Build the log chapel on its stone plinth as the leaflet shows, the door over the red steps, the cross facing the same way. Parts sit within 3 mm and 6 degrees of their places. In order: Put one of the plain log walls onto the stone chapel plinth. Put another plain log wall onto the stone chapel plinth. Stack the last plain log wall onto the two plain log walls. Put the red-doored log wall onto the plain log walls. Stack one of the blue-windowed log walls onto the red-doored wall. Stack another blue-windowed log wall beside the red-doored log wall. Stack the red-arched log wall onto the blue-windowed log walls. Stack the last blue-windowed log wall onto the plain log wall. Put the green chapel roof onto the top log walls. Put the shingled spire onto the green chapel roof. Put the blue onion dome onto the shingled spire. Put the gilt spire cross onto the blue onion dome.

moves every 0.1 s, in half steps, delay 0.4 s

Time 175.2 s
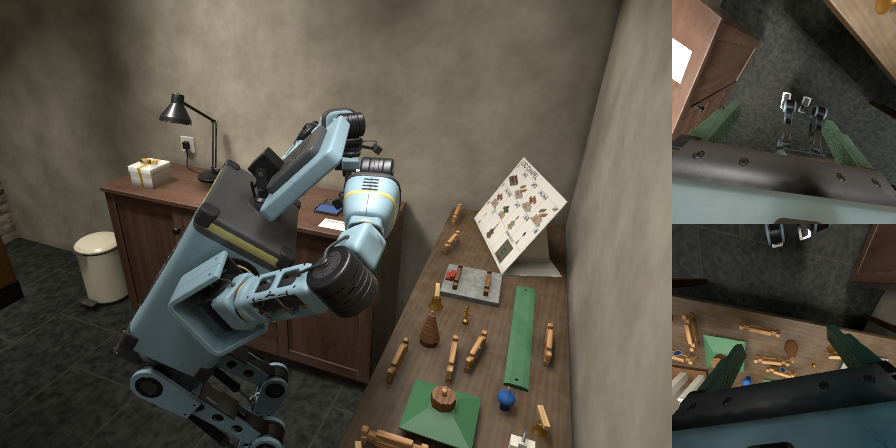C527 R526642491501600500498500600110e506611420 L514639580500600500503500400110e487613646

hold
R500496500e506506501 L500496500e507506500
R498486501e516514506 L500486500e522514496
R500474500e523512508 L500476500e530512493
R500464500e521502509 L498464501e527500493
R498454501e517492513 L497454500e514480492
R498450501499500498500e513488515 L499450498e504466492
R500456500e508482511 L500456500e498462494
R500464500e504476505 L500462500499500498500e494464499
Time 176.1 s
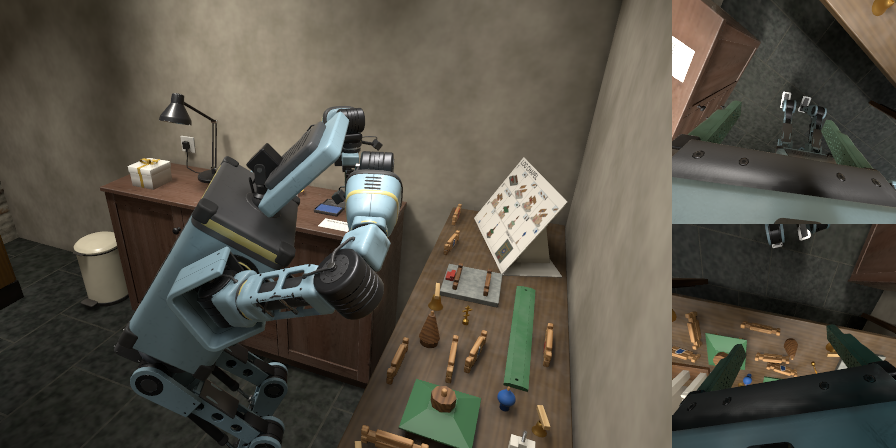C527 R526638491501600500498500600110e509613421 L514636580500600500503500400110e490615645

R500462500500500500500e498468501 L500462500e493462500
R500458500e496462501 L500460500e494458499
R500458500e493458500 L499458498e493456497
R500458500e493458500 L500458500502500499500e495458496
R498458501e493460500 L498458501e495460496
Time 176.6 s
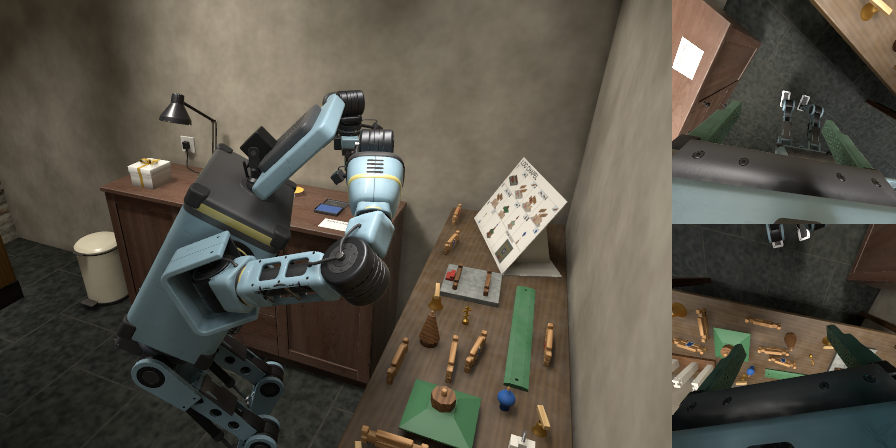C527 R526625491501600500498500600110e512608424 L514622580501600500503500400110e492607643

R498460501e493462500 L498462501e494460499
R500460500e492460499 L500460500e492458499
R500460500e490460500 L500460500e492460499
R500464500e491464501 L500464500e493464497
R500468500e493468500 L500468500e494466499
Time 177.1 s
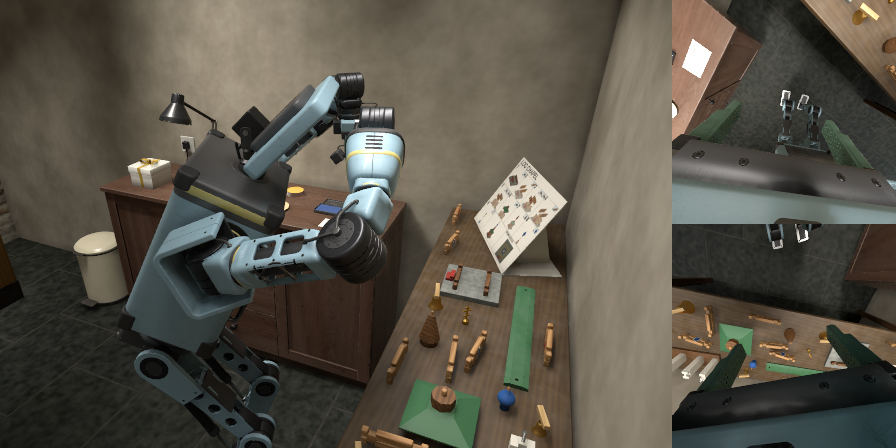C527 R526613491502600500498500600110e510597425 L514611580502600501503501400110e490595643

R500466500e490464500 L500466500e492462499
R502470499e486462498 L503468500e487460499
R503482500e489472498 L503482500500500503500e490470500
R504498499501500502500e497490502 L504496499
L504502499
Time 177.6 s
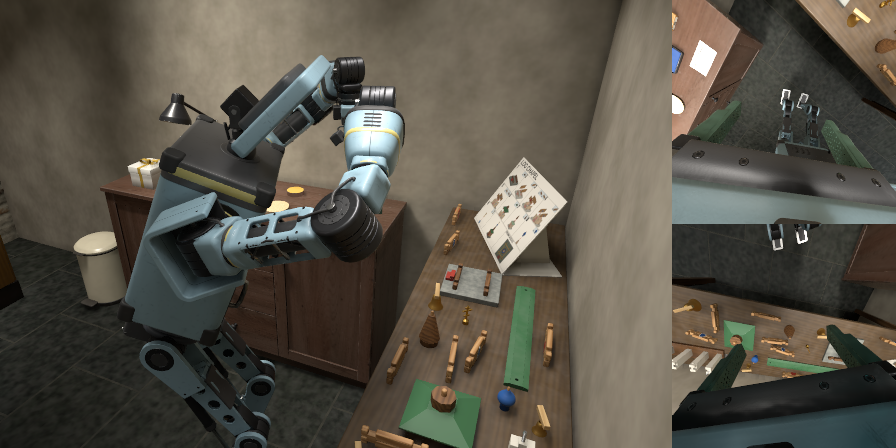C527 R526603491502600500498500600110e508587426 L513601580502600501503501400110e488584642

R502504499
hold
hold
R516504474500502500500e486490481 L493490525e480496517
R536516447498504501500e472486458 L490486554e457490533
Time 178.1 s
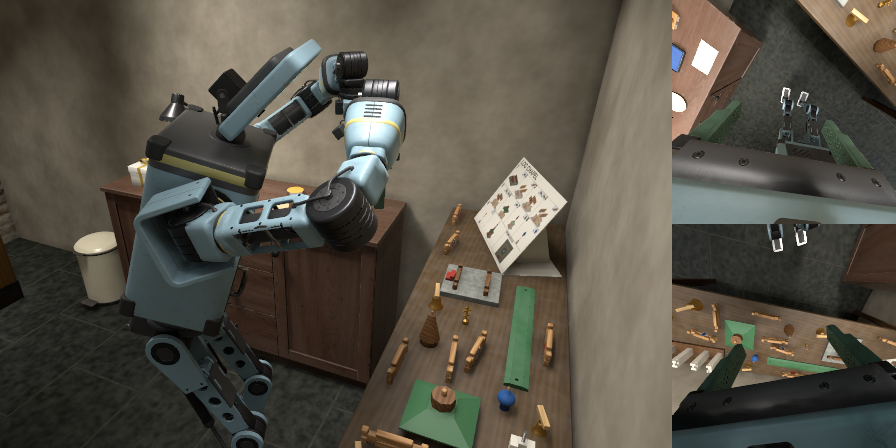C527 R526601491500600501498499600110e506581425 L514598580500600501503501400110e486579642

R544538434500510500500e464488447 L485490578e435492550
R542560435500514500470e461492446 L482496592e423494553
R535580445500516500500e466500453 L481498597e417500552
R527592456499516498500e480518462 L481498593e422498542
R523600466499516498500e492538469 L485498575e436500531
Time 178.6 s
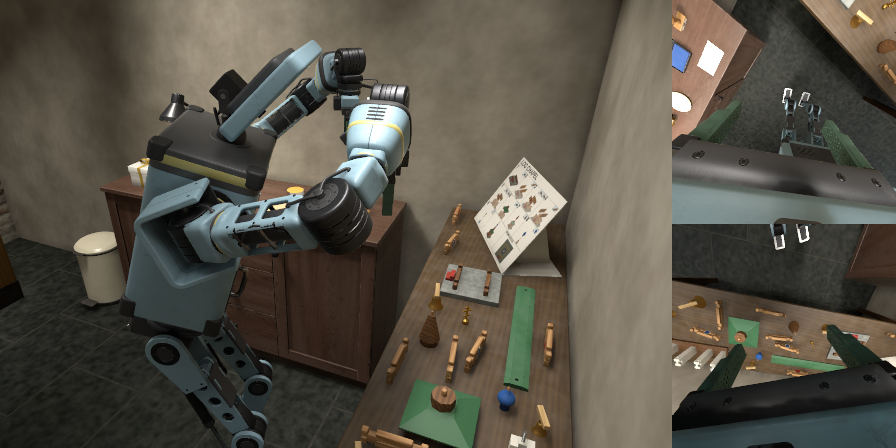C527 R531603484500600500500500600110e503580421 L513596588500600501503501400110e482578646

R517602476500518500500e497546475 L490498551500500500500e454498518
R512608482500518500500e500548480 L495500528e477500509
R508608487500516500500
R506606491500516500500
R504610492500516500500
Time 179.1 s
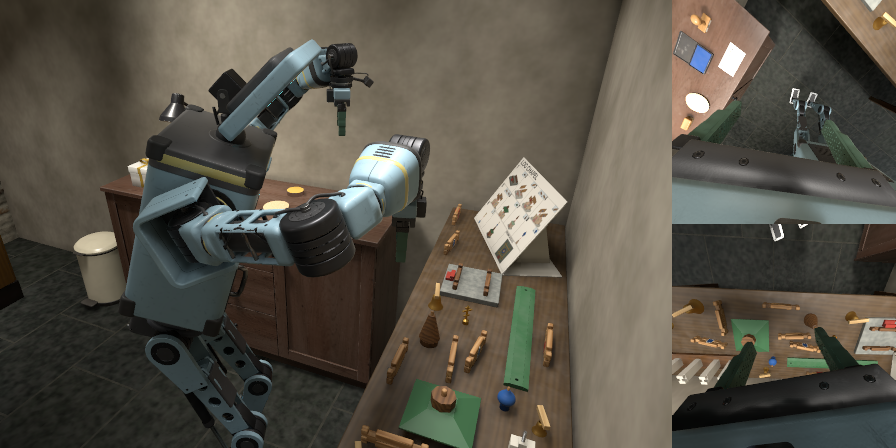C527 R540627471500600500516500599080e497583409 L508596611500600500503500400110e461577658

R502608496500516500500
R499608498500516500500
R500606500499516498500
R500602500499514498500
R498584501500510500500
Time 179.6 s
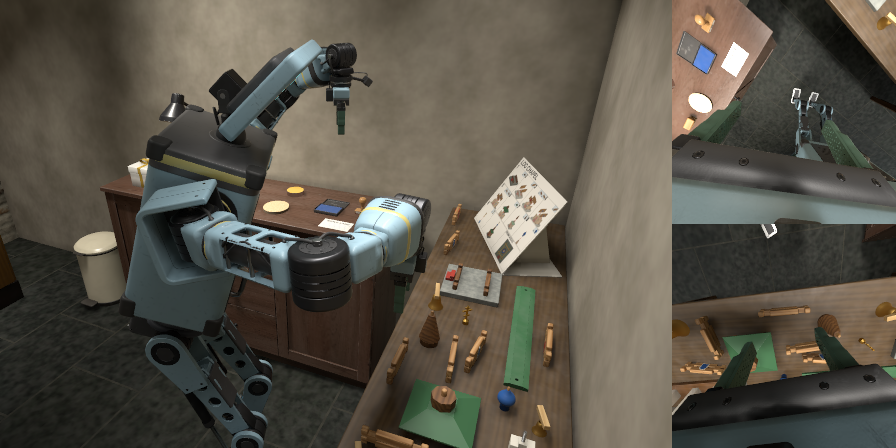C527 R542655468500600500530500596080e497597406 L508596613500600500503500400110e458577659

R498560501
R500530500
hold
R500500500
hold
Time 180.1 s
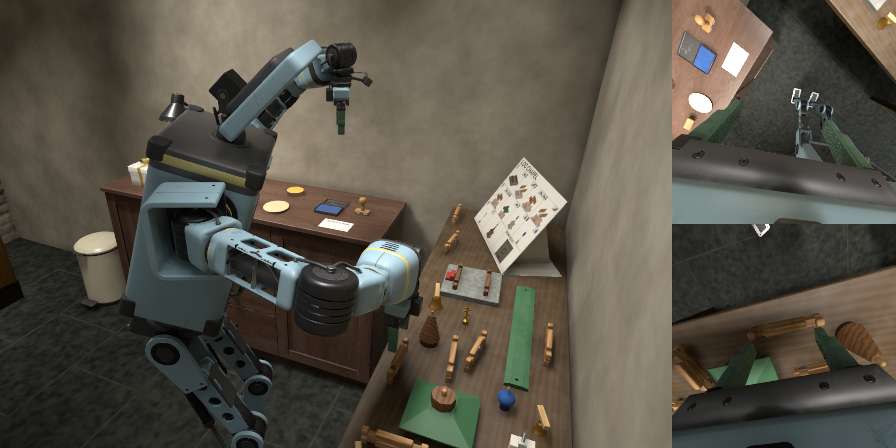C527 R542684468499600499542501591080e499610407 L508596613500600500503500400110e458577659

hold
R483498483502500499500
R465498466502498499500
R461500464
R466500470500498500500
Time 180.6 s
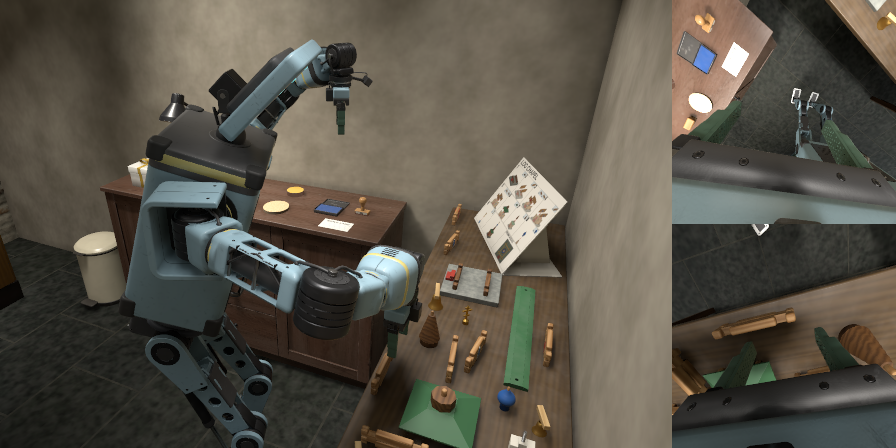C527 R542687468499600499542501591080e500612407 L508596613500600500503500400110e458577659

R481500484
R494500495
R500500500500500500500
hold
R500502500
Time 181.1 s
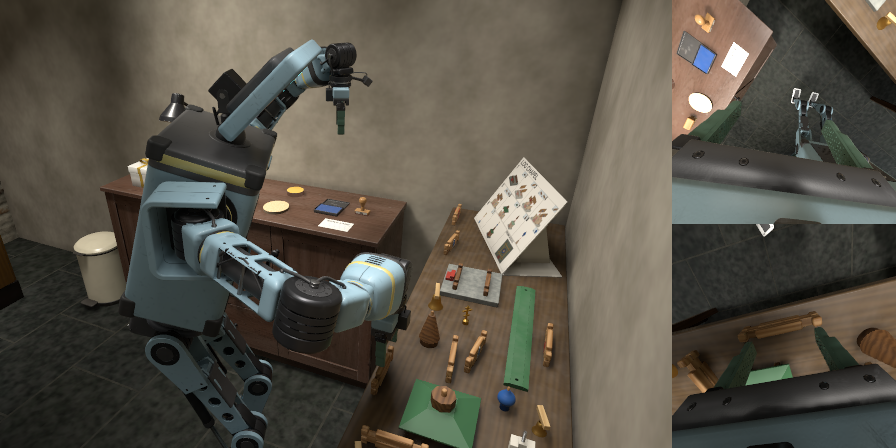C527 R534686461500600500541500591080e492612399 L507596613500600500503500400110e458577659

R498516497e501500502
R494530495e500504500
R498528497
R499522498
R500514500
R500514500
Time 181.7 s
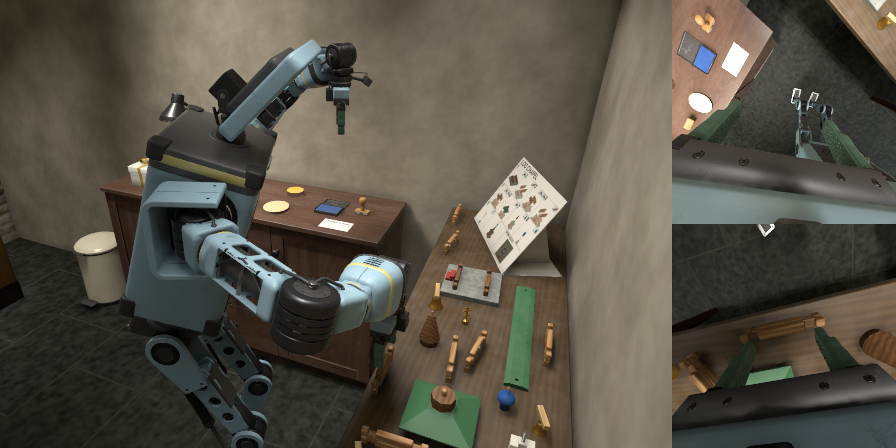C527 R533688460500600500541500591080e492612399 L508596613500600500503500400110e458577659

R500514500
R500512500
R500508500
hold
hold
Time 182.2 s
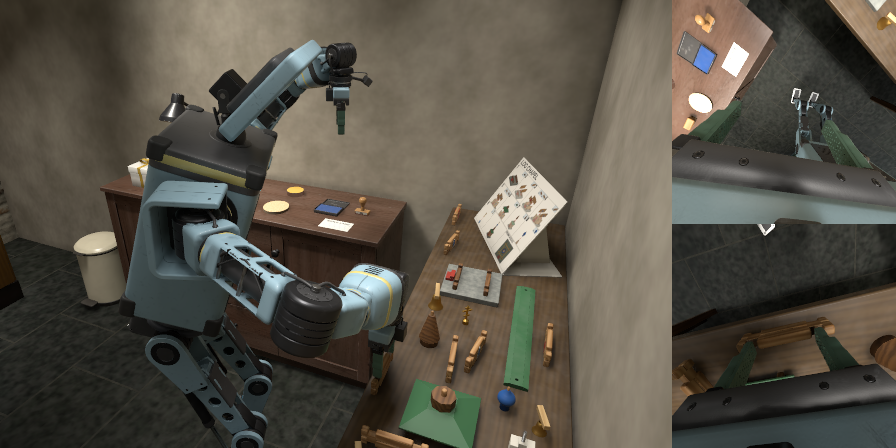C527 R533694460500600500541500591080e492614399 L508596613500600500503500400110e458577659

R500500500500500500460
R500500500500500500460
R500500500500500500460
R500500500500500500490
R500500500500500500490
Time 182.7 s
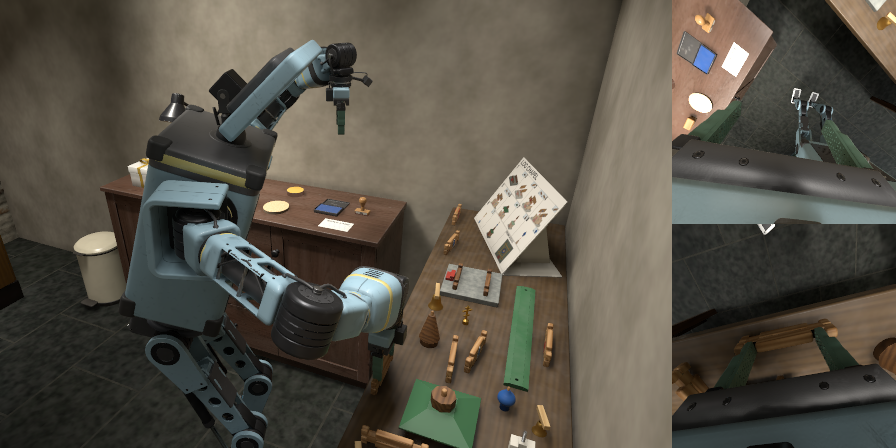C527 R533696460500600500541500591080e492615399 L508596613500600500503500400110e458577659

R500500500500500500490
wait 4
R500474500
R501446502500502500500
R503428510500510500500
R505426521500518500500
R509440530500528500500
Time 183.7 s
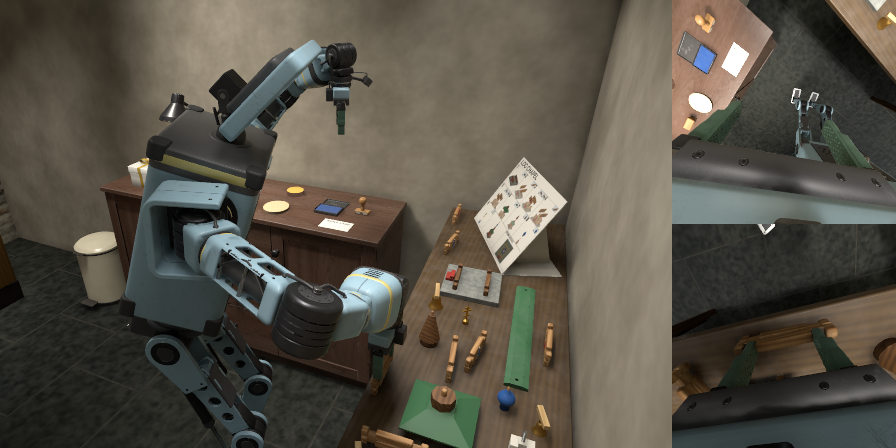C527 R533695460500600500541500591074e492615399 L508596613500600500503500400110e458577659

R510458535498534501500
R514470539498536501500e528482529
R514476544500536500500e529484531
R516480545500536500500e529490533
R514488547500536500500e530496535
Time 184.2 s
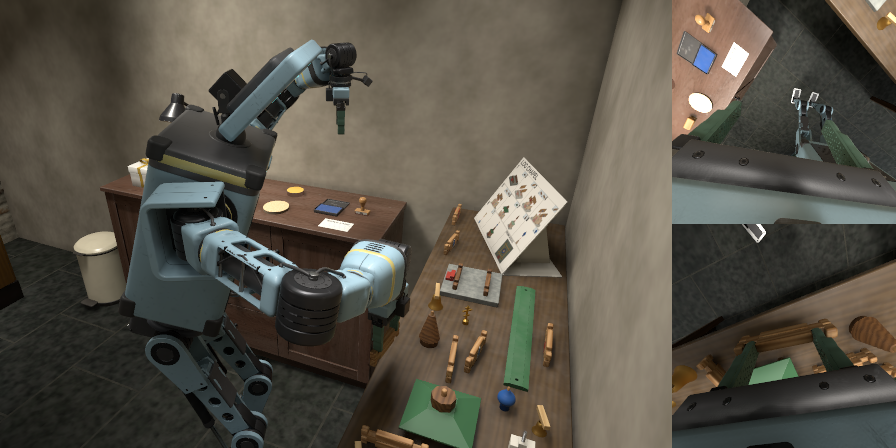C527 R534678465501600500556499583074e493609400 L508596613500600500503500400110e458577659

R515488548502536499500e529494536
R512494548500534500500
R516492550500534500500
R513498549500536500500
R515498548500536500500
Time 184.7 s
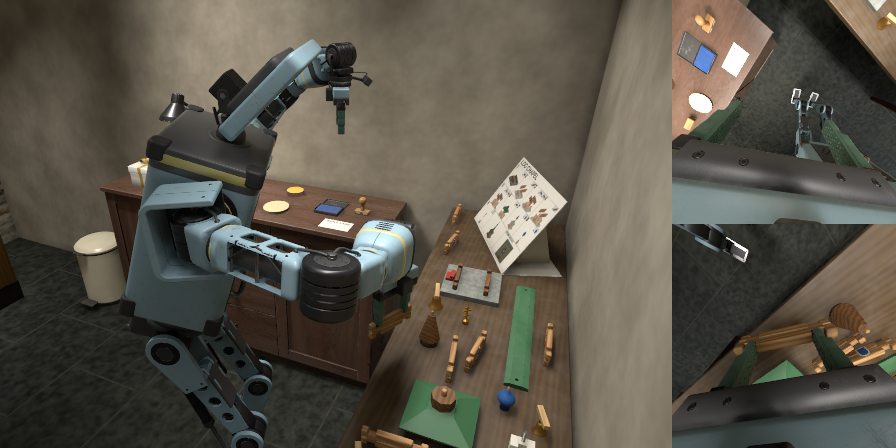C527 R538672477500600500581500559074e501605409 L508596613500600500503500400110e458577659

R515498548502536499500
R515500551502536499500
R515500551499536498500
R516500550500536500500
R516500550500534500500 L500500500
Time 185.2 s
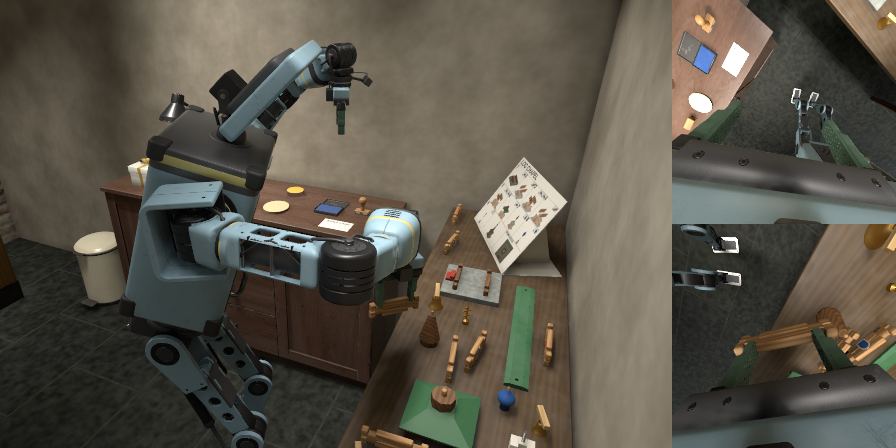C527 R542671490500600500596500529074e508605420 L508596613500600500503500400110e458578659

R513500549500526500500
R513500545500516500500
R507500527500508500500
hold
hold
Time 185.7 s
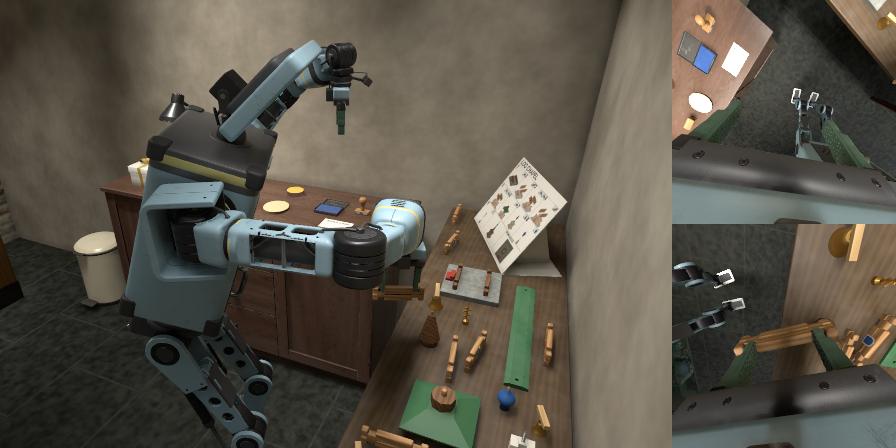C527 R546671503500600500600500498074e514606433 L508596613500600500503500400110e458578659

R502500499
hold
hold
B506503500
B515509499
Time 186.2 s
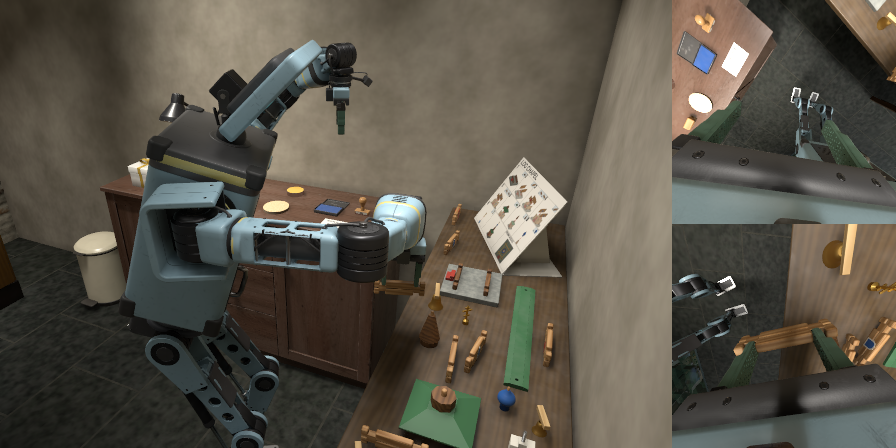C527 R547671509500600500600500491074e516607439 L508596613500600500503500400110e458578659

B526515499
B536521499
B544526498
B549529498
B553531498
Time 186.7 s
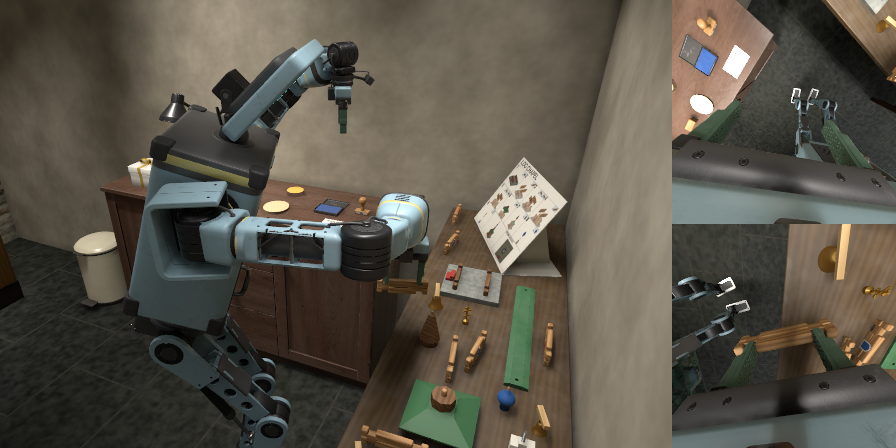C527 R549671510500600500600500491074e519607441 L509595613500600500503500400110e461577661

B555532498
B554532497
B551530497
B546527498
B539523499
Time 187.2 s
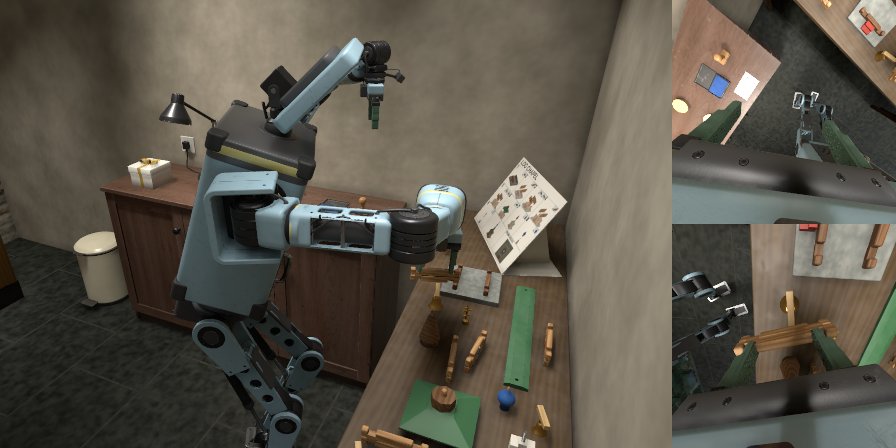C527 R577671526500600500599500490074e542607455 L538596630500600500502500400110e486578675

B531518499
B521512499
B510506499
hold
hold
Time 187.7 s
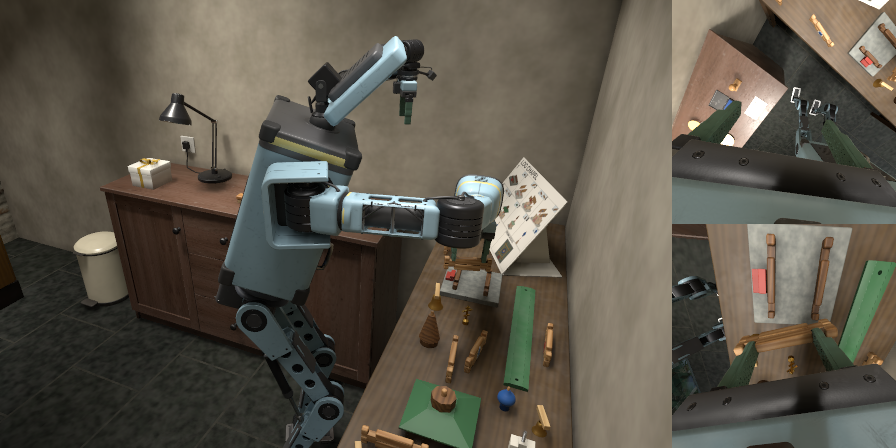C527 R600671540500600500599500489074e568607470 L563596644500600500501500400110e514578691

hold
hold
hold
hold
hold
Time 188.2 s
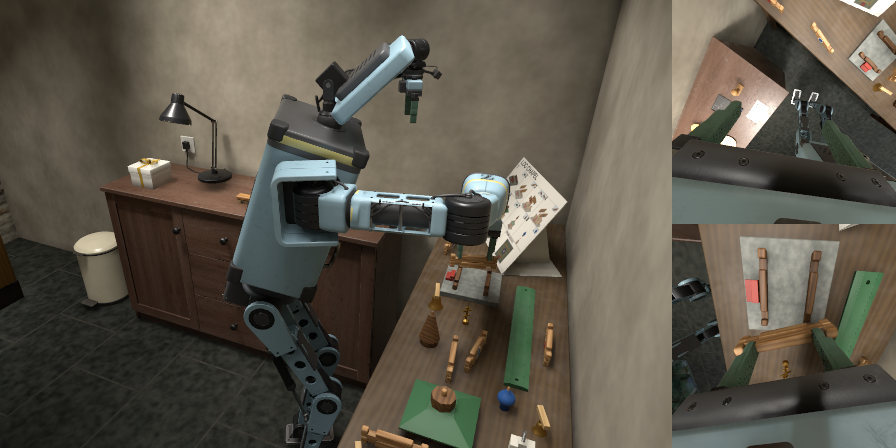C527 R605671543500600500599500489074e573607474 L567596647500600500501500400110e519578694

hold
hold
R501502502500502500500
R501512504500510500500
R499524506500518500500
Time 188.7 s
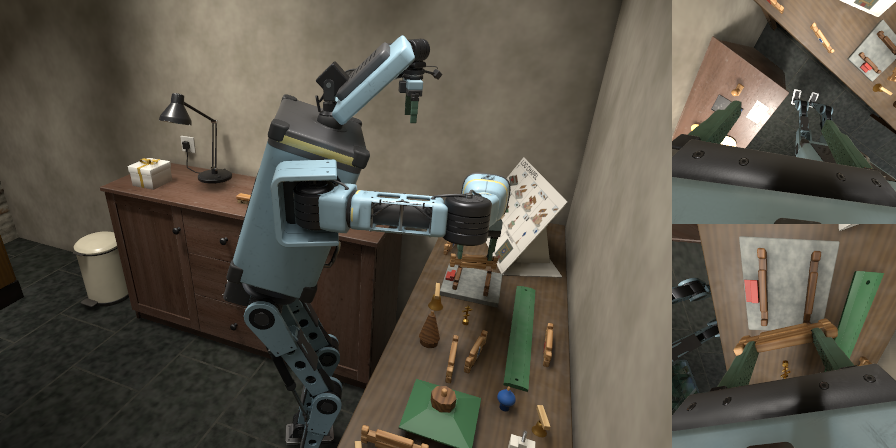C527 R606671543500600500599500489074e573607474 L568596647500600500501500400110e519578694

R499532506500522500500
R500536503500526500500
R500534500500524500500
R498530501500520500500
R498518501499512498500
hold
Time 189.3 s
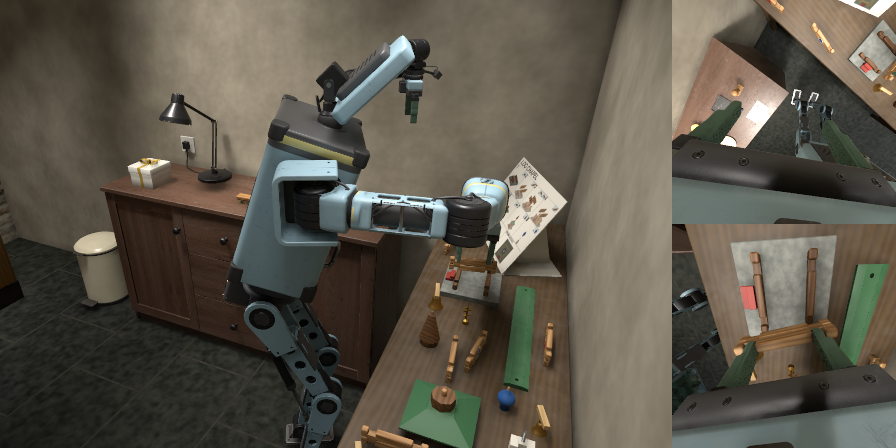C527 R606676544500600500597500477074e573609475 L568596647500600500501500400110e520578694

hold
R502500499
R503502498503500500500
R506504495
R506506495
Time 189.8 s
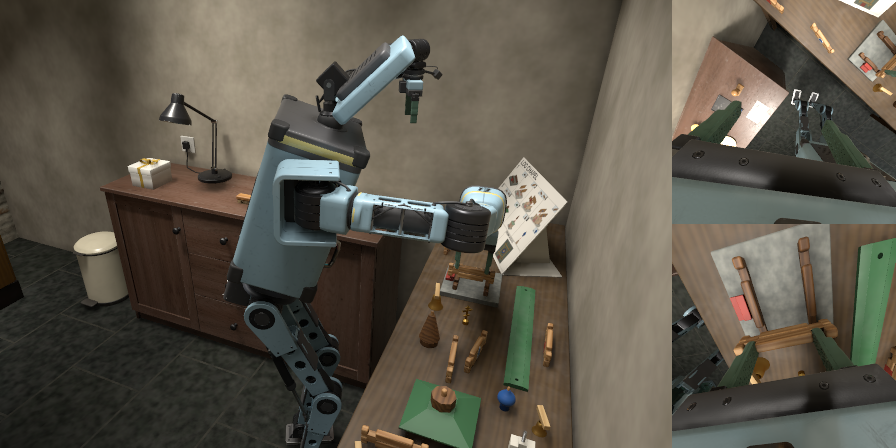C527 R606682544500600500593500463074e574612475 L568596647500600500501500400110e520578694

R503508498
R500512500
R500512500
R500510500
R500510500
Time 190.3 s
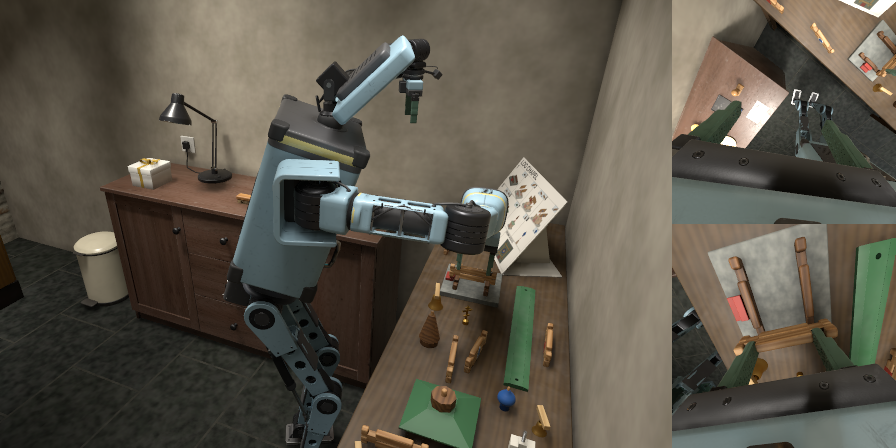C527 R607683543500600501593500463074e573613475 L568596647500600500501500400110e520578694

R500510500
R500510500
R500512500
R500512500
R500510500
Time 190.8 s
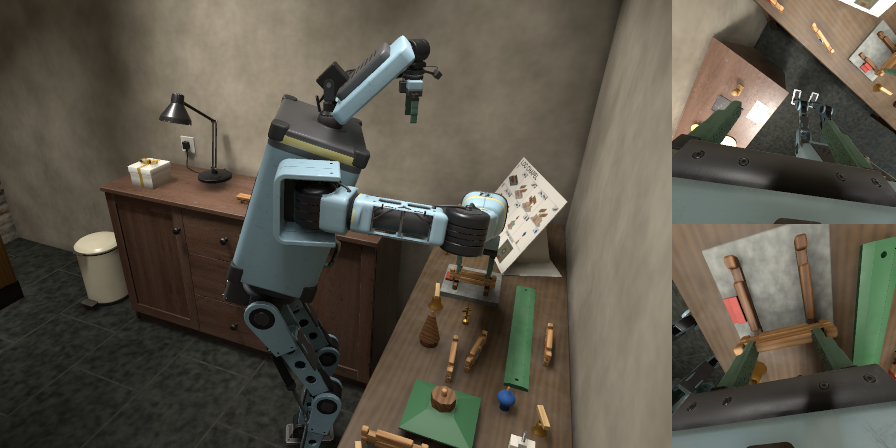C527 R607685543500600501593500463074e573615475 L568596647500600500501500400110e520578694

R500510500
R500512500
R500510500
R500508500
hold
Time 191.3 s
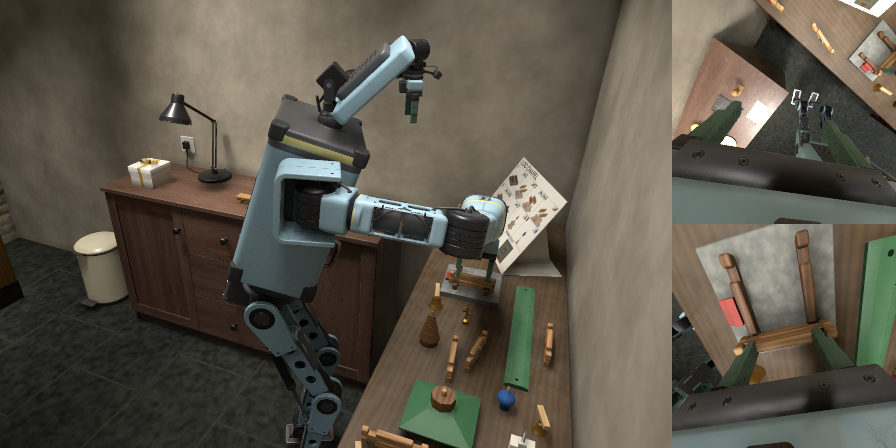C527 R607688543500600501593500463074e573616475 L568596647500600500501500400110e520578694

hold
R500500500500502500510
R500500500500502500506
hold
hold
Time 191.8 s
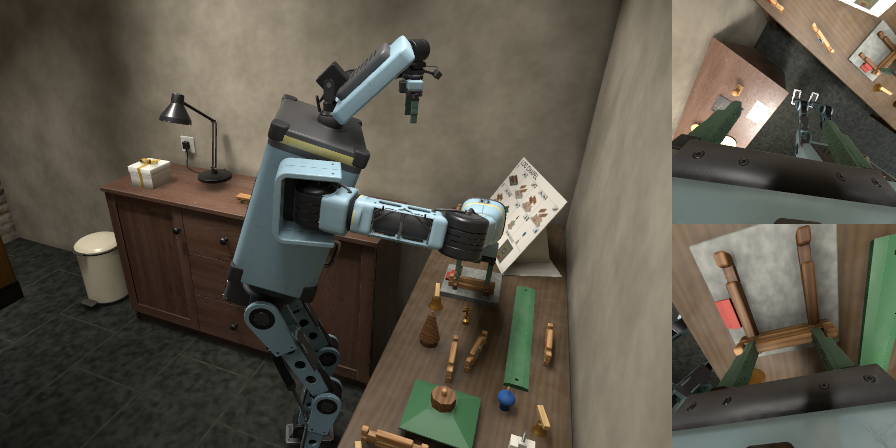C527 R607691543500600501593500463074e573617476 L568596647500600500501500400110e520578694

R500496500
R499474496
R494454485
R479456454500498500500
R464470423500498500460
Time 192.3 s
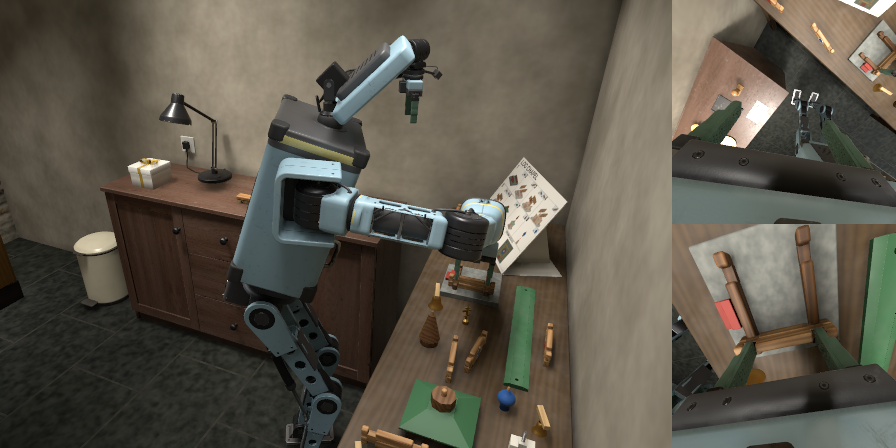C527 R607691543500600501593500462080e573617476 L568596647500600500501500400110e520578694

R459484406500498500460e462480406
R457496403501498502460e453486408
R456500401500498503465e447492410
R456500401e441494414
R456502401e433496418
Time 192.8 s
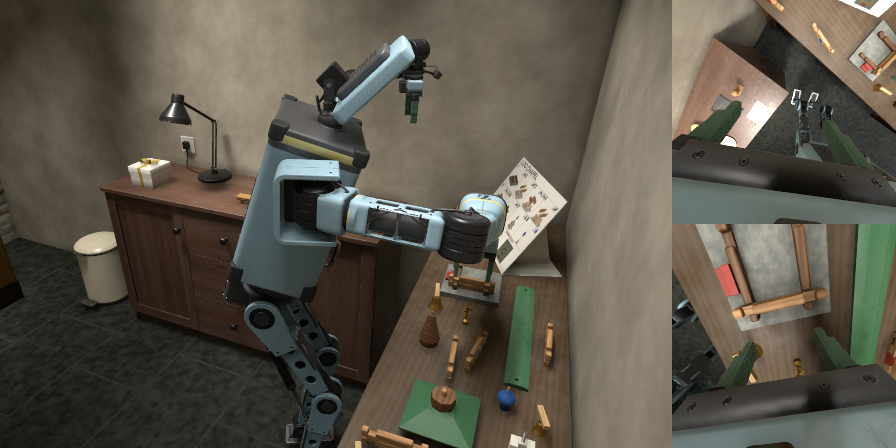C527 R601682531501600501593499463070e570612465 L568596647500600500501500400110e519578694

R459498402500498500500e427494422
R457502403
R457502403498498501500
R458500404
R460506410
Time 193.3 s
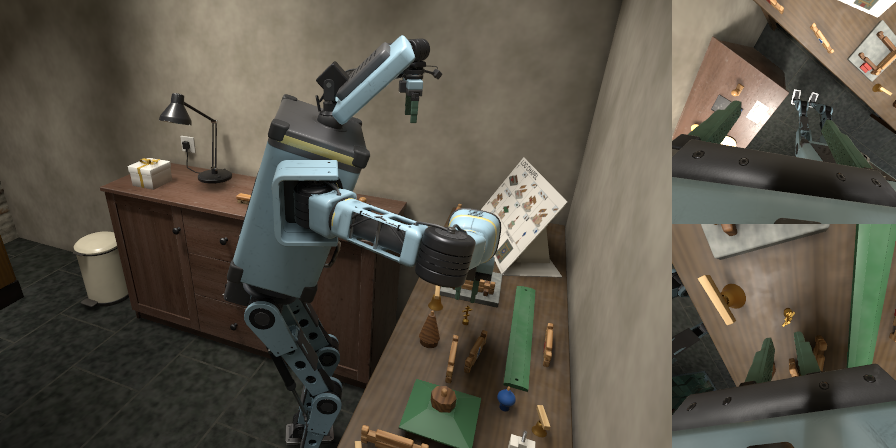C527 R590681504500600501593500464028e555610440 L568596647500600500501500400110e519577694

R470520435
R484532465500498500500
R495524486
hold
R500500500
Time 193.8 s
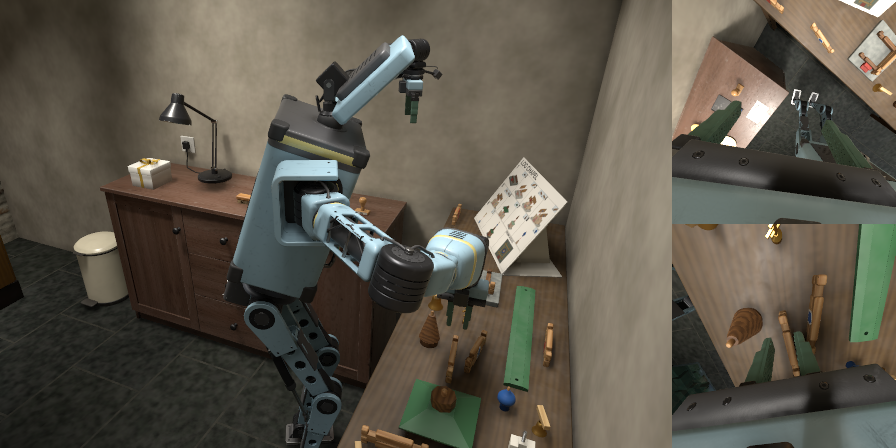C527 R579683478500600501594500465028e532610422 L568596647500600500501500400110e519578694

hold
R500502500
R503518500
R504538499498502501500
R503550500e519510509
R502552499
R500544500
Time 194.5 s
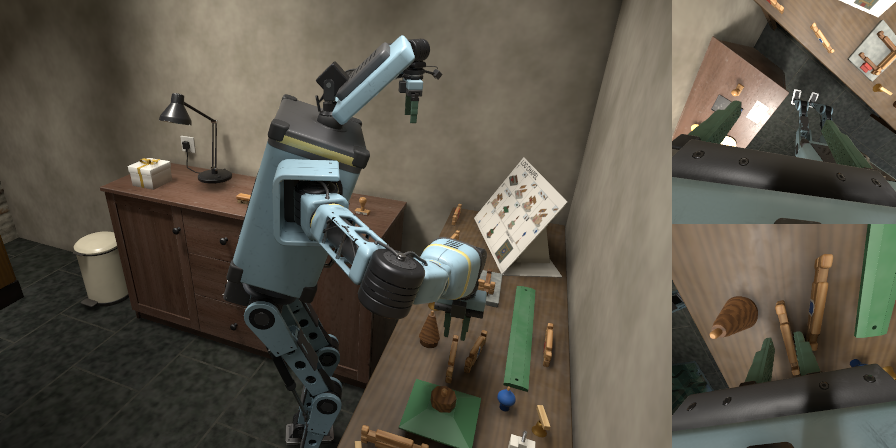C527 R577687475500600501594500466028e527611420 L568596647500600500501500400110e519578694

R498532501
R500516500
hold
hold
R500500500500500500472
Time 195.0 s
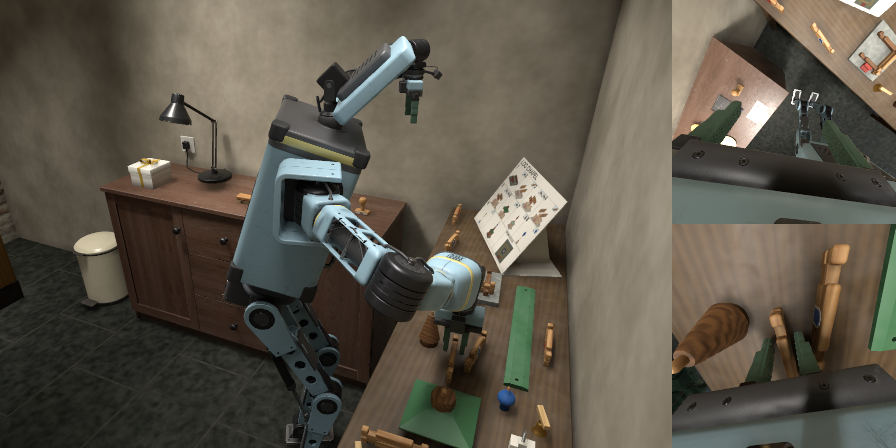C527 R578698475500600500594500466028e531615422 L568596647500600500501500400110e520578694

hold
hold
hold
hold
hold
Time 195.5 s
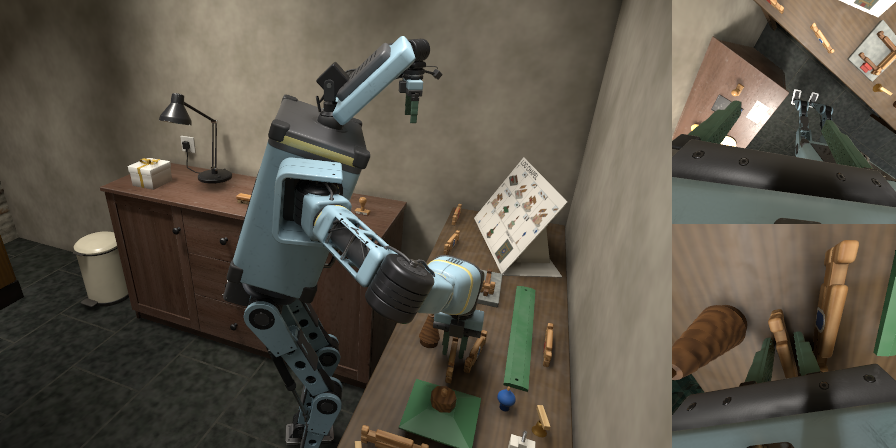C527 R578701475500600500594500466025e532615422 L568596647500600500501500400110e520578694

R500474500
R502446503500498500500
R506424515500492500500
R511418532500486500500
R518432549500476500500e536474519
R522454561498468501500e554478530
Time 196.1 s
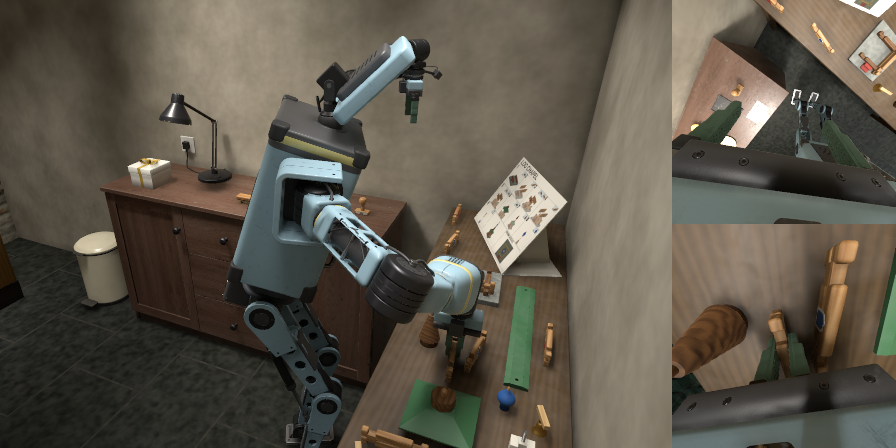C527 R578699475500600500594500466013e531615422 L568596647500600500501500400110e520578694

R525472568500466500500e559486537
R524484571500464500500e560492543
R524490571500464500500e561496547
R524496571500464500500e560498548
R527500572502464499500e556500553
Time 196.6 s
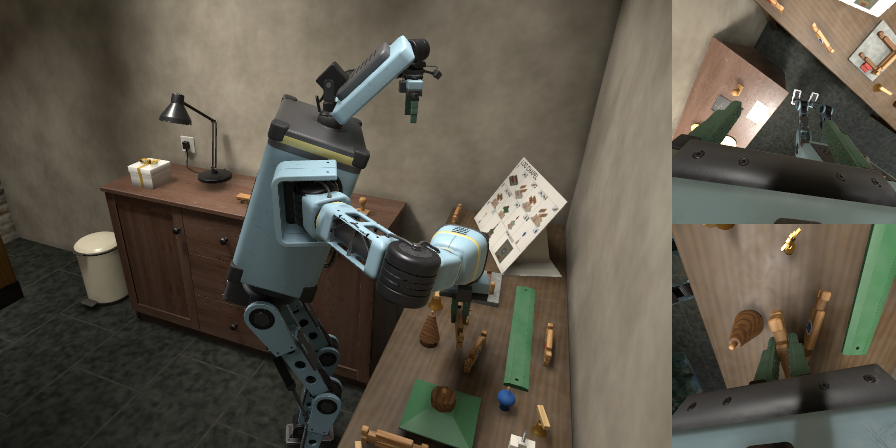C527 R581682483500600500598500479013e537609425 L568596647500600500501500400110e519577694

R527500572502464499500e553500556
R524500571502464499500
R523502572500464500500
R525498573500466500500
R524500571500466500500
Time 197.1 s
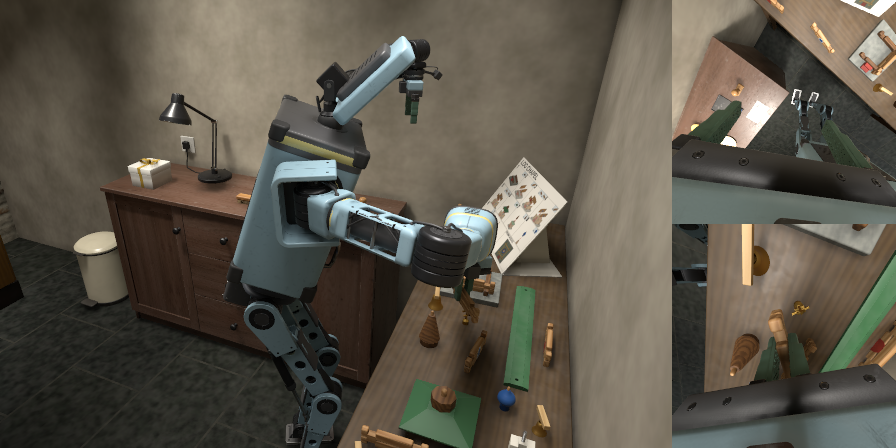C527 R588678505500600499599500517013e553608438 L568596647500600500501500400110e520578694

R526500570502464499500
R526500570502464499500
R524500571500464500500
R525500573500464500500e527498572
R525500573502464499500
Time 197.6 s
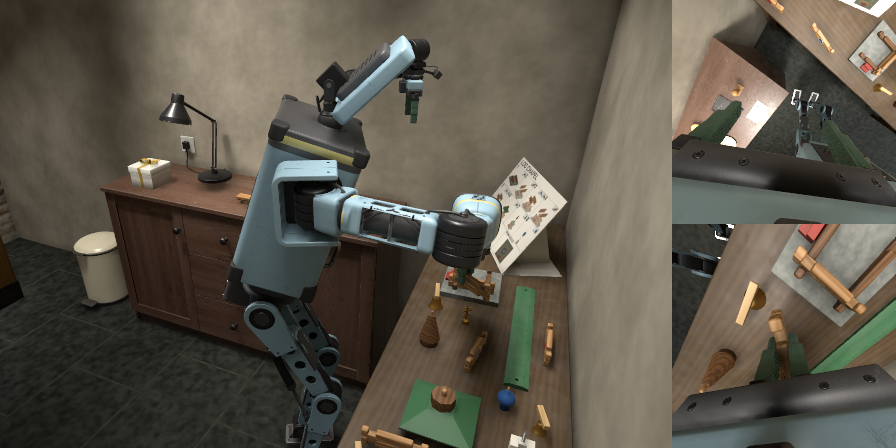C527 R594678523500600500589500546013e566608455 L568596647500600500501500400110e520578694

R524498571500464497500
R524500571500466497500
R525504573500466500500
R525518573500468500500
R523532570502472499500
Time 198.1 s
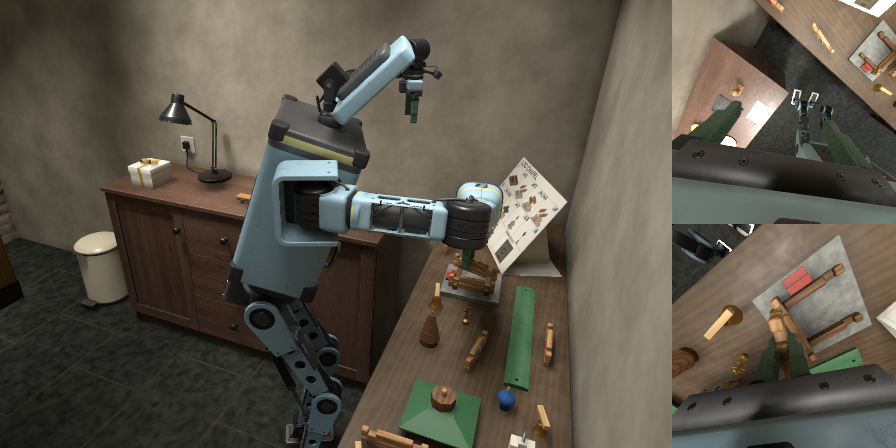C527 R602678545500600500565500576013e573609474 L568596647500600500501500400110e520578694

R516544545502484499500
R507546517
R503528500
R500510500
R500500500
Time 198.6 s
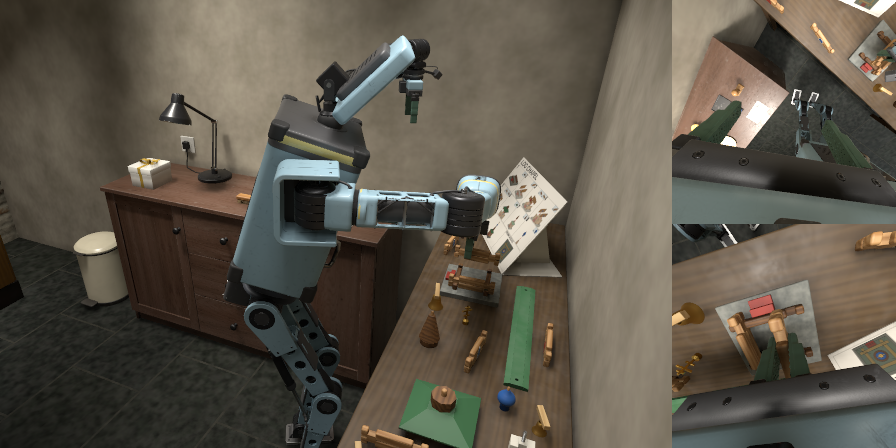C527 R608682564500600500539500592013e576613495 L568596647500600500501500400110e520578694

R500500500500498500500
hold
hold
hold
R498502501499502498500
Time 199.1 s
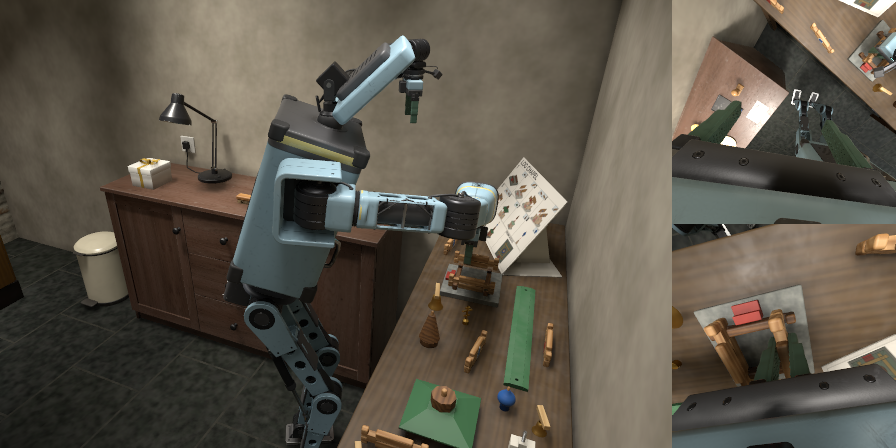C527 R609689567501600501537499593013e576617499 L568596647500600500501500400110e520578694

R498506501
R500508500
R499510498
R500510500
R500512500500502500500
R500512500
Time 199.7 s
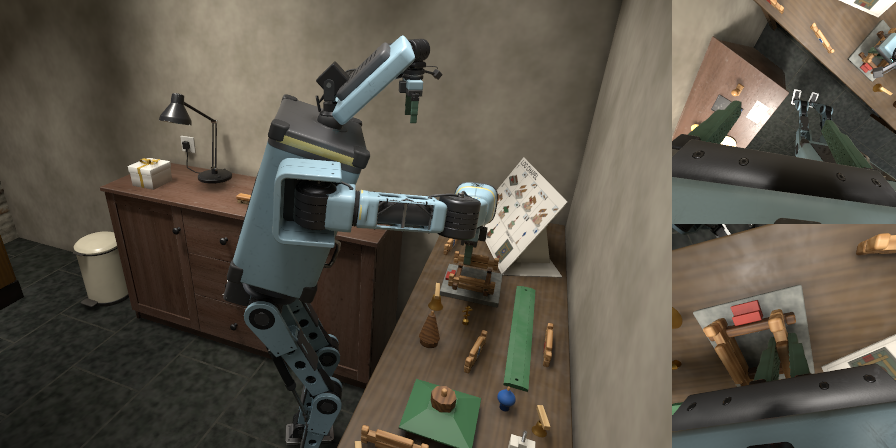C527 R609689567501600500537499593013e576617499 L568596647500600500501500400110e520578694

R500512500
R500510500
R500510500
R500510500
R500512500
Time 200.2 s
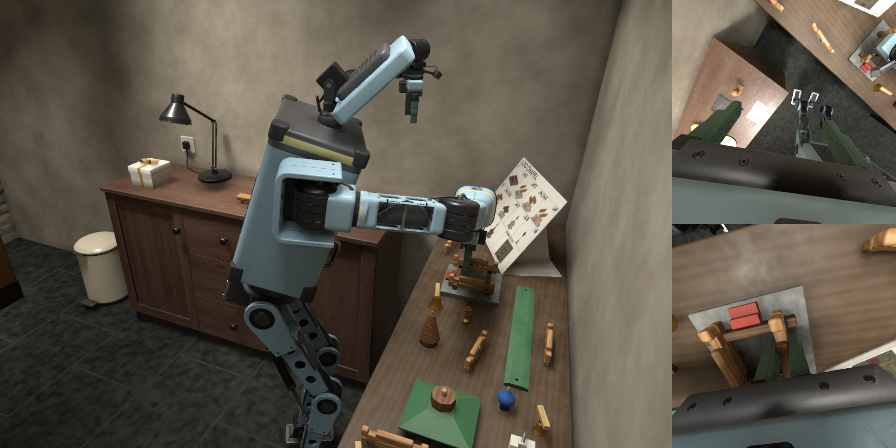C527 R609692567501600500538499592013e575619499 L568596647500600500501500400110e520578694

R500512500
R500510500
R500506500
hold
hold
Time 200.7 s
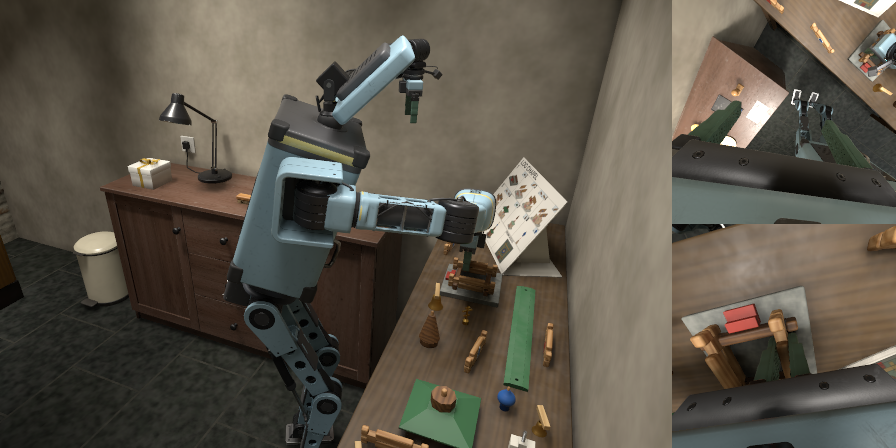C527 R609695567501600500538499592013e575621500 L568596647500600500501500400110e520578694

R500500500500500500518
hold
hold
hold
R500486500
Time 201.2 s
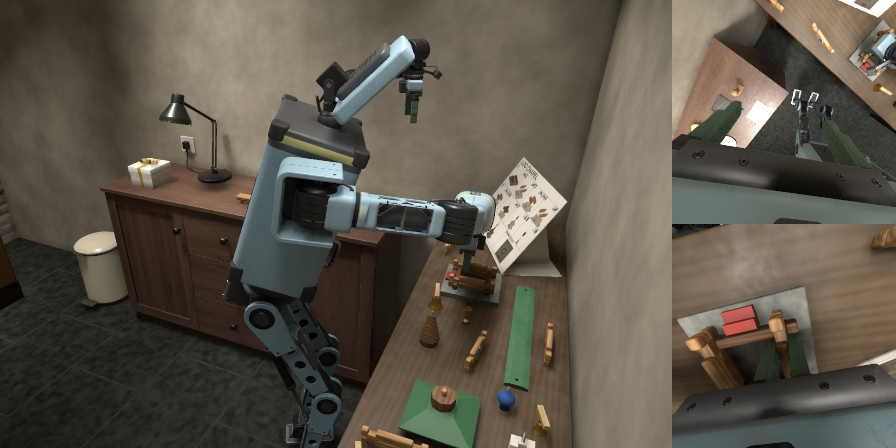C527 R609696567501600500538499592013e575621500 L568596647500600500501500400110e520578694

R500460500
R496432491
R491414477500502500500
R480416458498508501540
R468434435498516501540
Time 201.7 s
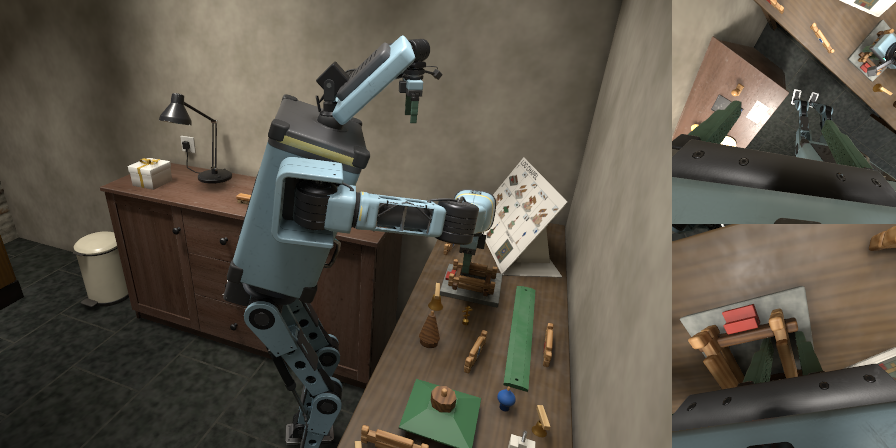C527 R609694567501600500538499592031e575621500 L568596647500600500501500400110e520578694

R460456418501520502540e488462405
R455474407501524502535
R453486404498528501500
R450496403498530501500
R453500404500530503500
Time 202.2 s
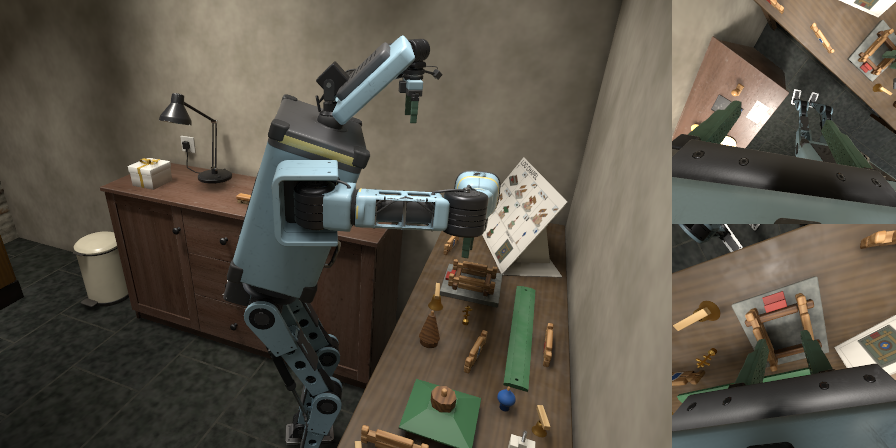C527 R604674555502600500546499589052e576609487 L568596647500600500501500400110e520578694

R453502404500528503500
R451502402498528501500
R451500402500528500500e438494414
R451500405500528500500
R451500405500528503500
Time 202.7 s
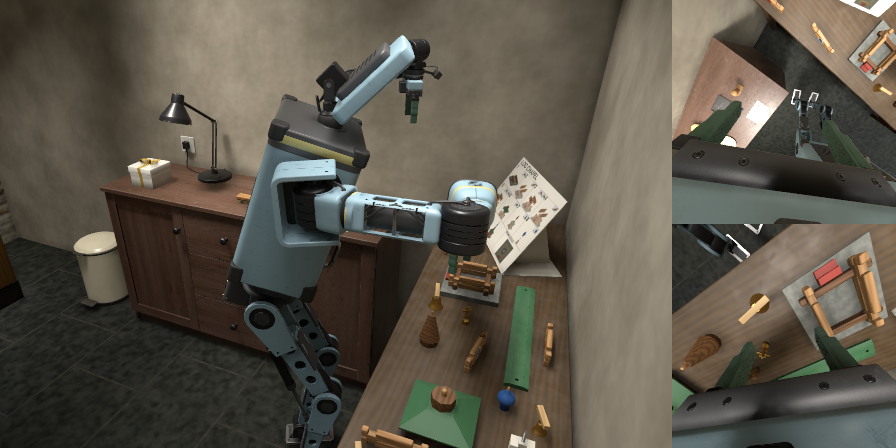C527 R591672529501600500567499574080e568605460 L568596647500600500501500400110e519578694

R453502404500528503500
R454500405498528501500
R452500406498528501500
R451500405500528500500
R453500404500528500500
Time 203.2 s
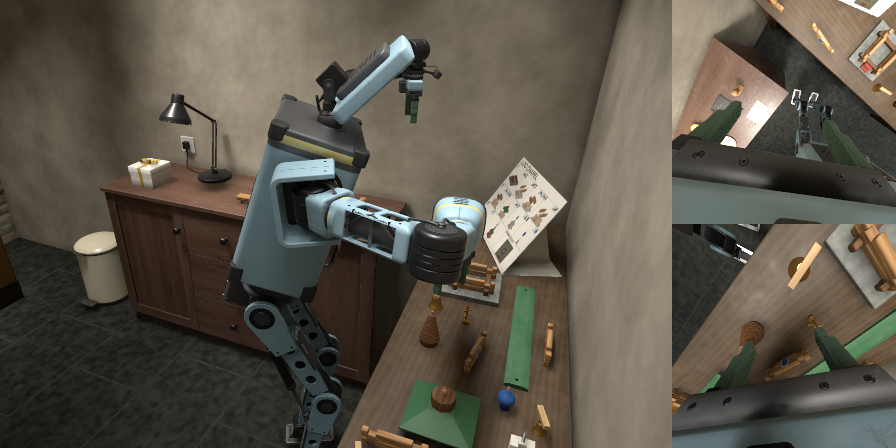C527 R578672502500600500584500554080e550605435 L568596647500600500501500400110e519577694

R453500404498528501500
R454500405498528501500
R452500406500528500500
R453500404500528500500
R453500404500528500500e386516499
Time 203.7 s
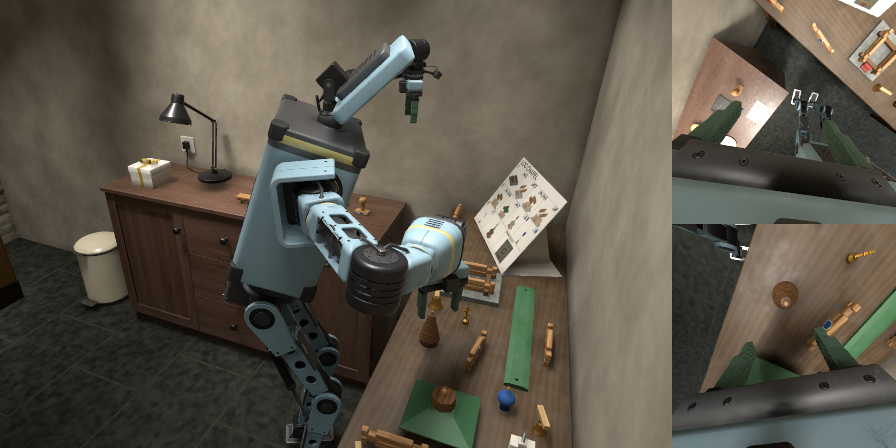C527 R566672479501600500595499532080e521607417 L568596647500600500501500400110e519577694

R454500405500528503500e394520507
R454500405498528501500e402516514
R454498405500528500500e411514520
R454500405500528500500
R453504404498528501500
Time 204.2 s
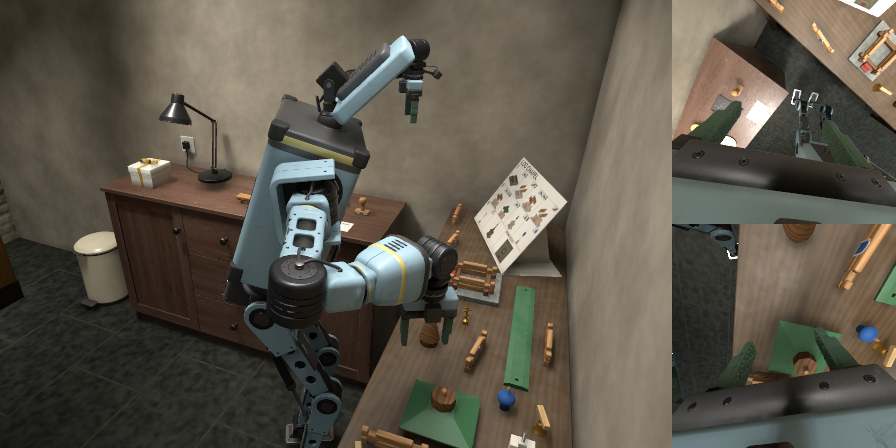C527 R552672450500600500600500503080e487610412 L568596647500600500501500400110e520578694

R453506404498528501500e446506521
R457522413500524500500e457508519
R465548427500518500500e472506513
R474564450498510501500e489502505
R488562477497504500500e503504500
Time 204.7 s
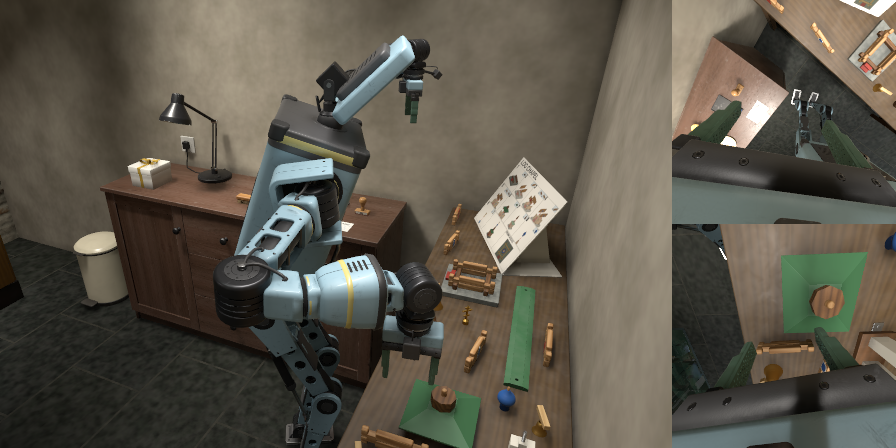C527 R539672423500600500597500476080e464614418 L568596647500600500501500400110e520578694

R498544494499502498500e504506499
R500518500
R501502502
hold
hold
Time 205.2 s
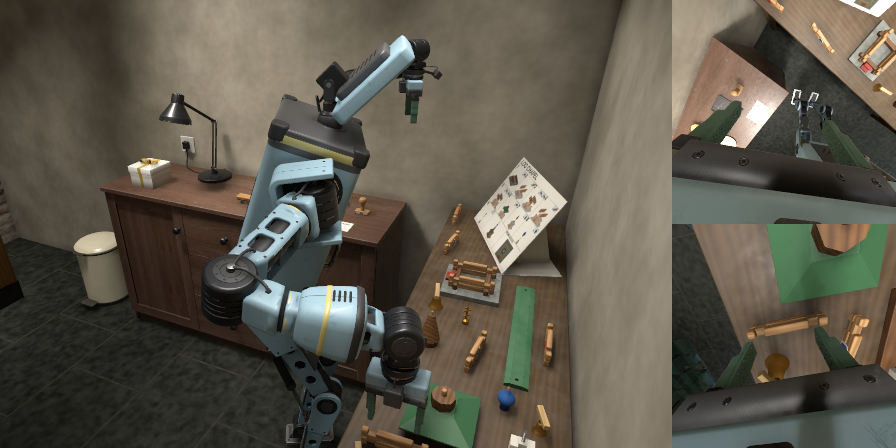C527 R532686409500600500594501465080e457615420 L568596647500600500501500400110e519578694

R504516499498502501500
R506530498
R504530499
R502520499
R500516500
R500514500
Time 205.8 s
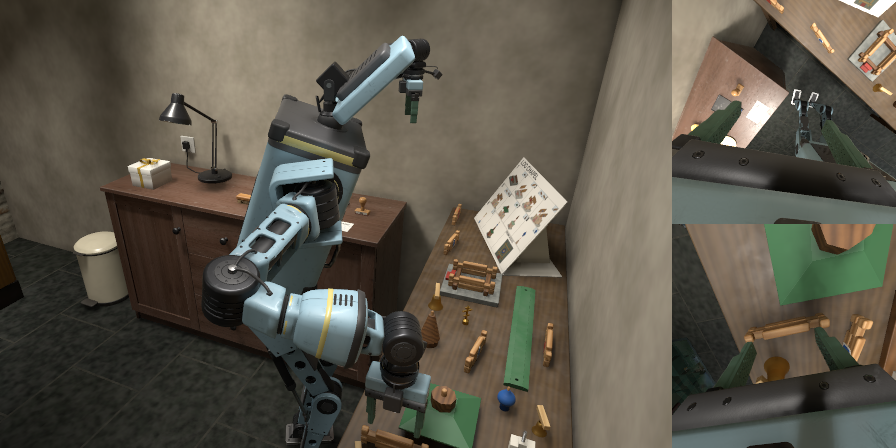C527 R532687409500600500593500464080e458615420 L568596647500600500501500400110e520578694

R498514501
R500512500
R500508500
hold
hold
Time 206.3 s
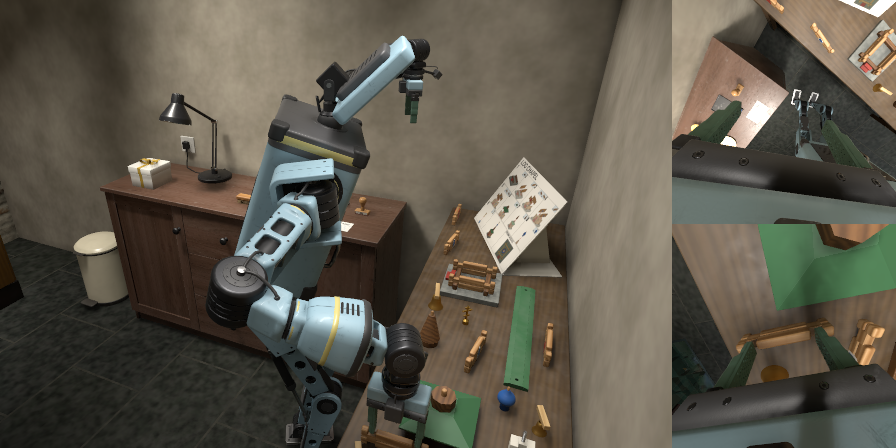C527 R533694409500600500593500464080e461615419 L568596647500600500501500400110e520578694

R500500500500500500460
R500500500500500500460
R500500500500500500460
R500500500500500500490
R500500500500500500490
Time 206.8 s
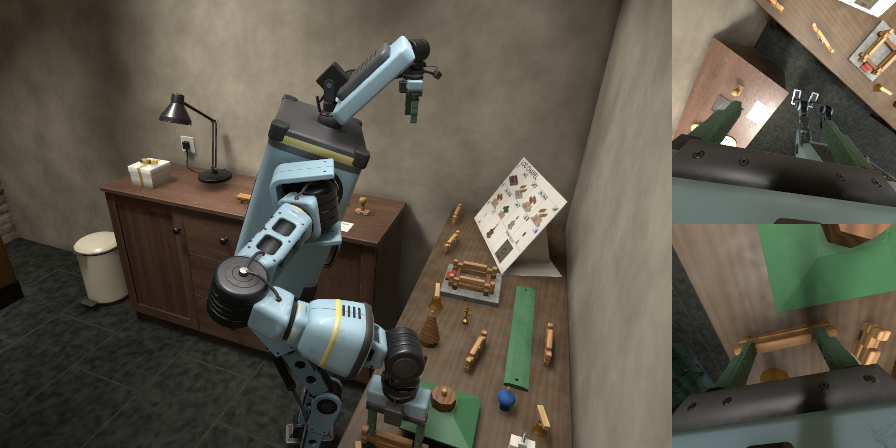C527 R533696409500600500593500464080e461615419 L568596647500600500501500400110e520578694

R500500500500500500490
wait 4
R500470500e491502504
R501440502e483500507
R506414508500502500500e485496506
R513402518501506502500e494500502
R525406538501512502500
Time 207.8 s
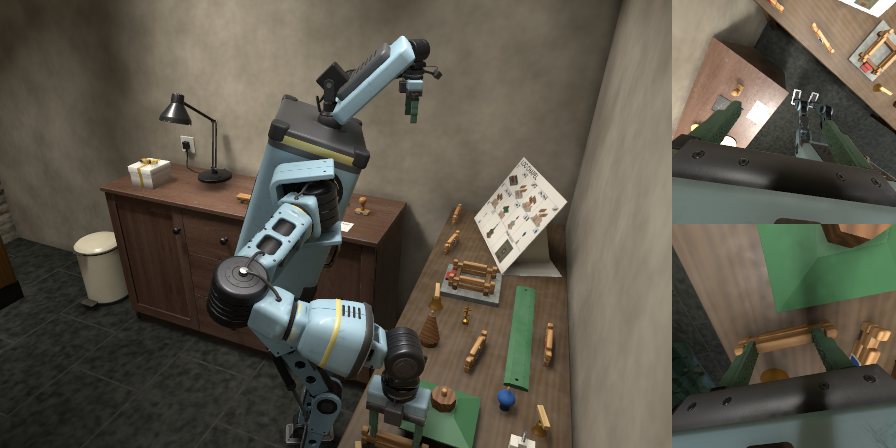C527 R533695409500600500593500464074e461615419 L568596647500600500501500400110e520578694

R539422558500520500500
R549442575498526501500
R555460586501530502500e567494476
R558476591501530502500e574494476
R559486593500532500500e585490478
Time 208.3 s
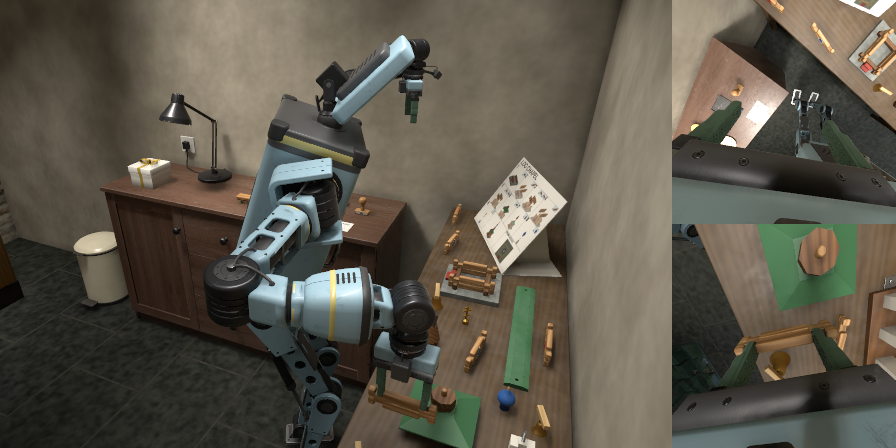C527 R537672415500600500590500457074e459615419 L568596647500600500501500400110e519577694

R559496596500532500500
R562496593500532497500
R559502593502532499500
R561500594500532500500
R561500594500532500500
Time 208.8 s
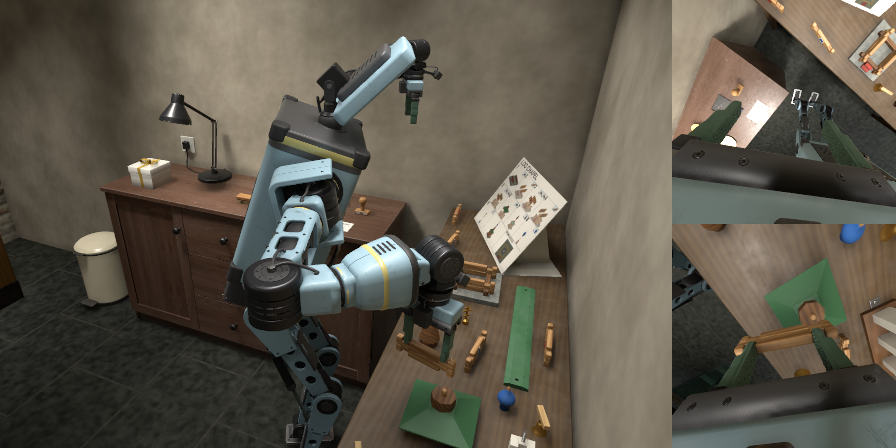C527 R552663439499600500575500434074e478612414 L568596647500600500501500400110e520578694

R559500593502532499500
R559500593502532499500e615480533
R559500593500532500500e614478541
R559498593500532500500e608482550
R561500594502532499500e600488556
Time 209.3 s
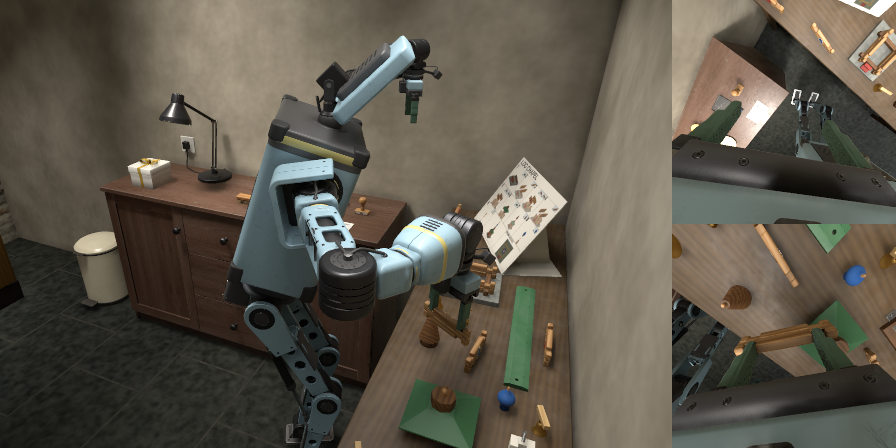C527 R567663463499600500554500416074e508607414 L568596647500600500501500400110e520578694

R561502594500532500500e600490566
R559502593500532500500e591492572
R559498593499532498500
R561496594500532497500
R559502593502532499500
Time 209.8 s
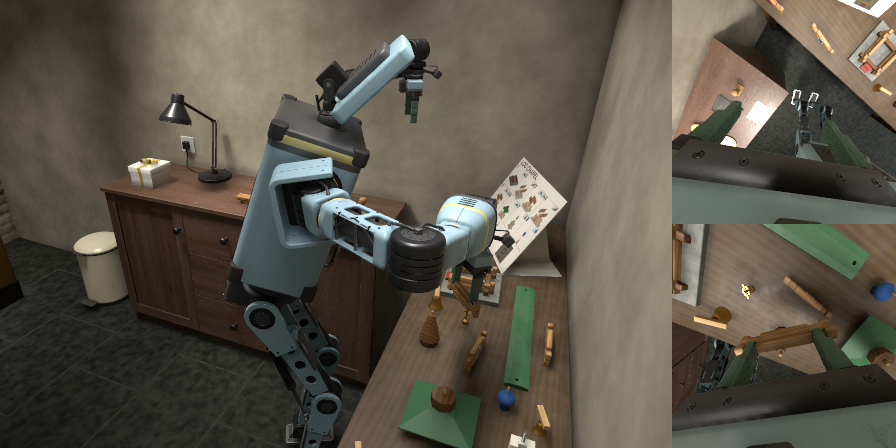C527 R585663491499600501524501403074e538603426 L568596647500600500501500400110e519577694

R559500593500530500500
R559500593499530498500
R559500593500532497500
R559504593500530497500e541500598
R558512591500526500500e534504606
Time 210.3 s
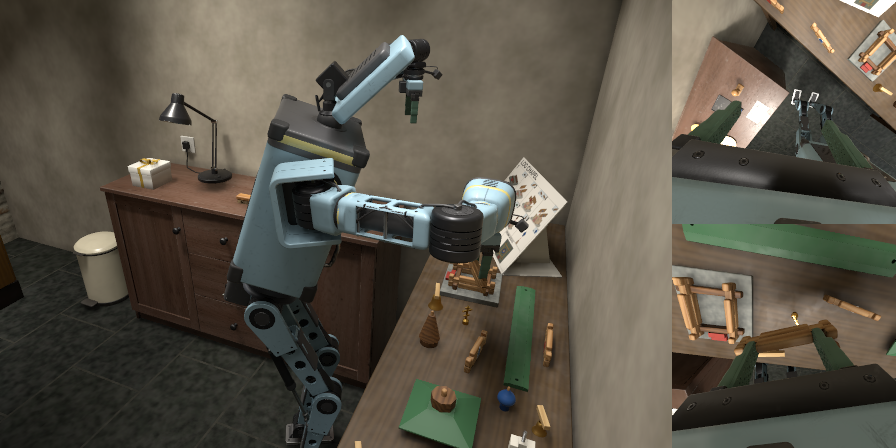C527 R601663517499600501494501400074e561602448 L568596647500600500501500400110e519577694

R553534580500520500500
R544554564500514497500
R526568536
R510558510
R502534499
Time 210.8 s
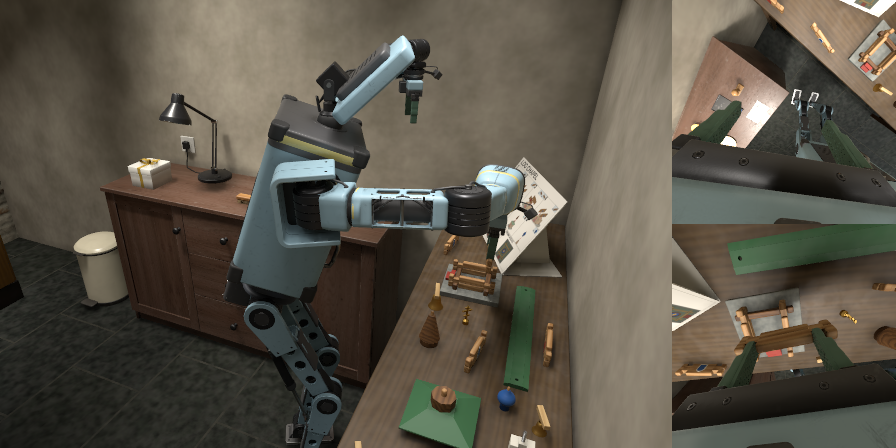C527 R617665543499600501467500406074e574603476 L568596647500600500501500400110e520578694

R499512498500500500500
hold
hold
hold
R502502499
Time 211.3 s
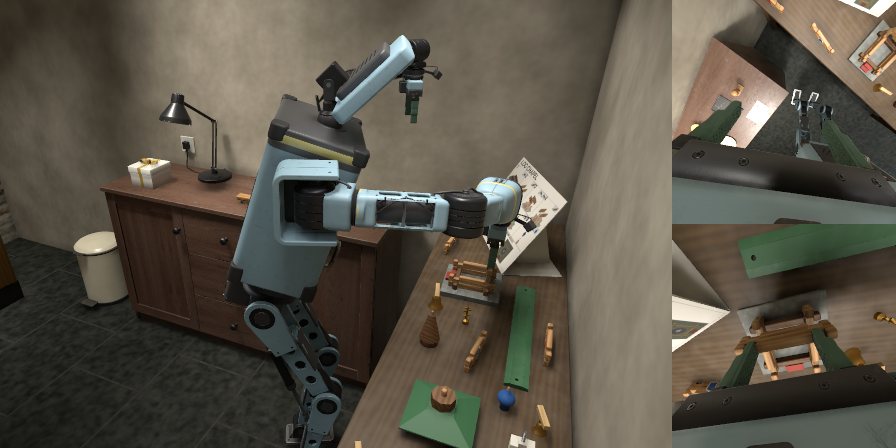C527 R622678550500600501463501407074e576611488 L568596647500600500501500400110e519577694

R500504500500500497500
R500508500
R499510498
R499512498
R500510500
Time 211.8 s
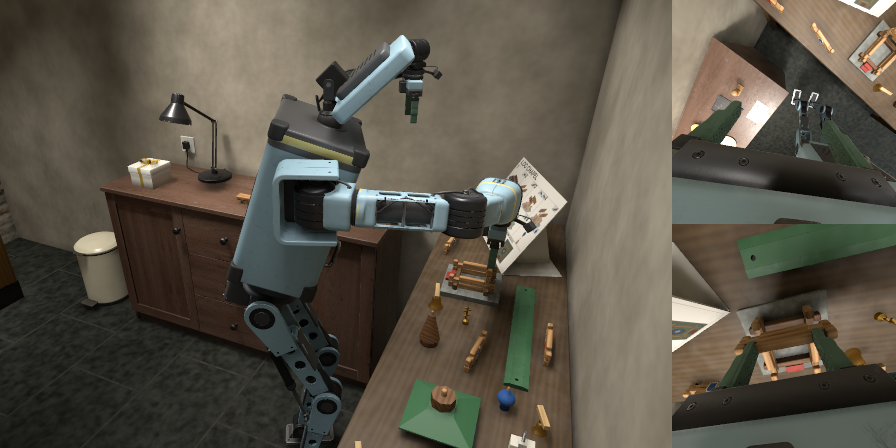C527 R622679549500600501463501407074e576611489 L568596647500600500501500400110e519577694

R500510500
R500512500
R500512500
R500510500
R500510500
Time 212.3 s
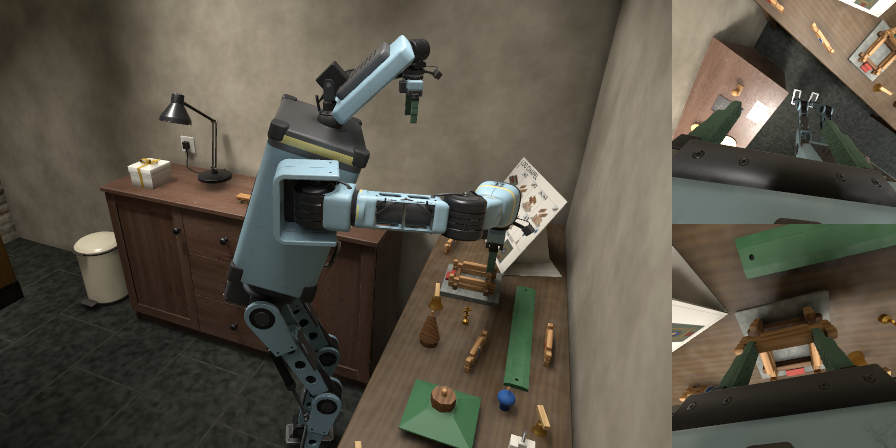C527 R621681549501600501463501407074e576612488 L568596647500600500501500400110e519577694

R500510500
R500510500
R500510500
R500506500
R500502500
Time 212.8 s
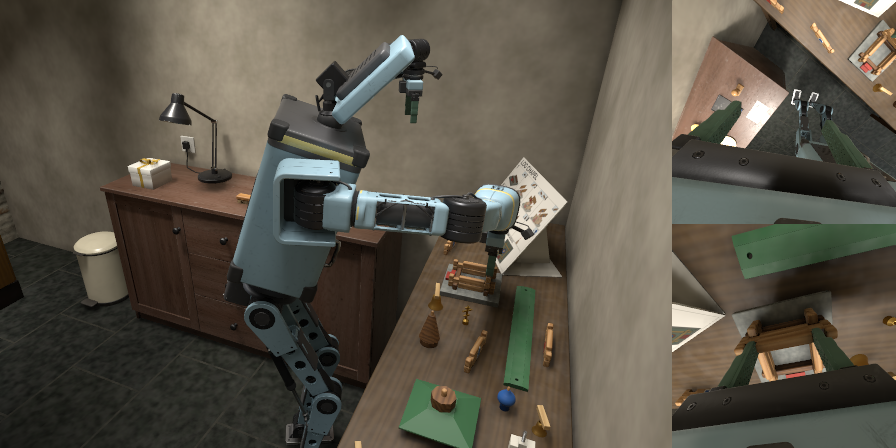C527 R621684549501600501463501407074e576614489 L568596647500600500501500400110e519577694

hold
hold
R500502500500500500510
R500502500500500500506
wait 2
R500484500 L515500507500498500500
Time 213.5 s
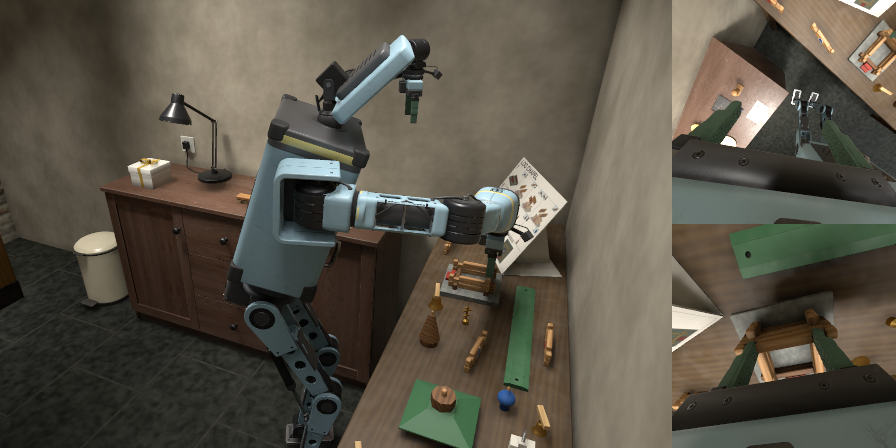C527 R621686549501600501463501407074e575615489 L568596647500600500501500400110e519577694

R500460500 L542502521500496500500
R500434490 L569506534500490500500
R497418475 L586512541500482500500
R492418451 L593518544500474500460e536492479
R485434427 L594526545502470499460e535492477
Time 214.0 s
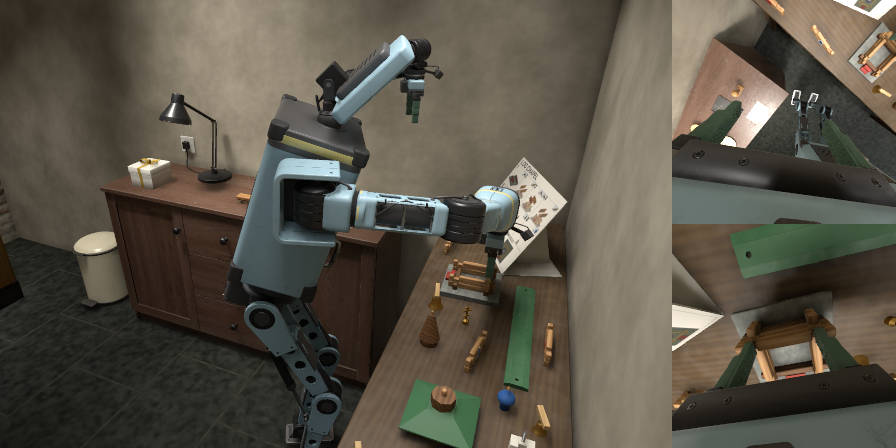C527 R621684549501600501463501407080e576614489 L570596648500600500502500400110e520577694

R482454410 L592534545502470499460e540498476
R480470401 L589542542502468499460
R481484398498500501500 L585552540500468497460
R480496396e460490418 L580564539502468499471
R478498395e455490421 L570574536502468499500
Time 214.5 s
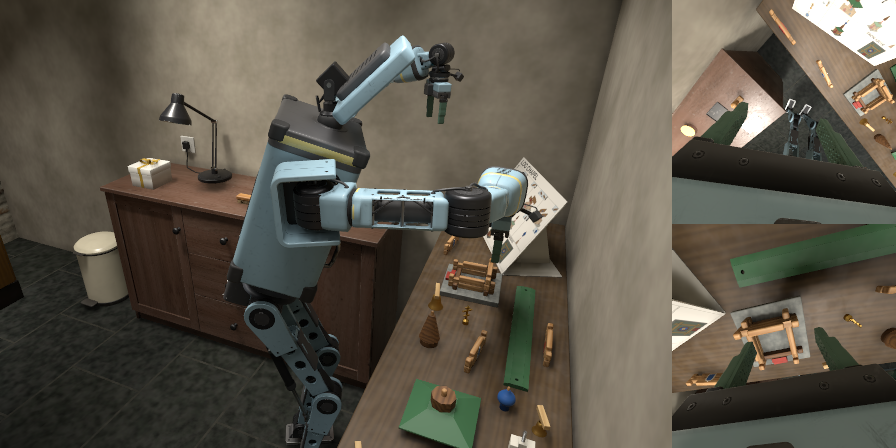C527 R619665537501600501463501407080e574604477 L594601660499600500523500403086e529576690

R478498395 L563582529500470497500
R478502395500500503500 L553590526500470497500
R480502396 L545596522502468499500
R480500396 L537600517500468500500
R481500398 L529604513500468500500
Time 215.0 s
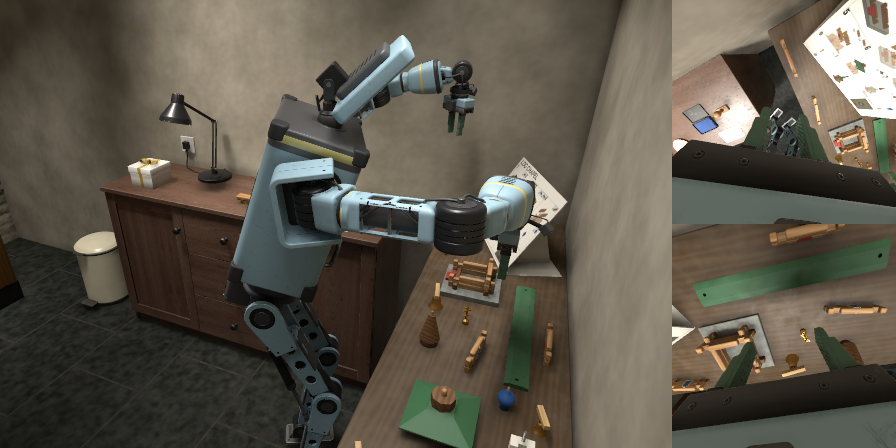C527 R614661508501600500463501407080e564600453 L615617670499600500550500413035e541580683

R482500410 L520604510502470499500
R487500431 L515606507502470499500e509536499
R491500457e477496482 L509608506499470498500
R497500482 L505606504499470498500
R500496497 L502604503500470500500
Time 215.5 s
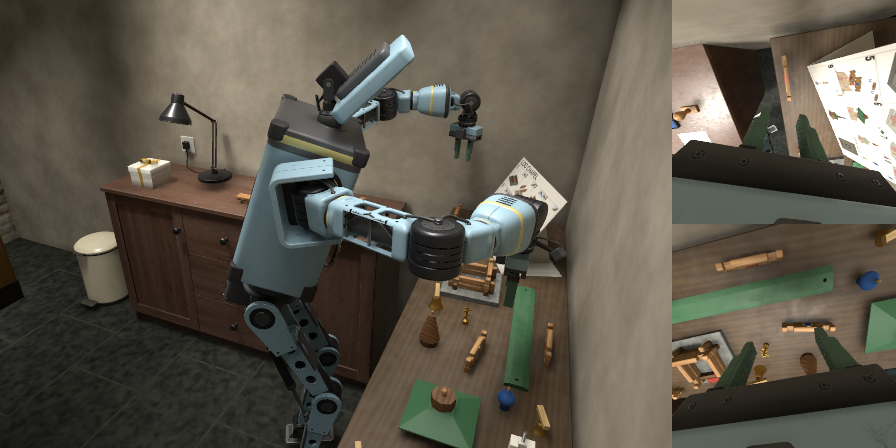C527 R608661480500600500463500407080e549602434 L625644675499600500573501432035e549590680

L500608500500474500500
L499592498502482499500
L500570500
L500544500500498500500
L500518500
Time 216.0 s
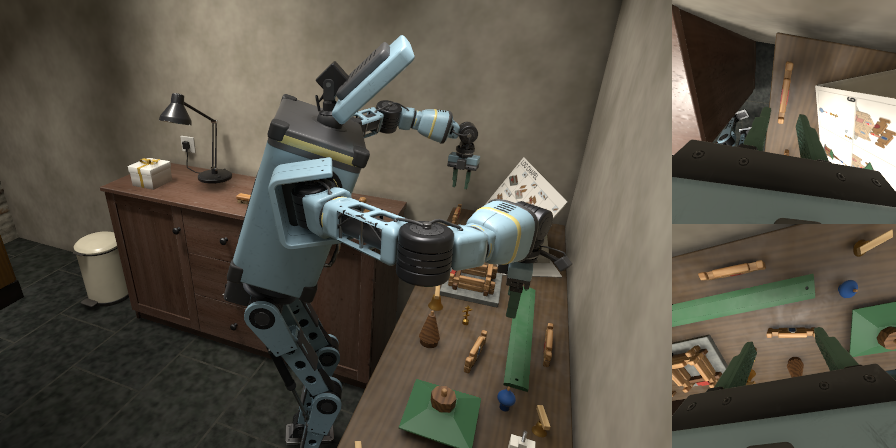C527 R607661472500600500463500407080e543602429 L627673677499600500589501455035e552602679

L500502500
hold
hold
L499520496499500498500
L500540493
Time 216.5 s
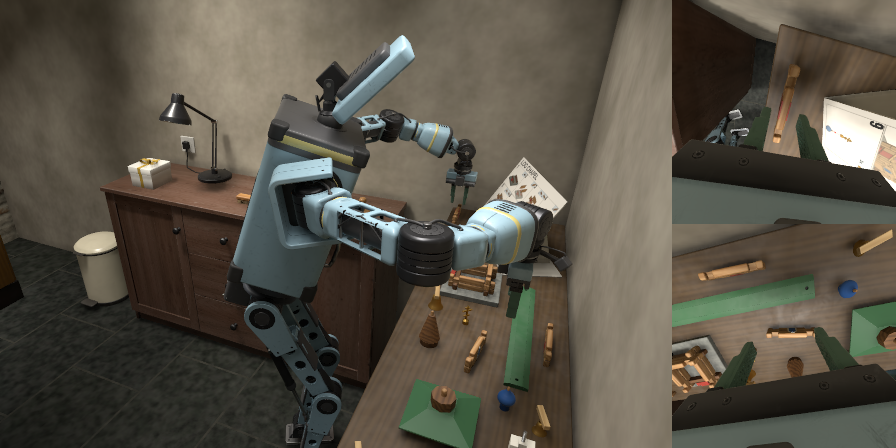C527 R607661472500600500463500407080e543602429 L627687676500600500592500460035e554610677

L498552494
L499554498
L500546500
L500532500
L500516500
hold
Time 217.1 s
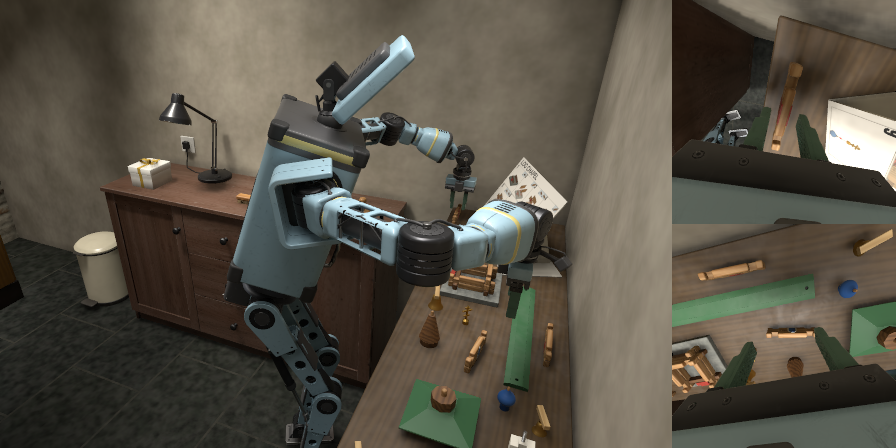C527 R607661472500600500463500407080e543602429 L627694675500600500592500460035e554613677

hold
L502500499500500500464
hold
hold
hold
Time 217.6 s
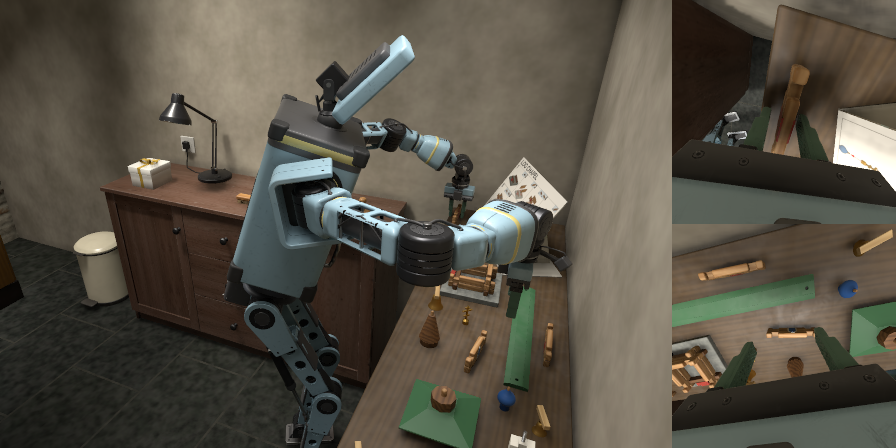C527 R607661472500600500463500407080e543602429 L627701675500600500592500460035e555618675

hold
hold
L500474500
L499446496
L496422484e488448521
L491416464e486440518
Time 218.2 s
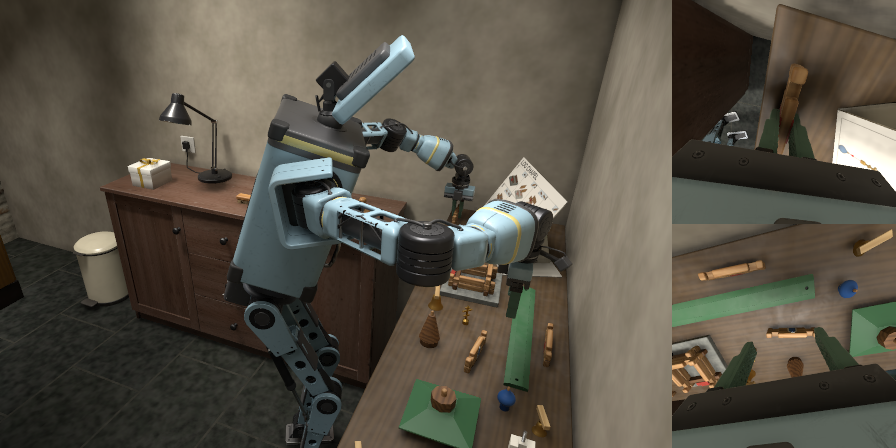C527 R607661472500600500463500407080e543602429 L627701675500600500592500460013e556618675

L486428439e488452514
L482448417500500500500
L477474403
L478484398
L477494396
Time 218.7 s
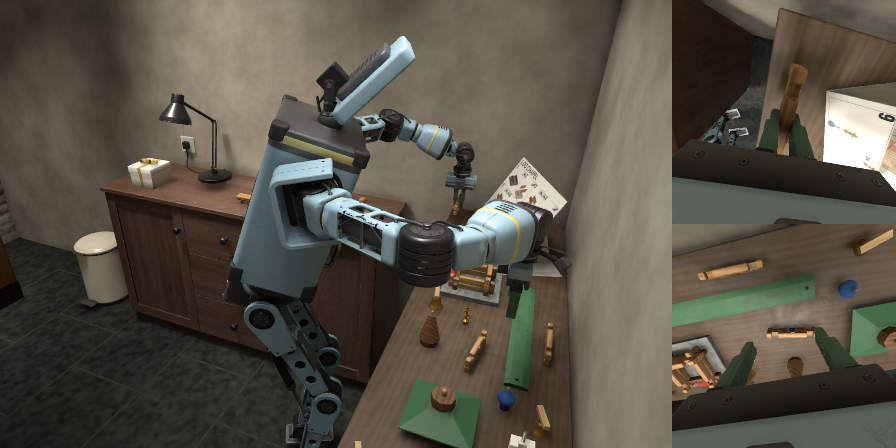C527 R607661472500600500463500407080e543602429 L626689673501600500592499460013e553608679

L476498399e520486476
L476500399500498500500
L477500396
L477502396
L477500396
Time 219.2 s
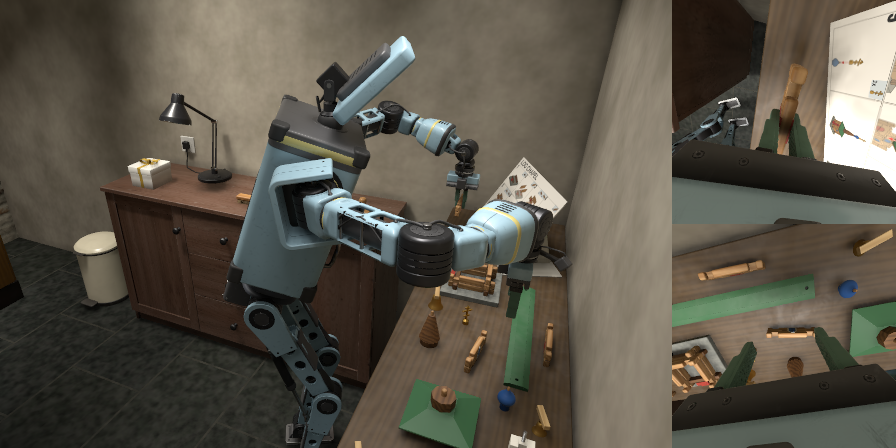C527 R607661472500600500463500407080e543602429 L620679646501600500592499460013e554602677

L475500397e529492452
L475500397e531488443
L475500397498498501500
R500502500 L475500397
L475500397
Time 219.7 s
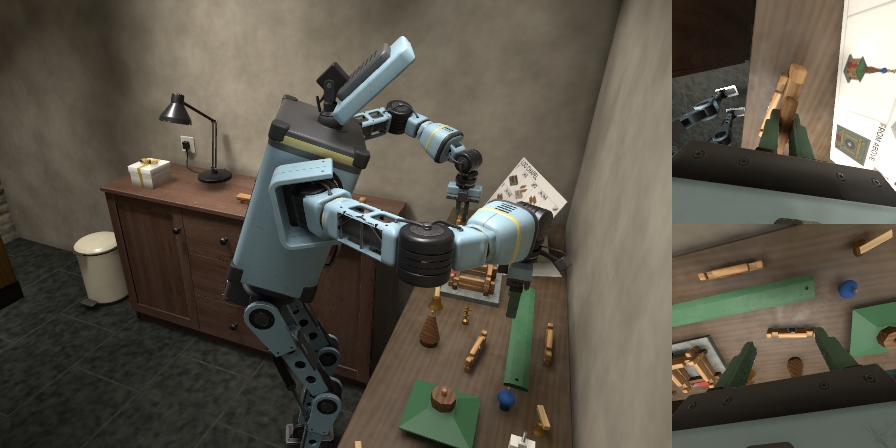C527 R607661472500600500463500407080e543602429 L614679617501600500592499461013e561600668

L477498396
L477500396
L476500399
L476502399e515500418
L477506406
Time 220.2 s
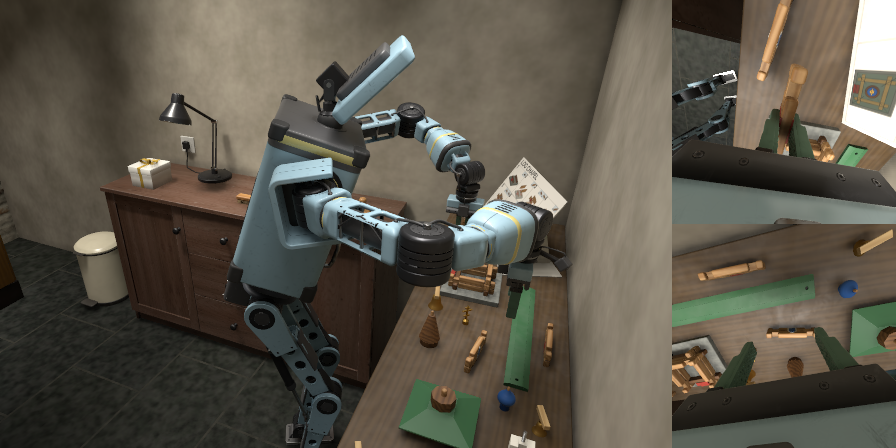C527 R607661472500600500463500407080e543602429 L607679589500600500593500462013e569598651

L484520433
L491532464
L498522487
hold
L500500500
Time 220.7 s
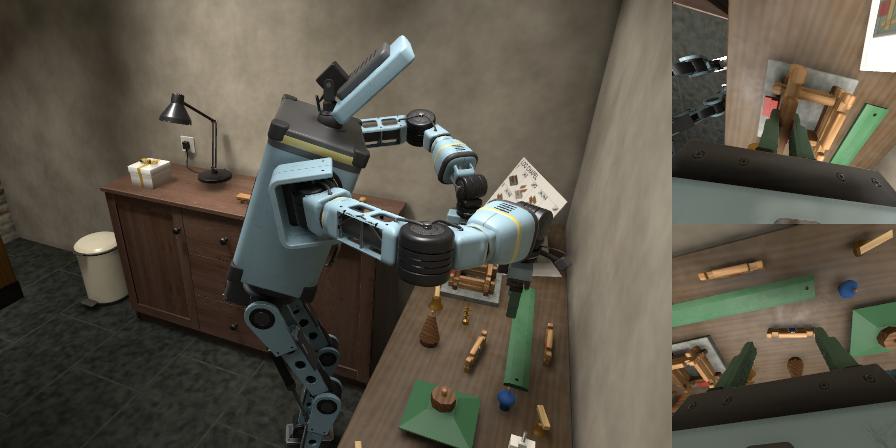C527 R607661472500600500463500407080e543602429 L601680562501600500593500462013e574599629

hold
L501500502500498500500
L499500506
L499502508500498503500
L498504511
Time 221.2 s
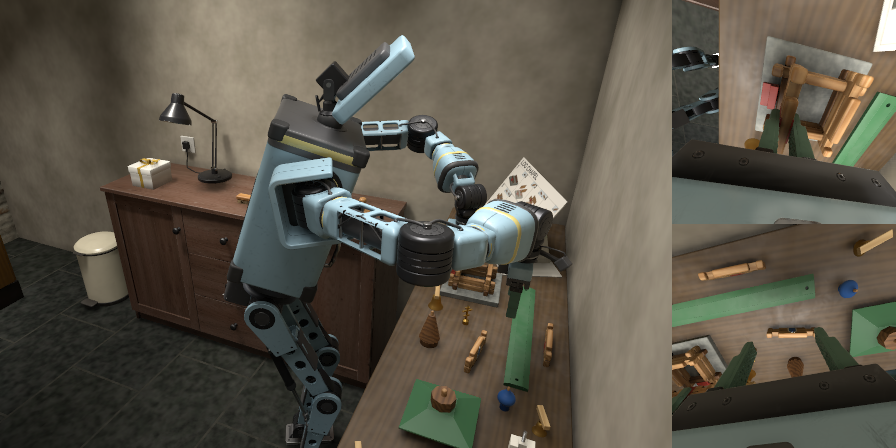C527 R607661472500600500463500407080e543602429 L600684557501600500593499462013e575603624

L499508508
L500510503
L500512500
L500512500
L500512500
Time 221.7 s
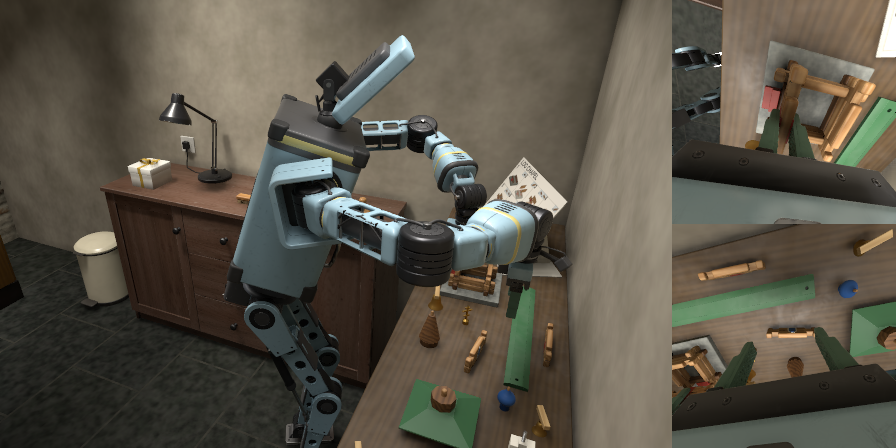C527 R607661472500600500463500407080e543602429 L600684558499600500593500463013e575603626

L500510500
L500510500
L500510500
L500512500
L500512500
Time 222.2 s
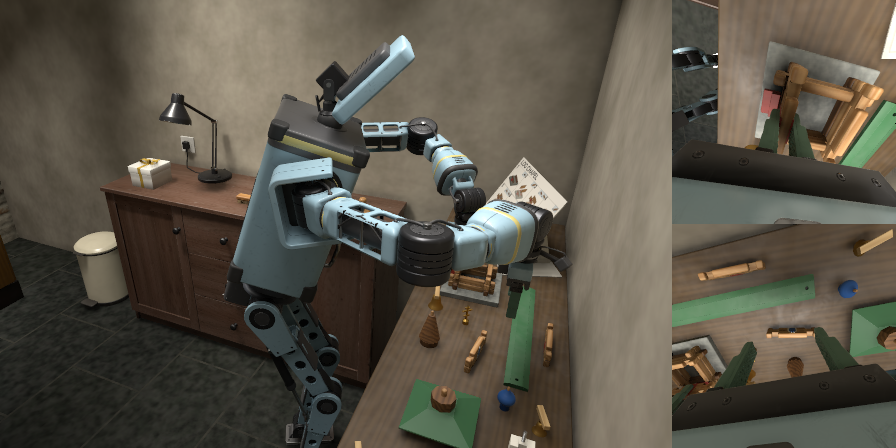C527 R607661472500600500463500407080e543602429 L600688559499600500593501463013e575605626

L500512500
L500510500
L500508500
hold
hold
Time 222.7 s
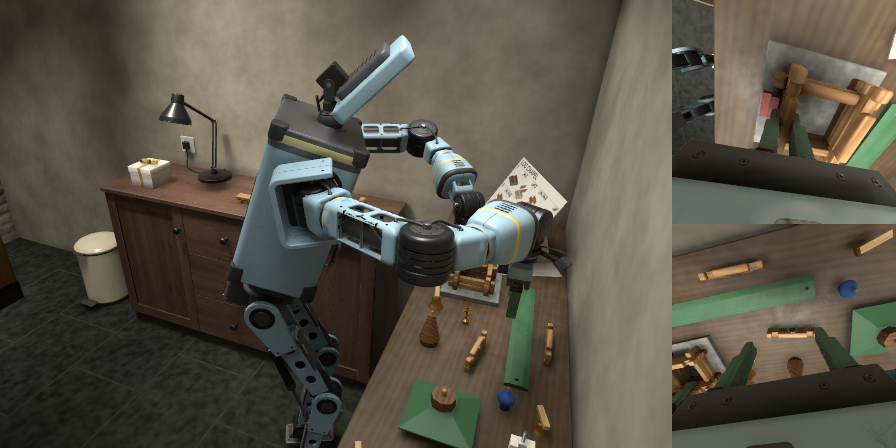C527 R607661472500600500463500407080e543602429 L600691559499600500593500463013e575607625

L500500500500500500518
hold
hold
hold
R496500501500498500500 L500492500
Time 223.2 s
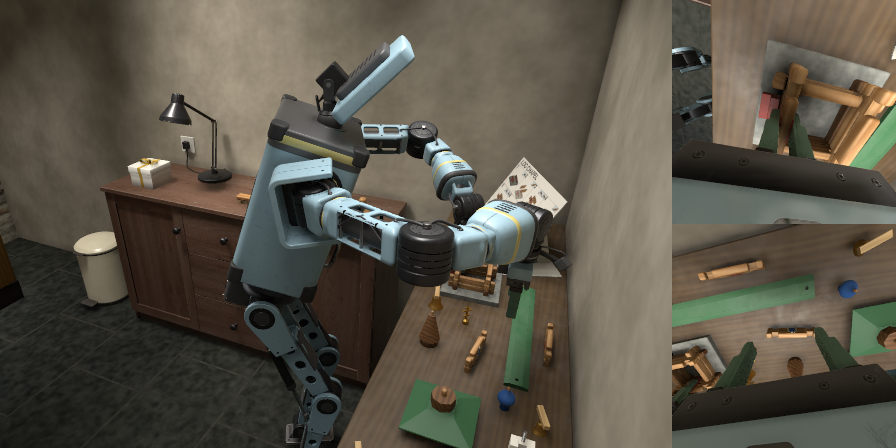C527 R607661472500600500463500407080e543602429 L600692559500600500593500463014e575608625

R481502504500486500500 L500470500
R467504506500474500500 L500444503
R467508506500466500500 L497420510
R473510507500464500500 L491410521e492440533
R476514505500462500500 L486416545
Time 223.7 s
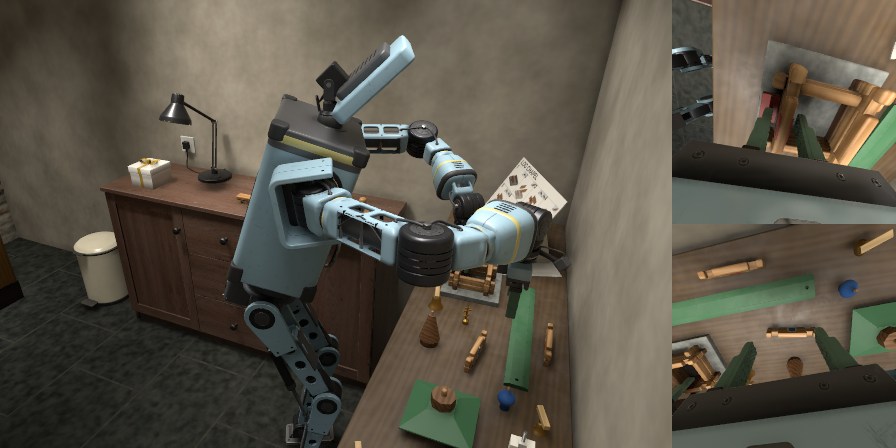C527 R606661472500600500463500407080e543602429 L600692559500600500593500463031e575607625

R477516506500462500500 L478430565
R479520505501462502500 L471446580
R484520504501462502500 L468462589
R485524503500464500500 L466476593
R490526503500464500500 L466486596e458486592
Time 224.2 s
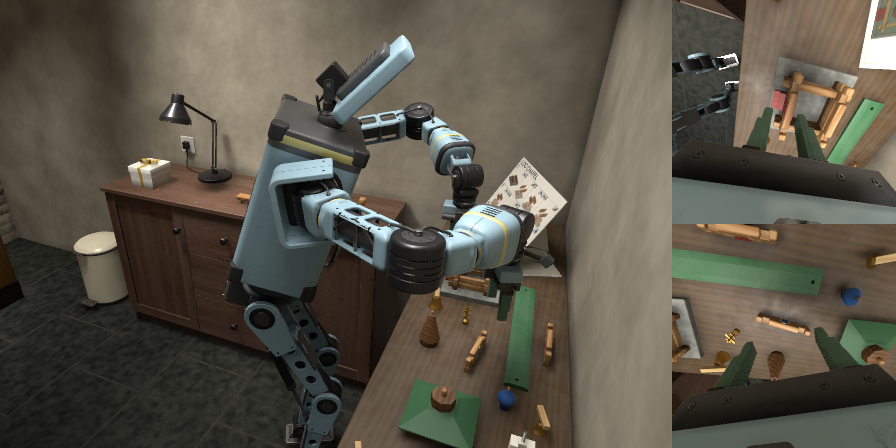C527 R598664474500600500497500400080e538603426 L597670566500600500593500463031e573594633

R491526501500462500500 L465494599e451486590
R491526501500462500500 L465498599
R493528500500464500500 L464498597
R496528501500464500460e500502500 L466498596
R498528501500462500460 L467500598
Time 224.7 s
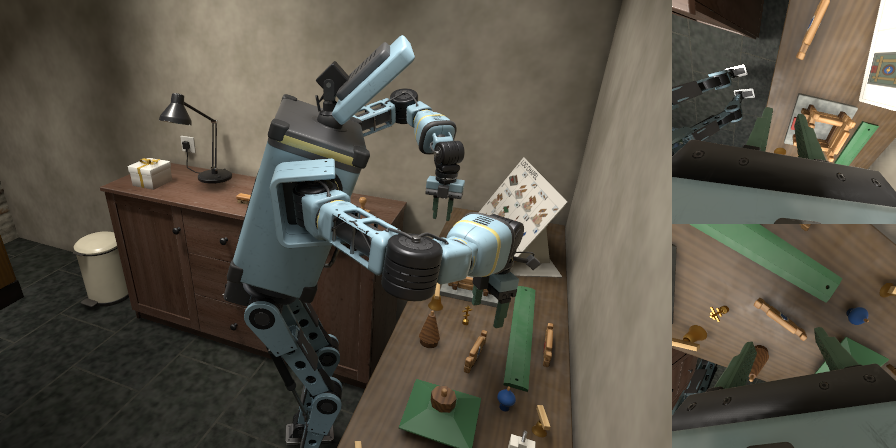C527 R594671475500600500532500405080e537606425 L588661591500600500593500463031e564587658

R500528500500462500460 L465502599
R498530501500462500471 L465502599502500499500
R498528501500464500500 L464500597e406524568
R500532500500470500500 L464500597e403526557
R500532500500476500500 L468500589
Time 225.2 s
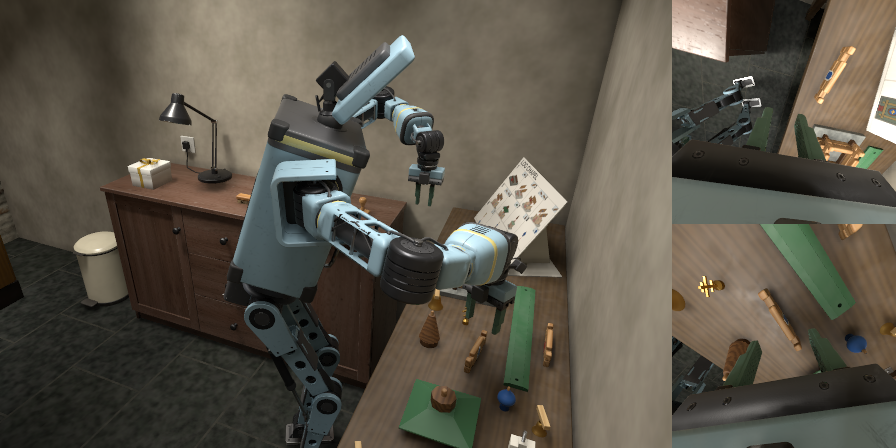C527 R593678475500600500564500423057e537608425 L578661617500600499593500463031e546589682

R500518500 L474500570
L482500547
L492500523
hold
hold
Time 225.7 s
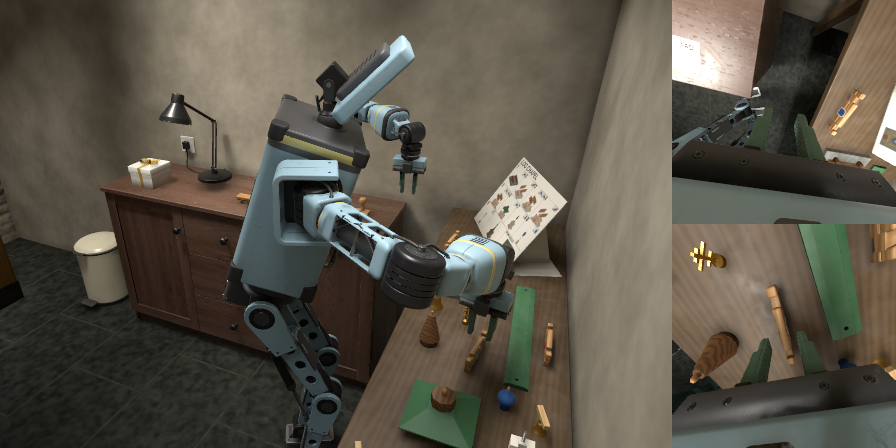C527 R593687475500600499583500444036e538611426 L569661642500600499593499463031e520597699

R500520503502498499500
R498540504
R497552502
R500554500
R499546498
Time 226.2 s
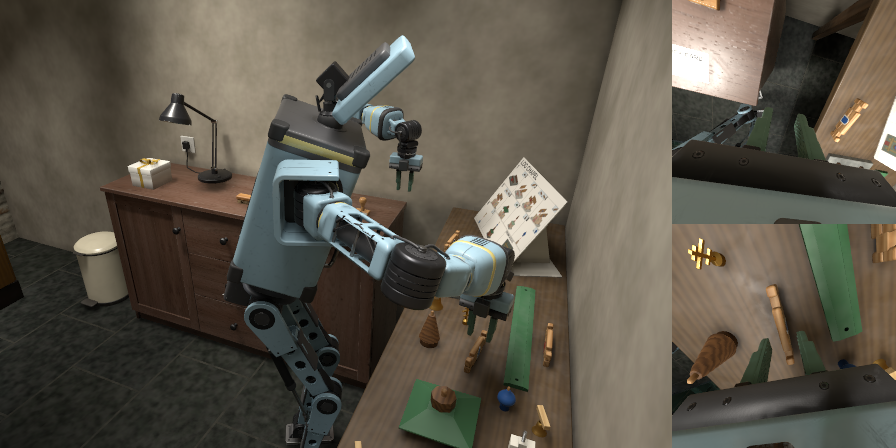C527 R593687475500600500583499444036e538611425 L567661647500600500593500463031e513600702

R500530500e509506506
R500514500500500500500
R500504500
hold
R500500500500500500465
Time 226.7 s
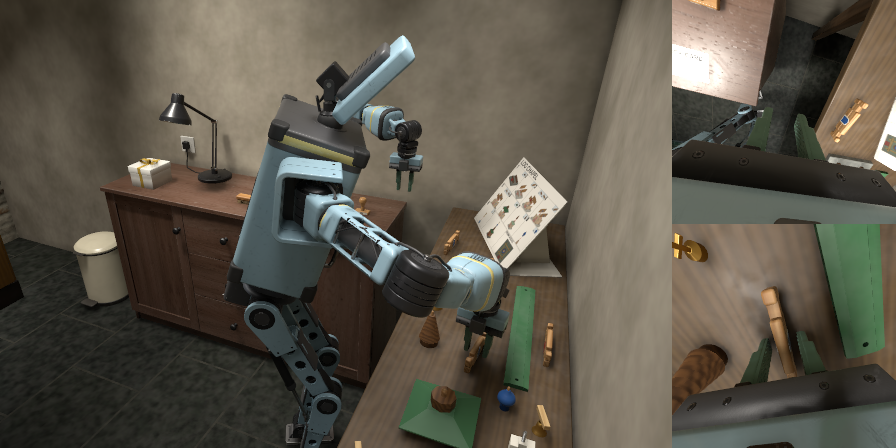C527 R592700475500600500583500445036e539616427 L567661647500600500593500463031e513600702

hold
hold
hold
hold
hold
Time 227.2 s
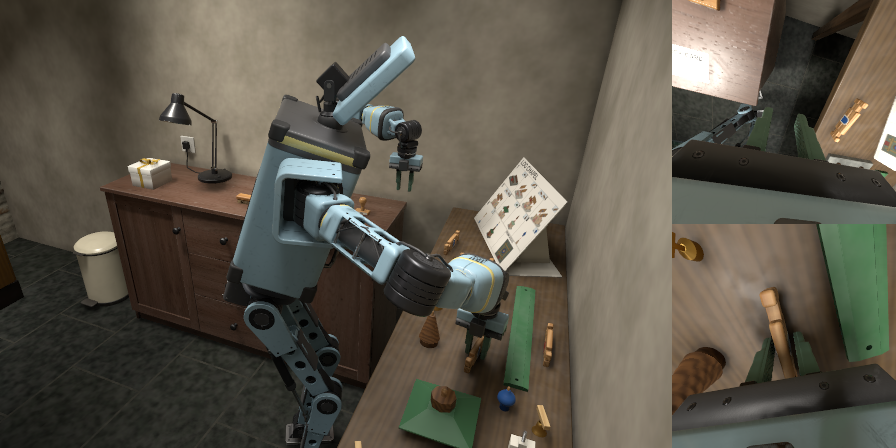C527 R592701475500600500583500445028e540616427 L567661647500600500593500463031e513601702

R500474500
R501444502500502500500
R503420510500508500500
R504414522501516502500
R509426536500526500500
R510446545498534501500e530476521
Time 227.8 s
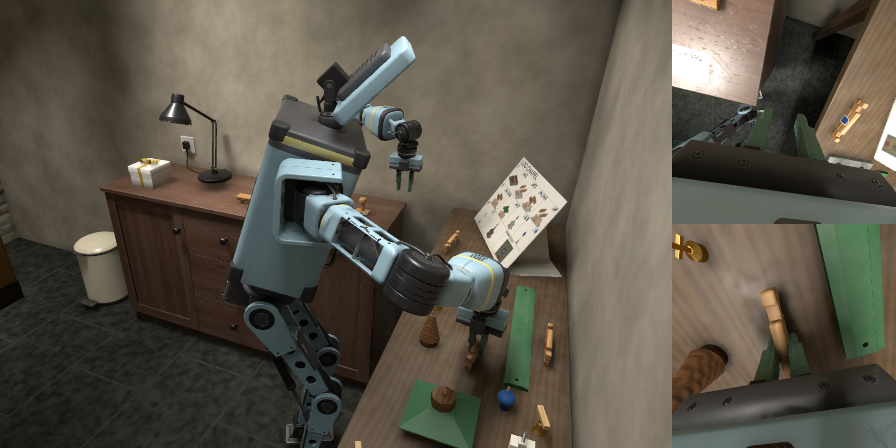C527 R592699475500600500583500445013e540615427 L567661647500600500593500463031e513601702

R513462552498536501500
R514472557500538500500
R512482561500538500500
R513486562500536500500
R514490564501536502500
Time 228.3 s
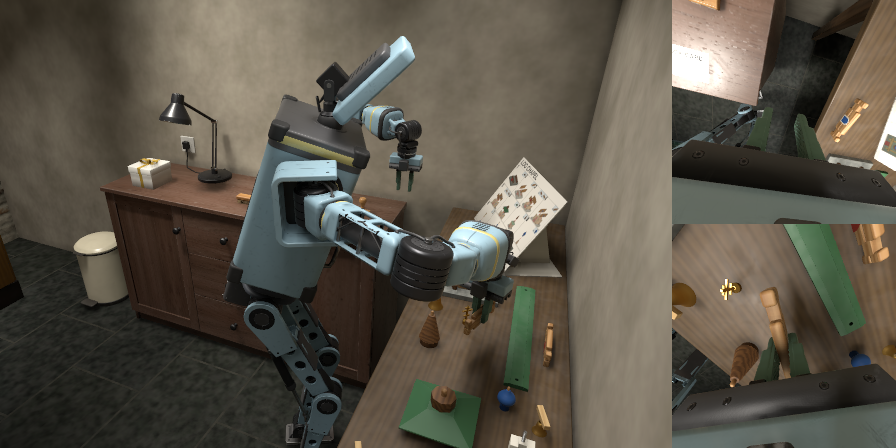C527 R594680483500600500571500430013e542608428 L567661647500600500593500463031e513601702

R514494564501538502500
R514498564500538500500
R514500564499536498500e540494548
R516500563499536498500
R514500564500538500500
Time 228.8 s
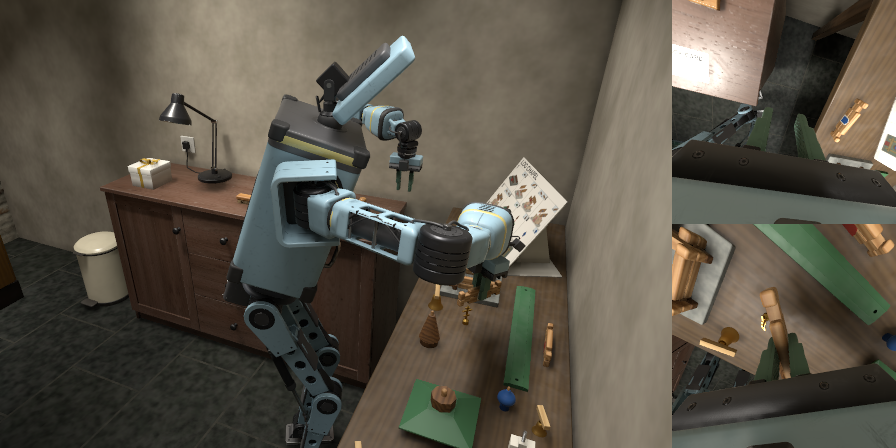C527 R598674501500600500539501408013e553607438 L567661647500600500593500463031e514600702

R512500565503538500500
R514500564502536499500
R515500565500536500500
R515500565500538500500
R515502568500536500500
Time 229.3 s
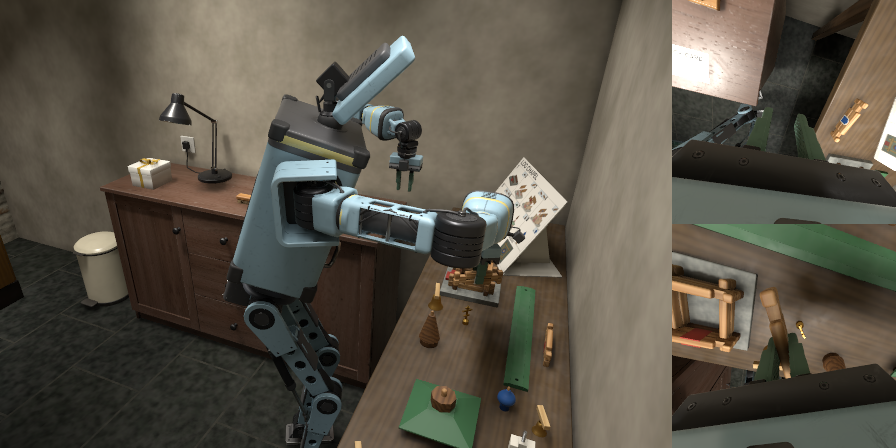C527 R601674519500600500505500400013e563607451 L567661647500600500593500463031e514600702

R515506568500534500500
R511520553500522500500
R508530531500510497500e510510535
R505522514
R501506504
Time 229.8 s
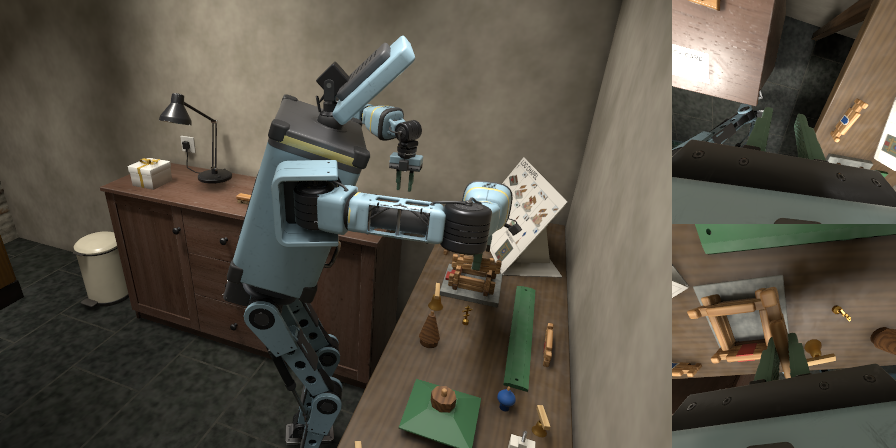C527 R605674537499600501470501404013e571608467 L567661647500600500593500463031e514600702

hold
hold
R502500499500500503500
R502504499500502503500
R500506500498502501500
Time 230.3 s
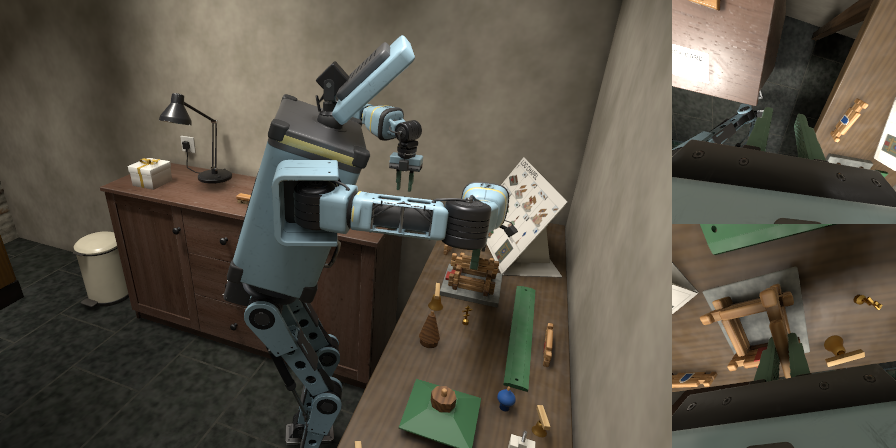C527 R607679543501600501463501407013e573610475 L567661647500600500593500463031e513600702

R499508498
R499510498
R500512500
R500510500
R500510500
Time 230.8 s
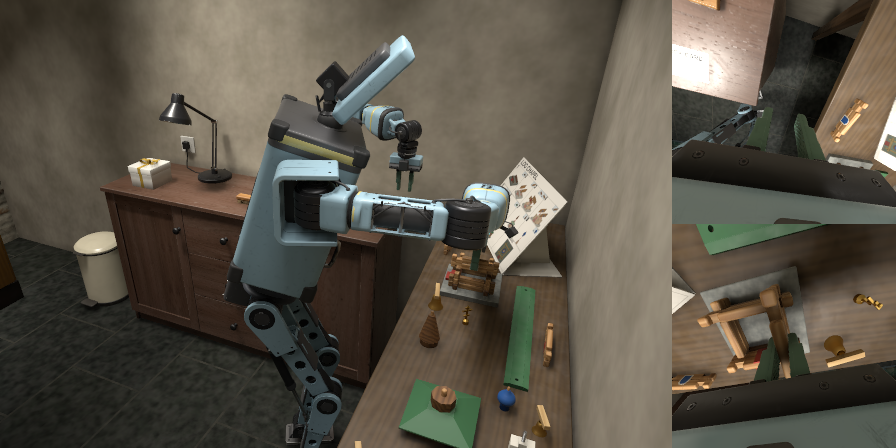C527 R607680543499600500462500407013e574610475 L567661647500600500593500463031e513600702

R500510500
R500510500
R500510500
R500512500
R500512500
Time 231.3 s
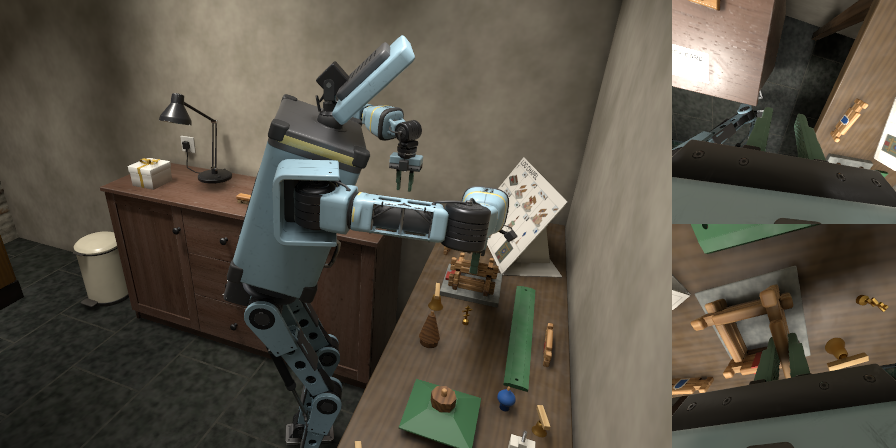C527 R607683543499600500462500407013e574612476 L567661647500600500593500463031e513600702

R500510500
R500510500
hold
hold
L500500500
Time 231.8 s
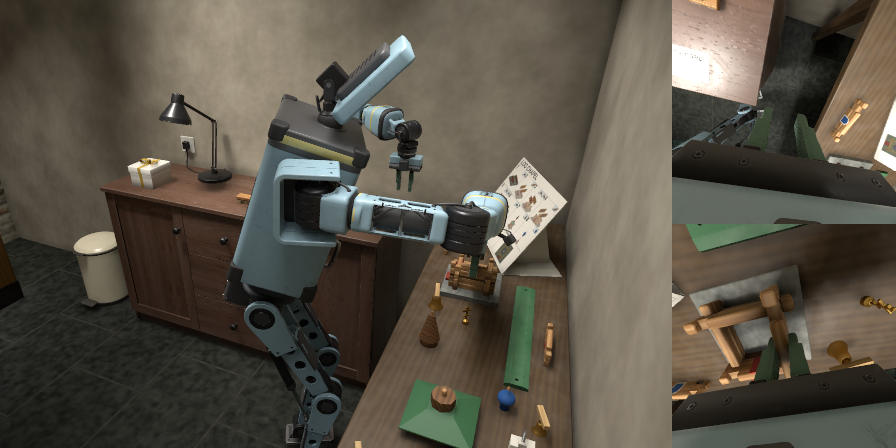C527 R607686543499600500462500407013e574614476 L567661647500600500593500463031e513600702

hold
R500502500500500503518
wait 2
R500500500500500500500
R500494500 L503500498
R500474500 L523500484
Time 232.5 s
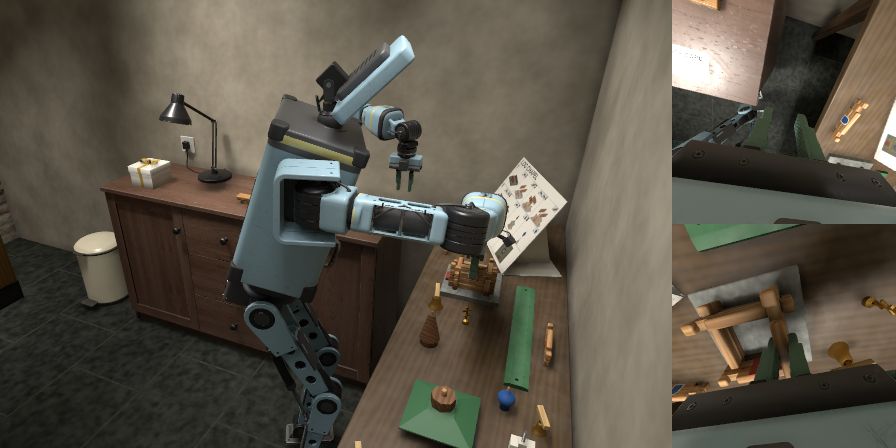C527 R607687543500600500462500407015e574614476 L567661647500600500593500463031e513600702

R502448499 L547500466500502500500
R502422496 L568500451500504500500
R498408487 L579500443500508500505e594464449
R488416459 L582500439500508500500e591468444
R479438429 L580504440500508500500e586476438
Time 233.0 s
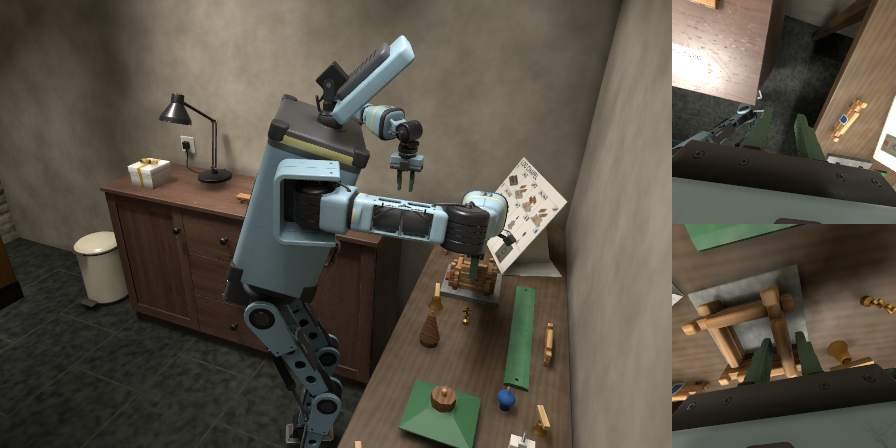C527 R607685543499600500462499407031e574613476 L569661645500600500593500463031e516599701

R473464408 L580512440500508500500
R473482401 L579522443499510498500
R472498399e451492415 L571544449500508500500
R470498401 L562560456499508498500
R469498399 L541576471499508498500
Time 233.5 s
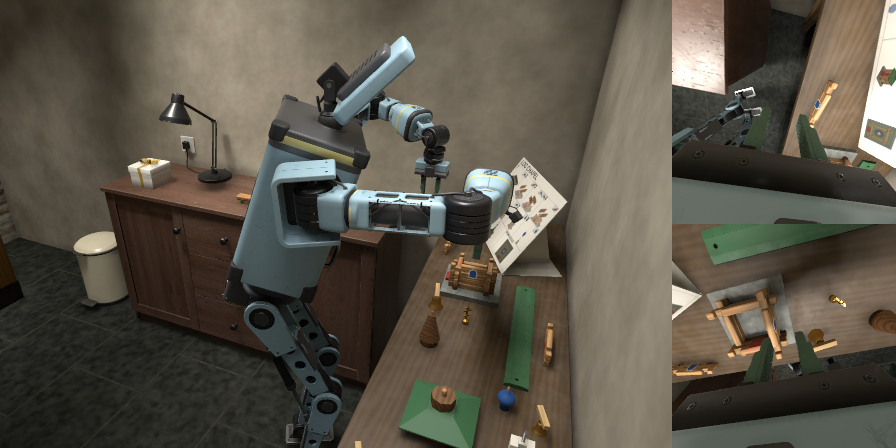C527 R604664535499600500462499407031e571603466 L589662631499600500591501458036e540591687

R469500399 L521588485500508500500
R471500398 L509576496
R472500399 L503554500500502497500
R470500401 L500528503
R471500405
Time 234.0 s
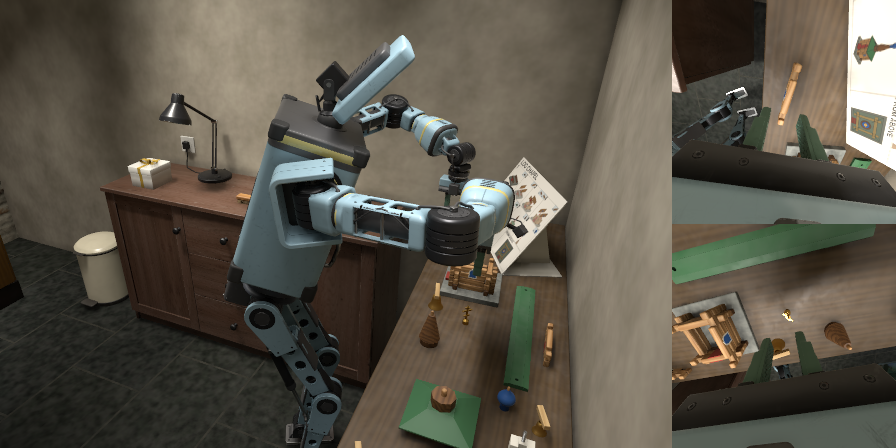C527 R597662510499600500462500407031e556601442 L607672619499600500587501451036e558596672

R478500422
R485500445 L500500500
R492500471
hold
hold
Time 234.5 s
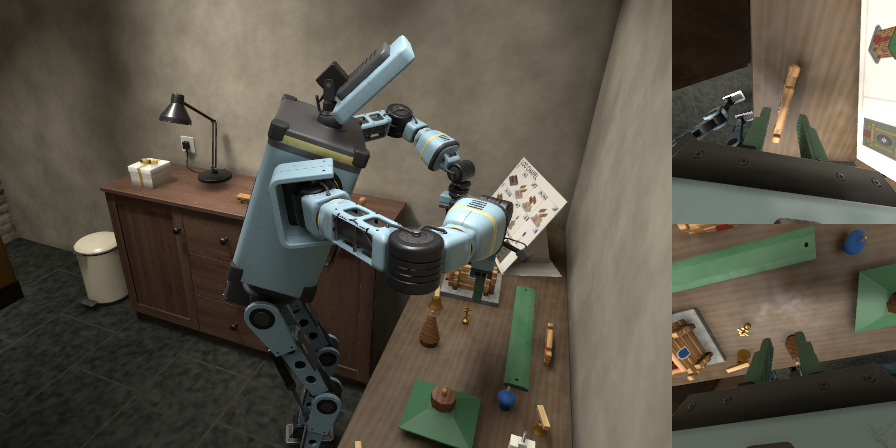C527 R589661480499600500462500407031e536604424 L609687618500600500586500448036e560603669

hold
L498518497500502500500
L497540492498504501500e509514489
Re500492500 L498554494
R500500500 L500552497500500500500
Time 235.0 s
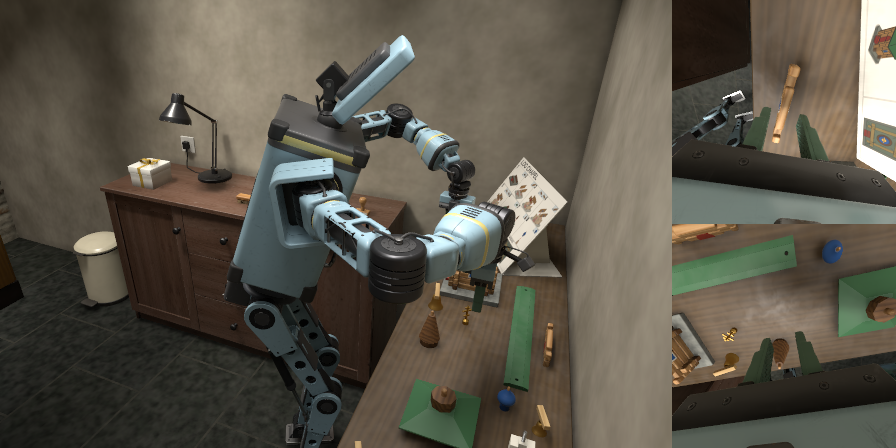C527 R587661472499600500462499407031e530604421 L609687618500600500586500448036e560603669

L500544500
L498532501
L500516500
hold
hold
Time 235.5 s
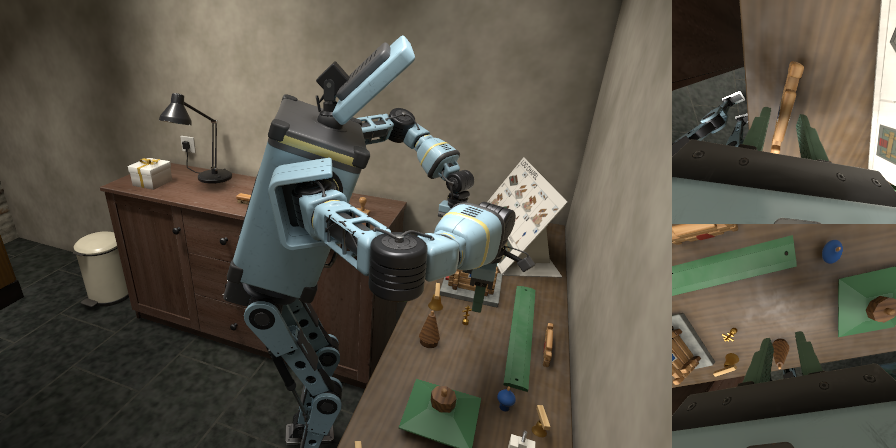C527 R587661472499600500462499407031e530603421 L608697617499600500585500447036e562607667

L500500500500500500464
hold
hold
hold
hold
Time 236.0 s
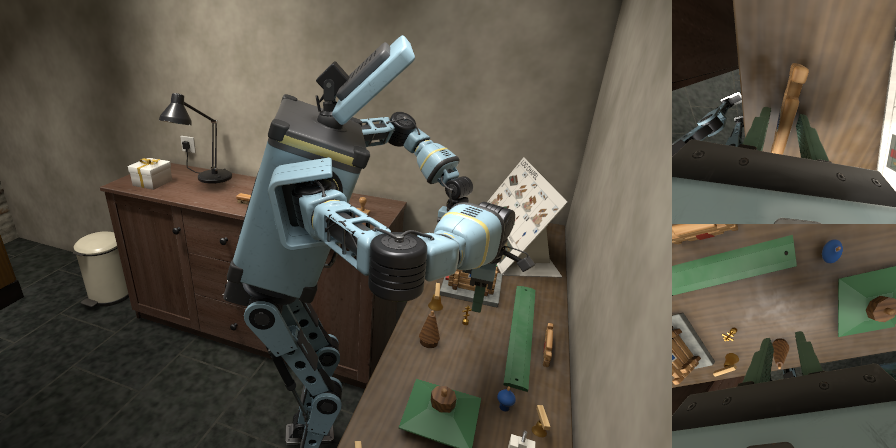C527 R587662472499600500462499407031e530603421 L608701617500600500585500447036e562610666

hold
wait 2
L500474500
L500444497500502500500
L501424492500510500500
L501420487500518500500
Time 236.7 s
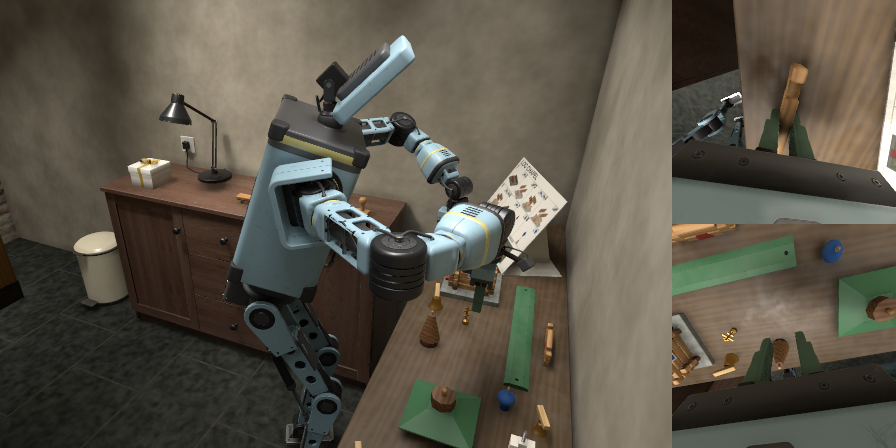C527 R587662472499600500462499407031e530603421 L608701617500600500585500447013e562610666

L504432478500528500500
L503452470501536502500
L504464465501538502500
L504470460500536500500e515482472
L504476455499536498500
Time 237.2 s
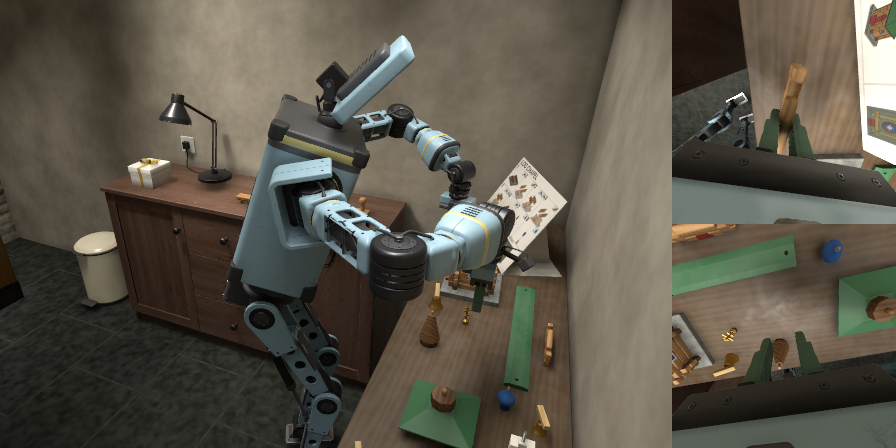C527 R587661472499600500462499407031e530603421 L609685615500600500579500439013e561603668

L505480452500536500500
L505486452500538500500
L507492451500538500500
L505496449500536500500
L505496449499536498500
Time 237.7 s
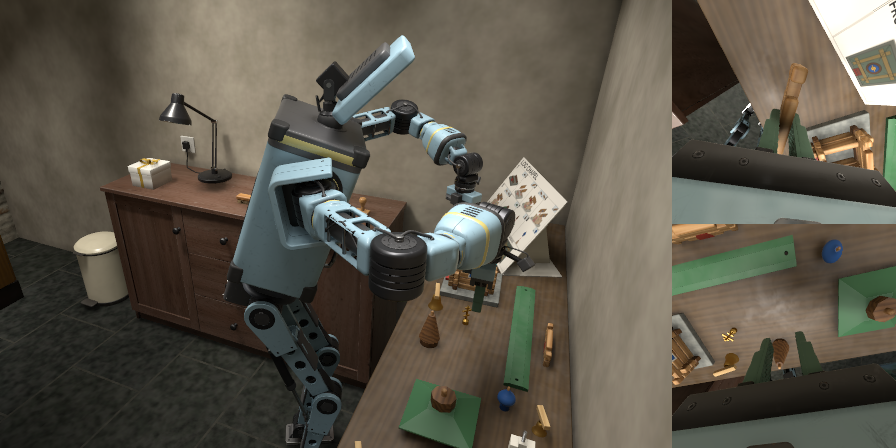C527 R587661472499600499462499407031e530603421 L610676604500600500553500415013e564598662

L505498449499536498500
L505500449500536500500
L505500449500538500500
L505500449500538500500
L505500449499536498500
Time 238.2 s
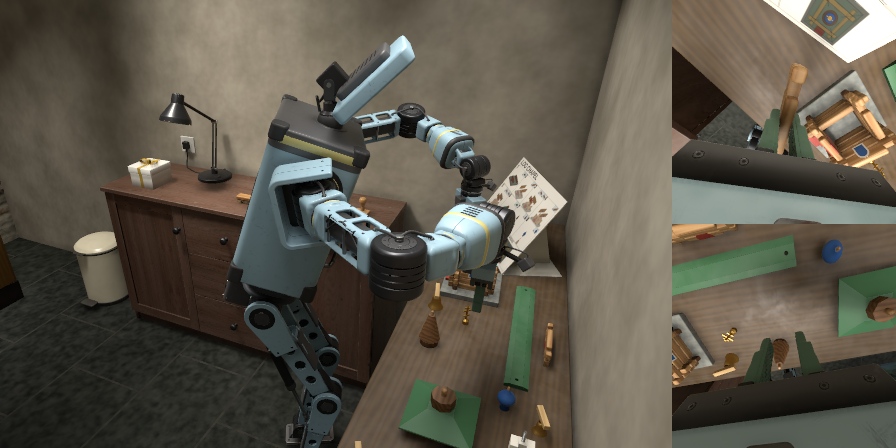C527 R587662472499600499462499407031e530603421 L611674590500600500521500402013e569598652

L504500448499536498500e510500453
L504502448500536500500
L506506446500534500500
L504520458500524500500
L503530470499514498500
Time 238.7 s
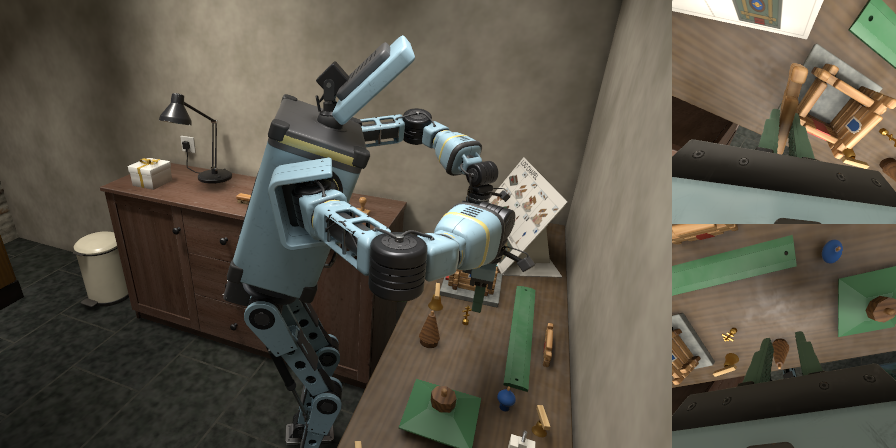C527 R587662472499600499462499407031e530603421 L613674576500600500485500401013e573601640

L502522486499506498500
hold
L500500500
hold
hold
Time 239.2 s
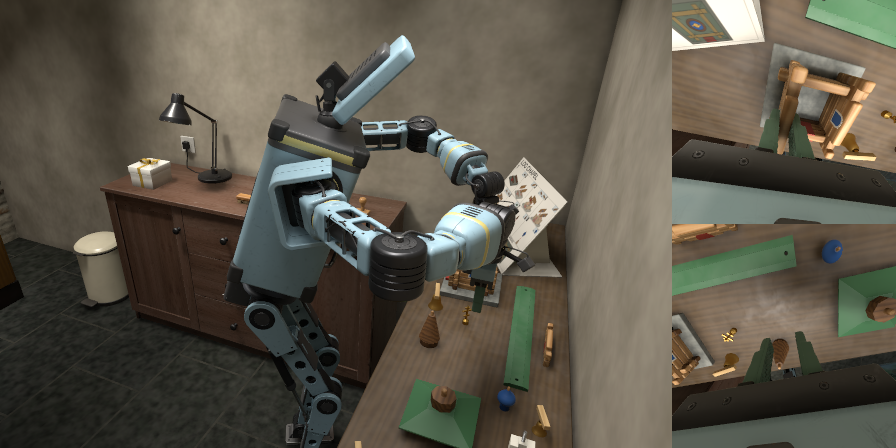C527 R587662472499600499462499407031e530603421 L614678566500600500463500407013e575604629

L500502500
L499506498
L499510498
L500510500
L500510500
L500510500
L500512500
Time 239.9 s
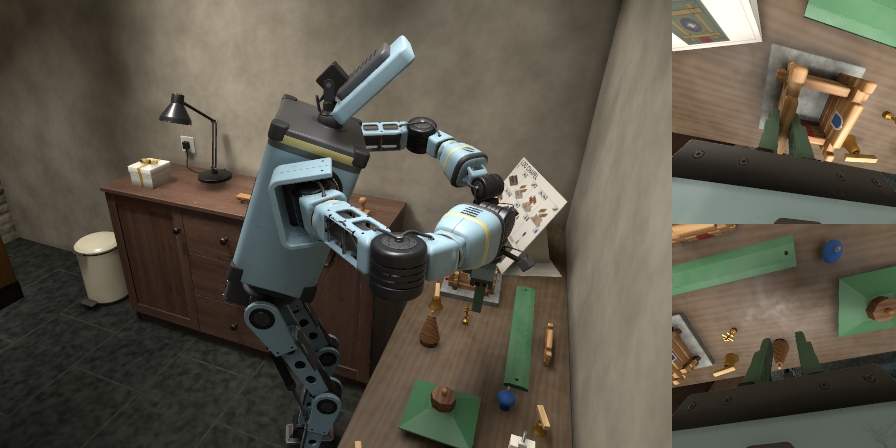C527 R587662472499600500462499407031e530603421 L614680565501600500463500407013e575605628

L500510500
L500510500
L500510500
L500510500
L500510500
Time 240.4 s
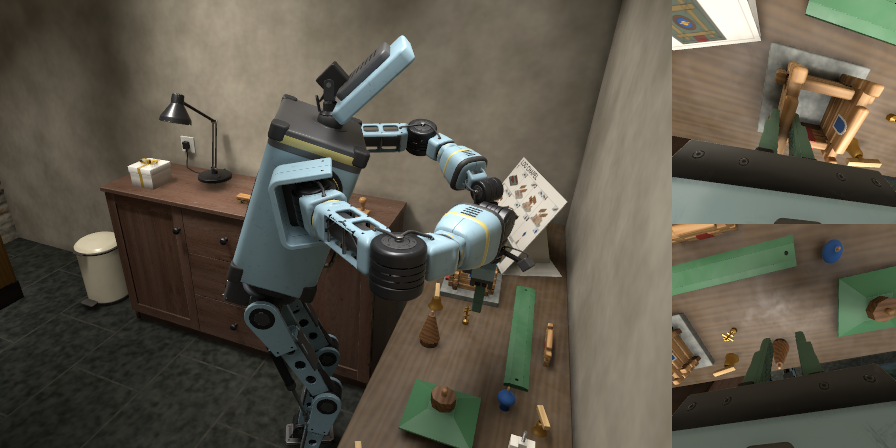C527 R587662472499600500462499407031e530603421 L614683565501600500463500407013e575607628

L500510500
L500510500
L500506500
hold
hold
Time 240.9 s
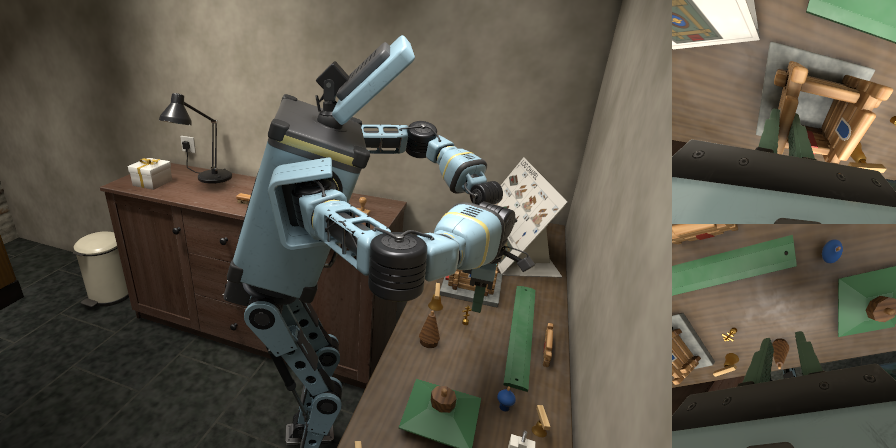C527 R587662472499600500462499407031e530603421 L614686565501600500463500407013e575608627

L500500500500500500518
hold
hold
hold
R507500500500494500500 L500488500
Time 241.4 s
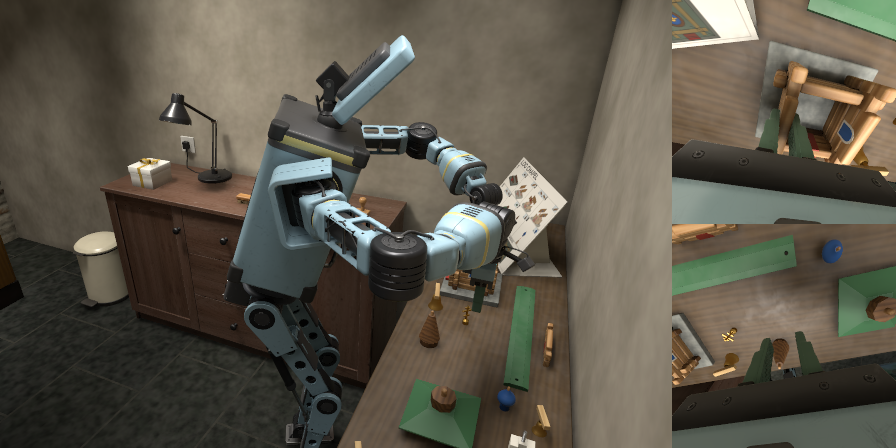C527 R587662472499600500462499407031e530603421 L614687565501600500463500407013e575609627

R520500503501480502500 L500462500
R524500505501468502500 L501434502
R521500505501464502500 L498414504
R515500504501464502500 L488412521
R514500502501462502500 L474424546e487446557
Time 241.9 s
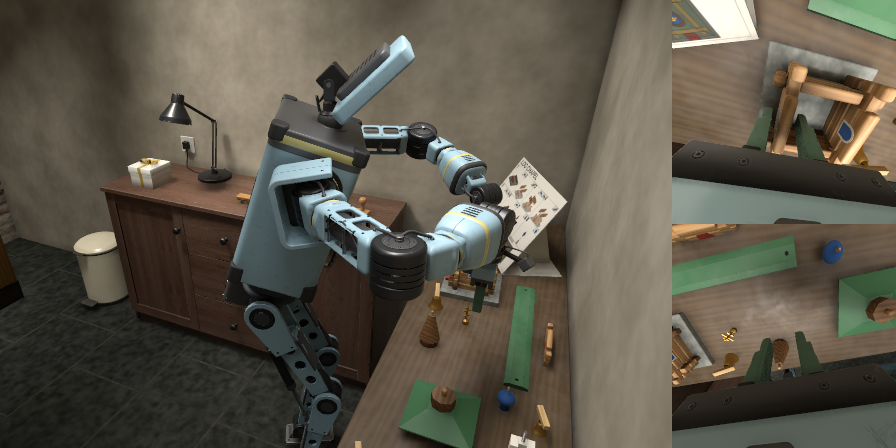C527 R587662472499600499464499407031e530603421 L614686565501600500463500407031e575609627

R512500503501462502500 L461448570
R512500503500464503500 L454470583
R514502502500464503500 L450488591
R516500501500462500500 L451496592
R514498502500462500500 L450500591e457492590
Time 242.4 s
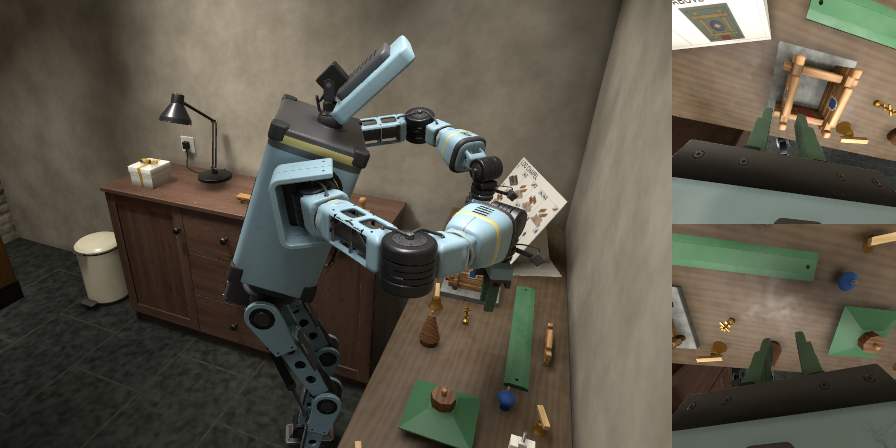C527 R593662473497600500496500400031e535603424 L611665570501600500463500407031e573596635

R514498502500464503500 L450502591e452494587
R514500502500464503500 L448502592e444500587
R514500502498462501500 L448502592e438502584
R514498502498462501500 L450498591
R513502501500462503500 L450500591
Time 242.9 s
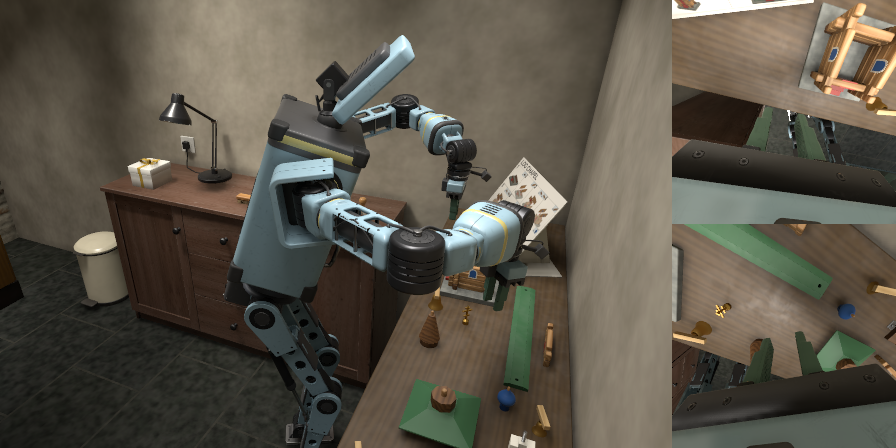C527 R596662474496600498532500405031e539603426 L598661593501600500463500407031e563591661

R514502502498462501500 L451500592
R514500502498464501500e511492509 L451500592501500502500
R514500502498464501500 L450500591
R514500502500462500500 L450500588
R513500501498462501500 L456500579503500500500
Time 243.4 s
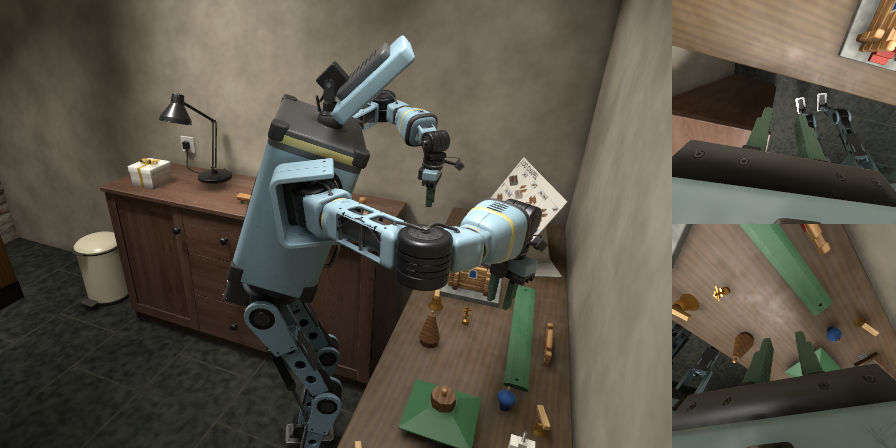C527 R600662474495600496563500422031e543603429 L583661618501600499463500407031e545593684

R514500499498464501500 L464500560
R516500501498464501500 L480500537
R516500501498462501500 L493500515
R516500501498462501540 L500500503
R516500501498464501540
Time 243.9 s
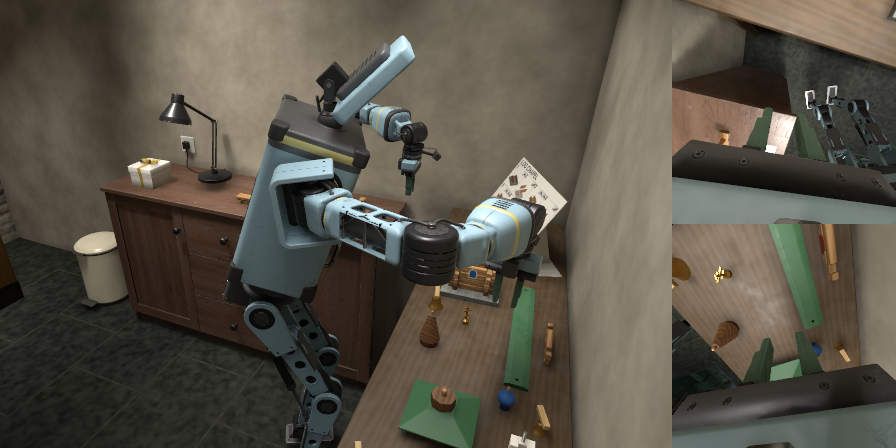C527 R604662475496600493586500449031e546603431 L570661642500600500463500407031e520600700

R514500502498464501540
R514500502497462500530
R516500501499462498500e507496507
R516500501500464500500e507494507
R517500503497464500500e504494505
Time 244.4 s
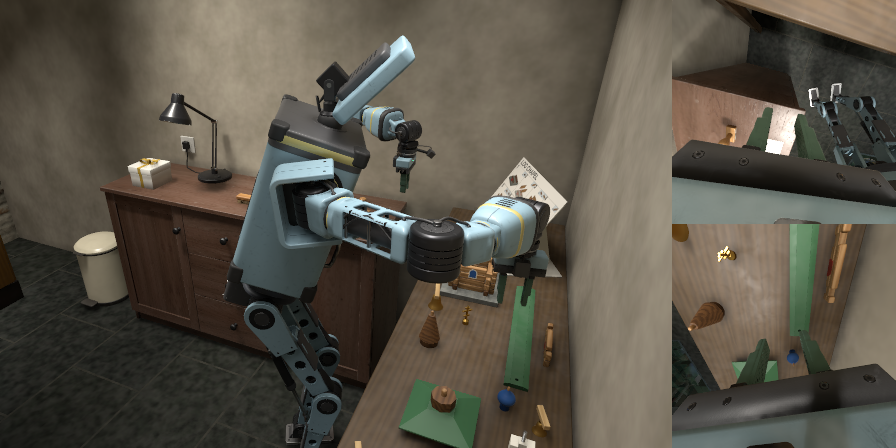C527 R608661475498599490598500482049e548603434 L567661646500600500463500407031e514602702

R515500504497462500500
R515500504499462498500
R514502502500464500500
R516500501499464498500
R517500503497462500500
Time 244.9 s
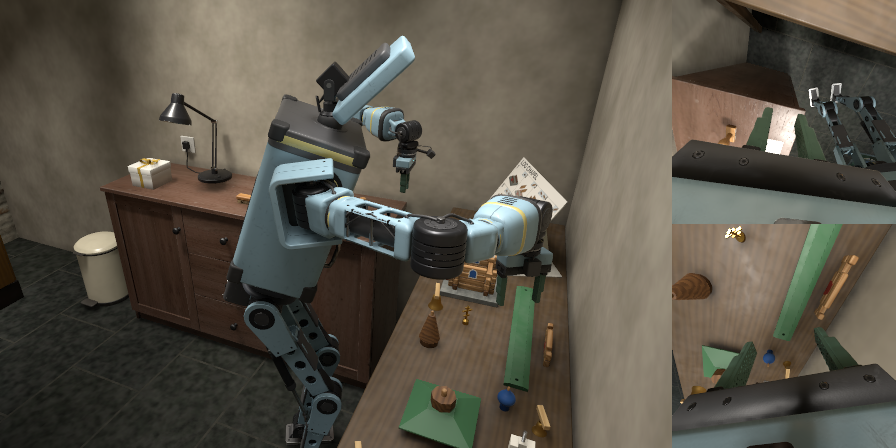C527 R612662476502599488598500518079e550602436 L567661646500600500463500407031e514602702

R515500504497462500500
R515500504499464498500
R516500501499464498500
R516500501499462498500
R515500504499462498500
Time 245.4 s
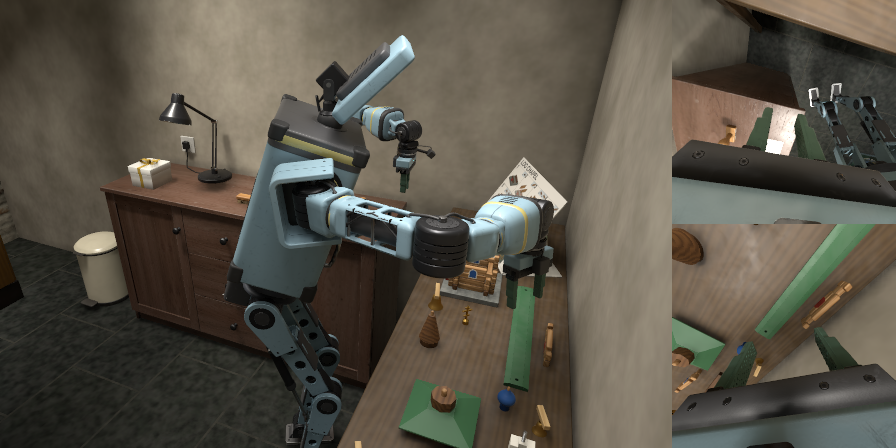C527 R616662476507599488586500551079e551602437 L567661646500600500463500407031e514602702

R516502506499464498500
R525502507499466498500
R540506508499468498500
R560518511499478498500e534504537
R578540515500490500500e548514557
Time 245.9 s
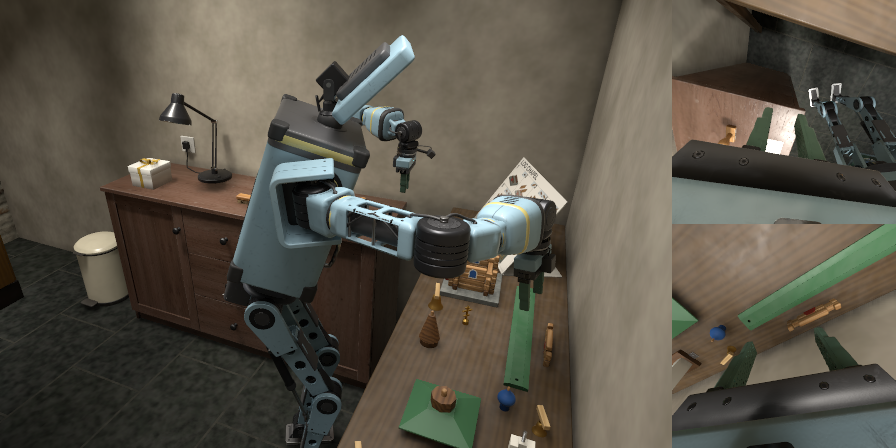C527 R621661477512599490562500578079e552603437 L567661646500600500463500407031e514602702

R569564514e547530558
R543588508e530542542
R520588503
R504574499
R499546498
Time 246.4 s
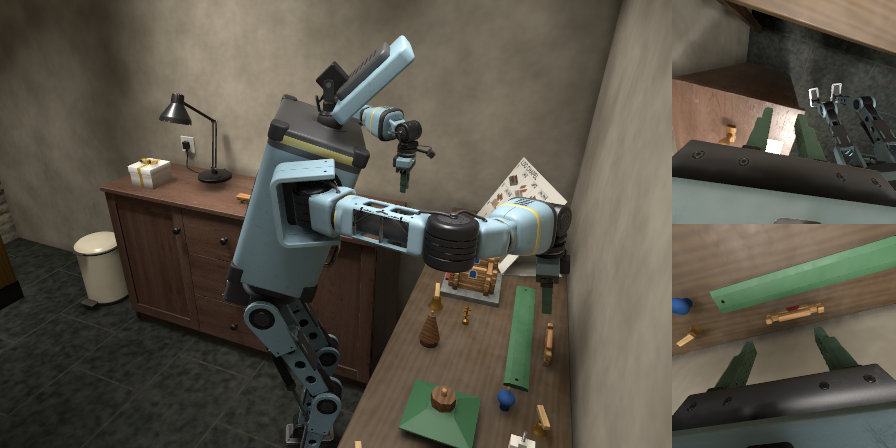C527 R632664480516598492543501590079e559605446 L567661646500600500463500407031e514602702

R500520500
hold
hold
hold
R500518500
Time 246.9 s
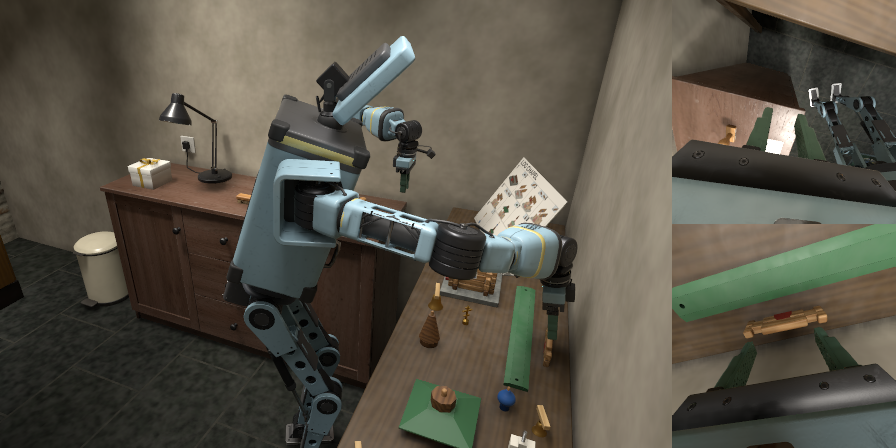C527 R640686481515599492542501591079e564614453 L567661646500600500463500407031e514602702

R500536500502500499500
R500536500
R500522500 L500500500
R501518502
R500518500
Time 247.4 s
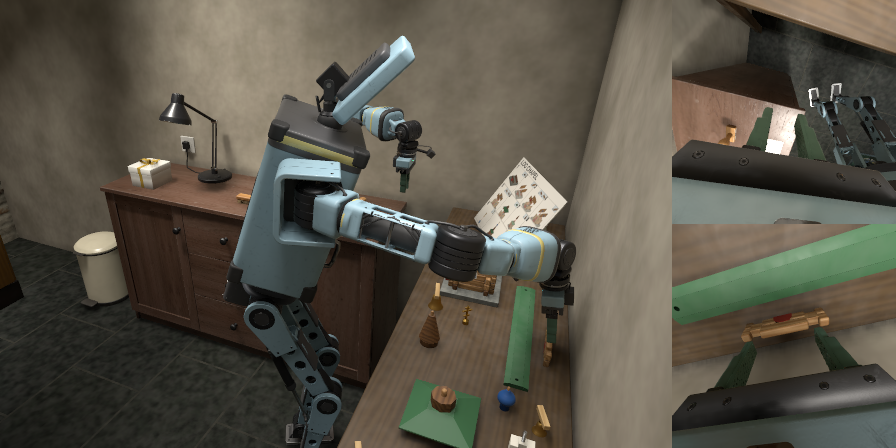C527 R640689481516598492542500591079e564615453 L567661646500600500463500407031e514602702

R500510500
hold
R500500500500500500460
R500500500500500500460
R500500500500500500460
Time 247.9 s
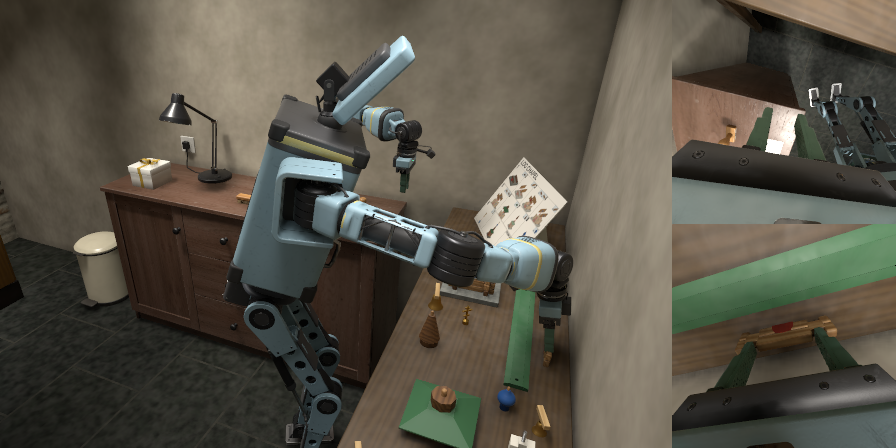C527 R640695481516598493542500591079e564619454 L567661647500600500463500407031e514602702

R500500500500500500490
R500500500500500500490
R500500500500500500490
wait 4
R500472500
R498440501
R496412508
R490404520
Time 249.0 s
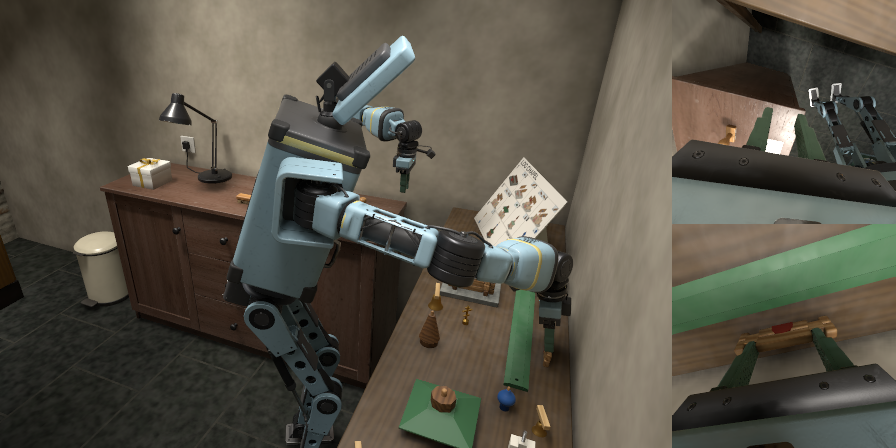C527 R640695481516598493542500591074e564619454 L567661646500600500463500407031e514602702

R480408541
R468422562500498500500
R460442581
R454460590500498500500e510472517
R451476597e514478527
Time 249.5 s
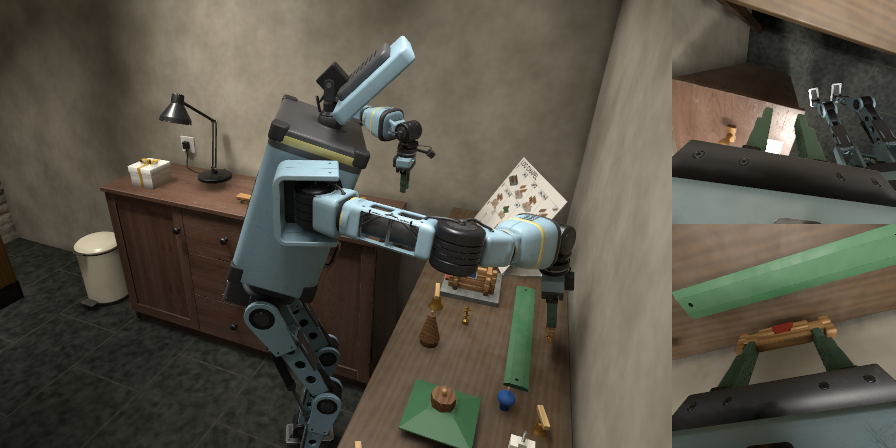C527 R639675484516598493542500591074e563611451 L567661646500600500463500407031e514602702

R451486597501498502500e518488532
R450496598501496502500e520494538 Le500494500
R450500598
R450498598500498500500
R450502598500498500500
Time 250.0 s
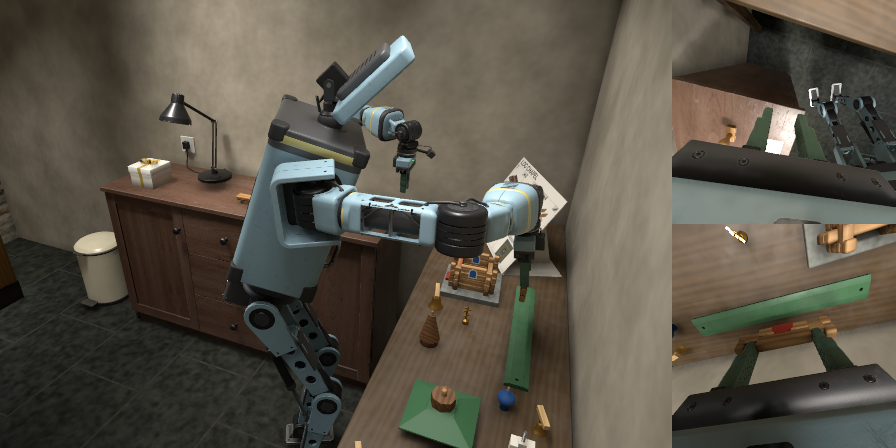C527 R626663508517598493541500591074e565603454 L567661646500600500463500407031e514602702

R451500600
R450500598500498500500
R450502598500496500500
R453506593
R466520566
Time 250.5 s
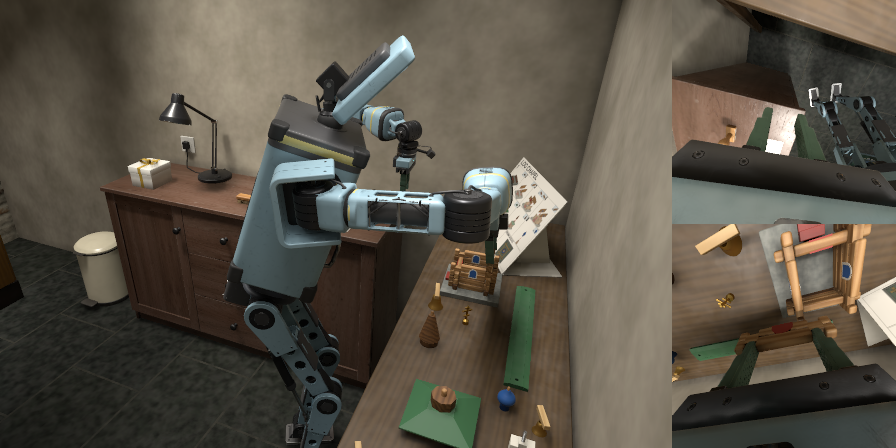C527 R612663535517598493539500592074e571602467 L567661646500600500463500407031e514601702

R481530536e505510531
R492524513
hold
hold
hold
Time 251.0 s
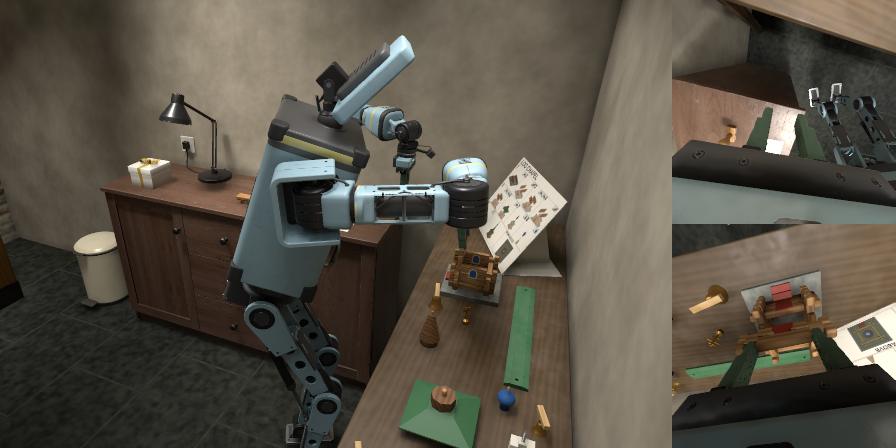C527 R601665556517598493537500593074e575603485 L567661647500600500463500407031e514601702

R502500499501500502500
R504504499
R503508500501500502500
R500510500
R500510500
R500510500
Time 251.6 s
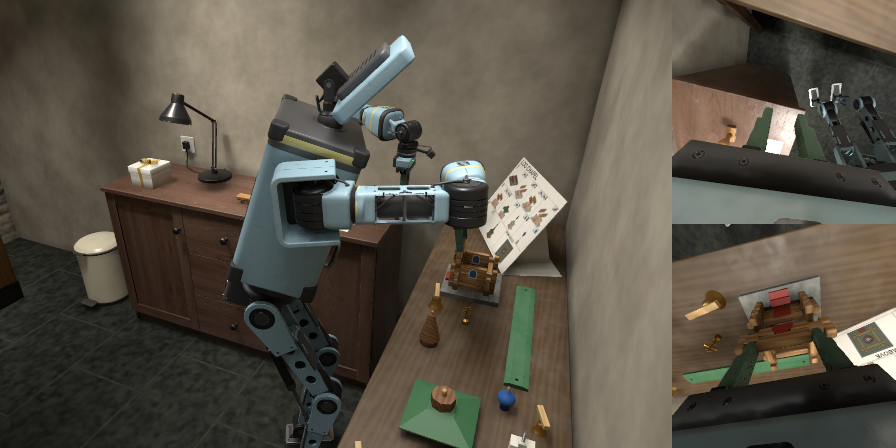C527 R600668558517598494537500593074e576604487 L567661646500600500463500407031e514601702

R500510500
R500512500
R500512500
R500510500
R500508500
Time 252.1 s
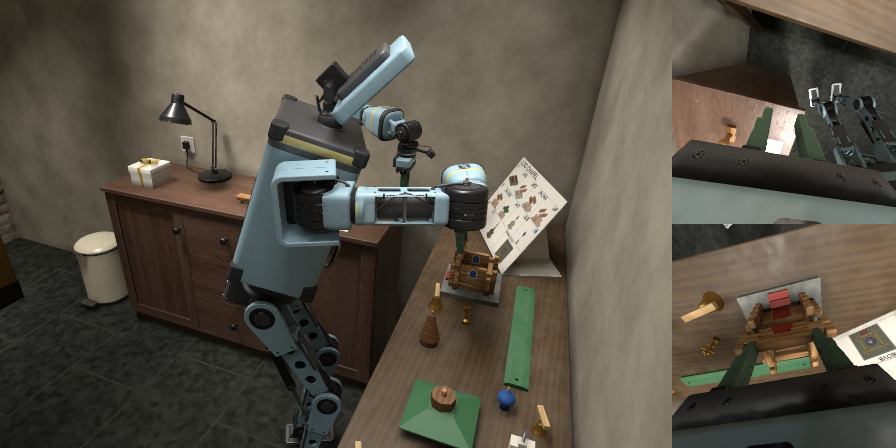C527 R601671558516599494537500593074e576605487 L567661646500600500463500407031e514601702

R500510500
R500510500
R500510500
R500508500
hold
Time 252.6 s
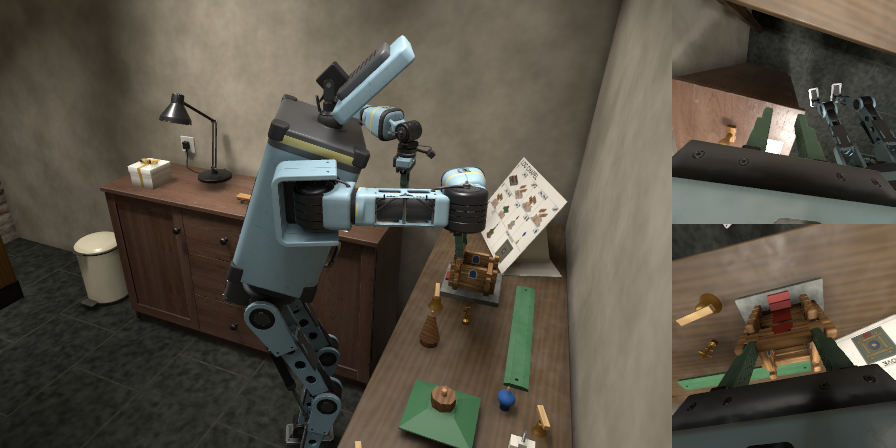C527 R601674558516599494537499593074e576607487 L567661646500600500463500407031e514601702

hold
R500502500501500502510
R500502500501500502506
R500500500500500500500
hold
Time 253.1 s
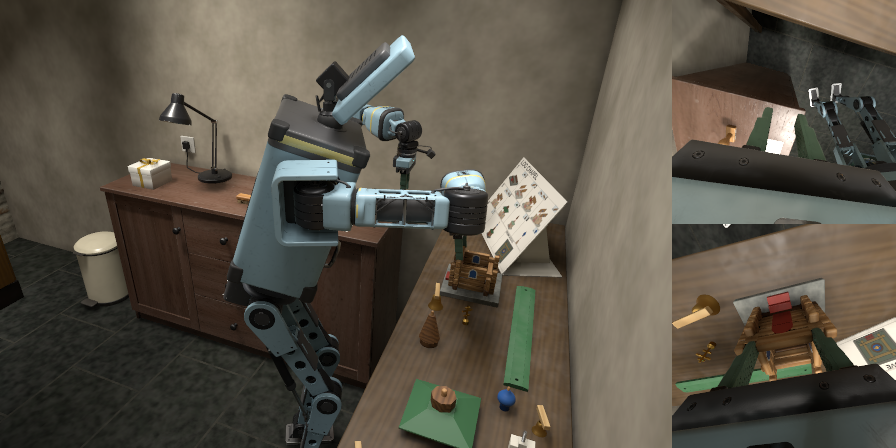C527 R601676558516599494537500593074e576608487 L567661646500600500463500407031e514601702

R499496498
R498474494
R497452485
R488452452500504500500
R476466419501510502460
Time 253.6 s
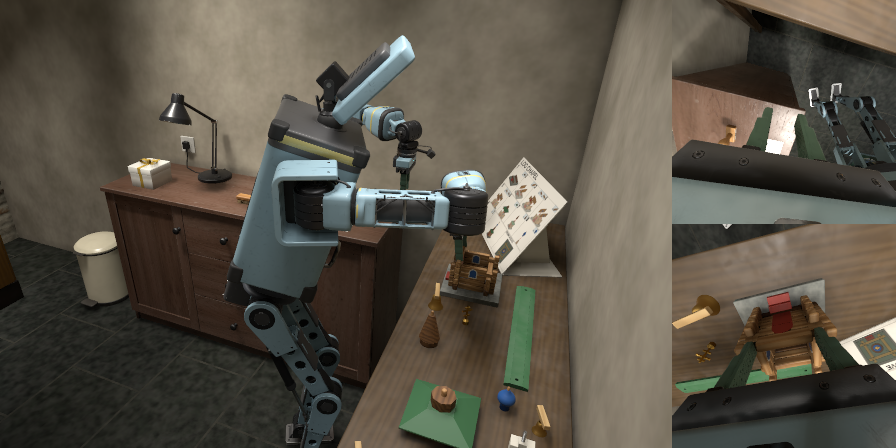C527 R601676558515599494537500593080e576608487 L567661646500600500463500407031e514601702

R472482399501518502460
R470494396500526503464
R470502396501530504500e462494409
R470500396501532504500
R468500395500532503500
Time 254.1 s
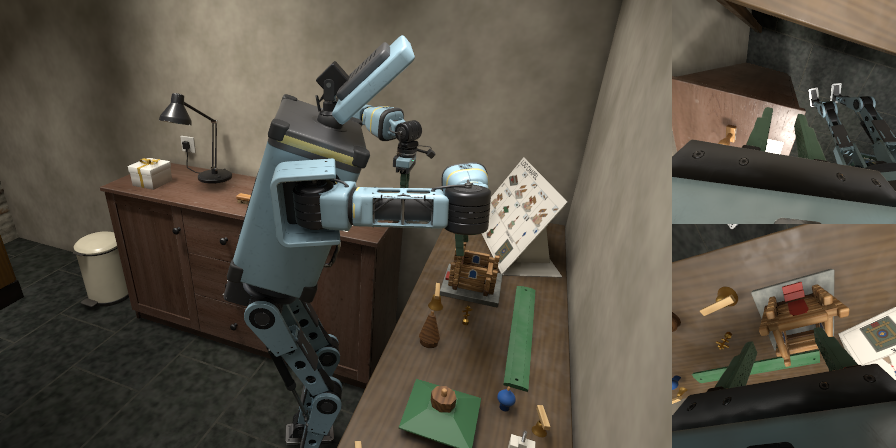C527 R599667551515599494539499592079e574603476 L567661647500600500463500407031e514601702

R468502395500532503500
R470500396502532503500
R470500396502534503500
R468500397501534502500
R468500397501532502500e414502432
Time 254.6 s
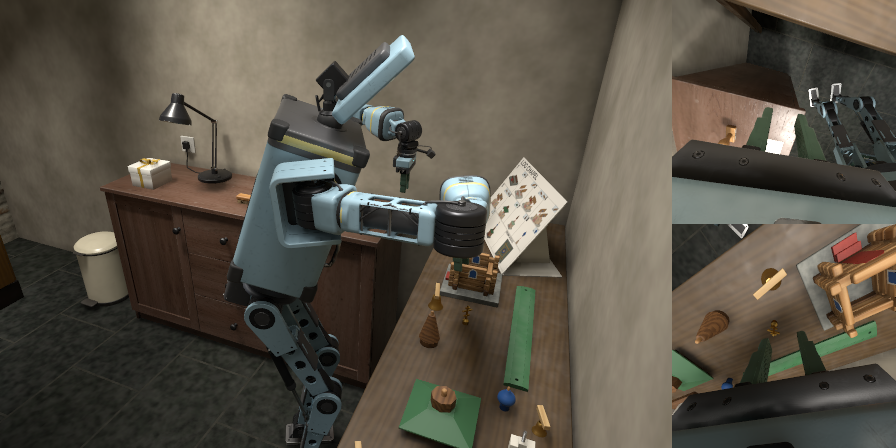C527 R590666519511599492564499577036e562602450 L567661647500600500463500407031e514601702

R470500396502532503500e407502436
R471500398502532503500e405506443
R471502398501532502500
R471498398501532502500
R470498396501532502500
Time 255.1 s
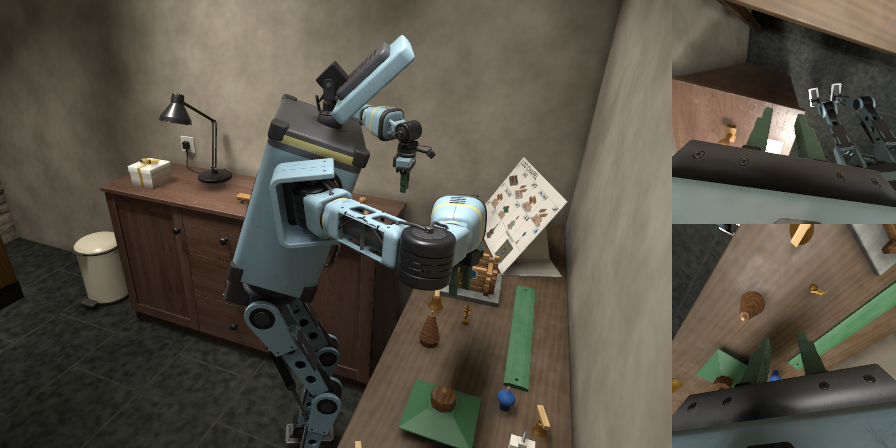C527 R581666490506599491585499553036e541604428 L567661646500600500463500407031e514601702

R470500396501534502500
R470500396503534500500
R471500398503532500500
R471500398503532500500
R472500397502532499500e433512499
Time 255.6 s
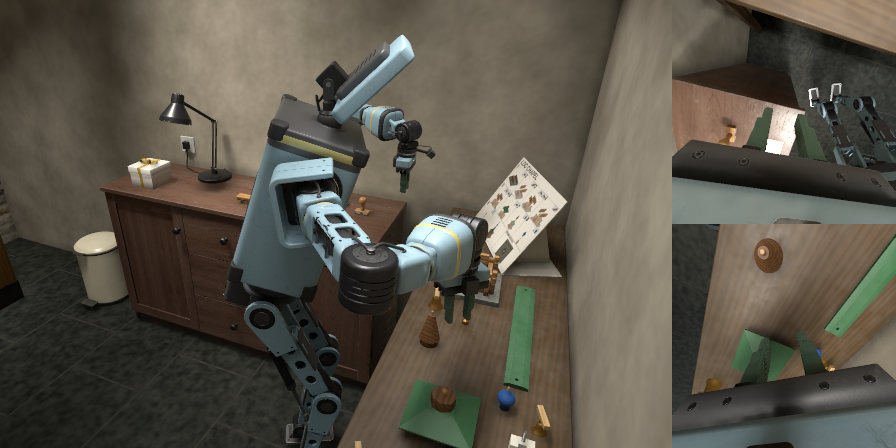C527 R573666462502600493597500525036e514606415 L567661646500600500463500407031e514601702

R472500397500532500500e438514500
R471500398501532502500e451514501
R471498398503532500500e455508503
R470502396502534499500e464506504
R470504396502534499500e475506503
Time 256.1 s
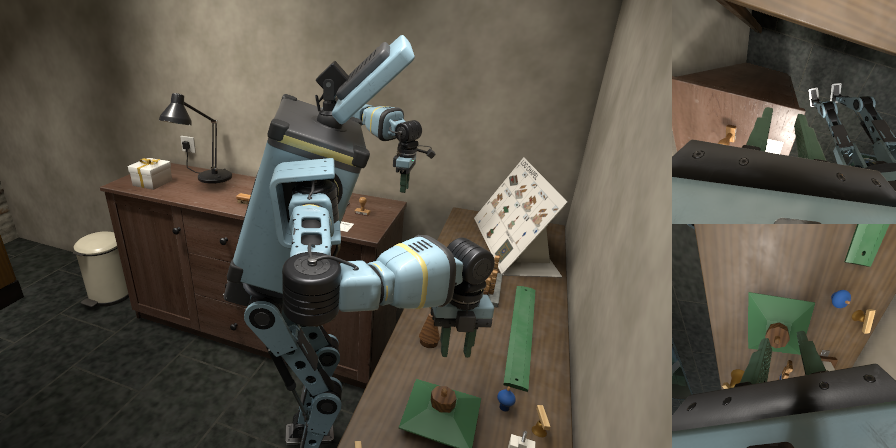C527 R565666433500600496600500494036e492609412 L567661646500600500463500407031e514602702

R471506398502532499500
R473518401502530499500
R475534407502528499500
R480560428500524500500
R487580451499518498500
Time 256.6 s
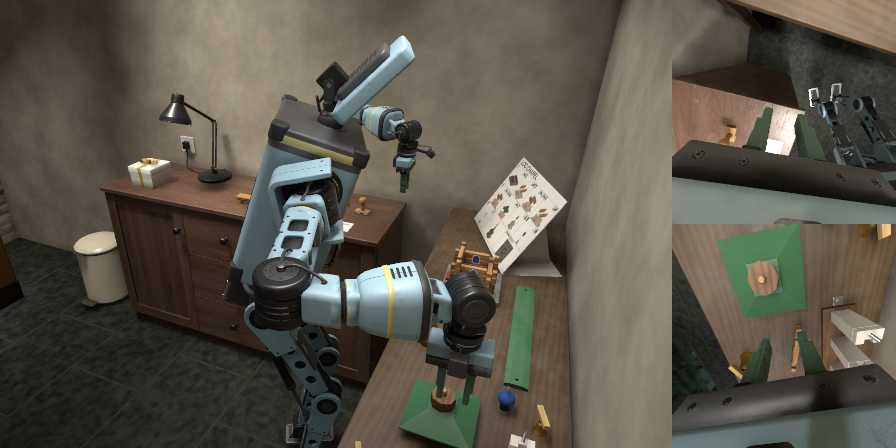C527 R557666405499600499593500463036e481612413 L567661646500600500463500407031e514602702

R494576475499510498500e512506496
R497558492e512508496
R501532502
R501510502
hold
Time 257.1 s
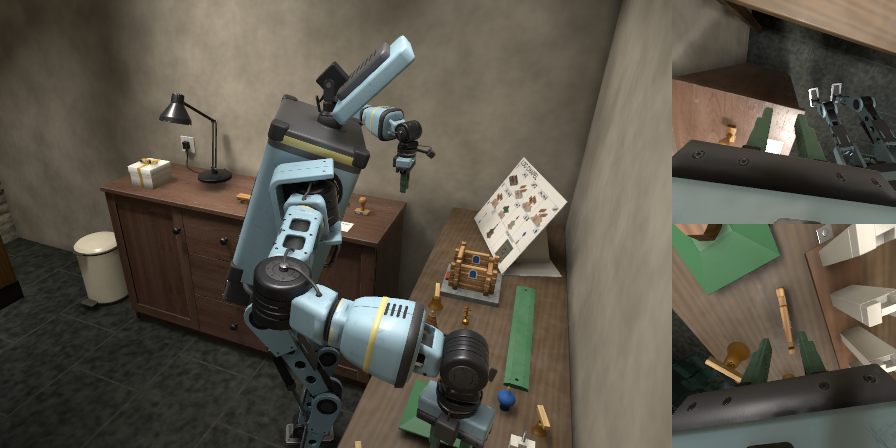C527 R551679383500600501581500442036e481611413 L567661646500600500463500407031e514602702

hold
R501520502498502501500
R501540502
R503552500
R500554500
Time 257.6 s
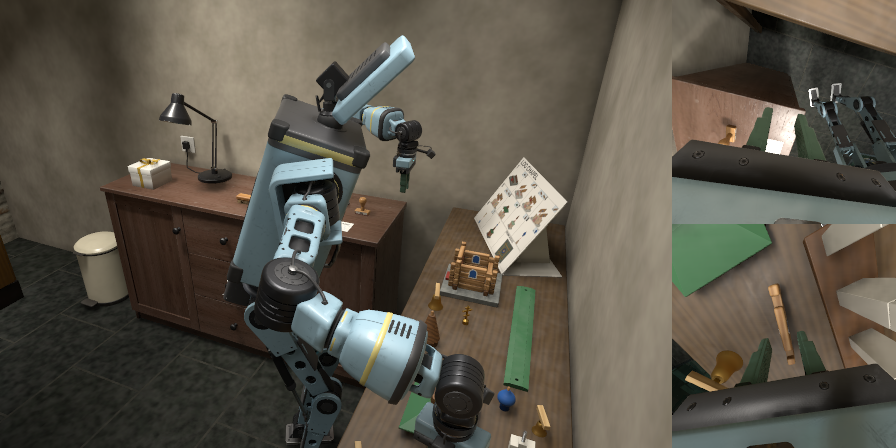C527 R551687382500600501581500441036e483612413 L567661646500600500463500407031e514601702

R498544501
R499530498
R500514500
hold
hold
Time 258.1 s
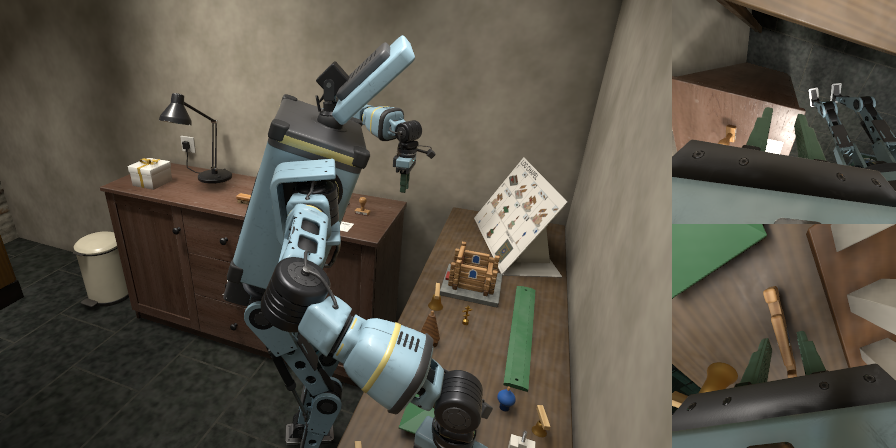C527 R551697382500600500580500440036e487612412 L567661646500600500463500407031e514601702

R500500500500500500464
hold
hold
hold
hold
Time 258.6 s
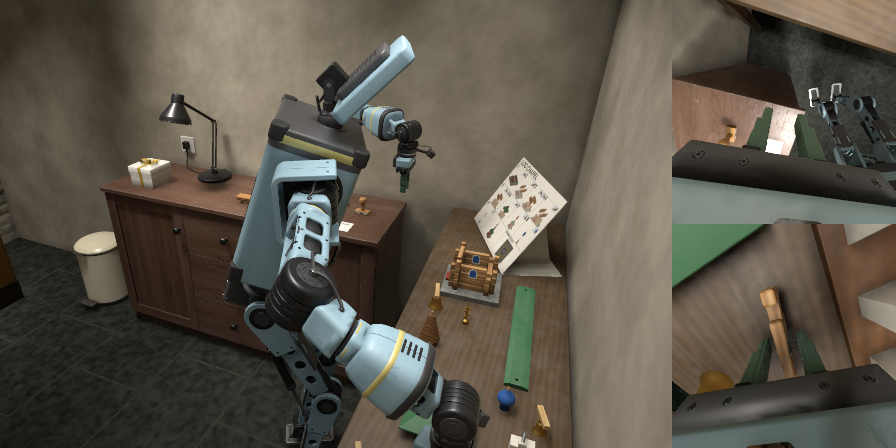C527 R551701382500600500580500440036e489612412 L567661646500600500463500407031e514601702

hold
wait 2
R500472500
R501442502
R504416509e467502502
R510404520e471504504
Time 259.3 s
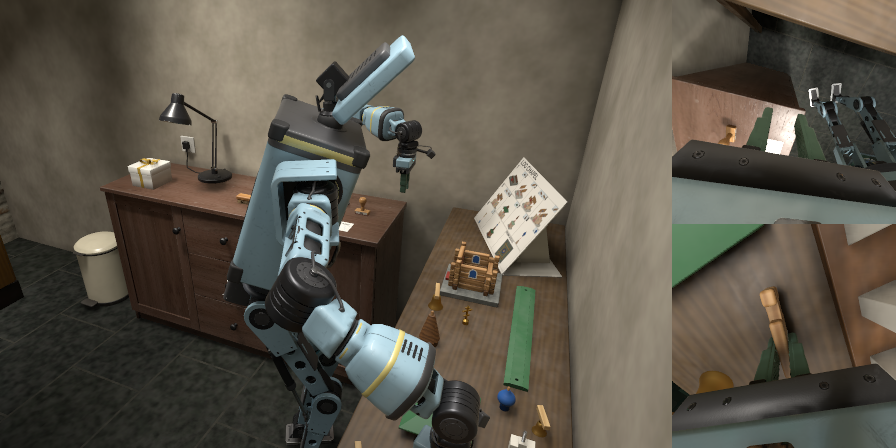C527 R551701382500600500580500440013e489612412 L567661646500600500463500407031e514601702

R519406540500498500500e481504504
R527420562
R535442579501496502500
R538460591501496502500
R541476598501494502500
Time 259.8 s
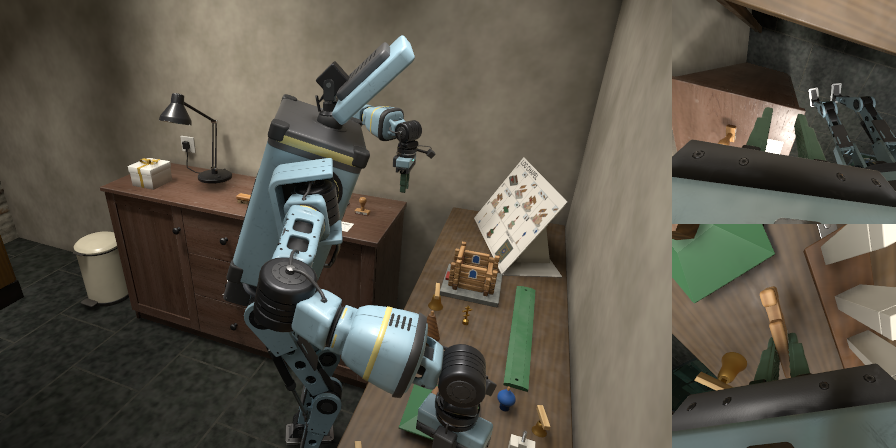C527 R552684384500600500580500440013e482612413 L567661646500600500463500407031e514601702

R543486600
R543494600502496499500
R544498602502494499500
R545500600500494500500
R545500600500496500500
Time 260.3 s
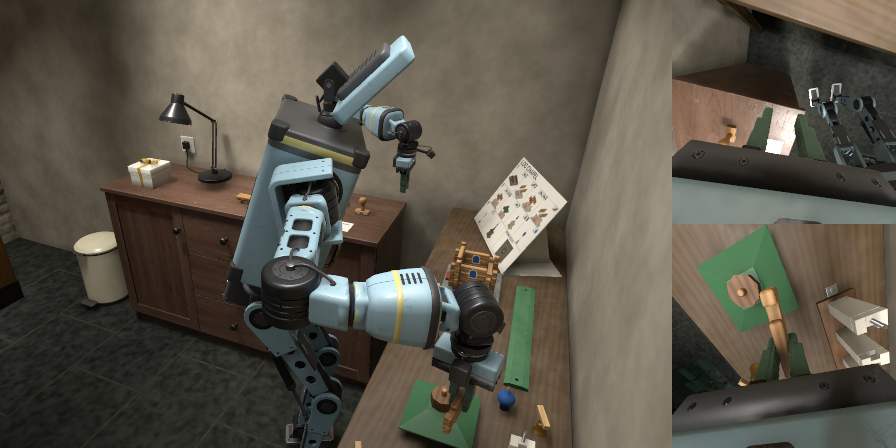C527 R562669409500600499583500444013e485611413 L567661646500600500463500407031e514602702

R544500602502496499500
R543500600502494499500
R543500600e582486515
R543500600500496500500e587482521
R543500600500494500500e589484527
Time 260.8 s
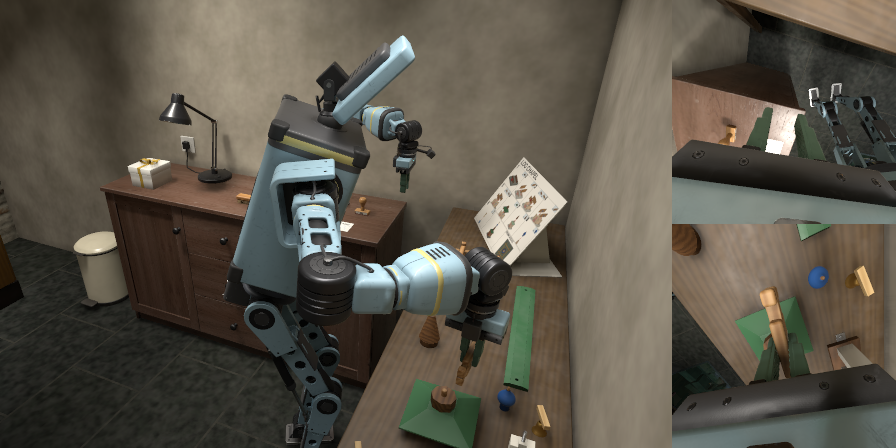C527 R574669437500600499585500447013e499609412 L567661646500600500463500407031e514602702

R543502600501494502500e592488535
R544498599502496499500
R544498602502496499500
R543502600500494500500
R543500600500494500500
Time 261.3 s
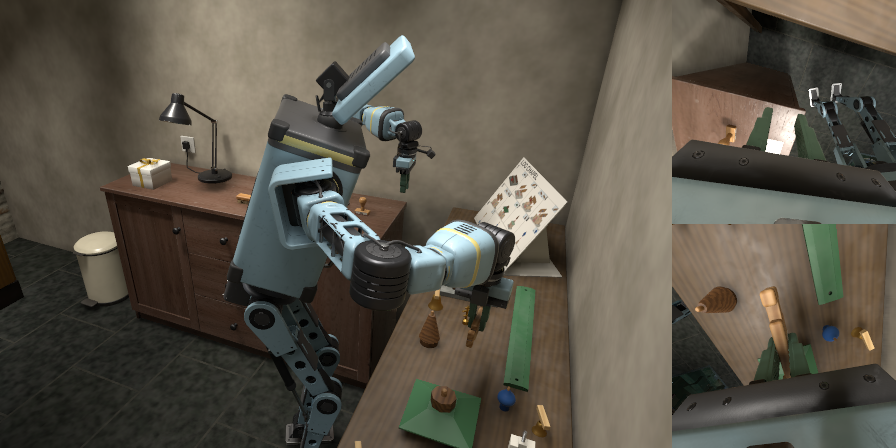C527 R586669464500600499587500451013e522605418 L567662646500600500463500407031e514601702

R544500602502496499500e577492565
R543500600502496499500e574492572
R544498599502494499500e569496578
R543502600500494500500e565500584
R545498600500496497500
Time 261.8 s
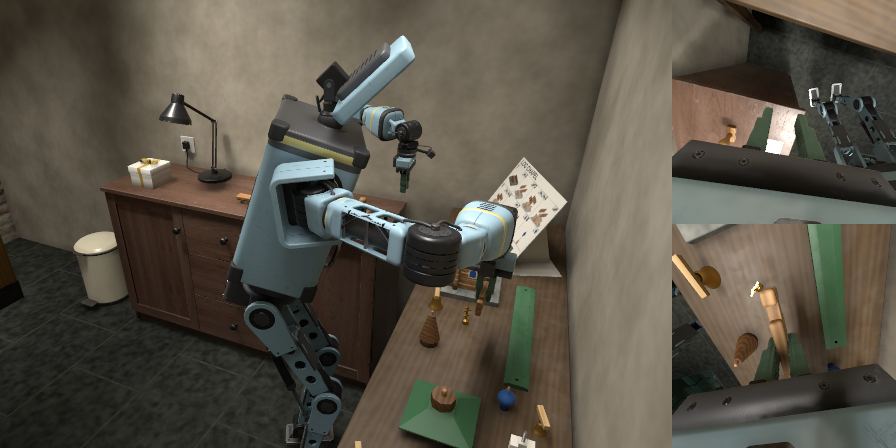C527 R596669489500600500589500455013e546604432 L567661646500600500463500407031e514602702

R543502600500496500500
R544496602502496499500
R543502600500496497500
R544502599500496497500
R541504594
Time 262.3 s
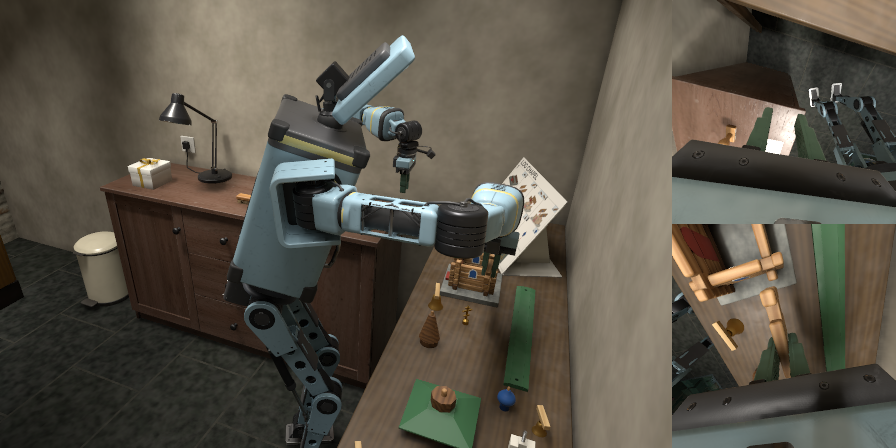C527 R608669517500600500591500459013e565603454 L567662646500600500463500407031e514601702

R529520568500498500500
R517532537
R508524511
hold
hold
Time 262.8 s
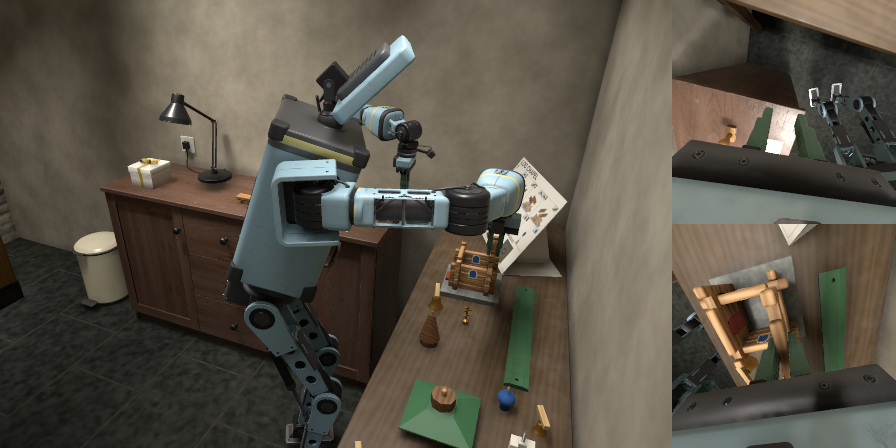C527 R620670547500600500593500462013e575605482 L567661647500600500463500407031e514601702

R500500500
hold
R498504501
R497506500499500498500
R499508498
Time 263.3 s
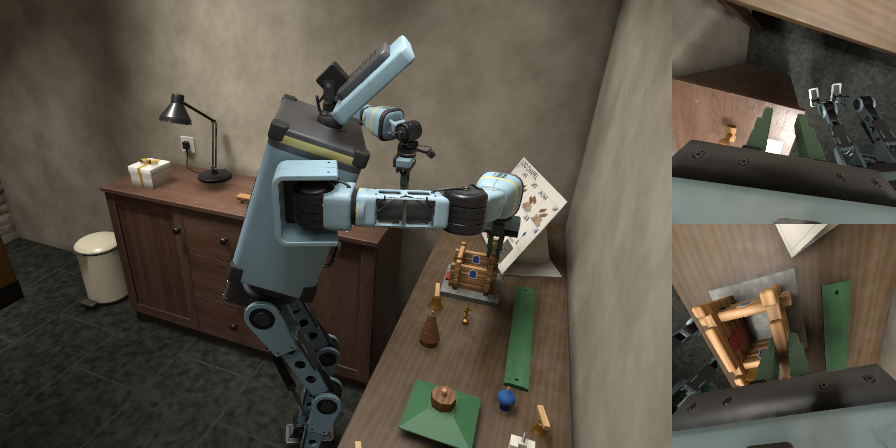C527 R622674549500600500593500463013e576608488 L567661646500600500463500407031e514601702

R500508500
R500510500
R500510500
R500510500
R500512500
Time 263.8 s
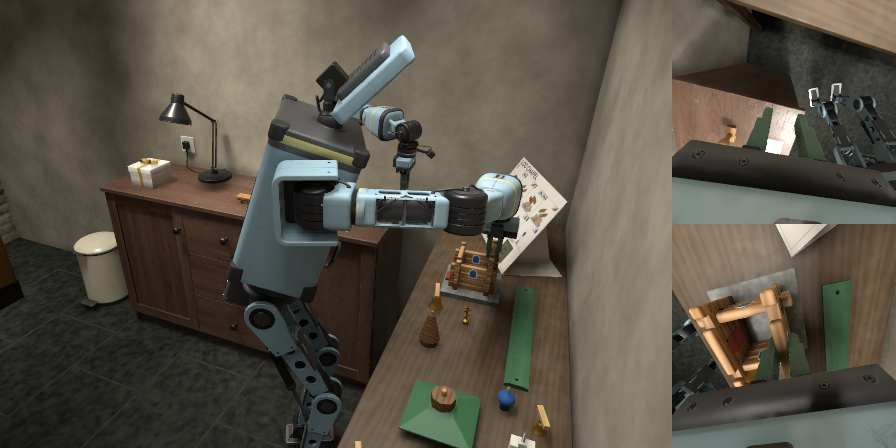C527 R621675549501600500593499462013e576609488 L567661646500600500463500407031e514601702

R500512500
R500510500
R500510500
R500510500
R500510500
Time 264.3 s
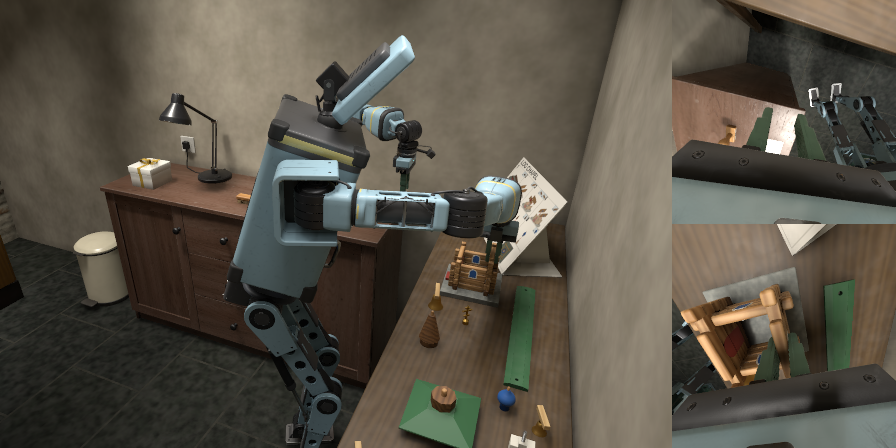C527 R621678550501600500593499463013e576610489 L567661646500600500463500407031e514601702

R500510500
hold
hold
hold
R500500500500500500518
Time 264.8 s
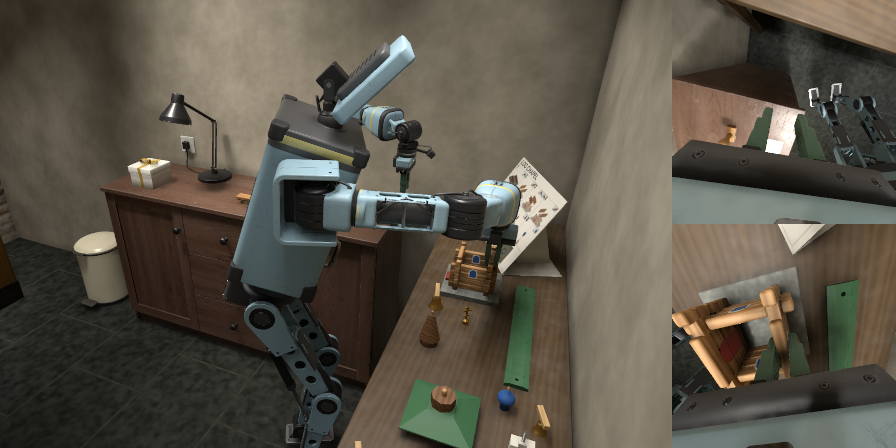C527 R621681550501600500593499463013e576612489 L567661646500600500463500407031e514601702

hold
hold
hold
R500486500
R500458500
R495434489
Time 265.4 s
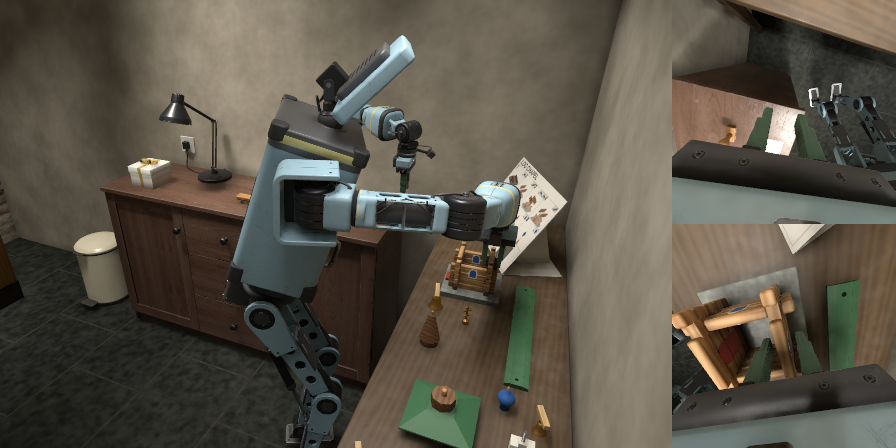C527 R621681550501600500593499463031e576612489 L567661646500600500463500407031e514601702

R486424471e495450459
R472438444500498500540
R459466419498494501540
R451488405500492503540
R450498400500492503531
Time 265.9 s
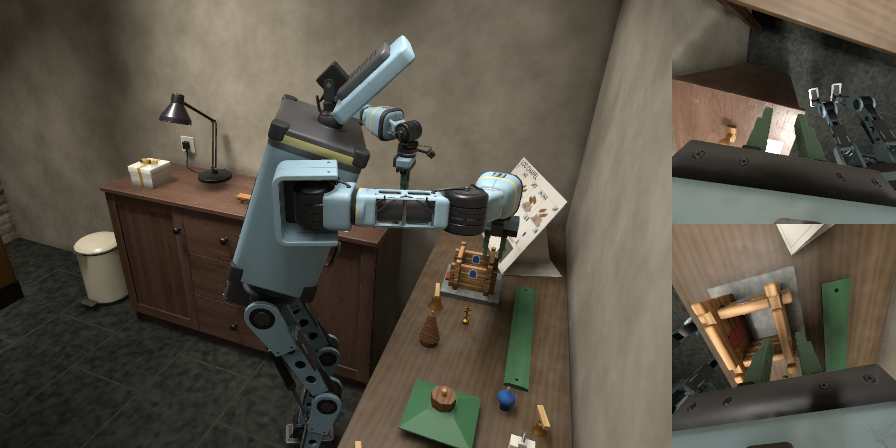C527 R621673549501600500593499463031e576608487 L567661647500600500463500407031e514601702

R450500400497492502500
R450502403497492502500
R450502403498490501500
R450500400498490501500e438494417
R450500400497492502500
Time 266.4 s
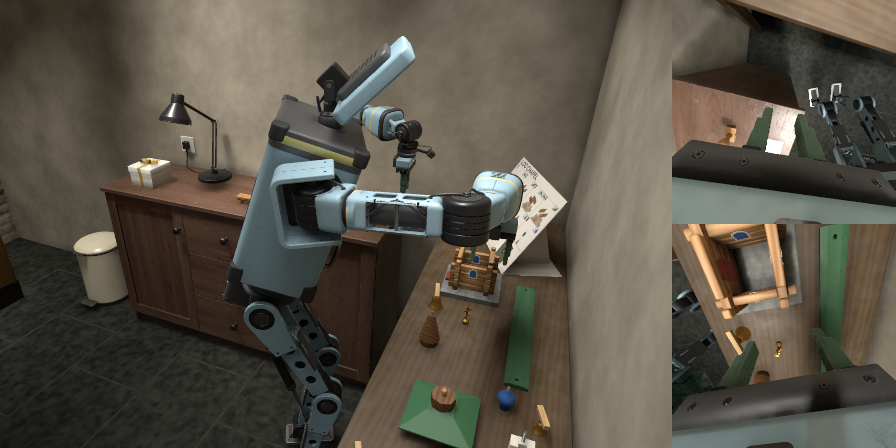C527 R609664524500600499595499468076e569601463 L567661646500600500463500407031e514602702

R451500402497492502500
R450502403497490502500
R450498403498490501500
R450500400498492501500
R450500400497492502500
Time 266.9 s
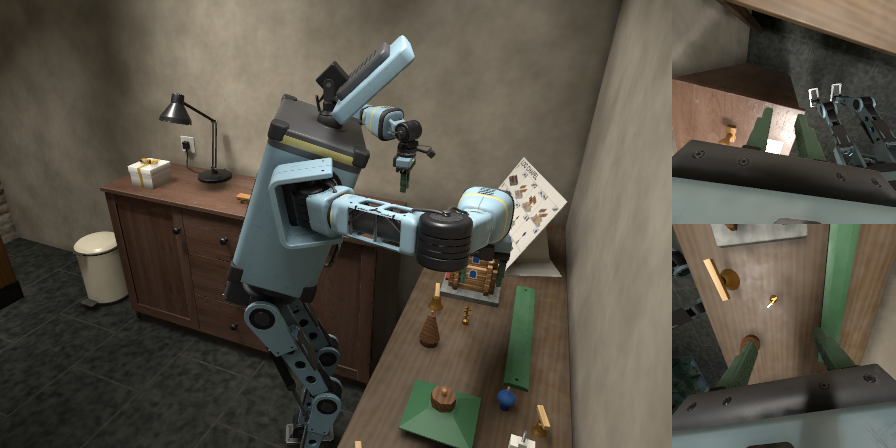C527 R597664500500600497597499475076e553600439 L567661646500600500463500407031e514601702

R451500402497490502500
R453500404498490501500
R450500403497492500500
R450500403496492501500
R451500402497492502500
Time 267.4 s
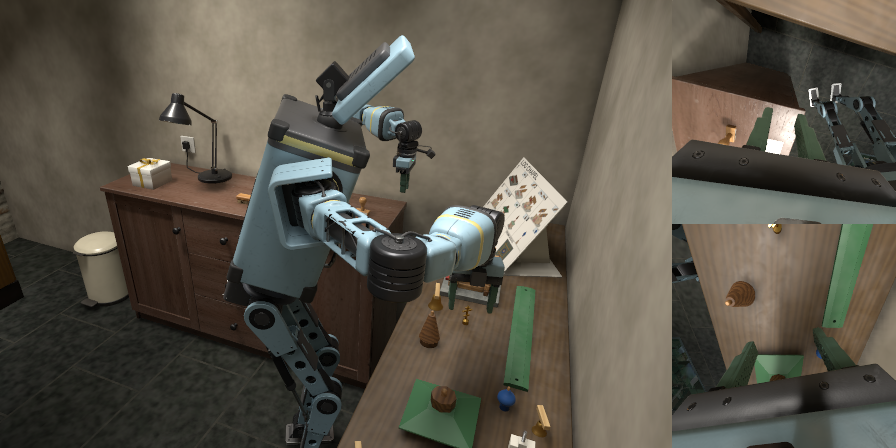C527 R582665470499600495599500485076e529604421 L567661646500600500463500407031e514601702

R451500402498492501500
R452508406498492501500
R456522411497492500500e425520502 Le499500498
R468536435497494500500e448518503
R486548471e480508502
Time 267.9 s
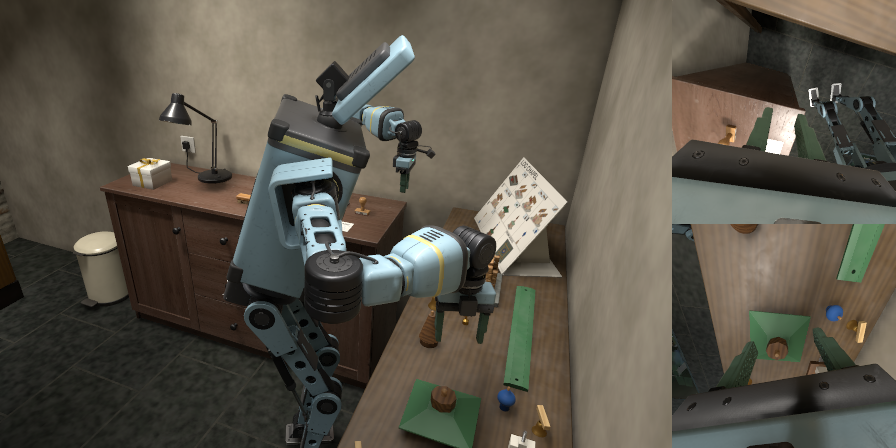C527 R570665446499600493600500493076e503608413 L567661646500600500463500407031e514601702

R498542494e500500500
Re504500499
hold
hold
R500500500
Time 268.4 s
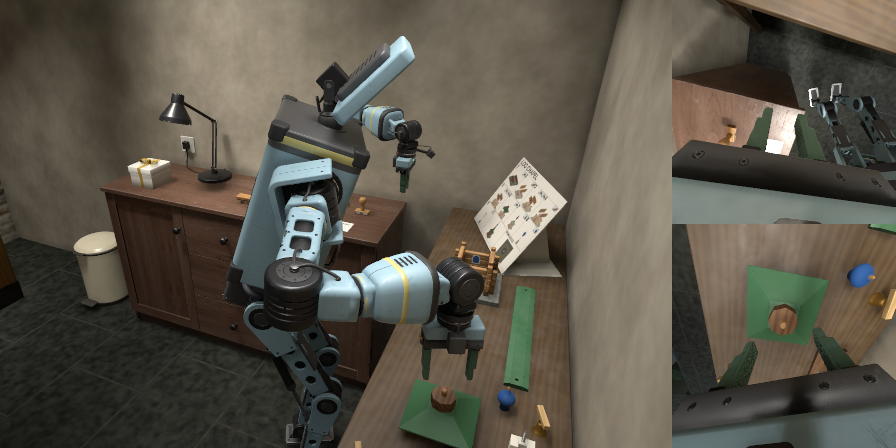C527 R560673426500600492600500498076e486612413 L567661646500600500463500407031e514602702

R500512500
R498532501
R498548501
R500556500
R500552500
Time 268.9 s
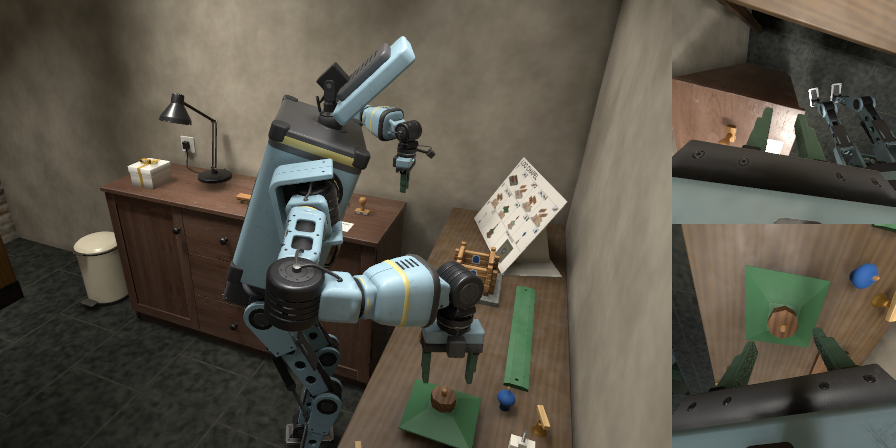C527 R560675427500600491600500498076e486612413 L567661646500600500463500407031e514602702

R500540500
R500524500
R500510500
hold
hold
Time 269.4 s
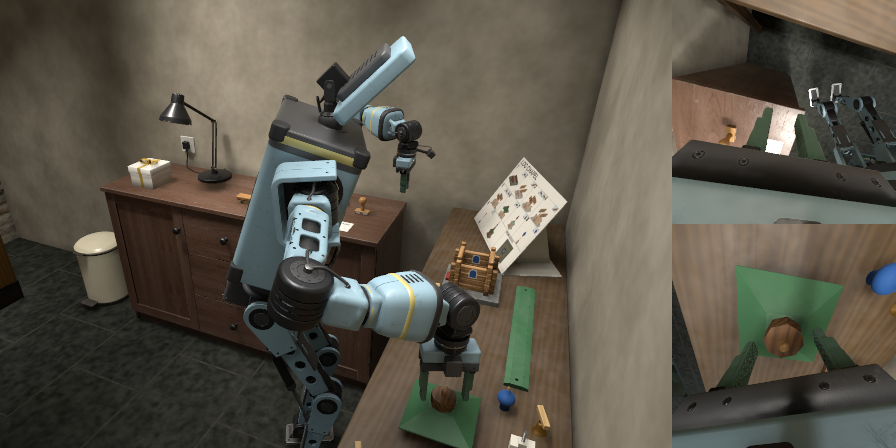C527 R560688427500600491600500498076e489611412 L567661646500600500463500407031e514602702

R500500500500500500460
R500500500500500500460
R500500500500500500460
R500500500500500500460
R500500500500500500490
R500500500500500500490
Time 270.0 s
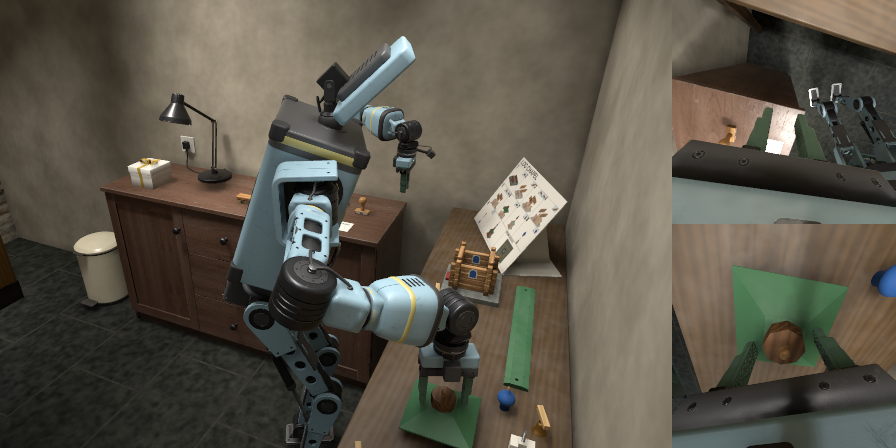C527 R560690427500600491600500498073e490611412 L567661646500600500463500407031e514602702

R500500500500500500490
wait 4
R500474500
R501444502
R502418506
R502404516e493502500
R506404535e507502500
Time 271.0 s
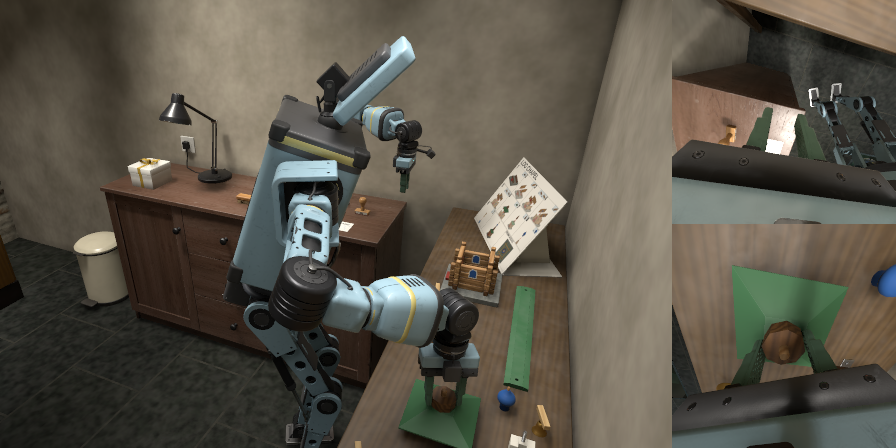C527 R560689427500600491600500498051e490611412 L567661646500600500463500407031e514602702

R509414553
R513430572
R516446587501498502500
R517462596
R517472599
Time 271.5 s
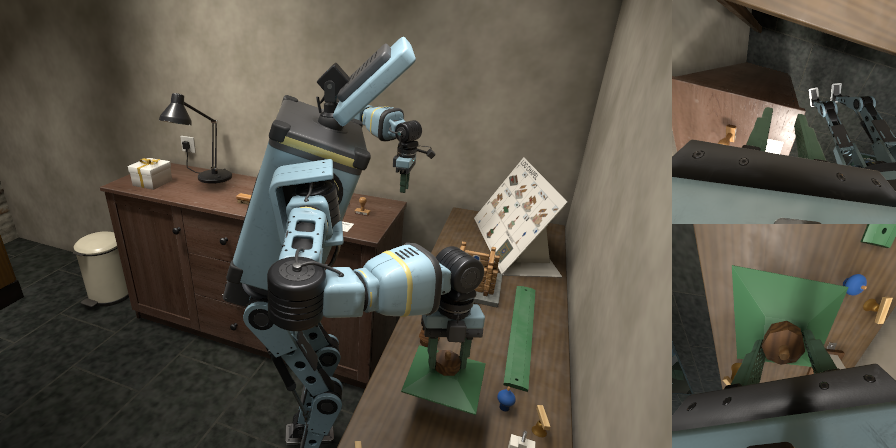C527 R561666432500600491600500498051e487611412 L567661646500600500463500407031e514602702

R517482602e583472509
R517490602e586466517
R518494603
R516500604500498500500
R516498604
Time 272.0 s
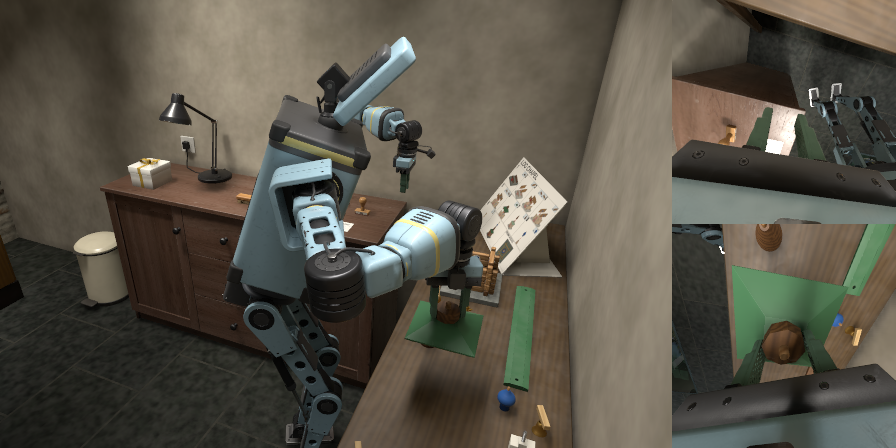C527 R565654457500600491600500499051e503607413 L567661646500600500463500407031e514602702

R516498604e598476550
R516498604e596470561
R518500603
R518500603502498499500
R515500603
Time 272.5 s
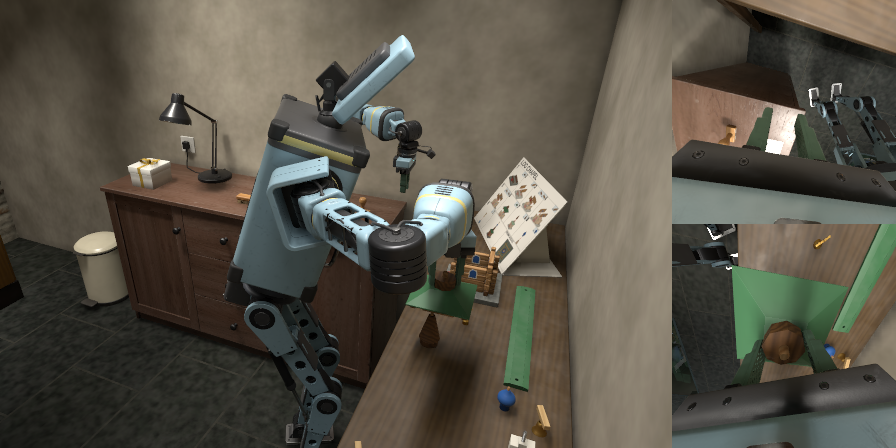C527 R569653486500600491600500500051e530600421 L567661646500600500463500407031e514601702

R516498604e573484588
R518498603e566486591
R518498603e558490594
R515500603e550496597
R517500602e542496596
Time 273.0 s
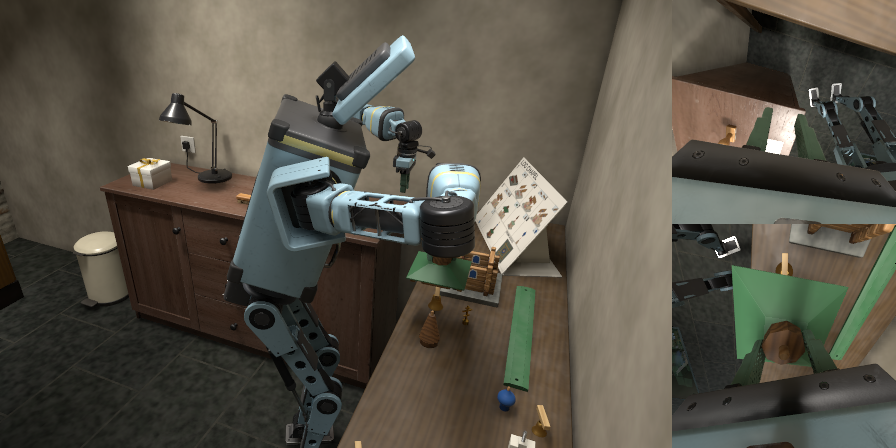C527 R574653514500600492600500501051e555594441 L567661646500600500463500407031e514601702

R516500597e533498594
R513500579e523500577
R509498557502498499500
R505498528
R501498509
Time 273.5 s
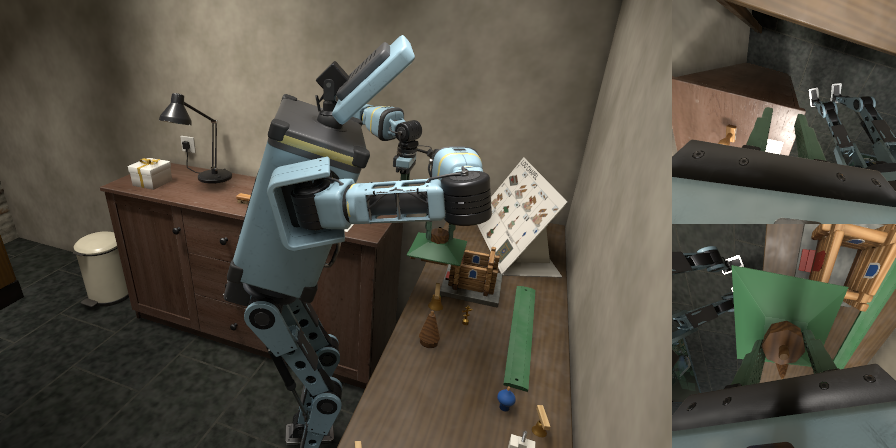C527 R578654543500600492600500501051e570592468 L567661646500600500463500407031e514601702

hold
hold
R529500499
R560500498
R583500499
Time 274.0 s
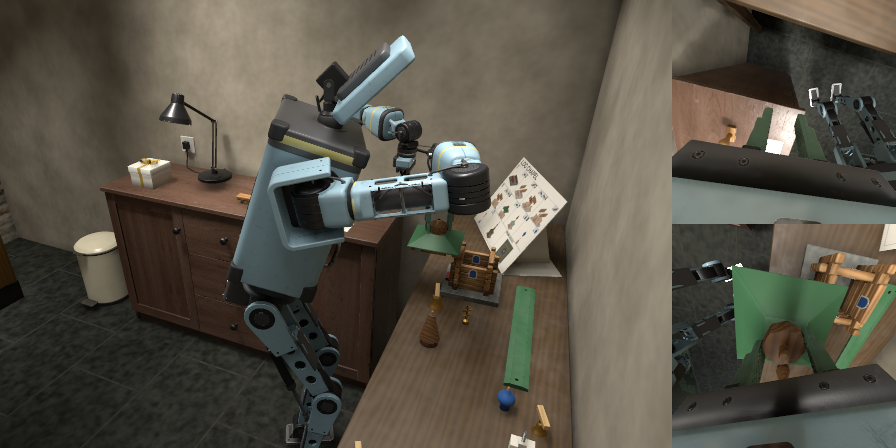C527 R579653553500600492600500502051e573592481 L567661646500600500463500407031e514601702

R596498500
R599500500
R592506501499500498500
R564520500
R534528500
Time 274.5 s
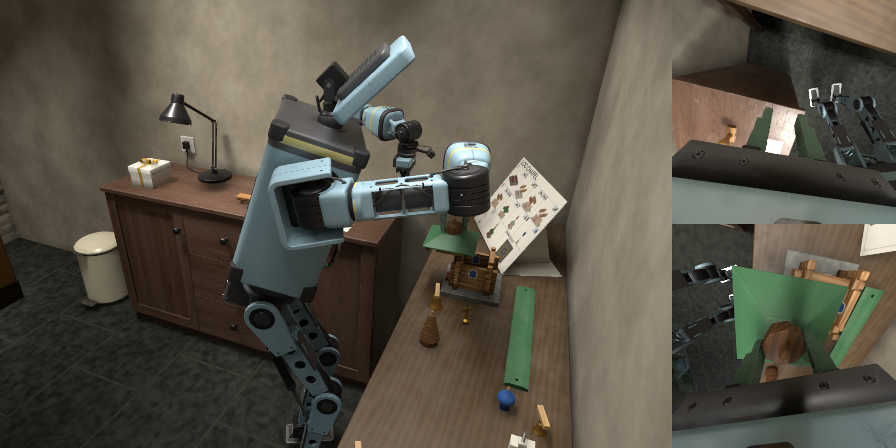C527 R593653553500600492600500501051e574594482 L567661646500600500463500407031e514601702

R514520499
hold
hold
hold
R498502501
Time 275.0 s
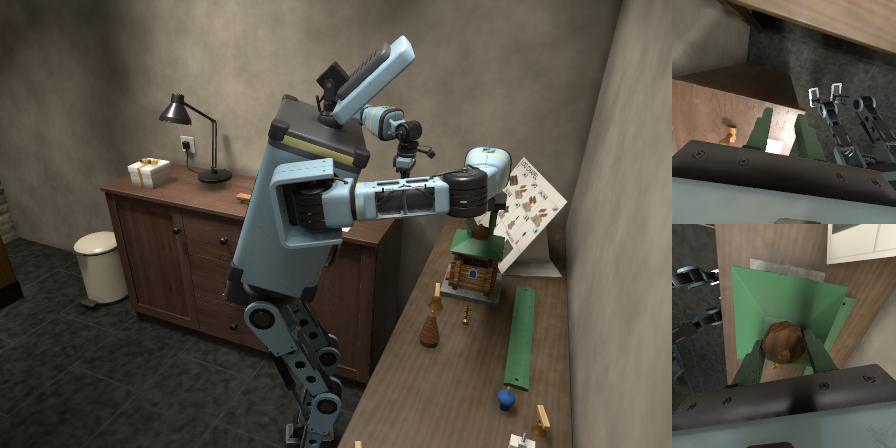C527 R611658553500600492600500501051e575598489 L567661646500600500463500407031e514601702

R498504501498502501500
R498506501
R498508501
R498508501
R500508500
R500510500
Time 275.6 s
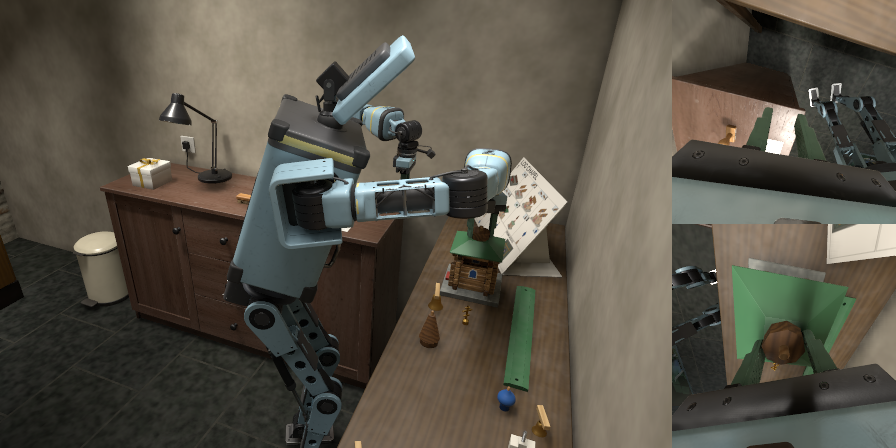C527 R611659553500600491600500501051e575599490 L567661646500600500463500407031e514601702

R500510500
R500508500
R500508500
R498510501
R498510501
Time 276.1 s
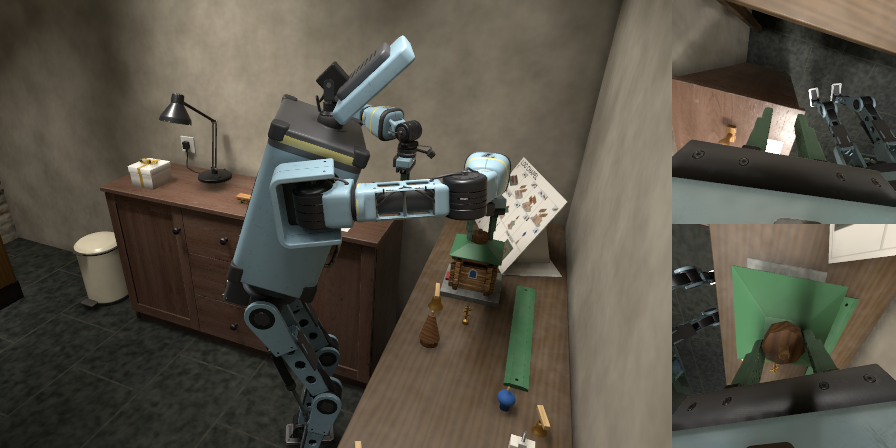C527 R611662553500600491600500501051e576600490 L567661646500600500463500407031e514601702

R500508500
R500508500
R500506500
hold
R499502498
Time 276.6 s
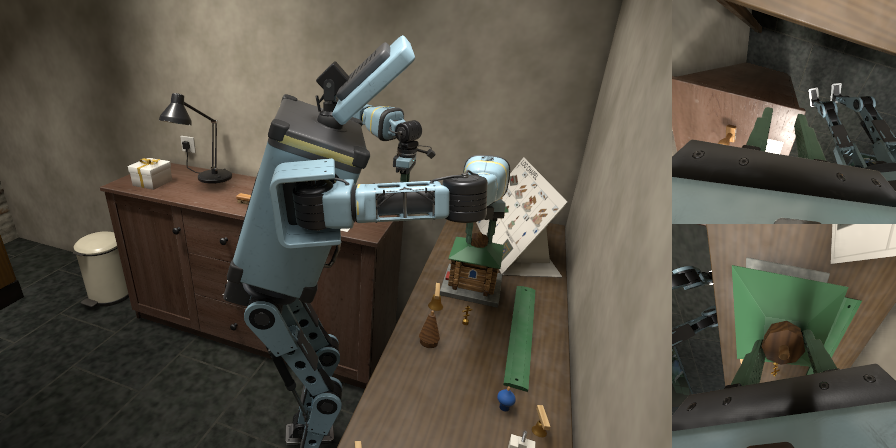C527 R611664553500600491600500501051e576602490 L567661646500600500463500407031e514601702

hold
hold
R500500500
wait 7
R500500500500500500518
hold
hold
hold
hold
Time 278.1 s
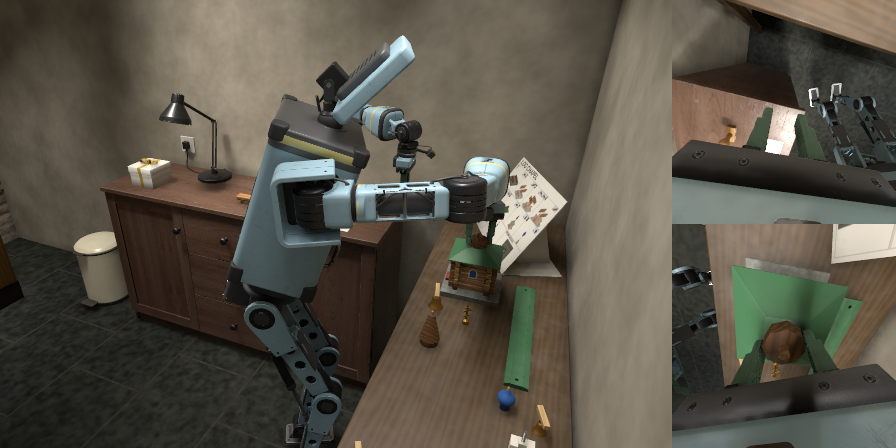C527 R611665553500600491600500501051e576602490 L567661646500600500463500407031e514601702

R500486500
R499462498
R487444482
R472436461501500502495
R457448437503502500500
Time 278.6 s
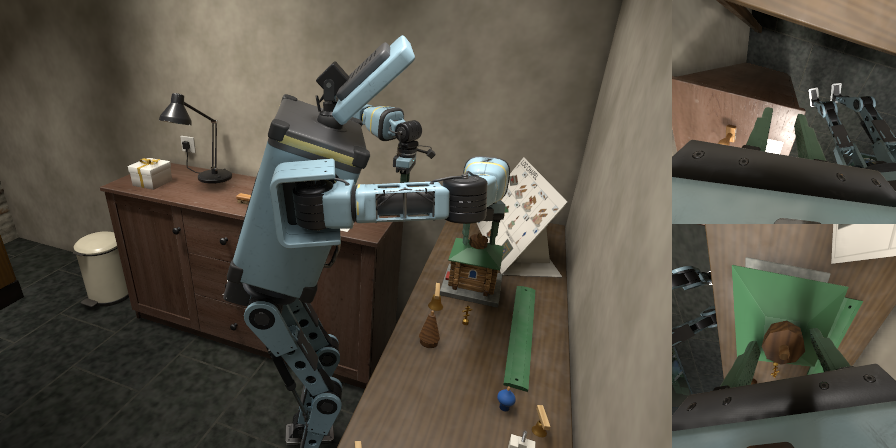C527 R611665553500600491600500501069e576602490 L567661646500600500463500407031e514601702

R448470424503504500500
R442490416503504500500
R439498416503504500500
R439500416503504500500
R439500416504504502500e450498410
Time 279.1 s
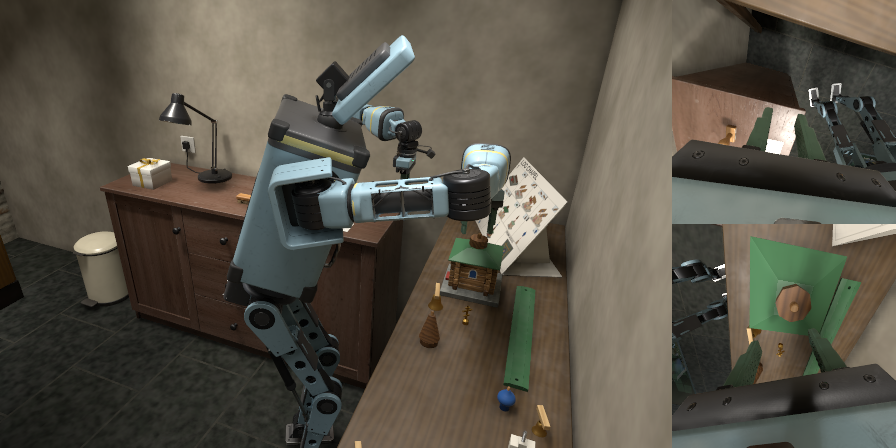C527 R604651543500600493600500500064e574595480 L567661647500600500463500407031e514601702

R439500416504504502500
R439500416503504500500
R441504414501504502500
R442506416501504502500
R443518421503504500500
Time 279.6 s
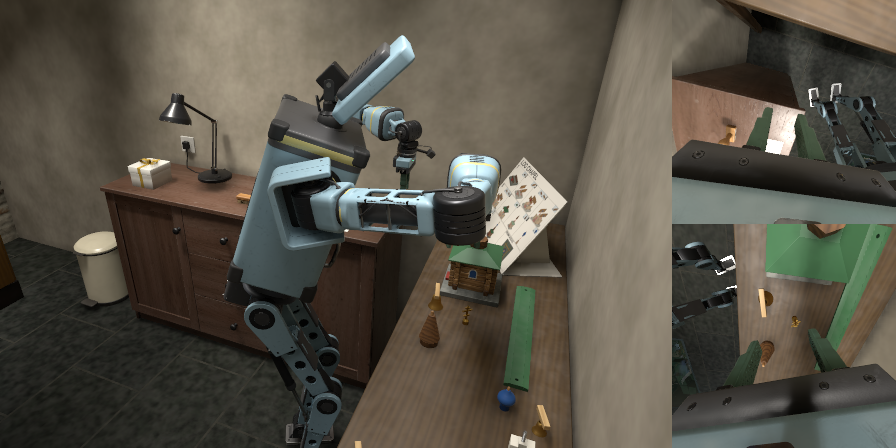C527 R589650523500600495600500496064e563594453 L567661646500600500463500407031e514601702

R445534424503504500500
R456556438503504500500
R470576458503504500500
R484578477e474526484
R494564492e495516496
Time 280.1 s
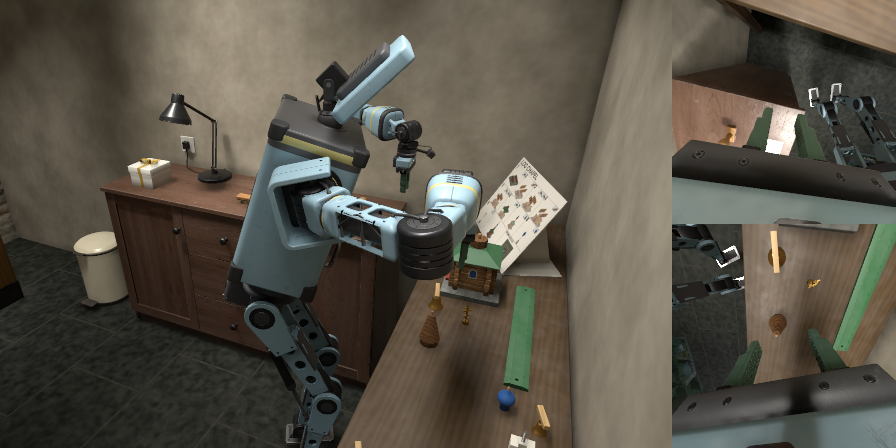C527 R573652500500600498600499493064e543598430 L567661646500600500463500407031e514601702

R500538500
R501514502
hold
R500500500
hold
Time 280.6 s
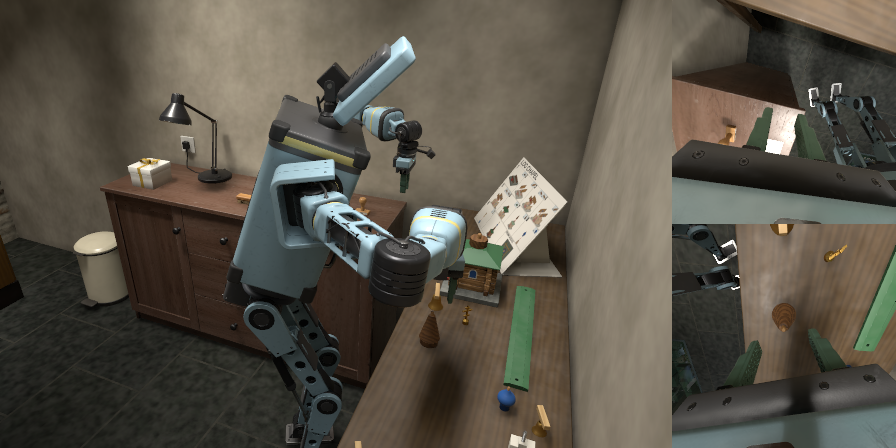C527 R566670489500600500600500490064e531606421 L567662646500600500463500407031e514602702

R500516500501502502500
R500544500
R498566501
R498576501
R500568500
R500552500
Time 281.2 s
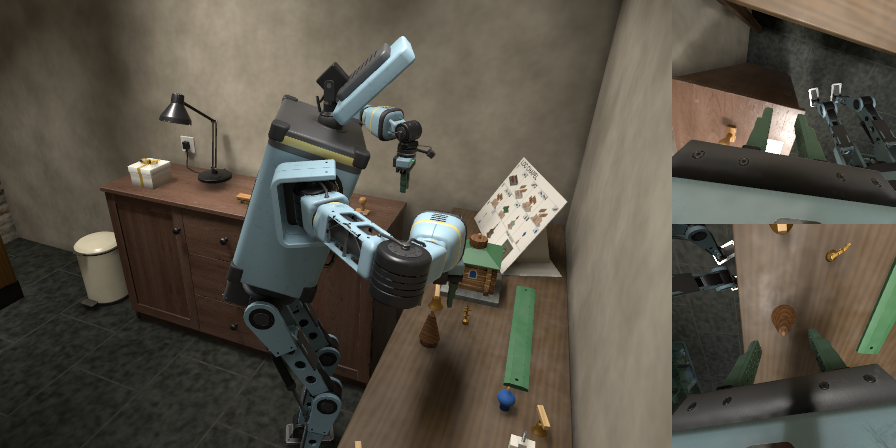C527 R566675489499600500599501489064e531607422 L567661647500600500463500407031e514602702

R500530500
R500512500
hold
R500500500500500500460
R500498500500500500460
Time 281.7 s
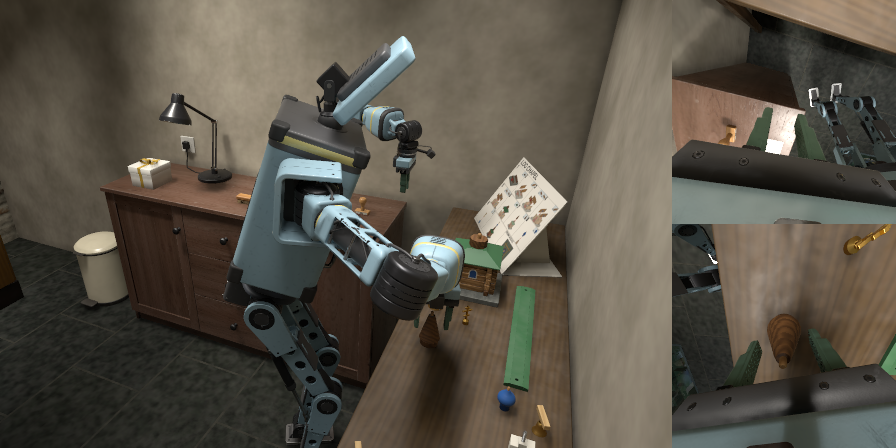C527 R566692490499600500599501489064e533614423 L567661646500600500463500407031e514602702

R500498500500500500460
R500500500500500500460
R500500500500500500490
R500502500500500500490
R500502500500500500490
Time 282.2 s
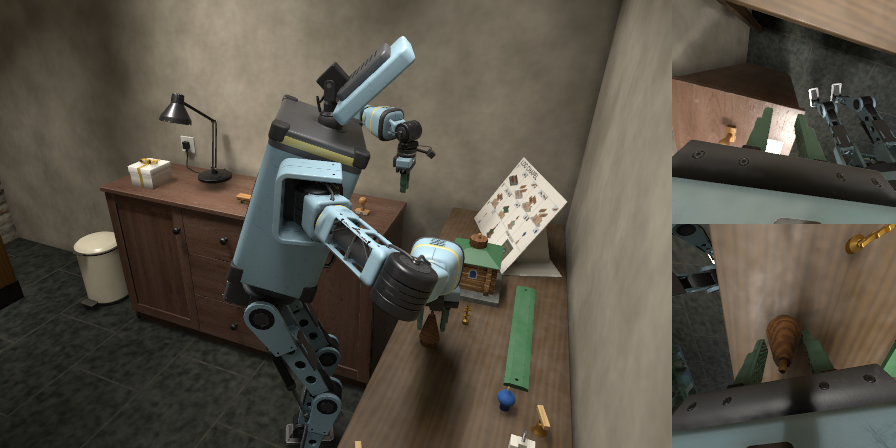C527 R566692490499600500599501489041e534615423 L567661646500600500463500407031e514602702

R500502500500500500490
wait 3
R500474500e499482498
R500444500
R502416499
R501400502
R506392508
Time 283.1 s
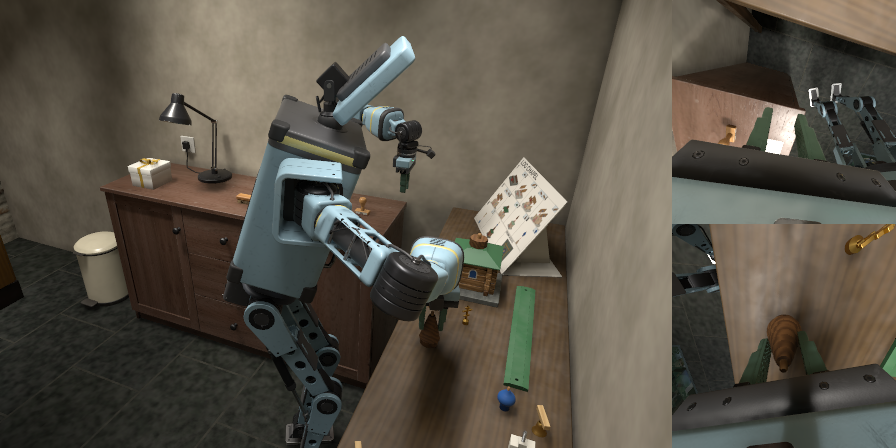C527 R566692490499600500599501489037e534615423 L567661646500600500463500407031e514602702

R511394515
R519398526e528454519
R526404536
R538414549
R546426560
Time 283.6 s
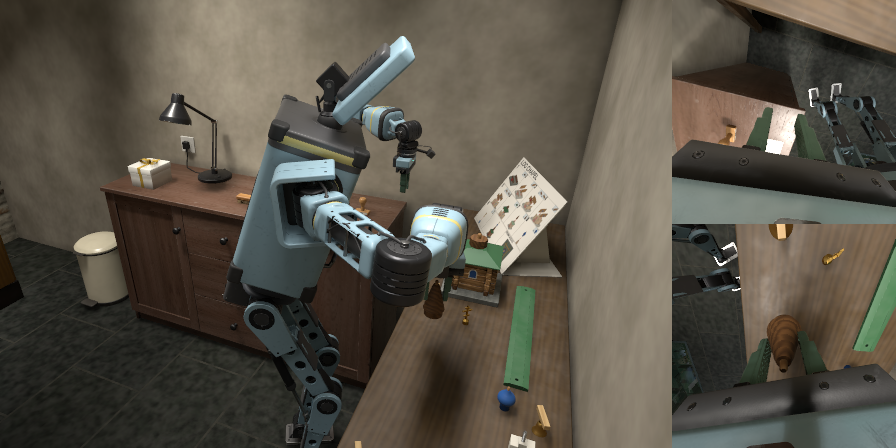C527 R567666491500600501599500489038e531606422 L567661646500600500463500407031e514601702

R553442573
R557460582e572464576
R562476586
R563486588
R563496588
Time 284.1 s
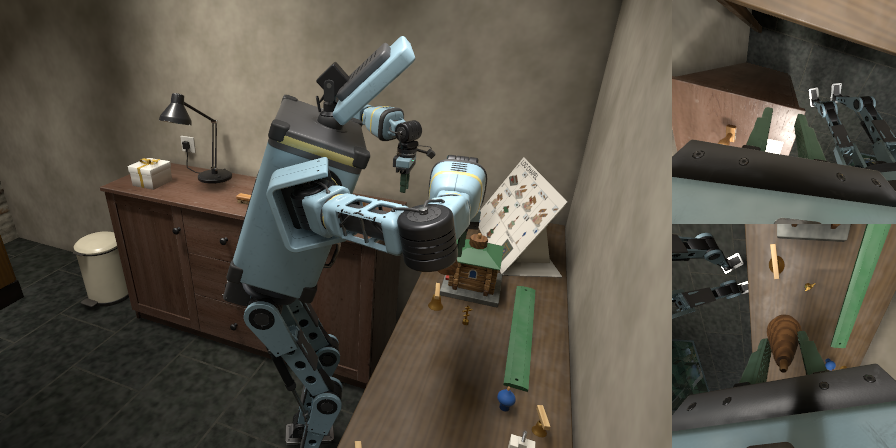C527 R575644501499600500599501489038e544595431 L567661646500600500463500407031e514601702

R564500589500500497500
R564502589
R563502588e539494595
R563504588
R560508583
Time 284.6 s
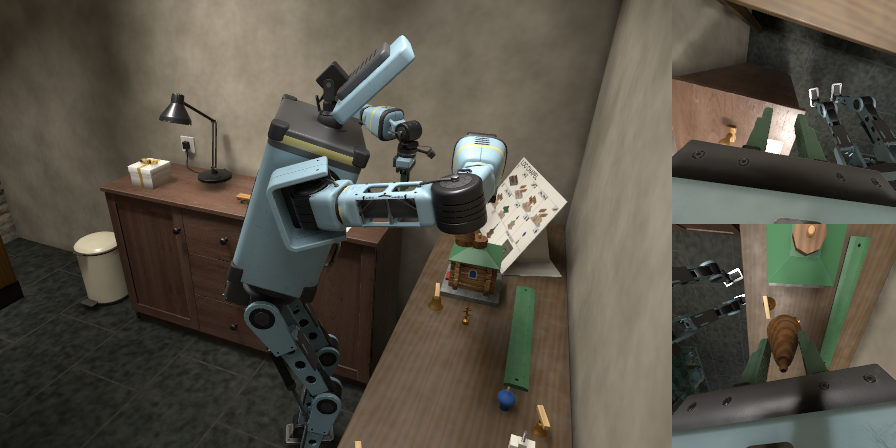C527 R593637528499600500599501489037e562589454 L567661646500600500463500407031e514601702

R542520558500500497500
R525532531
R513526511
hold
hold
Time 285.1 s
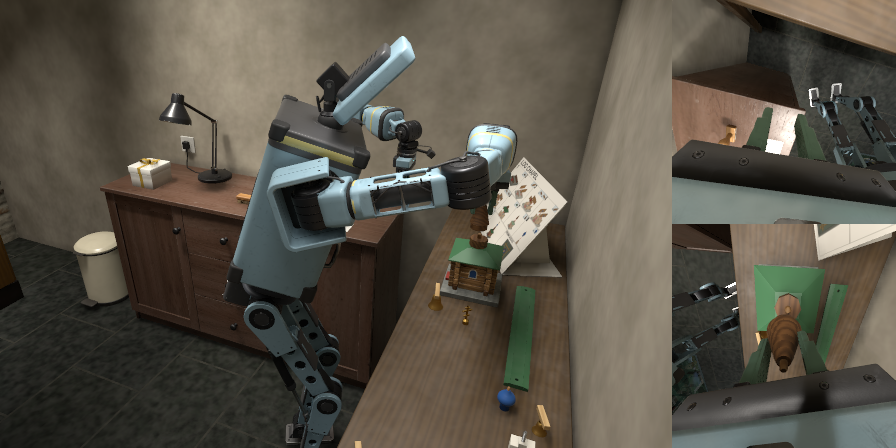C527 R609638551499600500599501489037e573589481 L567661647500600500463500407031e514601702

hold
hold
R498504501
R500506503498500501500
R500508503
R500510503
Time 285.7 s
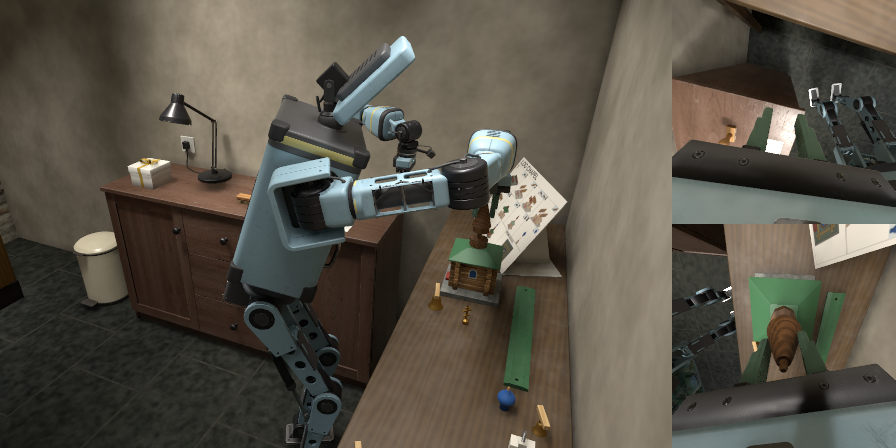C527 R611643554500600500599500489037e574591486 L567661646500600500463500407031e514601702

R500510500
R500510500
R502510499
R500510500
R500510500
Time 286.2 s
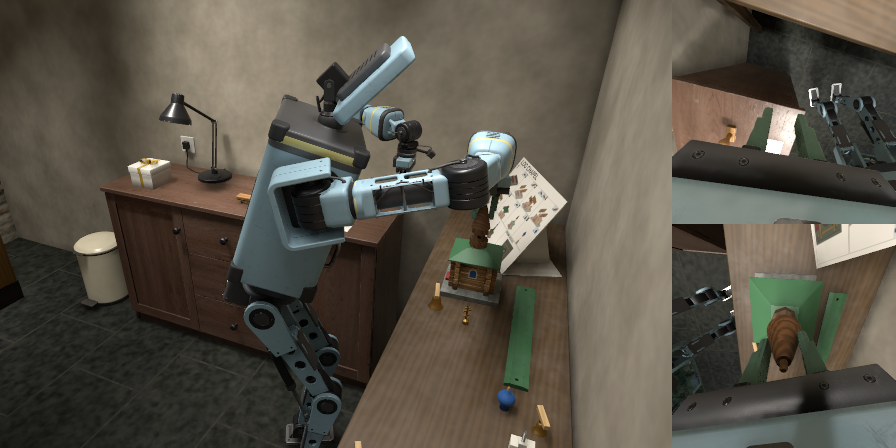C527 R611644554500600500599500489037e574592487 L567661647500600500463500407031e514601702

R499510498
R499510498
R500508500
R500506500
R500502500
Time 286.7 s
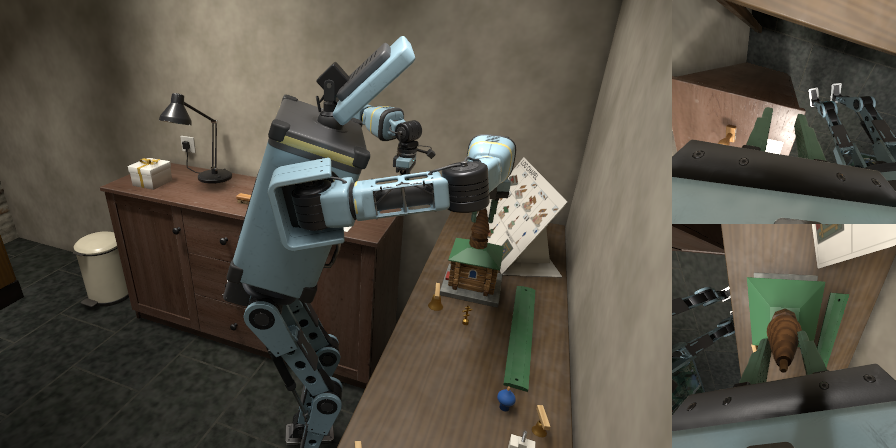C527 R611647554500600500599500489037e574593486 L567661646500600500463500407031e514601702

hold
hold
R500500500500500500518
hold
hold
R500500500
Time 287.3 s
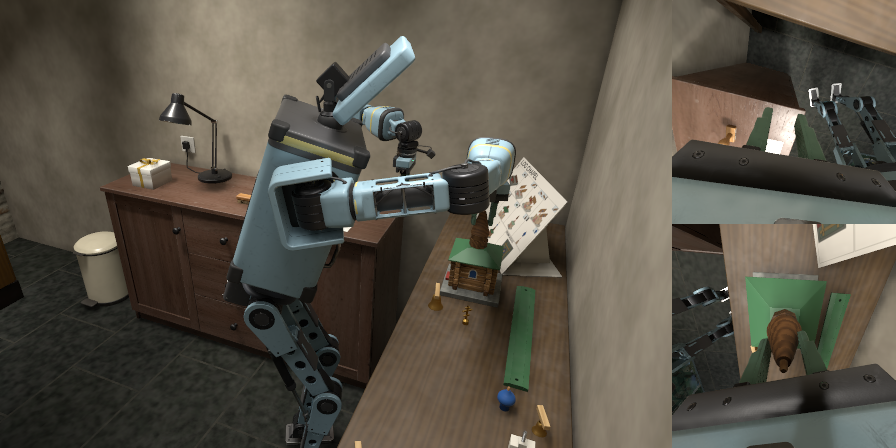C527 R611649554500600500599500489037e575594486 L567661646500600500463500407031e514601702

R500486500
R500458497
R498438477
R493434446
R489450417501502502509
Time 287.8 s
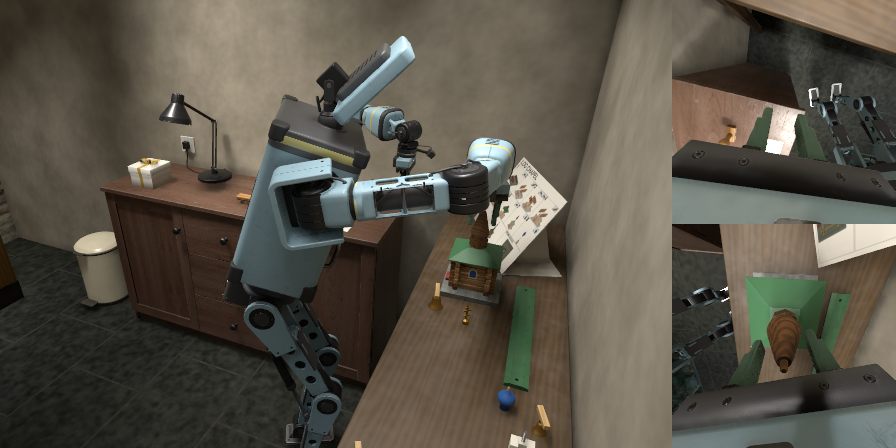C527 R611649554500600500599500489055e575594486 L567661646500600500463500407031e514601702

R488472398
R488492391e467494406
R488498391
R488500391
R488500391
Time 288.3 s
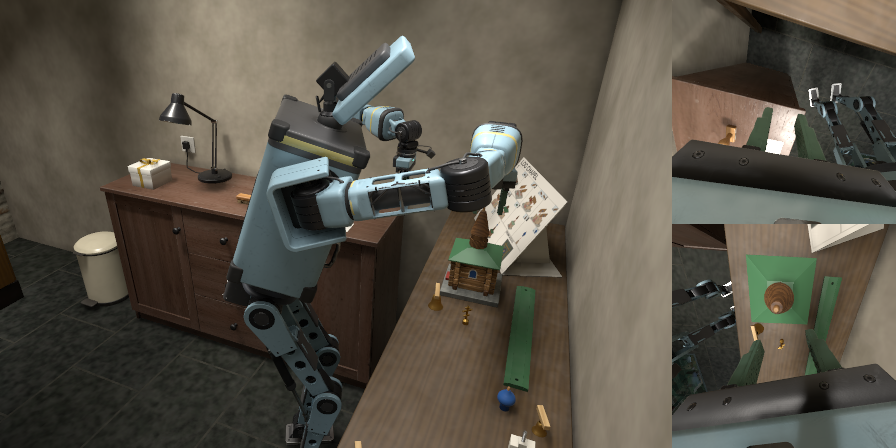C527 R609635543500600500599500488057e571588477 L567661647500600500463500407031e514601702

R486500389498502501500
R488500391
R488500391
R486500392e439506436
R486504392500502500500
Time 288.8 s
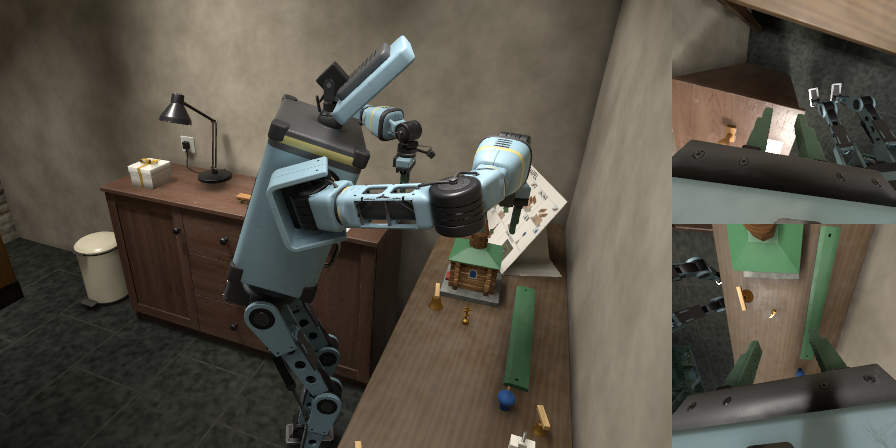C527 R606634510500600500599500488064e561589451 L567661646500600500463500407031e514601702

R488506391
R488512391
R488518391
R488528395
R489538399500502500500
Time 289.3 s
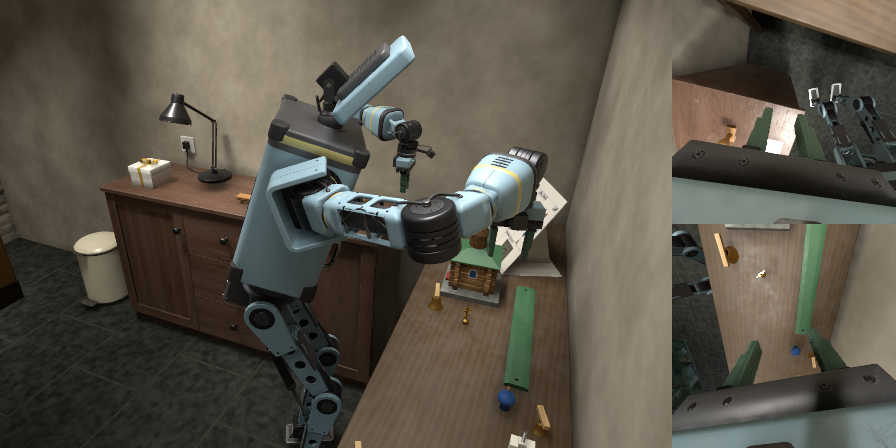C527 R602634480500600500599500487064e545592433 L567661646500600500463500407031e514601702

R489554407
R489568417
R491582430e469520485
R493594449499502498500
R497600468
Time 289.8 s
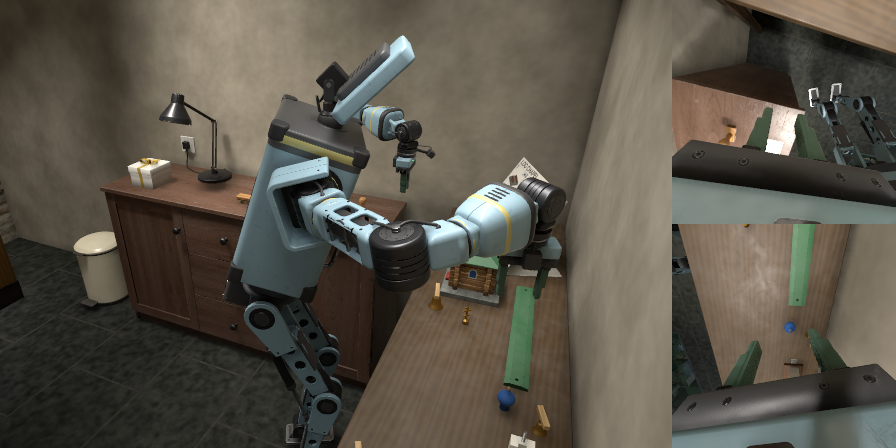C527 R599642451500600501599500486064e531599422 L567661646500600500463500407031e514601702

R498606484
R499596496
R499576498
R500546500
R501520502
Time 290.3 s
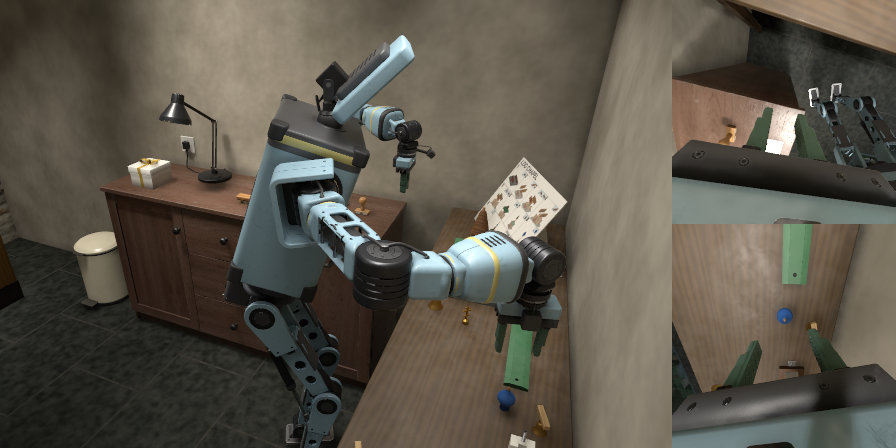C527 R598667436500600500599500485064e523606418 L567661646500600500463500407031e514601702

hold
hold
hold
R498522497
R498548497
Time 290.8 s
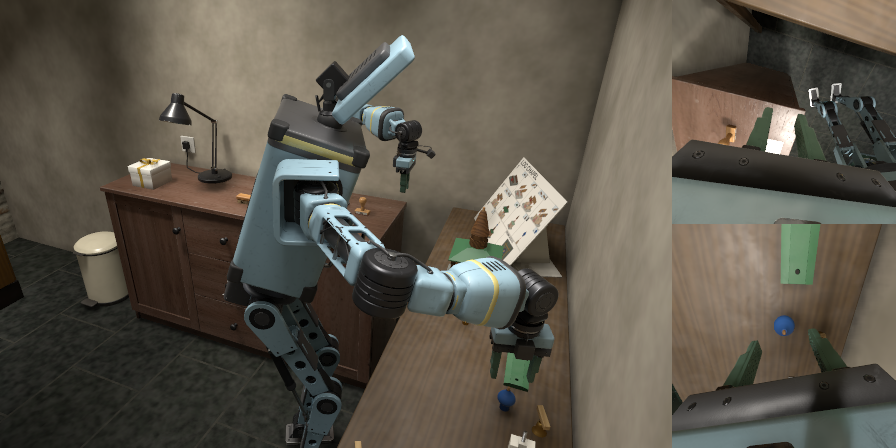C527 R598681436500600500599500485064e524610419 L567661646500600500463500407031e514601702

R499564498e517510507
R500566500
R500554500
R499540498
R500520500
hold
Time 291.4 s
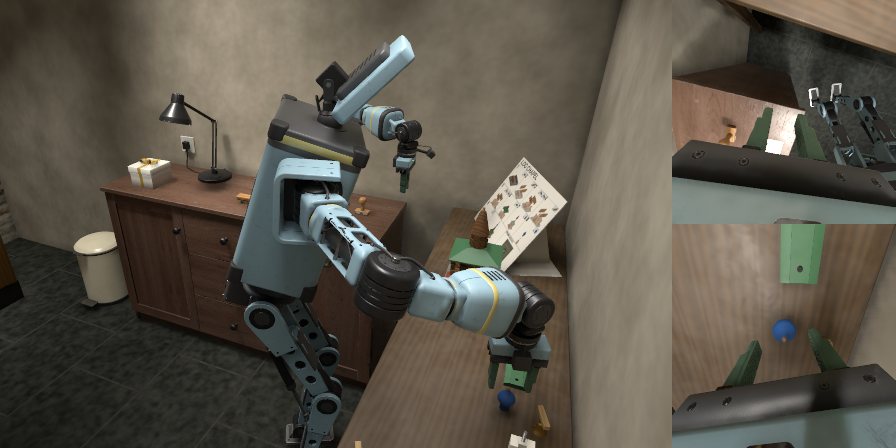C527 R597690435500600500599500485064e526612419 L567661646500600500463500407031e514601702

hold
R500498500500500500460
R500498500500500500460
R500500500500500500460
R500500500500500500460
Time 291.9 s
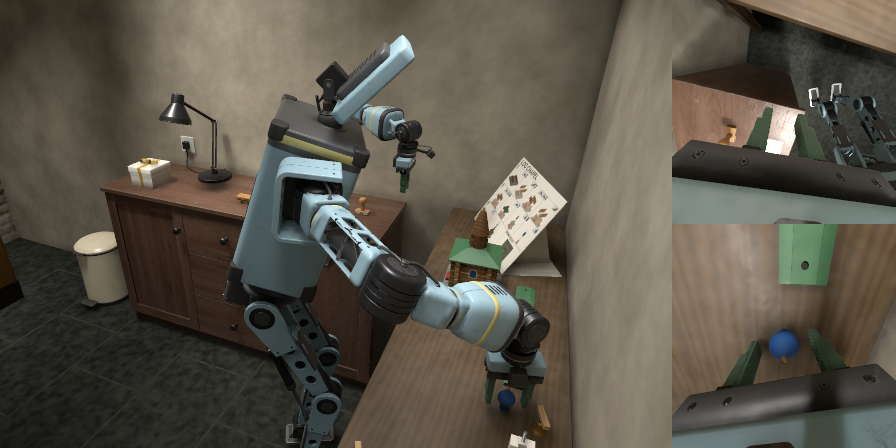C527 R597699435500600500599500485064e528614420 L567661646500600500463500407031e514601702

hold
hold
hold
hold
R500474500
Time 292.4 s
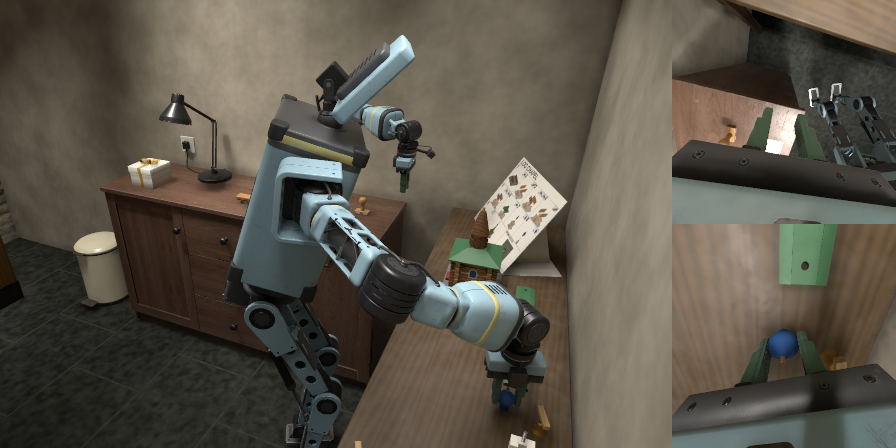C527 R597699435500600500599500485036e528614420 L567661646500600500463500407031e514601702

R500444500
R500416500
R500402500
R502394503
R502394506
R502396513
R502398520e504470502
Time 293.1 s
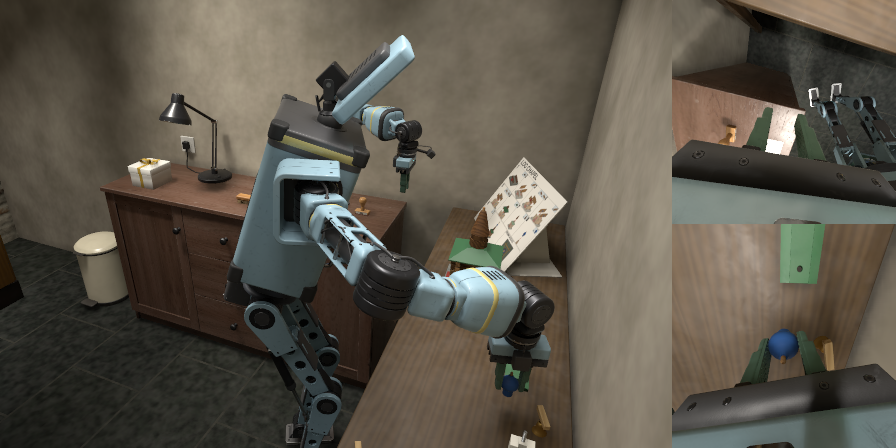C527 R597685435500600500599500485036e525611419 L567661646500600500463500407031e514601702

R504400529
R505402538
R507408551
R509416560
R510426572
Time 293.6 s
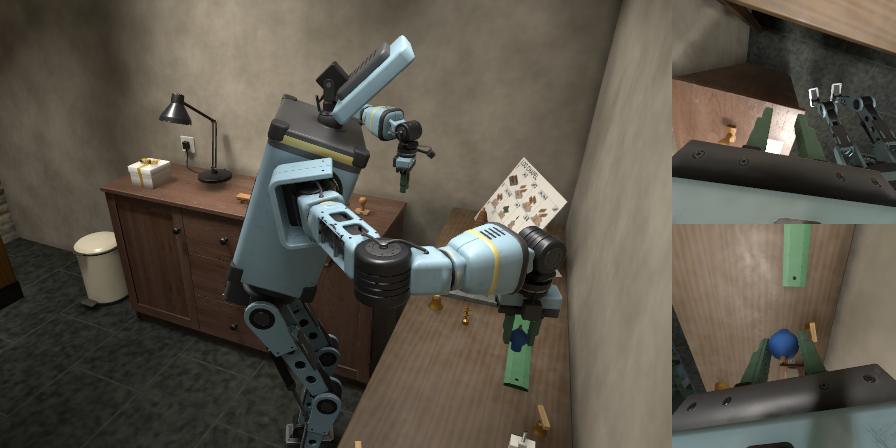C527 R598656439500600500599500485036e523605418 L567661646500600500463500407031e514601702

R511434583
R511446591e549464534
R512458595e550464538
R513468599500500500500e549468541
R512476602
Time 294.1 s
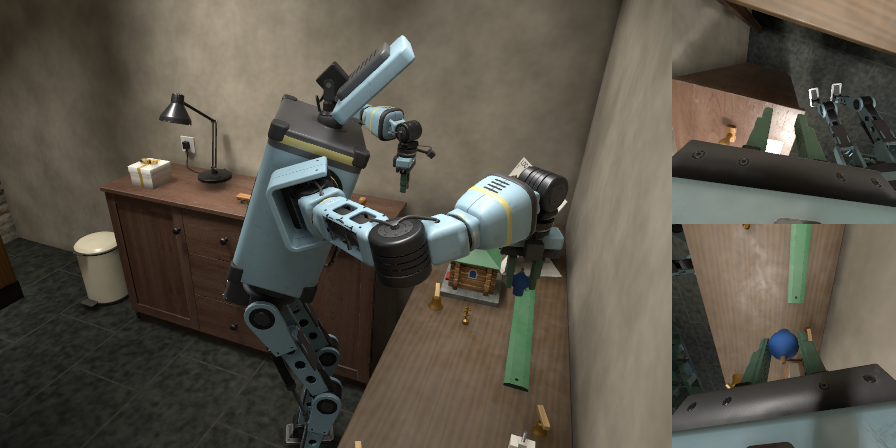C527 R600633455500600500599500485036e531597422 L567661646500600500463500407031e514601702

R513486604
R514490605
R513496607
R512500605
R512502605e546482568
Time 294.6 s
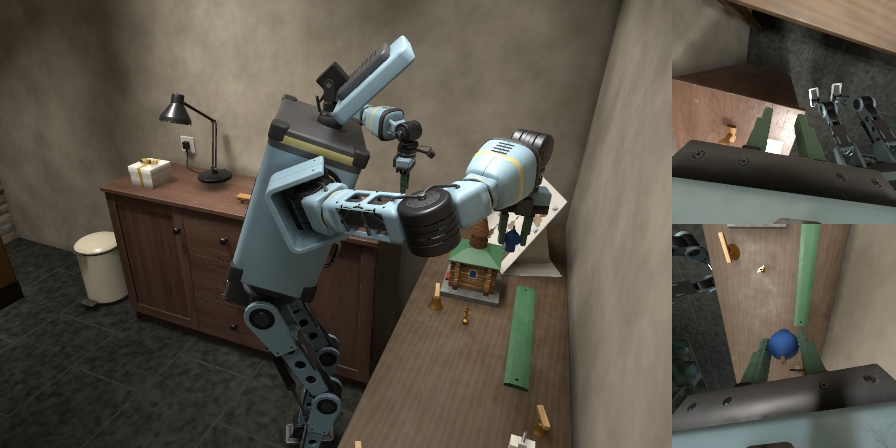C527 R603623482500600500599500485036e544589433 L567661646500600500463500407031e514601702

R513500604
R514498605
R513502607
R513500607
R513500604
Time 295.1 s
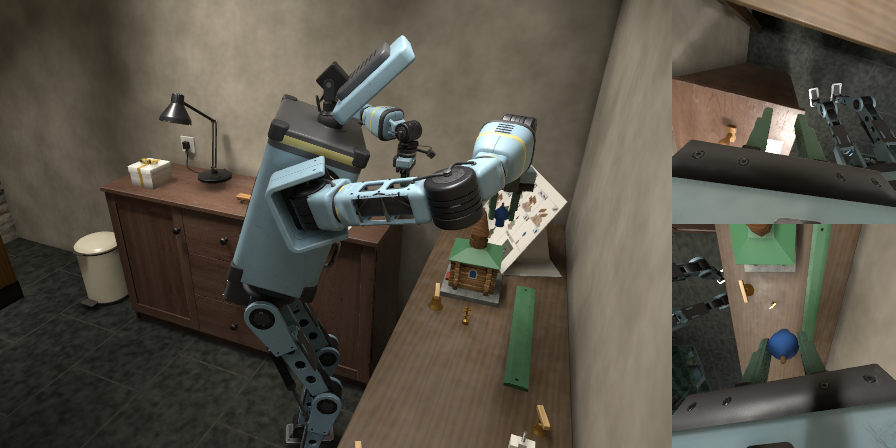C527 R606623511500600500599500485036e558584450 L567661646500600500463500407031e514601702

R512502602
R511508598
R509520570
R505530538
R502524513
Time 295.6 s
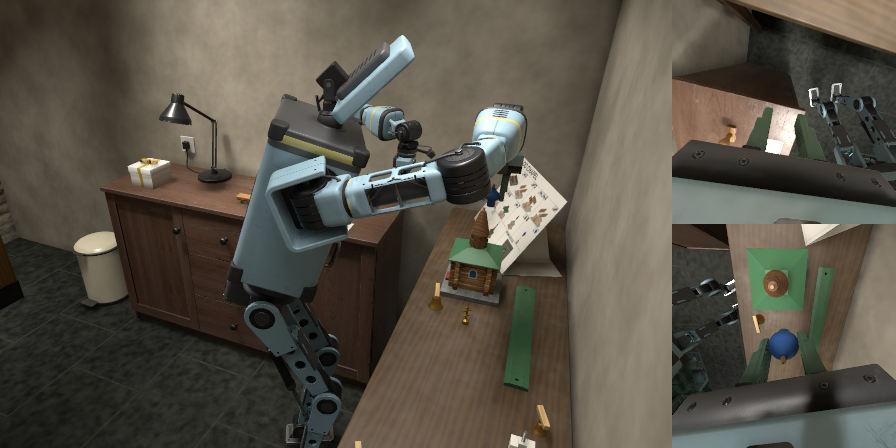C527 R609623540500600500599500485036e569582474 L567661646500600500463500407031e514601702

hold
hold
hold
hold
R500502500e498492501
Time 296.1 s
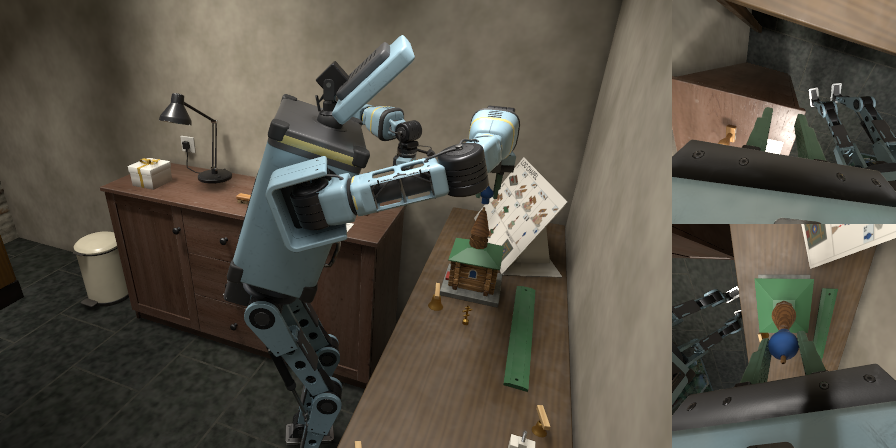C527 R611628554500600500599500485036e572584488 L567661647500600500463500407031e514601702

R498506501
R498508501
R500508500
R500510500
R500510500
R500510500
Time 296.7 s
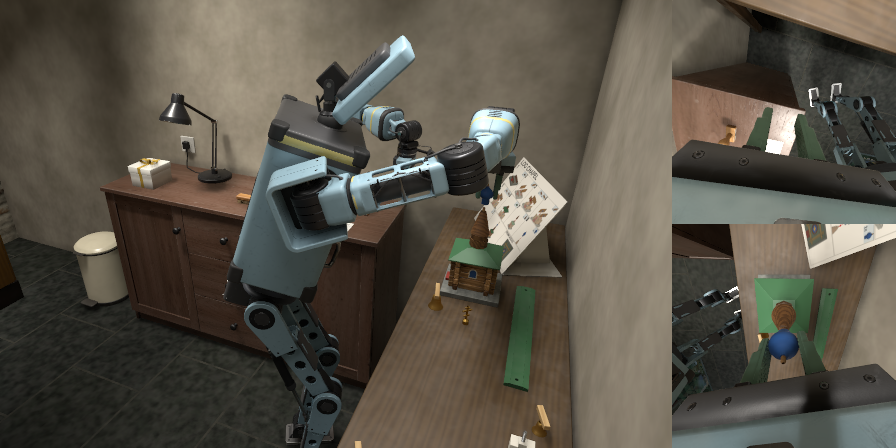C527 R611628554500600500599500485036e572583488 L567661646500600500463500407031e514601702

R500510500
R500510500
R500510500
R500510500
R499508498
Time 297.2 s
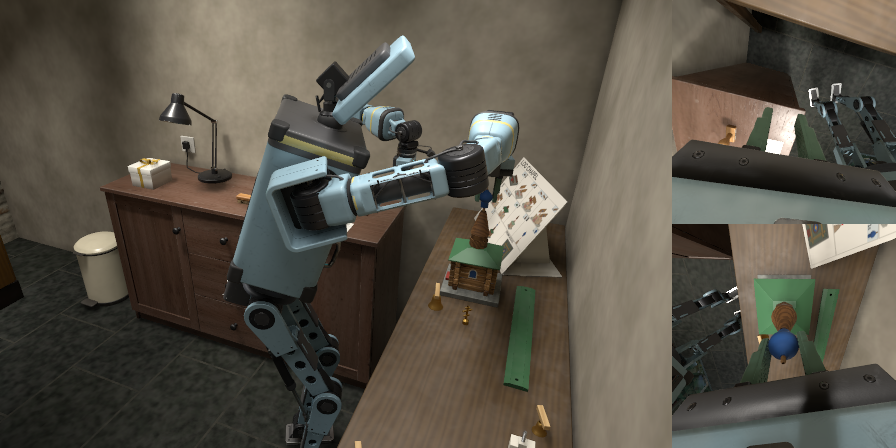C527 R611631554500600500599500485036e572585488 L567661646500600500463500407031e514601702

hold
R500502500
hold
hold
R500500500500500500518
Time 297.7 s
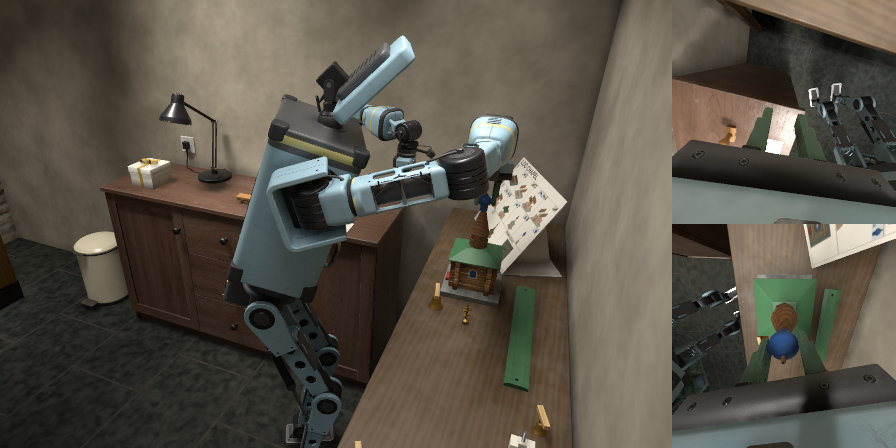C527 R610633554500600500599500485036e573586487 L567661646500600500463500407031e514601702

hold
hold
hold
R500496500
R500472500
R500446497
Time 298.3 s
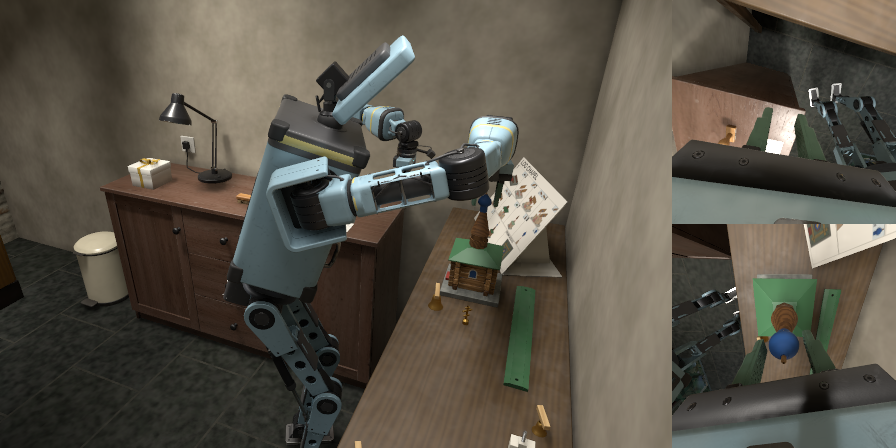C527 R610634554500600500599500485054e573586487 L567661646500600500463500407031e514601702

R494432482
R485436459500504500476
R476458429500514500500
R468486407500522500500
R465500397500530500500
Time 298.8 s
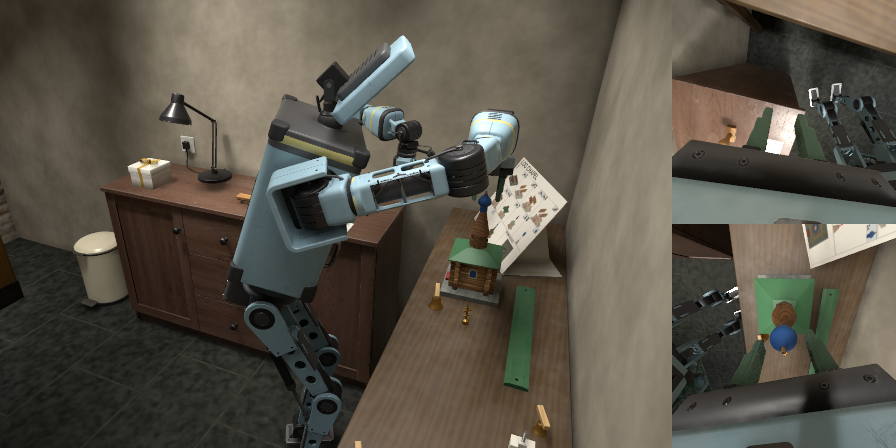C527 R611628554500600500599500485054e572583488 L567661646500600500463500407031e514601702

R464500395501536502500
R463502398500538503500e454500405
R464512403498538501500
R470538418500536500500
R479568436498536501500
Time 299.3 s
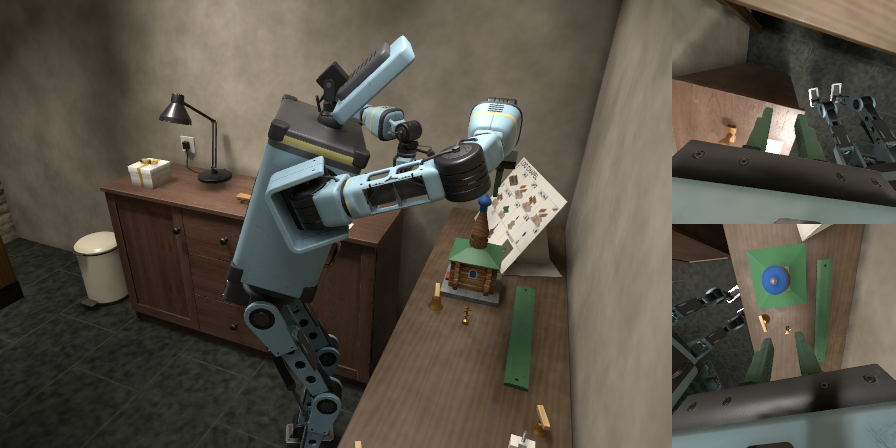C527 R604619534501600501595499470030e566579468 L567661646500600500463500407031e514601702

R489590464498538501500
R497602490500538500500
R500608500500536500500e505536494
R498608501500536500500
R498608501500536500500
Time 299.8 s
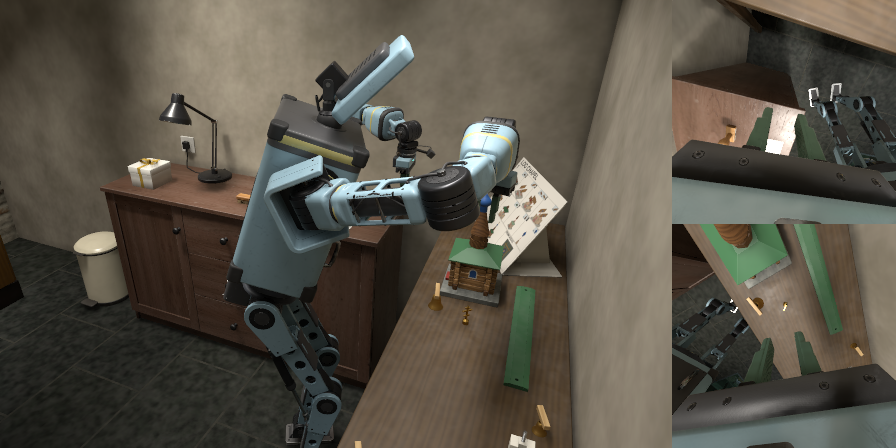C527 R596625511501600501581500441030e555584445 L567661646500600500463500407031e514601702

R500608500500536500500
R500606500500534500500
R500602500500530500500
R500584500500520500500e509532506
R500560500
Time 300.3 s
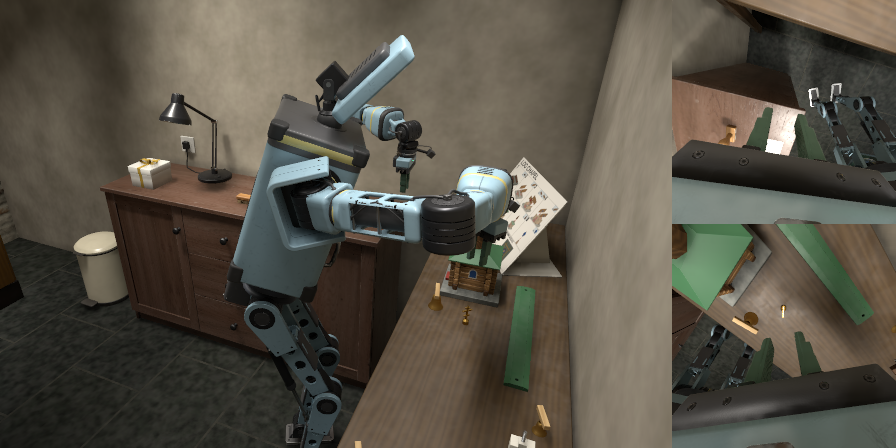C527 R595656508500600500553500415030e555595442 L567661646500600500463500407031e514601702

R500530500499502498500
hold
hold
hold
R498522501
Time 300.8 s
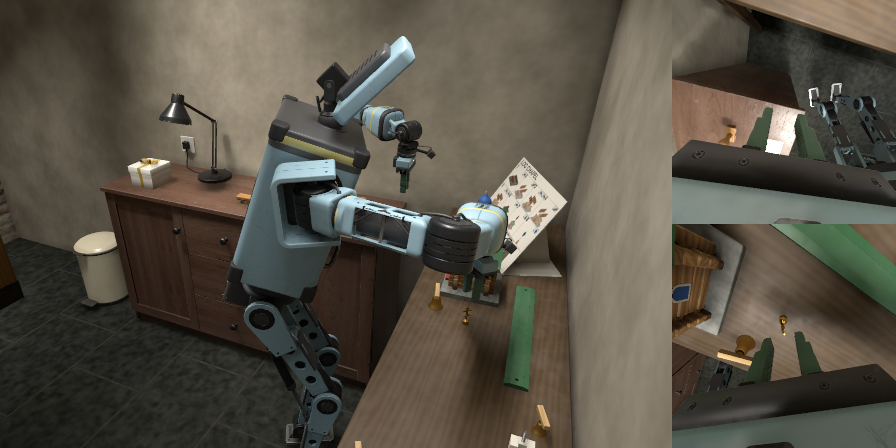C527 R595681508500600500532500405030e558606444 L567662646500600500463500407031e514602702

R497544502501502502500
R497558502
R498558501
R498550501
R500536500
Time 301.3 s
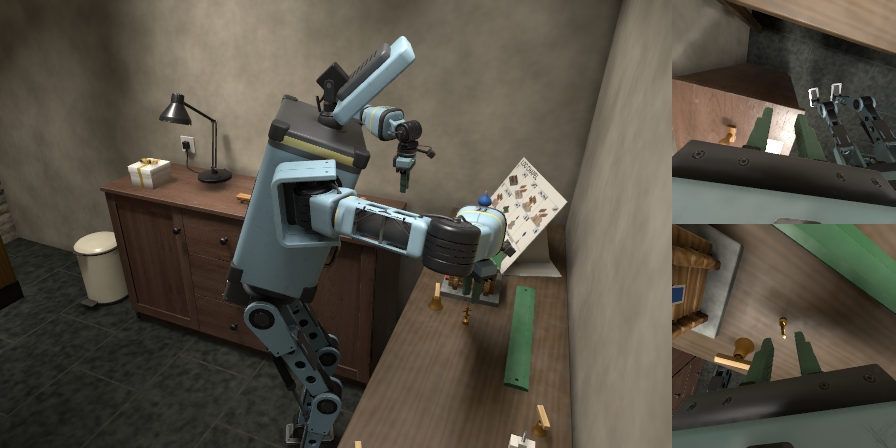C527 R595682508501600500532500405030e558607444 L567661646500600500463500407031e514601702

R500518500
hold
hold
R500500500500500500470
hold
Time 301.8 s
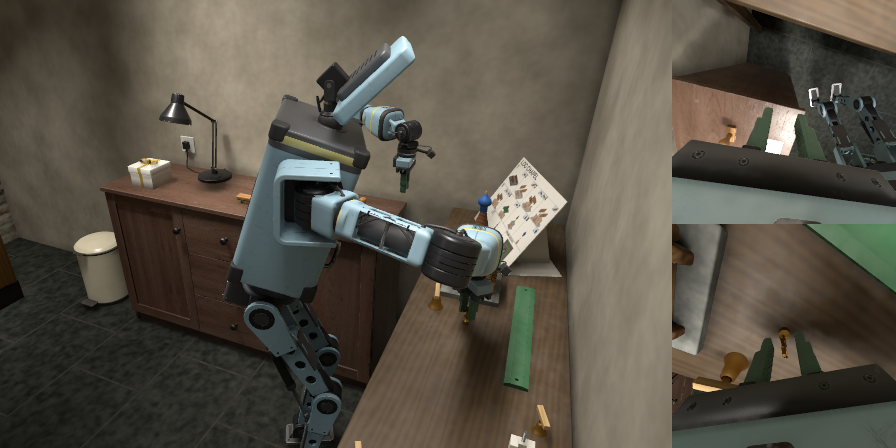C527 R595696509500600500531500405030e560615446 L567661646500600500463500407031e514601702

hold
hold
hold
hold
R500474500
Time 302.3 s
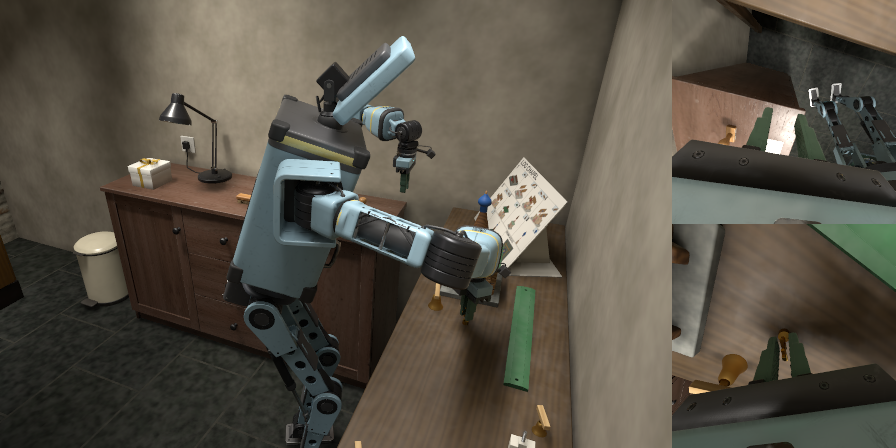C527 R595698509500600500531500405015e560615446 L567661646500600500463500407031e514601702

R500446500e494468492
R500420500e492454489
R500404500e491452487
R500398500e491452487
R503396500500498500500e491454491
R502396503500488500500e492450499
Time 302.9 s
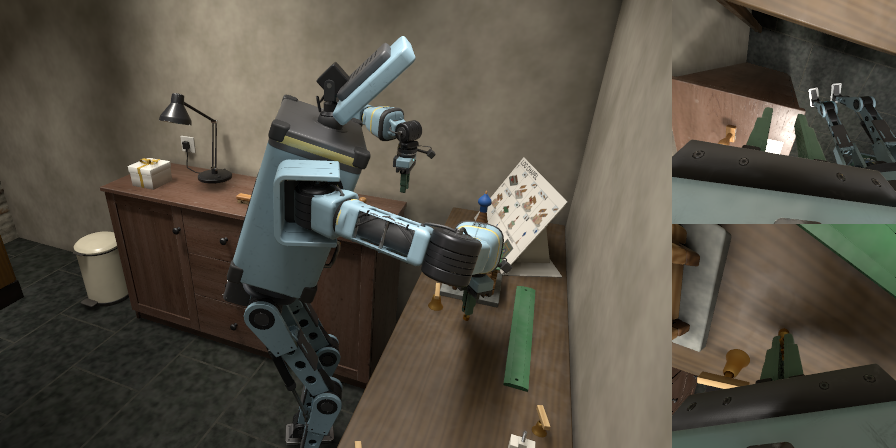C527 R595694509500600500531500405004e559612445 L567661646500600500463500407031e514601702

R502396503500480500500e492454499
R504396505500474500500e494458502
R503400508498472501500e499460508
R506394515500470500500e501454514
R506400518500470500500e504454522
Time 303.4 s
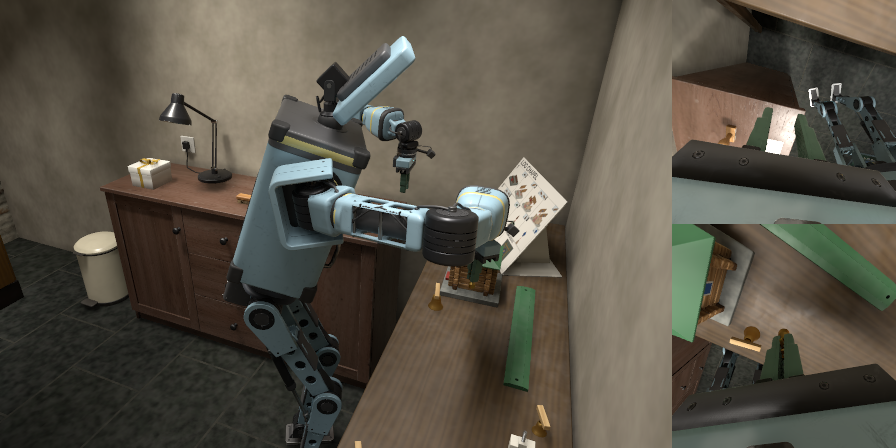C527 R595665509500600501535501406004e556599443 L567661646500600500463500407031e514601702

R510400520500470500500
R512398526500470500500
R514410537500472500500
R518412549502472499500
R524430564500470500500
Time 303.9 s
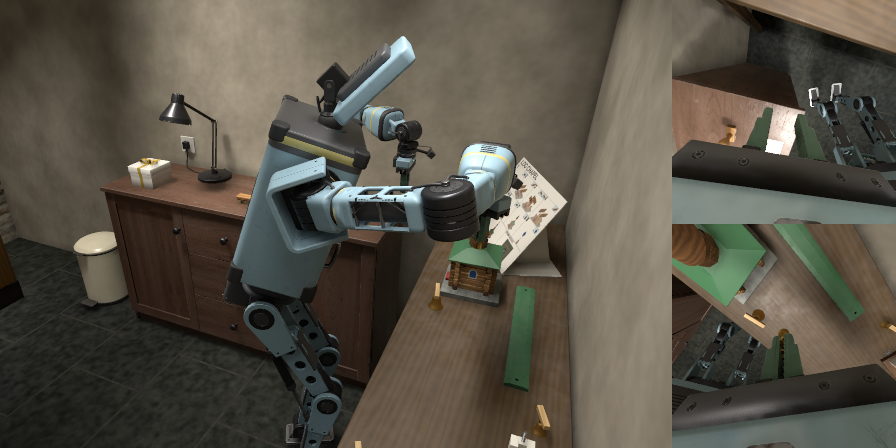C527 R596636512500600501558500419004e556587446 L567661646500600500463500407031e514602702

R530450579500470500500
R534476591500470497500
R536492597500472497500e529490595
R535502596502474499500e526494597
R533508590502478499500
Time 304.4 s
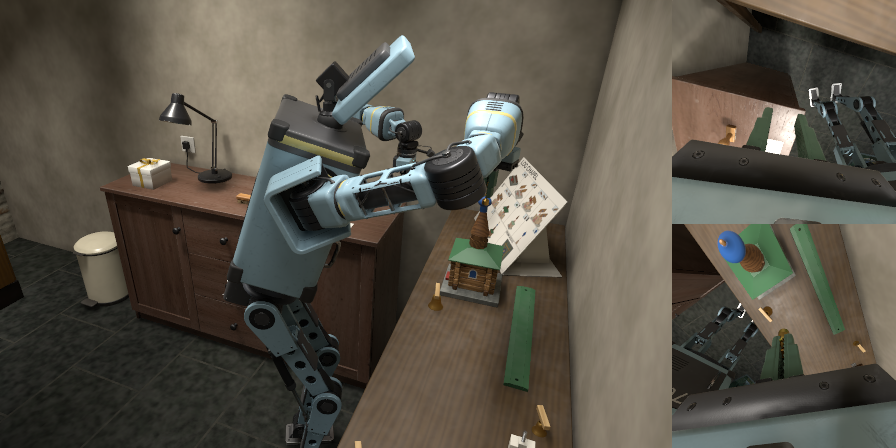C527 R599613521500600501577501436004e561576459 L567661646500600500463500407031e514601702

R523524562500488500500
R512532533499496498500
R507522513
R501508502502500499500
hold
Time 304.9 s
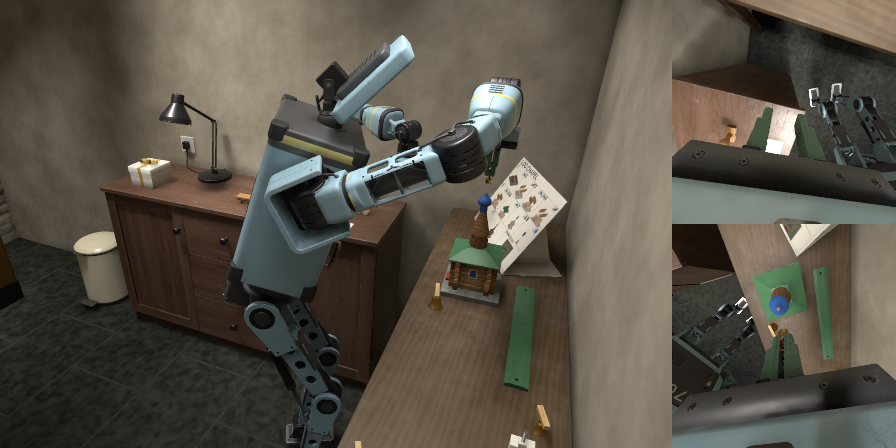C527 R609609549500600502592500460004e568574486 L567661647500600500463500407031e514601702

hold
hold
R500502503498500501500
R500506503497500502500
R500508503
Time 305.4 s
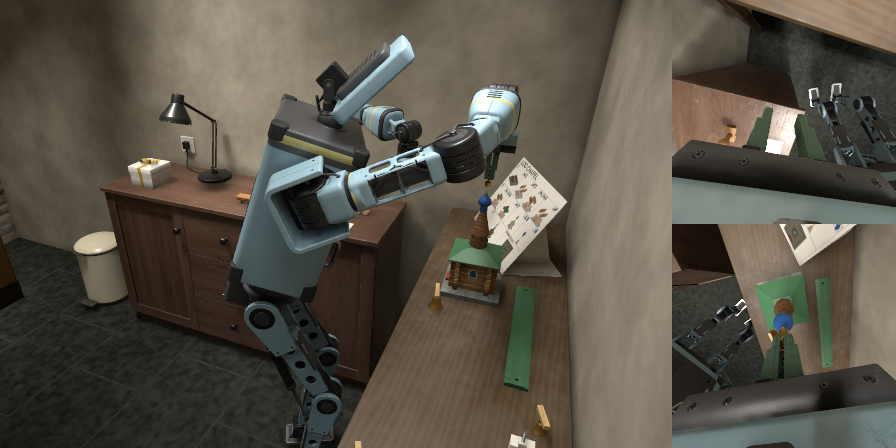C527 R610613553501600501593500462004e570576490 L567661646500600500463500407031e514601702

R500510500
R500510500
R500510500
R500510500
R500510500
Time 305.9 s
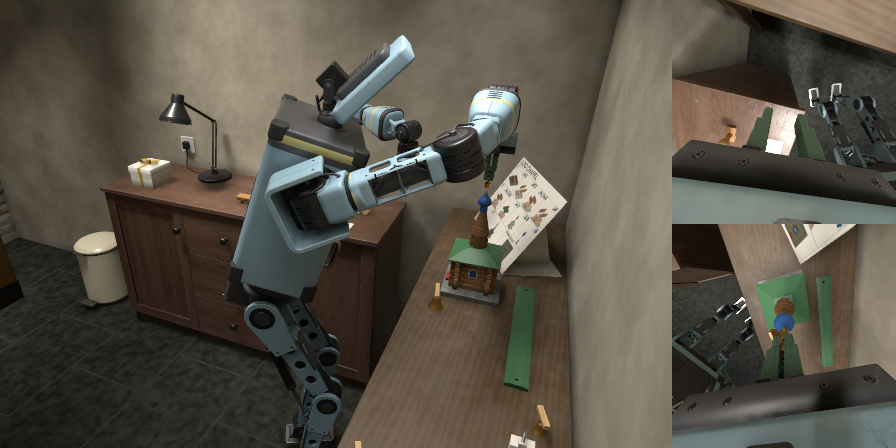C527 R610614554500600500593500462004e570577491 L567661647500600500463500407031e514601702

R500510500
R500510497
R500512497
R502510499
hold
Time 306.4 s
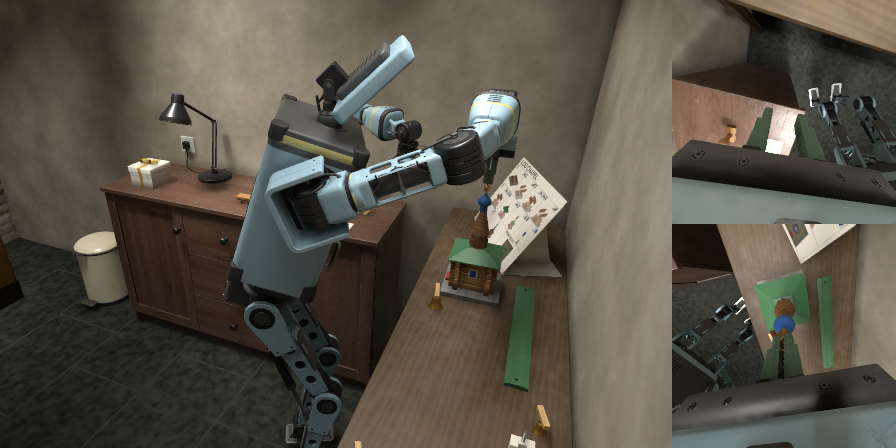C527 R610617554500600500593500462004e570578490 L567661646500600500463500407031e514601702

R500502500
hold
hold
R500502500500500500518
hold
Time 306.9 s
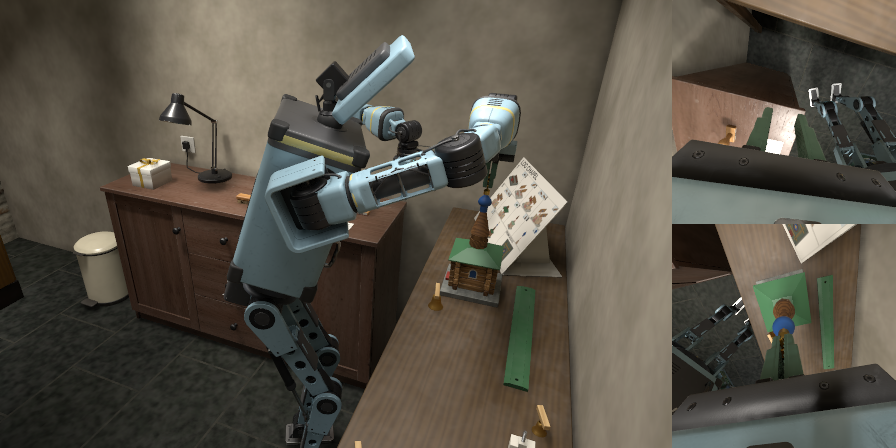C527 R611619554500600500593500462004e571579489 L567661646500600500463500407031e514601702

hold
hold
R500494500
R500470500
R497444500
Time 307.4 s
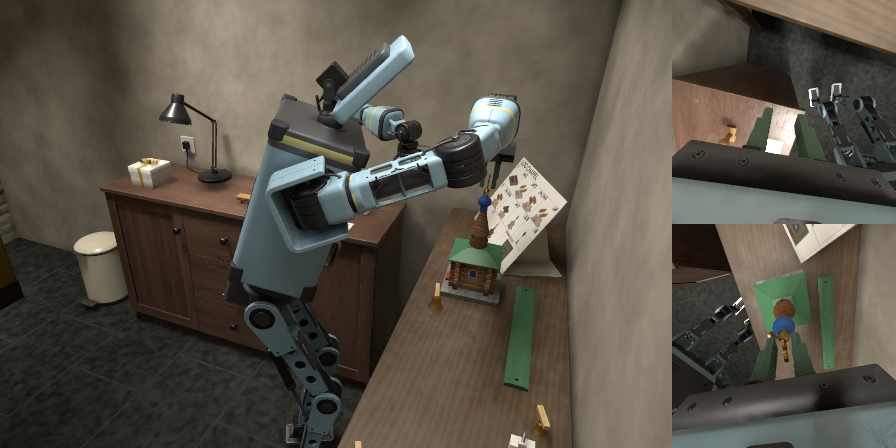C527 R610620554500600500593500462022e571579489 L567661646500600500463500407031e514601702

R489420498
R476408498500500500540e475446510
R444426494500500500540e466436483
R410454488500500500540e463442455
R394478483500500500533e468460442
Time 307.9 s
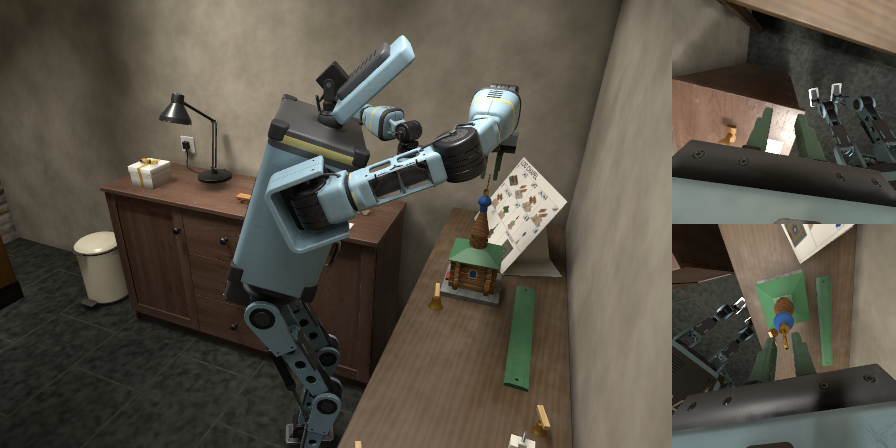C527 R610611553500600500592500462022e570576490 L567661646500600500463500407031e514601702

R393492486e473474445
R413500489
R438502493
R468500496
R489502498
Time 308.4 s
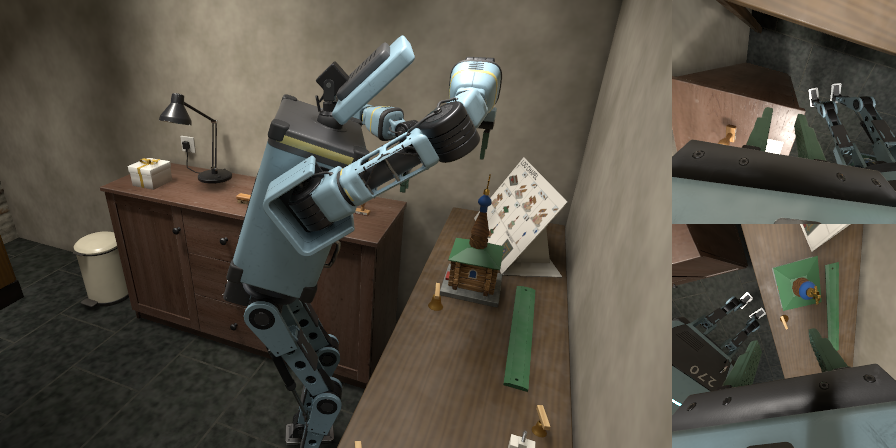C527 R590597551501600500593499462070e561562483 L567661646500600500463500407031e514601702

hold
hold
hold
hold
hold
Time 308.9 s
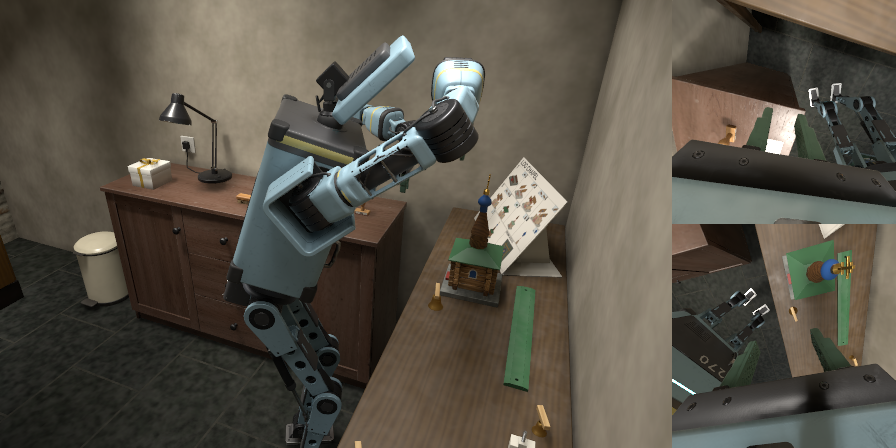C527 R578597549500600500593500462070e558560477 L567661646500600500463500407031e514601702

hold
hold
hold
hold
hold
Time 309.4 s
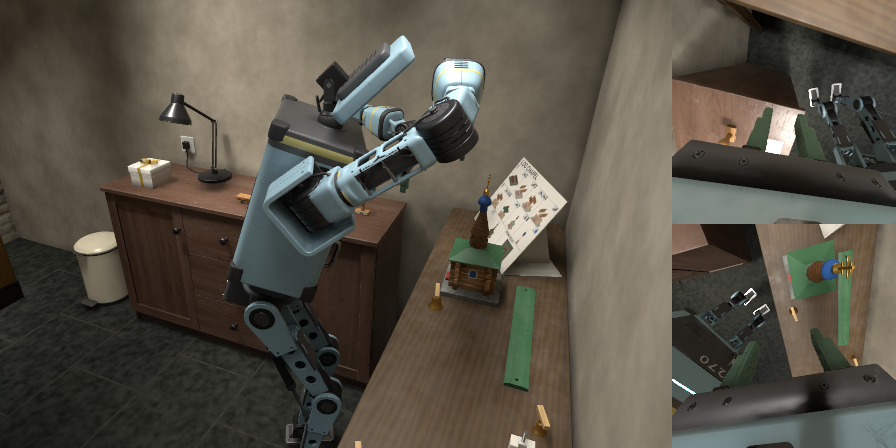C527 R578597549500600500593500462070e558560477 L567661646500600500463500407031e514601702

hold
hold
hold
hold
hold
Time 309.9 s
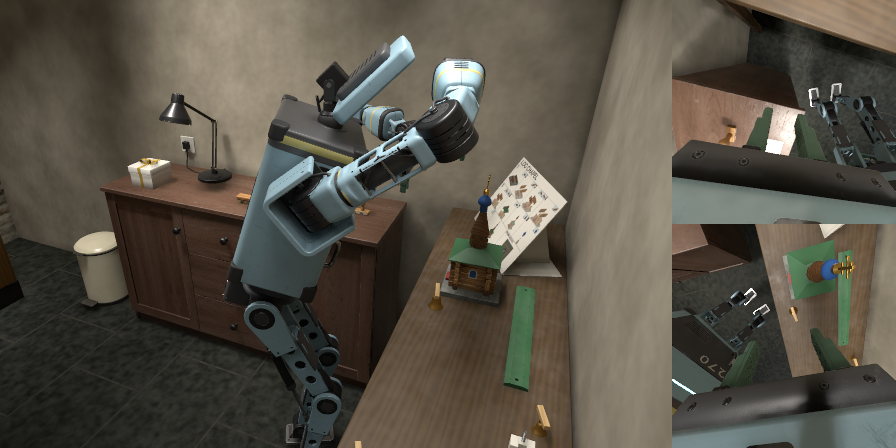C527 R578597549500600500593500462070e558560477 L567661646500600500463500407031e514601702

done
